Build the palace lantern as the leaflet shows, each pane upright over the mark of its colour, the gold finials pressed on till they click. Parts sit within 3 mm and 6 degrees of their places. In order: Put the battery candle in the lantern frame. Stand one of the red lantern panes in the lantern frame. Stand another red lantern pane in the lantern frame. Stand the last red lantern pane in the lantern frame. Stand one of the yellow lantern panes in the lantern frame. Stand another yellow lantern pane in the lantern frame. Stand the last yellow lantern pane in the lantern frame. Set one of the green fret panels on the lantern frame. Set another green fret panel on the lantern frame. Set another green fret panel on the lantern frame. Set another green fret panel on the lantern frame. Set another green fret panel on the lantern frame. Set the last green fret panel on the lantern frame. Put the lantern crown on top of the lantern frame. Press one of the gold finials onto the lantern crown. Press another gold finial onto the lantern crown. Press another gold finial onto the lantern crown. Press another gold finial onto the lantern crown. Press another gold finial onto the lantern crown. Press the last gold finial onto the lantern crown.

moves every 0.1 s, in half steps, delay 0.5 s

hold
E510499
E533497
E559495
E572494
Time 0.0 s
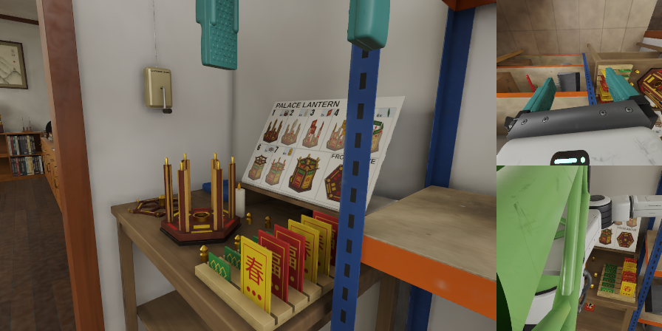C510 R505491294500600500424500565094e448441354

E562495
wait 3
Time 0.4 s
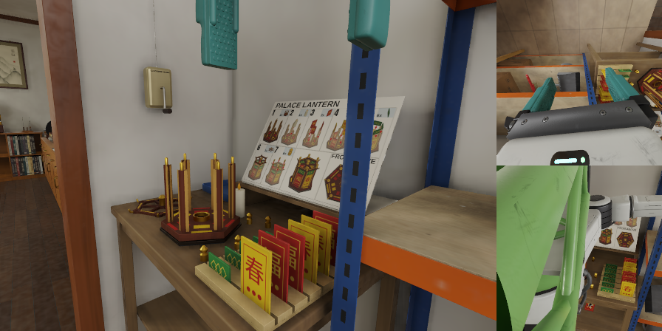C510 R505491294500600500424500565094e448441354

hold
hold
hold
hold
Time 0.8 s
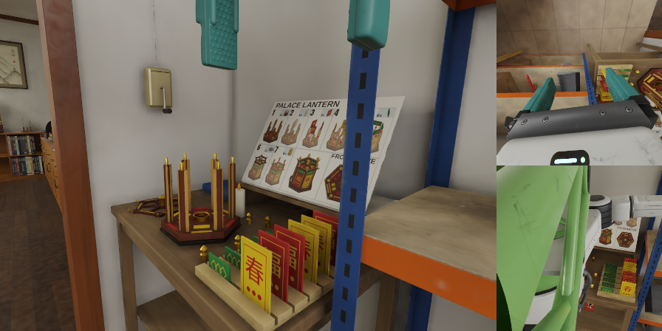C510 R505491294500600500424500565094e448441354

R499516501500500500460
R495534507500498500460
R487544522500496500460
R479540540499494499500
R467528565497492500464
R457512587497488500500e435512566
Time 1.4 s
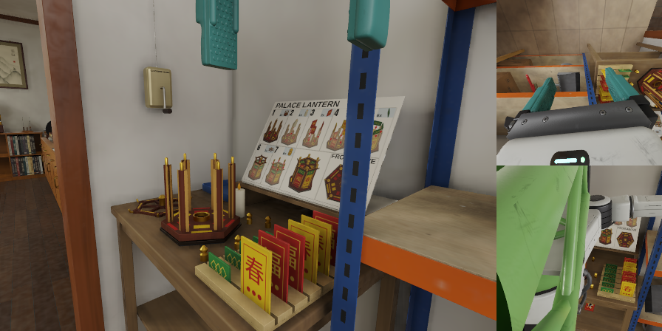C510 R505492294500600500424500565094e448441354

R449502599497486500500e422504572
R448498600497486500500e415504570
R446500602497484503500e414504563
R446498602497484503500e413502556
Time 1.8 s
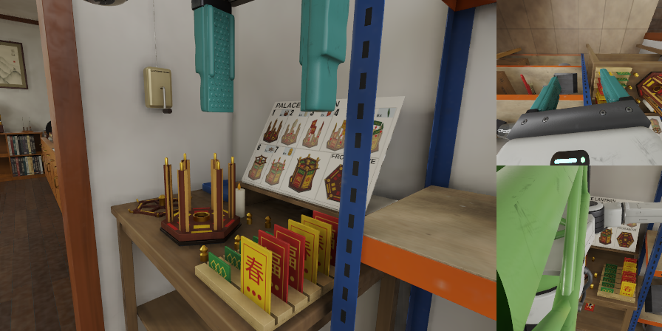C510 R502500301500600499422501562071e444446358

R448498601497486503500e411502550
R448498601497486500500e410504543
R448500601499486501500e410504538
R449500599499486501500e415502531
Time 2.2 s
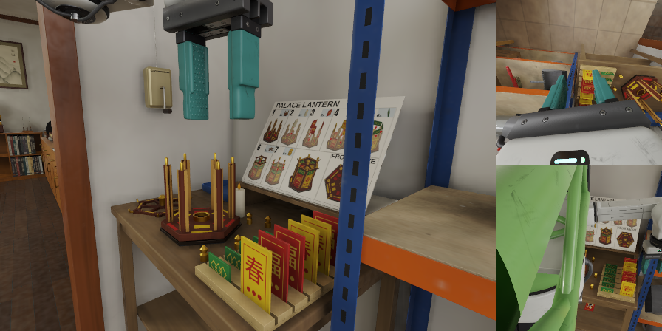C510 R491501321501600497416502554049e429448372

R454500590497486503500e427502523
R460500576499488501500e441502515
R473498551499492501500e460500509
R484498530
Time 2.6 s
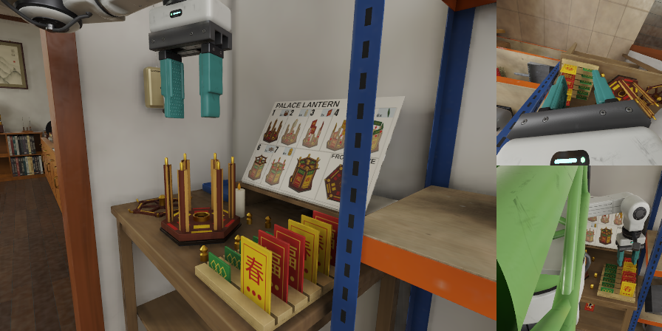C510 R480501343501600495410503544049e410449383

R492500515500498500500
hold
hold
hold
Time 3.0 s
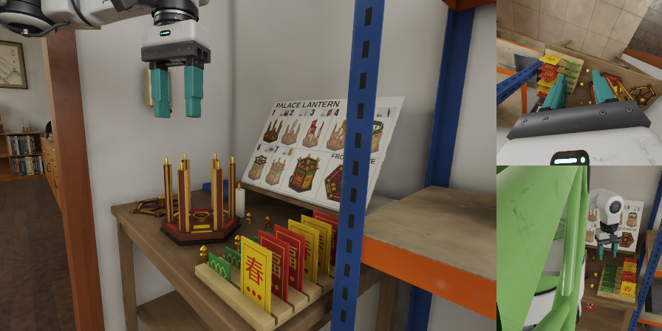C510 R471501360500600493407503536049e394449388

B501502498
B505506494
B512512488
B518518482
B522524477
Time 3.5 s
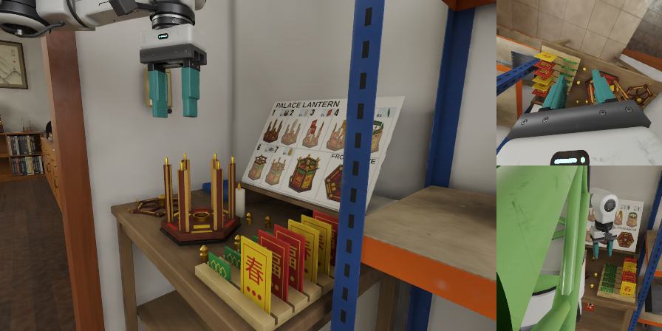C510 R470501363500600493406503534049e390450389

B526529472
B530532468
B534535465
B536537463
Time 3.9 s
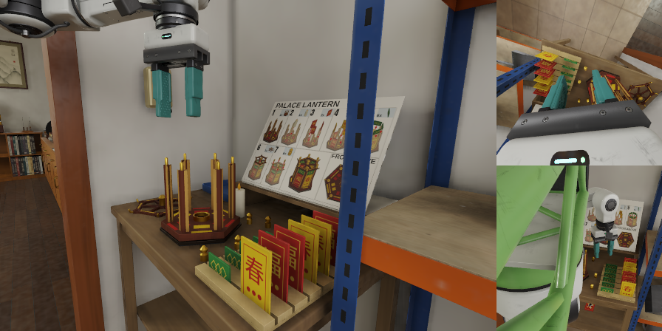C510 R472501364500600493407503536049e393449391

B536538462
B535537463
B533535465
B530532468
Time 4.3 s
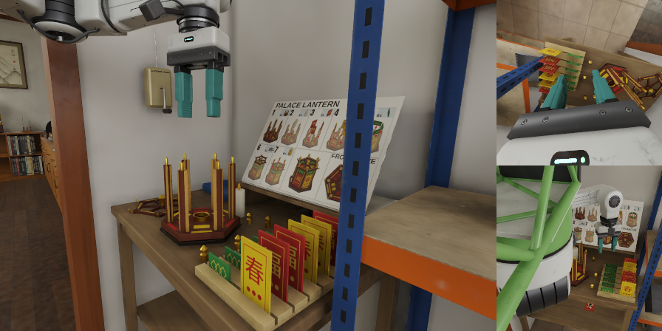C510 R480501368499600493410503544049e404449401

B527529472
B522524477
B516518483
B511512489
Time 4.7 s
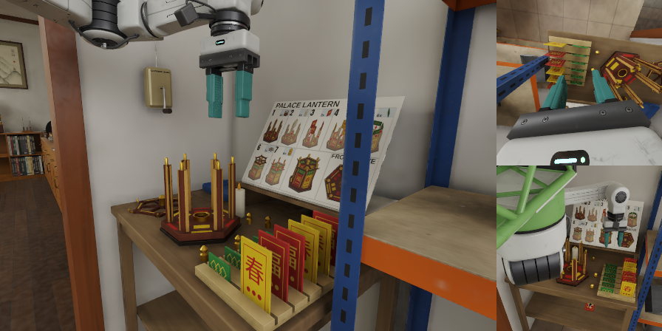C510 R493501371499600493416503554049e421449413

B505505494
hold
hold
hold
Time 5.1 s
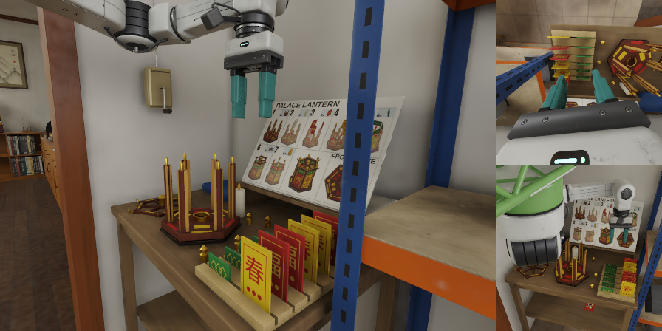C510 R502501373498600493421503561049e434449421

hold
hold
R498490503
R499482511500502500500
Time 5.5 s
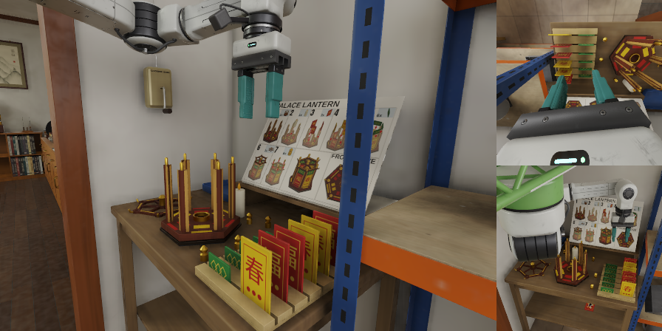C510 R504501373498600493422503563049e438449423

R497490526500508500500
R492506546502512501500
R489522569501518503500
R487534589501524503500e457508519
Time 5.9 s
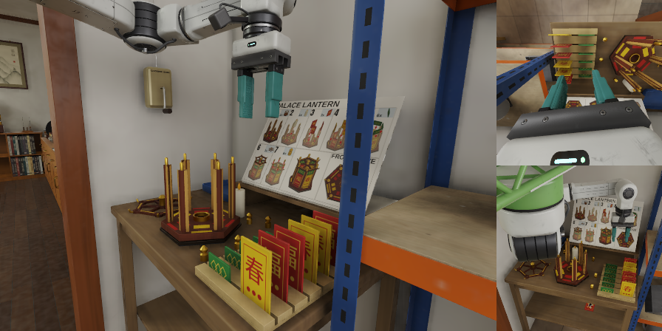C510 R504501373498600493422503563049e438449423

R485540600501526503500e458508518
R484540601501528503500e459508516
R485540600501528503500e465508513
R486540602501526503500e472508509
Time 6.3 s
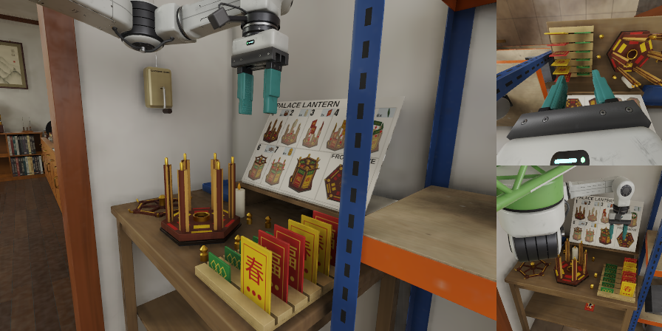C510 R504500378497600494425502567049e435449424

R484540601501526503500e475510507
R484540601500528504500e479508504
R485540600500528504500e487504502
R485542600499526502500e495504502
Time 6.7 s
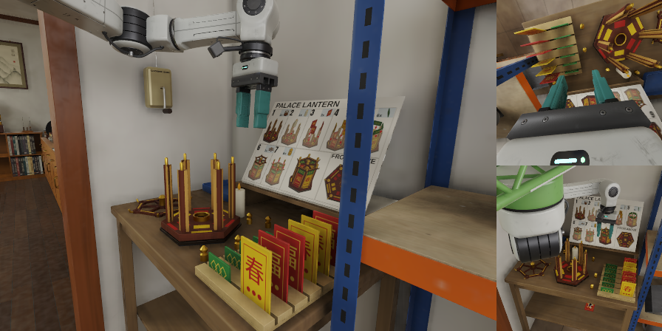C510 R501507398494600495439501579049e426451428

R486552593499524502500
R488566583501522503500
R492576567501520503500
R492580555500516500500
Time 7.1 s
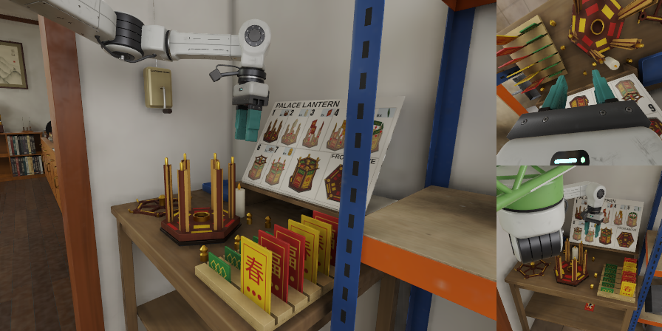C510 R498516420491599496456500590049e421453429

R495574538500510500500
R498560524502506501500
R501542510
R501528503
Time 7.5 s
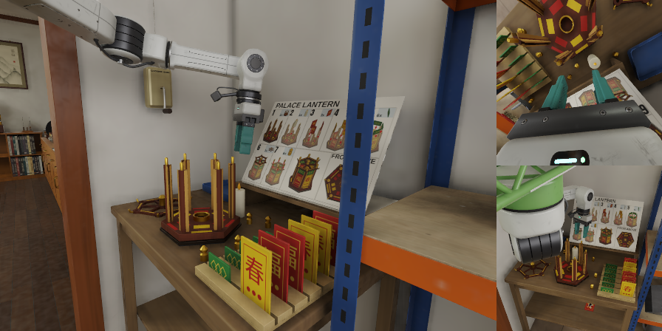C510 R495528439488599496472500596049e421456429

R499514502
hold
hold
hold
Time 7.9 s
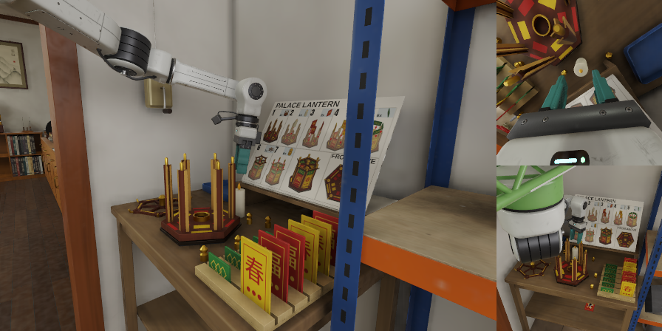C510 R493543448486599497481500598049e426463425

hold
hold
hold
R503498499
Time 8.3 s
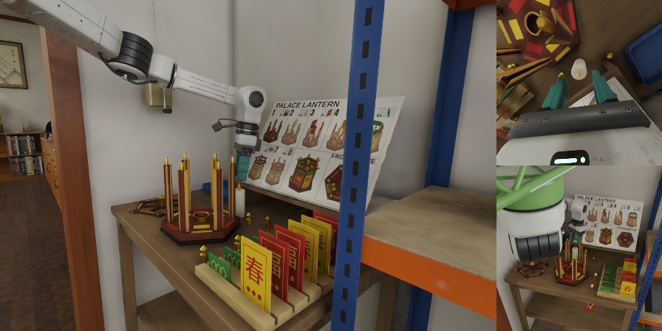C510 R493547449486599498481500598049e427465424

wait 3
R498510499
R498524499500502500500
R497538496
R497544496
R498546499e512516486
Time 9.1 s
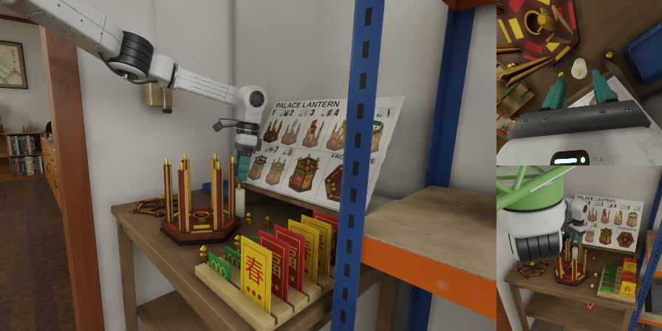C510 R494547449486599498481500598049e427465424

R498542499
R500530500
R500522500
hold
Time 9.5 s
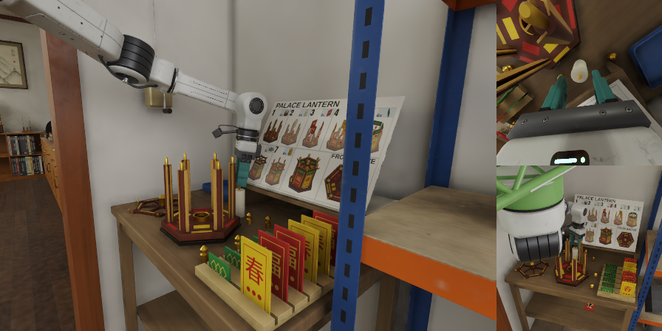C510 R493552448486599498482500598049e428467423

hold
hold
R498500499500500500473
hold
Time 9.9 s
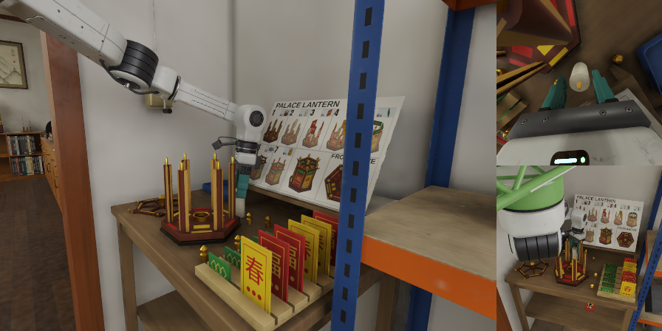C510 R493560449486599498482500598049e431471420

hold
R500498500
hold
hold
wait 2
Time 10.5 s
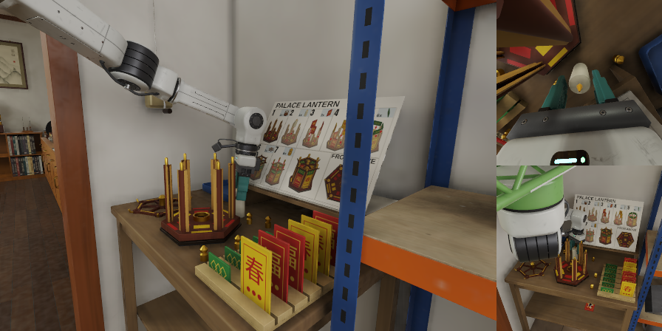C510 R493561448486599498482500598049e431472419

hold
hold
R500482500
R501460498
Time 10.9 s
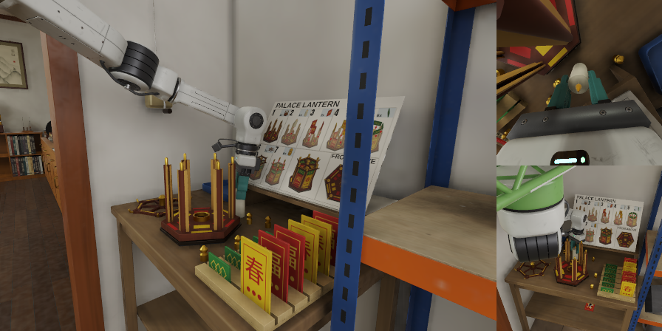C510 R493561448486599498482500598035e431472419

R503428495498502499500
R504406484498506499500
R507390476500508500500e473442531
R509390468500512500500e483440527
R510396462500514500500e488444521
R513404452498516499500e494452515
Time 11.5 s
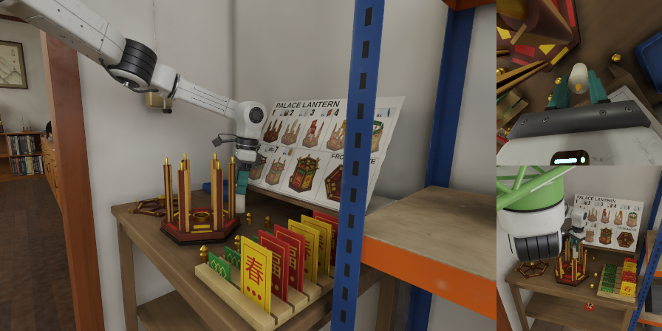C510 R493556448486599498482500598035e429470421

R518420435498522499500
R525438420498528499500
R528450410500532500500
R526454414500532500500e529474493
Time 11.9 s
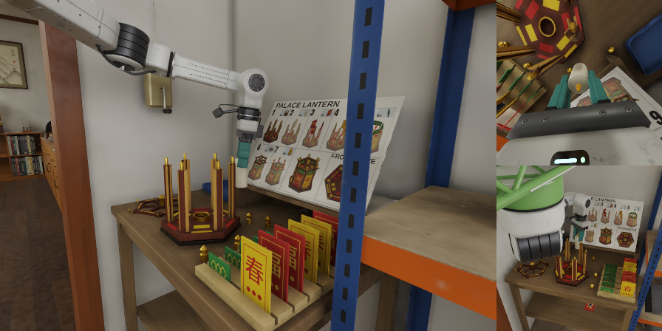C510 R495534443487599499489500599035e424459427

R518462427499528502500
R504468447499522502500
R480472475500522500500
R454472500500524500500
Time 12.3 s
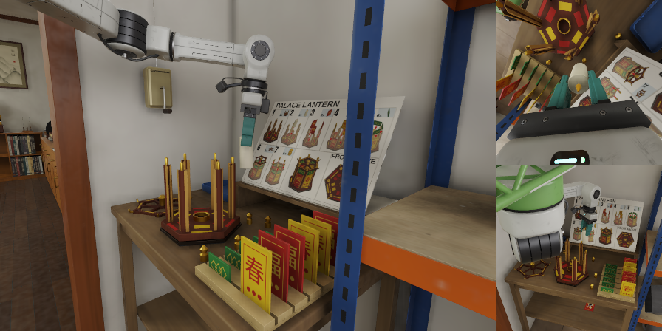C510 R499518429488599501506500600035e423451429

R423478519500528500500
R402488527499534502500e402508527
R395492531499536502500e393516522
R402494527499534502500e400516515
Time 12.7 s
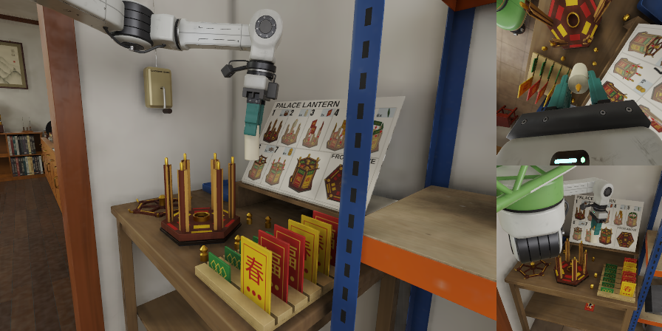C510 R501511415488599503526500597035e428447428

R420498524501528503500e417510508
R439502518501522503500
R465508510500512500500
R482514504500506500500
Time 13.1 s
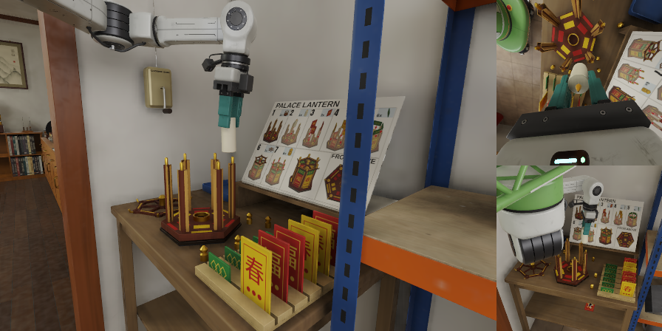C510 R485507419489599506547500588035e413445433

R495512502
hold
R500498500
hold
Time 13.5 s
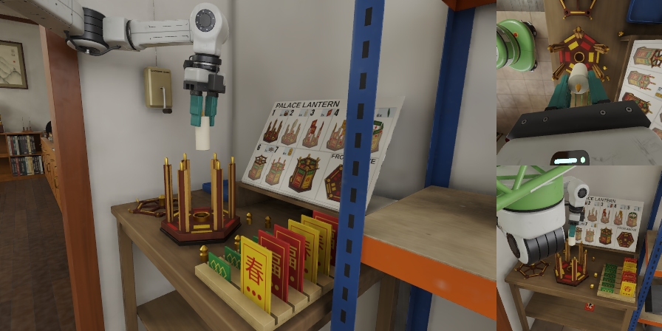C510 R469507424489599509563500578035e396448435

hold
hold
R501514498
R504532497
R503554499
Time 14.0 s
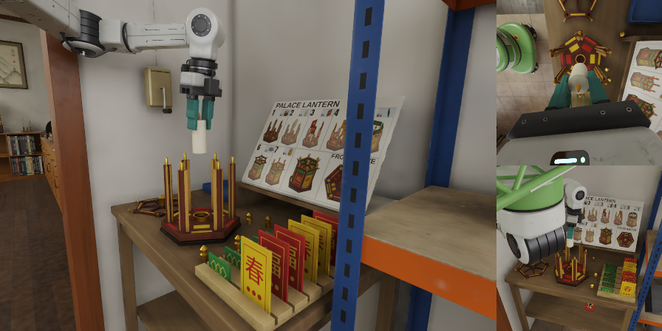C510 R468509424490599509564500577035e393449435

R501572498
R498588499
R498594499e501544489
R500592500
R501588498
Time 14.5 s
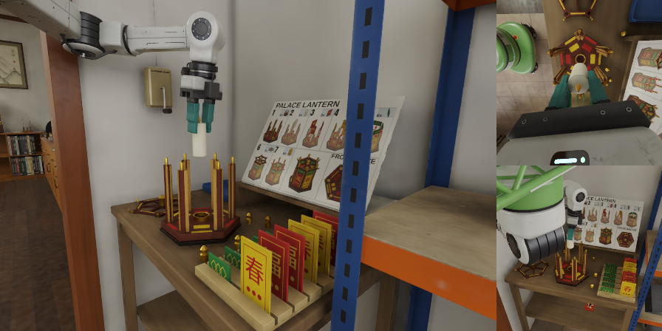C510 R468512424490599509564500577035e393451434

R501576498
R501560498
R500542500
R500532500
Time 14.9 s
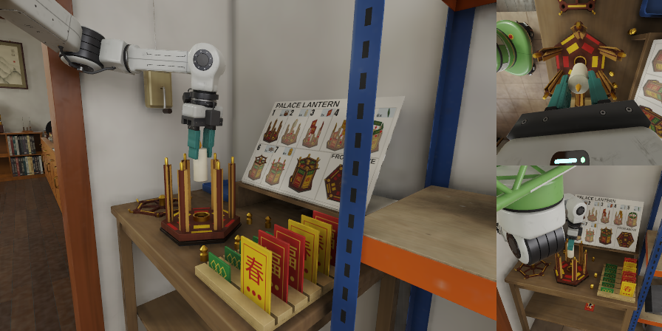C510 R468530424489599509564500577035e394460432

R498524499
R500520500
R500516500
R500512500
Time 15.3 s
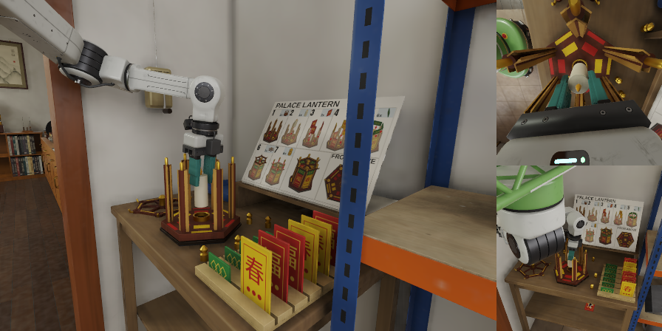C510 R468546423489599509564500577035e395469430

R500506500
hold
hold
R497498498
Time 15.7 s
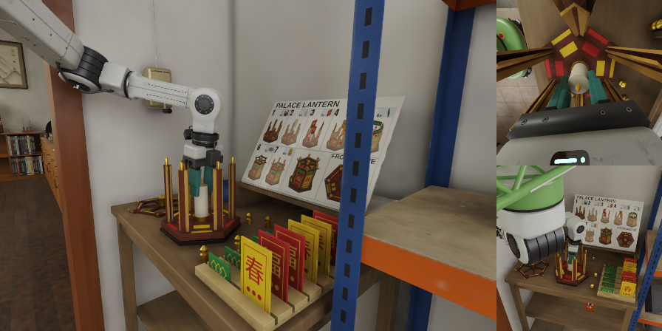C510 R468552423490599509564500577035e395472428

R494496494
R488496489
R481498485e487494502
R473500475
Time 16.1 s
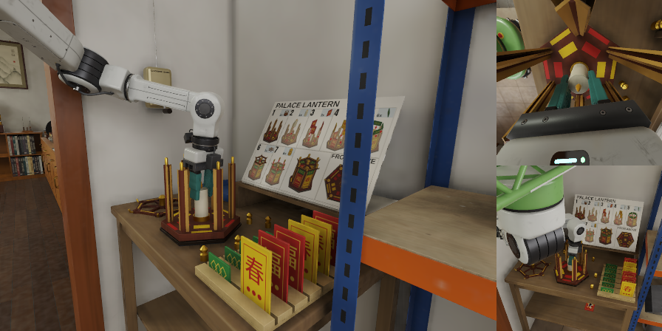C510 R468554423489599509564500577035e396473428

R467502470
R466504467
R466506467
R472506473
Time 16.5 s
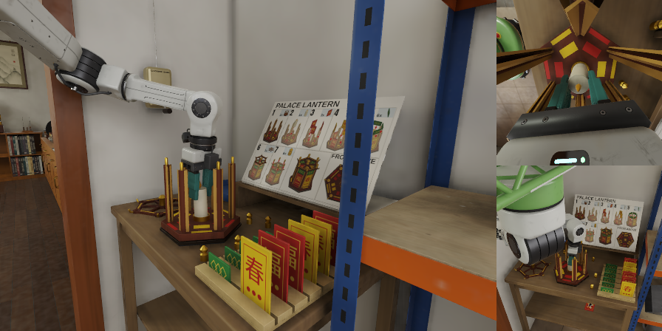C510 R468553423492599511564497577035e394473428

R478506478
R489508487
R498508495
R501508498
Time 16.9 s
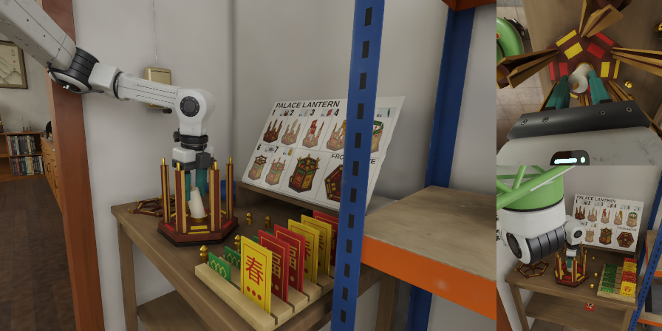C510 R463553419493599512564495577038e390472428

R501508498
hold
R499508497
hold
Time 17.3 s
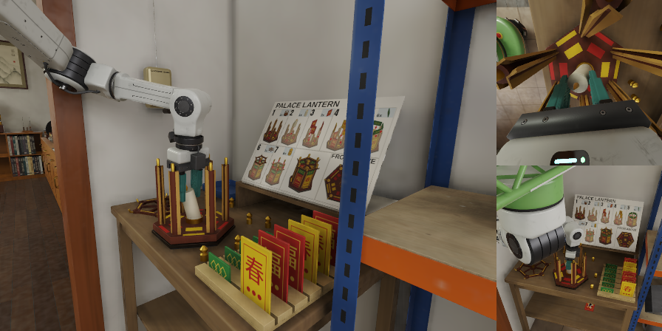C510 R461553418492599511564496577038e387472428

hold
R499508497497500501521
hold
hold
hold
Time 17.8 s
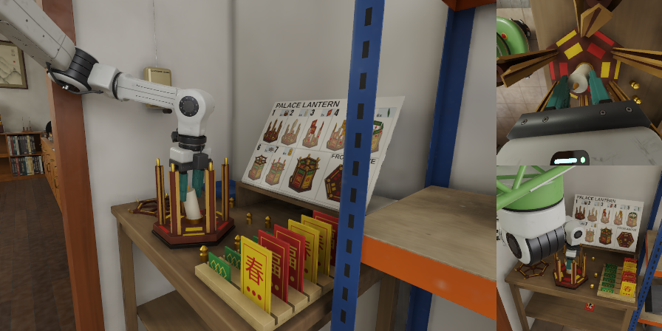C510 R462553418490599509564499577037e389472428

hold
hold
hold
hold
hold
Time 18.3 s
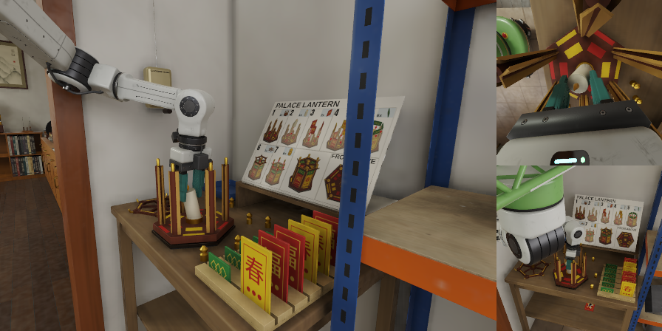C510 R462553418490599509564500577044e389473428

hold
R500482500
R500460500
R500428500
R498404499e495446520
R500394500
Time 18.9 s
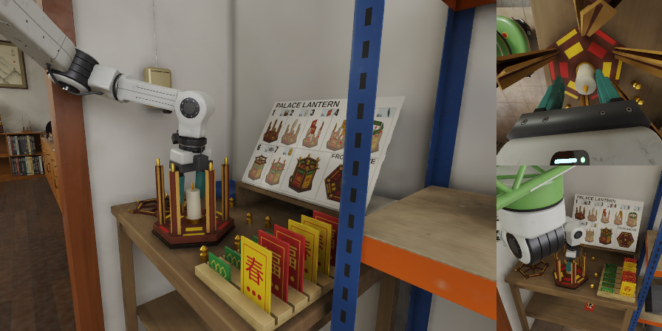C510 R462554418490599508564500577058e389473428

R503402499
R512424495
R525450489500500500466
R553476479498502499500
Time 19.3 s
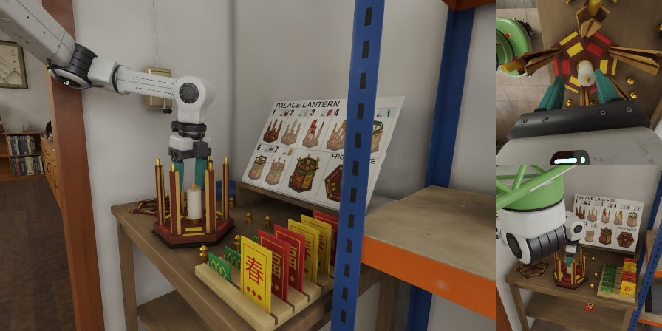C510 R462543418490599508564500577058e389469429

R580492472497504498500
R600500465497506498500
R608502460497506496500e603502484
R609510458496506495500e602504477
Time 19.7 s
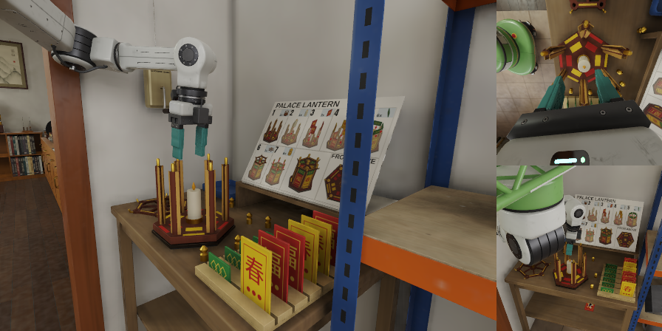C510 R463525417490599508564500577058e389459433

R609516458497506494500
R596522451497506494500
R578526439497506496500
R559528421497506496500
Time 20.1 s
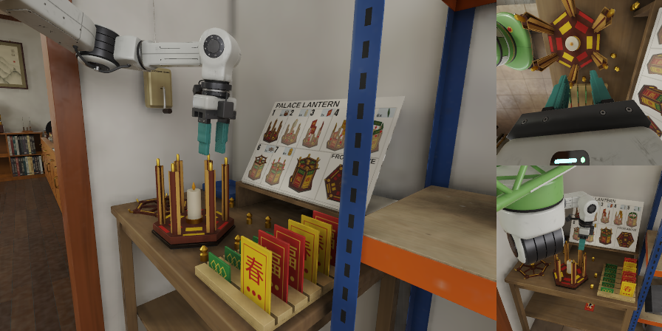C510 R481523411491599507566501575036e404459432

R543528403497506494500e556518465
R537528394497506494500
R534528391496506495500
R533528392497506496500
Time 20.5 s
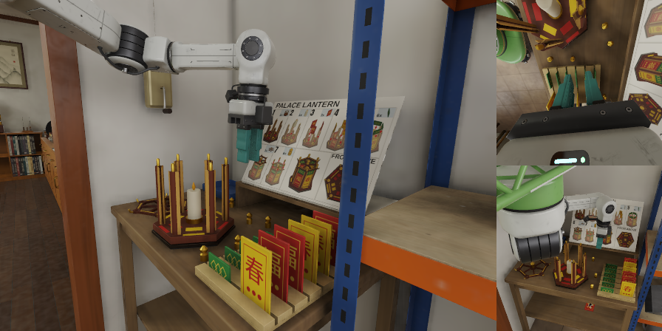C510 R502526401494600504569501572024e425461426

R531526400497506496500
R525528420497506496500
R518528444e528512470
R510528469
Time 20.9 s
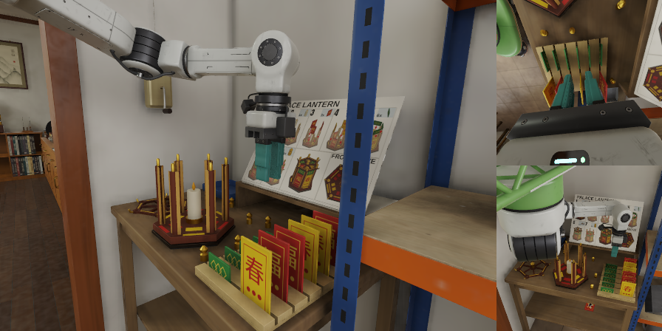C510 R511532381497600502572501569024e438465418

R505524487
R499516497498500499500
hold
hold
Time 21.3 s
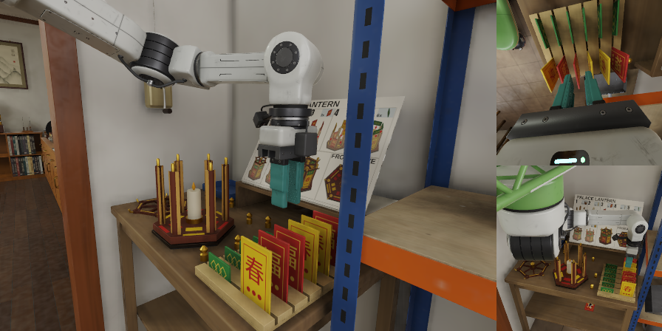C510 R517539362499600500575500566024e449471408

hold
hold
R498510499500502500500
R499522497
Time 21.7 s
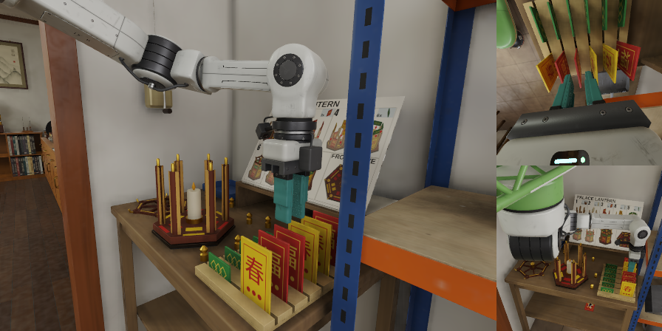C510 R518543359500600500575500566024e451473405

R497532496500502500500
R499536497500502500500
R499532497
R500522500
R500510500
R500502500
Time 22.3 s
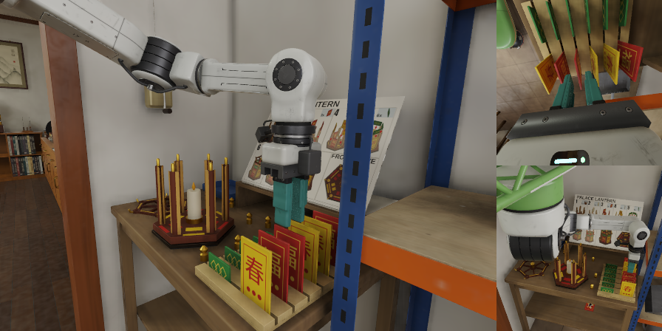C510 R518545359500600500576500565024e450474405

hold
R500500500500500500476
hold
R500498500
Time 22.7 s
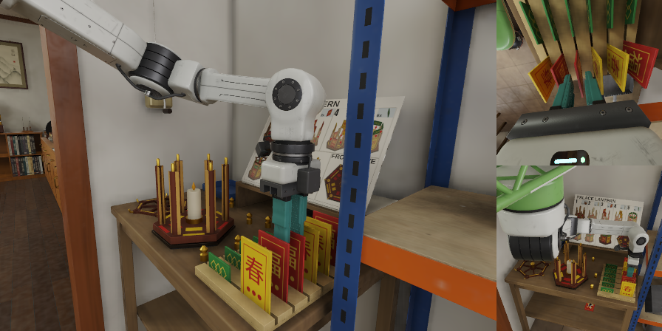C510 R518552358500600500577501564024e450477403

hold
hold
hold
hold
hold
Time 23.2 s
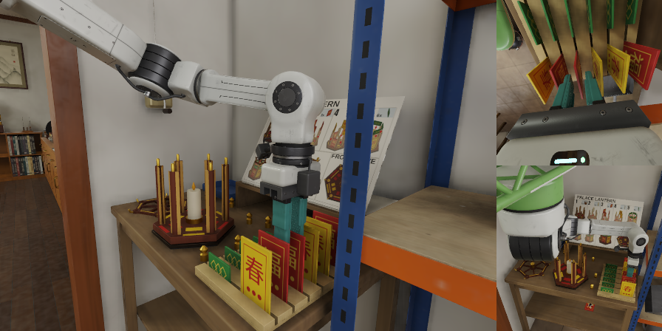C510 R518552358500600500576501564024e450477403

R500486500
R499468502500502500500
R491450511500506500500e495472520
R485440523500512500500e487464532
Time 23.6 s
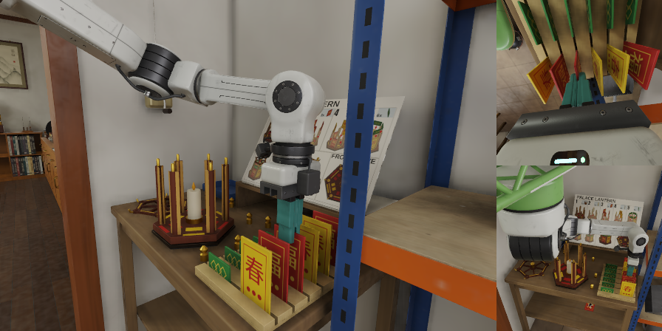C510 R518552358500600500576501564003e450477403

R475434541497522501500e473462544
R465434554497528501500
R459434564497532501500
R457436568496536503500
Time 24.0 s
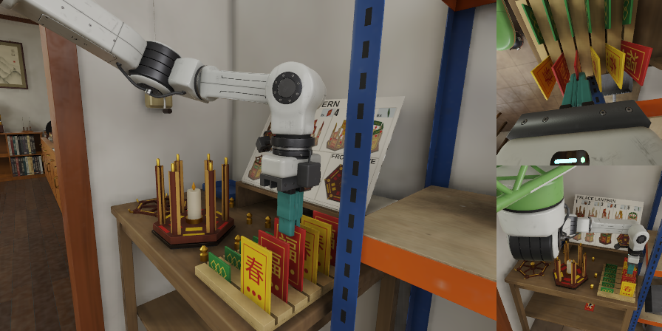C510 R518548359500600500577500564003e450476404

R456438569495536502500
R456436569496536500500e442458546
R458436570497536501500
R458436570497536501500
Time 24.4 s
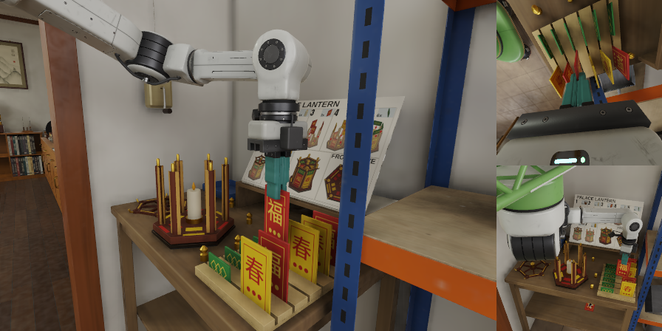C510 R512534368500600498587501550003e444468413

R456438569496536500500
R456436569496536500500
R457438568496536500500e442460525
R457442568496536500500e444460521
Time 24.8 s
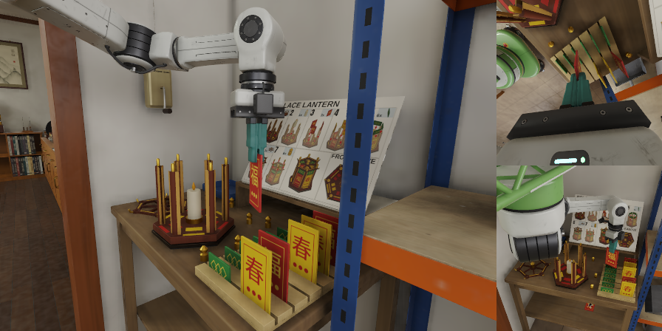C510 R503521383499600496597502525003e432461423

R457456568496534500500
R462472563497532498500
R469486551497528498500
R477496537498520499500
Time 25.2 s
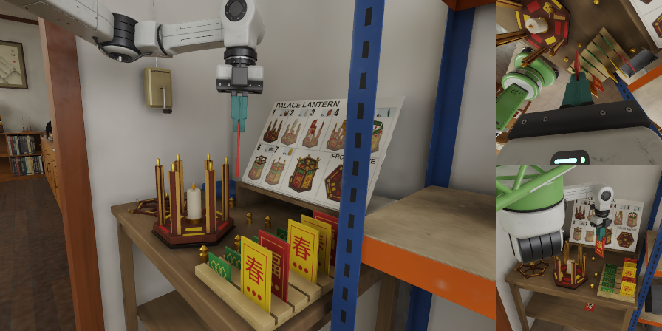C510 R494507397498600493600502499003e419453430

R485508522498512499500
R492514509500506500500
R498512503
hold
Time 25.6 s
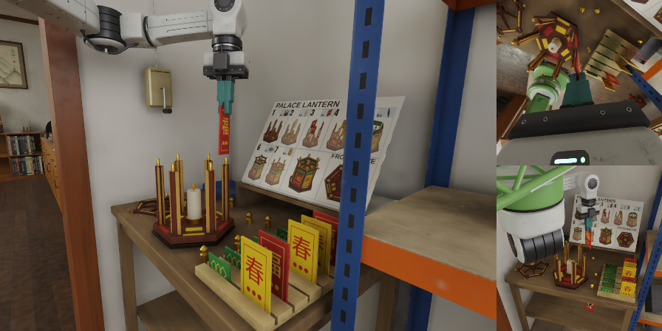C510 R485499411497600491597500475003e407447434

R500500500
hold
hold
R500510500
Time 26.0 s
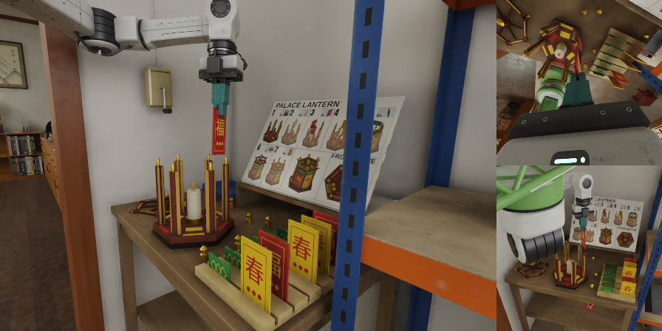C510 R482501415497599490594500467003e403448434

R500520500
R500526500
R500526500e498508499
R500520500
R500512500
R499510502
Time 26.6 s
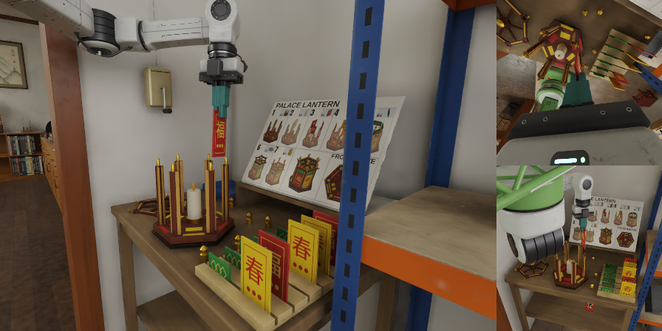C510 R482503416497599490594500467003e403449434

R500510504
R501510503
R502510501
R499512497506500497500
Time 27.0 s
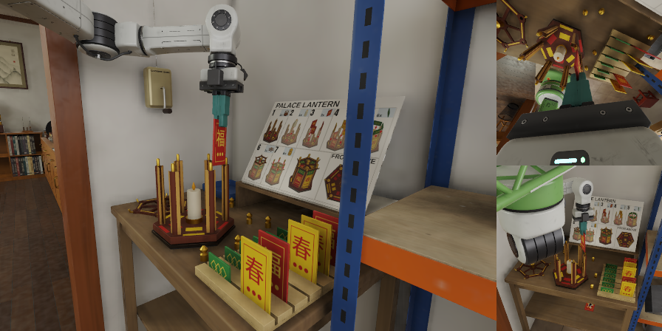C510 R483507416497599490594500467003e403451434

R497516494512500495500
R496526491514500496500
R498536492514500496500
R498552492509500496500
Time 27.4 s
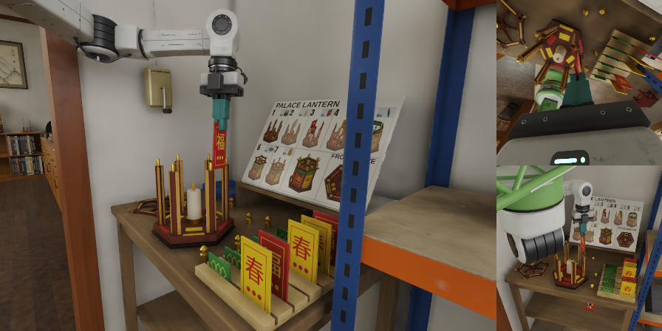C510 R483509416496599489594500467003e403452434

R498568495e497530494
R499582497
R500586500
R500584500
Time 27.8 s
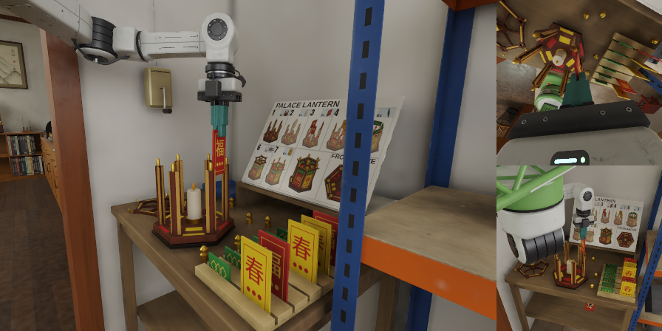C510 R482514414498600496594500467003e402454433

R500576500
R500558500
R500538500503500499500
R500522500
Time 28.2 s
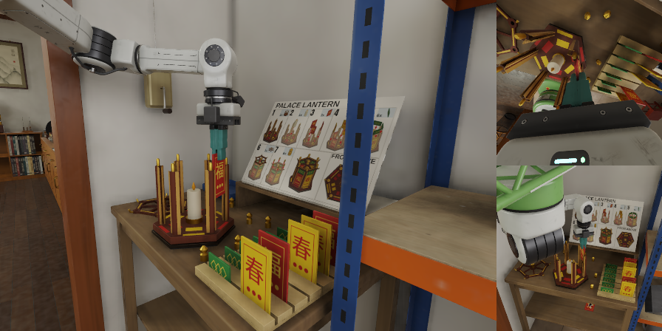C510 R482529414500600499594500467003e402460432

R500514500
hold
hold
R500500500500500500521
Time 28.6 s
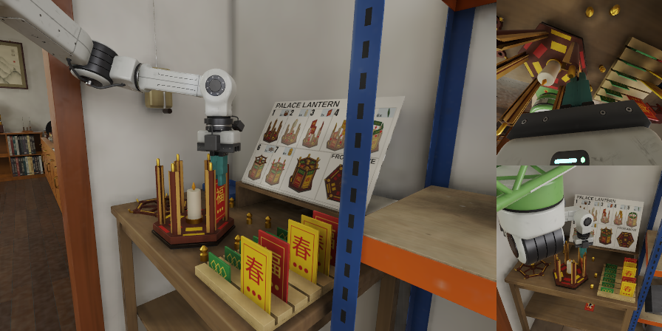C510 R482543414500600499594500467003e402469429

hold
hold
hold
hold
hold
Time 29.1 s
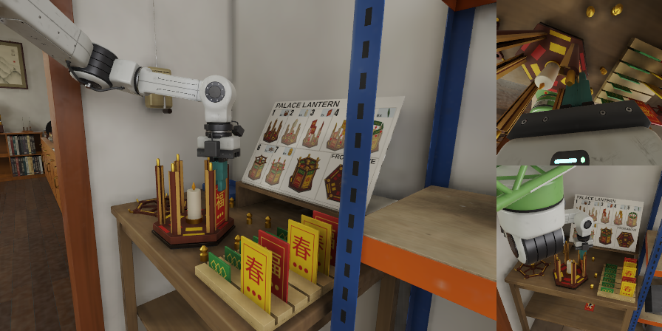C510 R482546414500600500594500467003e402470428

hold
hold
R498482499
R500460500e500474509
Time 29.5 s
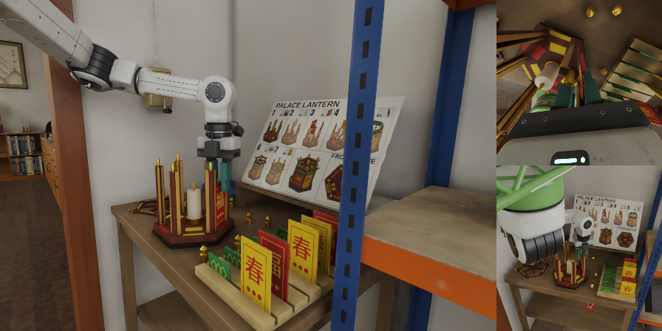C510 R482546414500600500594500467024e402471428

R500430500e498458515
R501412498e500452516
R500414496499498502500
R503432490499494502500
R513458473500486500500
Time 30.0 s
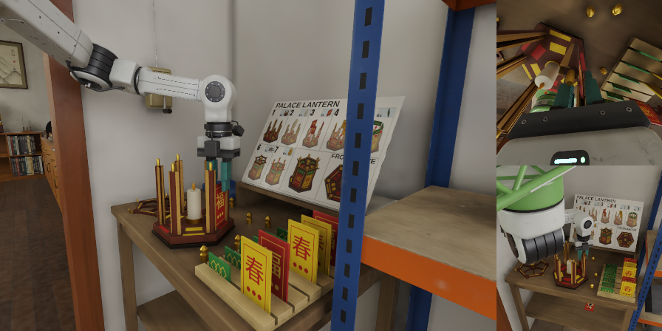C510 R482545414500600500594500467024e402470429

R522480453500478500500
R530496434500470500500
R535504426500462500500e556514486
R536510419500460500500e561518482
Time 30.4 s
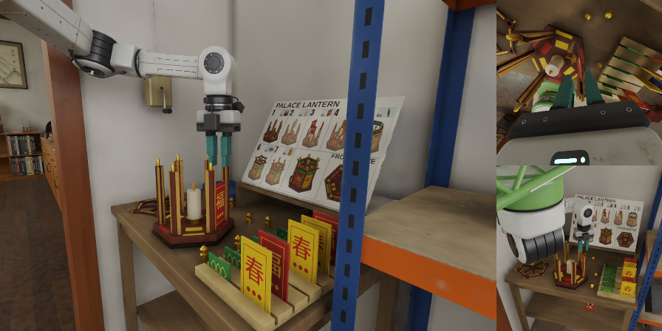C510 R482529413500600500595500467024e402461432

R537518418500460500500e562524475
R537524418500460500500
R539526419500460500500
R539526419500460500500
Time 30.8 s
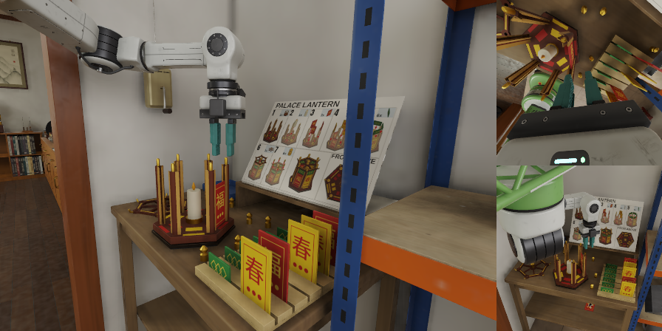C510 R486523404500600500598500482024e408460431

R537526418500460500500
R537526418500460500500e561528456
R536526419500462500500e560524455
R537524422499462497500e554524453
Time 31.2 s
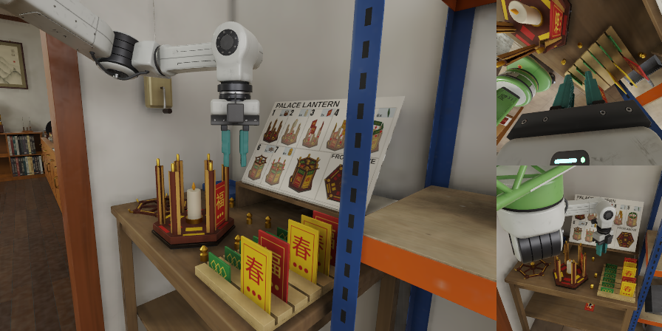C510 R494527387500600500599500511024e421465426

R533524425499464497500
R527526440500470500500
R519528458500480500500
R511526476500488500500
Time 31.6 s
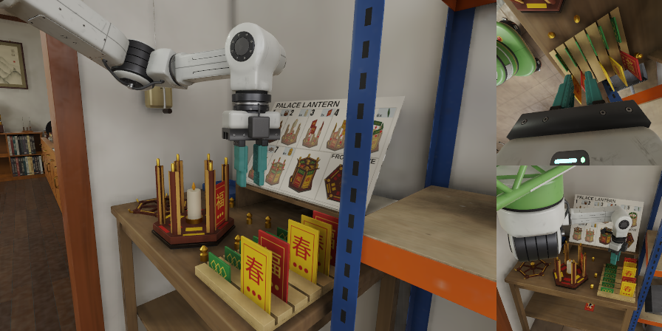C510 R502532370499600500592501540024e434472417

R503524490
R501516498
hold
hold
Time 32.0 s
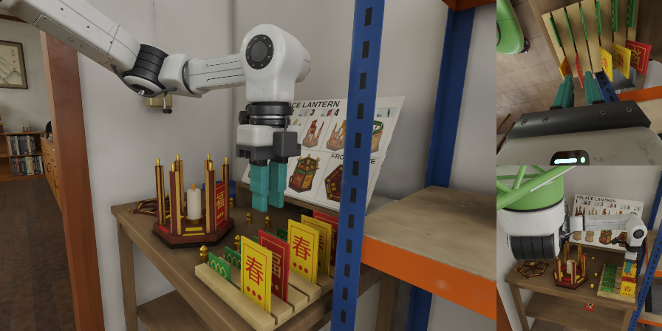C510 R509538355500600500579500562024e445477407

hold
hold
R498510499
R498522499500502500500
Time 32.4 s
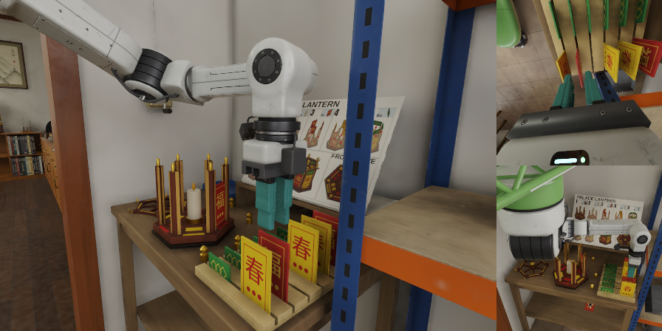C510 R511543352499600500575500566024e447480404

R499532502
R499536502
R500530500
R500520500
R500510500
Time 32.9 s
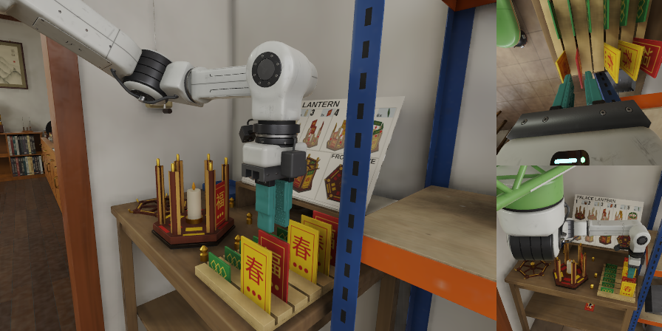C510 R510545352500600500576500566024e446480404

hold
hold
R500500500500500500476
hold
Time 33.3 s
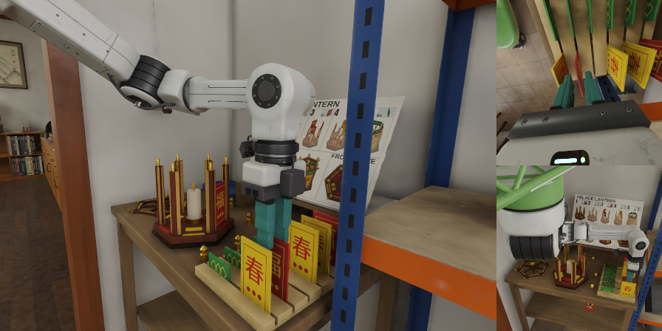C510 R510551352500600500576500565024e445483402

hold
R498498499
hold
hold
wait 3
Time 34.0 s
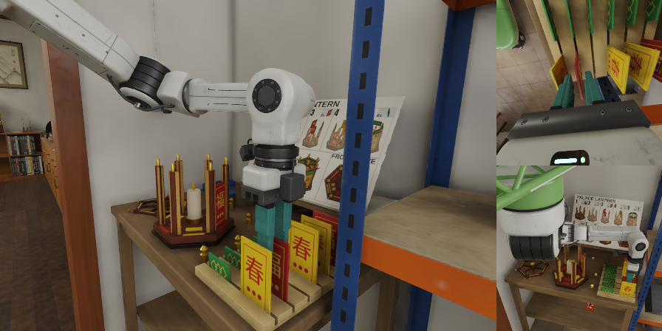C510 R510552352500600500576500565024e445484402

hold
R500482500
R496462503e501480514
R485442514498500499500e490472531
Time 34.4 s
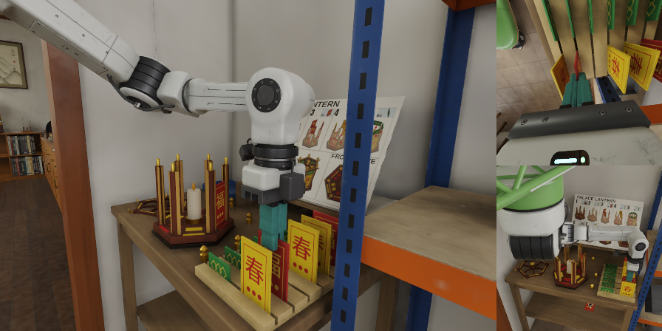C510 R510552352500600500576500565003e445484402

R470428529
R452422544498500499500
R440424553498500499500
R436428560498500499500
R435428562498500499500
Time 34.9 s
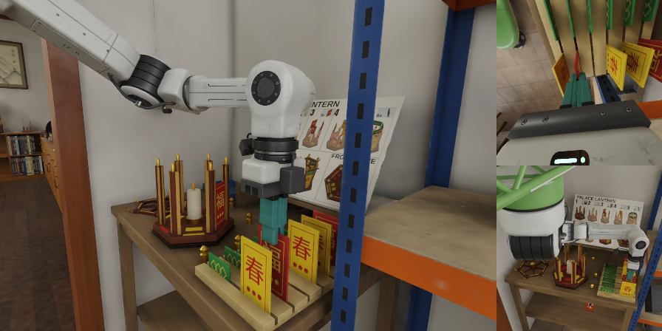C510 R510548352500600500576500565003e445482403

R433428561498500499500e425464552
R433428561497500498500
R433428561
R435428562497500501500e419448542
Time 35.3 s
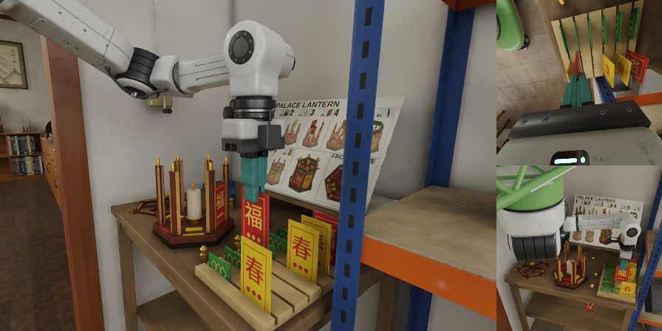C510 R501533361502600499576500565003e436477414

R432430563497500501500e415430541
R431434565497500498500e404442531
R428450567e393468518
R422468573497500498500e382488505
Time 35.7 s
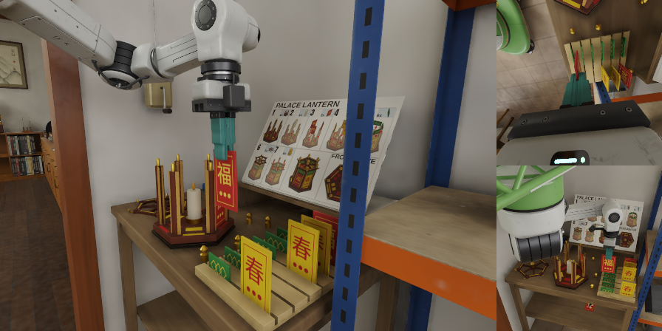C510 R487518373503600497576499565003e420470425

R419484574497500498500e378494496
R422492573
R436498560498500499500
R450502548
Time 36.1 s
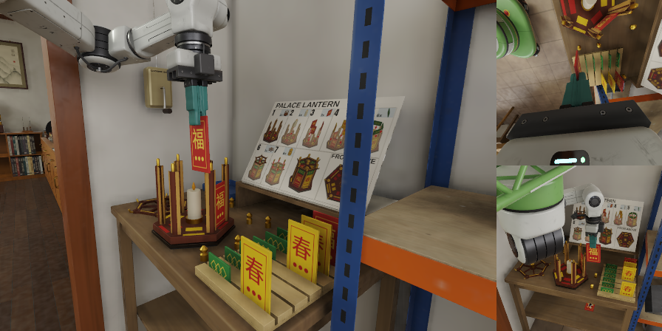C510 R473503387505600495576500565003e401459432

R468510528
R484514512
R495512504500498500500
hold
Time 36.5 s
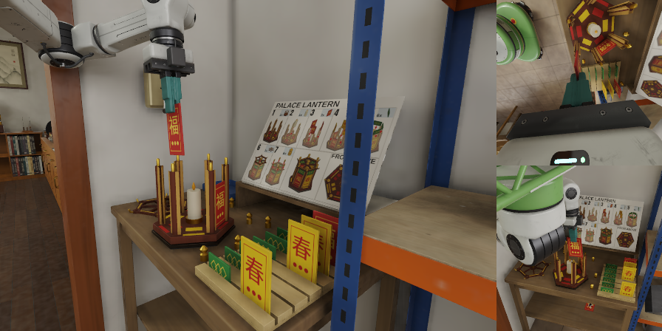C510 R457499402506600493576500565003e376457432

hold
hold
hold
R501508498
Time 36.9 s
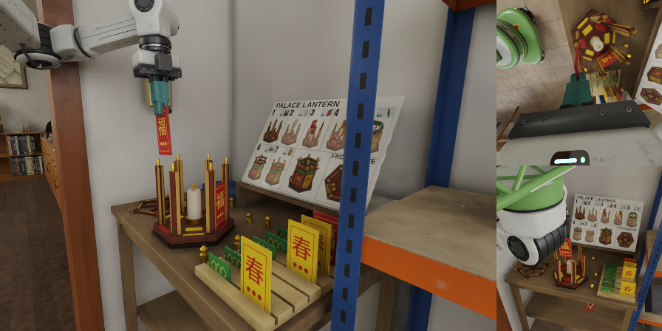C510 R449501409507599492576500565003e366459429

R499520497
R499526497
R500524500
R500518500
R500514500
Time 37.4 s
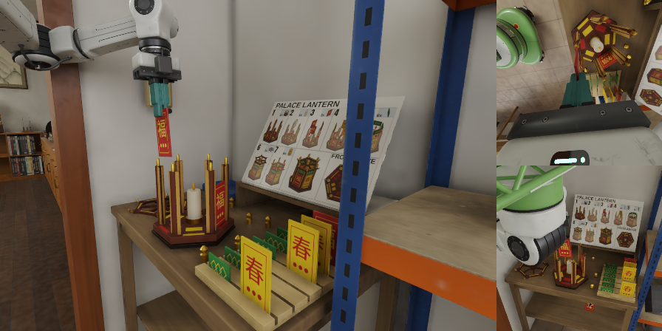C510 R449501409507599492575500566003e366459429

R496510503
R495510504
R498510503
R501510498
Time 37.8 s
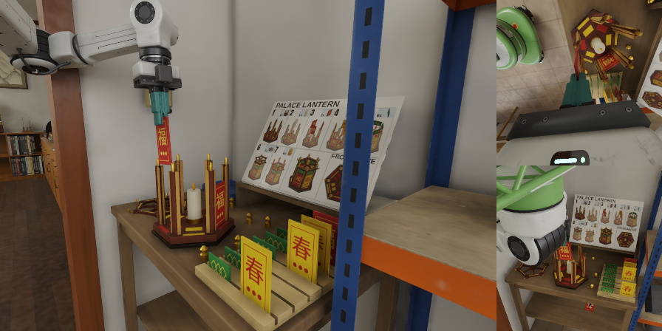C510 R449507409507599492575500566003e365462428

R503512495504502505500
R507516492508502507500
R508524491509500508500
R507534492509500508500
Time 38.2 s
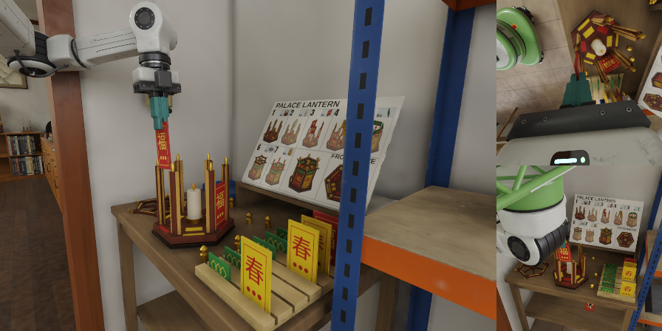C510 R448509409507599492575500566003e364464427

R504552493506500506500e516514500
R502568497e507524492
R501580498502500501500
R501586498
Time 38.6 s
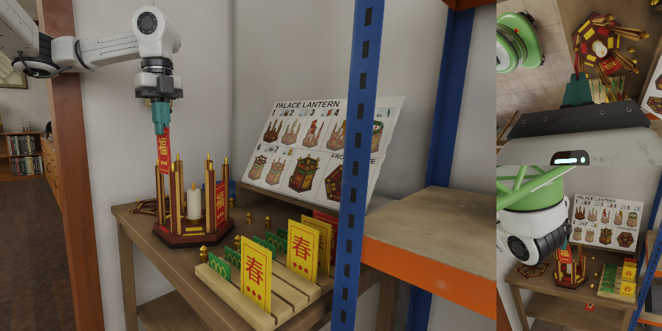C510 R449512409504600496576500565003e367464428

R501584498
R501574498
R501558498
R501540498
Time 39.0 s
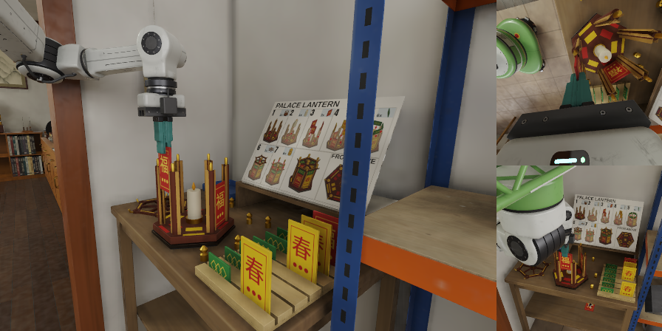C510 R450524408500600500576500565003e370467428

R501524498
R501512498
R499506497
hold
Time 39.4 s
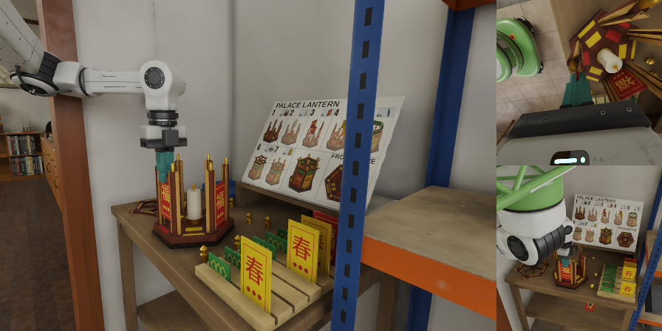C510 R450541407500600500576500565003e370475424

hold
hold
R501500498500500500521
hold
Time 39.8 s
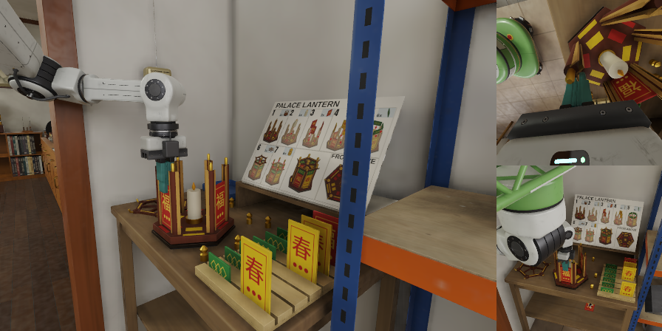C510 R450546407500600500576500565003e370478423

hold
hold
hold
R500498500
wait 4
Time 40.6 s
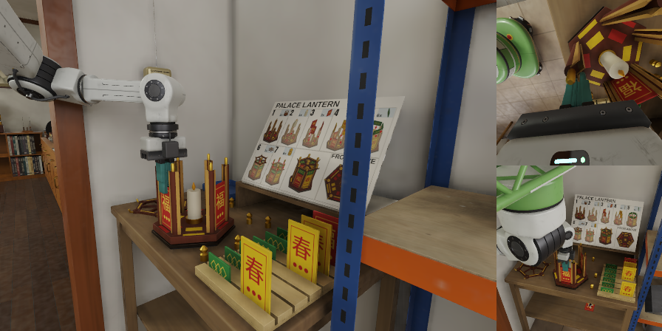C510 R450546407500600500576500565007e370478422

R500484500
R500464500
R500434500
R500412500
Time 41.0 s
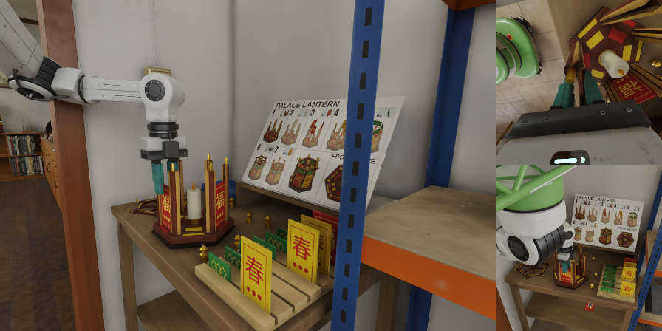C510 R450546407500600500576500565024e370478422

R503414499
R511432497
R532458488
R554478482
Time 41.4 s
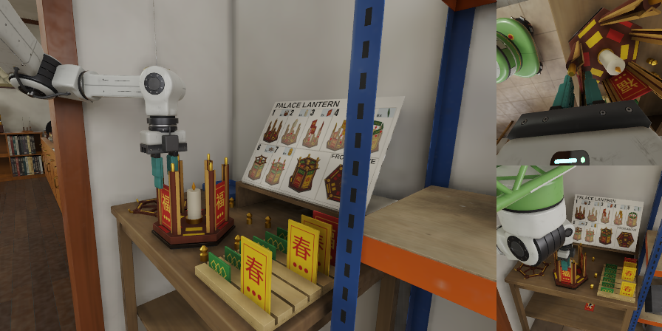C510 R450541407500600500576500565024e370477423

R577492472e591498514
R597496467e610500509
R606500463e618502502
R607504461e617504492
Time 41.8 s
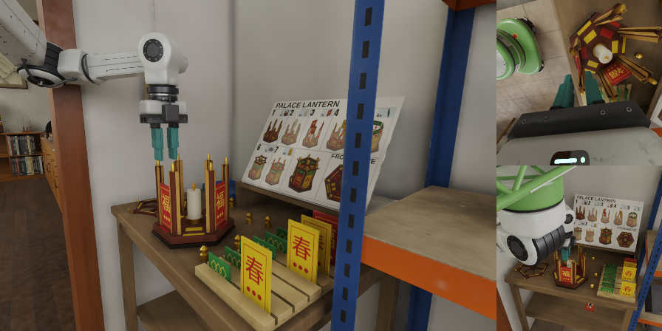C510 R452525407500600500576500565024e371470427

R606510463e612504485
R606516463e607504478
R604524462e604506471
R603526464e600506465
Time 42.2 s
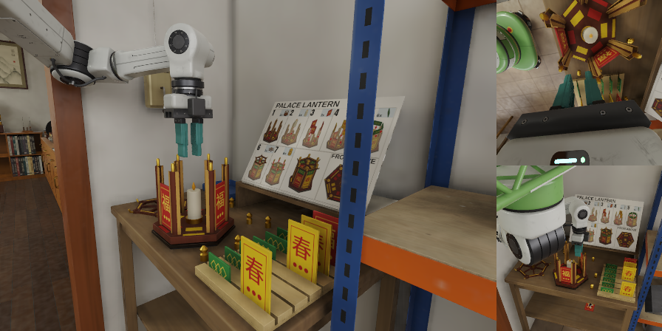C510 R469523401500600500576500565024e389469430

R603528464e597504458
R605528465e594502452
R604530467e592500446
R602530466e589498440
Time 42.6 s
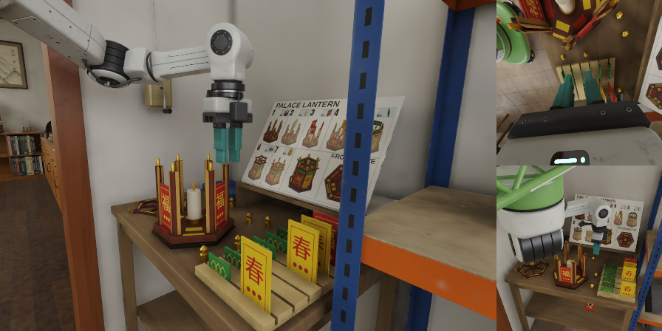C510 R492526393499600500576500565024e413470427

R599526466e587496434
R593526470e579494432
R576526476
R553528484
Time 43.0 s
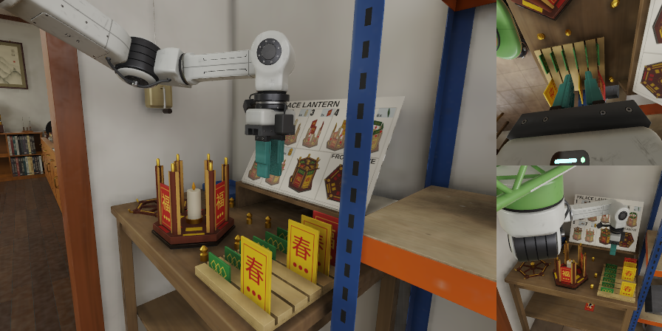C510 R514531385499600500576501565024e435470418

R527528492499498497500
R510526499
R503514504
R502504501
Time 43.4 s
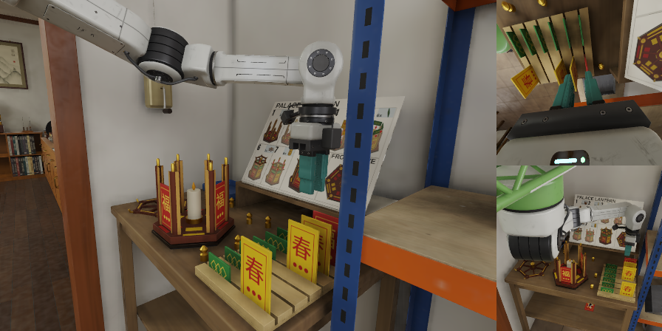C510 R534537378499600500576501565024e454469404

hold
hold
hold
R500510500
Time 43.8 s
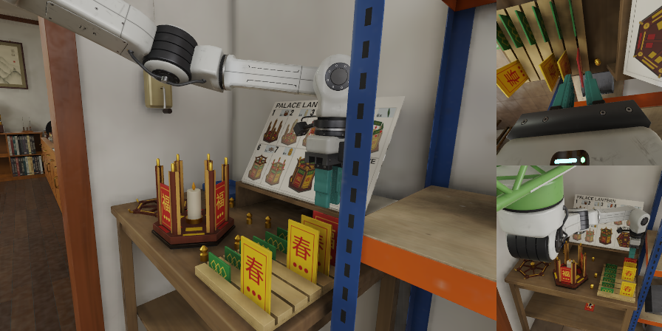C510 R539543377500600499575501566024e460471396

R503522499
R504534497
R504536497500498500500
R503530499
R500520500
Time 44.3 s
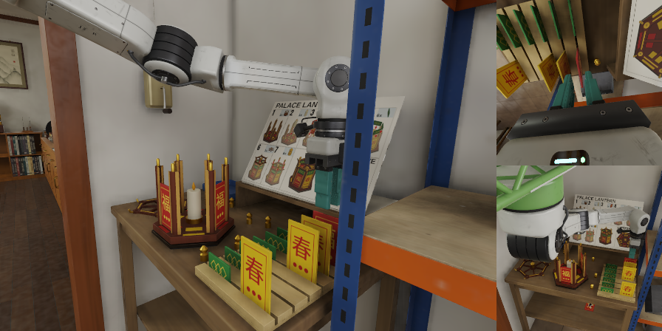C510 R539543377500600500575500566024e460471396

R498510499
hold
R500500500
R500500500500500500476
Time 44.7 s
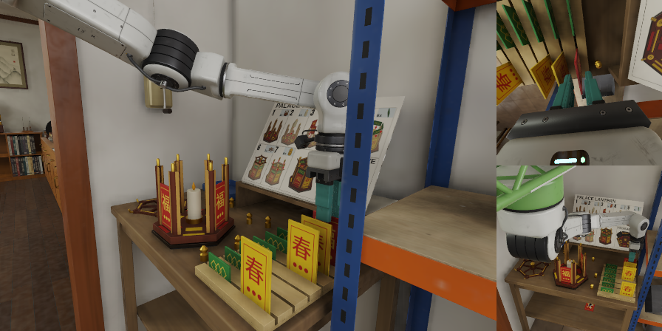C510 R540550377500600500575500566024e461473393

hold
hold
hold
hold
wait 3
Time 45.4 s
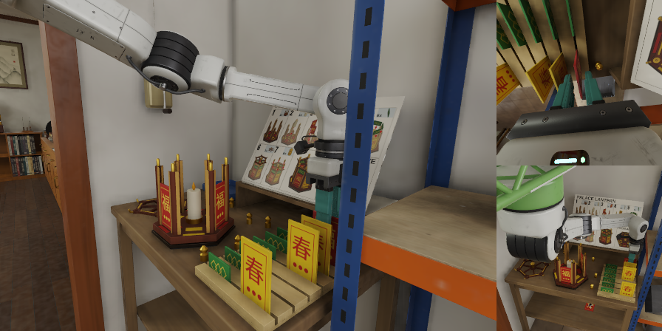C510 R540552376500600500575500567024e461475392

hold
hold
R500484500
R496466503
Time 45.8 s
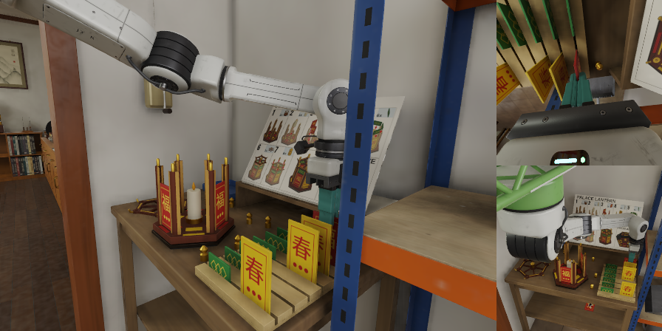C510 R540552376500600500575500567004e461475392

R486444513500494500500e485476535
R471434523500490500500
R453426535501484498500
R439428544501478498500
R432428551498474499500
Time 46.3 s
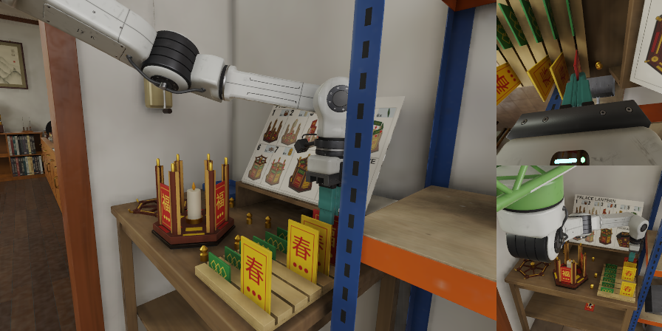C510 R540550376500600500575500566003e461474393

R429430552498474499500e431480565
R429430552500474500500
R429430552500474500500
R429430552498474499500
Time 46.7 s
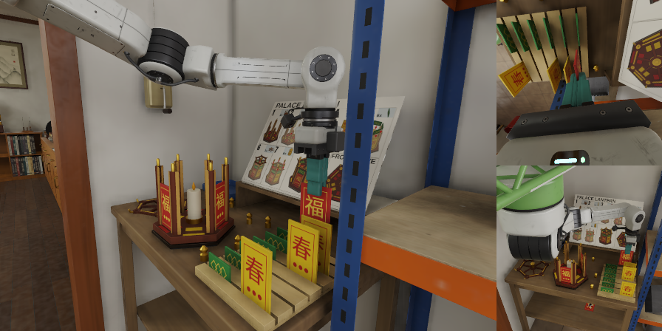C510 R533536382502600501568498573003e454470403

R428432554499474497500
R430430555499474497500e427476539
R430432555498474499500e429472536
R425442556498472499500e422476532
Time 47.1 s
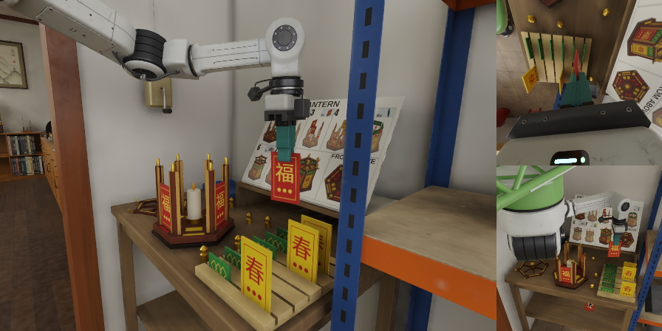C510 R518522393503600501554498584003e439466417

R421458559499470497500e411464532
R416474563499468497500e403474526
R413488566497468498500e397494515
R410498566497468498500
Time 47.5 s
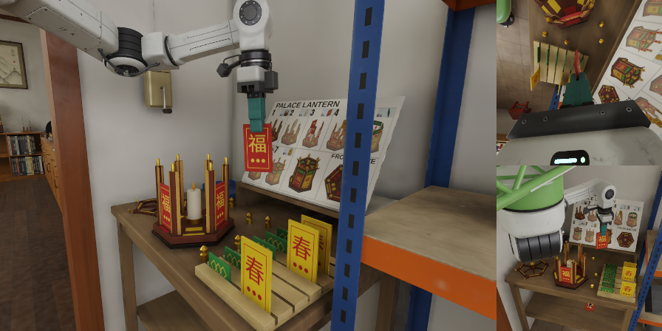C510 R503507404506600501537497593003e424463426

R412498567497468496500
R416498563497470496500
R424496558499472497500
R437498547498476499500e436500491
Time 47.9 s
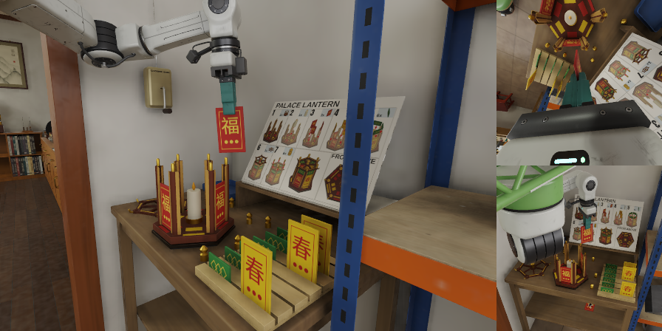C510 R486499417507600502515497599003e405457432

R453502535498482499500
R472510521500490500500
R488516509500496500500
hold
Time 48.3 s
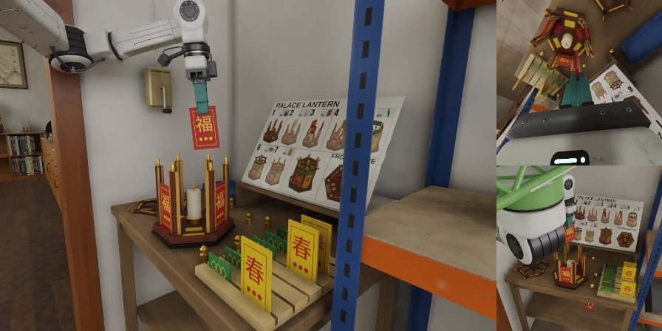C510 R468499431510599501492499600003e384460432

hold
R498500499
hold
hold
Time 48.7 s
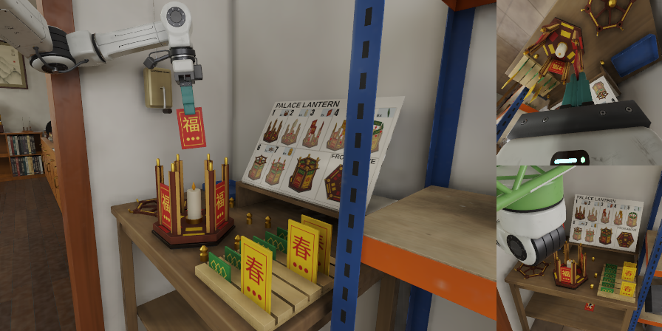C510 R460500437510599502481500598003e373461430

hold
R503508499
R503520499
R503526499
R500524500
R500520500
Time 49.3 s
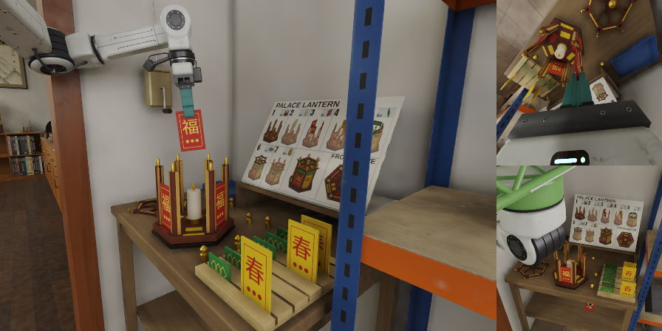C510 R459501437510599502481500598003e373462430

R500514500
R497510501
R494510499
R497510498
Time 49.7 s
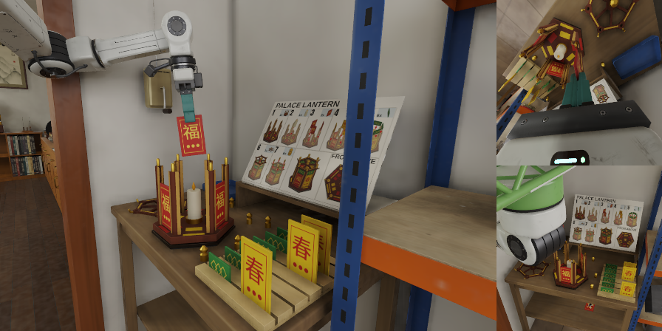C510 R460506437510599502481500598003e373464429

R500510500
R504512500500500504500
R509516500499500511500
R511524501498500512500
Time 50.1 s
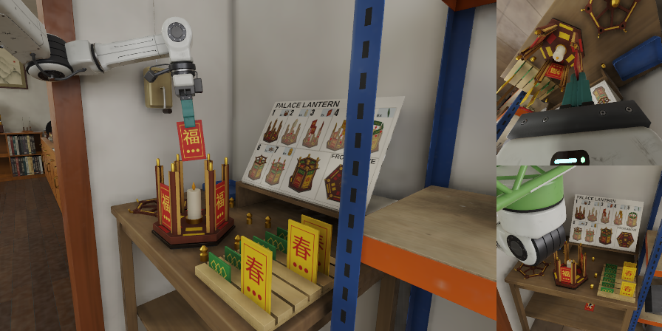C510 R459509437510599502481500598003e373466429

R511534501498500512500
R507552499e519510499
R504568500500500504500e511524492
R500580500e502538485
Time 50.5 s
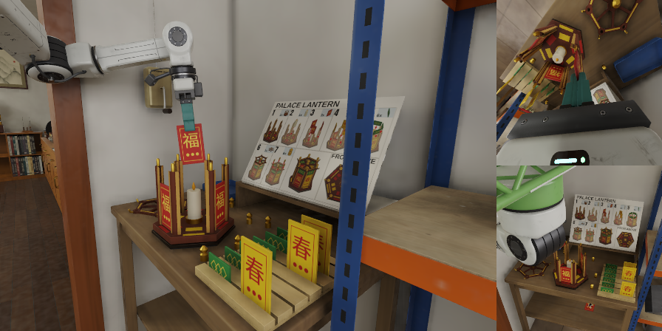C510 R460511437508600501481500598003e373467428

R500586500e501542482
R500584500e501538482
R500576500
R500558500
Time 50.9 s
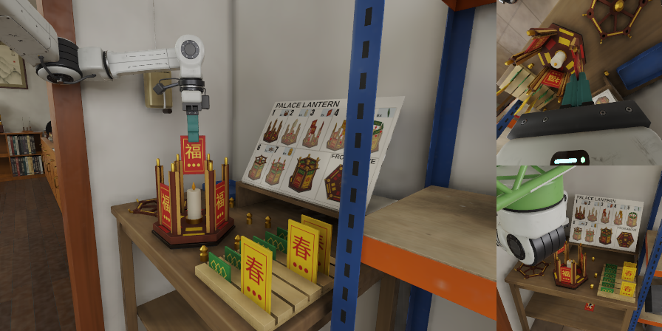C510 R461520438501600500481500598003e379467429

R500540500
R500524500
R500512500
R501504498
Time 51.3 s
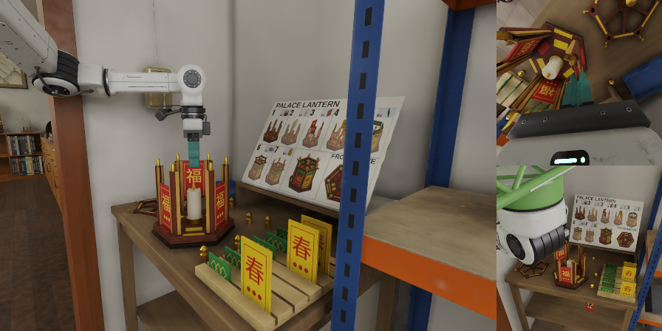C510 R461538438500600500481500598003e379475426

hold
hold
R500500500500500500521
hold
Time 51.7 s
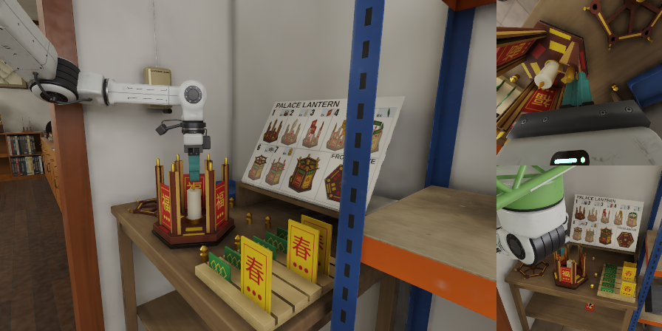C510 R461546438500600500481500598003e380480424

hold
hold
hold
hold
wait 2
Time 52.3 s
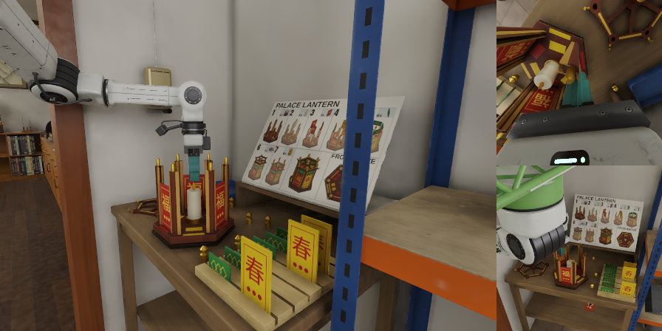C510 R461546438500600500481500598003e380480423

R500482500
R500462500
R500434500
R500414500e497458521
R502414497e500456521
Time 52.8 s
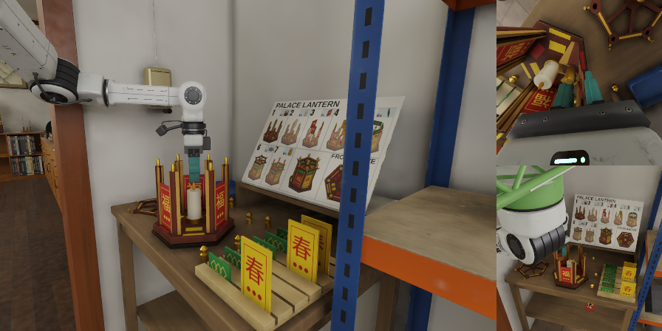C510 R461546438500600500481500598024e380480423

R503430490500502500500e503466515
R512456475500508500500
R520476456499516502500
R532490431499522502500
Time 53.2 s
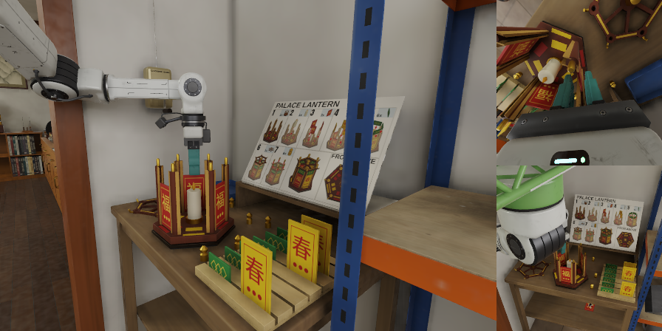C510 R461539438500600500481500598024e380477425

R540496412500528500500
R544500401500532500500e552504502
R546500398500534500500e559502501
R546500398498534499500e568504497
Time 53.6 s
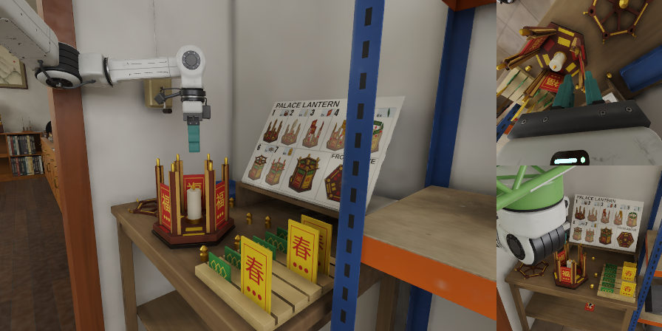C510 R463524435500600500483500599024e380470428

R546502398498532499500e572504495
R546506398500532500500
R546512398500532500500
R547520400500532500500
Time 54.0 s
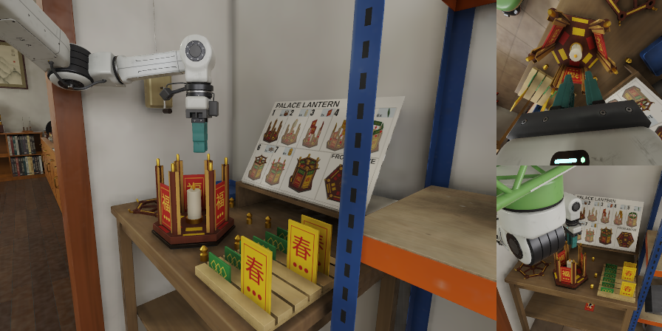C510 R470523418500600500503500600024e389471429

R546526402500532500500
R544530401498532499500
R544530401498532499500e581512463
R543530403500532500500e584508458
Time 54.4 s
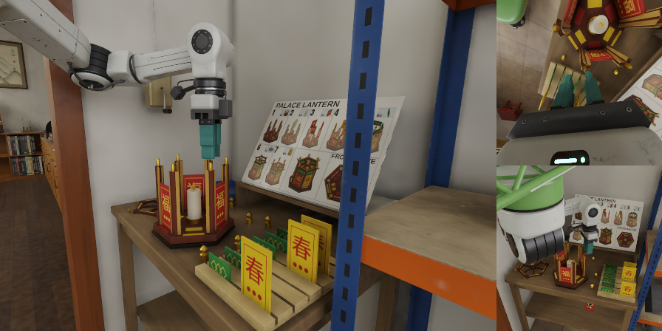C510 R480524397500600500527500596024e404472428

R545530404500532500500e582508452
R542528409500530500500e574510450
R537526418498526499500e564508451
R529526436498520499500
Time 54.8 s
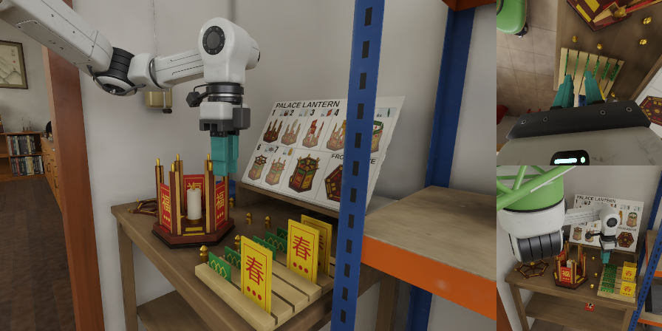C510 R490529376500600500549500587024e422475422

R519528453501514498500
R509526475501508498500
R503524490
R501514498
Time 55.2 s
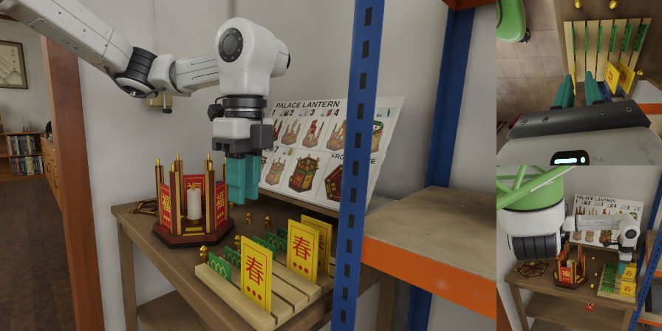C510 R499535356499600500567500574024e439477412

hold
hold
hold
hold
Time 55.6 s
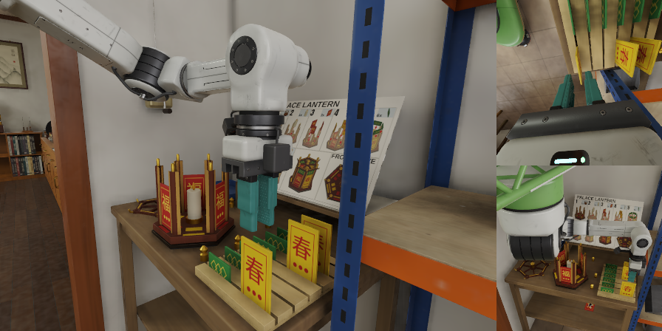C510 R504541345500600500575500566024e447479404

R499510502500502500500
R498522503
R498534503
R496538503
R497532501
R500520500
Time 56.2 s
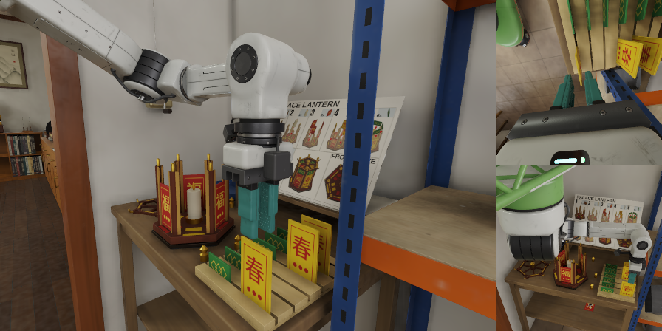C510 R504543345500600500575500566024e446480404

R500510500
hold
hold
R500498500500502500476
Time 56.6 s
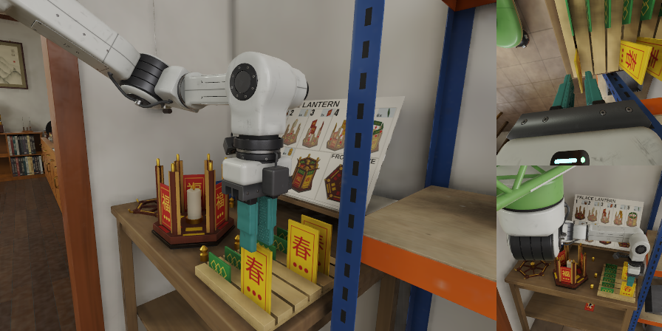C510 R504549346500600500576500565024e445483403

hold
hold
hold
hold
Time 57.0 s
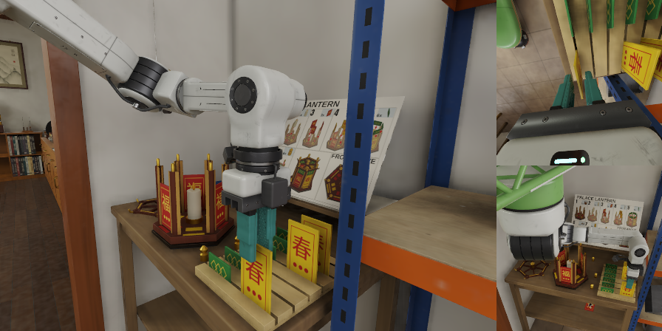C510 R504552346500600500576500565024e444484403

hold
hold
hold
R500486500
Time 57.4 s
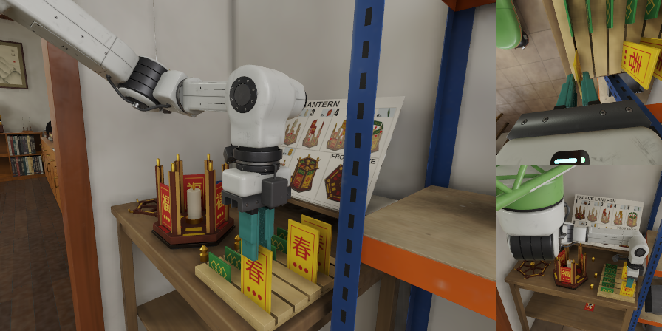C510 R504552346500600500577500564011e444484403

R499468502498498499500
R491450511498494499500e495478520
R483440522500488500500e488474530
R473434540501478498500e470476541
R462434555501470498500
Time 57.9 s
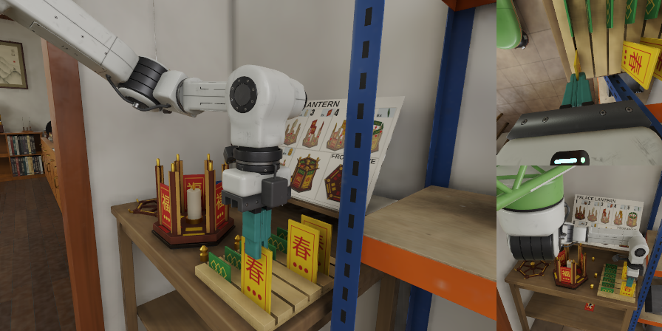C510 R504552346500600500577500564003e444484403

R456436565501464498500
R454440566499464497500
R453440568499464497500
R453440568499464497500
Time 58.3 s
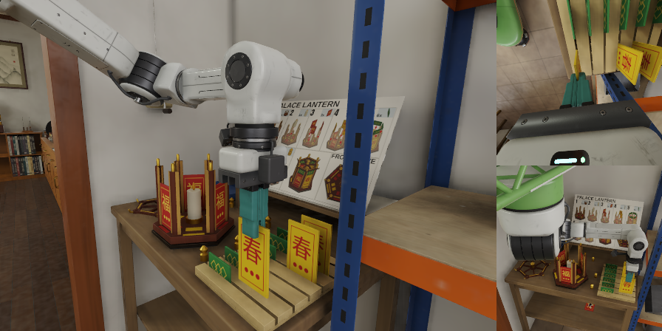C510 R502543348501600500574500568003e443480407

R455440569499462497500e436458544
R453442568499462497500e435444546
R454440566499464497500e432452540
R454440566499464497500e428452535
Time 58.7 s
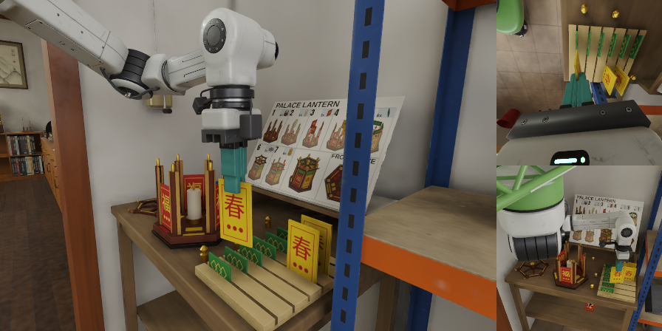C510 R493530361503600500555498583003e431477416

R455440568499464497500e427440532
R455442568497464498500e424450524
R456450562497466498500e422472516
R459460560497468496500
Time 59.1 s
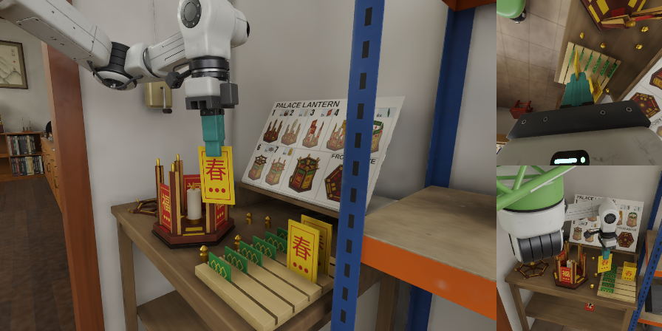C510 R484517375506600501530497595003e416470426

R467478550499472497500
R474494538498478499500
R484508521500488500500
R492512509500494500500
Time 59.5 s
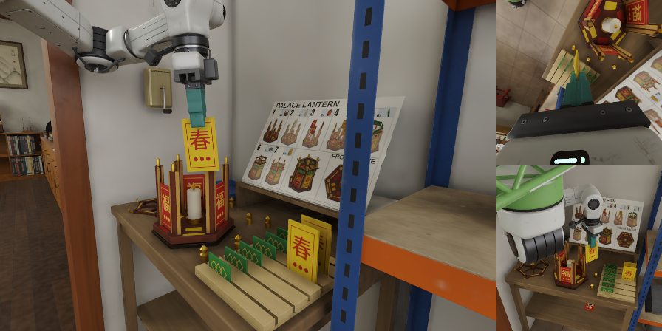C510 R474505389508600501504498600003e400459432

R498510503
hold
hold
hold
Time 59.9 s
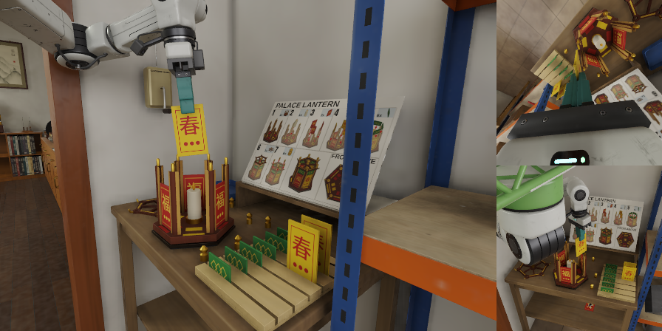C510 R467499400510600501484500599003e388458433

hold
R501510498
R501520498501502498500
R501526498
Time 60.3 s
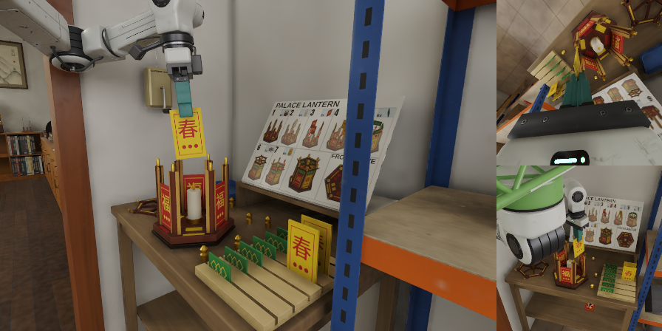C510 R466501401510600502481500598003e386459432

R500524500
R500520500
R498514499
R497510498
R496508500
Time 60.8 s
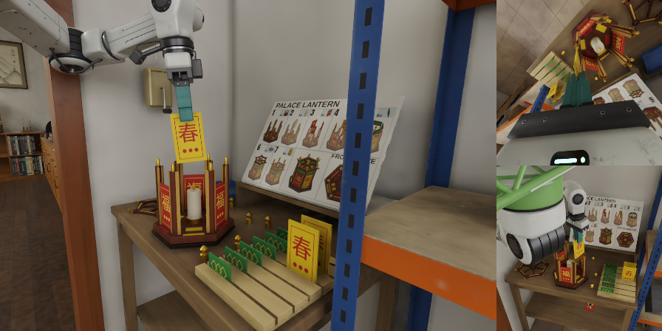C510 R466504401510599502482500598003e385461432

R496508500
R498510499499500502500
R503514499499500506500
R507518499498500512500
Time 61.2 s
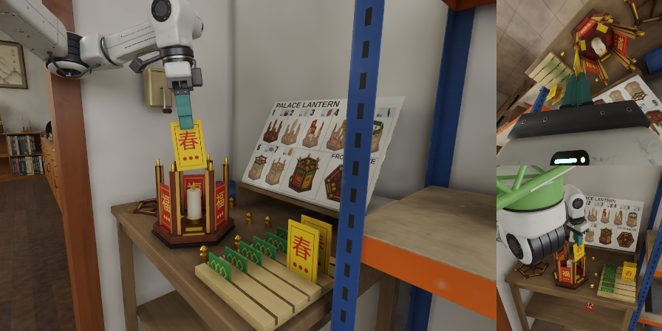C510 R466508401510599502482500598003e385463431

R509526500498500515500e536494504
R508536502498500515500
R506552501
R504568500497500505500
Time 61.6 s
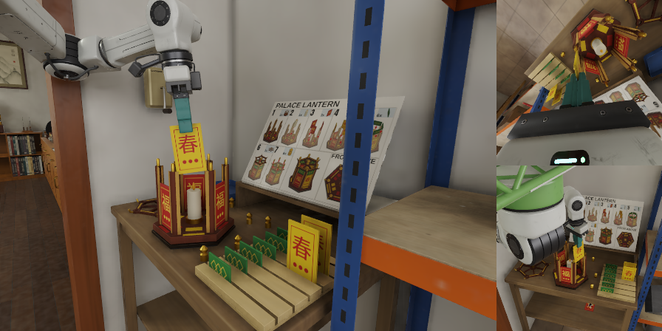C510 R465510401511599502482500598003e383465431

R502580501499500502500
R500586500
R498584499e493534484
R500574500
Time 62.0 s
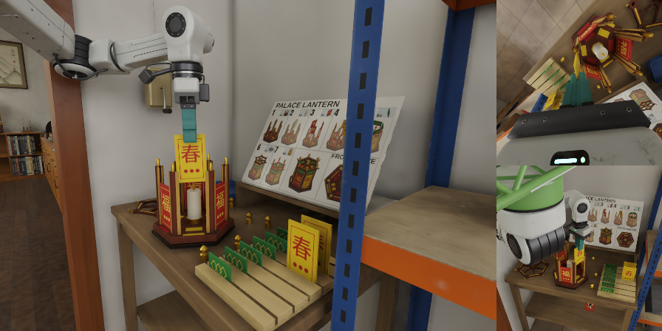C510 R467517401501600500482500598003e389465431

R500556500
R501540498
R500524500
R500512500
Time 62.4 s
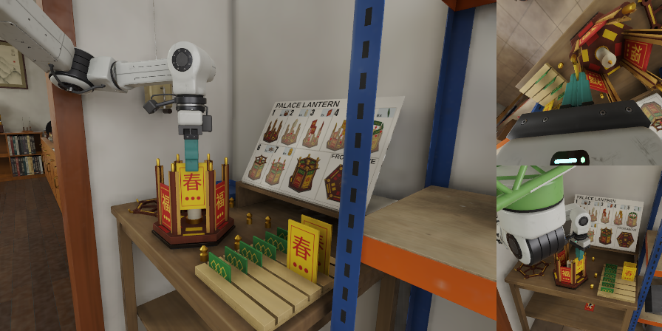C510 R468534402500600499482501598003e389473428

R498504499
hold
R500500500
hold
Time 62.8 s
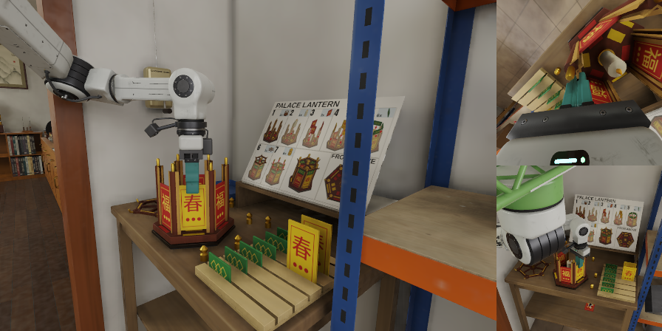C510 R468545401500600500482500598003e389478425

hold
R500498500500500500521
hold
hold
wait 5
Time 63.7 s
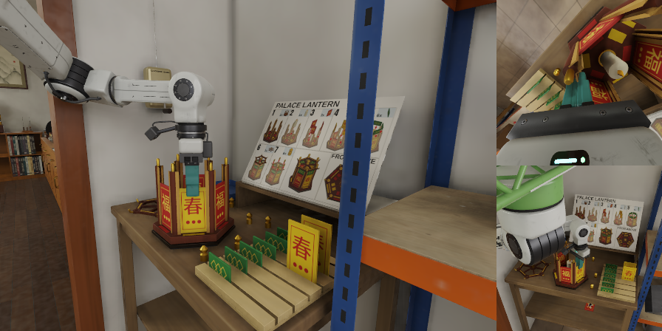C510 R468546402500600500482500598003e389479425

hold
hold
R498482499
R498462499
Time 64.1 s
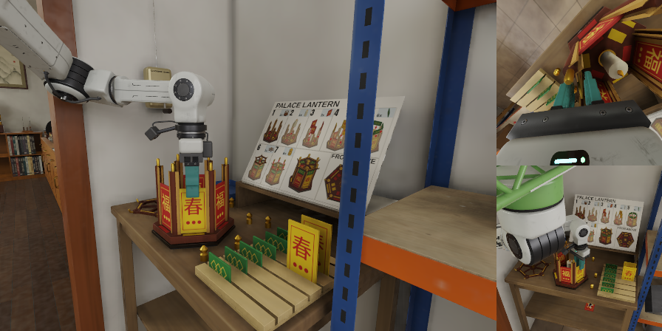C510 R468546402500600500482500598024e389479425

R500432500
R503410499
R504414497500502500500e514456520
R510432494500504500500
R528458486500512500500
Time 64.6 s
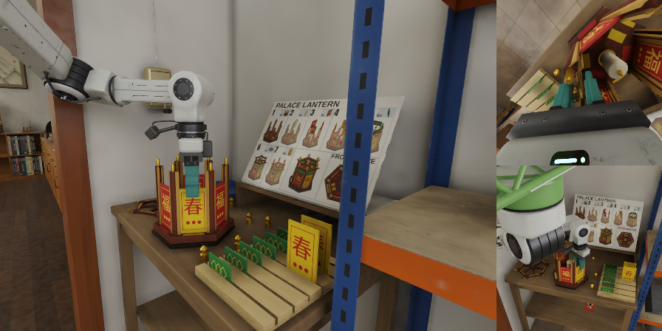C510 R468545401500600500482500598024e389479425

R548480476500522500500
R566496468500532500500
R579504462500536500500
R585512459500538500500
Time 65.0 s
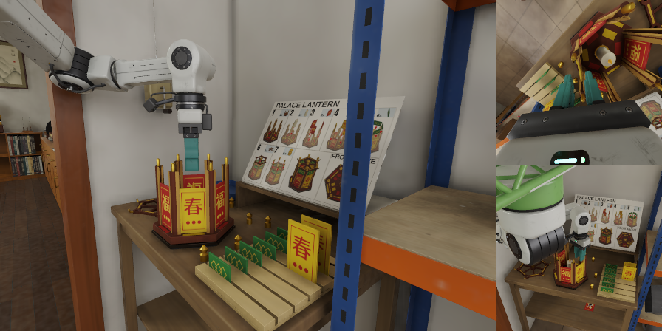C510 R468529401500600500482500598024e390472428

R585518459500540500500e596490481
R585524459500540500500
R585526459501540498500
R586526457499540497500
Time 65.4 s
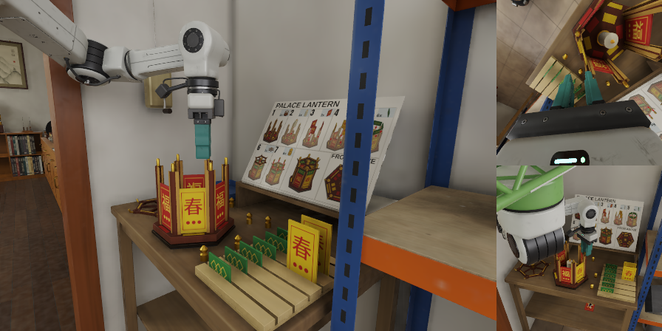C510 R477523397500600500497500600024e401468429

R585526459499540497500
R585528459501540498500
R585528459501538498500
R583526459501538498500e577494445
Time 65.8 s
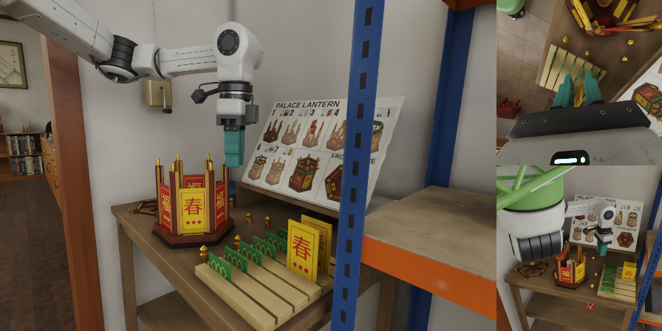C510 R495527388499600500526501597024e422467425

R578524464501536498500e570492445
R562524471499528497500e552498453
R544526479499520497500
R524526490
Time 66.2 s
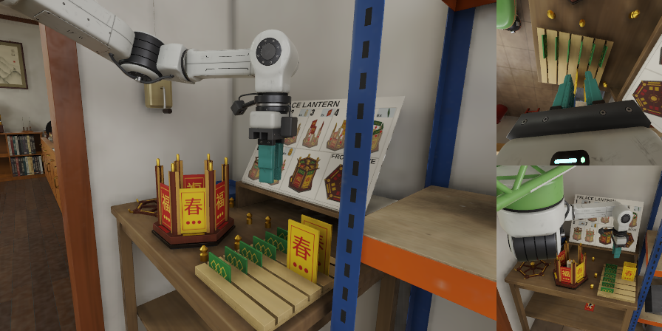C510 R513533380499600500553501585024e440467416

R509526496500504500500
R502516501
hold
hold
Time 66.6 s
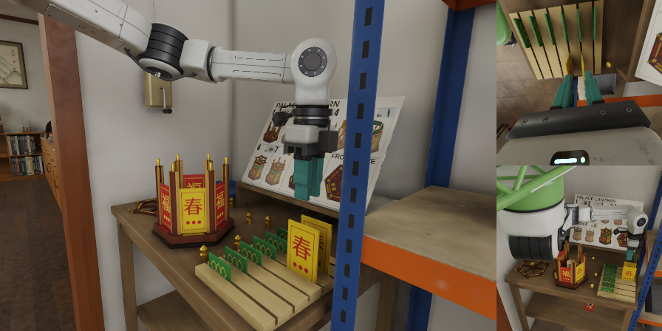C510 R529538372500600500572501569024e455467404

hold
hold
R497510501
R497522501500502500500
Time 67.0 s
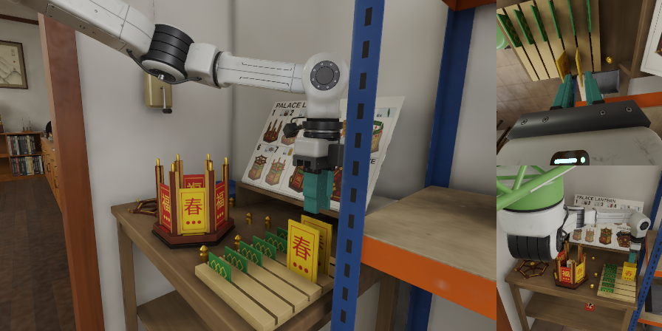C510 R532543370499600500575501566024e457469401

R499532502
R500536500500502500500
R498532499
R500522500
R499510502
hold
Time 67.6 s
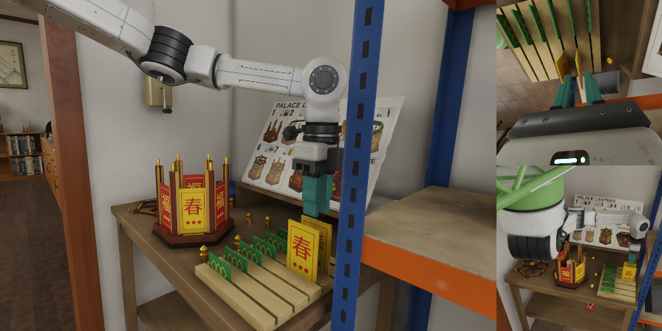C510 R532545371500600500576500565024e457470400

hold
R500498500500500500476
hold
hold
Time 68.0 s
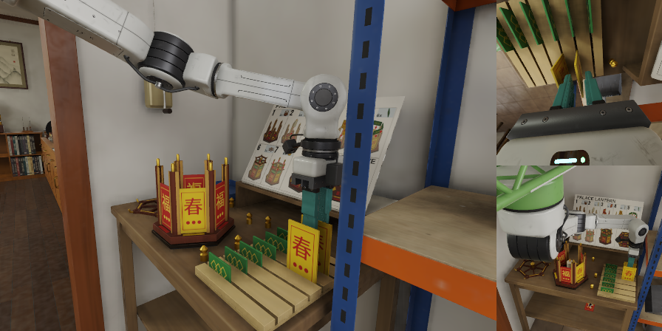C510 R532552371500600500576500565024e457473398

hold
hold
hold
hold
hold
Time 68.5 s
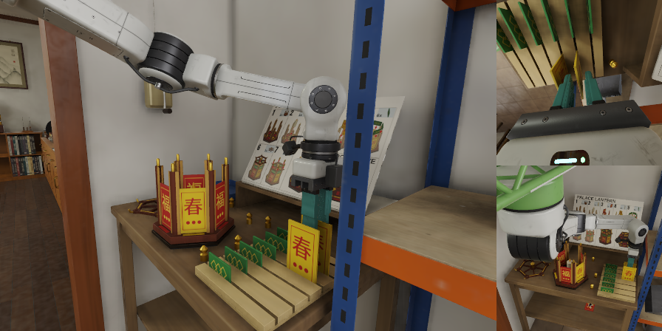C510 R532552371500600500576500565024e457473398

hold
hold
R498484499
R496464503
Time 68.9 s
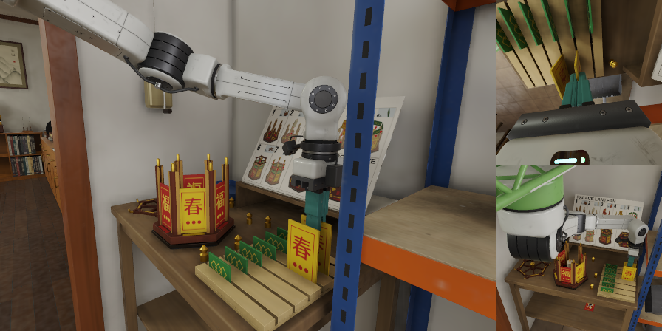C510 R532552371500600500576500565003e457473398

R487440515e483470534
R473428531498500499500e469464551
R456424549498500499500
R445426561498500499500
R441428568498500499500
R440430570497500498500e429468561
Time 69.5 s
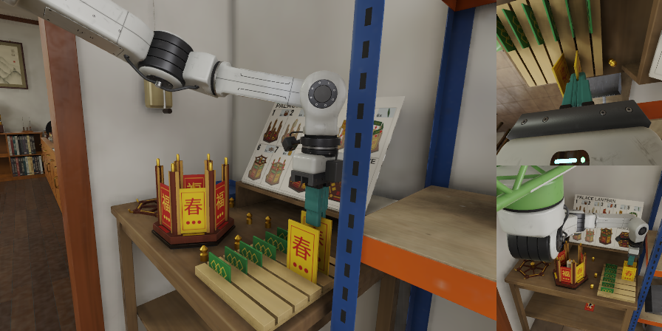C510 R532549371500600500576500565003e456472400

R438432569
R438432569497500501500
R439432567497500498500
R440430570497500498500
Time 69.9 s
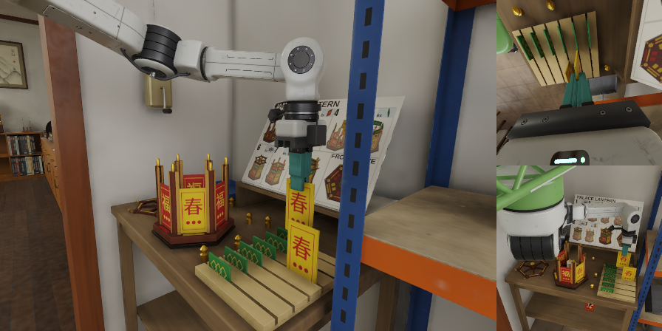C510 R524533380501600499576500565003e447465412

R440430570e428462535
R440434570498500499500e428460530
R434446573497500498500
R431460578
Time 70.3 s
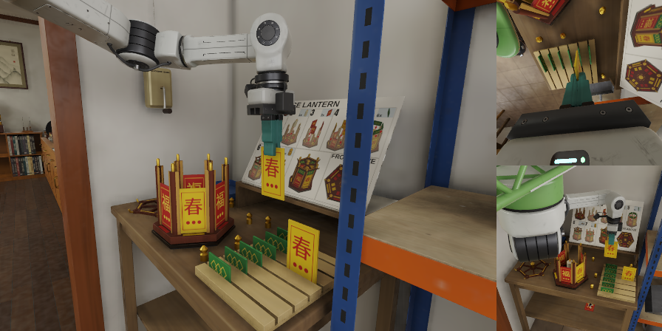C510 R511519395503600497576500565003e432459424

R430478580497500498500
R432490576497500498500e422496509
R442498566
R454500552498500499500
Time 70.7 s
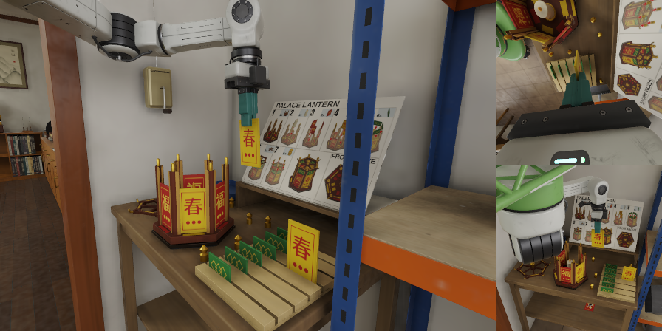C510 R498505409505600496576499565003e416452431

R472510530
R487514515
R498512503
R500504500
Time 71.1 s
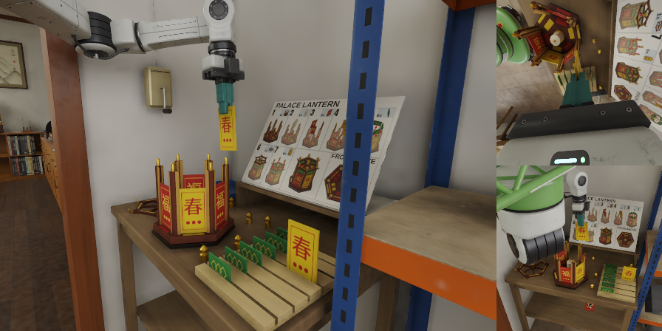C510 R484499426506600492576500565003e398450434

hold
hold
hold
R498510499500498500500
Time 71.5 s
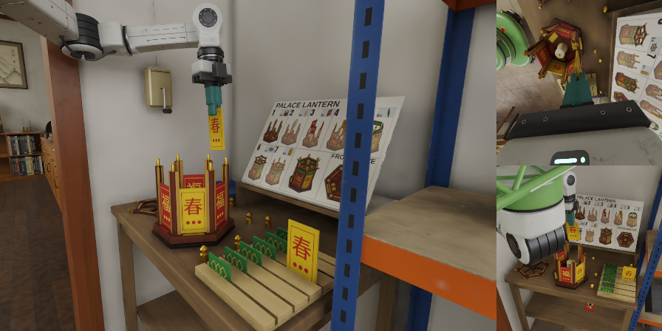C510 R477501433507599491576500565003e391452434

R498522499
R498526499500498500500
R500524500
R500518500
R500514500
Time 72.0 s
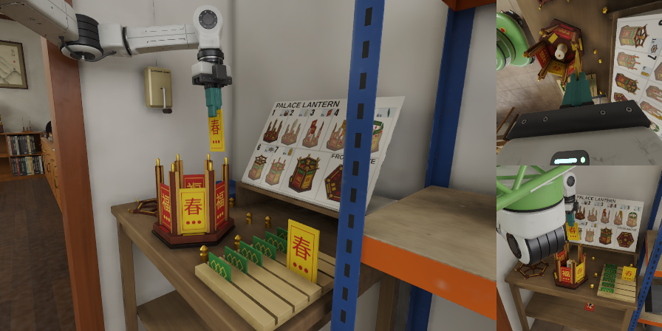C510 R477501433507599492576500565003e391452434

R497510501
R496510503
R496510503
R499510502
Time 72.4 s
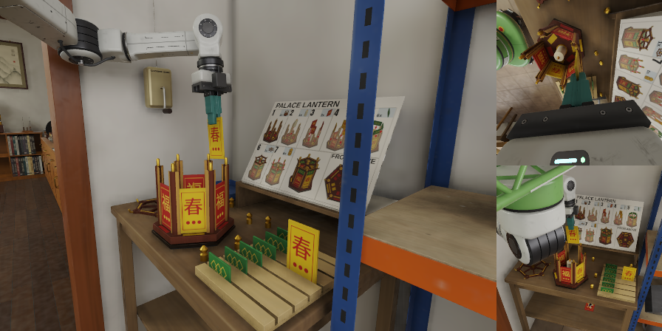C510 R477507433507599492575500566003e391455434

R502512497504500505500e508492502
R506516494509500508500
R507524492511500509500
R507536492509500508500
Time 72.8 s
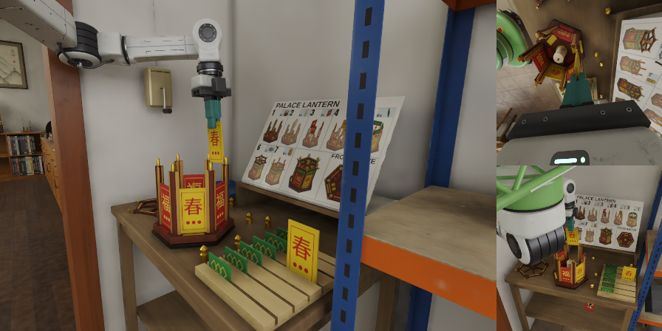C510 R476509434507599492575500566003e390456433

R504552493508500507500
R503568495
R501580498
R500586500e502540488
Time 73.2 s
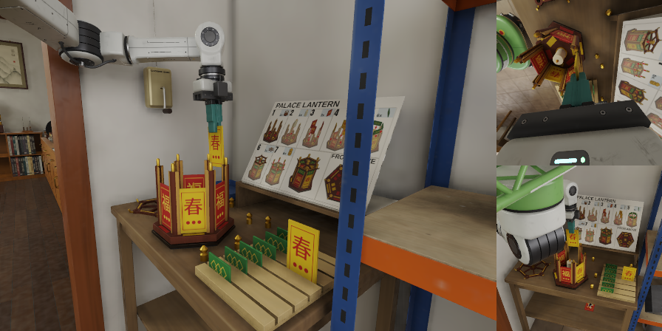C510 R477512433504600495575500566003e392456434

R500584500e507536488
R500576500
R500558500
R500538500
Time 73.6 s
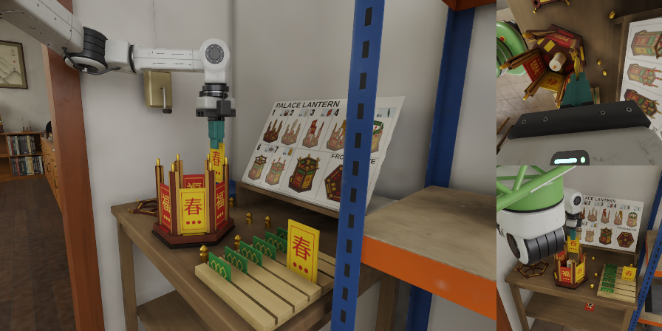C510 R478524432500600500575500566003e395460433

R500522500
R501514498
hold
hold
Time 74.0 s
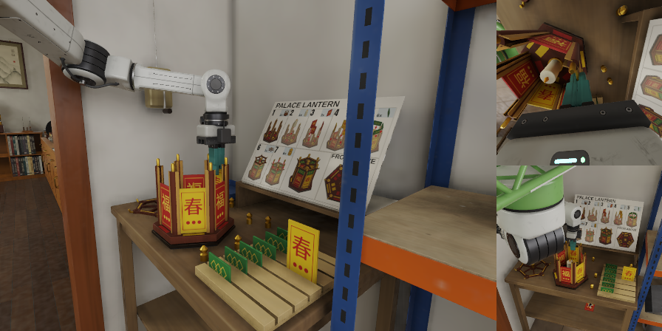C510 R478542432500600499575500566003e396468430

hold
R500500500500500500521
hold
hold
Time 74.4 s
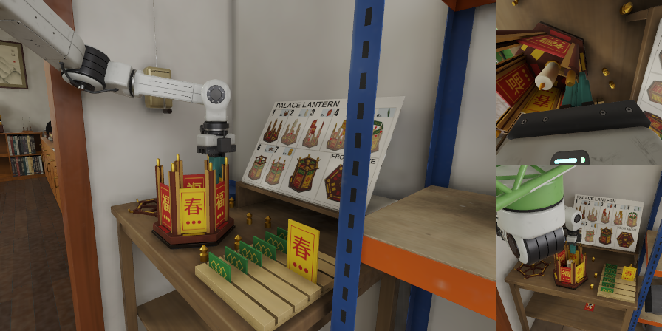C510 R478546432500600500575500566003e397472428

hold
hold
hold
hold
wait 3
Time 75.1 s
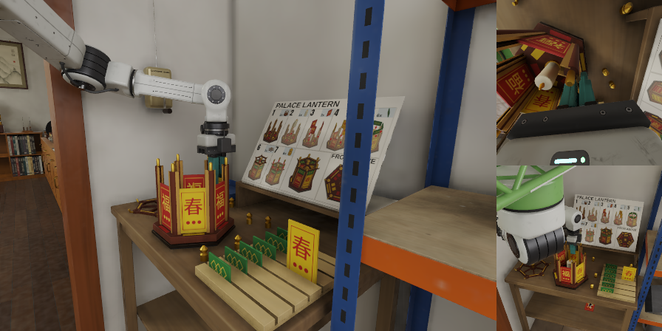C510 R478546432500600500575500566013e397472428

R498484499
R498462499
R500432500
R500414500e496456516
R502414497e500452516
R506432490
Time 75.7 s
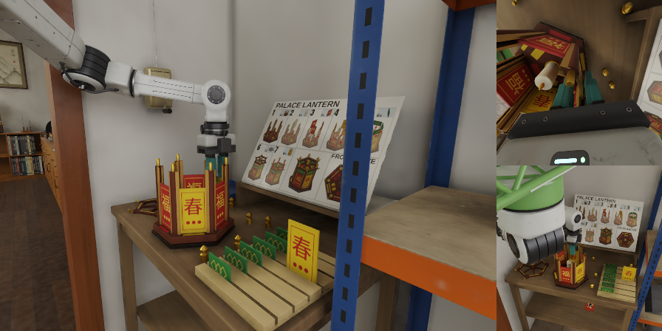C510 R478546432500600500575500566024e397472428

R519456474
R533478454
R548492431
R558500413e568504490
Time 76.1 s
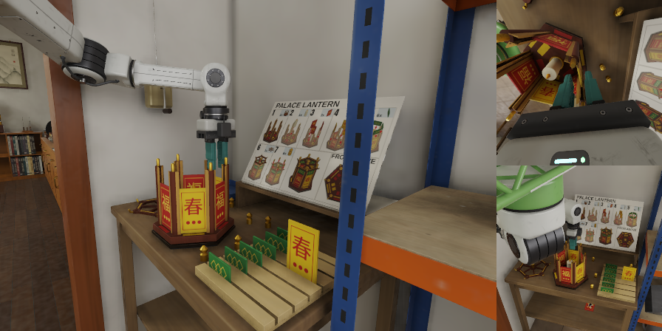C510 R478534432500600500575500566024e396466431

R564504407e577502486
R564510407
R563518409
R563526409
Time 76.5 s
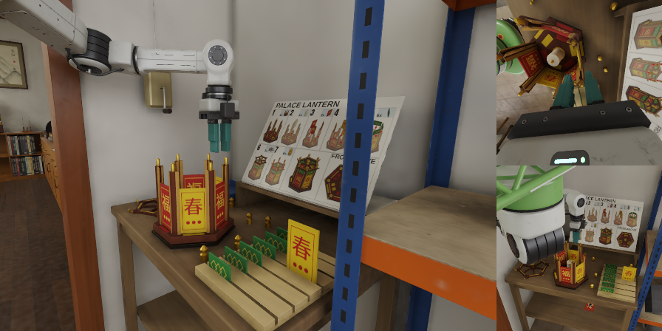C510 R482523426500600500575500566024e400461432

R562530411
R562530411e581514458
R562530411e581510454
R562528411
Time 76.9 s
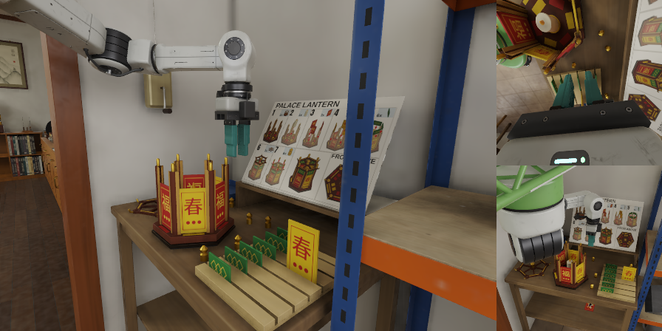C510 R495524408500600500575500566024e415462429

R560528414
R555528419
R544528435
R531528453
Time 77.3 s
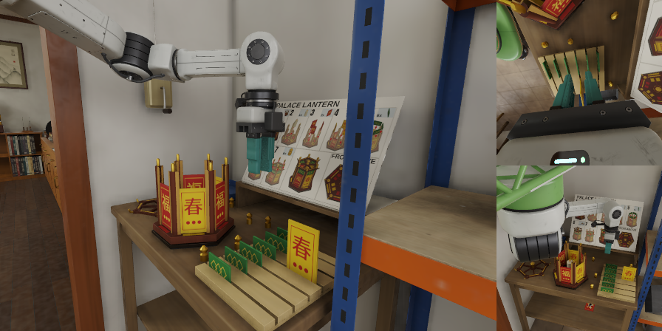C510 R508530389500600500575500566024e432466421

R518528476
R508524491
R501514498
hold
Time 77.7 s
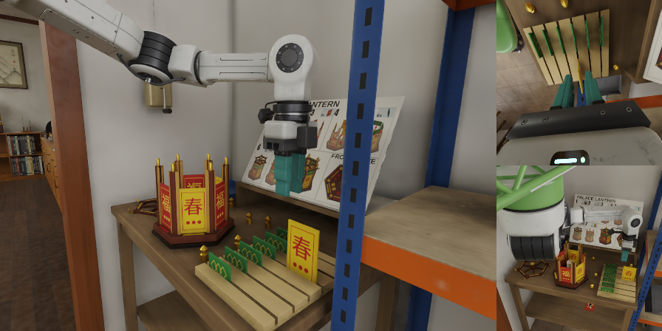C510 R521537371500600500575500566024e448470409

hold
hold
hold
R498510499e503498499
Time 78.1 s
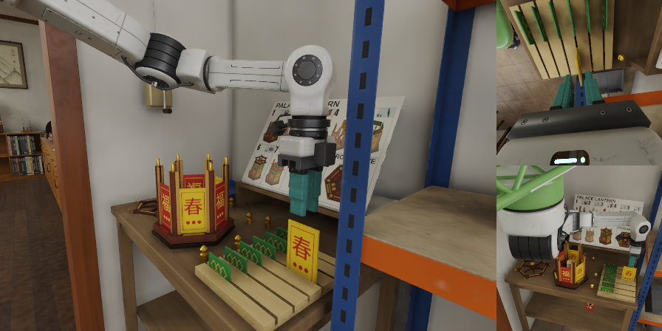C510 R525542364500600500575500566024e453472403

R497522501500502500500
R497532501
R500536500
R500532500
R500522500
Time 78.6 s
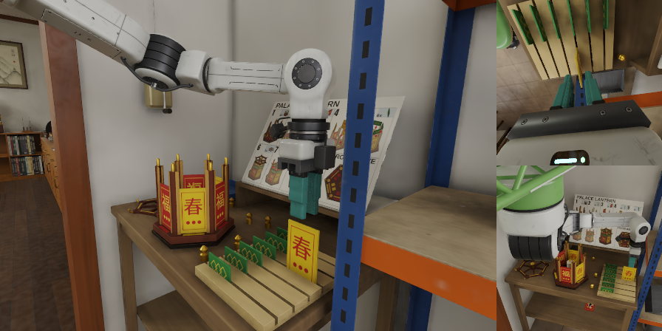C510 R525543364500600500575500566024e453473403

R498510499
hold
hold
R500498500500500500476
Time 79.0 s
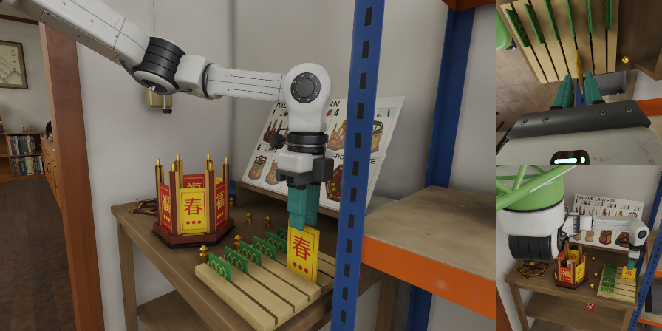C510 R525549364500600500576500565024e453475402

hold
hold
R500500500
hold
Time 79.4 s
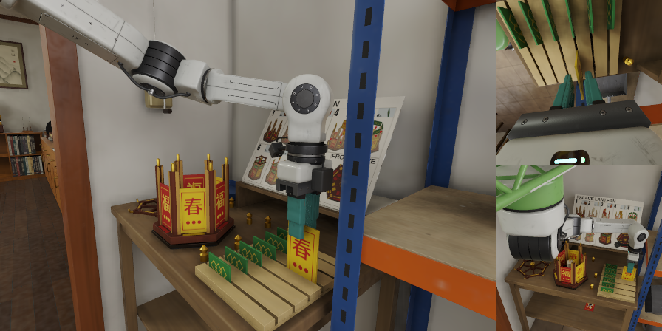C510 R525552364500600500576500565024e452476401

hold
hold
hold
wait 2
R500484500
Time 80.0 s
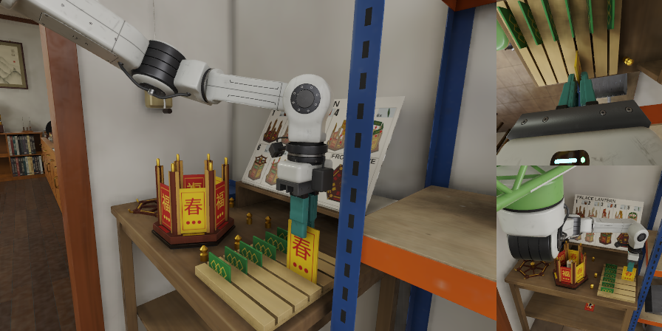C510 R525552364500600500576500565006e452476401

R496466503500502500500
R486446513500506500500
R471434523499512502500e476468542
R457426535497518501500e462462555
R442424545497522501500
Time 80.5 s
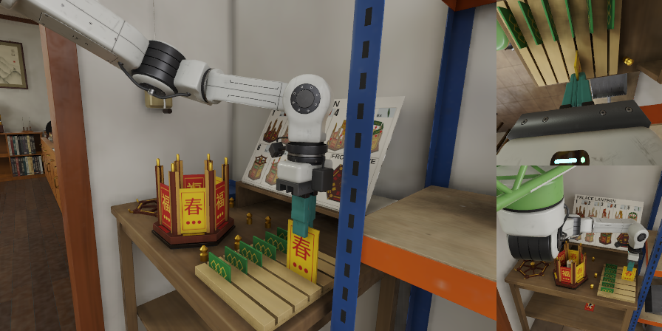C510 R525552364500600500576500565003e452476401

R437426551497524501500
R436426553496524503500
R434428552496524503500
R435426555497526501500
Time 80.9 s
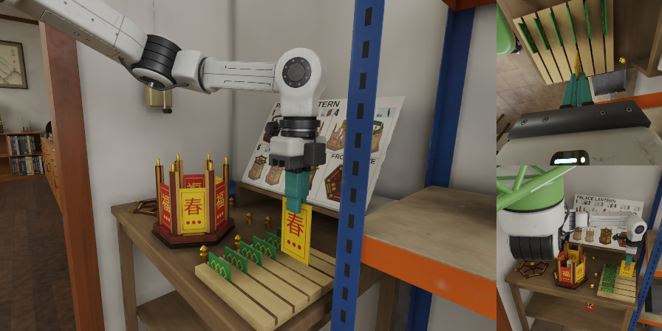C510 R521540368500600499580500560003e450472406

R436426553497526501500e434456543
R436426553496526503500e435452539
R433428554497526501500
R432432556497526501500
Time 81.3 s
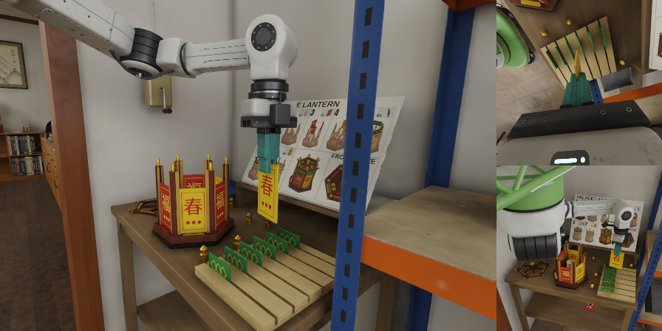C510 R508525379500600497589501546003e437465419

R427450560497528501500
R422470564497530501500
R418484568496532500500e400488515
R415492569496532500500
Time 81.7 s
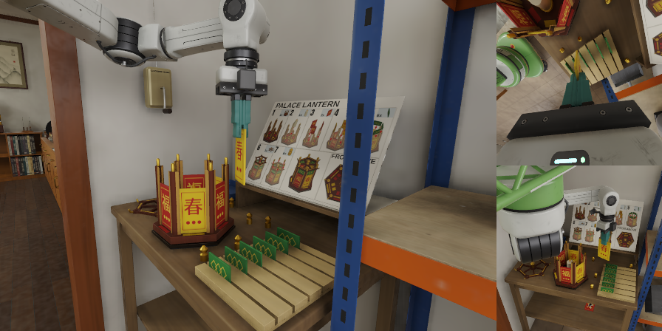C510 R494509390499600496596502528003e423456428

R415496569496532500500
R415498569496532500500
R419498567497532498500e411494491
R424498561498530499500e421488490
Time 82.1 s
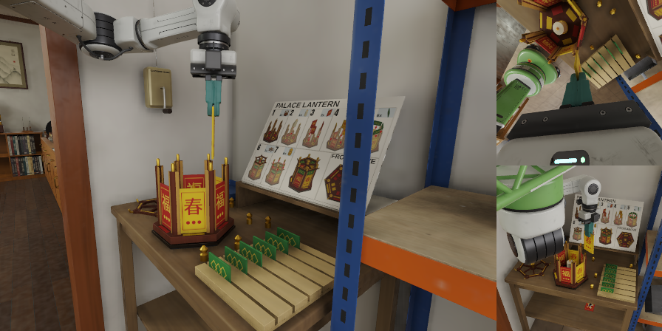C510 R478500403498600494600502507003e405451433

R439500548498524499500
R455502535498516499500
R474508522498510499500
R487514511
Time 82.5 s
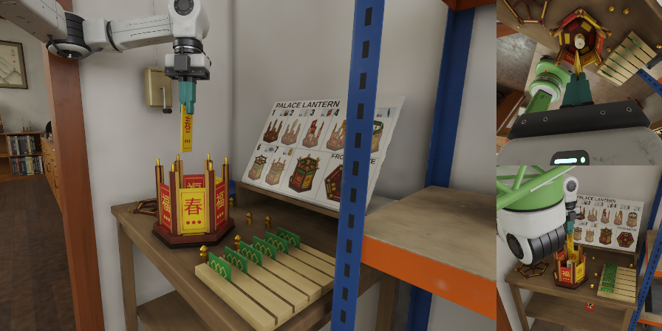C510 R460499418497600491599501484003e383451434

R496512503
R500504500
hold
hold
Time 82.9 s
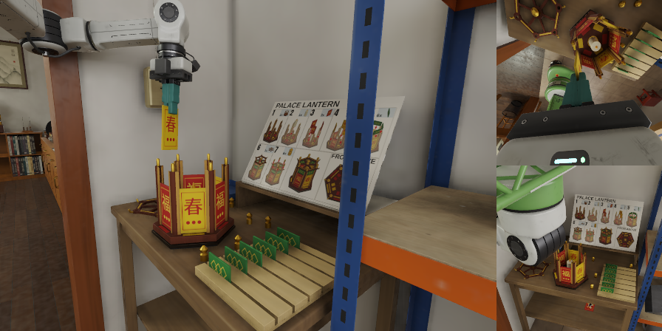C510 R449500427497599490595500469003e369450432

hold
R500510500500502500500
R497520501
R497526501
R499524502
R500520500
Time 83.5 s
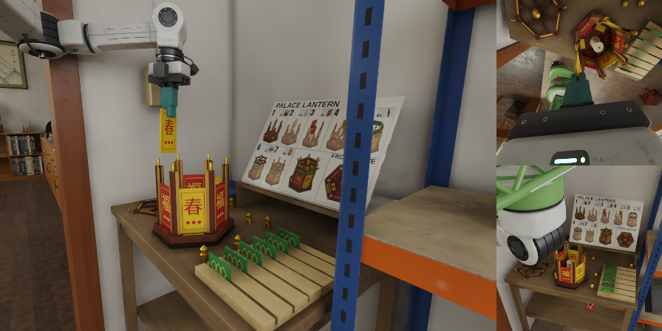C510 R448502428497599490595500468003e367451431

R500514500
R501510503
R503510504
R501510503
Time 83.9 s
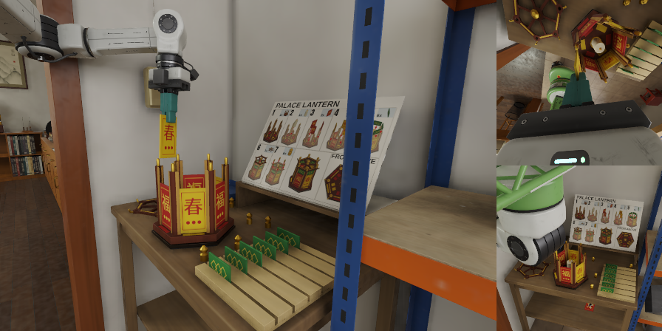C510 R447506428497599490594500467003e367453431

R500510500
R499512497507500499500
R498516492511500497500
R496524491515500494500
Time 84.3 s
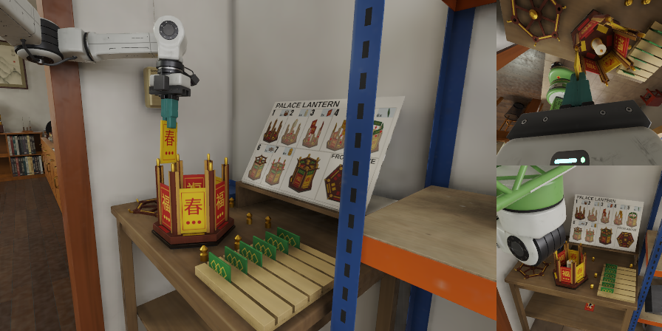C510 R448509428497599489594500467003e367455430

R496536491513500493500e486510492
R497552494509500496500
R497568496
R499580497
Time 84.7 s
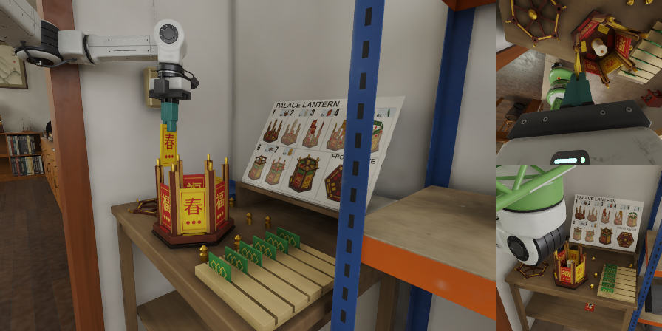C510 R448511428497600491594500467003e367456430

R501586498502500501500
R500584500
R498576499
R500558500
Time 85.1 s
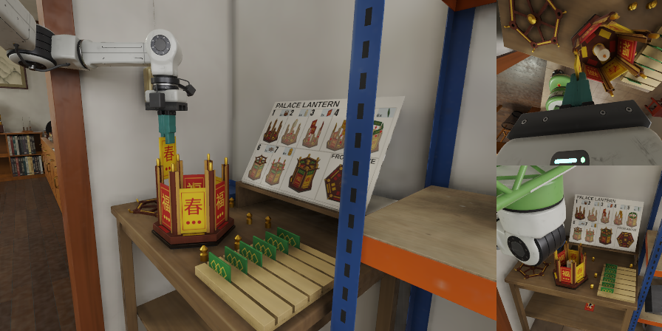C510 R447520426500600499594500467003e364459428

R500540500
R500524500
R498512499
R500504500
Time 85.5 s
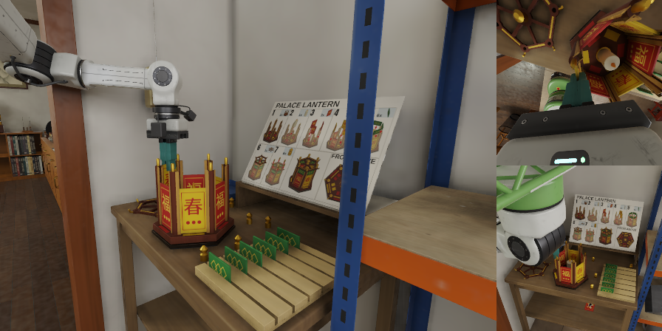C510 R447538426500600500594500467003e365469425

R500502500
hold
hold
R500502500500500500521
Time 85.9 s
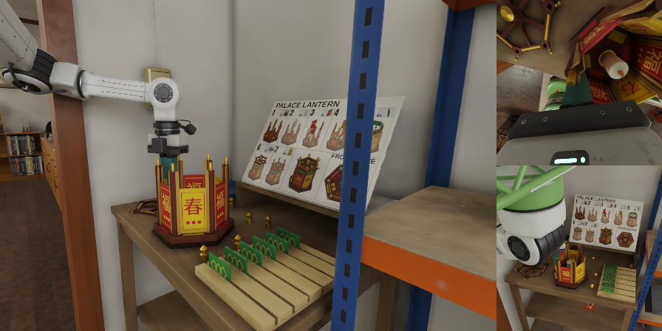C510 R447546426500600500594500467003e366473424

hold
hold
hold
hold
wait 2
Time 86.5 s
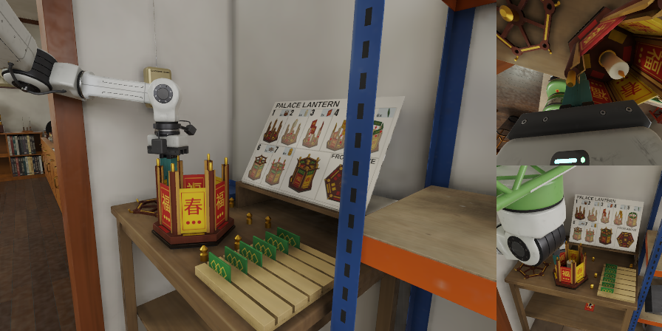C510 R447546426500600500594500467003e366474423

hold
R500482500
R500460500
R500432500
R500412500
R502414497500498500500
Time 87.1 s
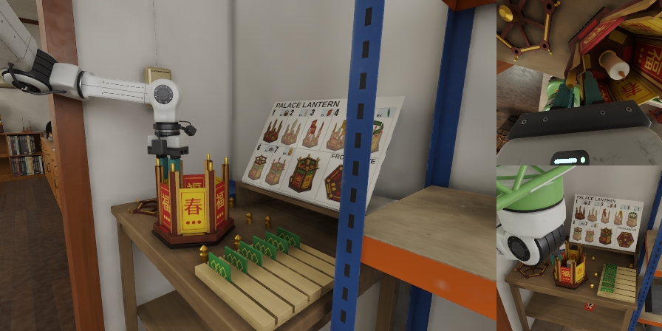C510 R447547426500600500594500467024e366474423

R505432491500496500500e506462515
R517458478500488500500
R531478465500480500500
R547492446499472502500
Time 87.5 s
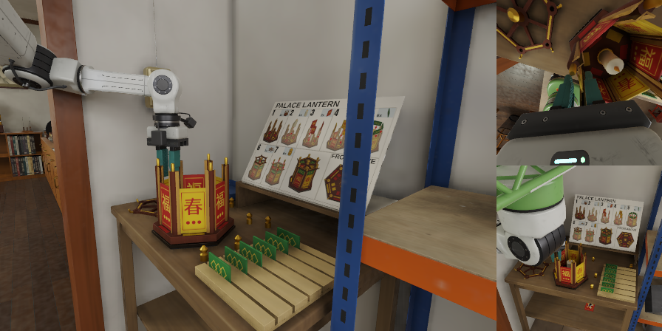C510 R447539426500600500594500467024e365470425

R555498435499466502500
R560500430500462500500
R561500429500460500500
R562500427500460500500
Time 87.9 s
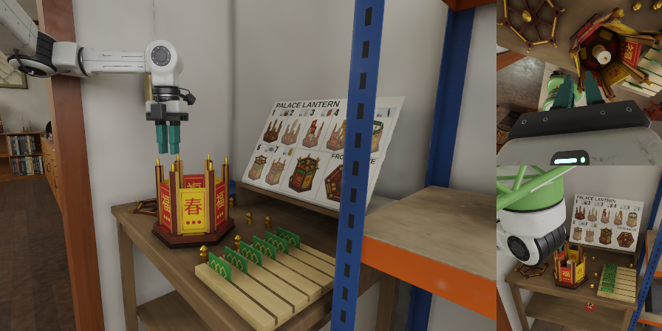C510 R449524424500600500596500471024e366463428

R561502429500462500500
R558512429500462500500
R556524433501462498500e574530482
R552548435500464500500
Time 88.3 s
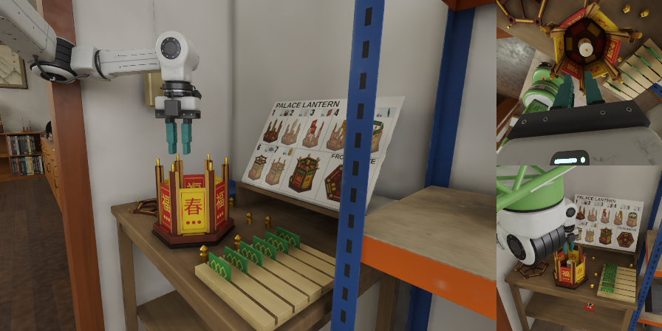C510 R459523411500600500600500494024e379467429

R552568440500468500500
R550582441500468500500
R549582442501468498500
R548580444501470498500
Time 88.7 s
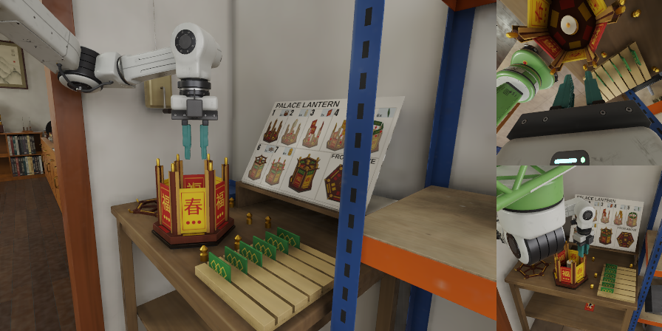C510 R472524396499600500597501522024e396474428

R544576447501472498500
R535566458500478500500
R525554473500484500500
R512540486
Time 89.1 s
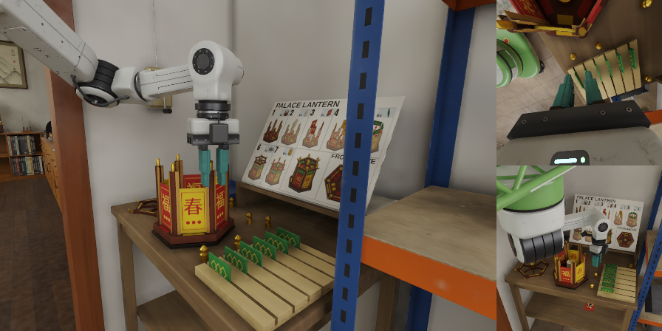C510 R483538383499600500589501546024e410483421

R504528493
R501516498499500497500
hold
hold
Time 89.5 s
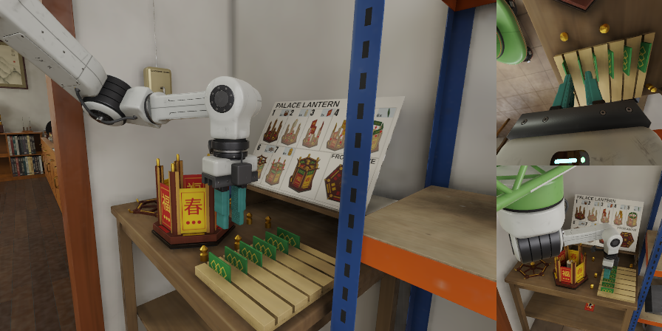C510 R492554373499600500578501563024e419493411

hold
hold
R502510501
R501522503
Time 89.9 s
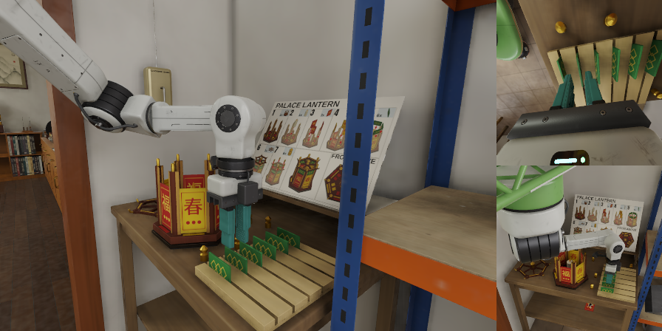C510 R494560371500600500576501565024e420496408

R500532500
R499536502e501506494
R502530501
R502520501
R500510500
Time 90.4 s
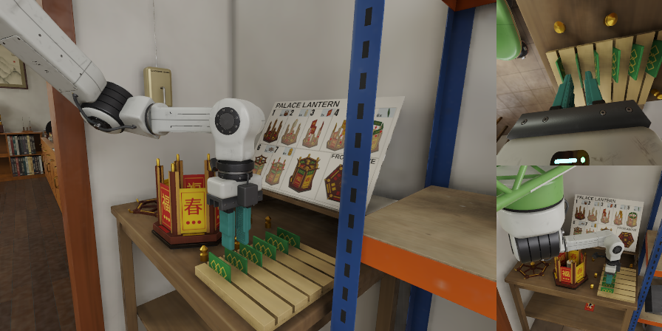C510 R494562371500600500576500565024e420497407

R498504499
hold
R500498500500498500476
hold
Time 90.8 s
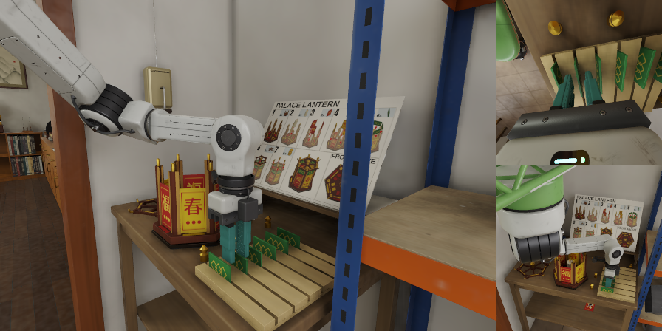C510 R495568371500600500576500565024e420498406

hold
hold
hold
hold
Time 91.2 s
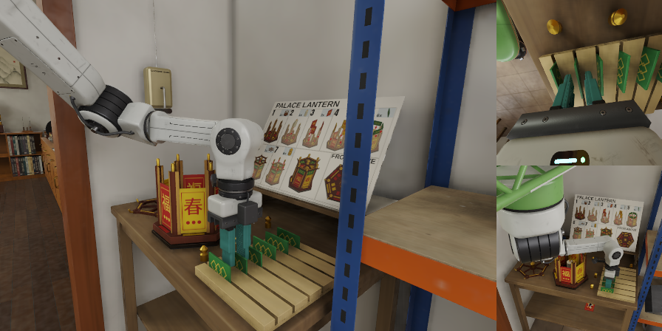C510 R494570371500600500576500565024e420499406

R500500500
hold
hold
R500484500
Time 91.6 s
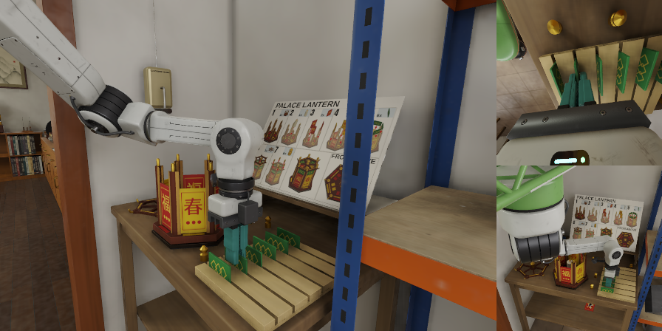C510 R494569371500600500575500566004e420499406

R499464502500502500500
R495442513500510500500
R492428526499518502500
R489416540497528501500
R486410549495536502500
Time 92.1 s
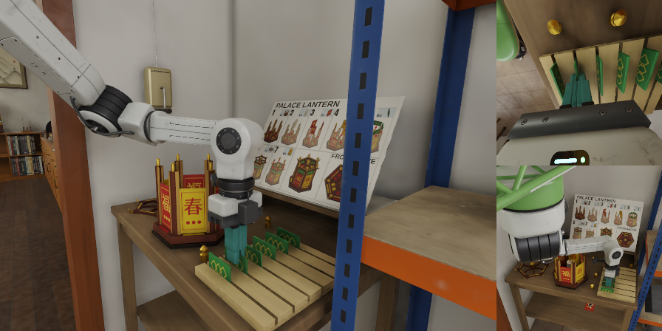C510 R494569371500600500575500566003e420499406

R483406555495538502500
R483406555496538503500
R483404555497540501500e482434545
R485406556496540500500e479434541
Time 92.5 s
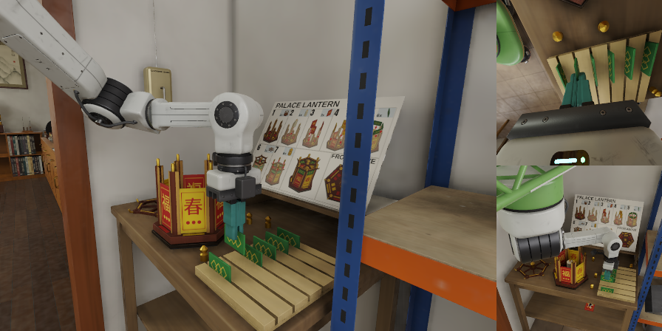C510 R493556375500600499581501559003e419494410

R485412556496538500500e479440534
R483422555496538500500e477448528
R483444555496538500500e476458523
R485470556494538499500
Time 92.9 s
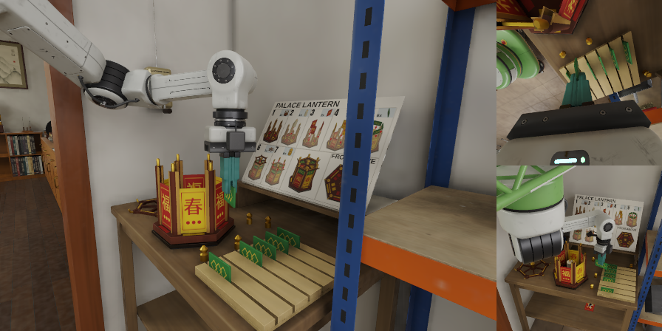C510 R490537386499600497594503534003e415483420

R485488556494538499500
R484494553497538498500
R485498547497534498500
R487500539497528498500
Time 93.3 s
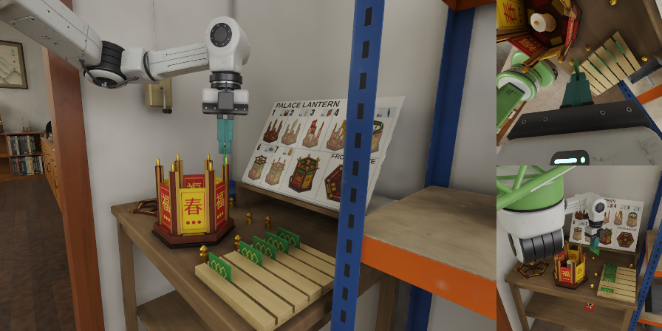C510 R486519398498600494600502506003e411470427

R492508526498518499500
R498514512500508500500
R498512503
hold
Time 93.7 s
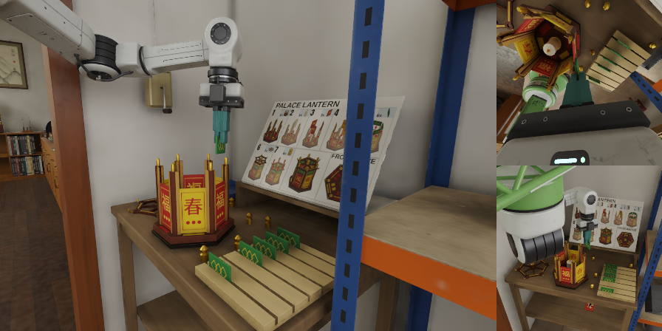C510 R483516409497600491598501478003e405465430

R500500500
hold
R500500500500502500500
hold
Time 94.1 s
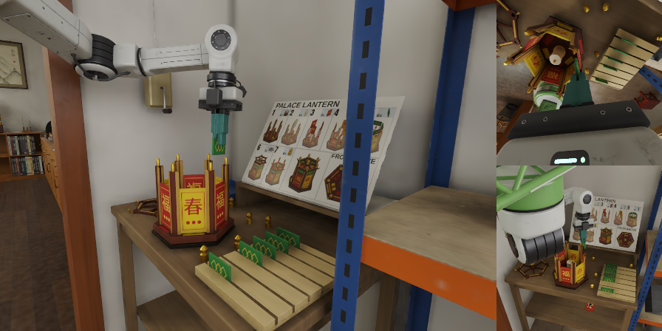C510 R482518414496599490595500467003e402465430

hold
hold
R501508498
R502516497
R501522498
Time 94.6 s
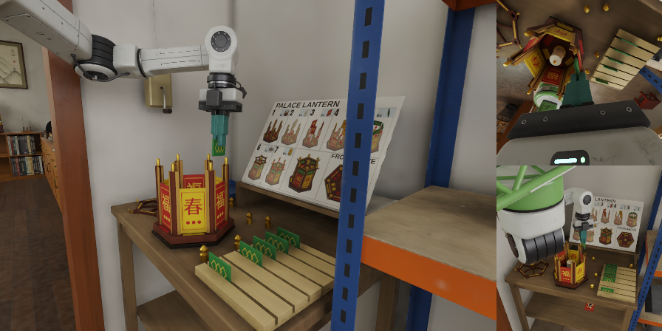C510 R482519414496599490594500467003e402465430

R500524500
R500520500
R501514498
R501510503
R500510504
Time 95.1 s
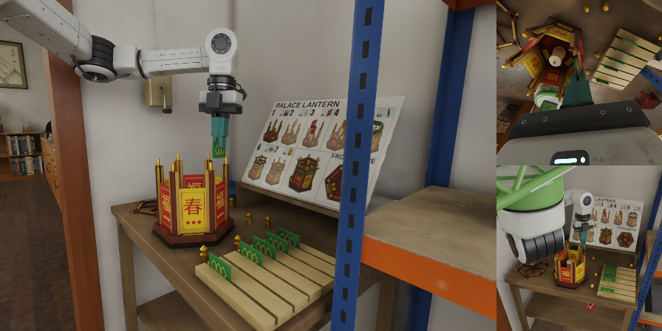C510 R482520414496599490594500467003e403466430

R501510503
R501510503501500498500
R502512501506500497500e495498502
R500516500510500494500
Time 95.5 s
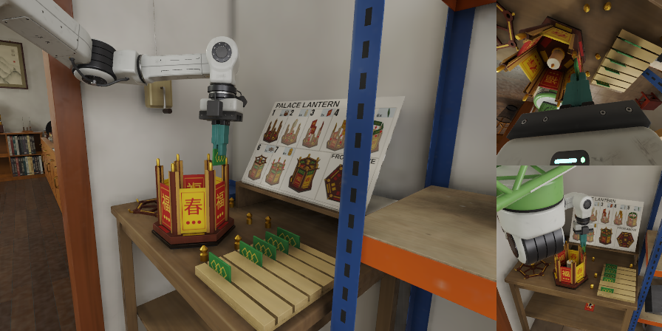C510 R482524414496599490594500467003e402468429

R500522500512500495500
R500526500512500495500
R500526500509500496500
R500528500506500497500
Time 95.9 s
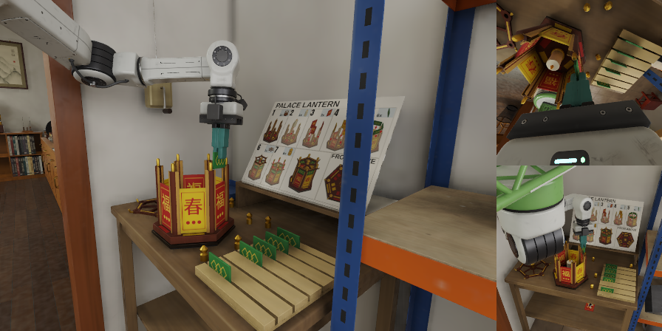C510 R482526414496599489594500466003e402470429

R500524500
R500516500
hold
hold
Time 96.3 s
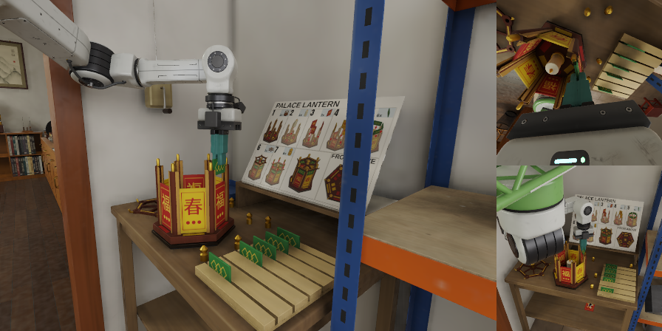C510 R482530414499600497594500466003e401470429

R500500500
hold
hold
R500500500500500500521
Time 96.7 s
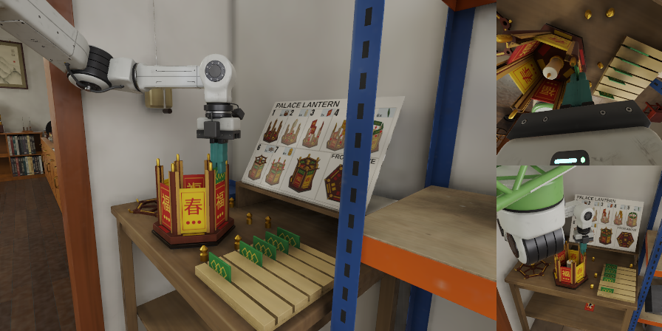C510 R482535414500600500594500467003e400472428

hold
hold
hold
hold
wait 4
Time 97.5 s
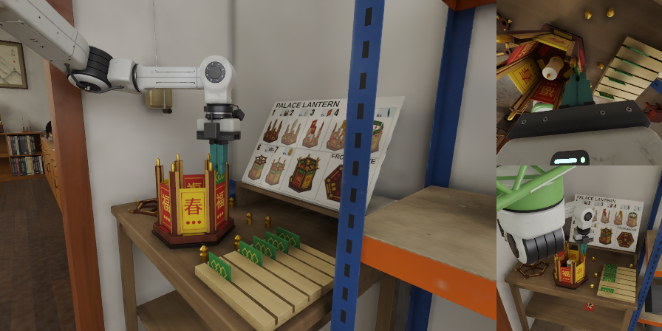C510 R482536414500600500594500467010e400473428

hold
R500482500
R500464500
R503448499500498500500
R506442497500494500500
R516456488500486500500
R527476481500476500500
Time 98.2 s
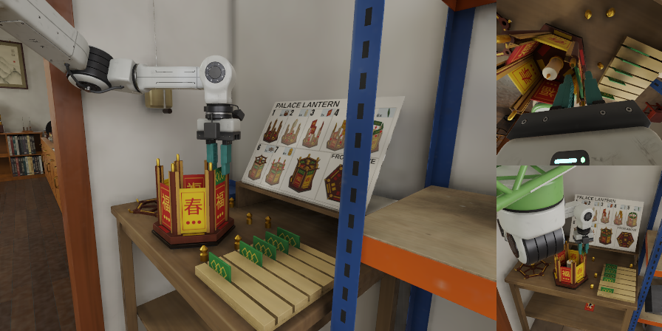C510 R482536414500600500594500467024e400473428

R536492472499468502500e542498494
R542500471499464502500
R543510469500462500500
R543520469500460500500
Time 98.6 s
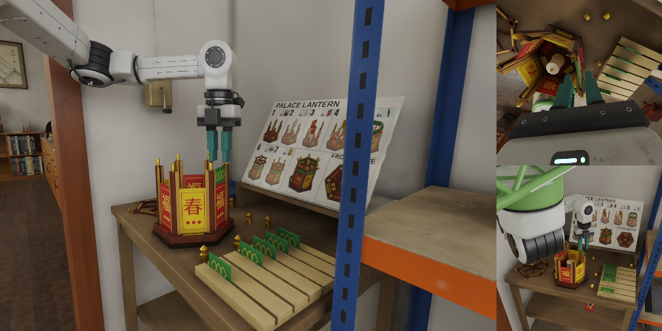C510 R483526413500600500595500468024e401468429

R543536469500460500500
R543552469503462499500
R544562467503462499500
R544562467500462500500
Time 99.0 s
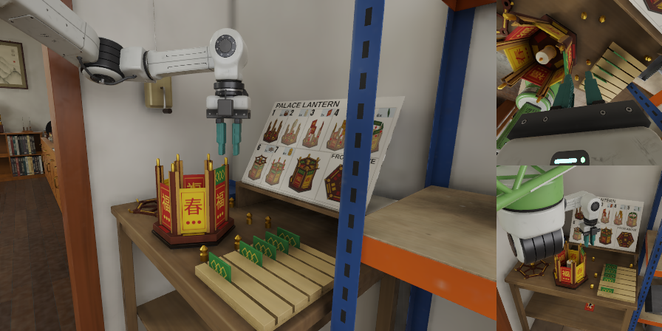C510 R490523408500600499599500489024e410468428

R543562469500462500500
R543562469501460498500
R543562469501460498500e541526464
R542562471501464498500
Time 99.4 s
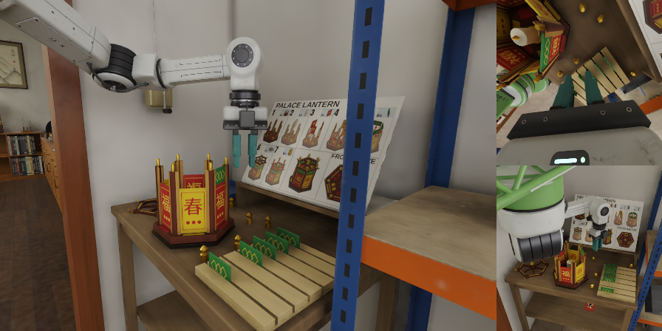C510 R499531402500600500598501518024e419473423

R534556476501470498500
R525550480500478500500
R513540489500488500500
R505528496
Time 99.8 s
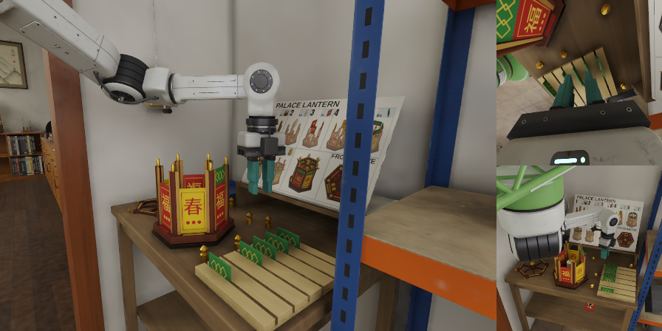C510 R508544395499600500589501545024e428481416

R502514501
hold
hold
hold
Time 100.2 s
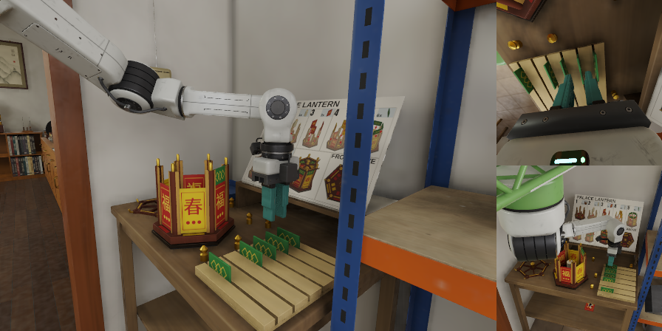C510 R515556390499600500577501564024e436486408

hold
R500510500
R501522498500498500500
R502532497
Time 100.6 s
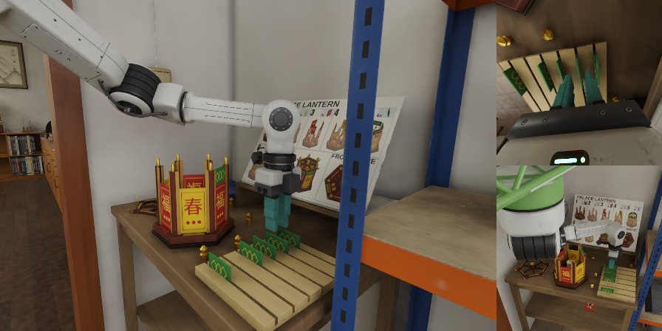C510 R516560390500600500576500565024e436487406

R501536498
R500532500
R500522500
R500510500
hold
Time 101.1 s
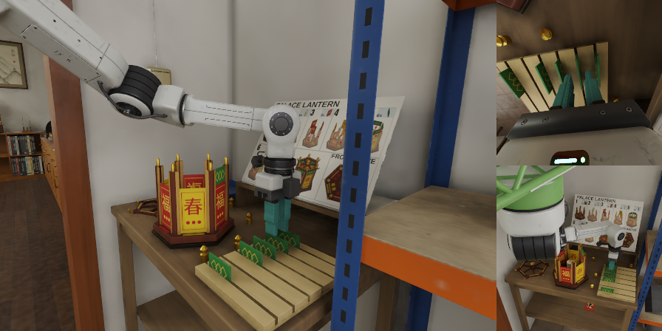C510 R516563389499600500575501566024e437488405

hold
R500498500500500500476
hold
hold
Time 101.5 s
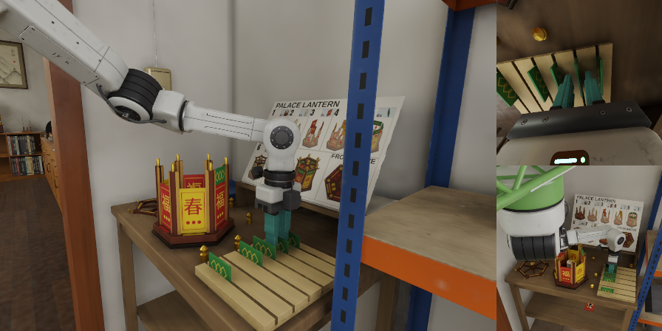C510 R516569389499600500575500566024e437490403

hold
hold
hold
hold
hold
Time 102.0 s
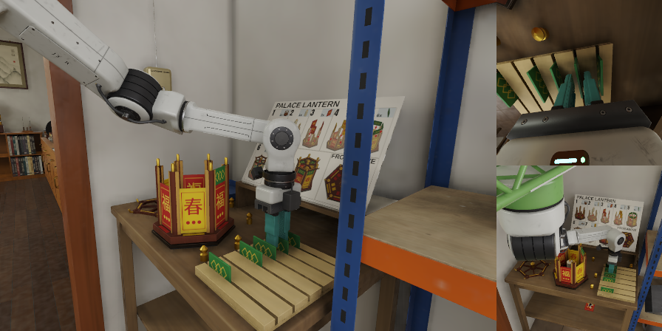C510 R516569389499600500575500566016e437491403

R500484500
R496466503
R489442512499500497500e481480530
R477426524e469474542
R468416537498500499500e460472546
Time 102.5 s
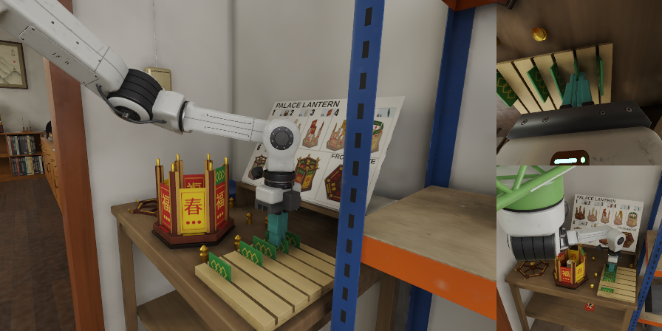C510 R516569389499600500575500566003e437491403

R460414542496502500500e454472545
R458412545
R458410545498500499500
R458410545498500499500
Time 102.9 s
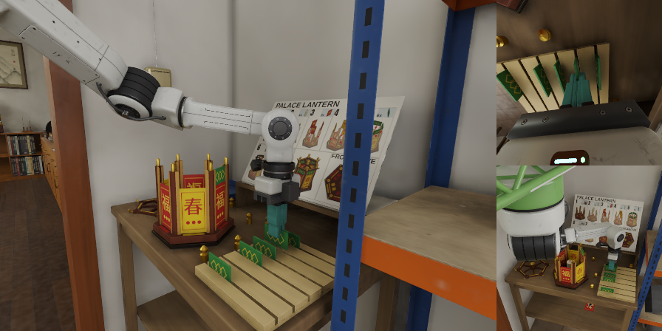C510 R515563390500600500575500566003e435489406

R457412547496500500500
R457414547496500500500
R456418549497500498500e456462533
R452438553
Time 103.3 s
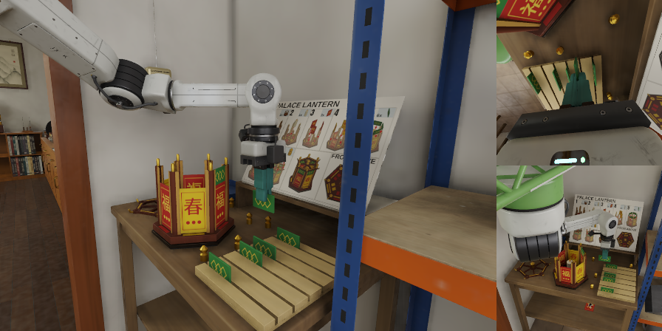C510 R508545399502600498576500565003e426482416

R445458561497502498500
R439478567497502498500
R437490570497500498500
R446498559497500498500
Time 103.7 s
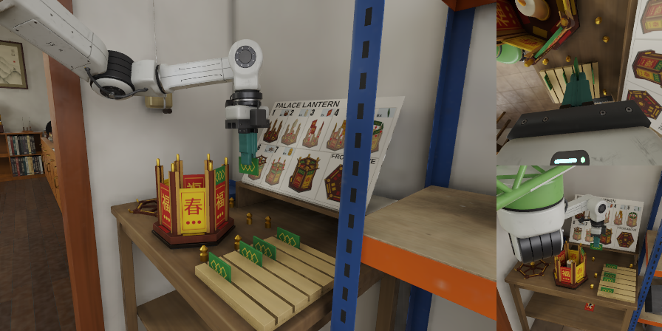C510 R499526409503600496576500565003e416476423

R459502544497500498500
R476510526
R490514513e487500499
R497510505
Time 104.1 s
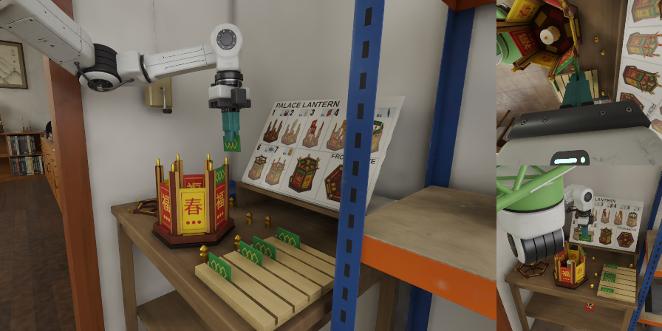C510 R488516421505600494576500565003e403472428

hold
hold
hold
hold
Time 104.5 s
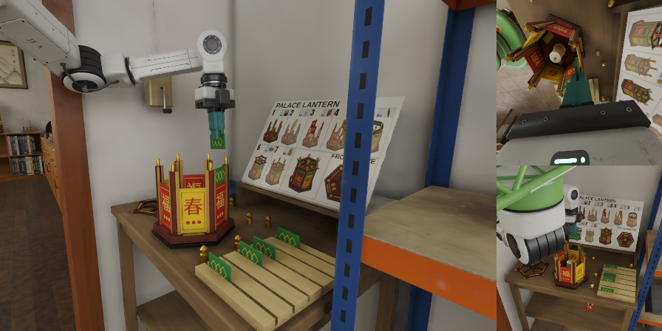C510 R479517431506599492576501565003e394473428

R500512500
R500522500500498500500
R500526500
R500524500
R498520499
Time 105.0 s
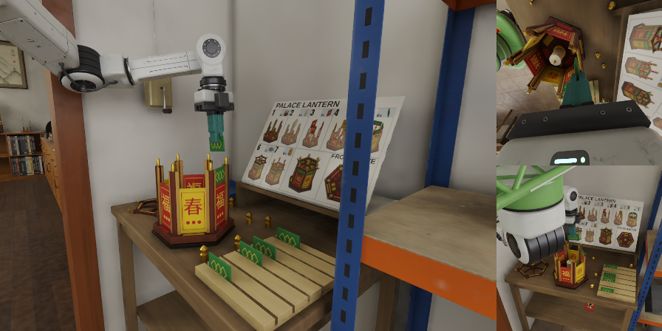C510 R478518432506599492576501565003e393472428

R498514499
R499510502
R497510505
R496510503
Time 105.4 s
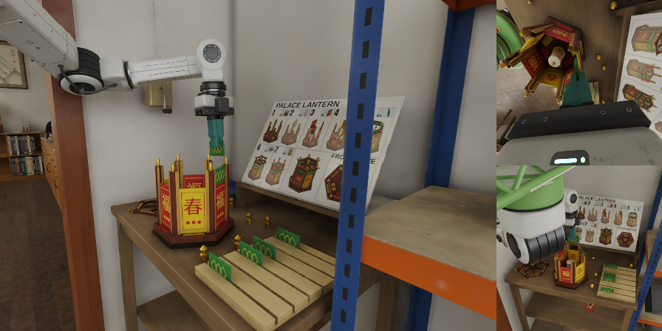C510 R478522432506599492576501565003e393474427

R497510501
R499512502505500503500
R500516500509500508500
R500522500511500509500
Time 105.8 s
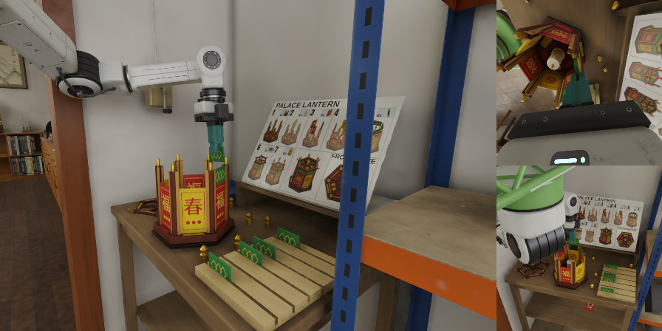C510 R478525432506599492576501565003e393476426

R500524500511498509500
R500526500508498507500
R500528500504500505500
R499524502
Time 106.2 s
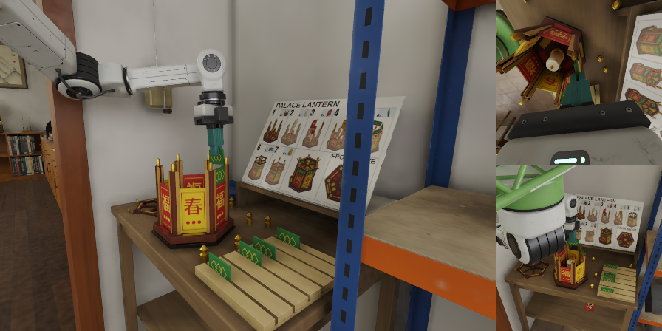C510 R478527432506600493576500565003e393477426

R499516502
hold
hold
hold
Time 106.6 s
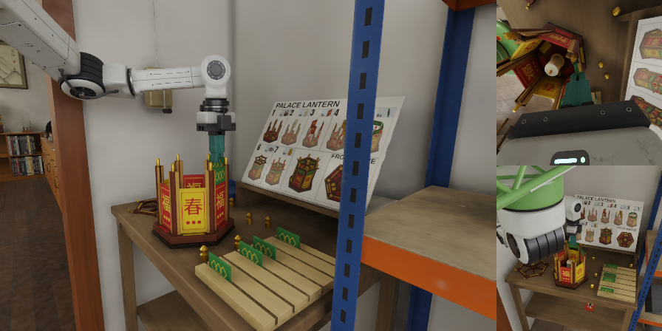C510 R478532431500600499575500566003e396477426

R500500500500500500521
hold
hold
hold
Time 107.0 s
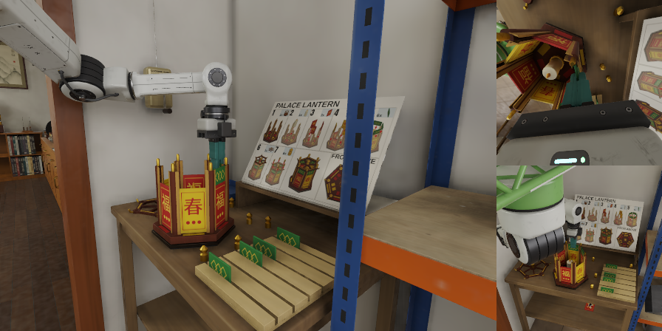C510 R478536431500600500576500565003e396479425

hold
hold
hold
hold
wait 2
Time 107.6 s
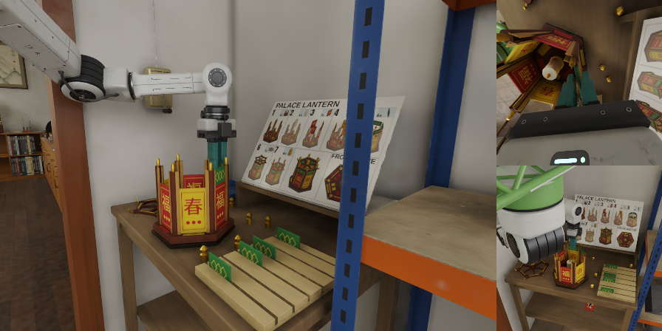C510 R478536432500600500576500565019e396479425

R500482500
R500464500e499478511
R499446497
R503442490
R514456471
R523476447
R533492420
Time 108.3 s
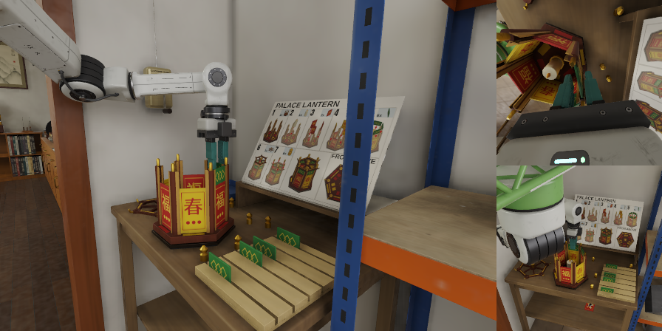C510 R478535432500600500576500565024e396478425

R541498403
R544508398e556514486
R543520403e555516483
R538546411
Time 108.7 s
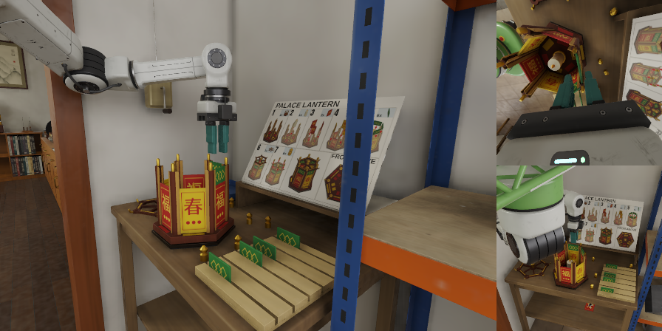C510 R480524429500600500576500565024e397473428

R534568420
R531580425
R530582427
R530582430
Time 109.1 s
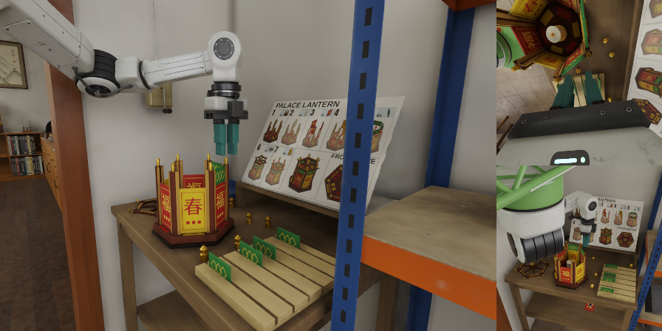C510 R488524410500600500576500565024e407476425

R528580433
R523570447
R516556463e519520474
R508542482e508512486
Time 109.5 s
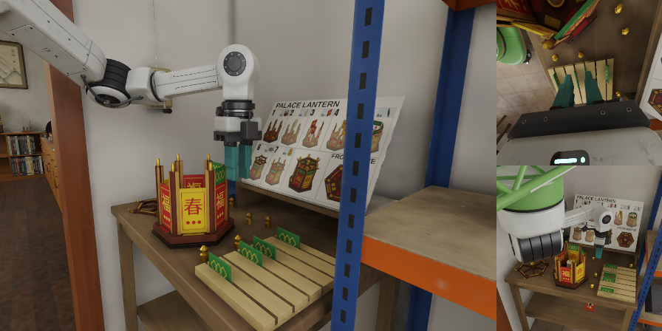C510 R495537393499600500576501565024e417483419

R502530492e500510491
R501516498e496506495
hold
hold
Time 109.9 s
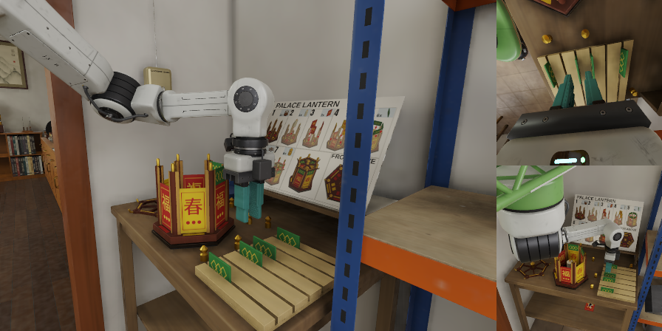C510 R501553379499600500576501565024e424492410

hold
hold
R498510499
R497522501
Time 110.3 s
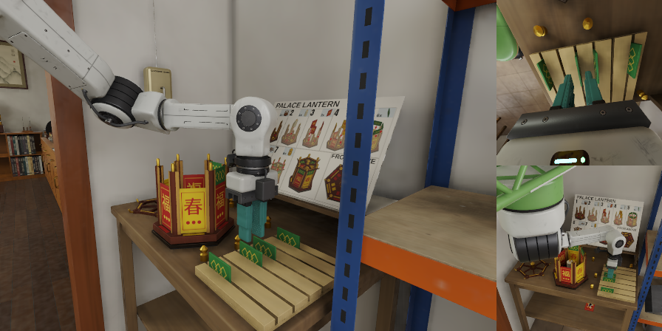C510 R502560377499600500576500565024e426494407

R497532501
R499536502
R500532500
R500522500
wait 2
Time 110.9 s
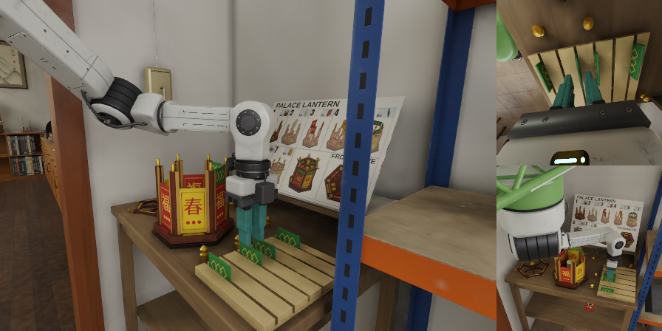C510 R502563377500600500576500565024e425494407

R501500498
R501500498501500498476
hold
hold
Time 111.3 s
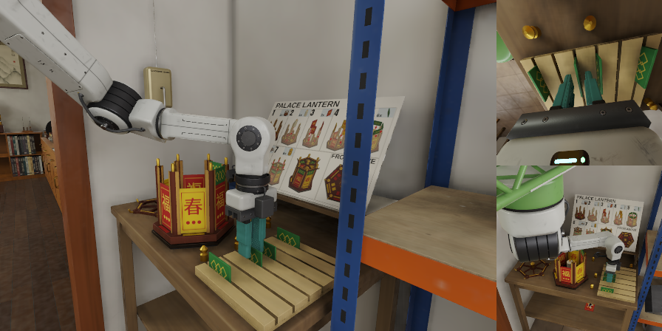C510 R502569377499600500576501565024e425497405

hold
hold
hold
hold
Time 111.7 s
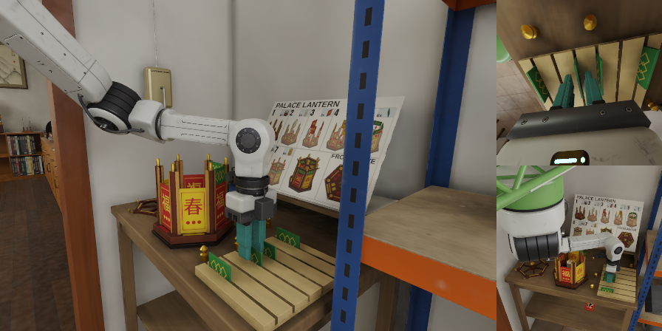C510 R502570377500600500576500565024e425497405

hold
hold
hold
R499482502
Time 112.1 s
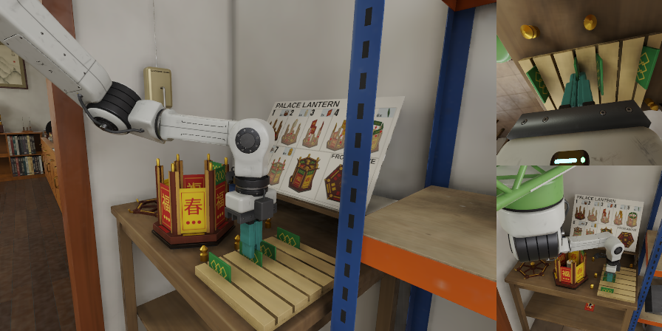C510 R502569377500600500576500565004e425497405

R496462503
R483436509498500499500
R471414516e471472539
R459402523e464466544
R455402527497500501500e458466543
R451402530e455468539
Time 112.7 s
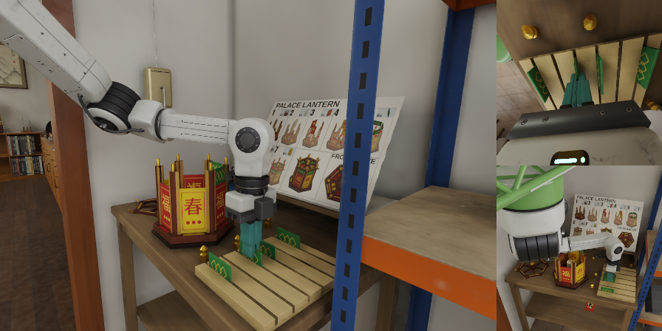C510 R502568377500600500576500565003e425497405

R451400530496500500500e456466537
R451400530e458460538
R449404529498500499500e460438546
R446416531498500499500e453422551
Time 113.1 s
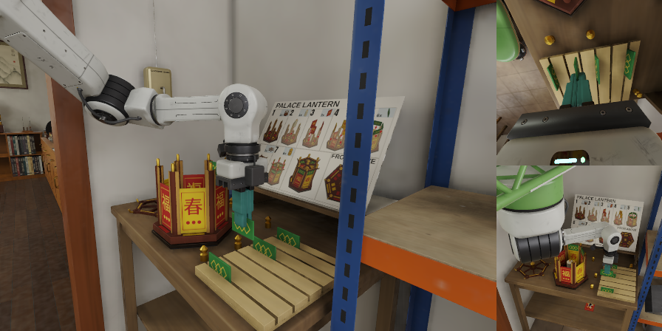C510 R497552380501600500576499565003e419492412

R441434536497500498500e439426544
R427460544e412458526
R414480550495500497500e389484509
R408492554495500497500
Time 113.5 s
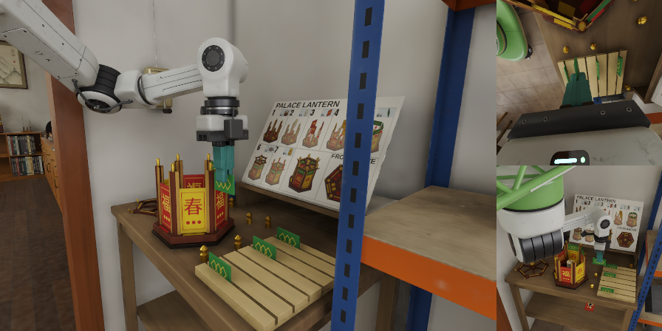C510 R486531386502600498576500565003e410484420

R411496553497500498500
R424498545497500498500
R441500536
R463508521
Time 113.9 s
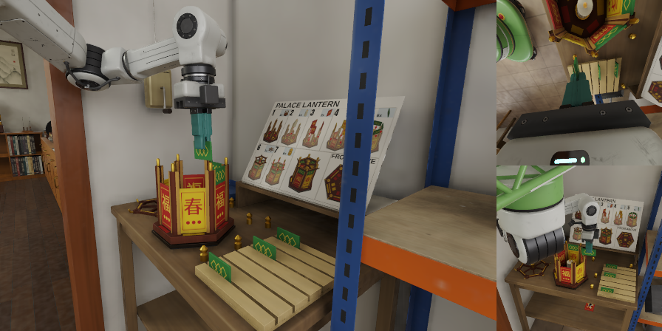C510 R474517394504600496576499565003e396471429

R483516509
R496512503
R499504502
hold
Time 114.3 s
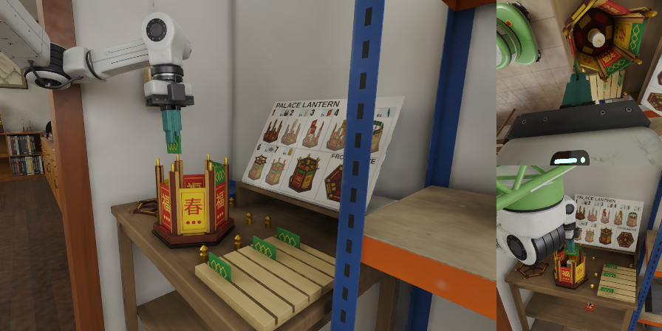C510 R455516405507600493576499566003e372471426

hold
hold
R500508500498500499500
R498520499
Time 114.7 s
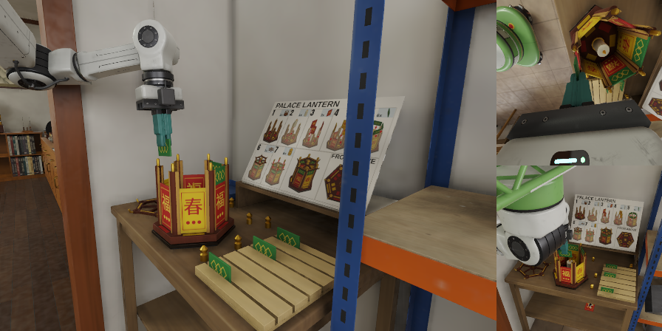C510 R450518408507600493576500565003e366472424

R498526499
R498524499
R500520500
R500514500
R499510502
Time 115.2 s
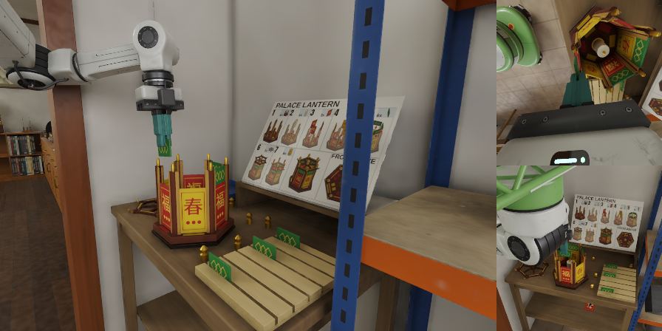C510 R450519408507599492576500565003e365472424

R495510504
R496510503
R496510503502500501500
R499512502506500506500
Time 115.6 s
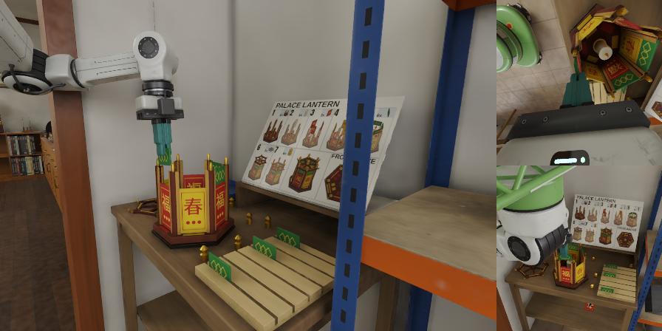C510 R450524408507599492576500565003e365475423

R500516500509500508500
R500522500510500510500
R500524500511500509500
R500528500508500507500
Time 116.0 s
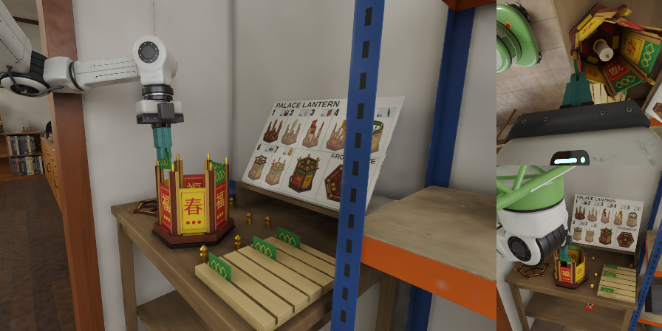C510 R450526408508599491576500565003e364476422

R499528502504500505500
R499522502
R499516502
hold
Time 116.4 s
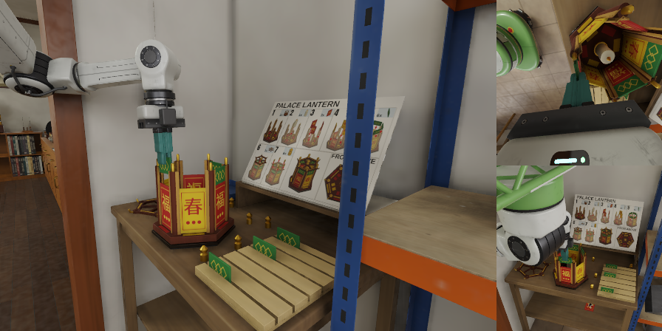C510 R450529407504600496576500565003e367476423

hold
hold
R499500502500500500521
hold
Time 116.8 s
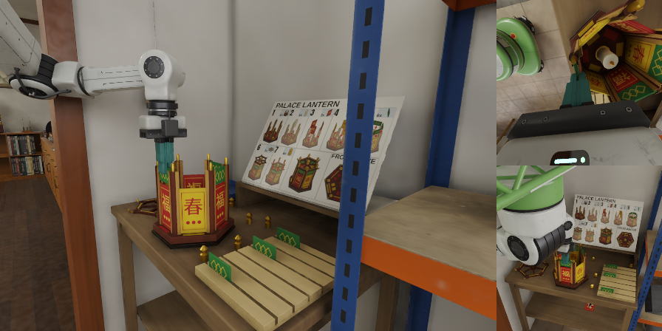C510 R450535407500600500576500565003e369477423

hold
hold
hold
hold
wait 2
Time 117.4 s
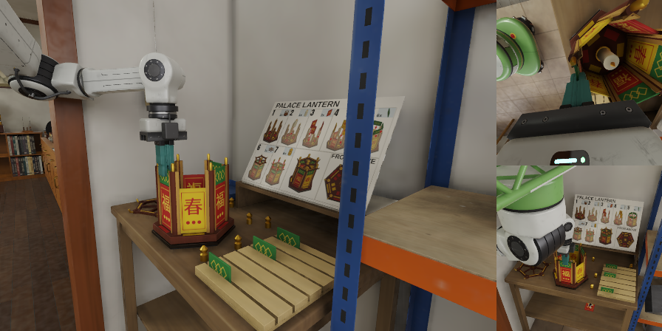C510 R450536407500600500576500565003e369478422

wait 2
R498484499
R499466497
R502448497
R507442492
R519456479
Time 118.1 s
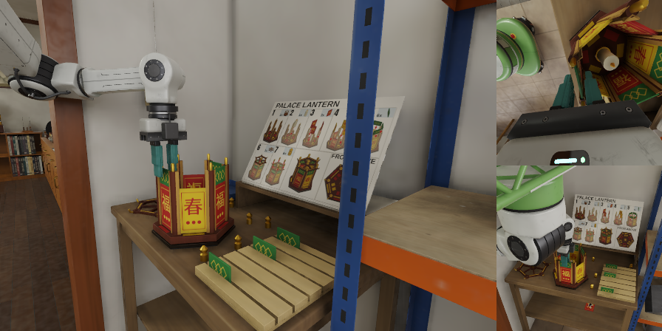C510 R450536408500600500576500565024e369478422

R533476461e551492515
R553490438
R566498424e598496514
R568514419e605492509
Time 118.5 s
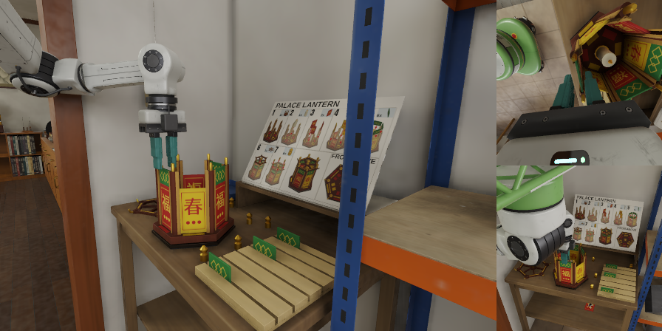C510 R450530407500600500576500565024e370475424

R566530424e598506498
R560552430e583532483
R554568436e571544471
R550578441e563546466
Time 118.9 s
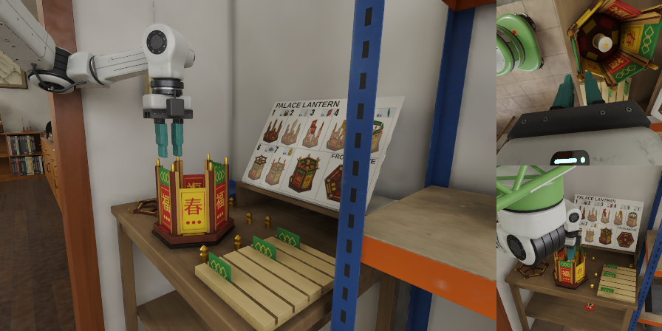C510 R457523400500600500576500565024e380473427

R550580441
R549578442
R547574446
R535566458
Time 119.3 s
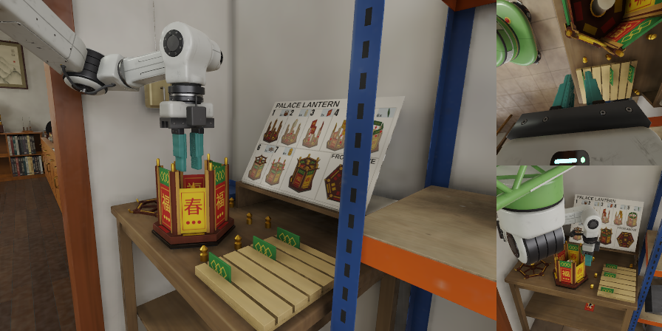C510 R471529384500600500576500565024e401475426

R524556470501498498500e520536465
R513540485e505530475
R506528494
R502514501
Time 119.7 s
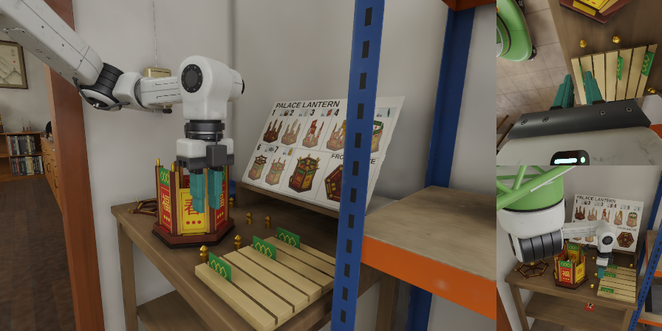C510 R482546371499600500576501565024e414485419

hold
hold
hold
hold
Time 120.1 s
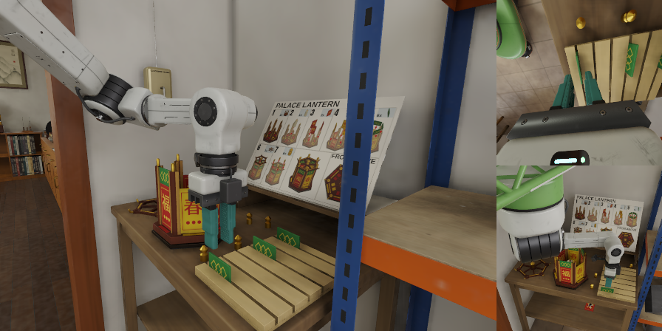C510 R487558364500600500575500566024e420492411

R497510501
R497522501500502500500
R497534501
R497538501
R499532502
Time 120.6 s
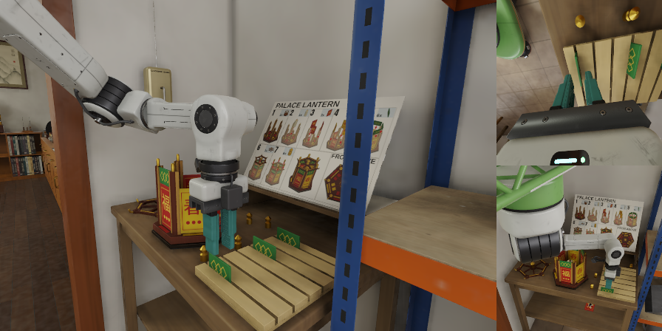C510 R488560364500600500575500566024e419493411

R500522500
hold
hold
R500500500
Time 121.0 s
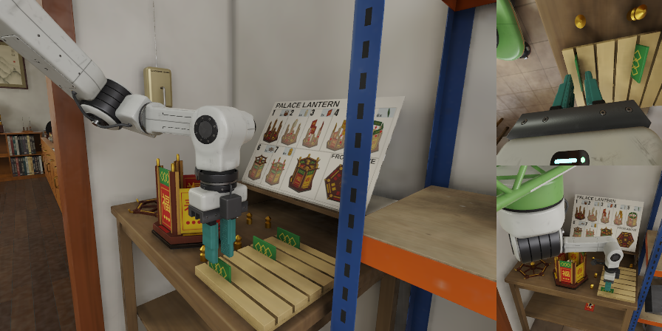C510 R487565365500600500576500565024e419495410

R500500500500502500476
hold
hold
hold
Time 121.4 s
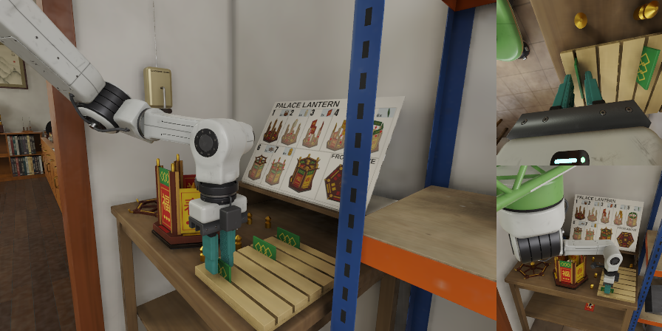C510 R487570365500600500576500565024e418496408

hold
hold
hold
hold
hold
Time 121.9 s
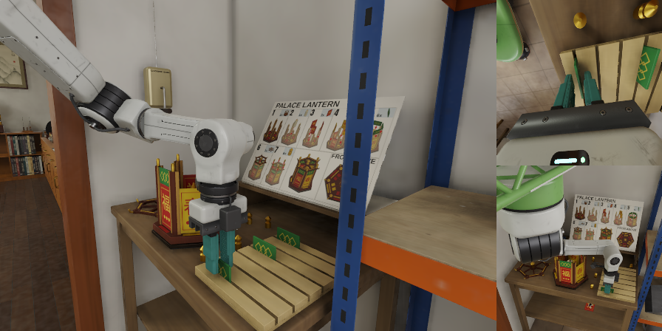C510 R487570365500600500576500565017e418496408

hold
R500484500
R498464503500496500500
R493446512498490499500
R487436523498482499500
R483428534501472498500
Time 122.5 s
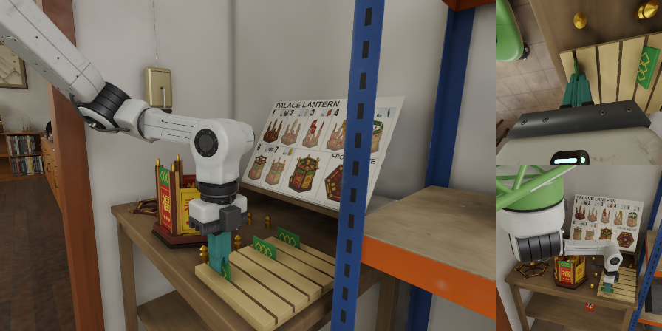C510 R487570365500600500576500565003e418496408

R476426542501464498500
R475424548499462497500
R475424548499462497500e457478527
R476424546499462497500
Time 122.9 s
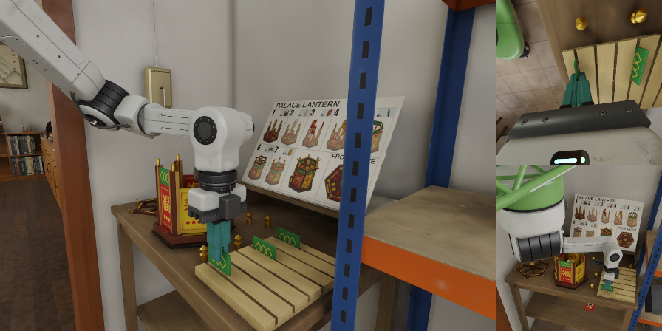C510 R487563366500600500574500567003e417495410

R476424546500462496500
R473424547499462497500e465456533
R473424547499462497500e469444538
R475428548497462496500e467438539
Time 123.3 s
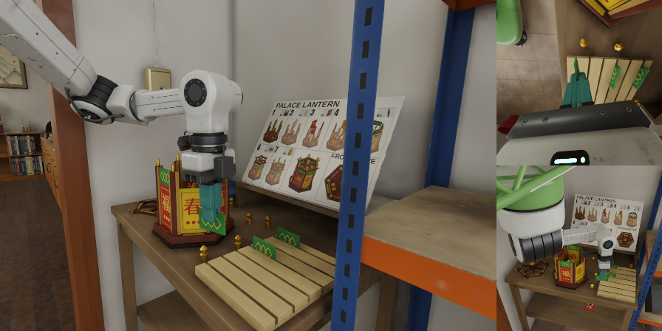C510 R482548374503600500556499583003e409491415

R474434545497462496500e463450529
R475450548497460496500e459460520
R476470546497462496500e456462517
R479488541497466496500e457474510
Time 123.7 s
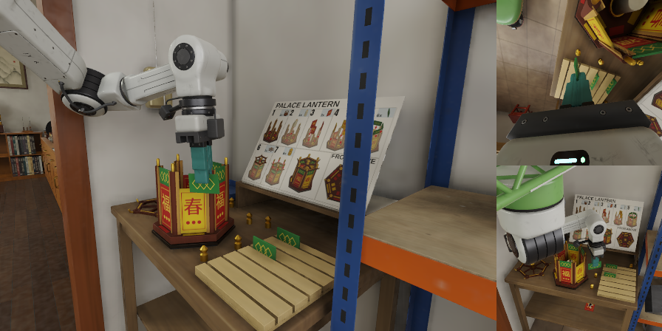C510 R477531384506600501531498595003e401485421

R481498533497472496500
R488508521498482499500
R494514510500492500500
R498512503
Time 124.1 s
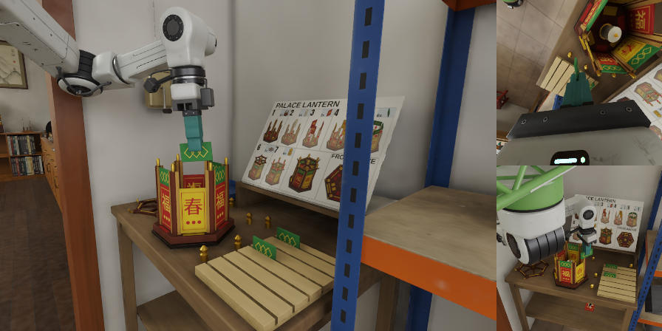C510 R472518394508600501503499600003e393474427

hold
hold
hold
hold
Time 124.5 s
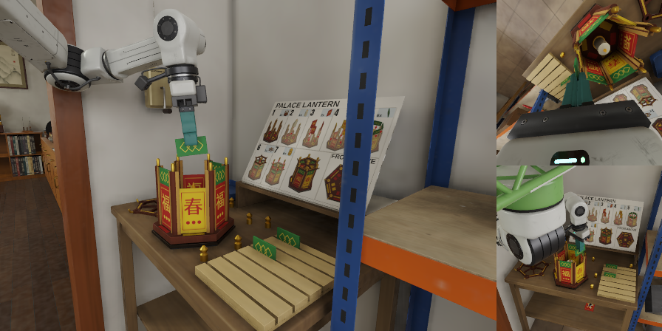C510 R468517401510599501482501598003e385472428

R499510497
R499520497
R500524500
R500522500
R500520500
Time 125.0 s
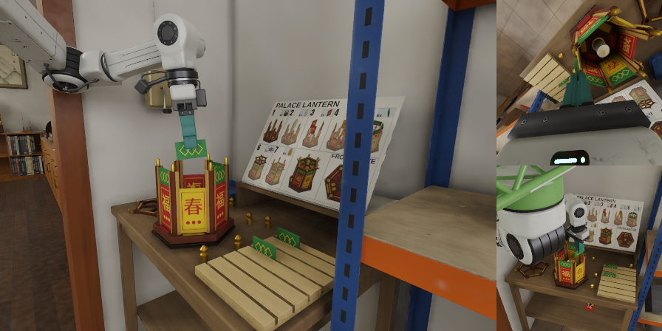C510 R468519402510599502481500598003e385473428

R500514500
R498510499
R495510497
R497510498
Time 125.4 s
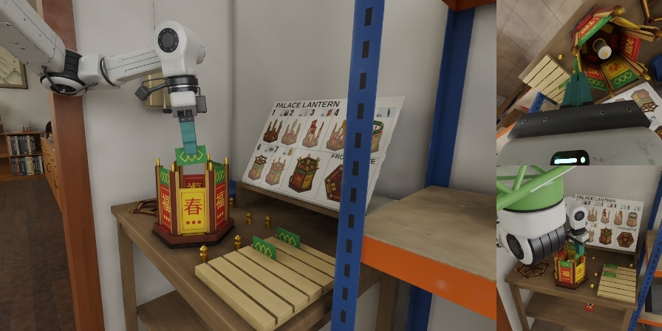C510 R468523402510599502481500598003e384475427

R498510499
R500512500499500506500
R502514501499500511500
R502520501498500512500
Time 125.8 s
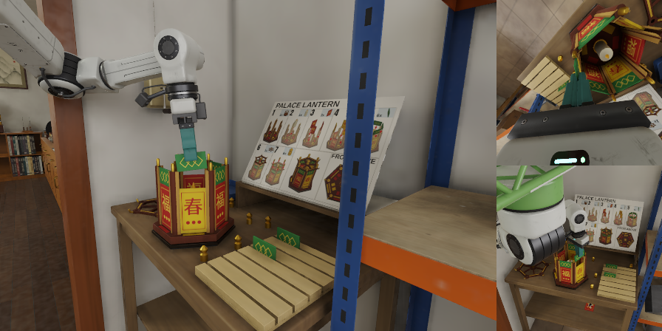C510 R467526401510599502482500598003e383476426

R502524501498500512500
R501526498
R501526498500500504500
R500520500
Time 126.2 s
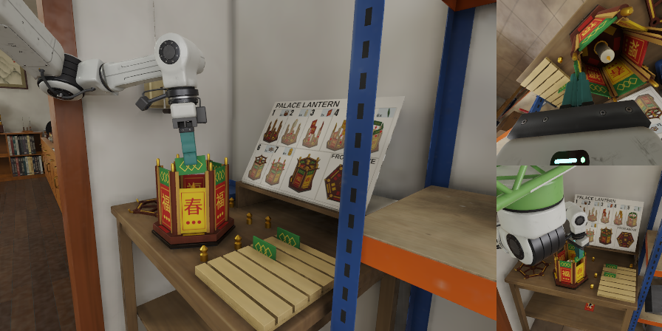C510 R467528401508600501482500598003e384477426

R500514500
R500508500
R500502500
hold
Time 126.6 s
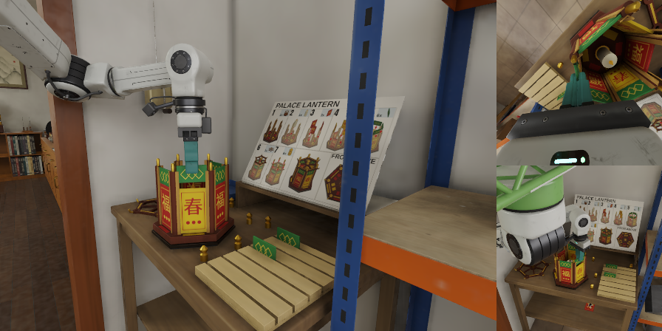C510 R468533401501600500482500598003e388478425

hold
R500498500500500500521
hold
hold
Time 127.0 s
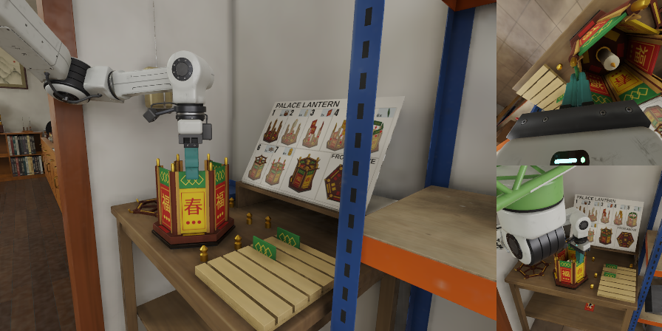C510 R468536401500600500482500598003e388480425

hold
hold
hold
hold
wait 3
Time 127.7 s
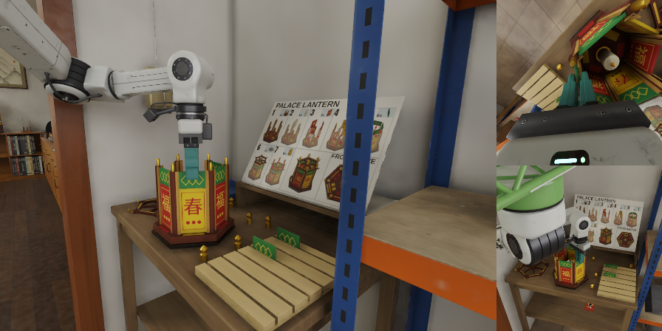C510 R468536401500600500482500598015e388480425

R500484500e503486506
R500464500
R503448499
R506442497500504500500
R518456492500514500500
R531476485499524502500
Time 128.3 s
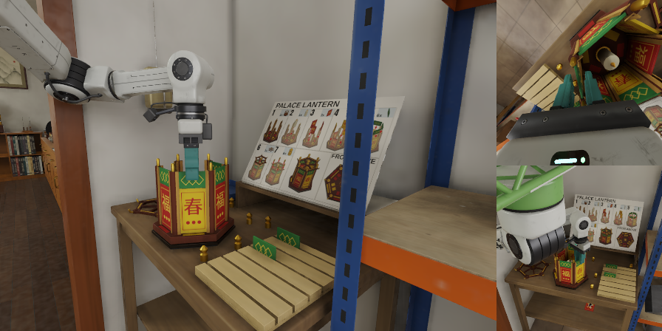C510 R468536401500600500481500598024e388480425

R543492481499532502500
R549498477500536500500
R552504477501538498500
R554510478501538498500
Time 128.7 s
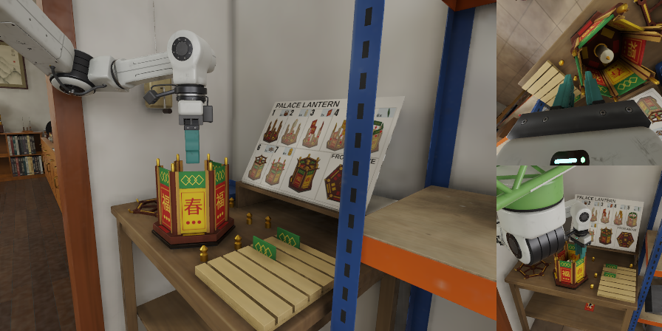C510 R469525401500600500484500599024e390475427

R552528477500538500500e557494493
R553546475500540500500
R553560475500540500500
R553566475499538497500
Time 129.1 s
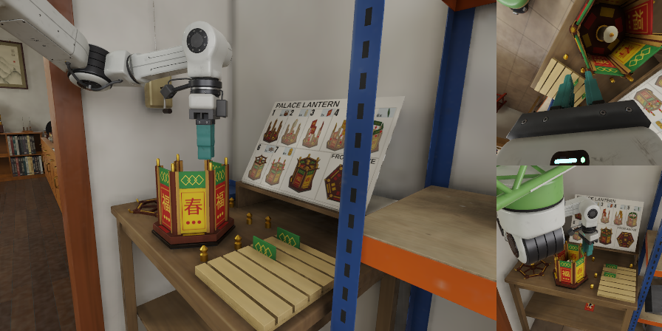C510 R478523397499600500507500600024e400472428

R552568477499538497500
R552568477501538498500
R552568477500538500500
R549566477500536500500
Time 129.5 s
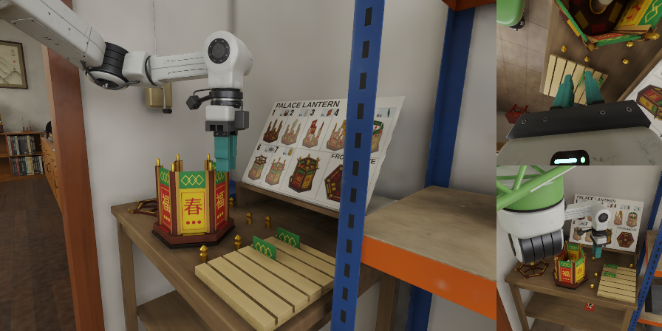C510 R489531392499600500536500593024e413471426

R540560481501530498500e542514471
R528550486501522498500e529512477
R516540493499512497500e516512484
R506530497e506512490
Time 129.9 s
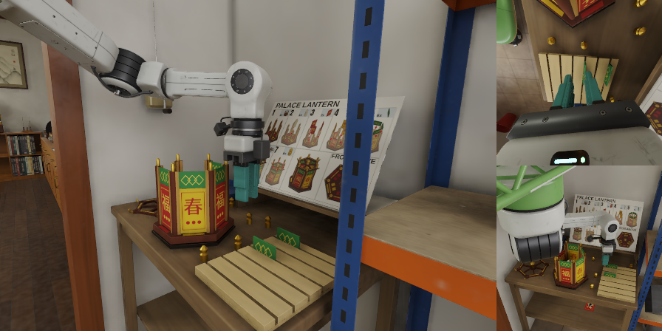C510 R501545387500600500560500580024e424475421

R500514500e500508496
R500504500500500500500
hold
hold
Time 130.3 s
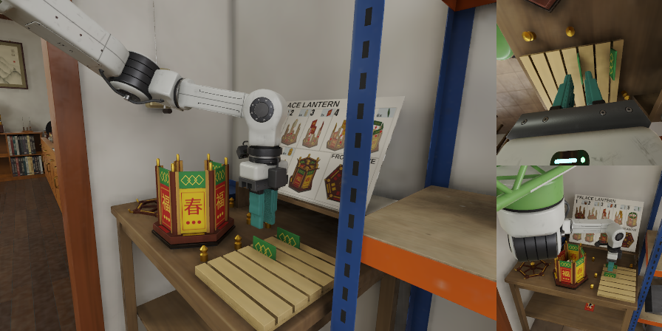C510 R508557383499600500575501566024e434479414

hold
R501508498
R505520496
R506532494500502500500
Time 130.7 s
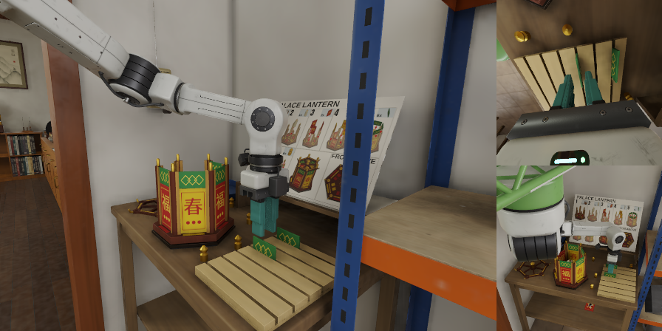C510 R509560383500600500575500566024e434481413

R503536495
R501532498
R501522498
hold
hold
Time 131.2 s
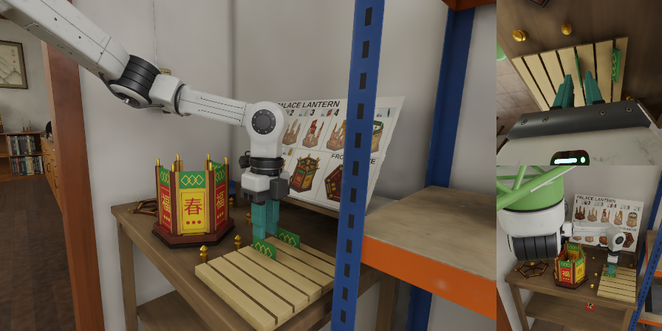C510 R509562383500600499575500566024e435481412

hold
R499500502500500500476
hold
R500500500
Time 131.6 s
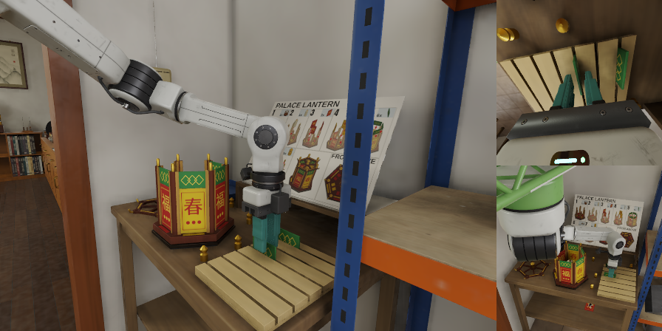C510 R510569382500600499576501565024e436485409

hold
hold
hold
hold
hold
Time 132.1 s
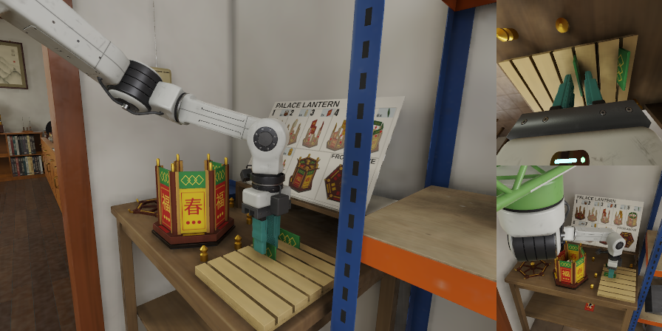C510 R510569382500600499576500565024e436485409

hold
hold
R500482500
R496462503500498500500
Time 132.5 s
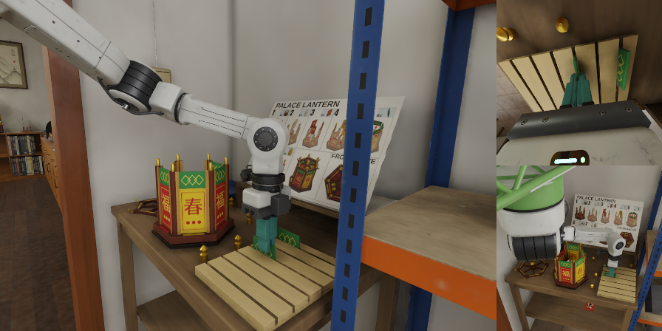C510 R510569382500600499576500565003e436485409

R489436512501494498500
R480416523501488498500e473462540
R471404534500482500500e465454547
R467402539500478500500e458456545
R464400539500478500500e453458542
R463398541499478497500e452456540
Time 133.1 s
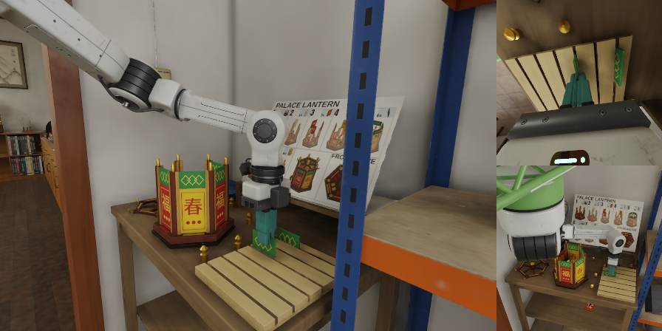C510 R509564383500600500575500566003e435483410

R463398541499478497500
R465402542498478499500
R464418544500476500500
R459440548500474500500
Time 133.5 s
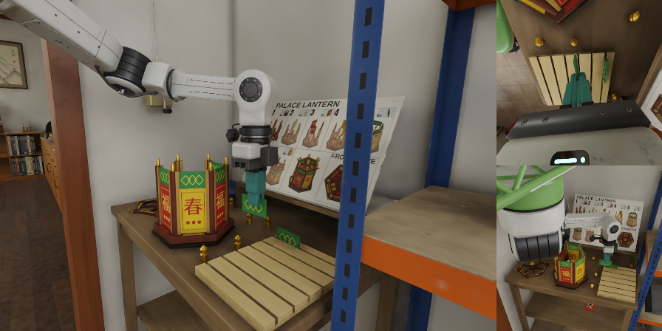C510 R503544390502600500566499575003e428475419

R451464555499470497500
R443484564497464496500e423496514
R438496569497462496500
R437498570499462497500
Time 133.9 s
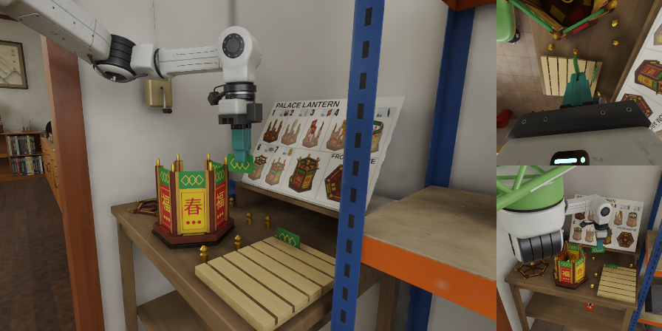C510 R496523399504600500553498585003e417466427

R437498570499462497500
R439496571497462496500
R440496570498462495500e425502495
R442498566498464495500e430498493
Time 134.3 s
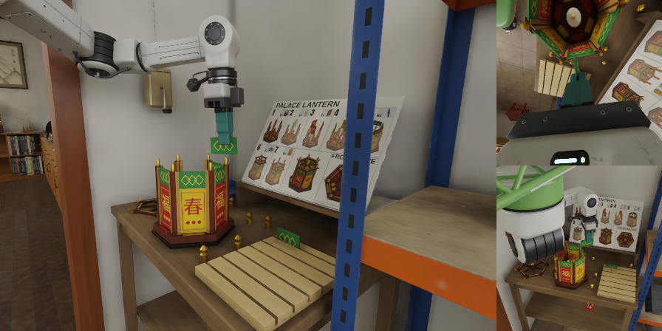C510 R485517411506600500531498595003e404463431

R451500555499470497500e448504491
R462502543498476499500e464506491
R478508527498486499500
R489514512500494500500
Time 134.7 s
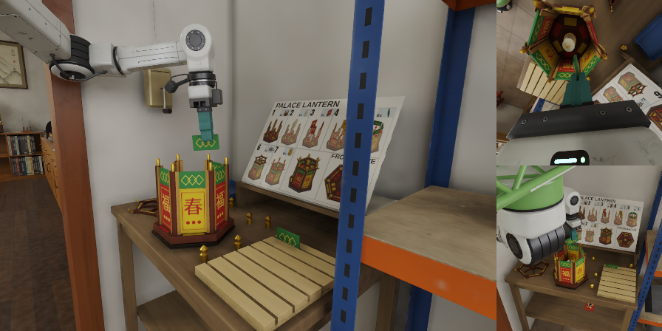C510 R472516426508600501503499600003e387465431

R496512503500498500500
hold
hold
hold
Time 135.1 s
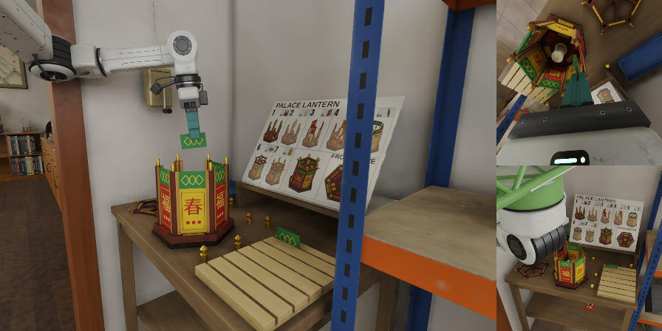C510 R462516437510599502483500599003e375466429

hold
R502504501
R503510502
R502518501
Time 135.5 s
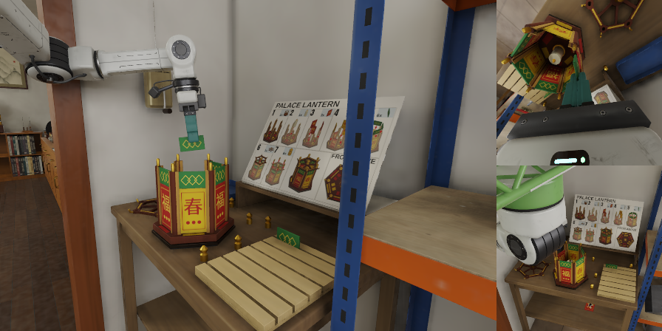C510 R462518438511599502481500598003e373467428

R500522500
R500520500
R500514500
R498510499
R495510497
R497510498
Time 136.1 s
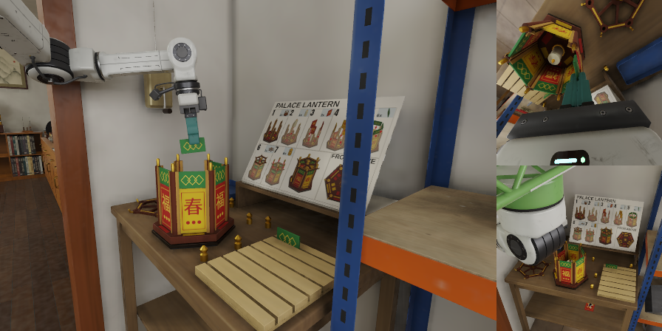C510 R462521438510599501481501598003e374468428

R498510499
R502512501499502506500
R502514501499502511500
R504518500499500513500
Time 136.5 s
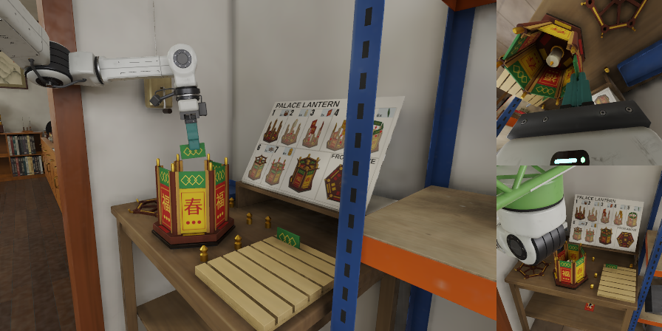C510 R462524438511599502481500598003e374470427

R503522499498500512500
R502526501498500508500
R500528500500500504500
R500524500e504504500
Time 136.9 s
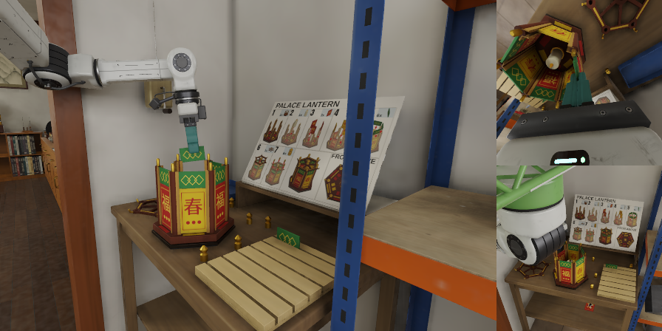C510 R462526438509600501482501598003e374471427

R502518501
R500510500
R500504500
hold
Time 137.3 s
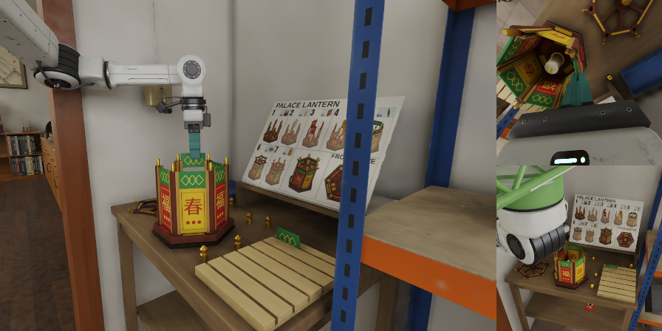C510 R462531438501600500482501598003e380471428

hold
R500498500500500500521
hold
hold
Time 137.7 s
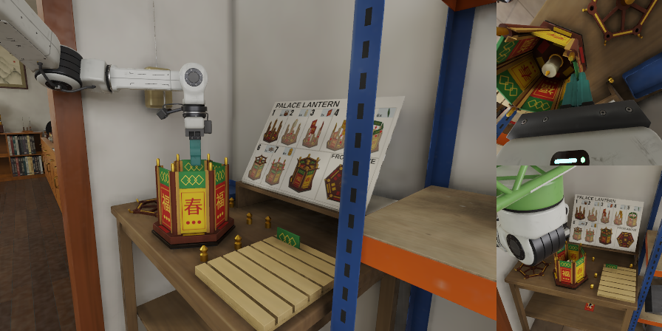C510 R462535438500600500482500598003e380472428

hold
hold
hold
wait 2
R500484500
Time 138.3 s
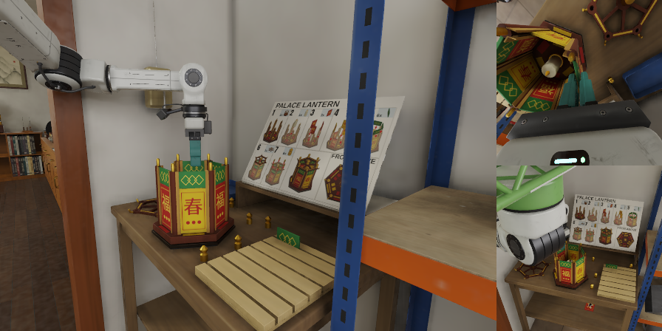C510 R462535438500600500482500598014e380472428

R500466500
R504450497
R508446493500504500500
R520460484500512500500
R538478473500518500500
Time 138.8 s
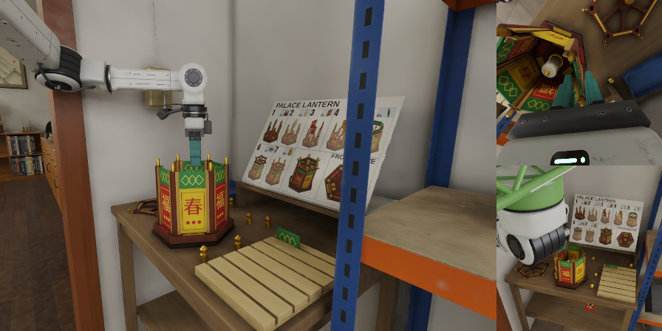C510 R462535438500600500482500598024e380472428

R558492459500526500500e555488508
R571496451500534500500
R577500445500538500500
R580500444500538500500
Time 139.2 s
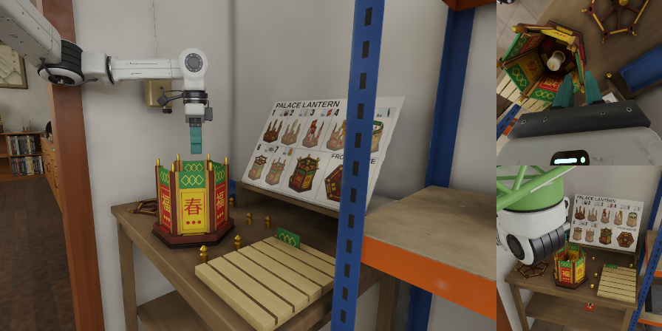C510 R464525437500600500484500599024e381468429

R580502444500538500500
R577506445500538500500e584492490
R574526445500536500500e581500483
R573548447501536498500e576514476
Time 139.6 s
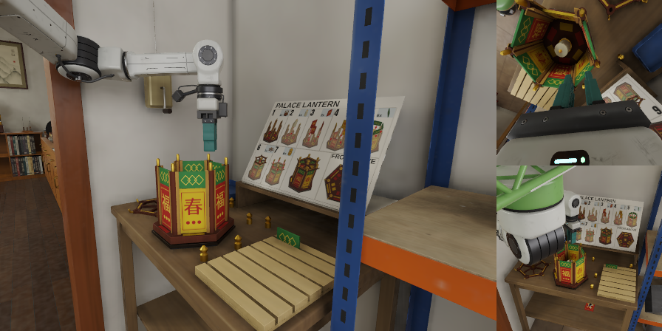C510 R476523428500600500505500600024e392466431

R571564451501534498500e573524468
R569570451500534500500e573524463
R569572451500532500500
R569572451499532497500
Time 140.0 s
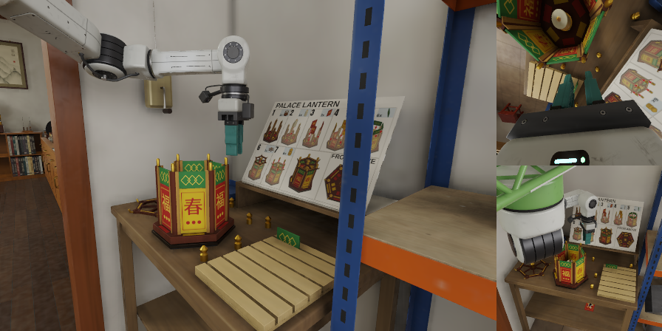C510 R493525417500600500532500595024e409465429

R565570454499532497500
R559566457501528498500
R546558466501522498500
R531548478501516498500
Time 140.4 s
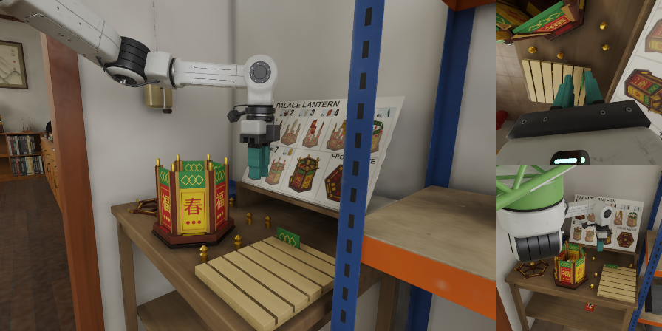C510 R508538406499600500555501584024e426469423

R517538491
R507528495
R501514498500500500500
hold
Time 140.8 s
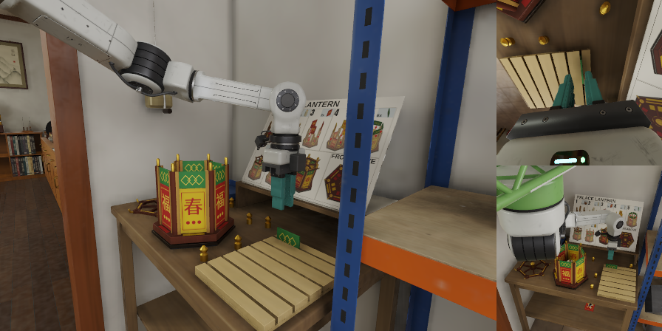C510 R521553397499600500572501570024e441474412

hold
hold
hold
R498510503500502500500
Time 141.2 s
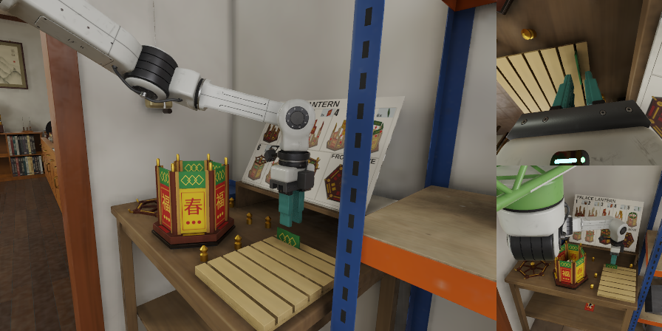C510 R524560395500600500575500566024e446478406

R495522504
R495534504
R495536504
R496530503e502508492
R499522502e503502495
R500510500
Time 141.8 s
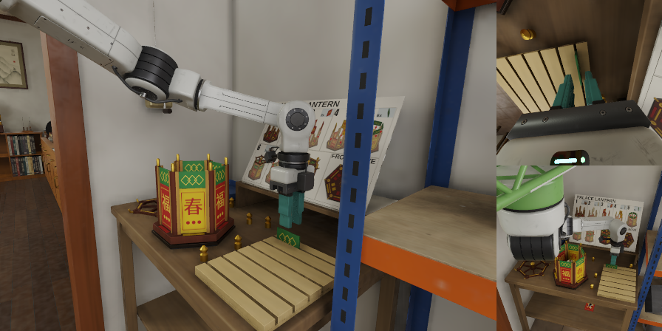C510 R524561395500600500575500566024e446478406

hold
hold
R500500500500502500476
hold
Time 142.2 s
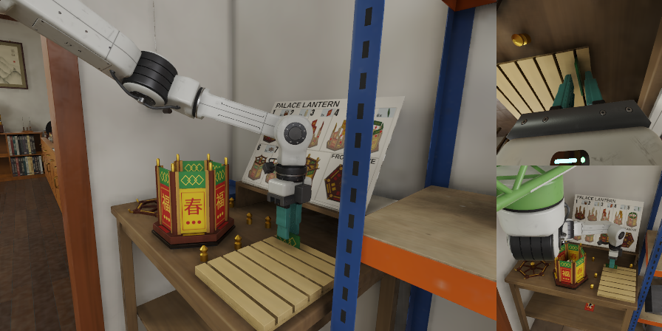C510 R523568396500600500576501565024e446481404

hold
hold
hold
hold
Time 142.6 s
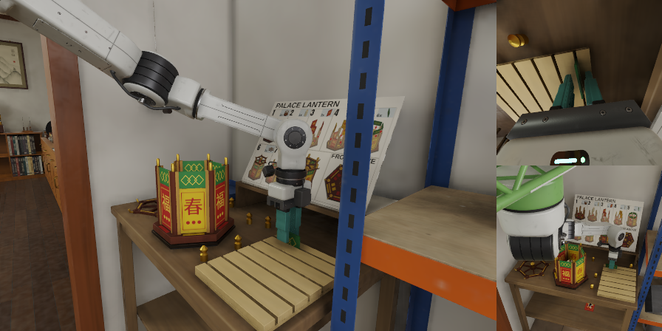C510 R523570396500600500576500565024e446481403

hold
hold
R500482500
R496462503
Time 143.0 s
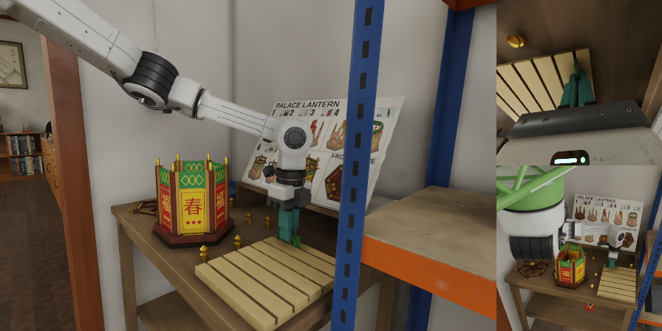C510 R523570396500600500576500565004e447481403

R483442506500506500500
R465428513498512499500
R452416521497520501500
R442410525496524503500e439458560
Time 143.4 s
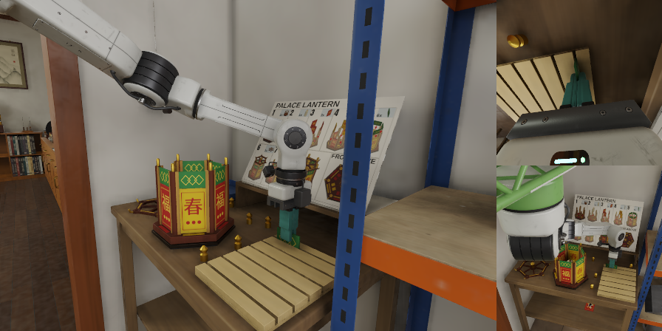C510 R523569396500600500576501565003e447481403

R438408525496524503500e438454557
R435408525497524501500e437456551
R435408525497526501500e437454547
R435406525496526503500
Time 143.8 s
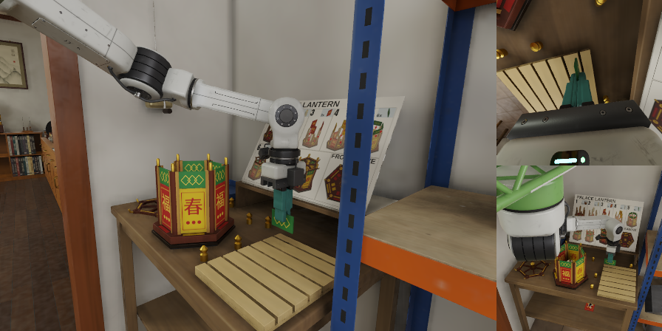C510 R519557398501600500580500560003e441478410

R435412525496526503500
R434420527497526501500
R426442529497530501500
R418466532495532502500
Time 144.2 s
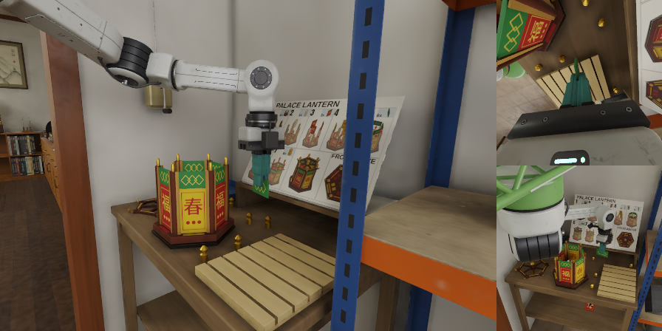C510 R506537403500600498589501545003e428469422

R411486535495536502500e409488515
R405494538496538500500e400490510
R402496539496538500500e399490505
R402496539496538500500e400490499
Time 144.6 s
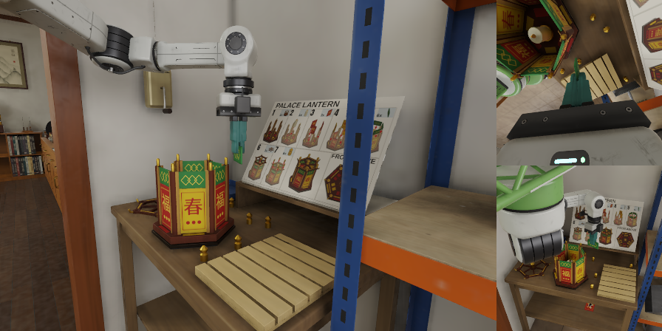C510 R492520408499600496596502527003e414460430

R405496538496536500500e403490493
R411498535494534499500e412490489
R429500529496528500500
R447502521498522499500
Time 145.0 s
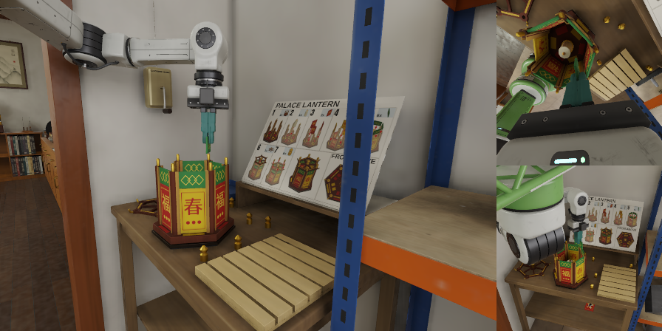C510 R472517416498600494600502501003e395457433

R468508512498514499500
R485514506
R495512502
hold
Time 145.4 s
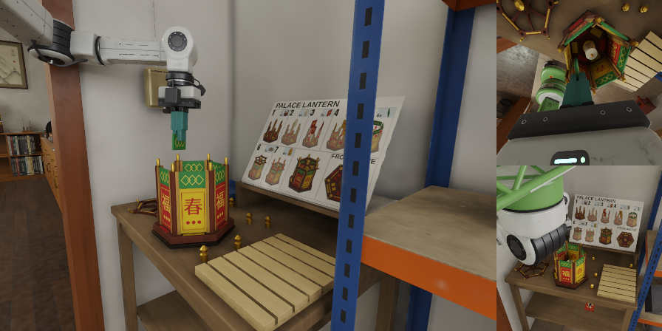C510 R453517424497600491597501475003e374455432

hold
hold
hold
R498510499500502500500
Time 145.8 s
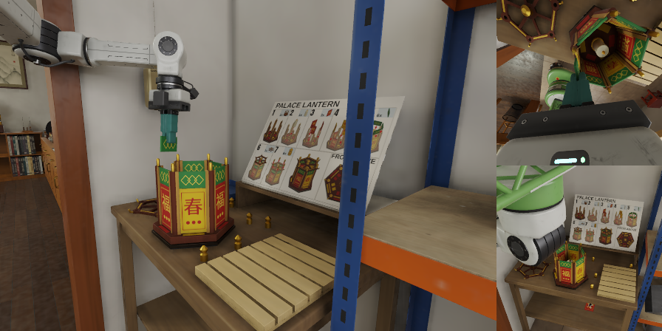C510 R448519426497599490594500467003e367455430

R497520501
R497526501
R498524499
R501520498
R500514500
R501510503
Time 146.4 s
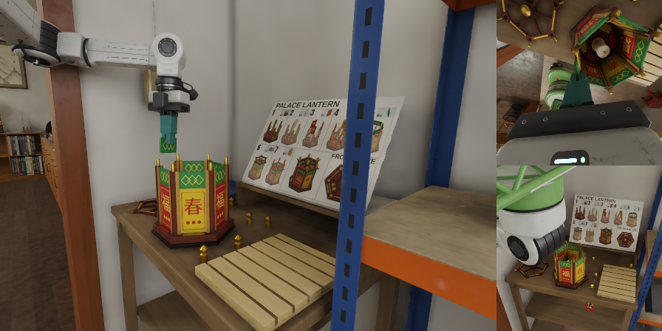C510 R447520426497599490594500467003e367456430

R502510505
R501510503
R501510503
R500512500505500498500
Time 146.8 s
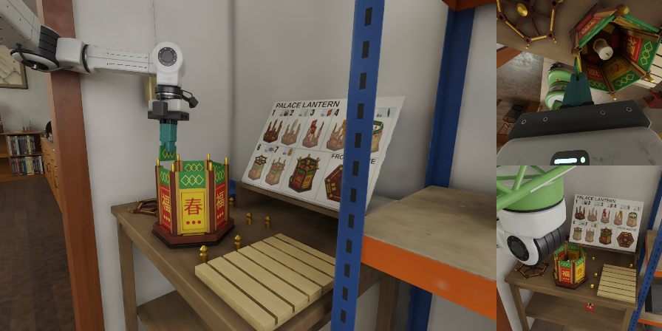C510 R447525426497599490594500466003e367459429

R500514500512500495500
R498520499515500494500
R498526499514500496500
R498528499508498498500
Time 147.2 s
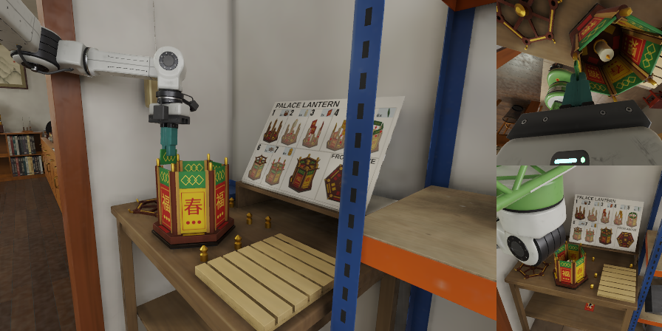C510 R447527426496599489594500466003e367460429

R500526500505500498500
R500522500
R500516500
hold
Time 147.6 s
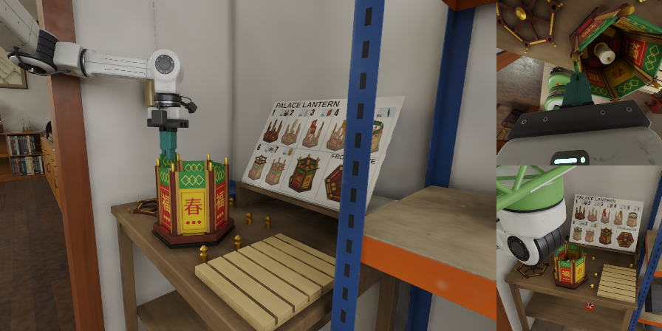C510 R447530426499600495594499466003e365461428

R500502500
hold
hold
R500500500500500500521
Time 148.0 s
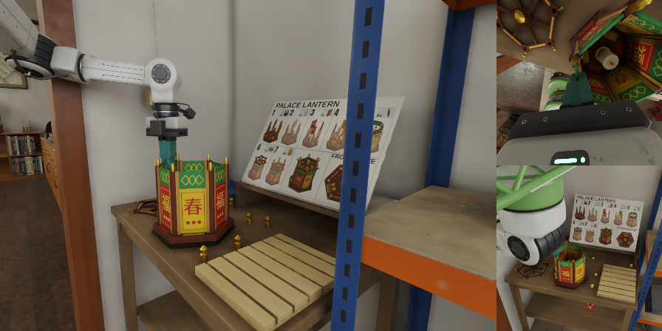C510 R447535426500600500594500466003e365464427

hold
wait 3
R498500499
hold
hold
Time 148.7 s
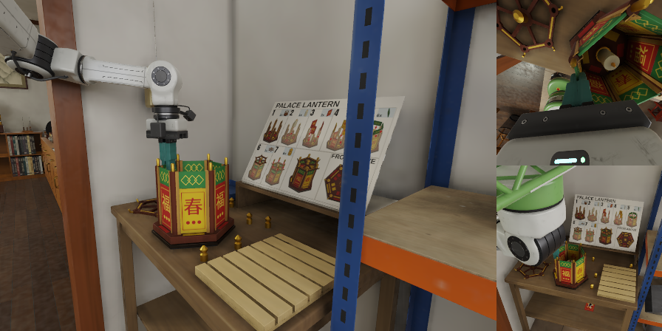C510 R447536426500600500594500466004e365465427

hold
hold
R500482500
R500464500
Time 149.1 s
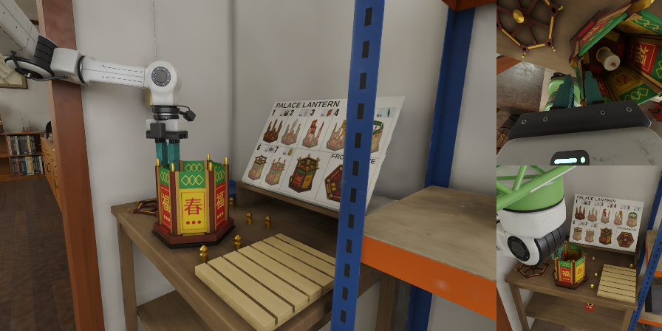C510 R447536426500600500594500466024e365465427

R498446503e497464510
R495442509503502499528
R489454528506506497500
R479476550508508493500
R470496573514512492500
R463510587518514489500
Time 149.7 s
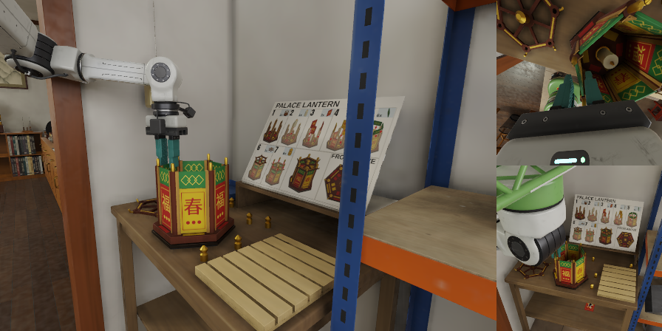C510 R447533426500600500594500466024e365463427

R465534583518516489500
R466558577517514491500
R470576570516512493500
R471586568516512493500
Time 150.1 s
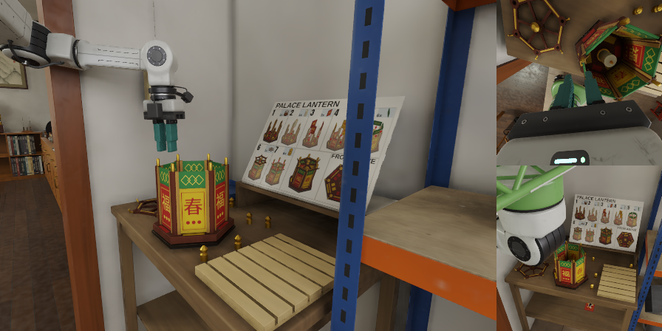C510 R444524432503600504593499463024e360456428

R473588565517512494500e488538480
R475584561517510494500
R480572548512508495500
R485562535509506496500
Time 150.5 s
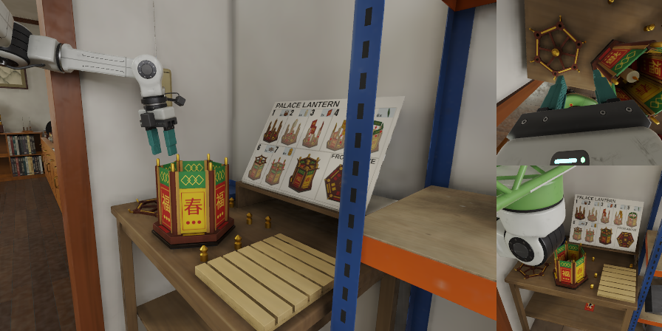C510 R437531449511598515588497453052e351459423

R492546518
R497532505
R500516500
hold
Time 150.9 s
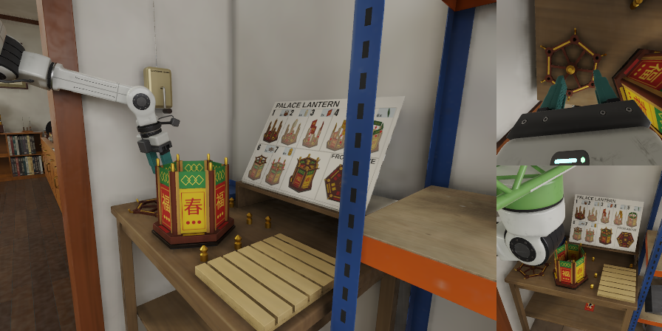C510 R431548463517595525584499446052e348467419

hold
hold
hold
R497508501
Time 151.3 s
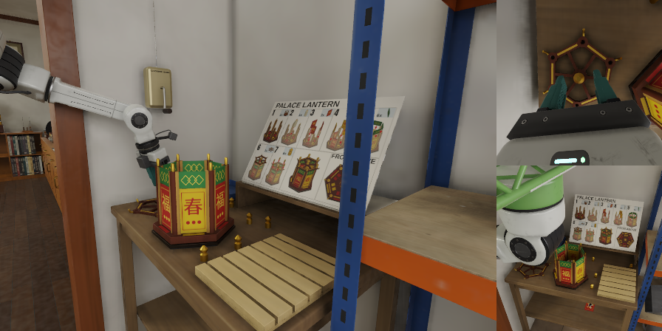C510 R429559468519594528583500444052e349473417

R495520502
R495532502
R495538502
R498542499
R498540499
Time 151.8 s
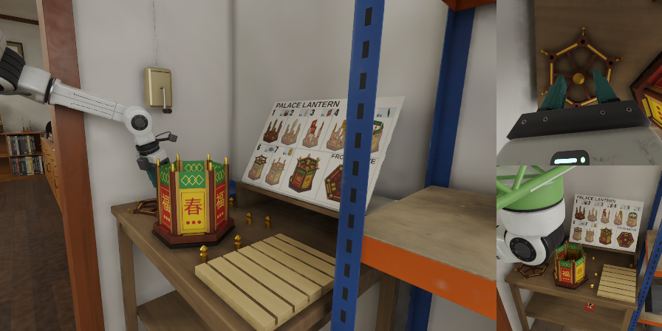C510 R429560468519594528583500444052e349473416

R500530500
R500518500
R500508500
hold
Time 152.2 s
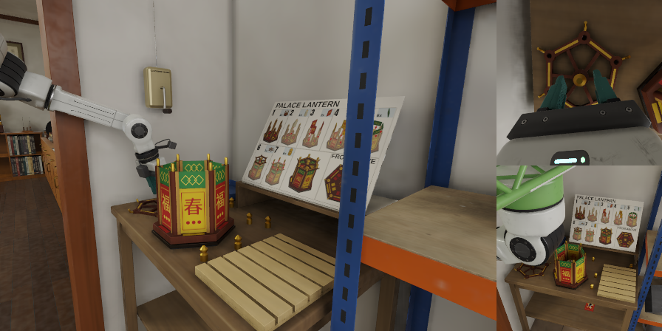C510 R428567468519594528583500444052e351476415

hold
R498500499500500500460
hold
hold
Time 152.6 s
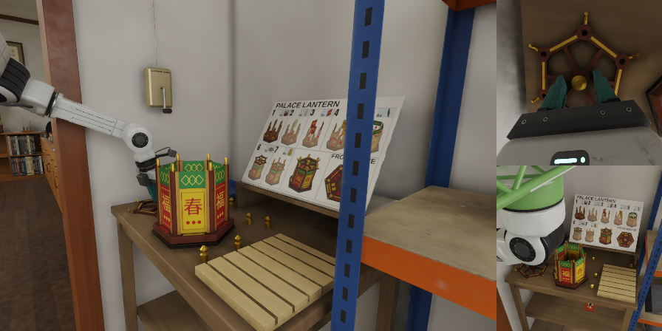C510 R428572468519594528583500444052e353480415

hold
hold
hold
hold
hold
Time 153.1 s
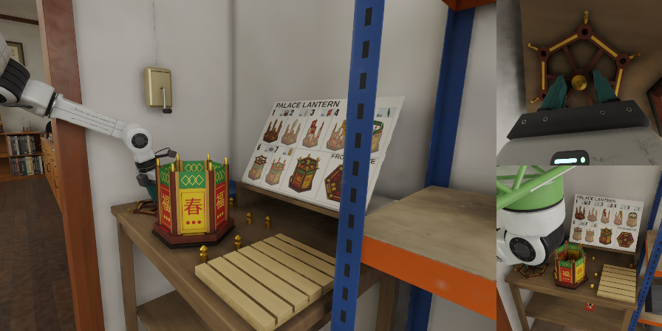C510 R428573468519594528583500444052e353480414

hold
hold
R501484498
R503464499
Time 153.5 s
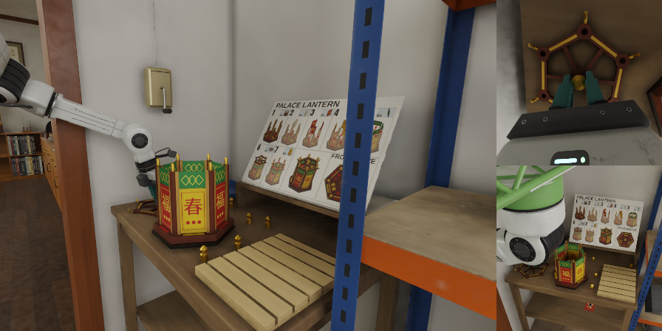C510 R428573468519594528583500444026e353480414

R505434496
R507412492500498500500
R509396489500496500500
R508392486499494502500
R510392487
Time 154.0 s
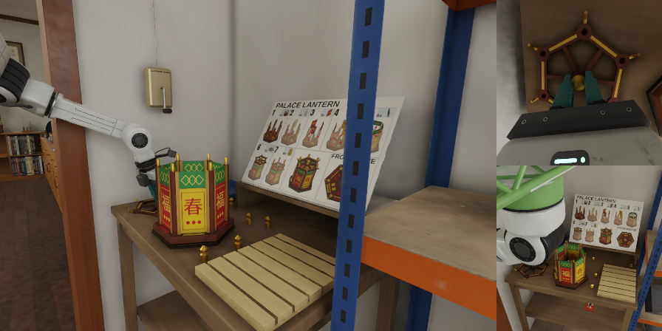C510 R428572468519594528583500444025e352480414

R512392486498496499500
R511394485498496499500
R512400484500494500500
R517422478499492502500
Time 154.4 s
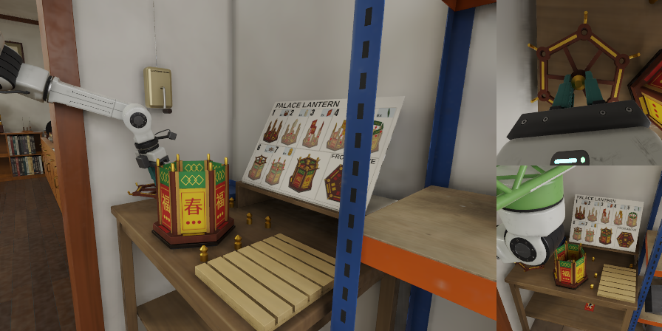C510 R429555466519594529583500445025e348471417

R525444468499490502500
R539468451498484499500
R551484434500478500500
R560494421500474500500
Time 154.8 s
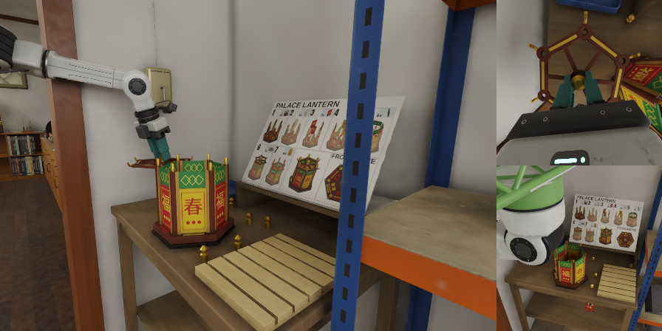C510 R431532463518594529585500448024e345459419

R563496416499474502500
R564496415500472500500
R564498415500472500500
R562498418500474500500
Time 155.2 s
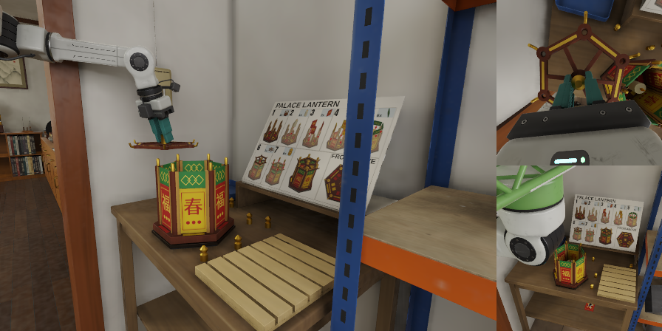C510 R436519457515594530589500455024e347453422

R557496424502476501500
R546498439502480501500
R533502454501486498500
R519510474501492498500
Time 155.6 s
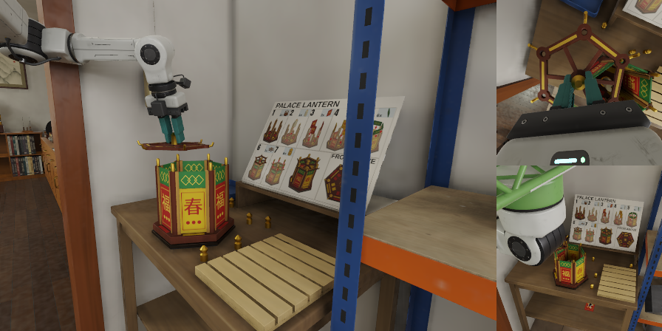C510 R450518440509594532596500473024e362456428

R510514487500496500500
hold
hold
hold
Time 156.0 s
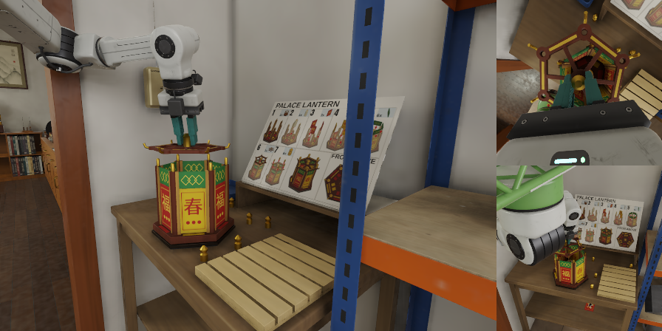C510 R461518424503594534599501490024e382460432

hold
hold
R500506500500502500500
R501510498
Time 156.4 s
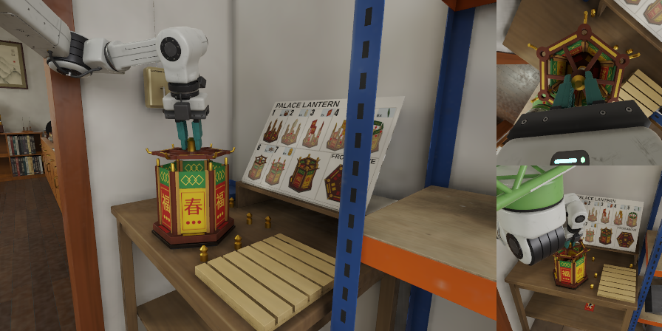C510 R464520420502594534600500494024e386463431

R501512498500502500500
R501510498
R500512500
R500512500
R500514500
R500514500
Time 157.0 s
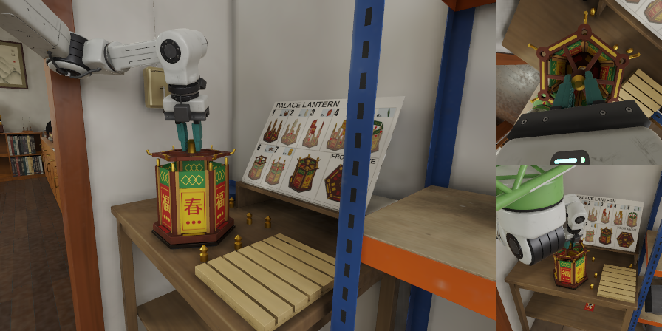C510 R464522420502594534600500493024e386464431

R500514500
R500512500
hold
hold
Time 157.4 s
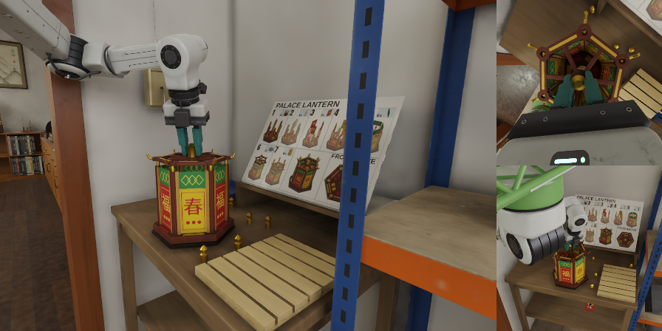C510 R464524420502594534600500493024e386465431

R498502499500500500528
hold
hold
R500500500
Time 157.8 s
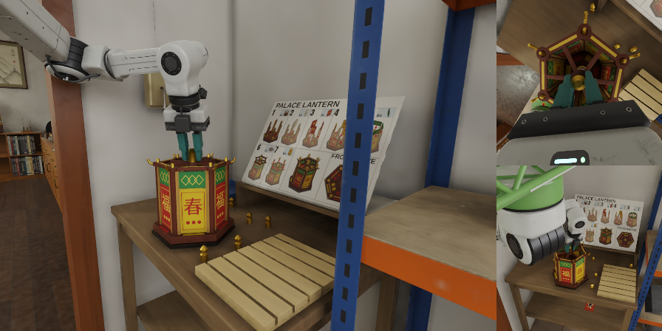C510 R464527420502594534600500493024e386466430

hold
hold
R500500500
hold
hold
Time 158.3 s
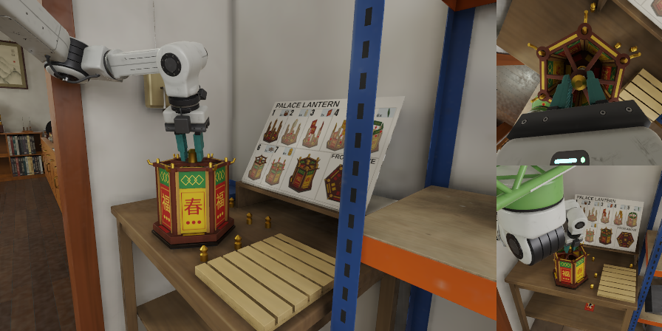C510 R464528420502594534600500493035e386467430

R500484500
R500466500
R503452499500502500500
R510450499500506500475
R527462501502514501500
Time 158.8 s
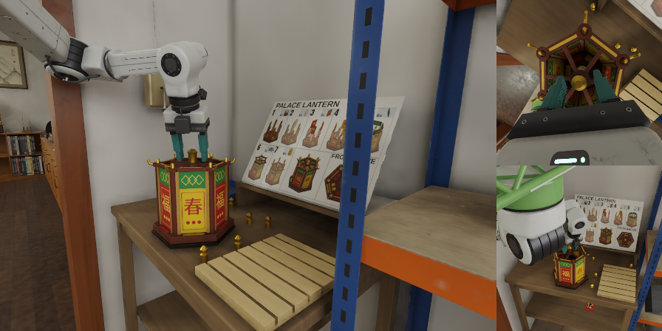C510 R464528420502594534600500493052e386467430

R544480504503520502500
R556492506503528504500
R565496507503532502500
R568498506505534503500e551478503
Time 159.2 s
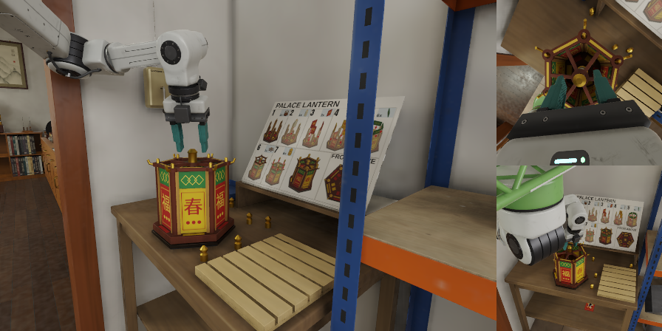C510 R465520420503594534600500492052e386464431

R570498507505534503500e552478502
R570498507505534503500
R568500506506534501500
R566502505508534502500
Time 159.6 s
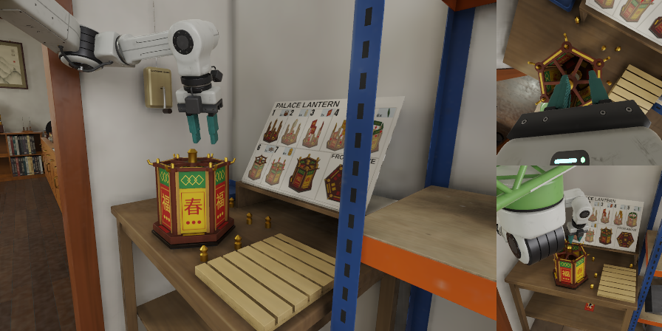C510 R474516421507594535597502475032e393459433

R562504505508532502500
R553510504505524503500
R541518505503518502500
R539540504504520500500
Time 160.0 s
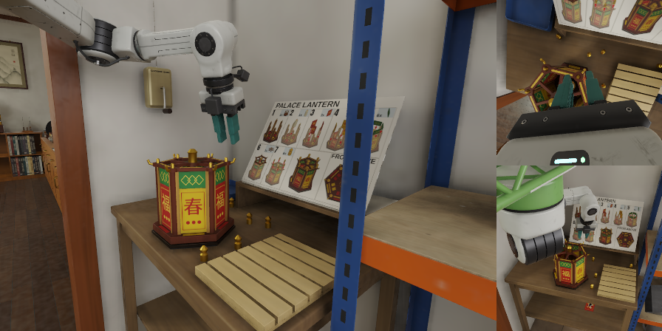C510 R489516423513593536588506452027e404455433

R542562503506522501500
R544572504506522501500
R542572503506520501500
R527576501504514500500
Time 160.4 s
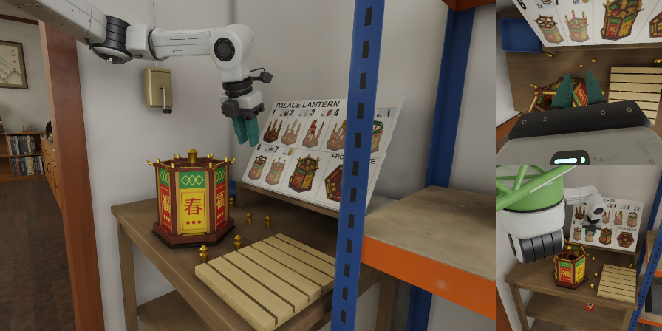C510 R501518424518591537576511436027e413453432

R513580501
R504584500500502500500
R501586498
R498582499e509538480
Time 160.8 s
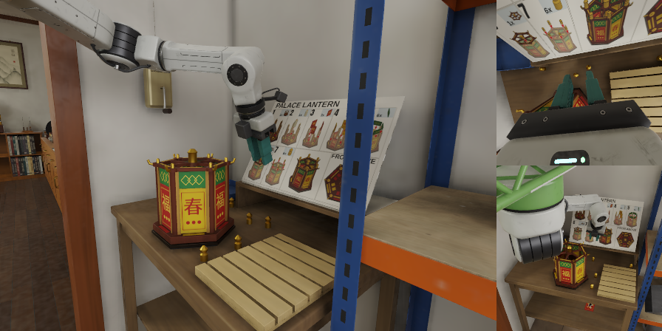C510 R510531425523590537565514425027e419458429

R498572499e508532482
R498554499
R498534499
R500514500
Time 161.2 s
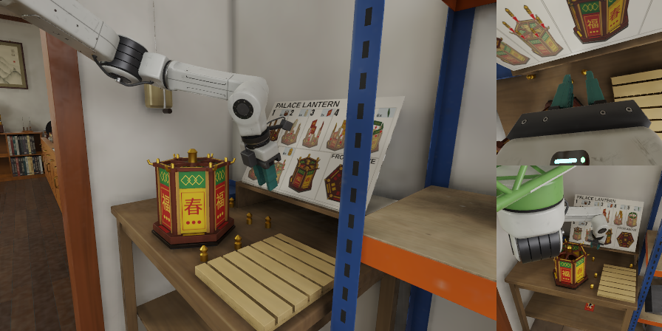C510 R513548425524590537562516423027e423467425

hold
hold
hold
hold
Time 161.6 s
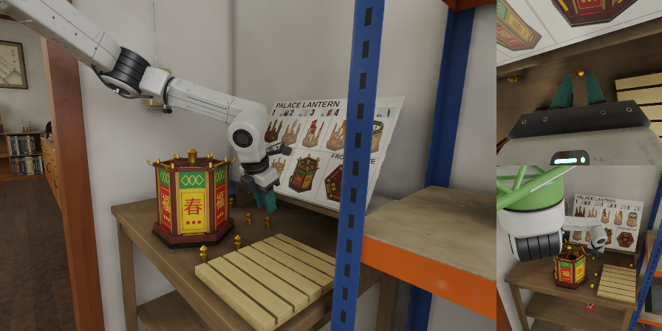C510 R513562425524590537562515423027e425474421

R500482500
R500462500
R500432500
R500410500
R499400502
R500408500
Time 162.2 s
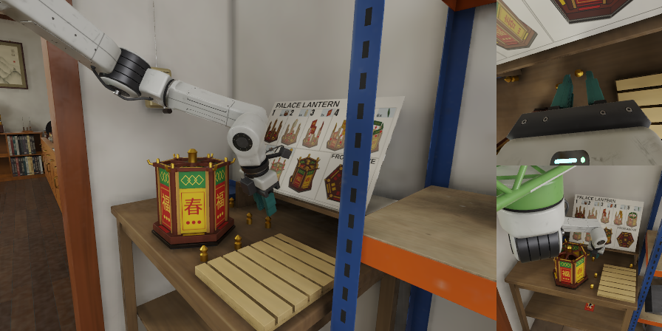C510 R513563425524590537562515423027e425476420

R502428497500500500500
R507454492
R519484479497500498500
R535506462494498494500
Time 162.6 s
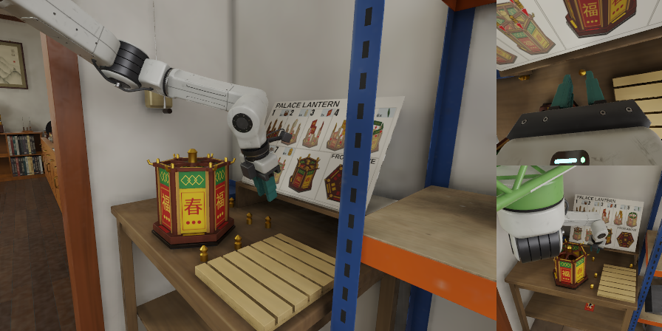C510 R513550425524590537562515423027e424469424

R551530446492496491500
R563544432490496490500e555532464
R569552426490498490500
R570552425490498490500
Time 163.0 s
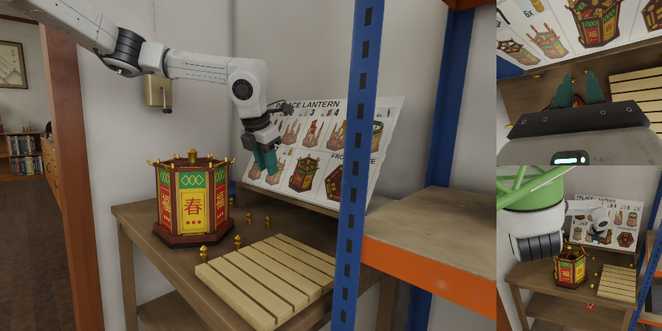C510 R514535424524590537562515423027e423461427

R568552424488496489500
R570552425488496489500
R569552426488498489500
R566548427488498489500
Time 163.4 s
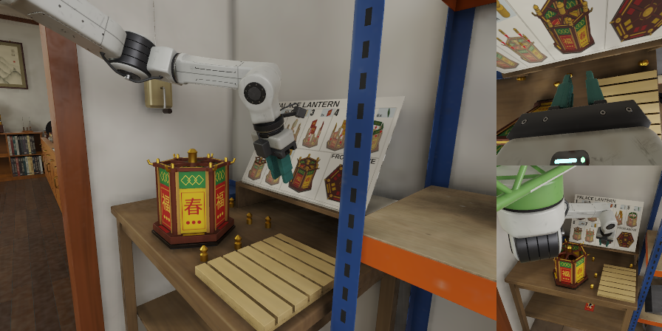C510 R524540414528590532564507423027e431466422

R557542436489498491500
R547534449491498492500
R532526468
R517518482497498496500
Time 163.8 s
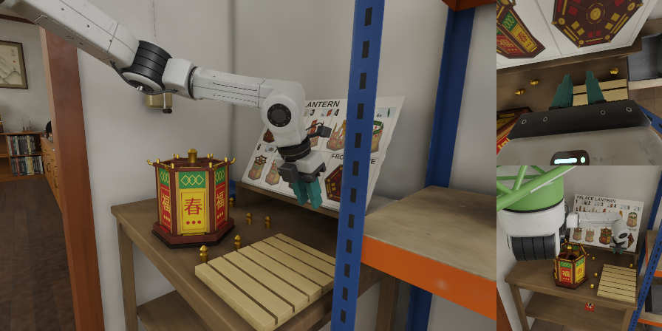C510 R538551398534590526566496425027e443475410

R507510492
hold
hold
hold
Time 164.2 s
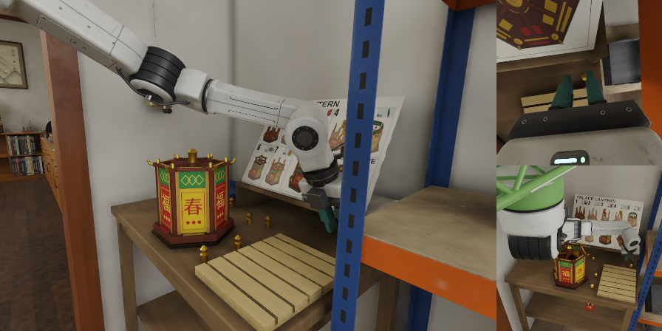C510 R551560385539590519567486427027e453480398

hold
R502510501
R501524503
R499538502
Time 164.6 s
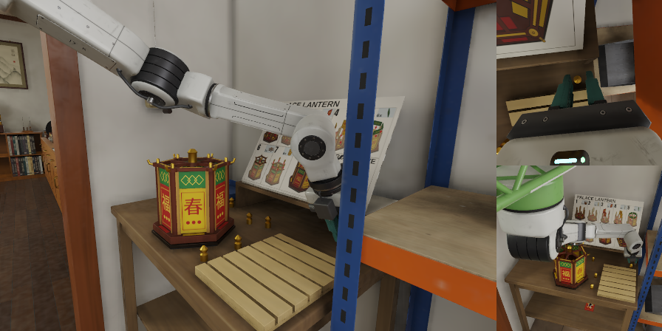C510 R553563382540590518567484427027e455482394

R500542500
R500536500
R500524500
hold
R498504499
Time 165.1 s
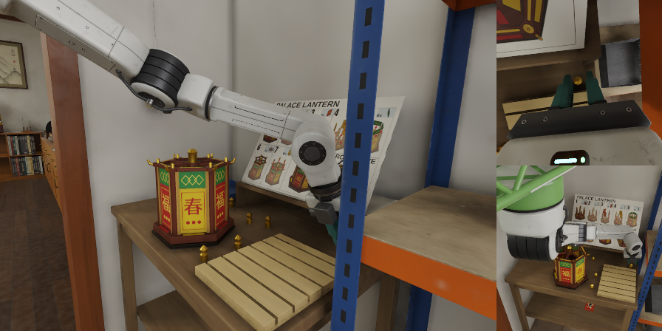C510 R553567382540590518567485427027e455483393

hold
R500500500500502500479
hold
hold
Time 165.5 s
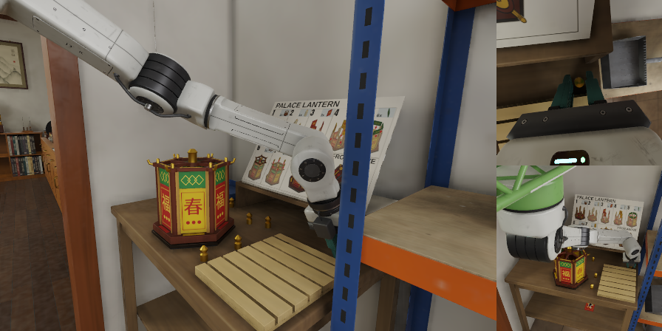C510 R553574383540590518567485427027e456485389

hold
hold
hold
hold
hold
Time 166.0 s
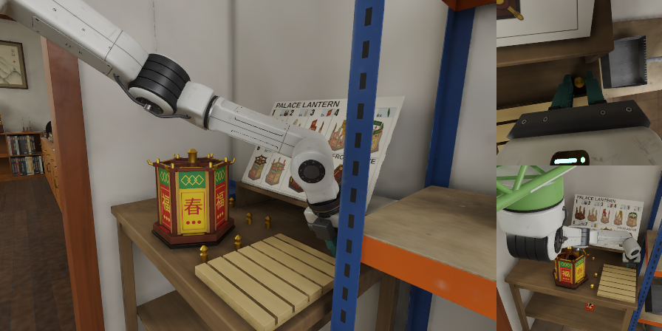C510 R553574383541590518566484427027e456486389

R497484501e498488512
R490464501
R472446509502502501500
R450436515502504501500
R430428522502504501500
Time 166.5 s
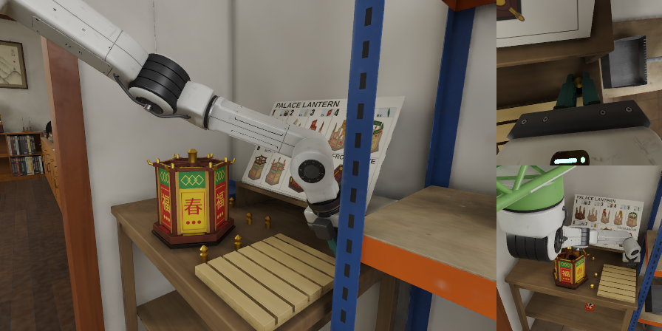C510 R553574383541590518566485427016e456486389

R419426526503506504500
R416426526503506504500
R416426526503506504500e429462568
R416424526503506504500
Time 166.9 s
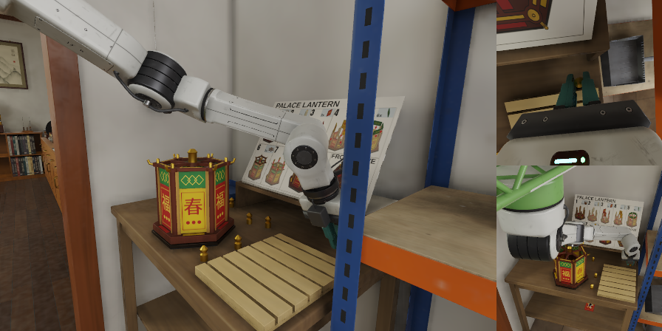C510 R549566384541589518566485426016e453483395

R414424527503506504500
R414424527503506504500
R416424526503506504500
R416424526503508504500
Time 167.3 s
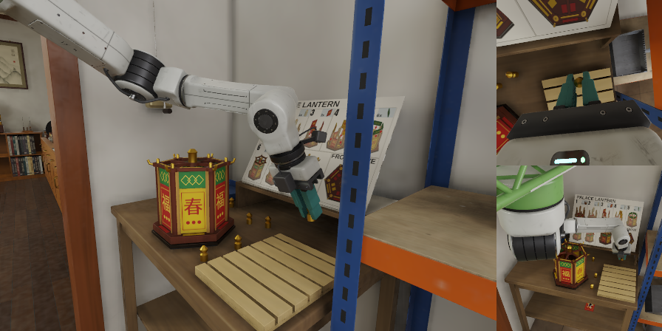C510 R533550389541589518563487423016e438479411

R416424526503508504500
R420428524503506502500
R427436523503506502500
R433456522
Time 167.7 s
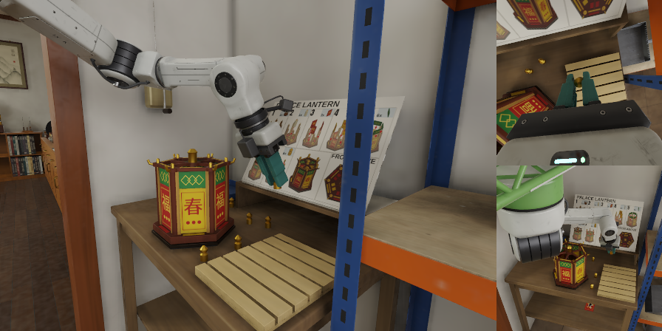C510 R515534394540590518559490420016e422470424

R435476521501504503500
R423492523503506504500
R404498531503508504500
R394500534503508502500
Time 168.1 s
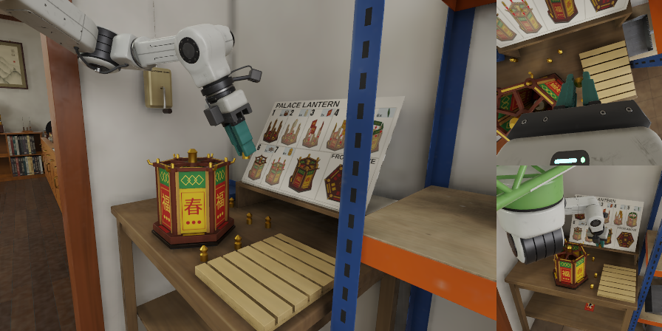C510 R498519399540590519555492417016e406460431

R389500534503508502500
R392500533503510504500e367488467
R395500532503508504500
R409500527503506504500
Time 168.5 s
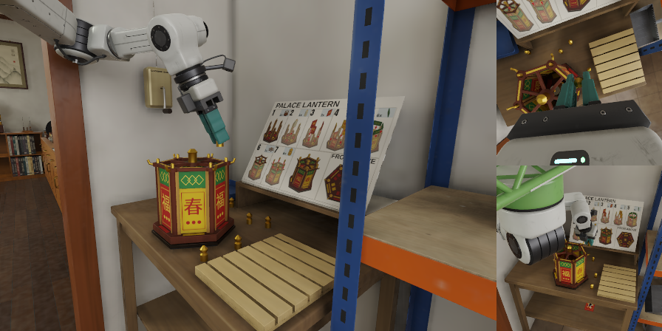C510 R482515404539590519552495415016e390454434

R426502521503506502500
R453512515502504501500
R472522509
R488526505
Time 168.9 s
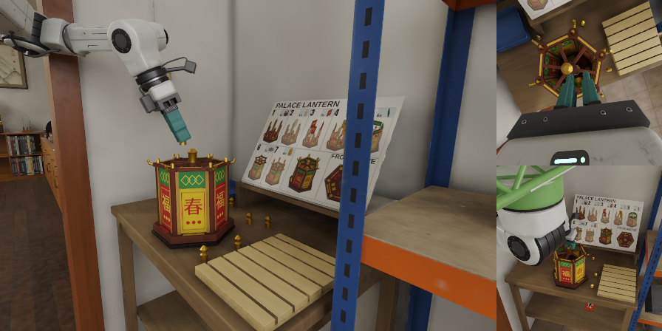C510 R459515412539591518546498411016e362450430

R497526501
R500516500
hold
hold
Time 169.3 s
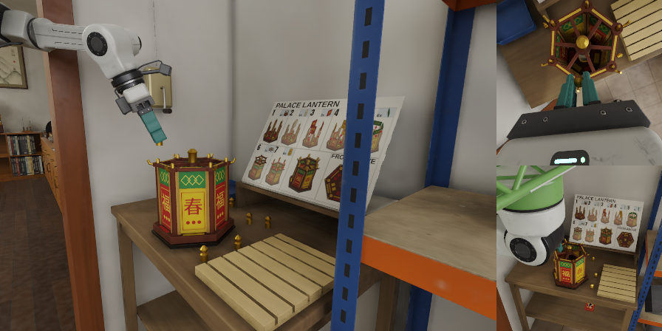C510 R445516416538591518543500410016e344446422

hold
hold
R500504500500502500500
R499510502
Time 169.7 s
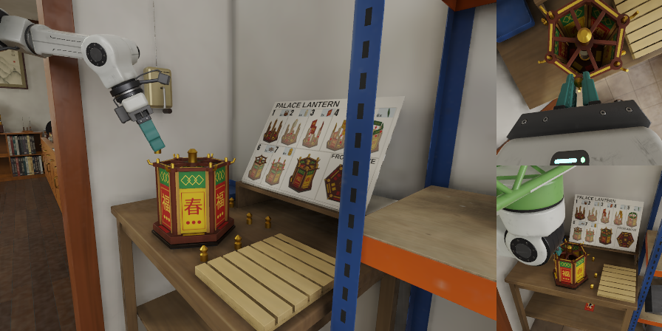C510 R444521416538591518544500410016e343449420

R499514502
R500512500
R500512500
R500512500
R500512500
R500514500
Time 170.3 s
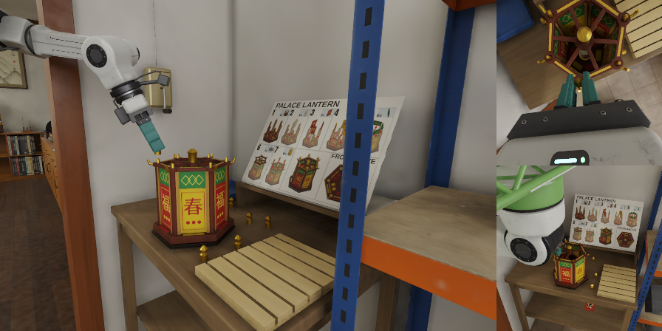C510 R444522416538591518543500410016e343449420

R500514500
R502512501
R502516501e504516497
R503520502e505518498
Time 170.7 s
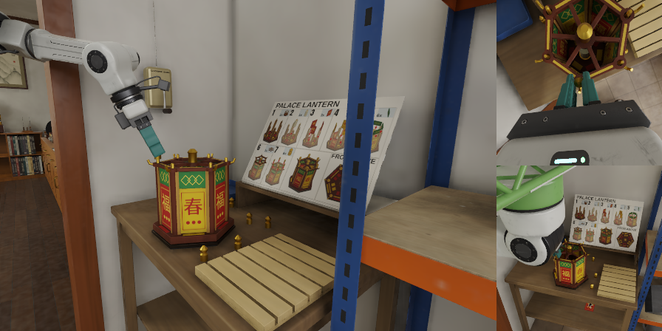C510 R444525416538591518543500410016e343451420

Re504514500
hold
R501508503
R499500502
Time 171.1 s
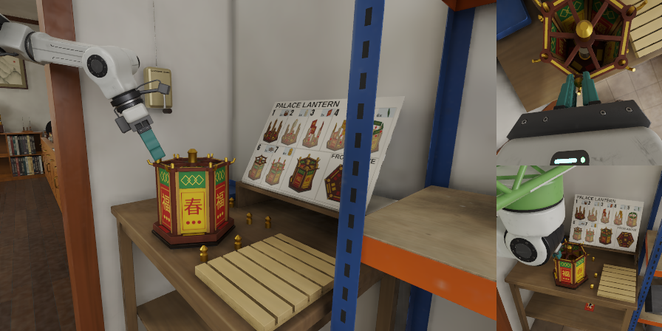C510 R444526416539590518543500410016e343452420

hold
hold
R498496499
R498494499
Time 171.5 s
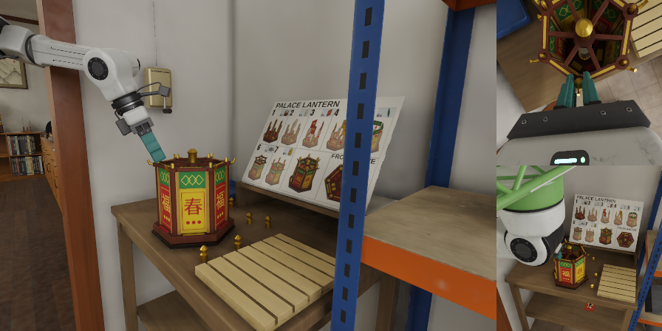C510 R445528416539590518543500410017e343454420

hold
hold
R498494499499500502518
hold
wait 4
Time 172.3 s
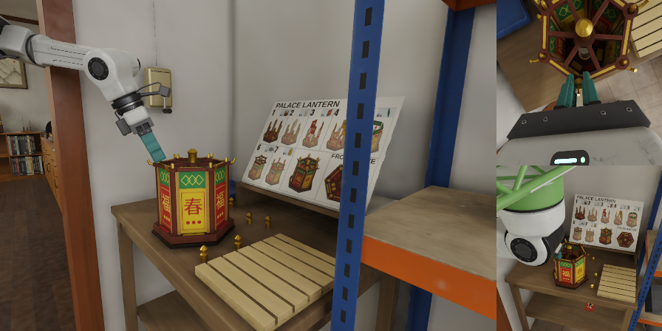C510 R445528416538591518543500410016e343454420

hold
hold
R500484500
R501466498
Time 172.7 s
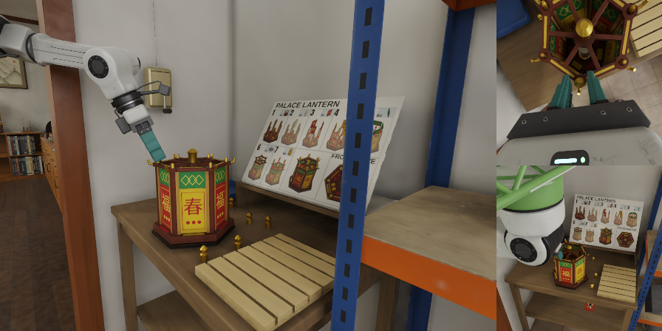C510 R444527416538591518543500410034e343453420

R503454495
R510452490500498500493
R525464475500494500500e531502518
R543482460500490500500
R562494443500486500500
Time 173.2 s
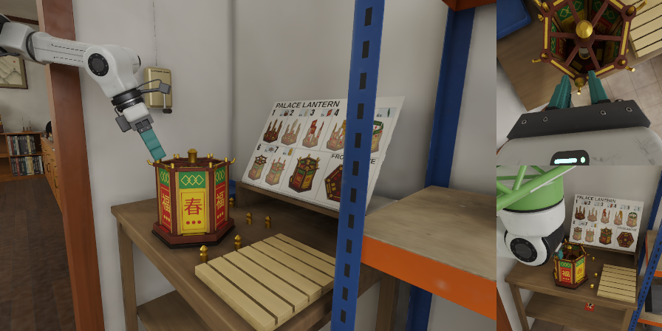C510 R444525416538591518543500410034e343452420

R573498431500484500500
R579500425502482501500
R577500424502482501500e653554522
R572500430500484500500
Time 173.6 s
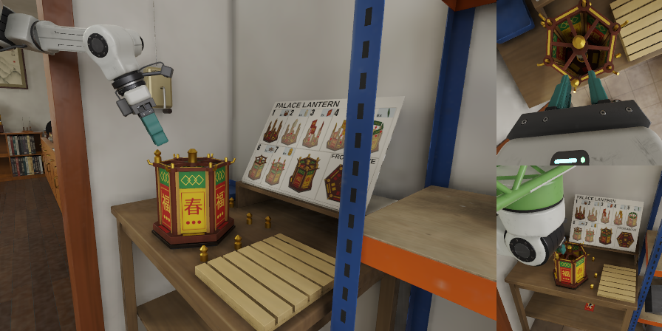C510 R448517412537591519546500411034e346448423

R561500440500486500500
R549506454501490498500
R536514465501492498500
R522534478
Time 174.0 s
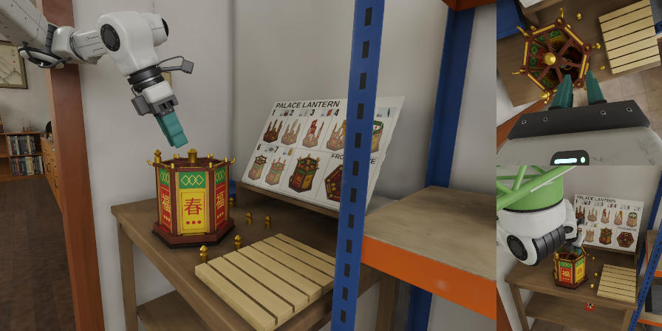C510 R463516398534591523556500417027e371457431

R514552487500498500500
R506570494500498500500
R501582498
R498588499
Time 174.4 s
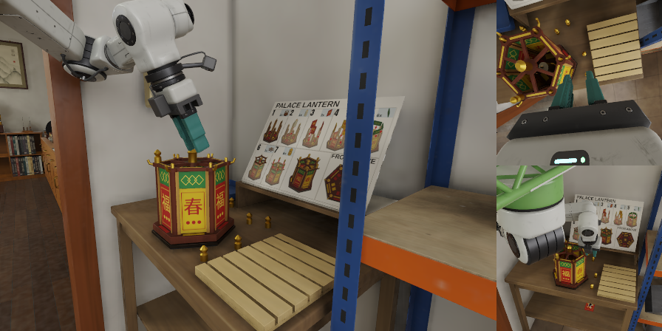C510 R476517387533591526563500422027e397466431

R499588502e485540482
R500588500e486542480
R498586499e490538481
R498580499e494532483
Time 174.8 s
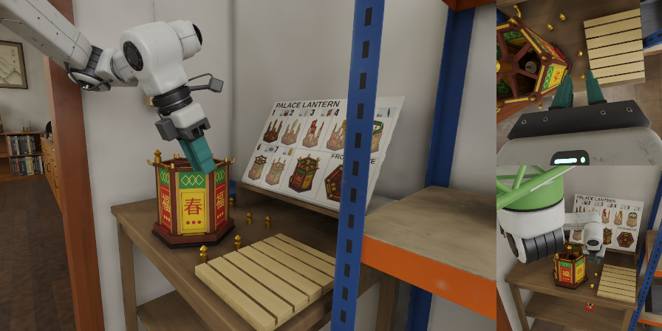C510 R478530384532591527565500424027e401472428

R498572499e496528482
R500554500e496522486
R500534500
R500514500
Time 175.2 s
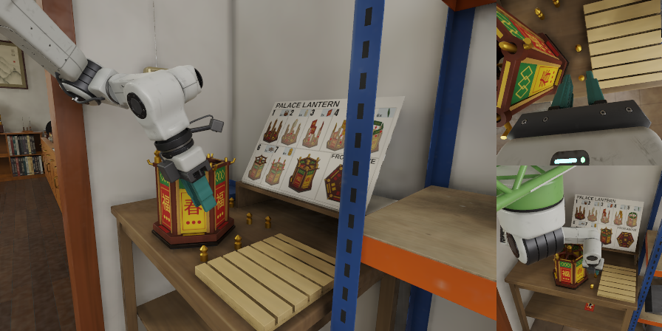C510 R478549384532591527565500424027e399480424

hold
R498500499
hold
hold
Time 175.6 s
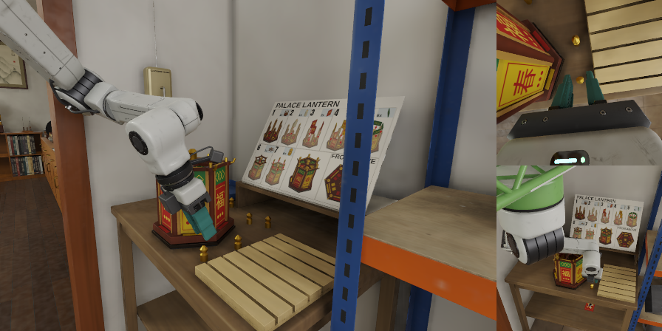C510 R478562384532591527565500424027e398486421

hold
R498512499
R497526501
R497538501
R497540501
R497536501
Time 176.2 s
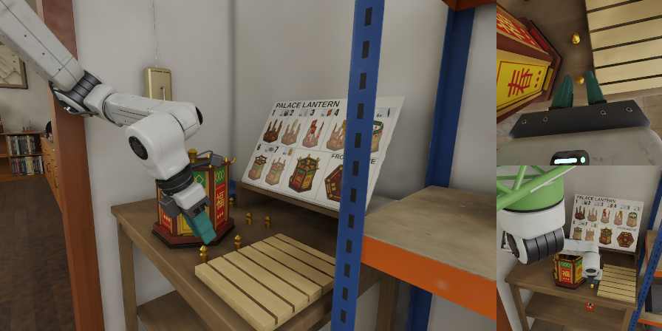C510 R478564384532591527565500424027e398487420

R500526500
hold
hold
R498500499
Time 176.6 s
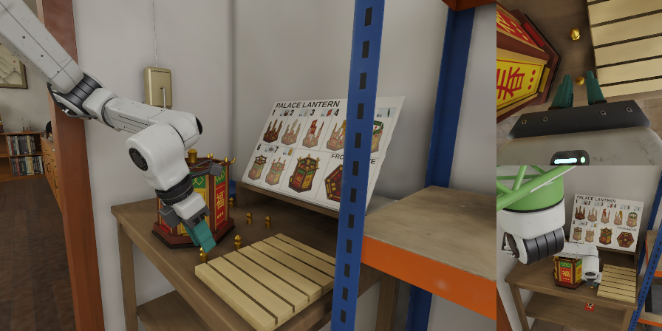C510 R477570384532591527565500424027e398489419

R500500500500500500479
R500500500
hold
hold
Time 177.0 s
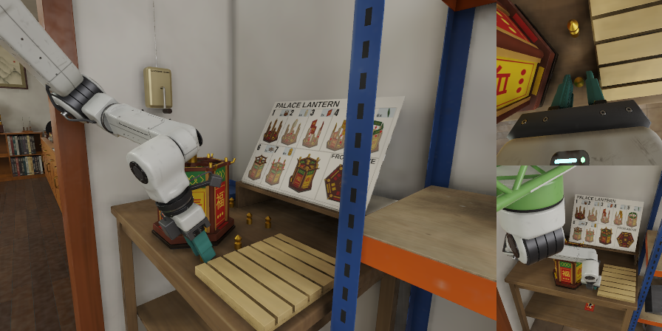C510 R477574384532591527565500424027e398491418

hold
hold
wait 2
R500482500
R500460500e495488509
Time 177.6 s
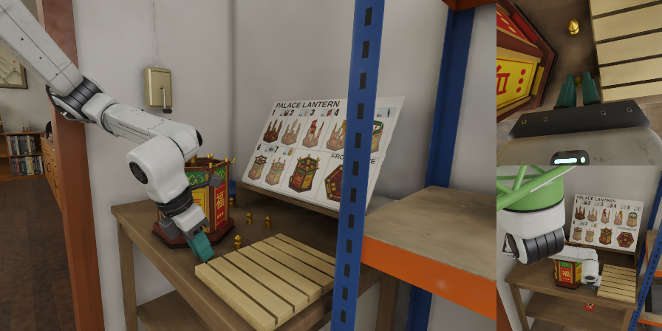C510 R477574384532591527565500424017e398491418

R500428500e496476516
R500404500e499464522
R500390500e503456527
R500386500e509456525
R498384499e510456524
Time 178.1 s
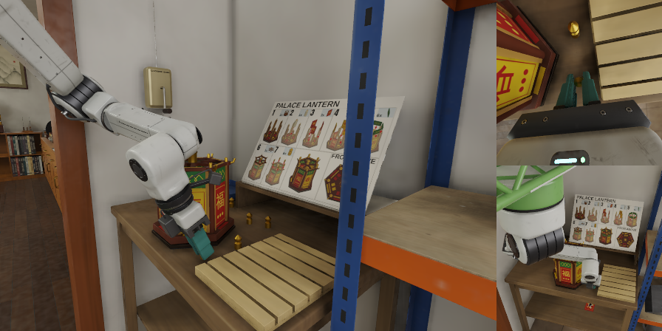C510 R477572385532591527565500424016e398490418

R497384501e511454522
R495390504500498500500e512452520
R494400506e509458517
R492422507500496500500
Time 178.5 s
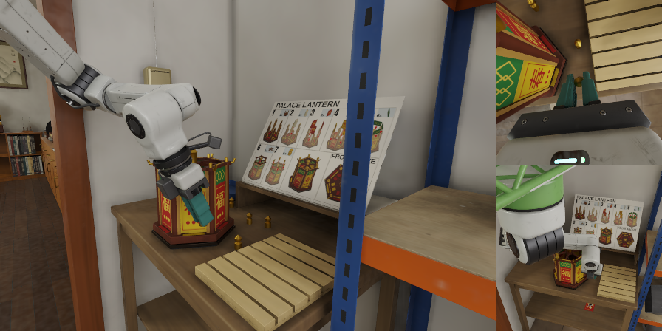C510 R477552384532591527565500424016e397483422

R490444510500494500500
R481460517500492500500
R470468524499488502500
R456482537499482502500
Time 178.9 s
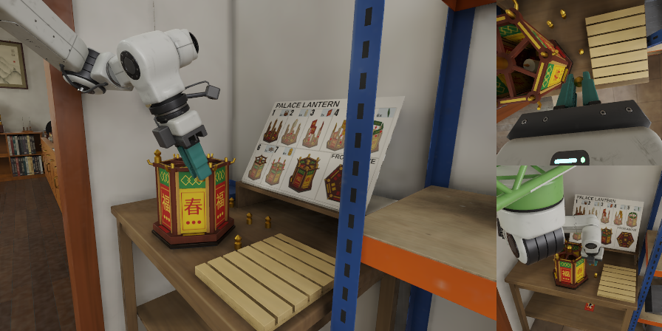C510 R476528385532591527565500424016e399473427

R445494545502478501500
R441500547502478501500
R446502543500480500500
R462512531500484500500
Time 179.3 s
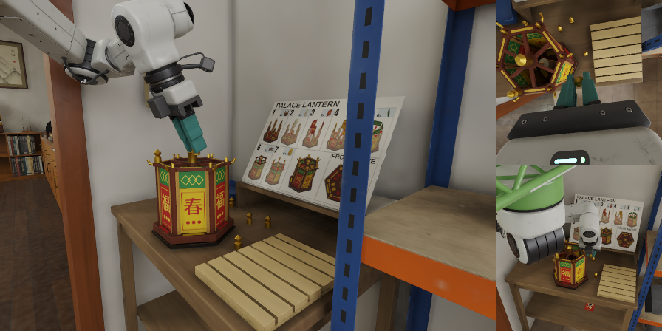C510 R473517388531591529569499428016e398468430

R478522519
R491526508500496500500
R496524503
R498516499
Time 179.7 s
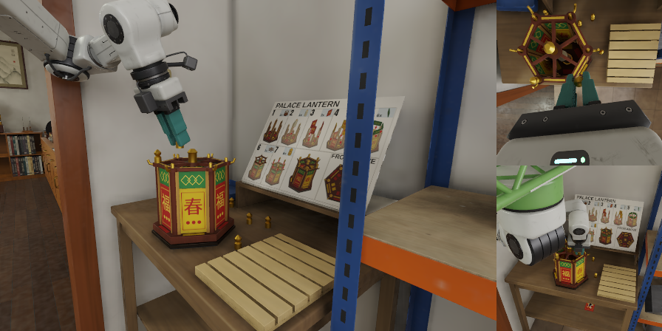C510 R462515397526591533579500439016e385465431

R500506500
hold
hold
hold
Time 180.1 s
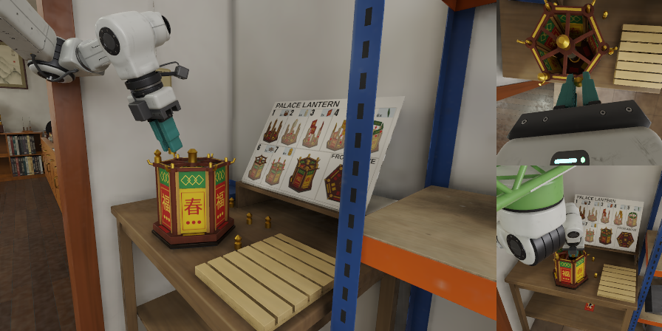C510 R458520401524591535583500444016e377466429

R501506498
R501512498
R501512498
R500510500
R500512500
R500512500
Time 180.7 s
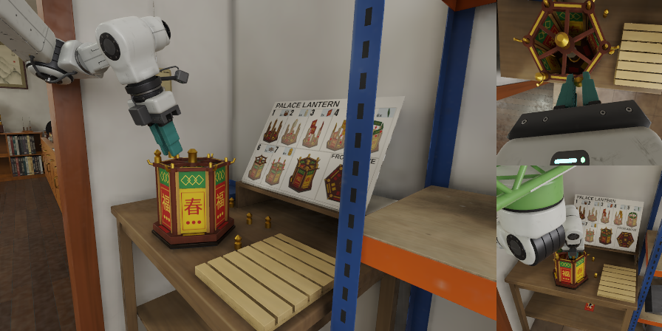C510 R458521401524591535583500444016e376467429

R499512497e498512495
R500514500e497514494
R501516503
R501514503
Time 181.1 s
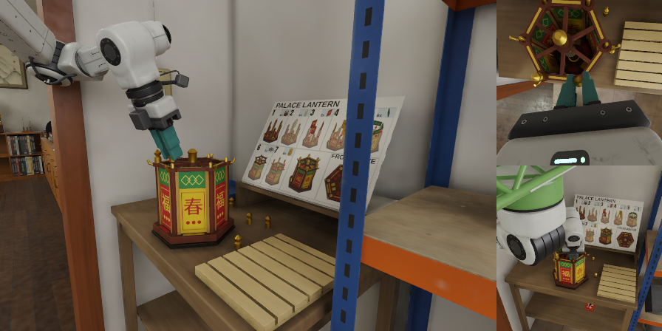C510 R458524401524591535583500444016e376468428

R503516504
R503520504
hold
hold
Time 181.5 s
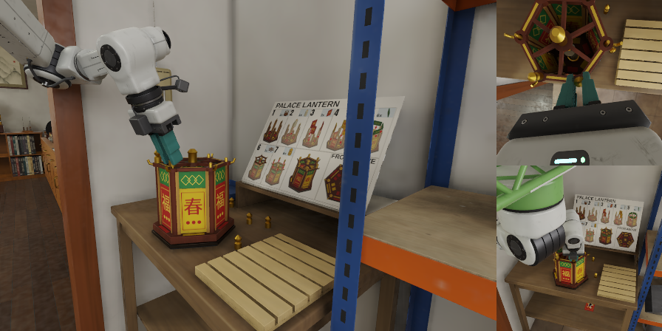C510 R458527400524591534583500444016e375470427

R501510503
R501506503
R501504503
hold
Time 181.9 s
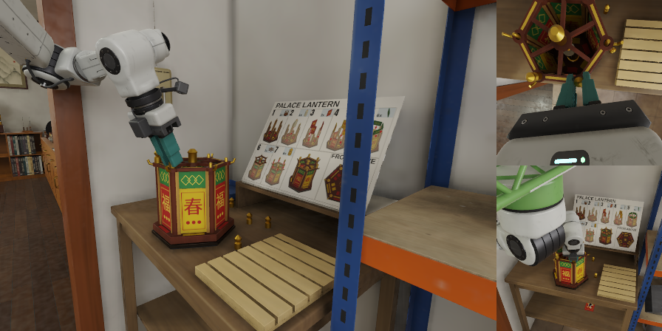C510 R458527400524590535583500444017e375471427

hold
R500500500
R497494498
hold
hold
R497494498500500500518
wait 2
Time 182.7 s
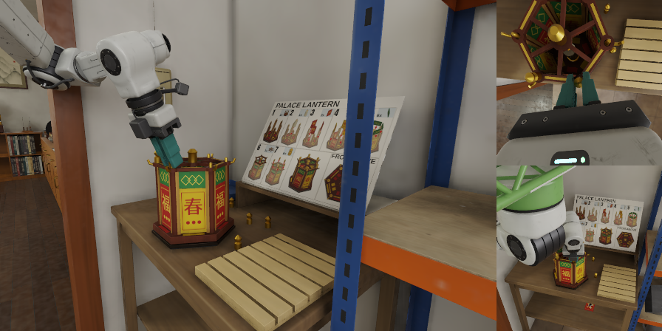C510 R458528400524591535583500444016e375471427

hold
hold
hold
hold
hold
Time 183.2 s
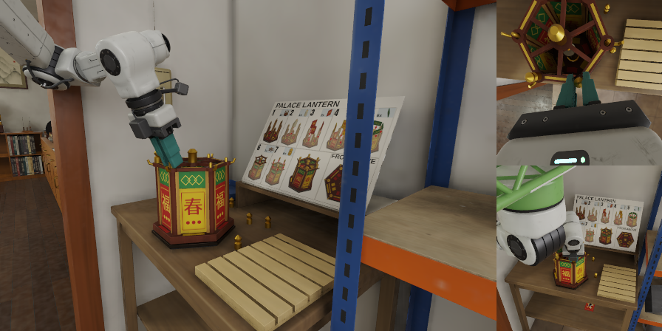C510 R458528400524591535583499444016e375471427

R501482498
R503466499
R508454502502502501500
R517454507501502503493
R538466519503506504500
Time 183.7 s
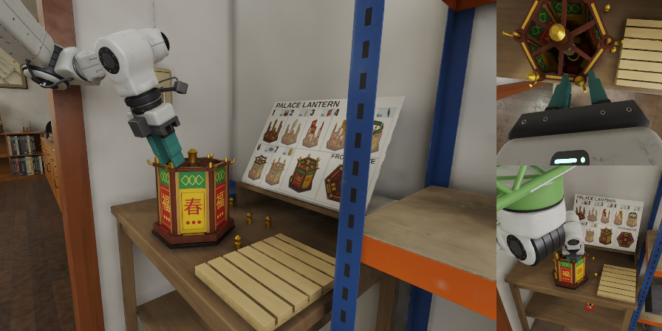C510 R457527400524591535583500444034e375471427

R562484528503510504500
R582494537504512505500
R597496543506514506500e574488507
R602498546506516506500e576486504
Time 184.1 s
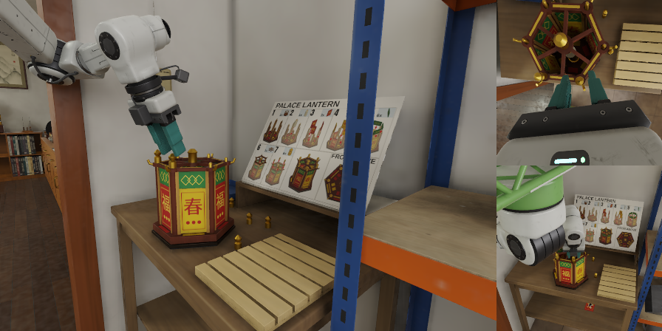C510 R458520400524591535582500443034e377468429

R603500545505516503500
R597500543505516503500
R588504540507514504500
R567510531505510503500
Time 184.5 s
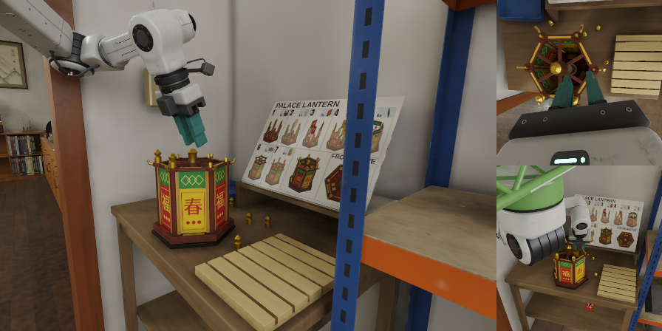C510 R472516407523591536578505437027e388463432

R552516522503508502500
R546536521503508502500
R547556522503508502500
R549572523503508502500
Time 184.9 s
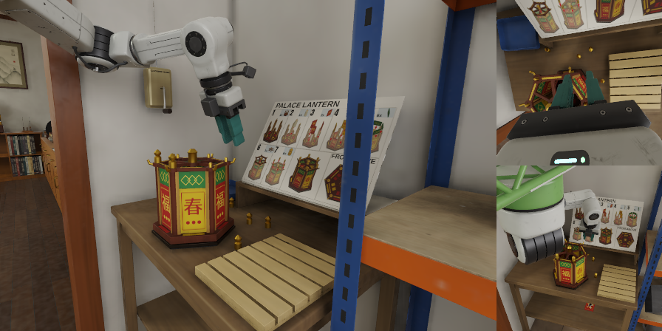C510 R493516416524590536570510429027e404460432

R549576523503508502500
R537582516502506501500
R518582508
R505588503
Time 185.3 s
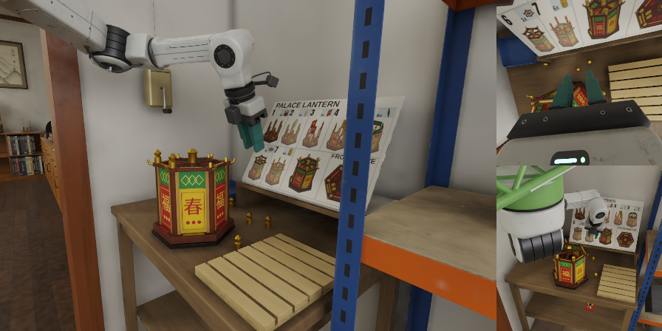C510 R505522421524590537565514426027e413460430

R500588500
R498586499
R498576499
R499556497
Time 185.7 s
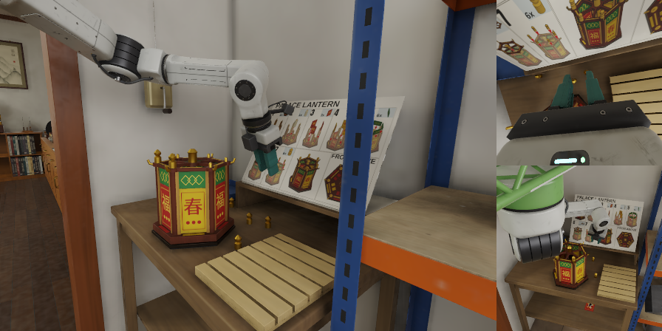C510 R514539426524590537562516423027e421466425

R498534499
R500516500
hold
hold
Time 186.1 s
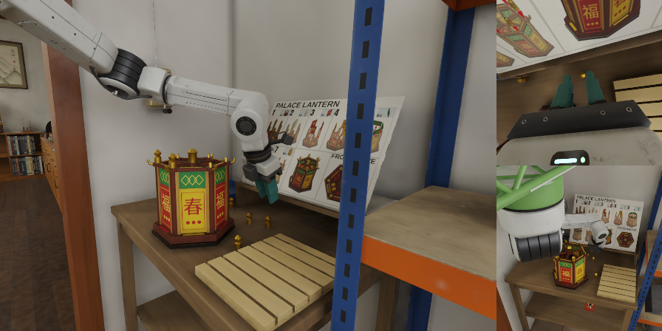C510 R514557426524590537562516423027e423476421

hold
hold
R500508509
R501520519
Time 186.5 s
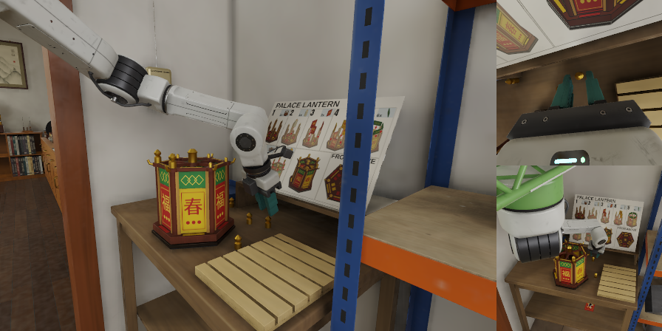C510 R514563426524590537562516423027e424480418

R500534516
R500542509
R499538502
R499528502
R499514502
hold
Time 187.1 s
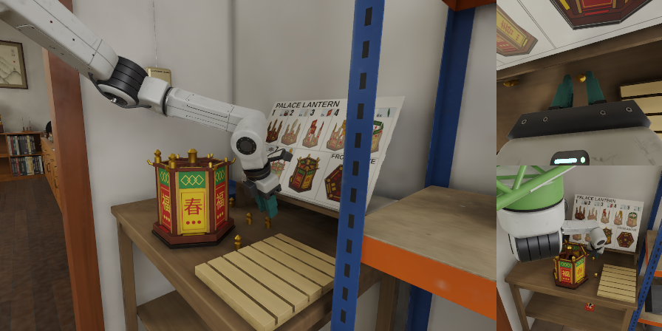C510 R514566428524590537562516423027e424481417

hold
R500500500500500500479
hold
hold
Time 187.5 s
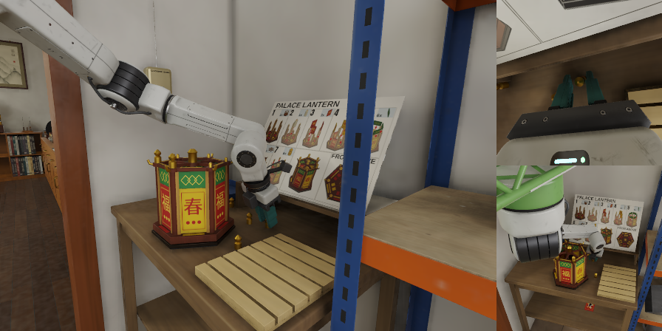C510 R514574429524590537562516423027e426484415

hold
hold
hold
hold
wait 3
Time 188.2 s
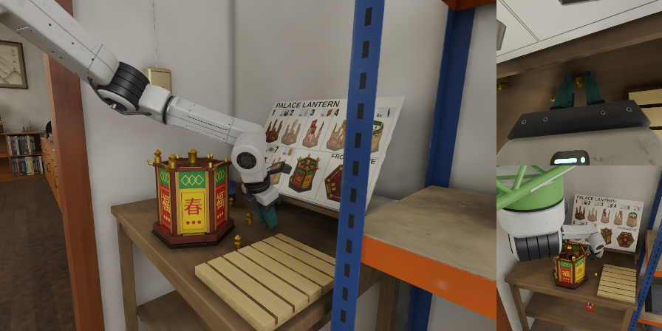C510 R514574429524590537562516423020e426484414

R501482498
R501460498
R500428500
R499402502
R500388500e488442537
R500386500
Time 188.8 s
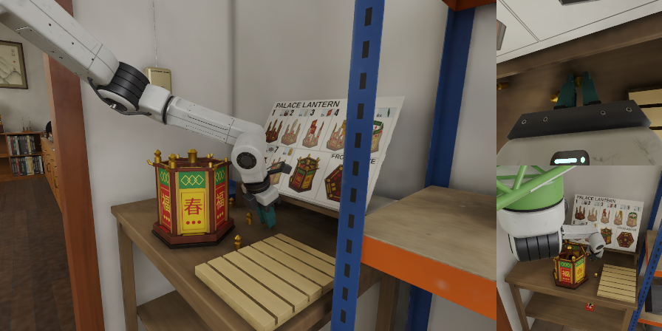C510 R514574429524590537562516423016e426484414

R499392502
R494400503500502500500
R478418511497506498500
R460430519494508499500
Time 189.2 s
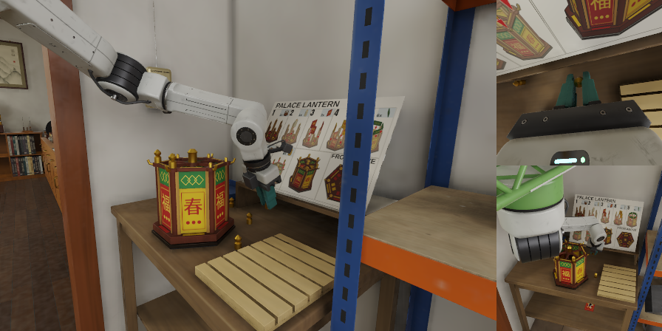C510 R514557429524589538562516423016e423478419

R442436529492510498500
R437436531491514495500
R438444516491514495500
R447450496493512496500
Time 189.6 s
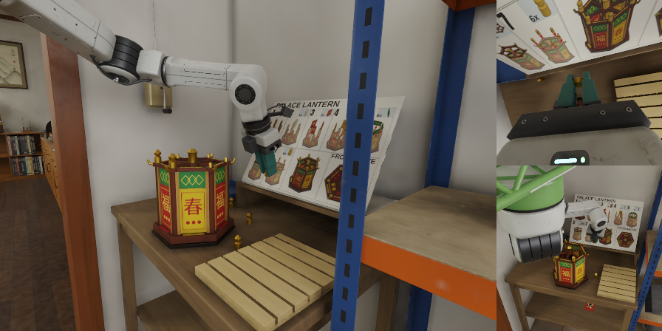C510 R514535429525589537561515422016e421467426

R457464478493510496500
R461476471493508496500
R461490464493510496500
R458500460495510497500
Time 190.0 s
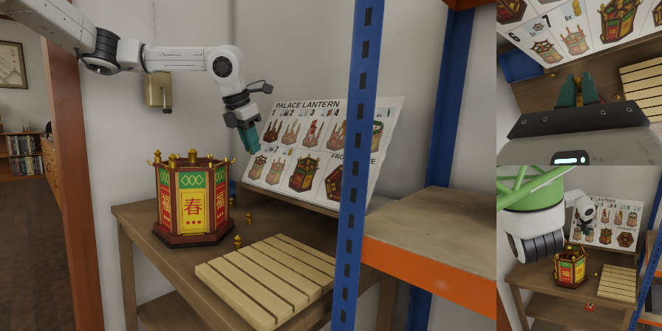C510 R502522435530590530554509416016e405460431

R466512467495508497500
R480522479
R492528491498502499500
R497526496
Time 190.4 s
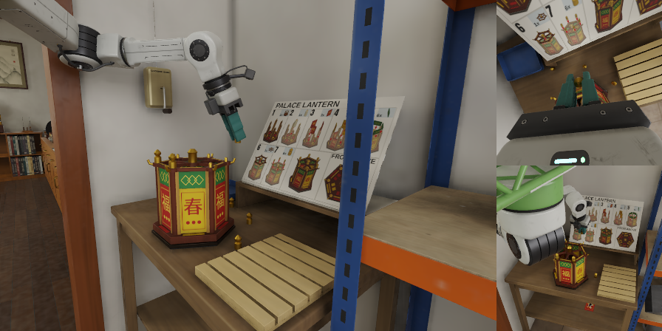C510 R492515430535591523548504412016e392458433

R498516499
hold
R500500500
hold
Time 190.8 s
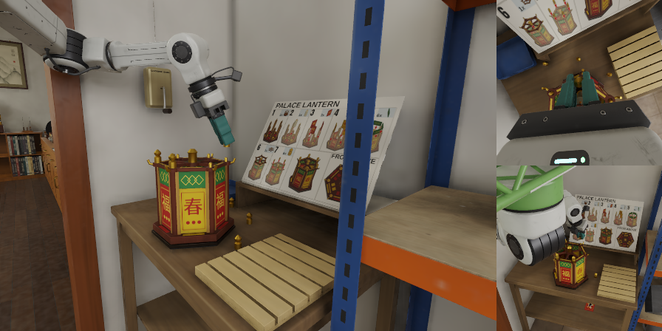C510 R486518424538591519544500410016e384461432

hold
R501504498
R503508499
R503510499
R502510501
R500512500
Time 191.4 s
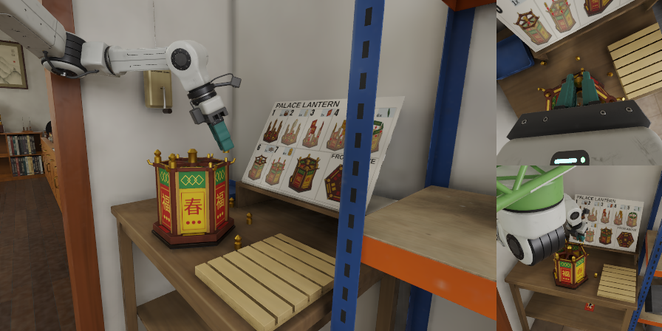C510 R486521424538591519544500410016e383463431

R500512500
R498512499
R500516500
R502518501
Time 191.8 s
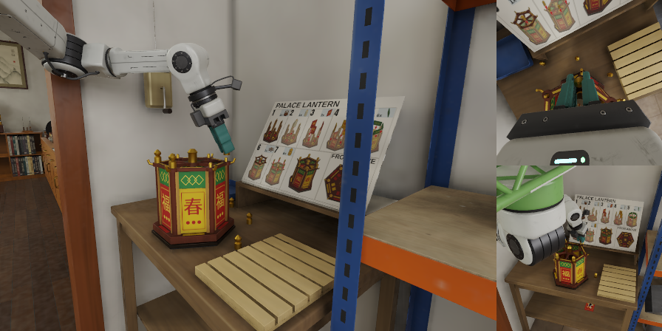C510 R487523424538591518544500410016e383464431

R503518502
R503514502
R505518503
hold
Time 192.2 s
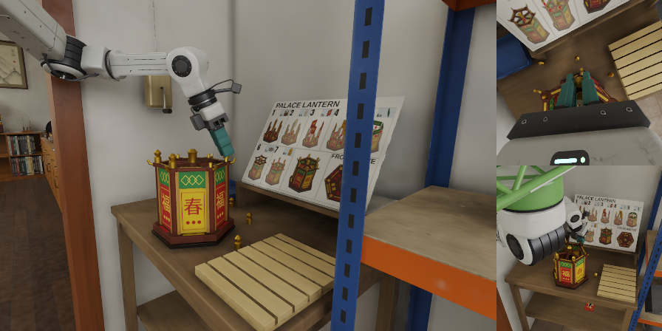C510 R486525424538591519544500410017e383465431

hold
R503510502
R503506502
hold
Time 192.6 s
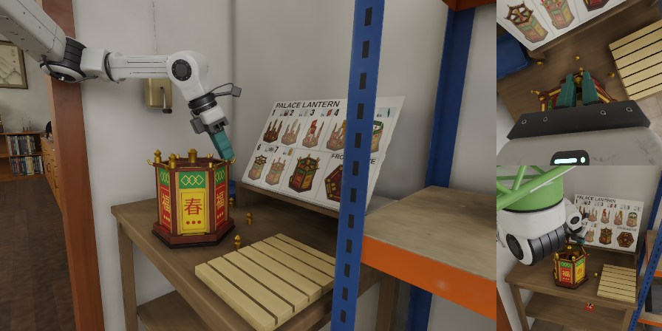C510 R486527424538590519544500410016e383466430

hold
R500500500
R498496499
R498494499
R498494499
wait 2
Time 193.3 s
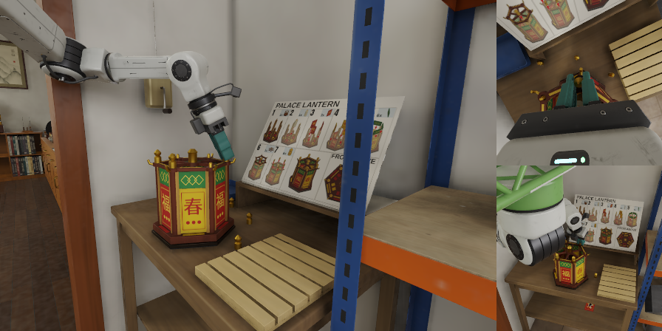C510 R486527424538590519544500410016e383466430

R498494499499500502518
hold
hold
hold
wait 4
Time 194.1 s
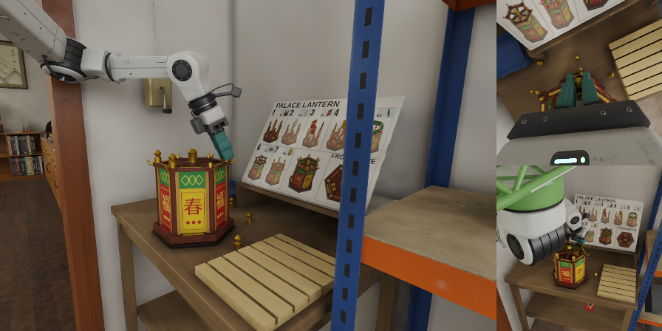C510 R486527424538591518544500410016e383466430

hold
hold
R500484500
R500466500
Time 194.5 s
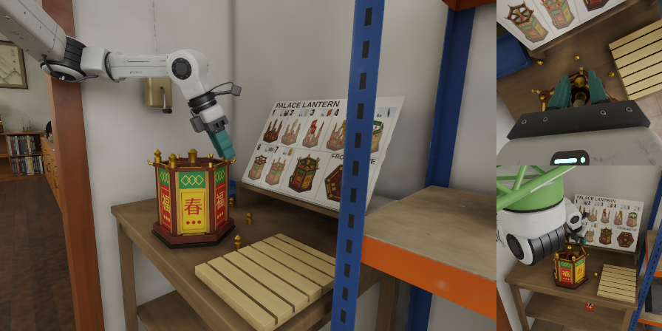C510 R486526424538591518544500410034e383466430

R499454497500498500500
R501452494496492503493
R505468487493482505500
R508486482487474507500
R507496479486470508500
R506498478485468510500
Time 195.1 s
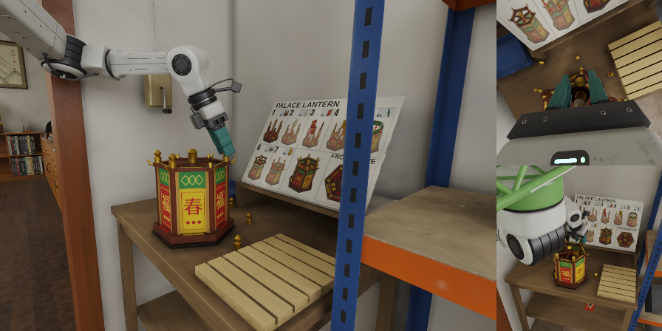C510 R486523424538591518544500410034e383464431

R507500476487466511500
R507502476488466509500e542498499
R507502476490466510500
R506500478490466510500
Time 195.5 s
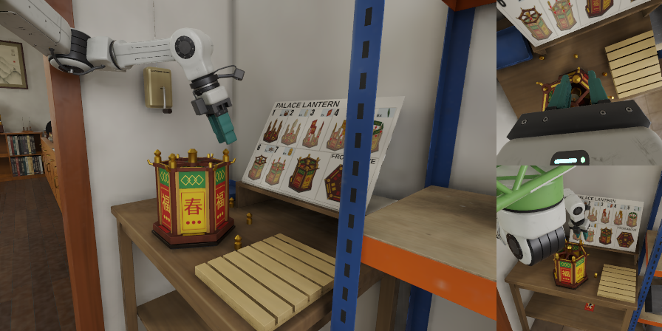C510 R487517421533593517554497416034e387461432

R508500477491464511500
R507502476491464511500
R507502476493466512500
R506502478493466512500
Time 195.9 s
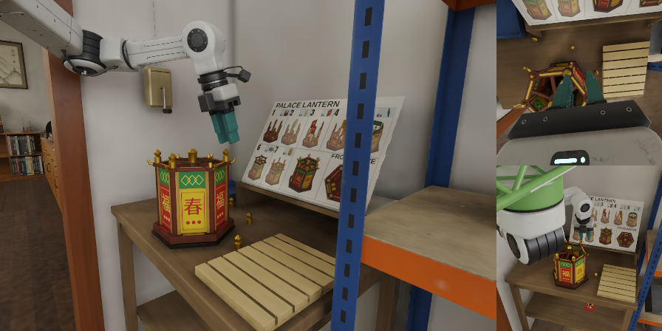C510 R488516417522596515573493432027e396462432

R507502476496464511500
R507502476496464511500
R508502477496466511500
R508502477498466512500e541488493
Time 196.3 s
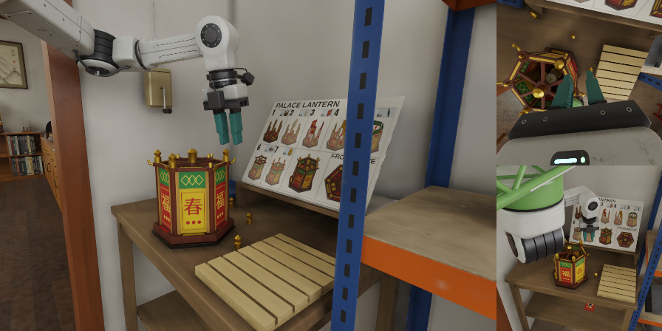C510 R490517412511599512588496453027e405463431

R507504476499464513500e541474496
R506504478500464512500e541480493
R506504478500466512500e540484490
R507504476502466513500e540482490
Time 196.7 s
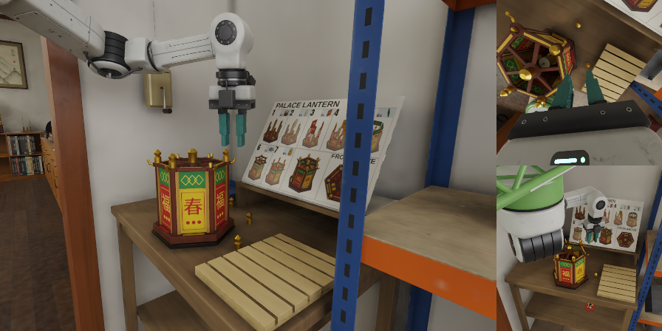C510 R491517407500600510597502478027e413464429

R506510481502470513500e536488488
R504524484501476510500
R502548488501482507500
R502576488502484505500
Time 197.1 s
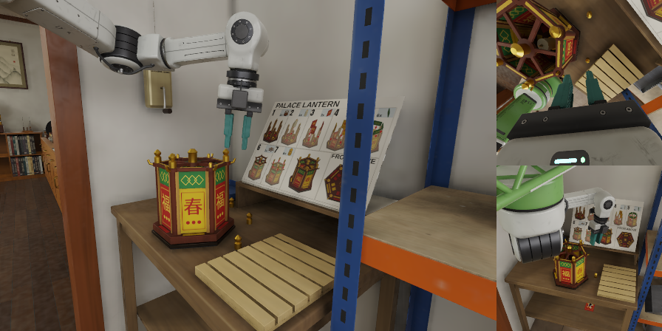C510 R493518402489599507599511503027e422461427

R504596489502484505500
R503606490503484506500
R502604492503488504500e517548470
R501596494503492504500e513540473
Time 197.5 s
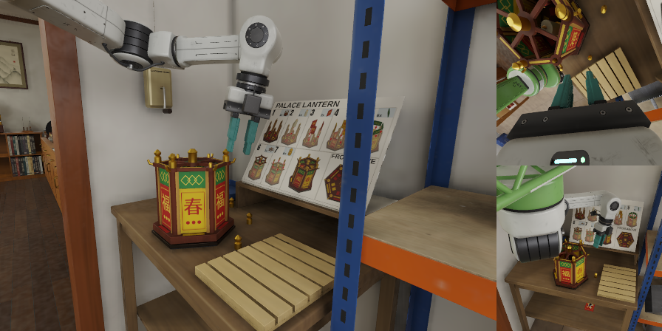C510 R494521398479598505595519525027e429459425

R500588496e510538474
R499578497e507536476
R500556500e502524485
R500534500
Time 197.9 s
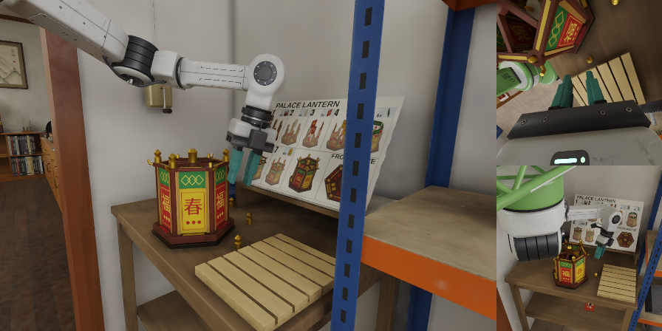C510 R495540396474596503590524536027e433470419

R500516500
hold
hold
hold
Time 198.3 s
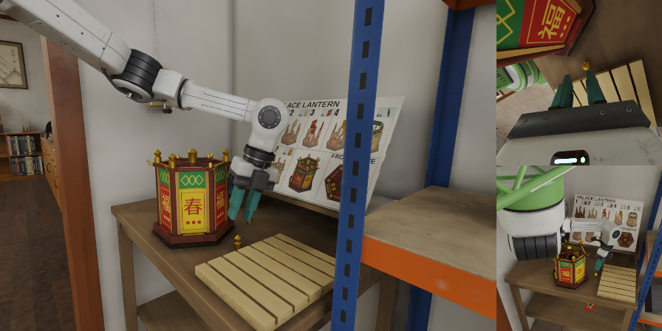C510 R495559395471596503588525540027e435478413

hold
R496510507
R492522514
R493536512
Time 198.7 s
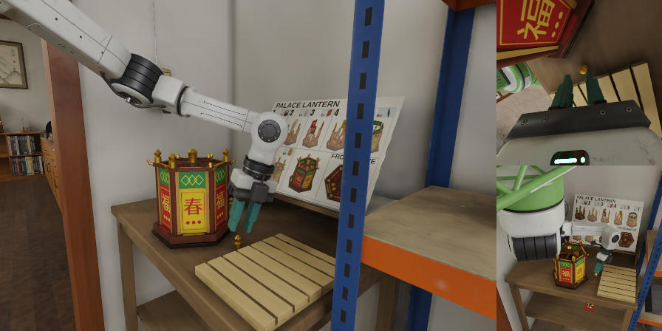C510 R495564395472596503588525540027e436480412

R497540505
R498536499
R498526499
R500514500
hold
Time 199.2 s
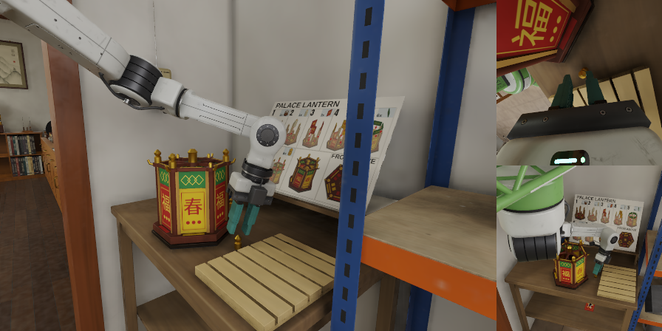C510 R494567397472596503588525540027e435481412

R500500500
R500500500500500500479
hold
hold
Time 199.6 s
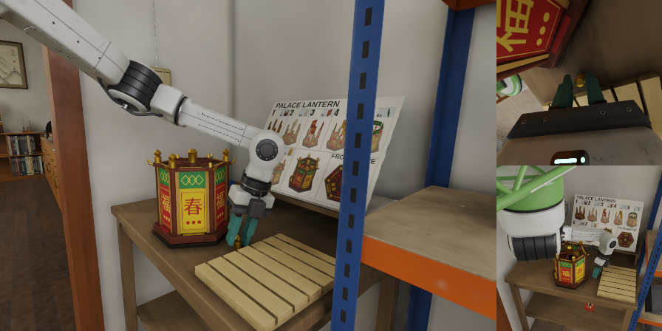C510 R494574397472596503588525540027e435485409

hold
hold
hold
hold
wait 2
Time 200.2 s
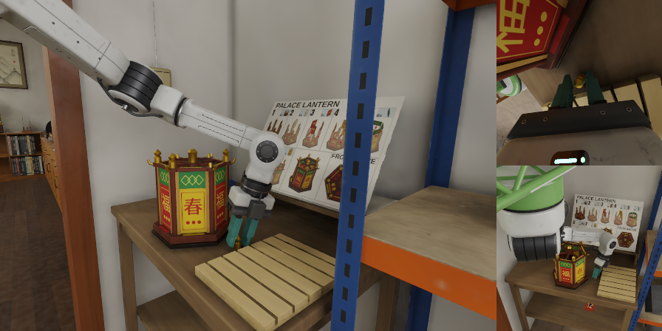C510 R494574397472596503588525540027e435485409

hold
R500482500
R500460500
R500428500e489466528
R500404500e488454534
R500388500500498500500e489448535
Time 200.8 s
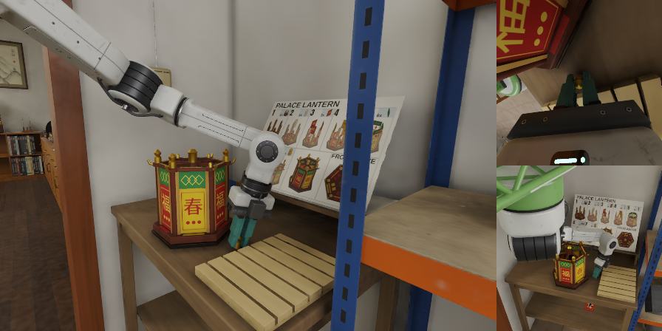C510 R494574397472596503588525540016e435485409

R498386499e491448532
R497384501500500500500e492448530
R496384503e489450528
R495388502501500498500e494442527
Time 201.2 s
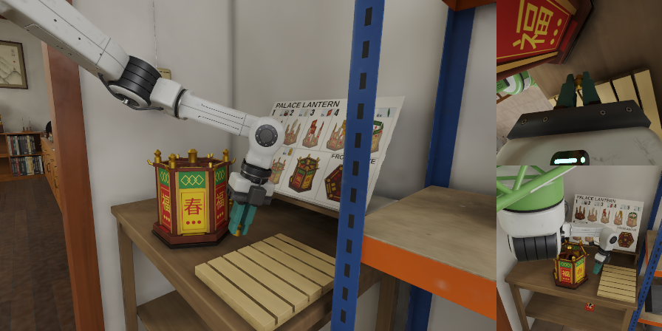C510 R494564397472596503589524540016e434482412

R494396503e496426528
R488414505502498497500e488434525
R480436507502498492500e473456524
R471460511504498489500
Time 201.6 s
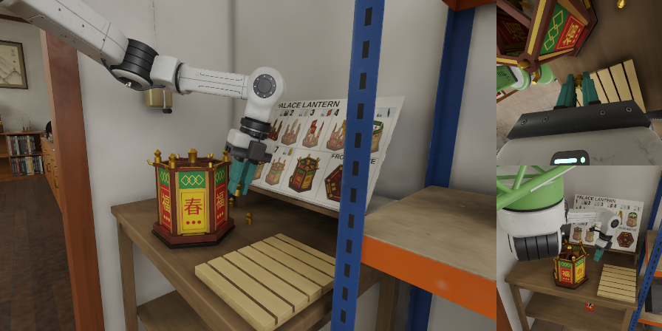C510 R493539397473596503589523540016e432471419

R462478518508498486500
R453492522510498483500
R449502522509498480500
R461514517507498483500
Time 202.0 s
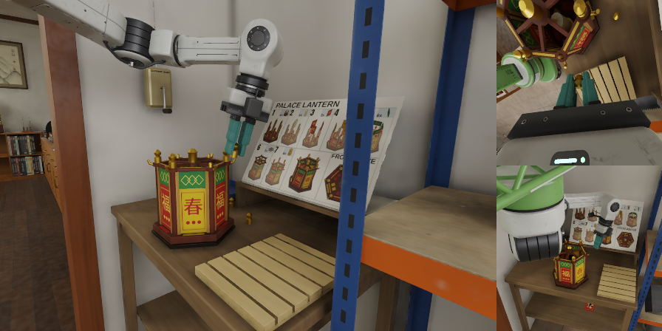C510 R491519398476597505589520541016e430457425

R476522510505498491500
R489526503
R496526503
R500516500
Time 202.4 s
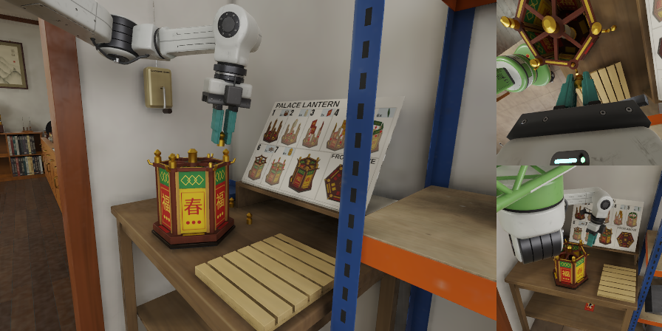C510 R483515402487599510590507543016e418454430

hold
hold
R500500500
hold
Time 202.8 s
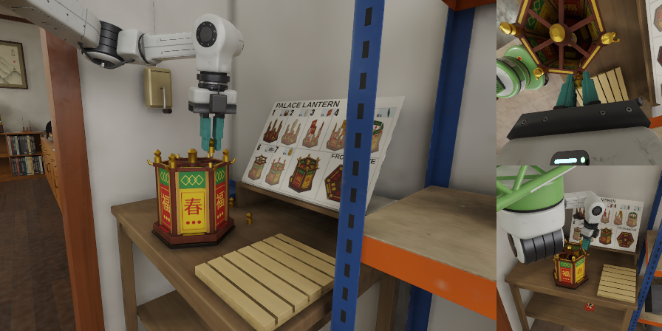C510 R478520404493599513590501544016e408457432

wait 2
R498506499
R497512496
R499514497
R498512499
R498512499
R500512500
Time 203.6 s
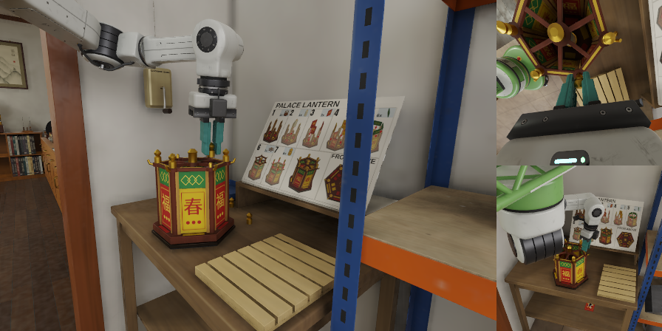C510 R478522404493599513590501544016e408458432

R500512500
R500512500499502497500
R500514500
R500514500500500500500
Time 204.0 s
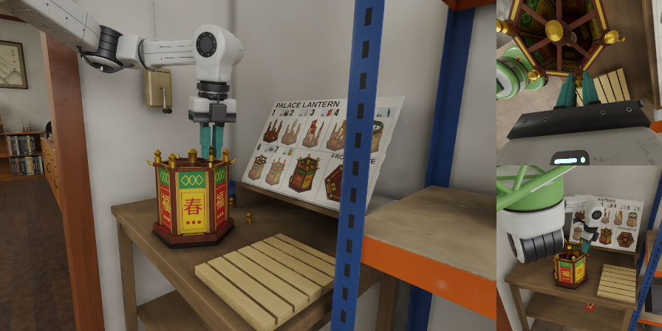C510 R478524404493599513590501544016e408459431

R500516500
R499520502
R499520502
hold
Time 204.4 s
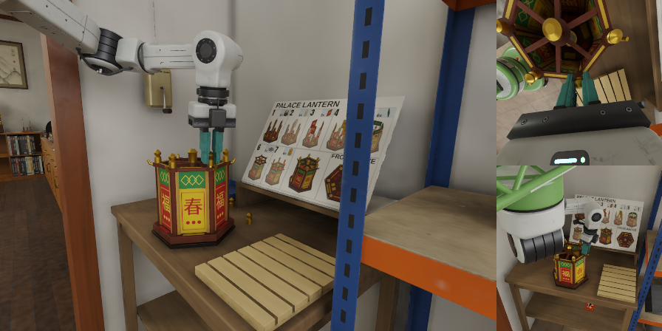C510 R478527404493599513590500544016e407461431

R500510500
R500502500
R500500500
hold
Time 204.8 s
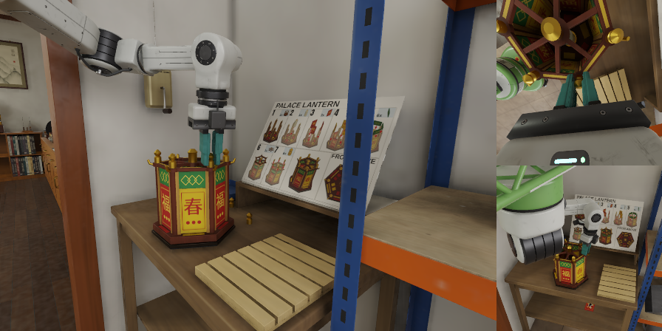C510 R478528404493599513590500544017e407461431

hold
R498496499e501490503
R498494499
R498492499
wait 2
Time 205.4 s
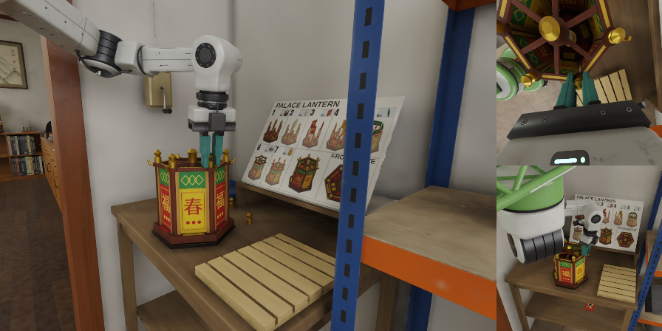C510 R478529404494599513590500544016e407462431

R498492499500500500518
hold
hold
hold
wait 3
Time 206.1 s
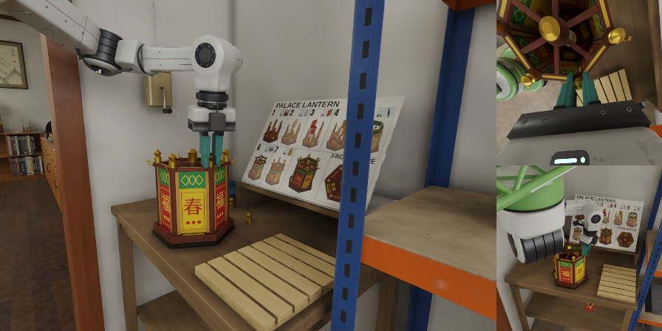C510 R478529404494599513590500544016e407461431

hold
R498486499
R500468500
R503454504
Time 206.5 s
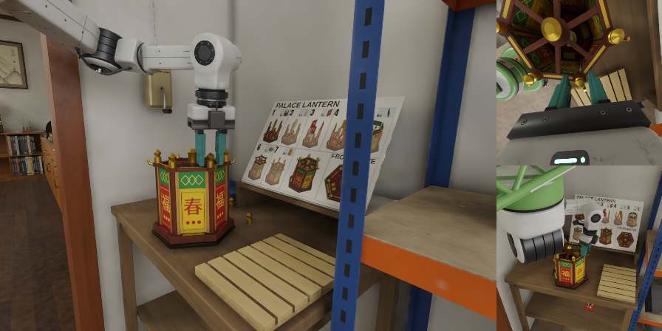C510 R478528404494599513590500544034e407460431

R508450509502500501505
R521464528503500502500
R535480547505500503500
R550492567507500504500
R560496582510500503500
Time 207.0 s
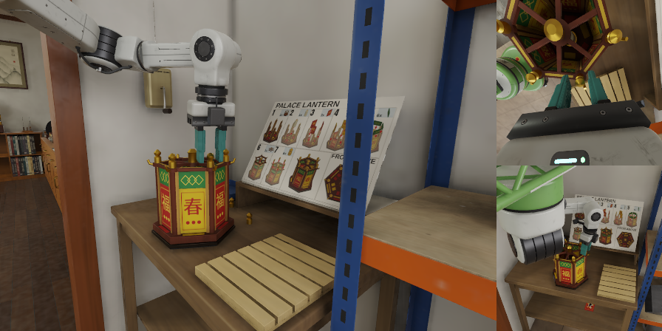C510 R478525404494599513590500544034e407459432

R562498585510502503500e549478491
R558500581510502503500e550478489
R548500566508500502500e545482489
R536506550506500501500e534496489
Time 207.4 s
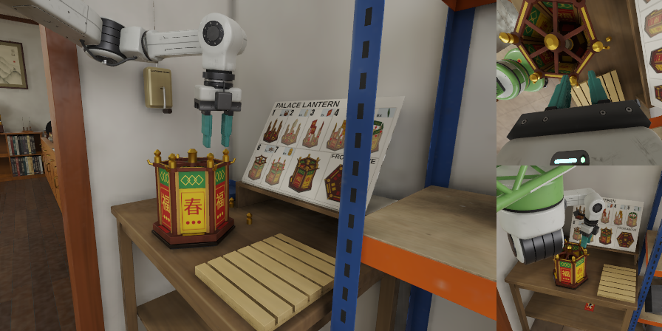C510 R482517409492599515590500544038e410454432

R524520532e524508490
R514540520504502500500
R509568512
R508590511
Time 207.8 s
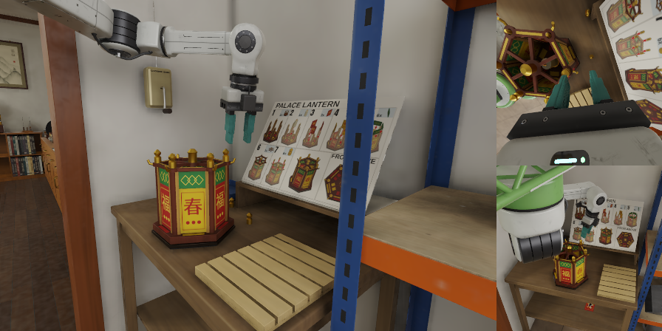C510 R494517426489597521590501543039e420450430

R507600508
R506596506
R503590502e516544479
R499586502e518538480
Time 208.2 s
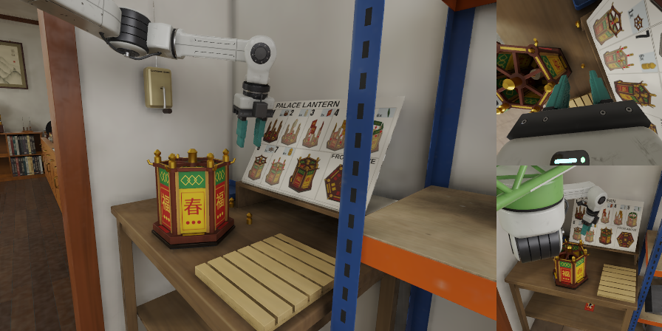C510 R500521434488596524590500543039e426451428

R500580500
R500572500
R501552498
R500532500
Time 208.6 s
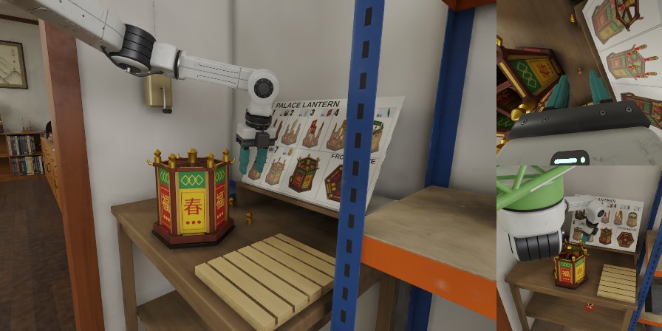C510 R502541436488596524590500543039e429462424

R498514499
hold
R500498500
hold
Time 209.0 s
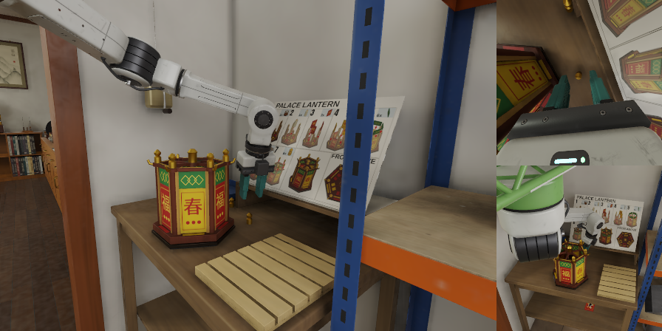C510 R502559436488596524590500543039e432470419

hold
R502512497
R503526495
R503538495502500501500
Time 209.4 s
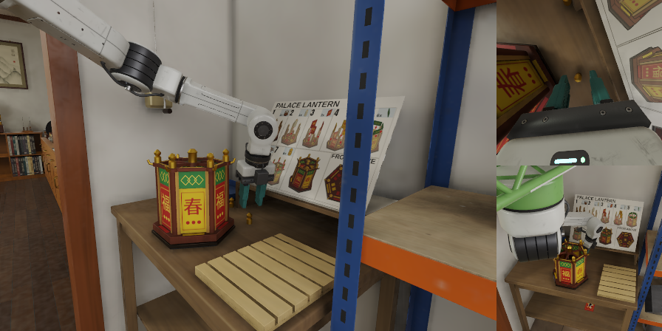C510 R502563436489596525590500543039e433473418

R500540496
R499536497
R500526500
hold
R500502500500500500500
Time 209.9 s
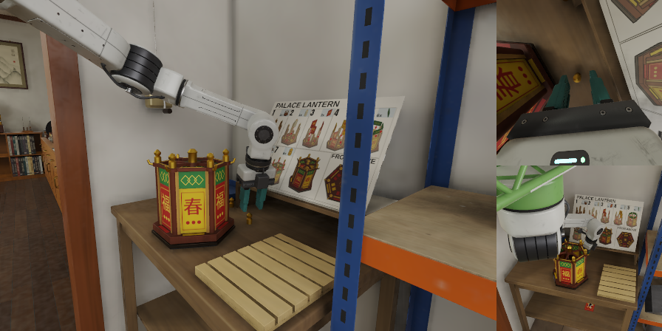C510 R502567436489596525590500543039e434474417

hold
R500500500500500500467
hold
hold
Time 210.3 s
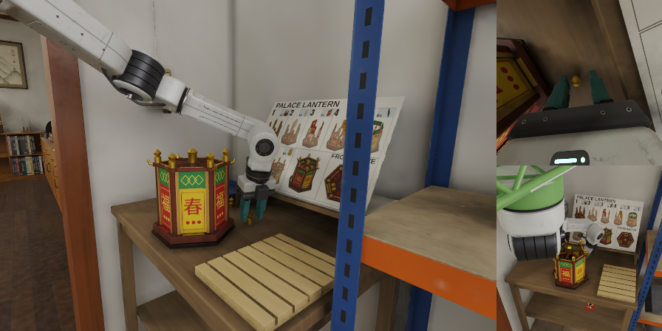C510 R502573435488596525590500543039e436478413

hold
hold
hold
hold
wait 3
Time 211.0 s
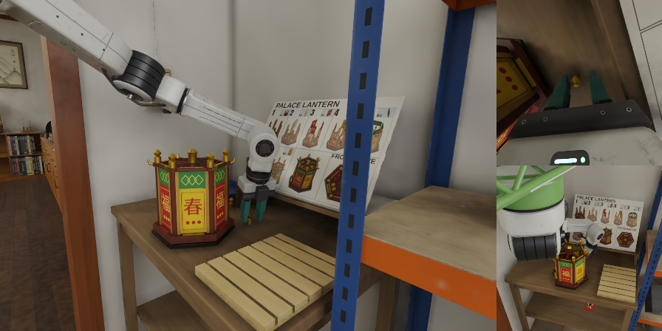C510 R502574435488596525590500543033e436478413

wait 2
R498482499
R500460500
R500428500e485460531
R500404500e481446538
R500388500e481442538
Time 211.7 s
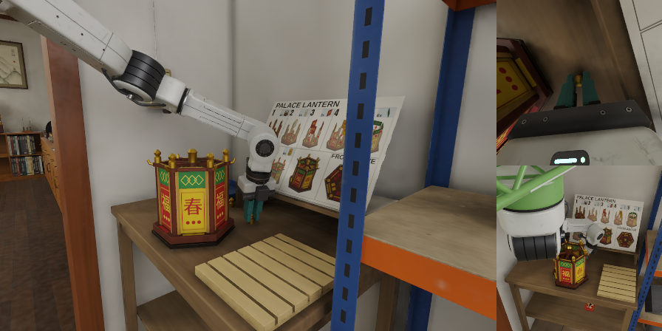C510 R502574435488596525590500543016e436478413

R498386499e481442533
R496386500499504502500e478440531
R490388501497508501500e473440531
R480392503497516501500e462442531
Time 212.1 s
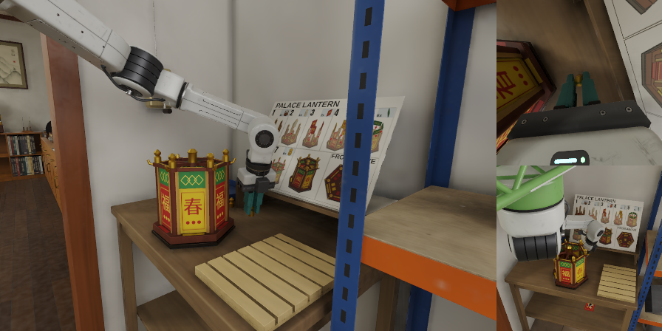C510 R502566435488596525590500543016e434474416

R473394503498522499500e456444530
R470410504500526500500e453448526
R469430506499528502500e453456522
R465456505499532502500
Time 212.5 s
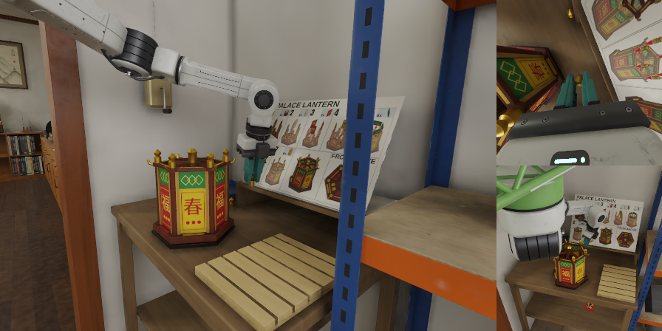C510 R502542435489596526591500542016e429462424

R459476507500534500500e441496515
R457490508500532500500e434518511
R452498507500528500500
R438502509502520501500
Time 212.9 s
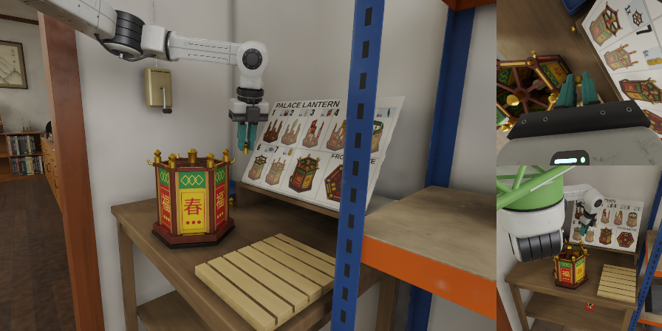C510 R497521436493596526596499528016e420450430

R425506511502512501500
R432512510500506500500
R450518506500504500500
R473524503
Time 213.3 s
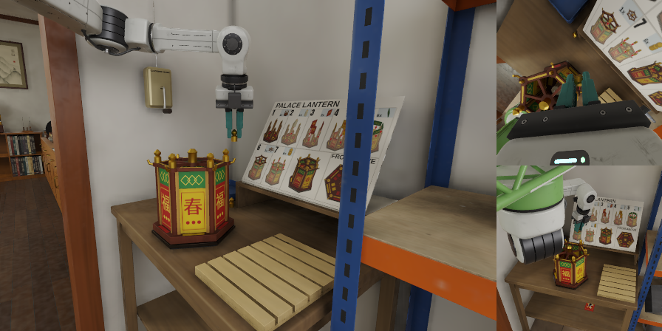C510 R489514438499596527600500504016e408448433

R490524501
R498516499
hold
hold
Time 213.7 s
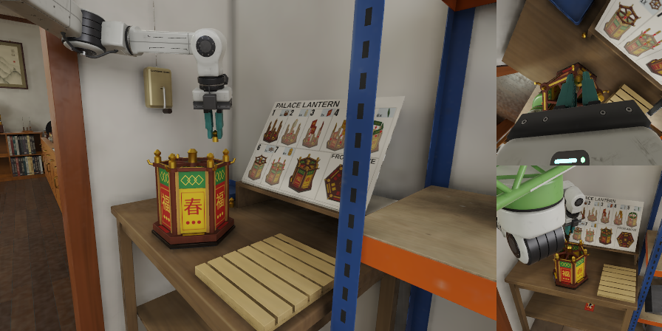C510 R475516440502596528600500494016e393449435

hold
hold
R500504500
R499510502
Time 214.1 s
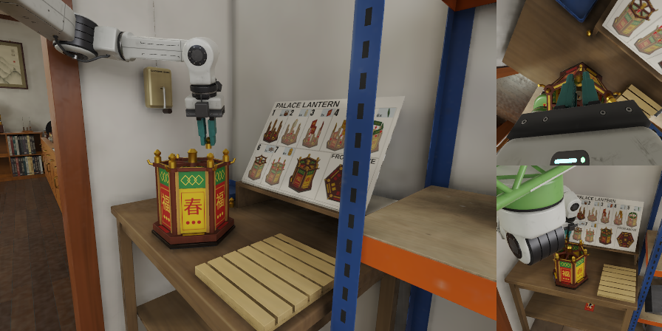C510 R471520440502596528600500493016e389452434

R500514500
R500512500
R500510500
R500510500
R500512500
R500514500
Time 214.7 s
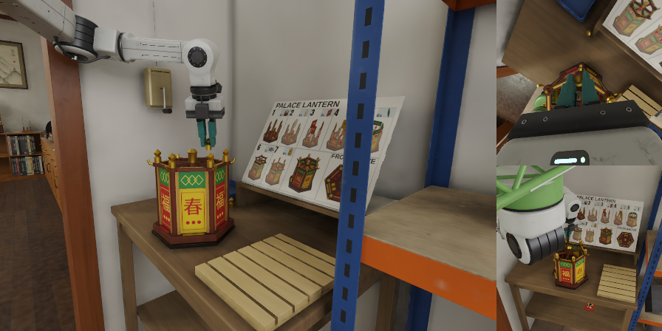C510 R471521440502596528600500493016e389452434

R500516500
R499516502
R499516502
R499520502
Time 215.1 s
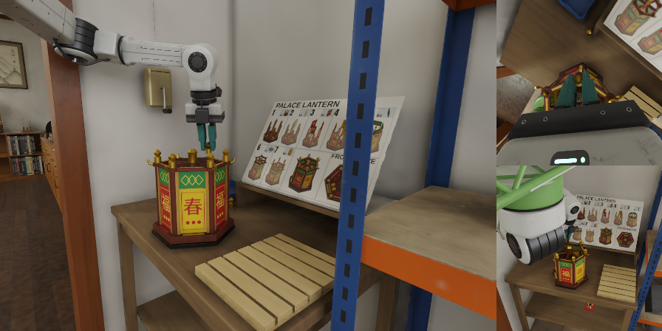C510 R471524440502596528600500493016e389454434

hold
hold
R501512503
R499508502
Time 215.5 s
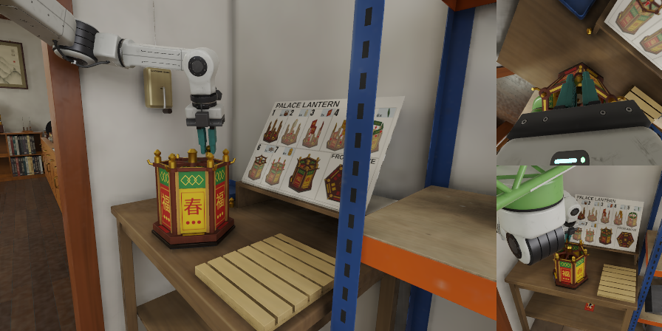C510 R471526440502596528600500493016e389455434

R499506502
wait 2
R500500500
R498496499
R498494499
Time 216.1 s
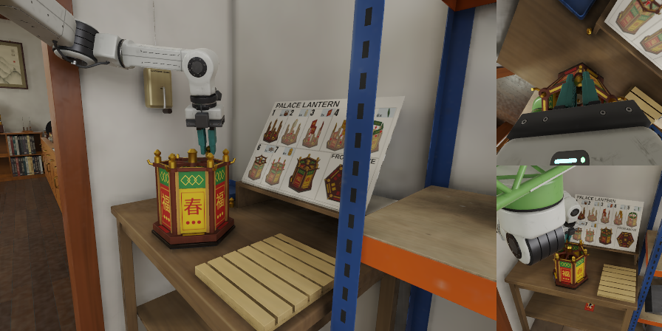C510 R471526440502596528600500493016e389455434

hold
hold
R498494499499500502518
hold
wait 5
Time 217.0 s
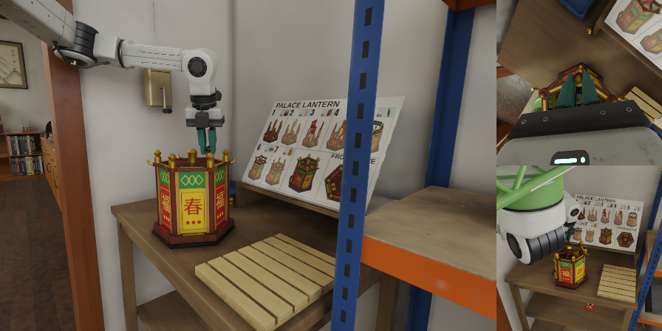C510 R471526440502596528600500493016e389455434

hold
R500482500
R500462500e497474505
R500444500e496464507
R501440503499496497500e497466505
R503454506497488494500
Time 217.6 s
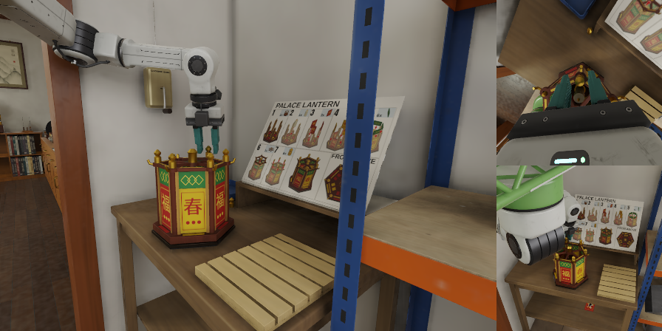C510 R471526440502596528600500493034e389455434

R508476514494480490500
R512496520493472487500
R512504523492466486500
R511508525490464485500
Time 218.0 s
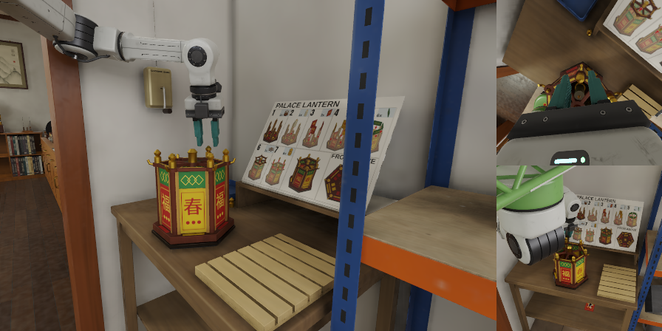C510 R471519440502596528600500493034e389450434

R512508523490464485500
R512508523490464485500
R512506523489464487500
R511508525489464487500
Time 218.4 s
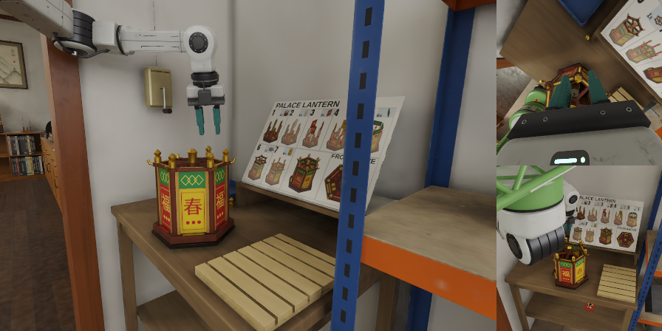C510 R473513443505597525600494506034e388449435

R514510524489464487500
R512516523488464489500e505518496
R512524523488464489500
R511536525490464490500
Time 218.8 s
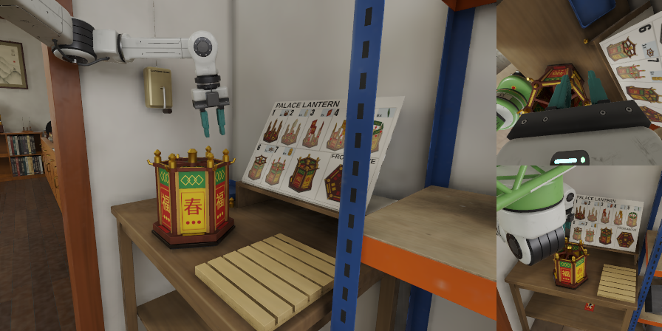C510 R475515448509598519593485533034e387455434

R514546524488464489500
R512550523487466490500
R511552525487466490500
R511552525487464490500
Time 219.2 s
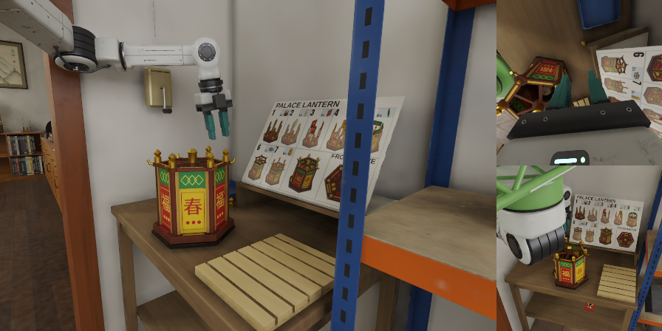C510 R478517453513598514579481558034e388460433

R512552523487464490500
R512552523486464492500
R512552523483464493500
R514552524483464493500e527518488
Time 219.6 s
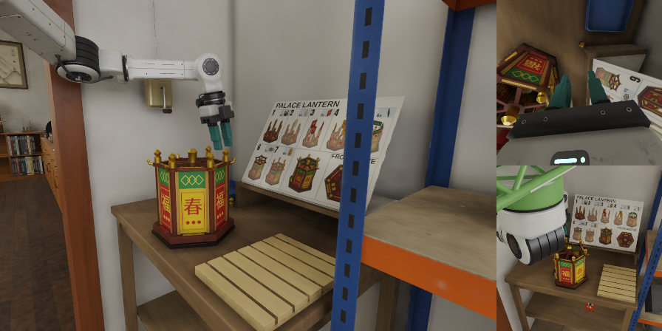C510 R481526458518598509560482578034e391467430

R512552523485466494500
R510552519490472494500
R507556513491480495500
R502564508495488497500
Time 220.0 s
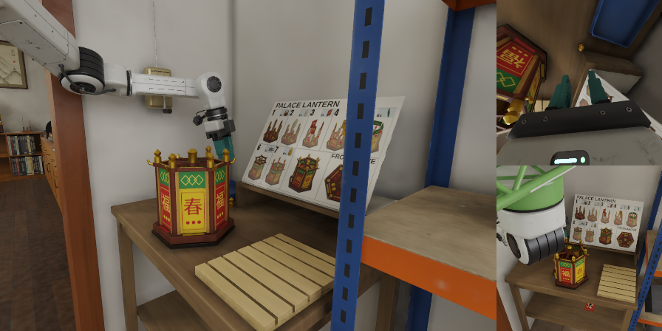C510 R483537463522597504537488592034e395474427

R502570501
R500558500
R498536499
R498516499
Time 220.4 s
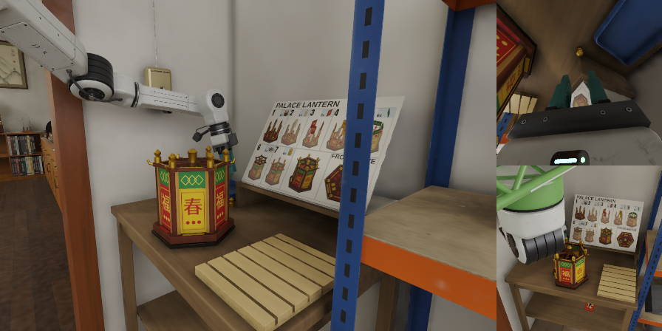C510 R486549468526596498513498599034e402479425

R500506500502500501500
hold
hold
hold
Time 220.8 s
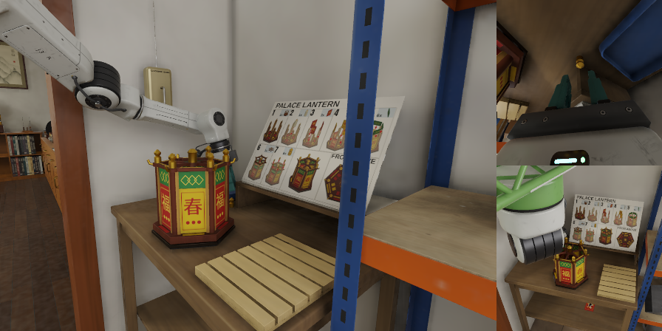C510 R486562469528596497508501600034e408483421

R501510503
R502524505
R503536504
R503540504
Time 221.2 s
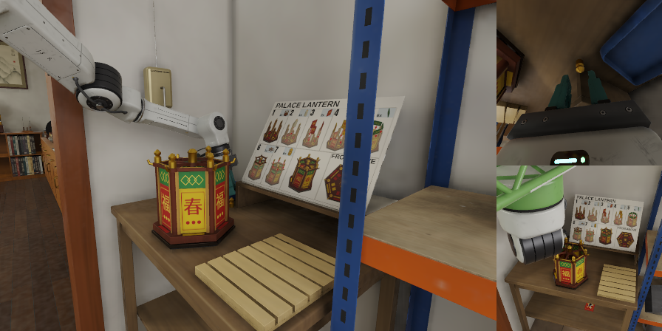C510 R486564469527596498508500600034e408484420

R502536501
R500526500
R498512499
R500504500
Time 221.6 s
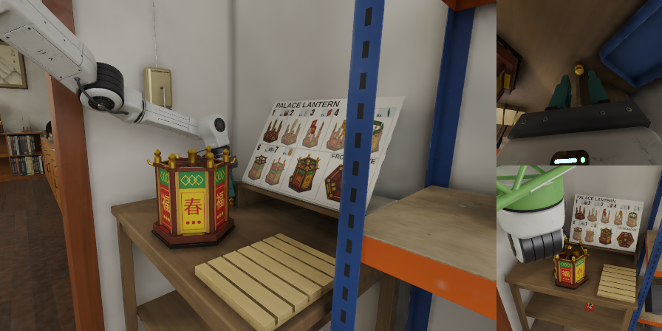C510 R486567469527596498508500600034e411485420

hold
R500498500500500500472
R500498500
hold
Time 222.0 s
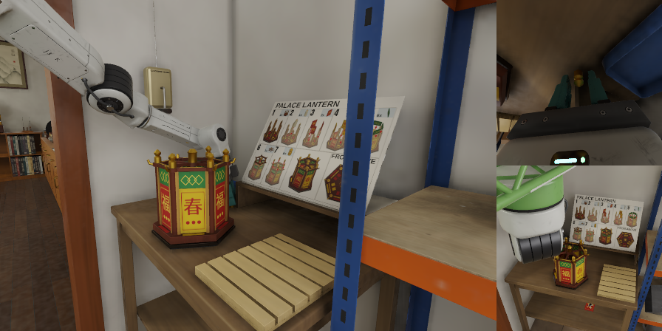C510 R487574470527596498508500600034e417486417

hold
hold
hold
hold
hold
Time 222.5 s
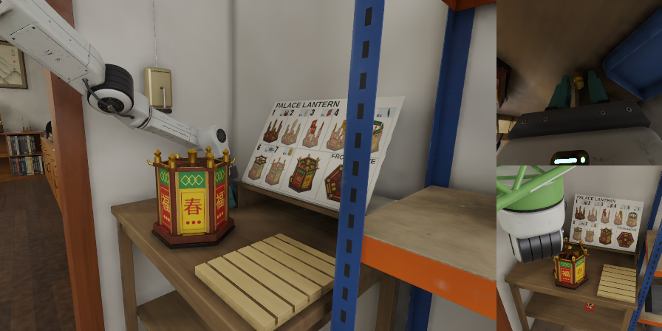C510 R487575470527596498508500600034e417486417

hold
hold
R498482499
R497462496500502500500
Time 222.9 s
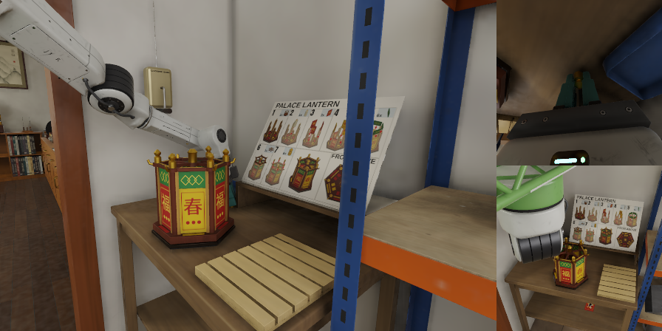C510 R487575470527596498508500600017e417486417

R488432489500506500500e436488524
R478410478500510500500e415482528
R468398471499512502500e412480526
R468396468497514501500e422478520
R466394467497514501500e432472519
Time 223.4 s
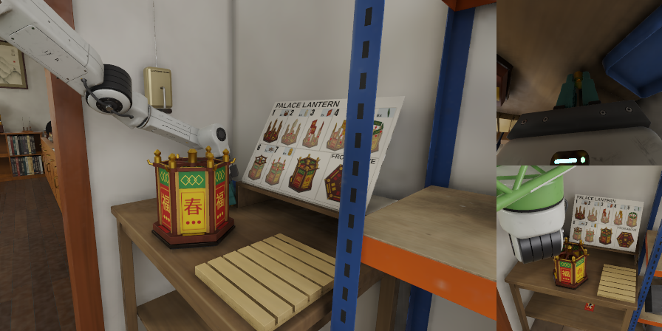C510 R487572470527596498508500600016e416486418

R466392467497514501500e440466517
R466392467499516502500e447464516
R469396469499514502500e455464514
R473408471499512502500e465466513
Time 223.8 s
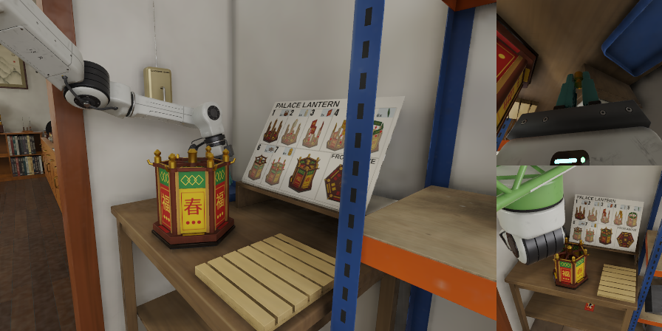C510 R482554465527596497515499599016e400483423

R475422475497512501500e472470509
R474442474497512501500e470480504
R468458468498514499500e464488498
R450468451500522500500
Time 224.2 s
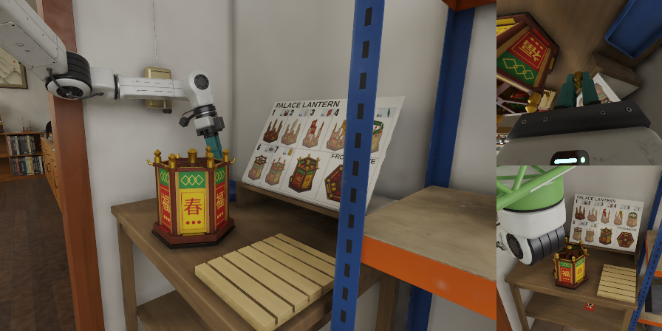C510 R475532459526596494525499597016e386477426

R435468436500528500500
R433472435498528499500
R441478442497526501500
R456492457497520501500e461500487
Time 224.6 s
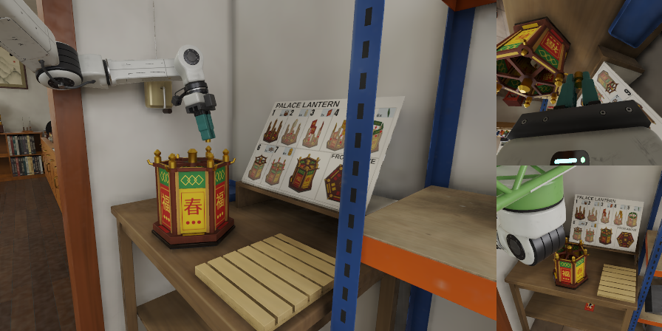C510 R469517453525596491533500594016e379471428

R473508471498512499500
R486534485498506499500
R494554494
R500550500
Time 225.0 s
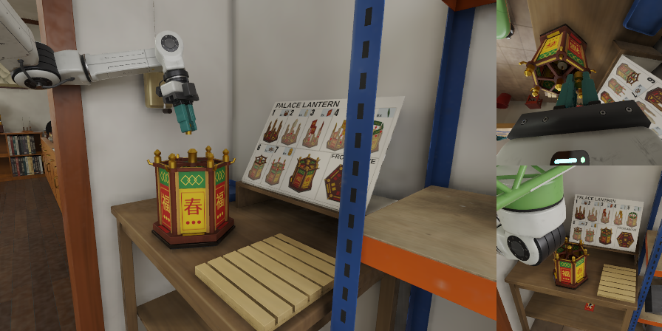C510 R456511441524596487550499587016e366471425

R500534500
R500516500
hold
hold
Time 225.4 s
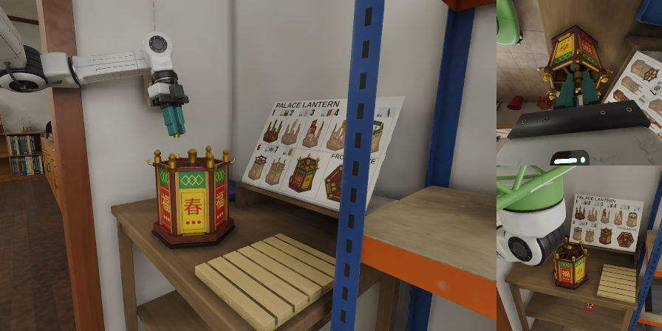C510 R451515435523596484557500582016e360473422

hold
hold
R500504500
R500510500500502500500
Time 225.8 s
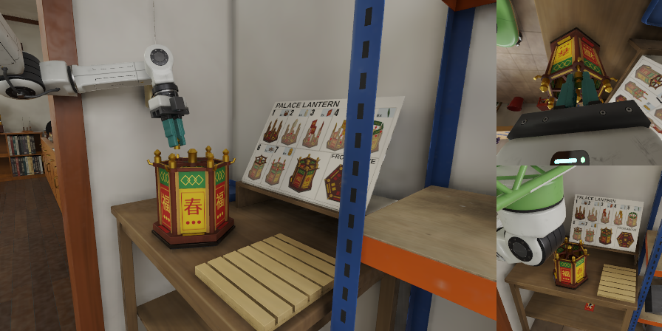C510 R451521435523596484556500583016e360477419

R500512500
R500512500
R500512500
R498512499
R498512499
R500514500
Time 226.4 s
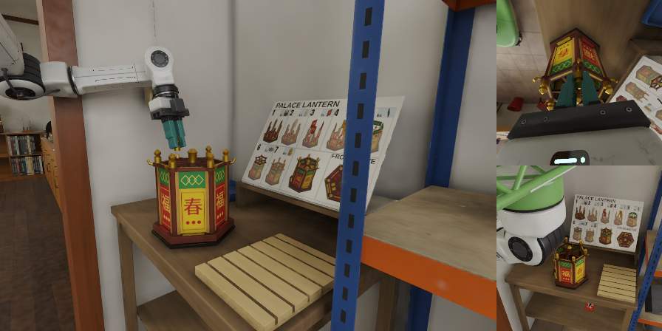C510 R451523435523596484557500582016e360478419

R500516500
R500516500
R500514500
R500518500
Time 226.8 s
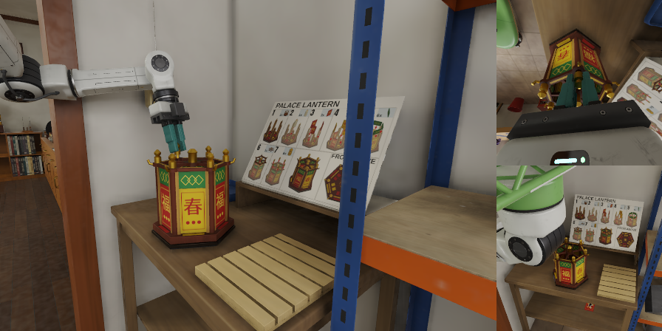C510 R451525435523596484557500582016e360479419

R500518500
R500516500
R500512500
R499508502
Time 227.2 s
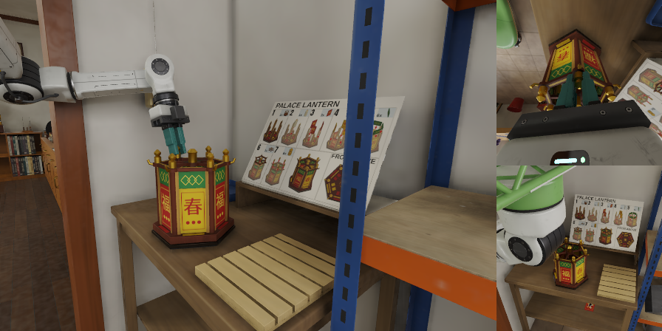C510 R451527435523596484557500582016e360480418

R499506502
hold
hold
R497500501
R496494500e495488504
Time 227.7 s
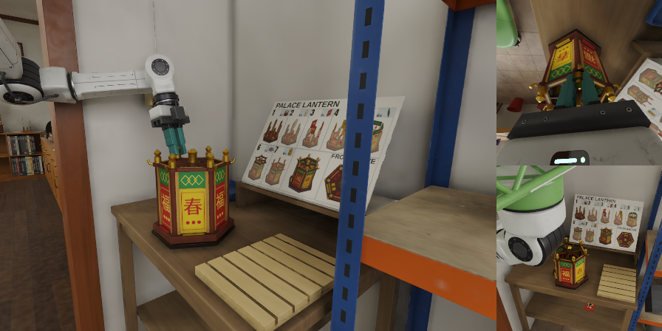C510 R451527435523596484557500582016e360481418

Re497488505
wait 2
R497494501501500503518
hold
R497494501500500500500
hold
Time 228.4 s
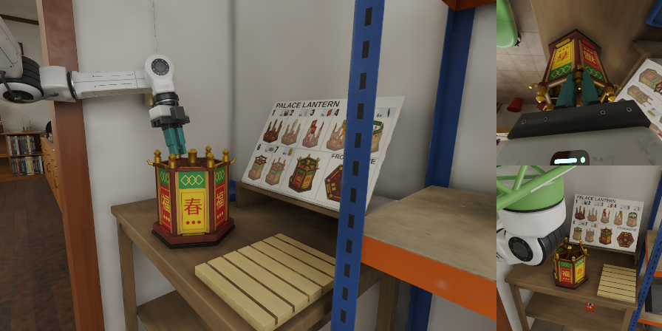C510 R451527435523596484557500582016e360480418

R498496499
hold
hold
hold
R500486500
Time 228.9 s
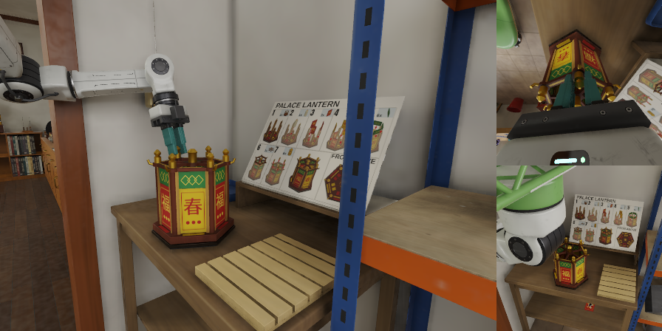C510 R451527435523596484557500582027e360480418

R500470500
R497452498
R491442495501500503526
R477446487503500506500
R460454477507500508500
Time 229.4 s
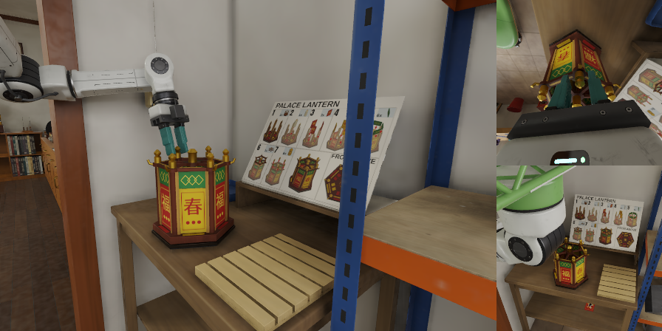C510 R451527435523596484557500582034e360479418

R436464466509500512500
R421468458511500518500e445466487
R415470455511500518500e442456485
R415470455511500518500e440434489
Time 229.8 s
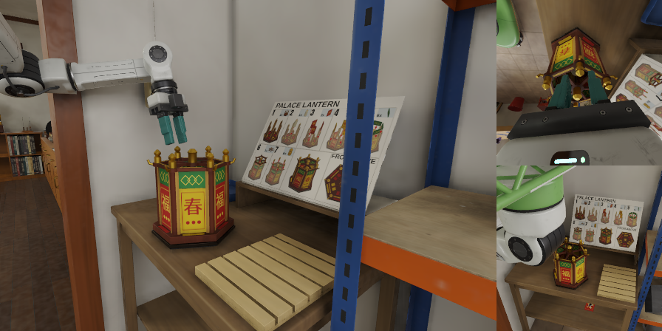C510 R450518435522596485557500582034e359475420

R426474461509500517500e446436490
R440480468508500514500e461438492
R460486477504500509500e469448494
R474490485502500505500e483458497
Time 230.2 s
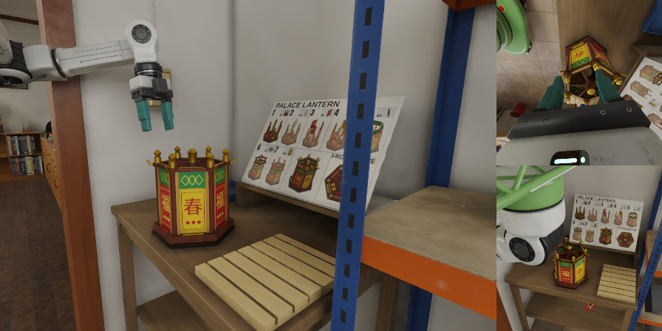C510 R438509428514599491557499582060e351469419

hold
R497498498
hold
hold
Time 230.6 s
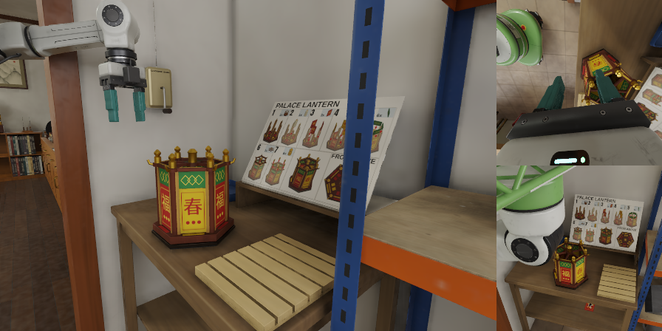C510 R423504420503600499557499582060e339457416

hold
hold
hold
hold
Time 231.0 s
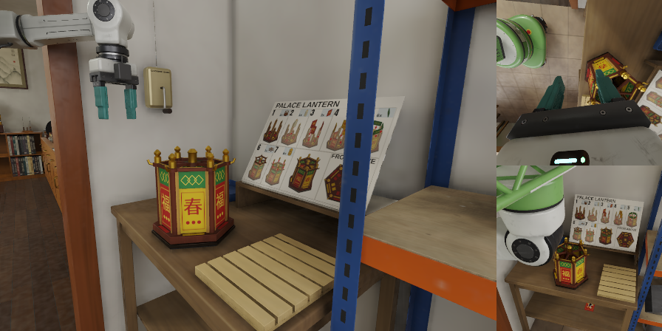C510 R419503418500600500557500582060e337452416

hold
hold
hold
hold
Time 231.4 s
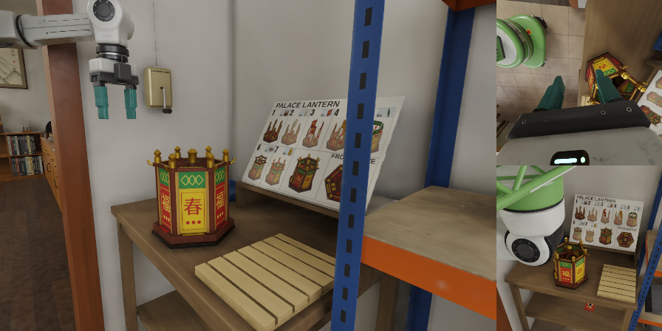C510 R419503418500600500557500582060e337452416

hold
hold
hold
hold
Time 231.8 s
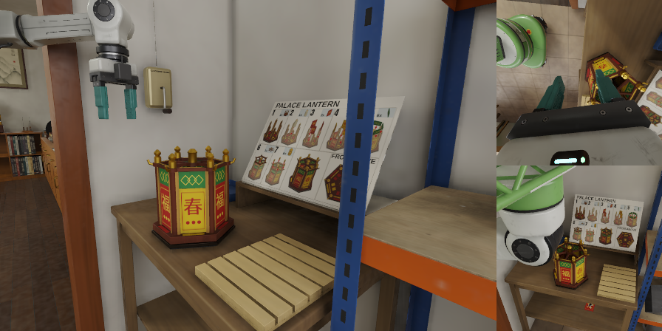C510 R419503418500600500557500582060e337452416

done
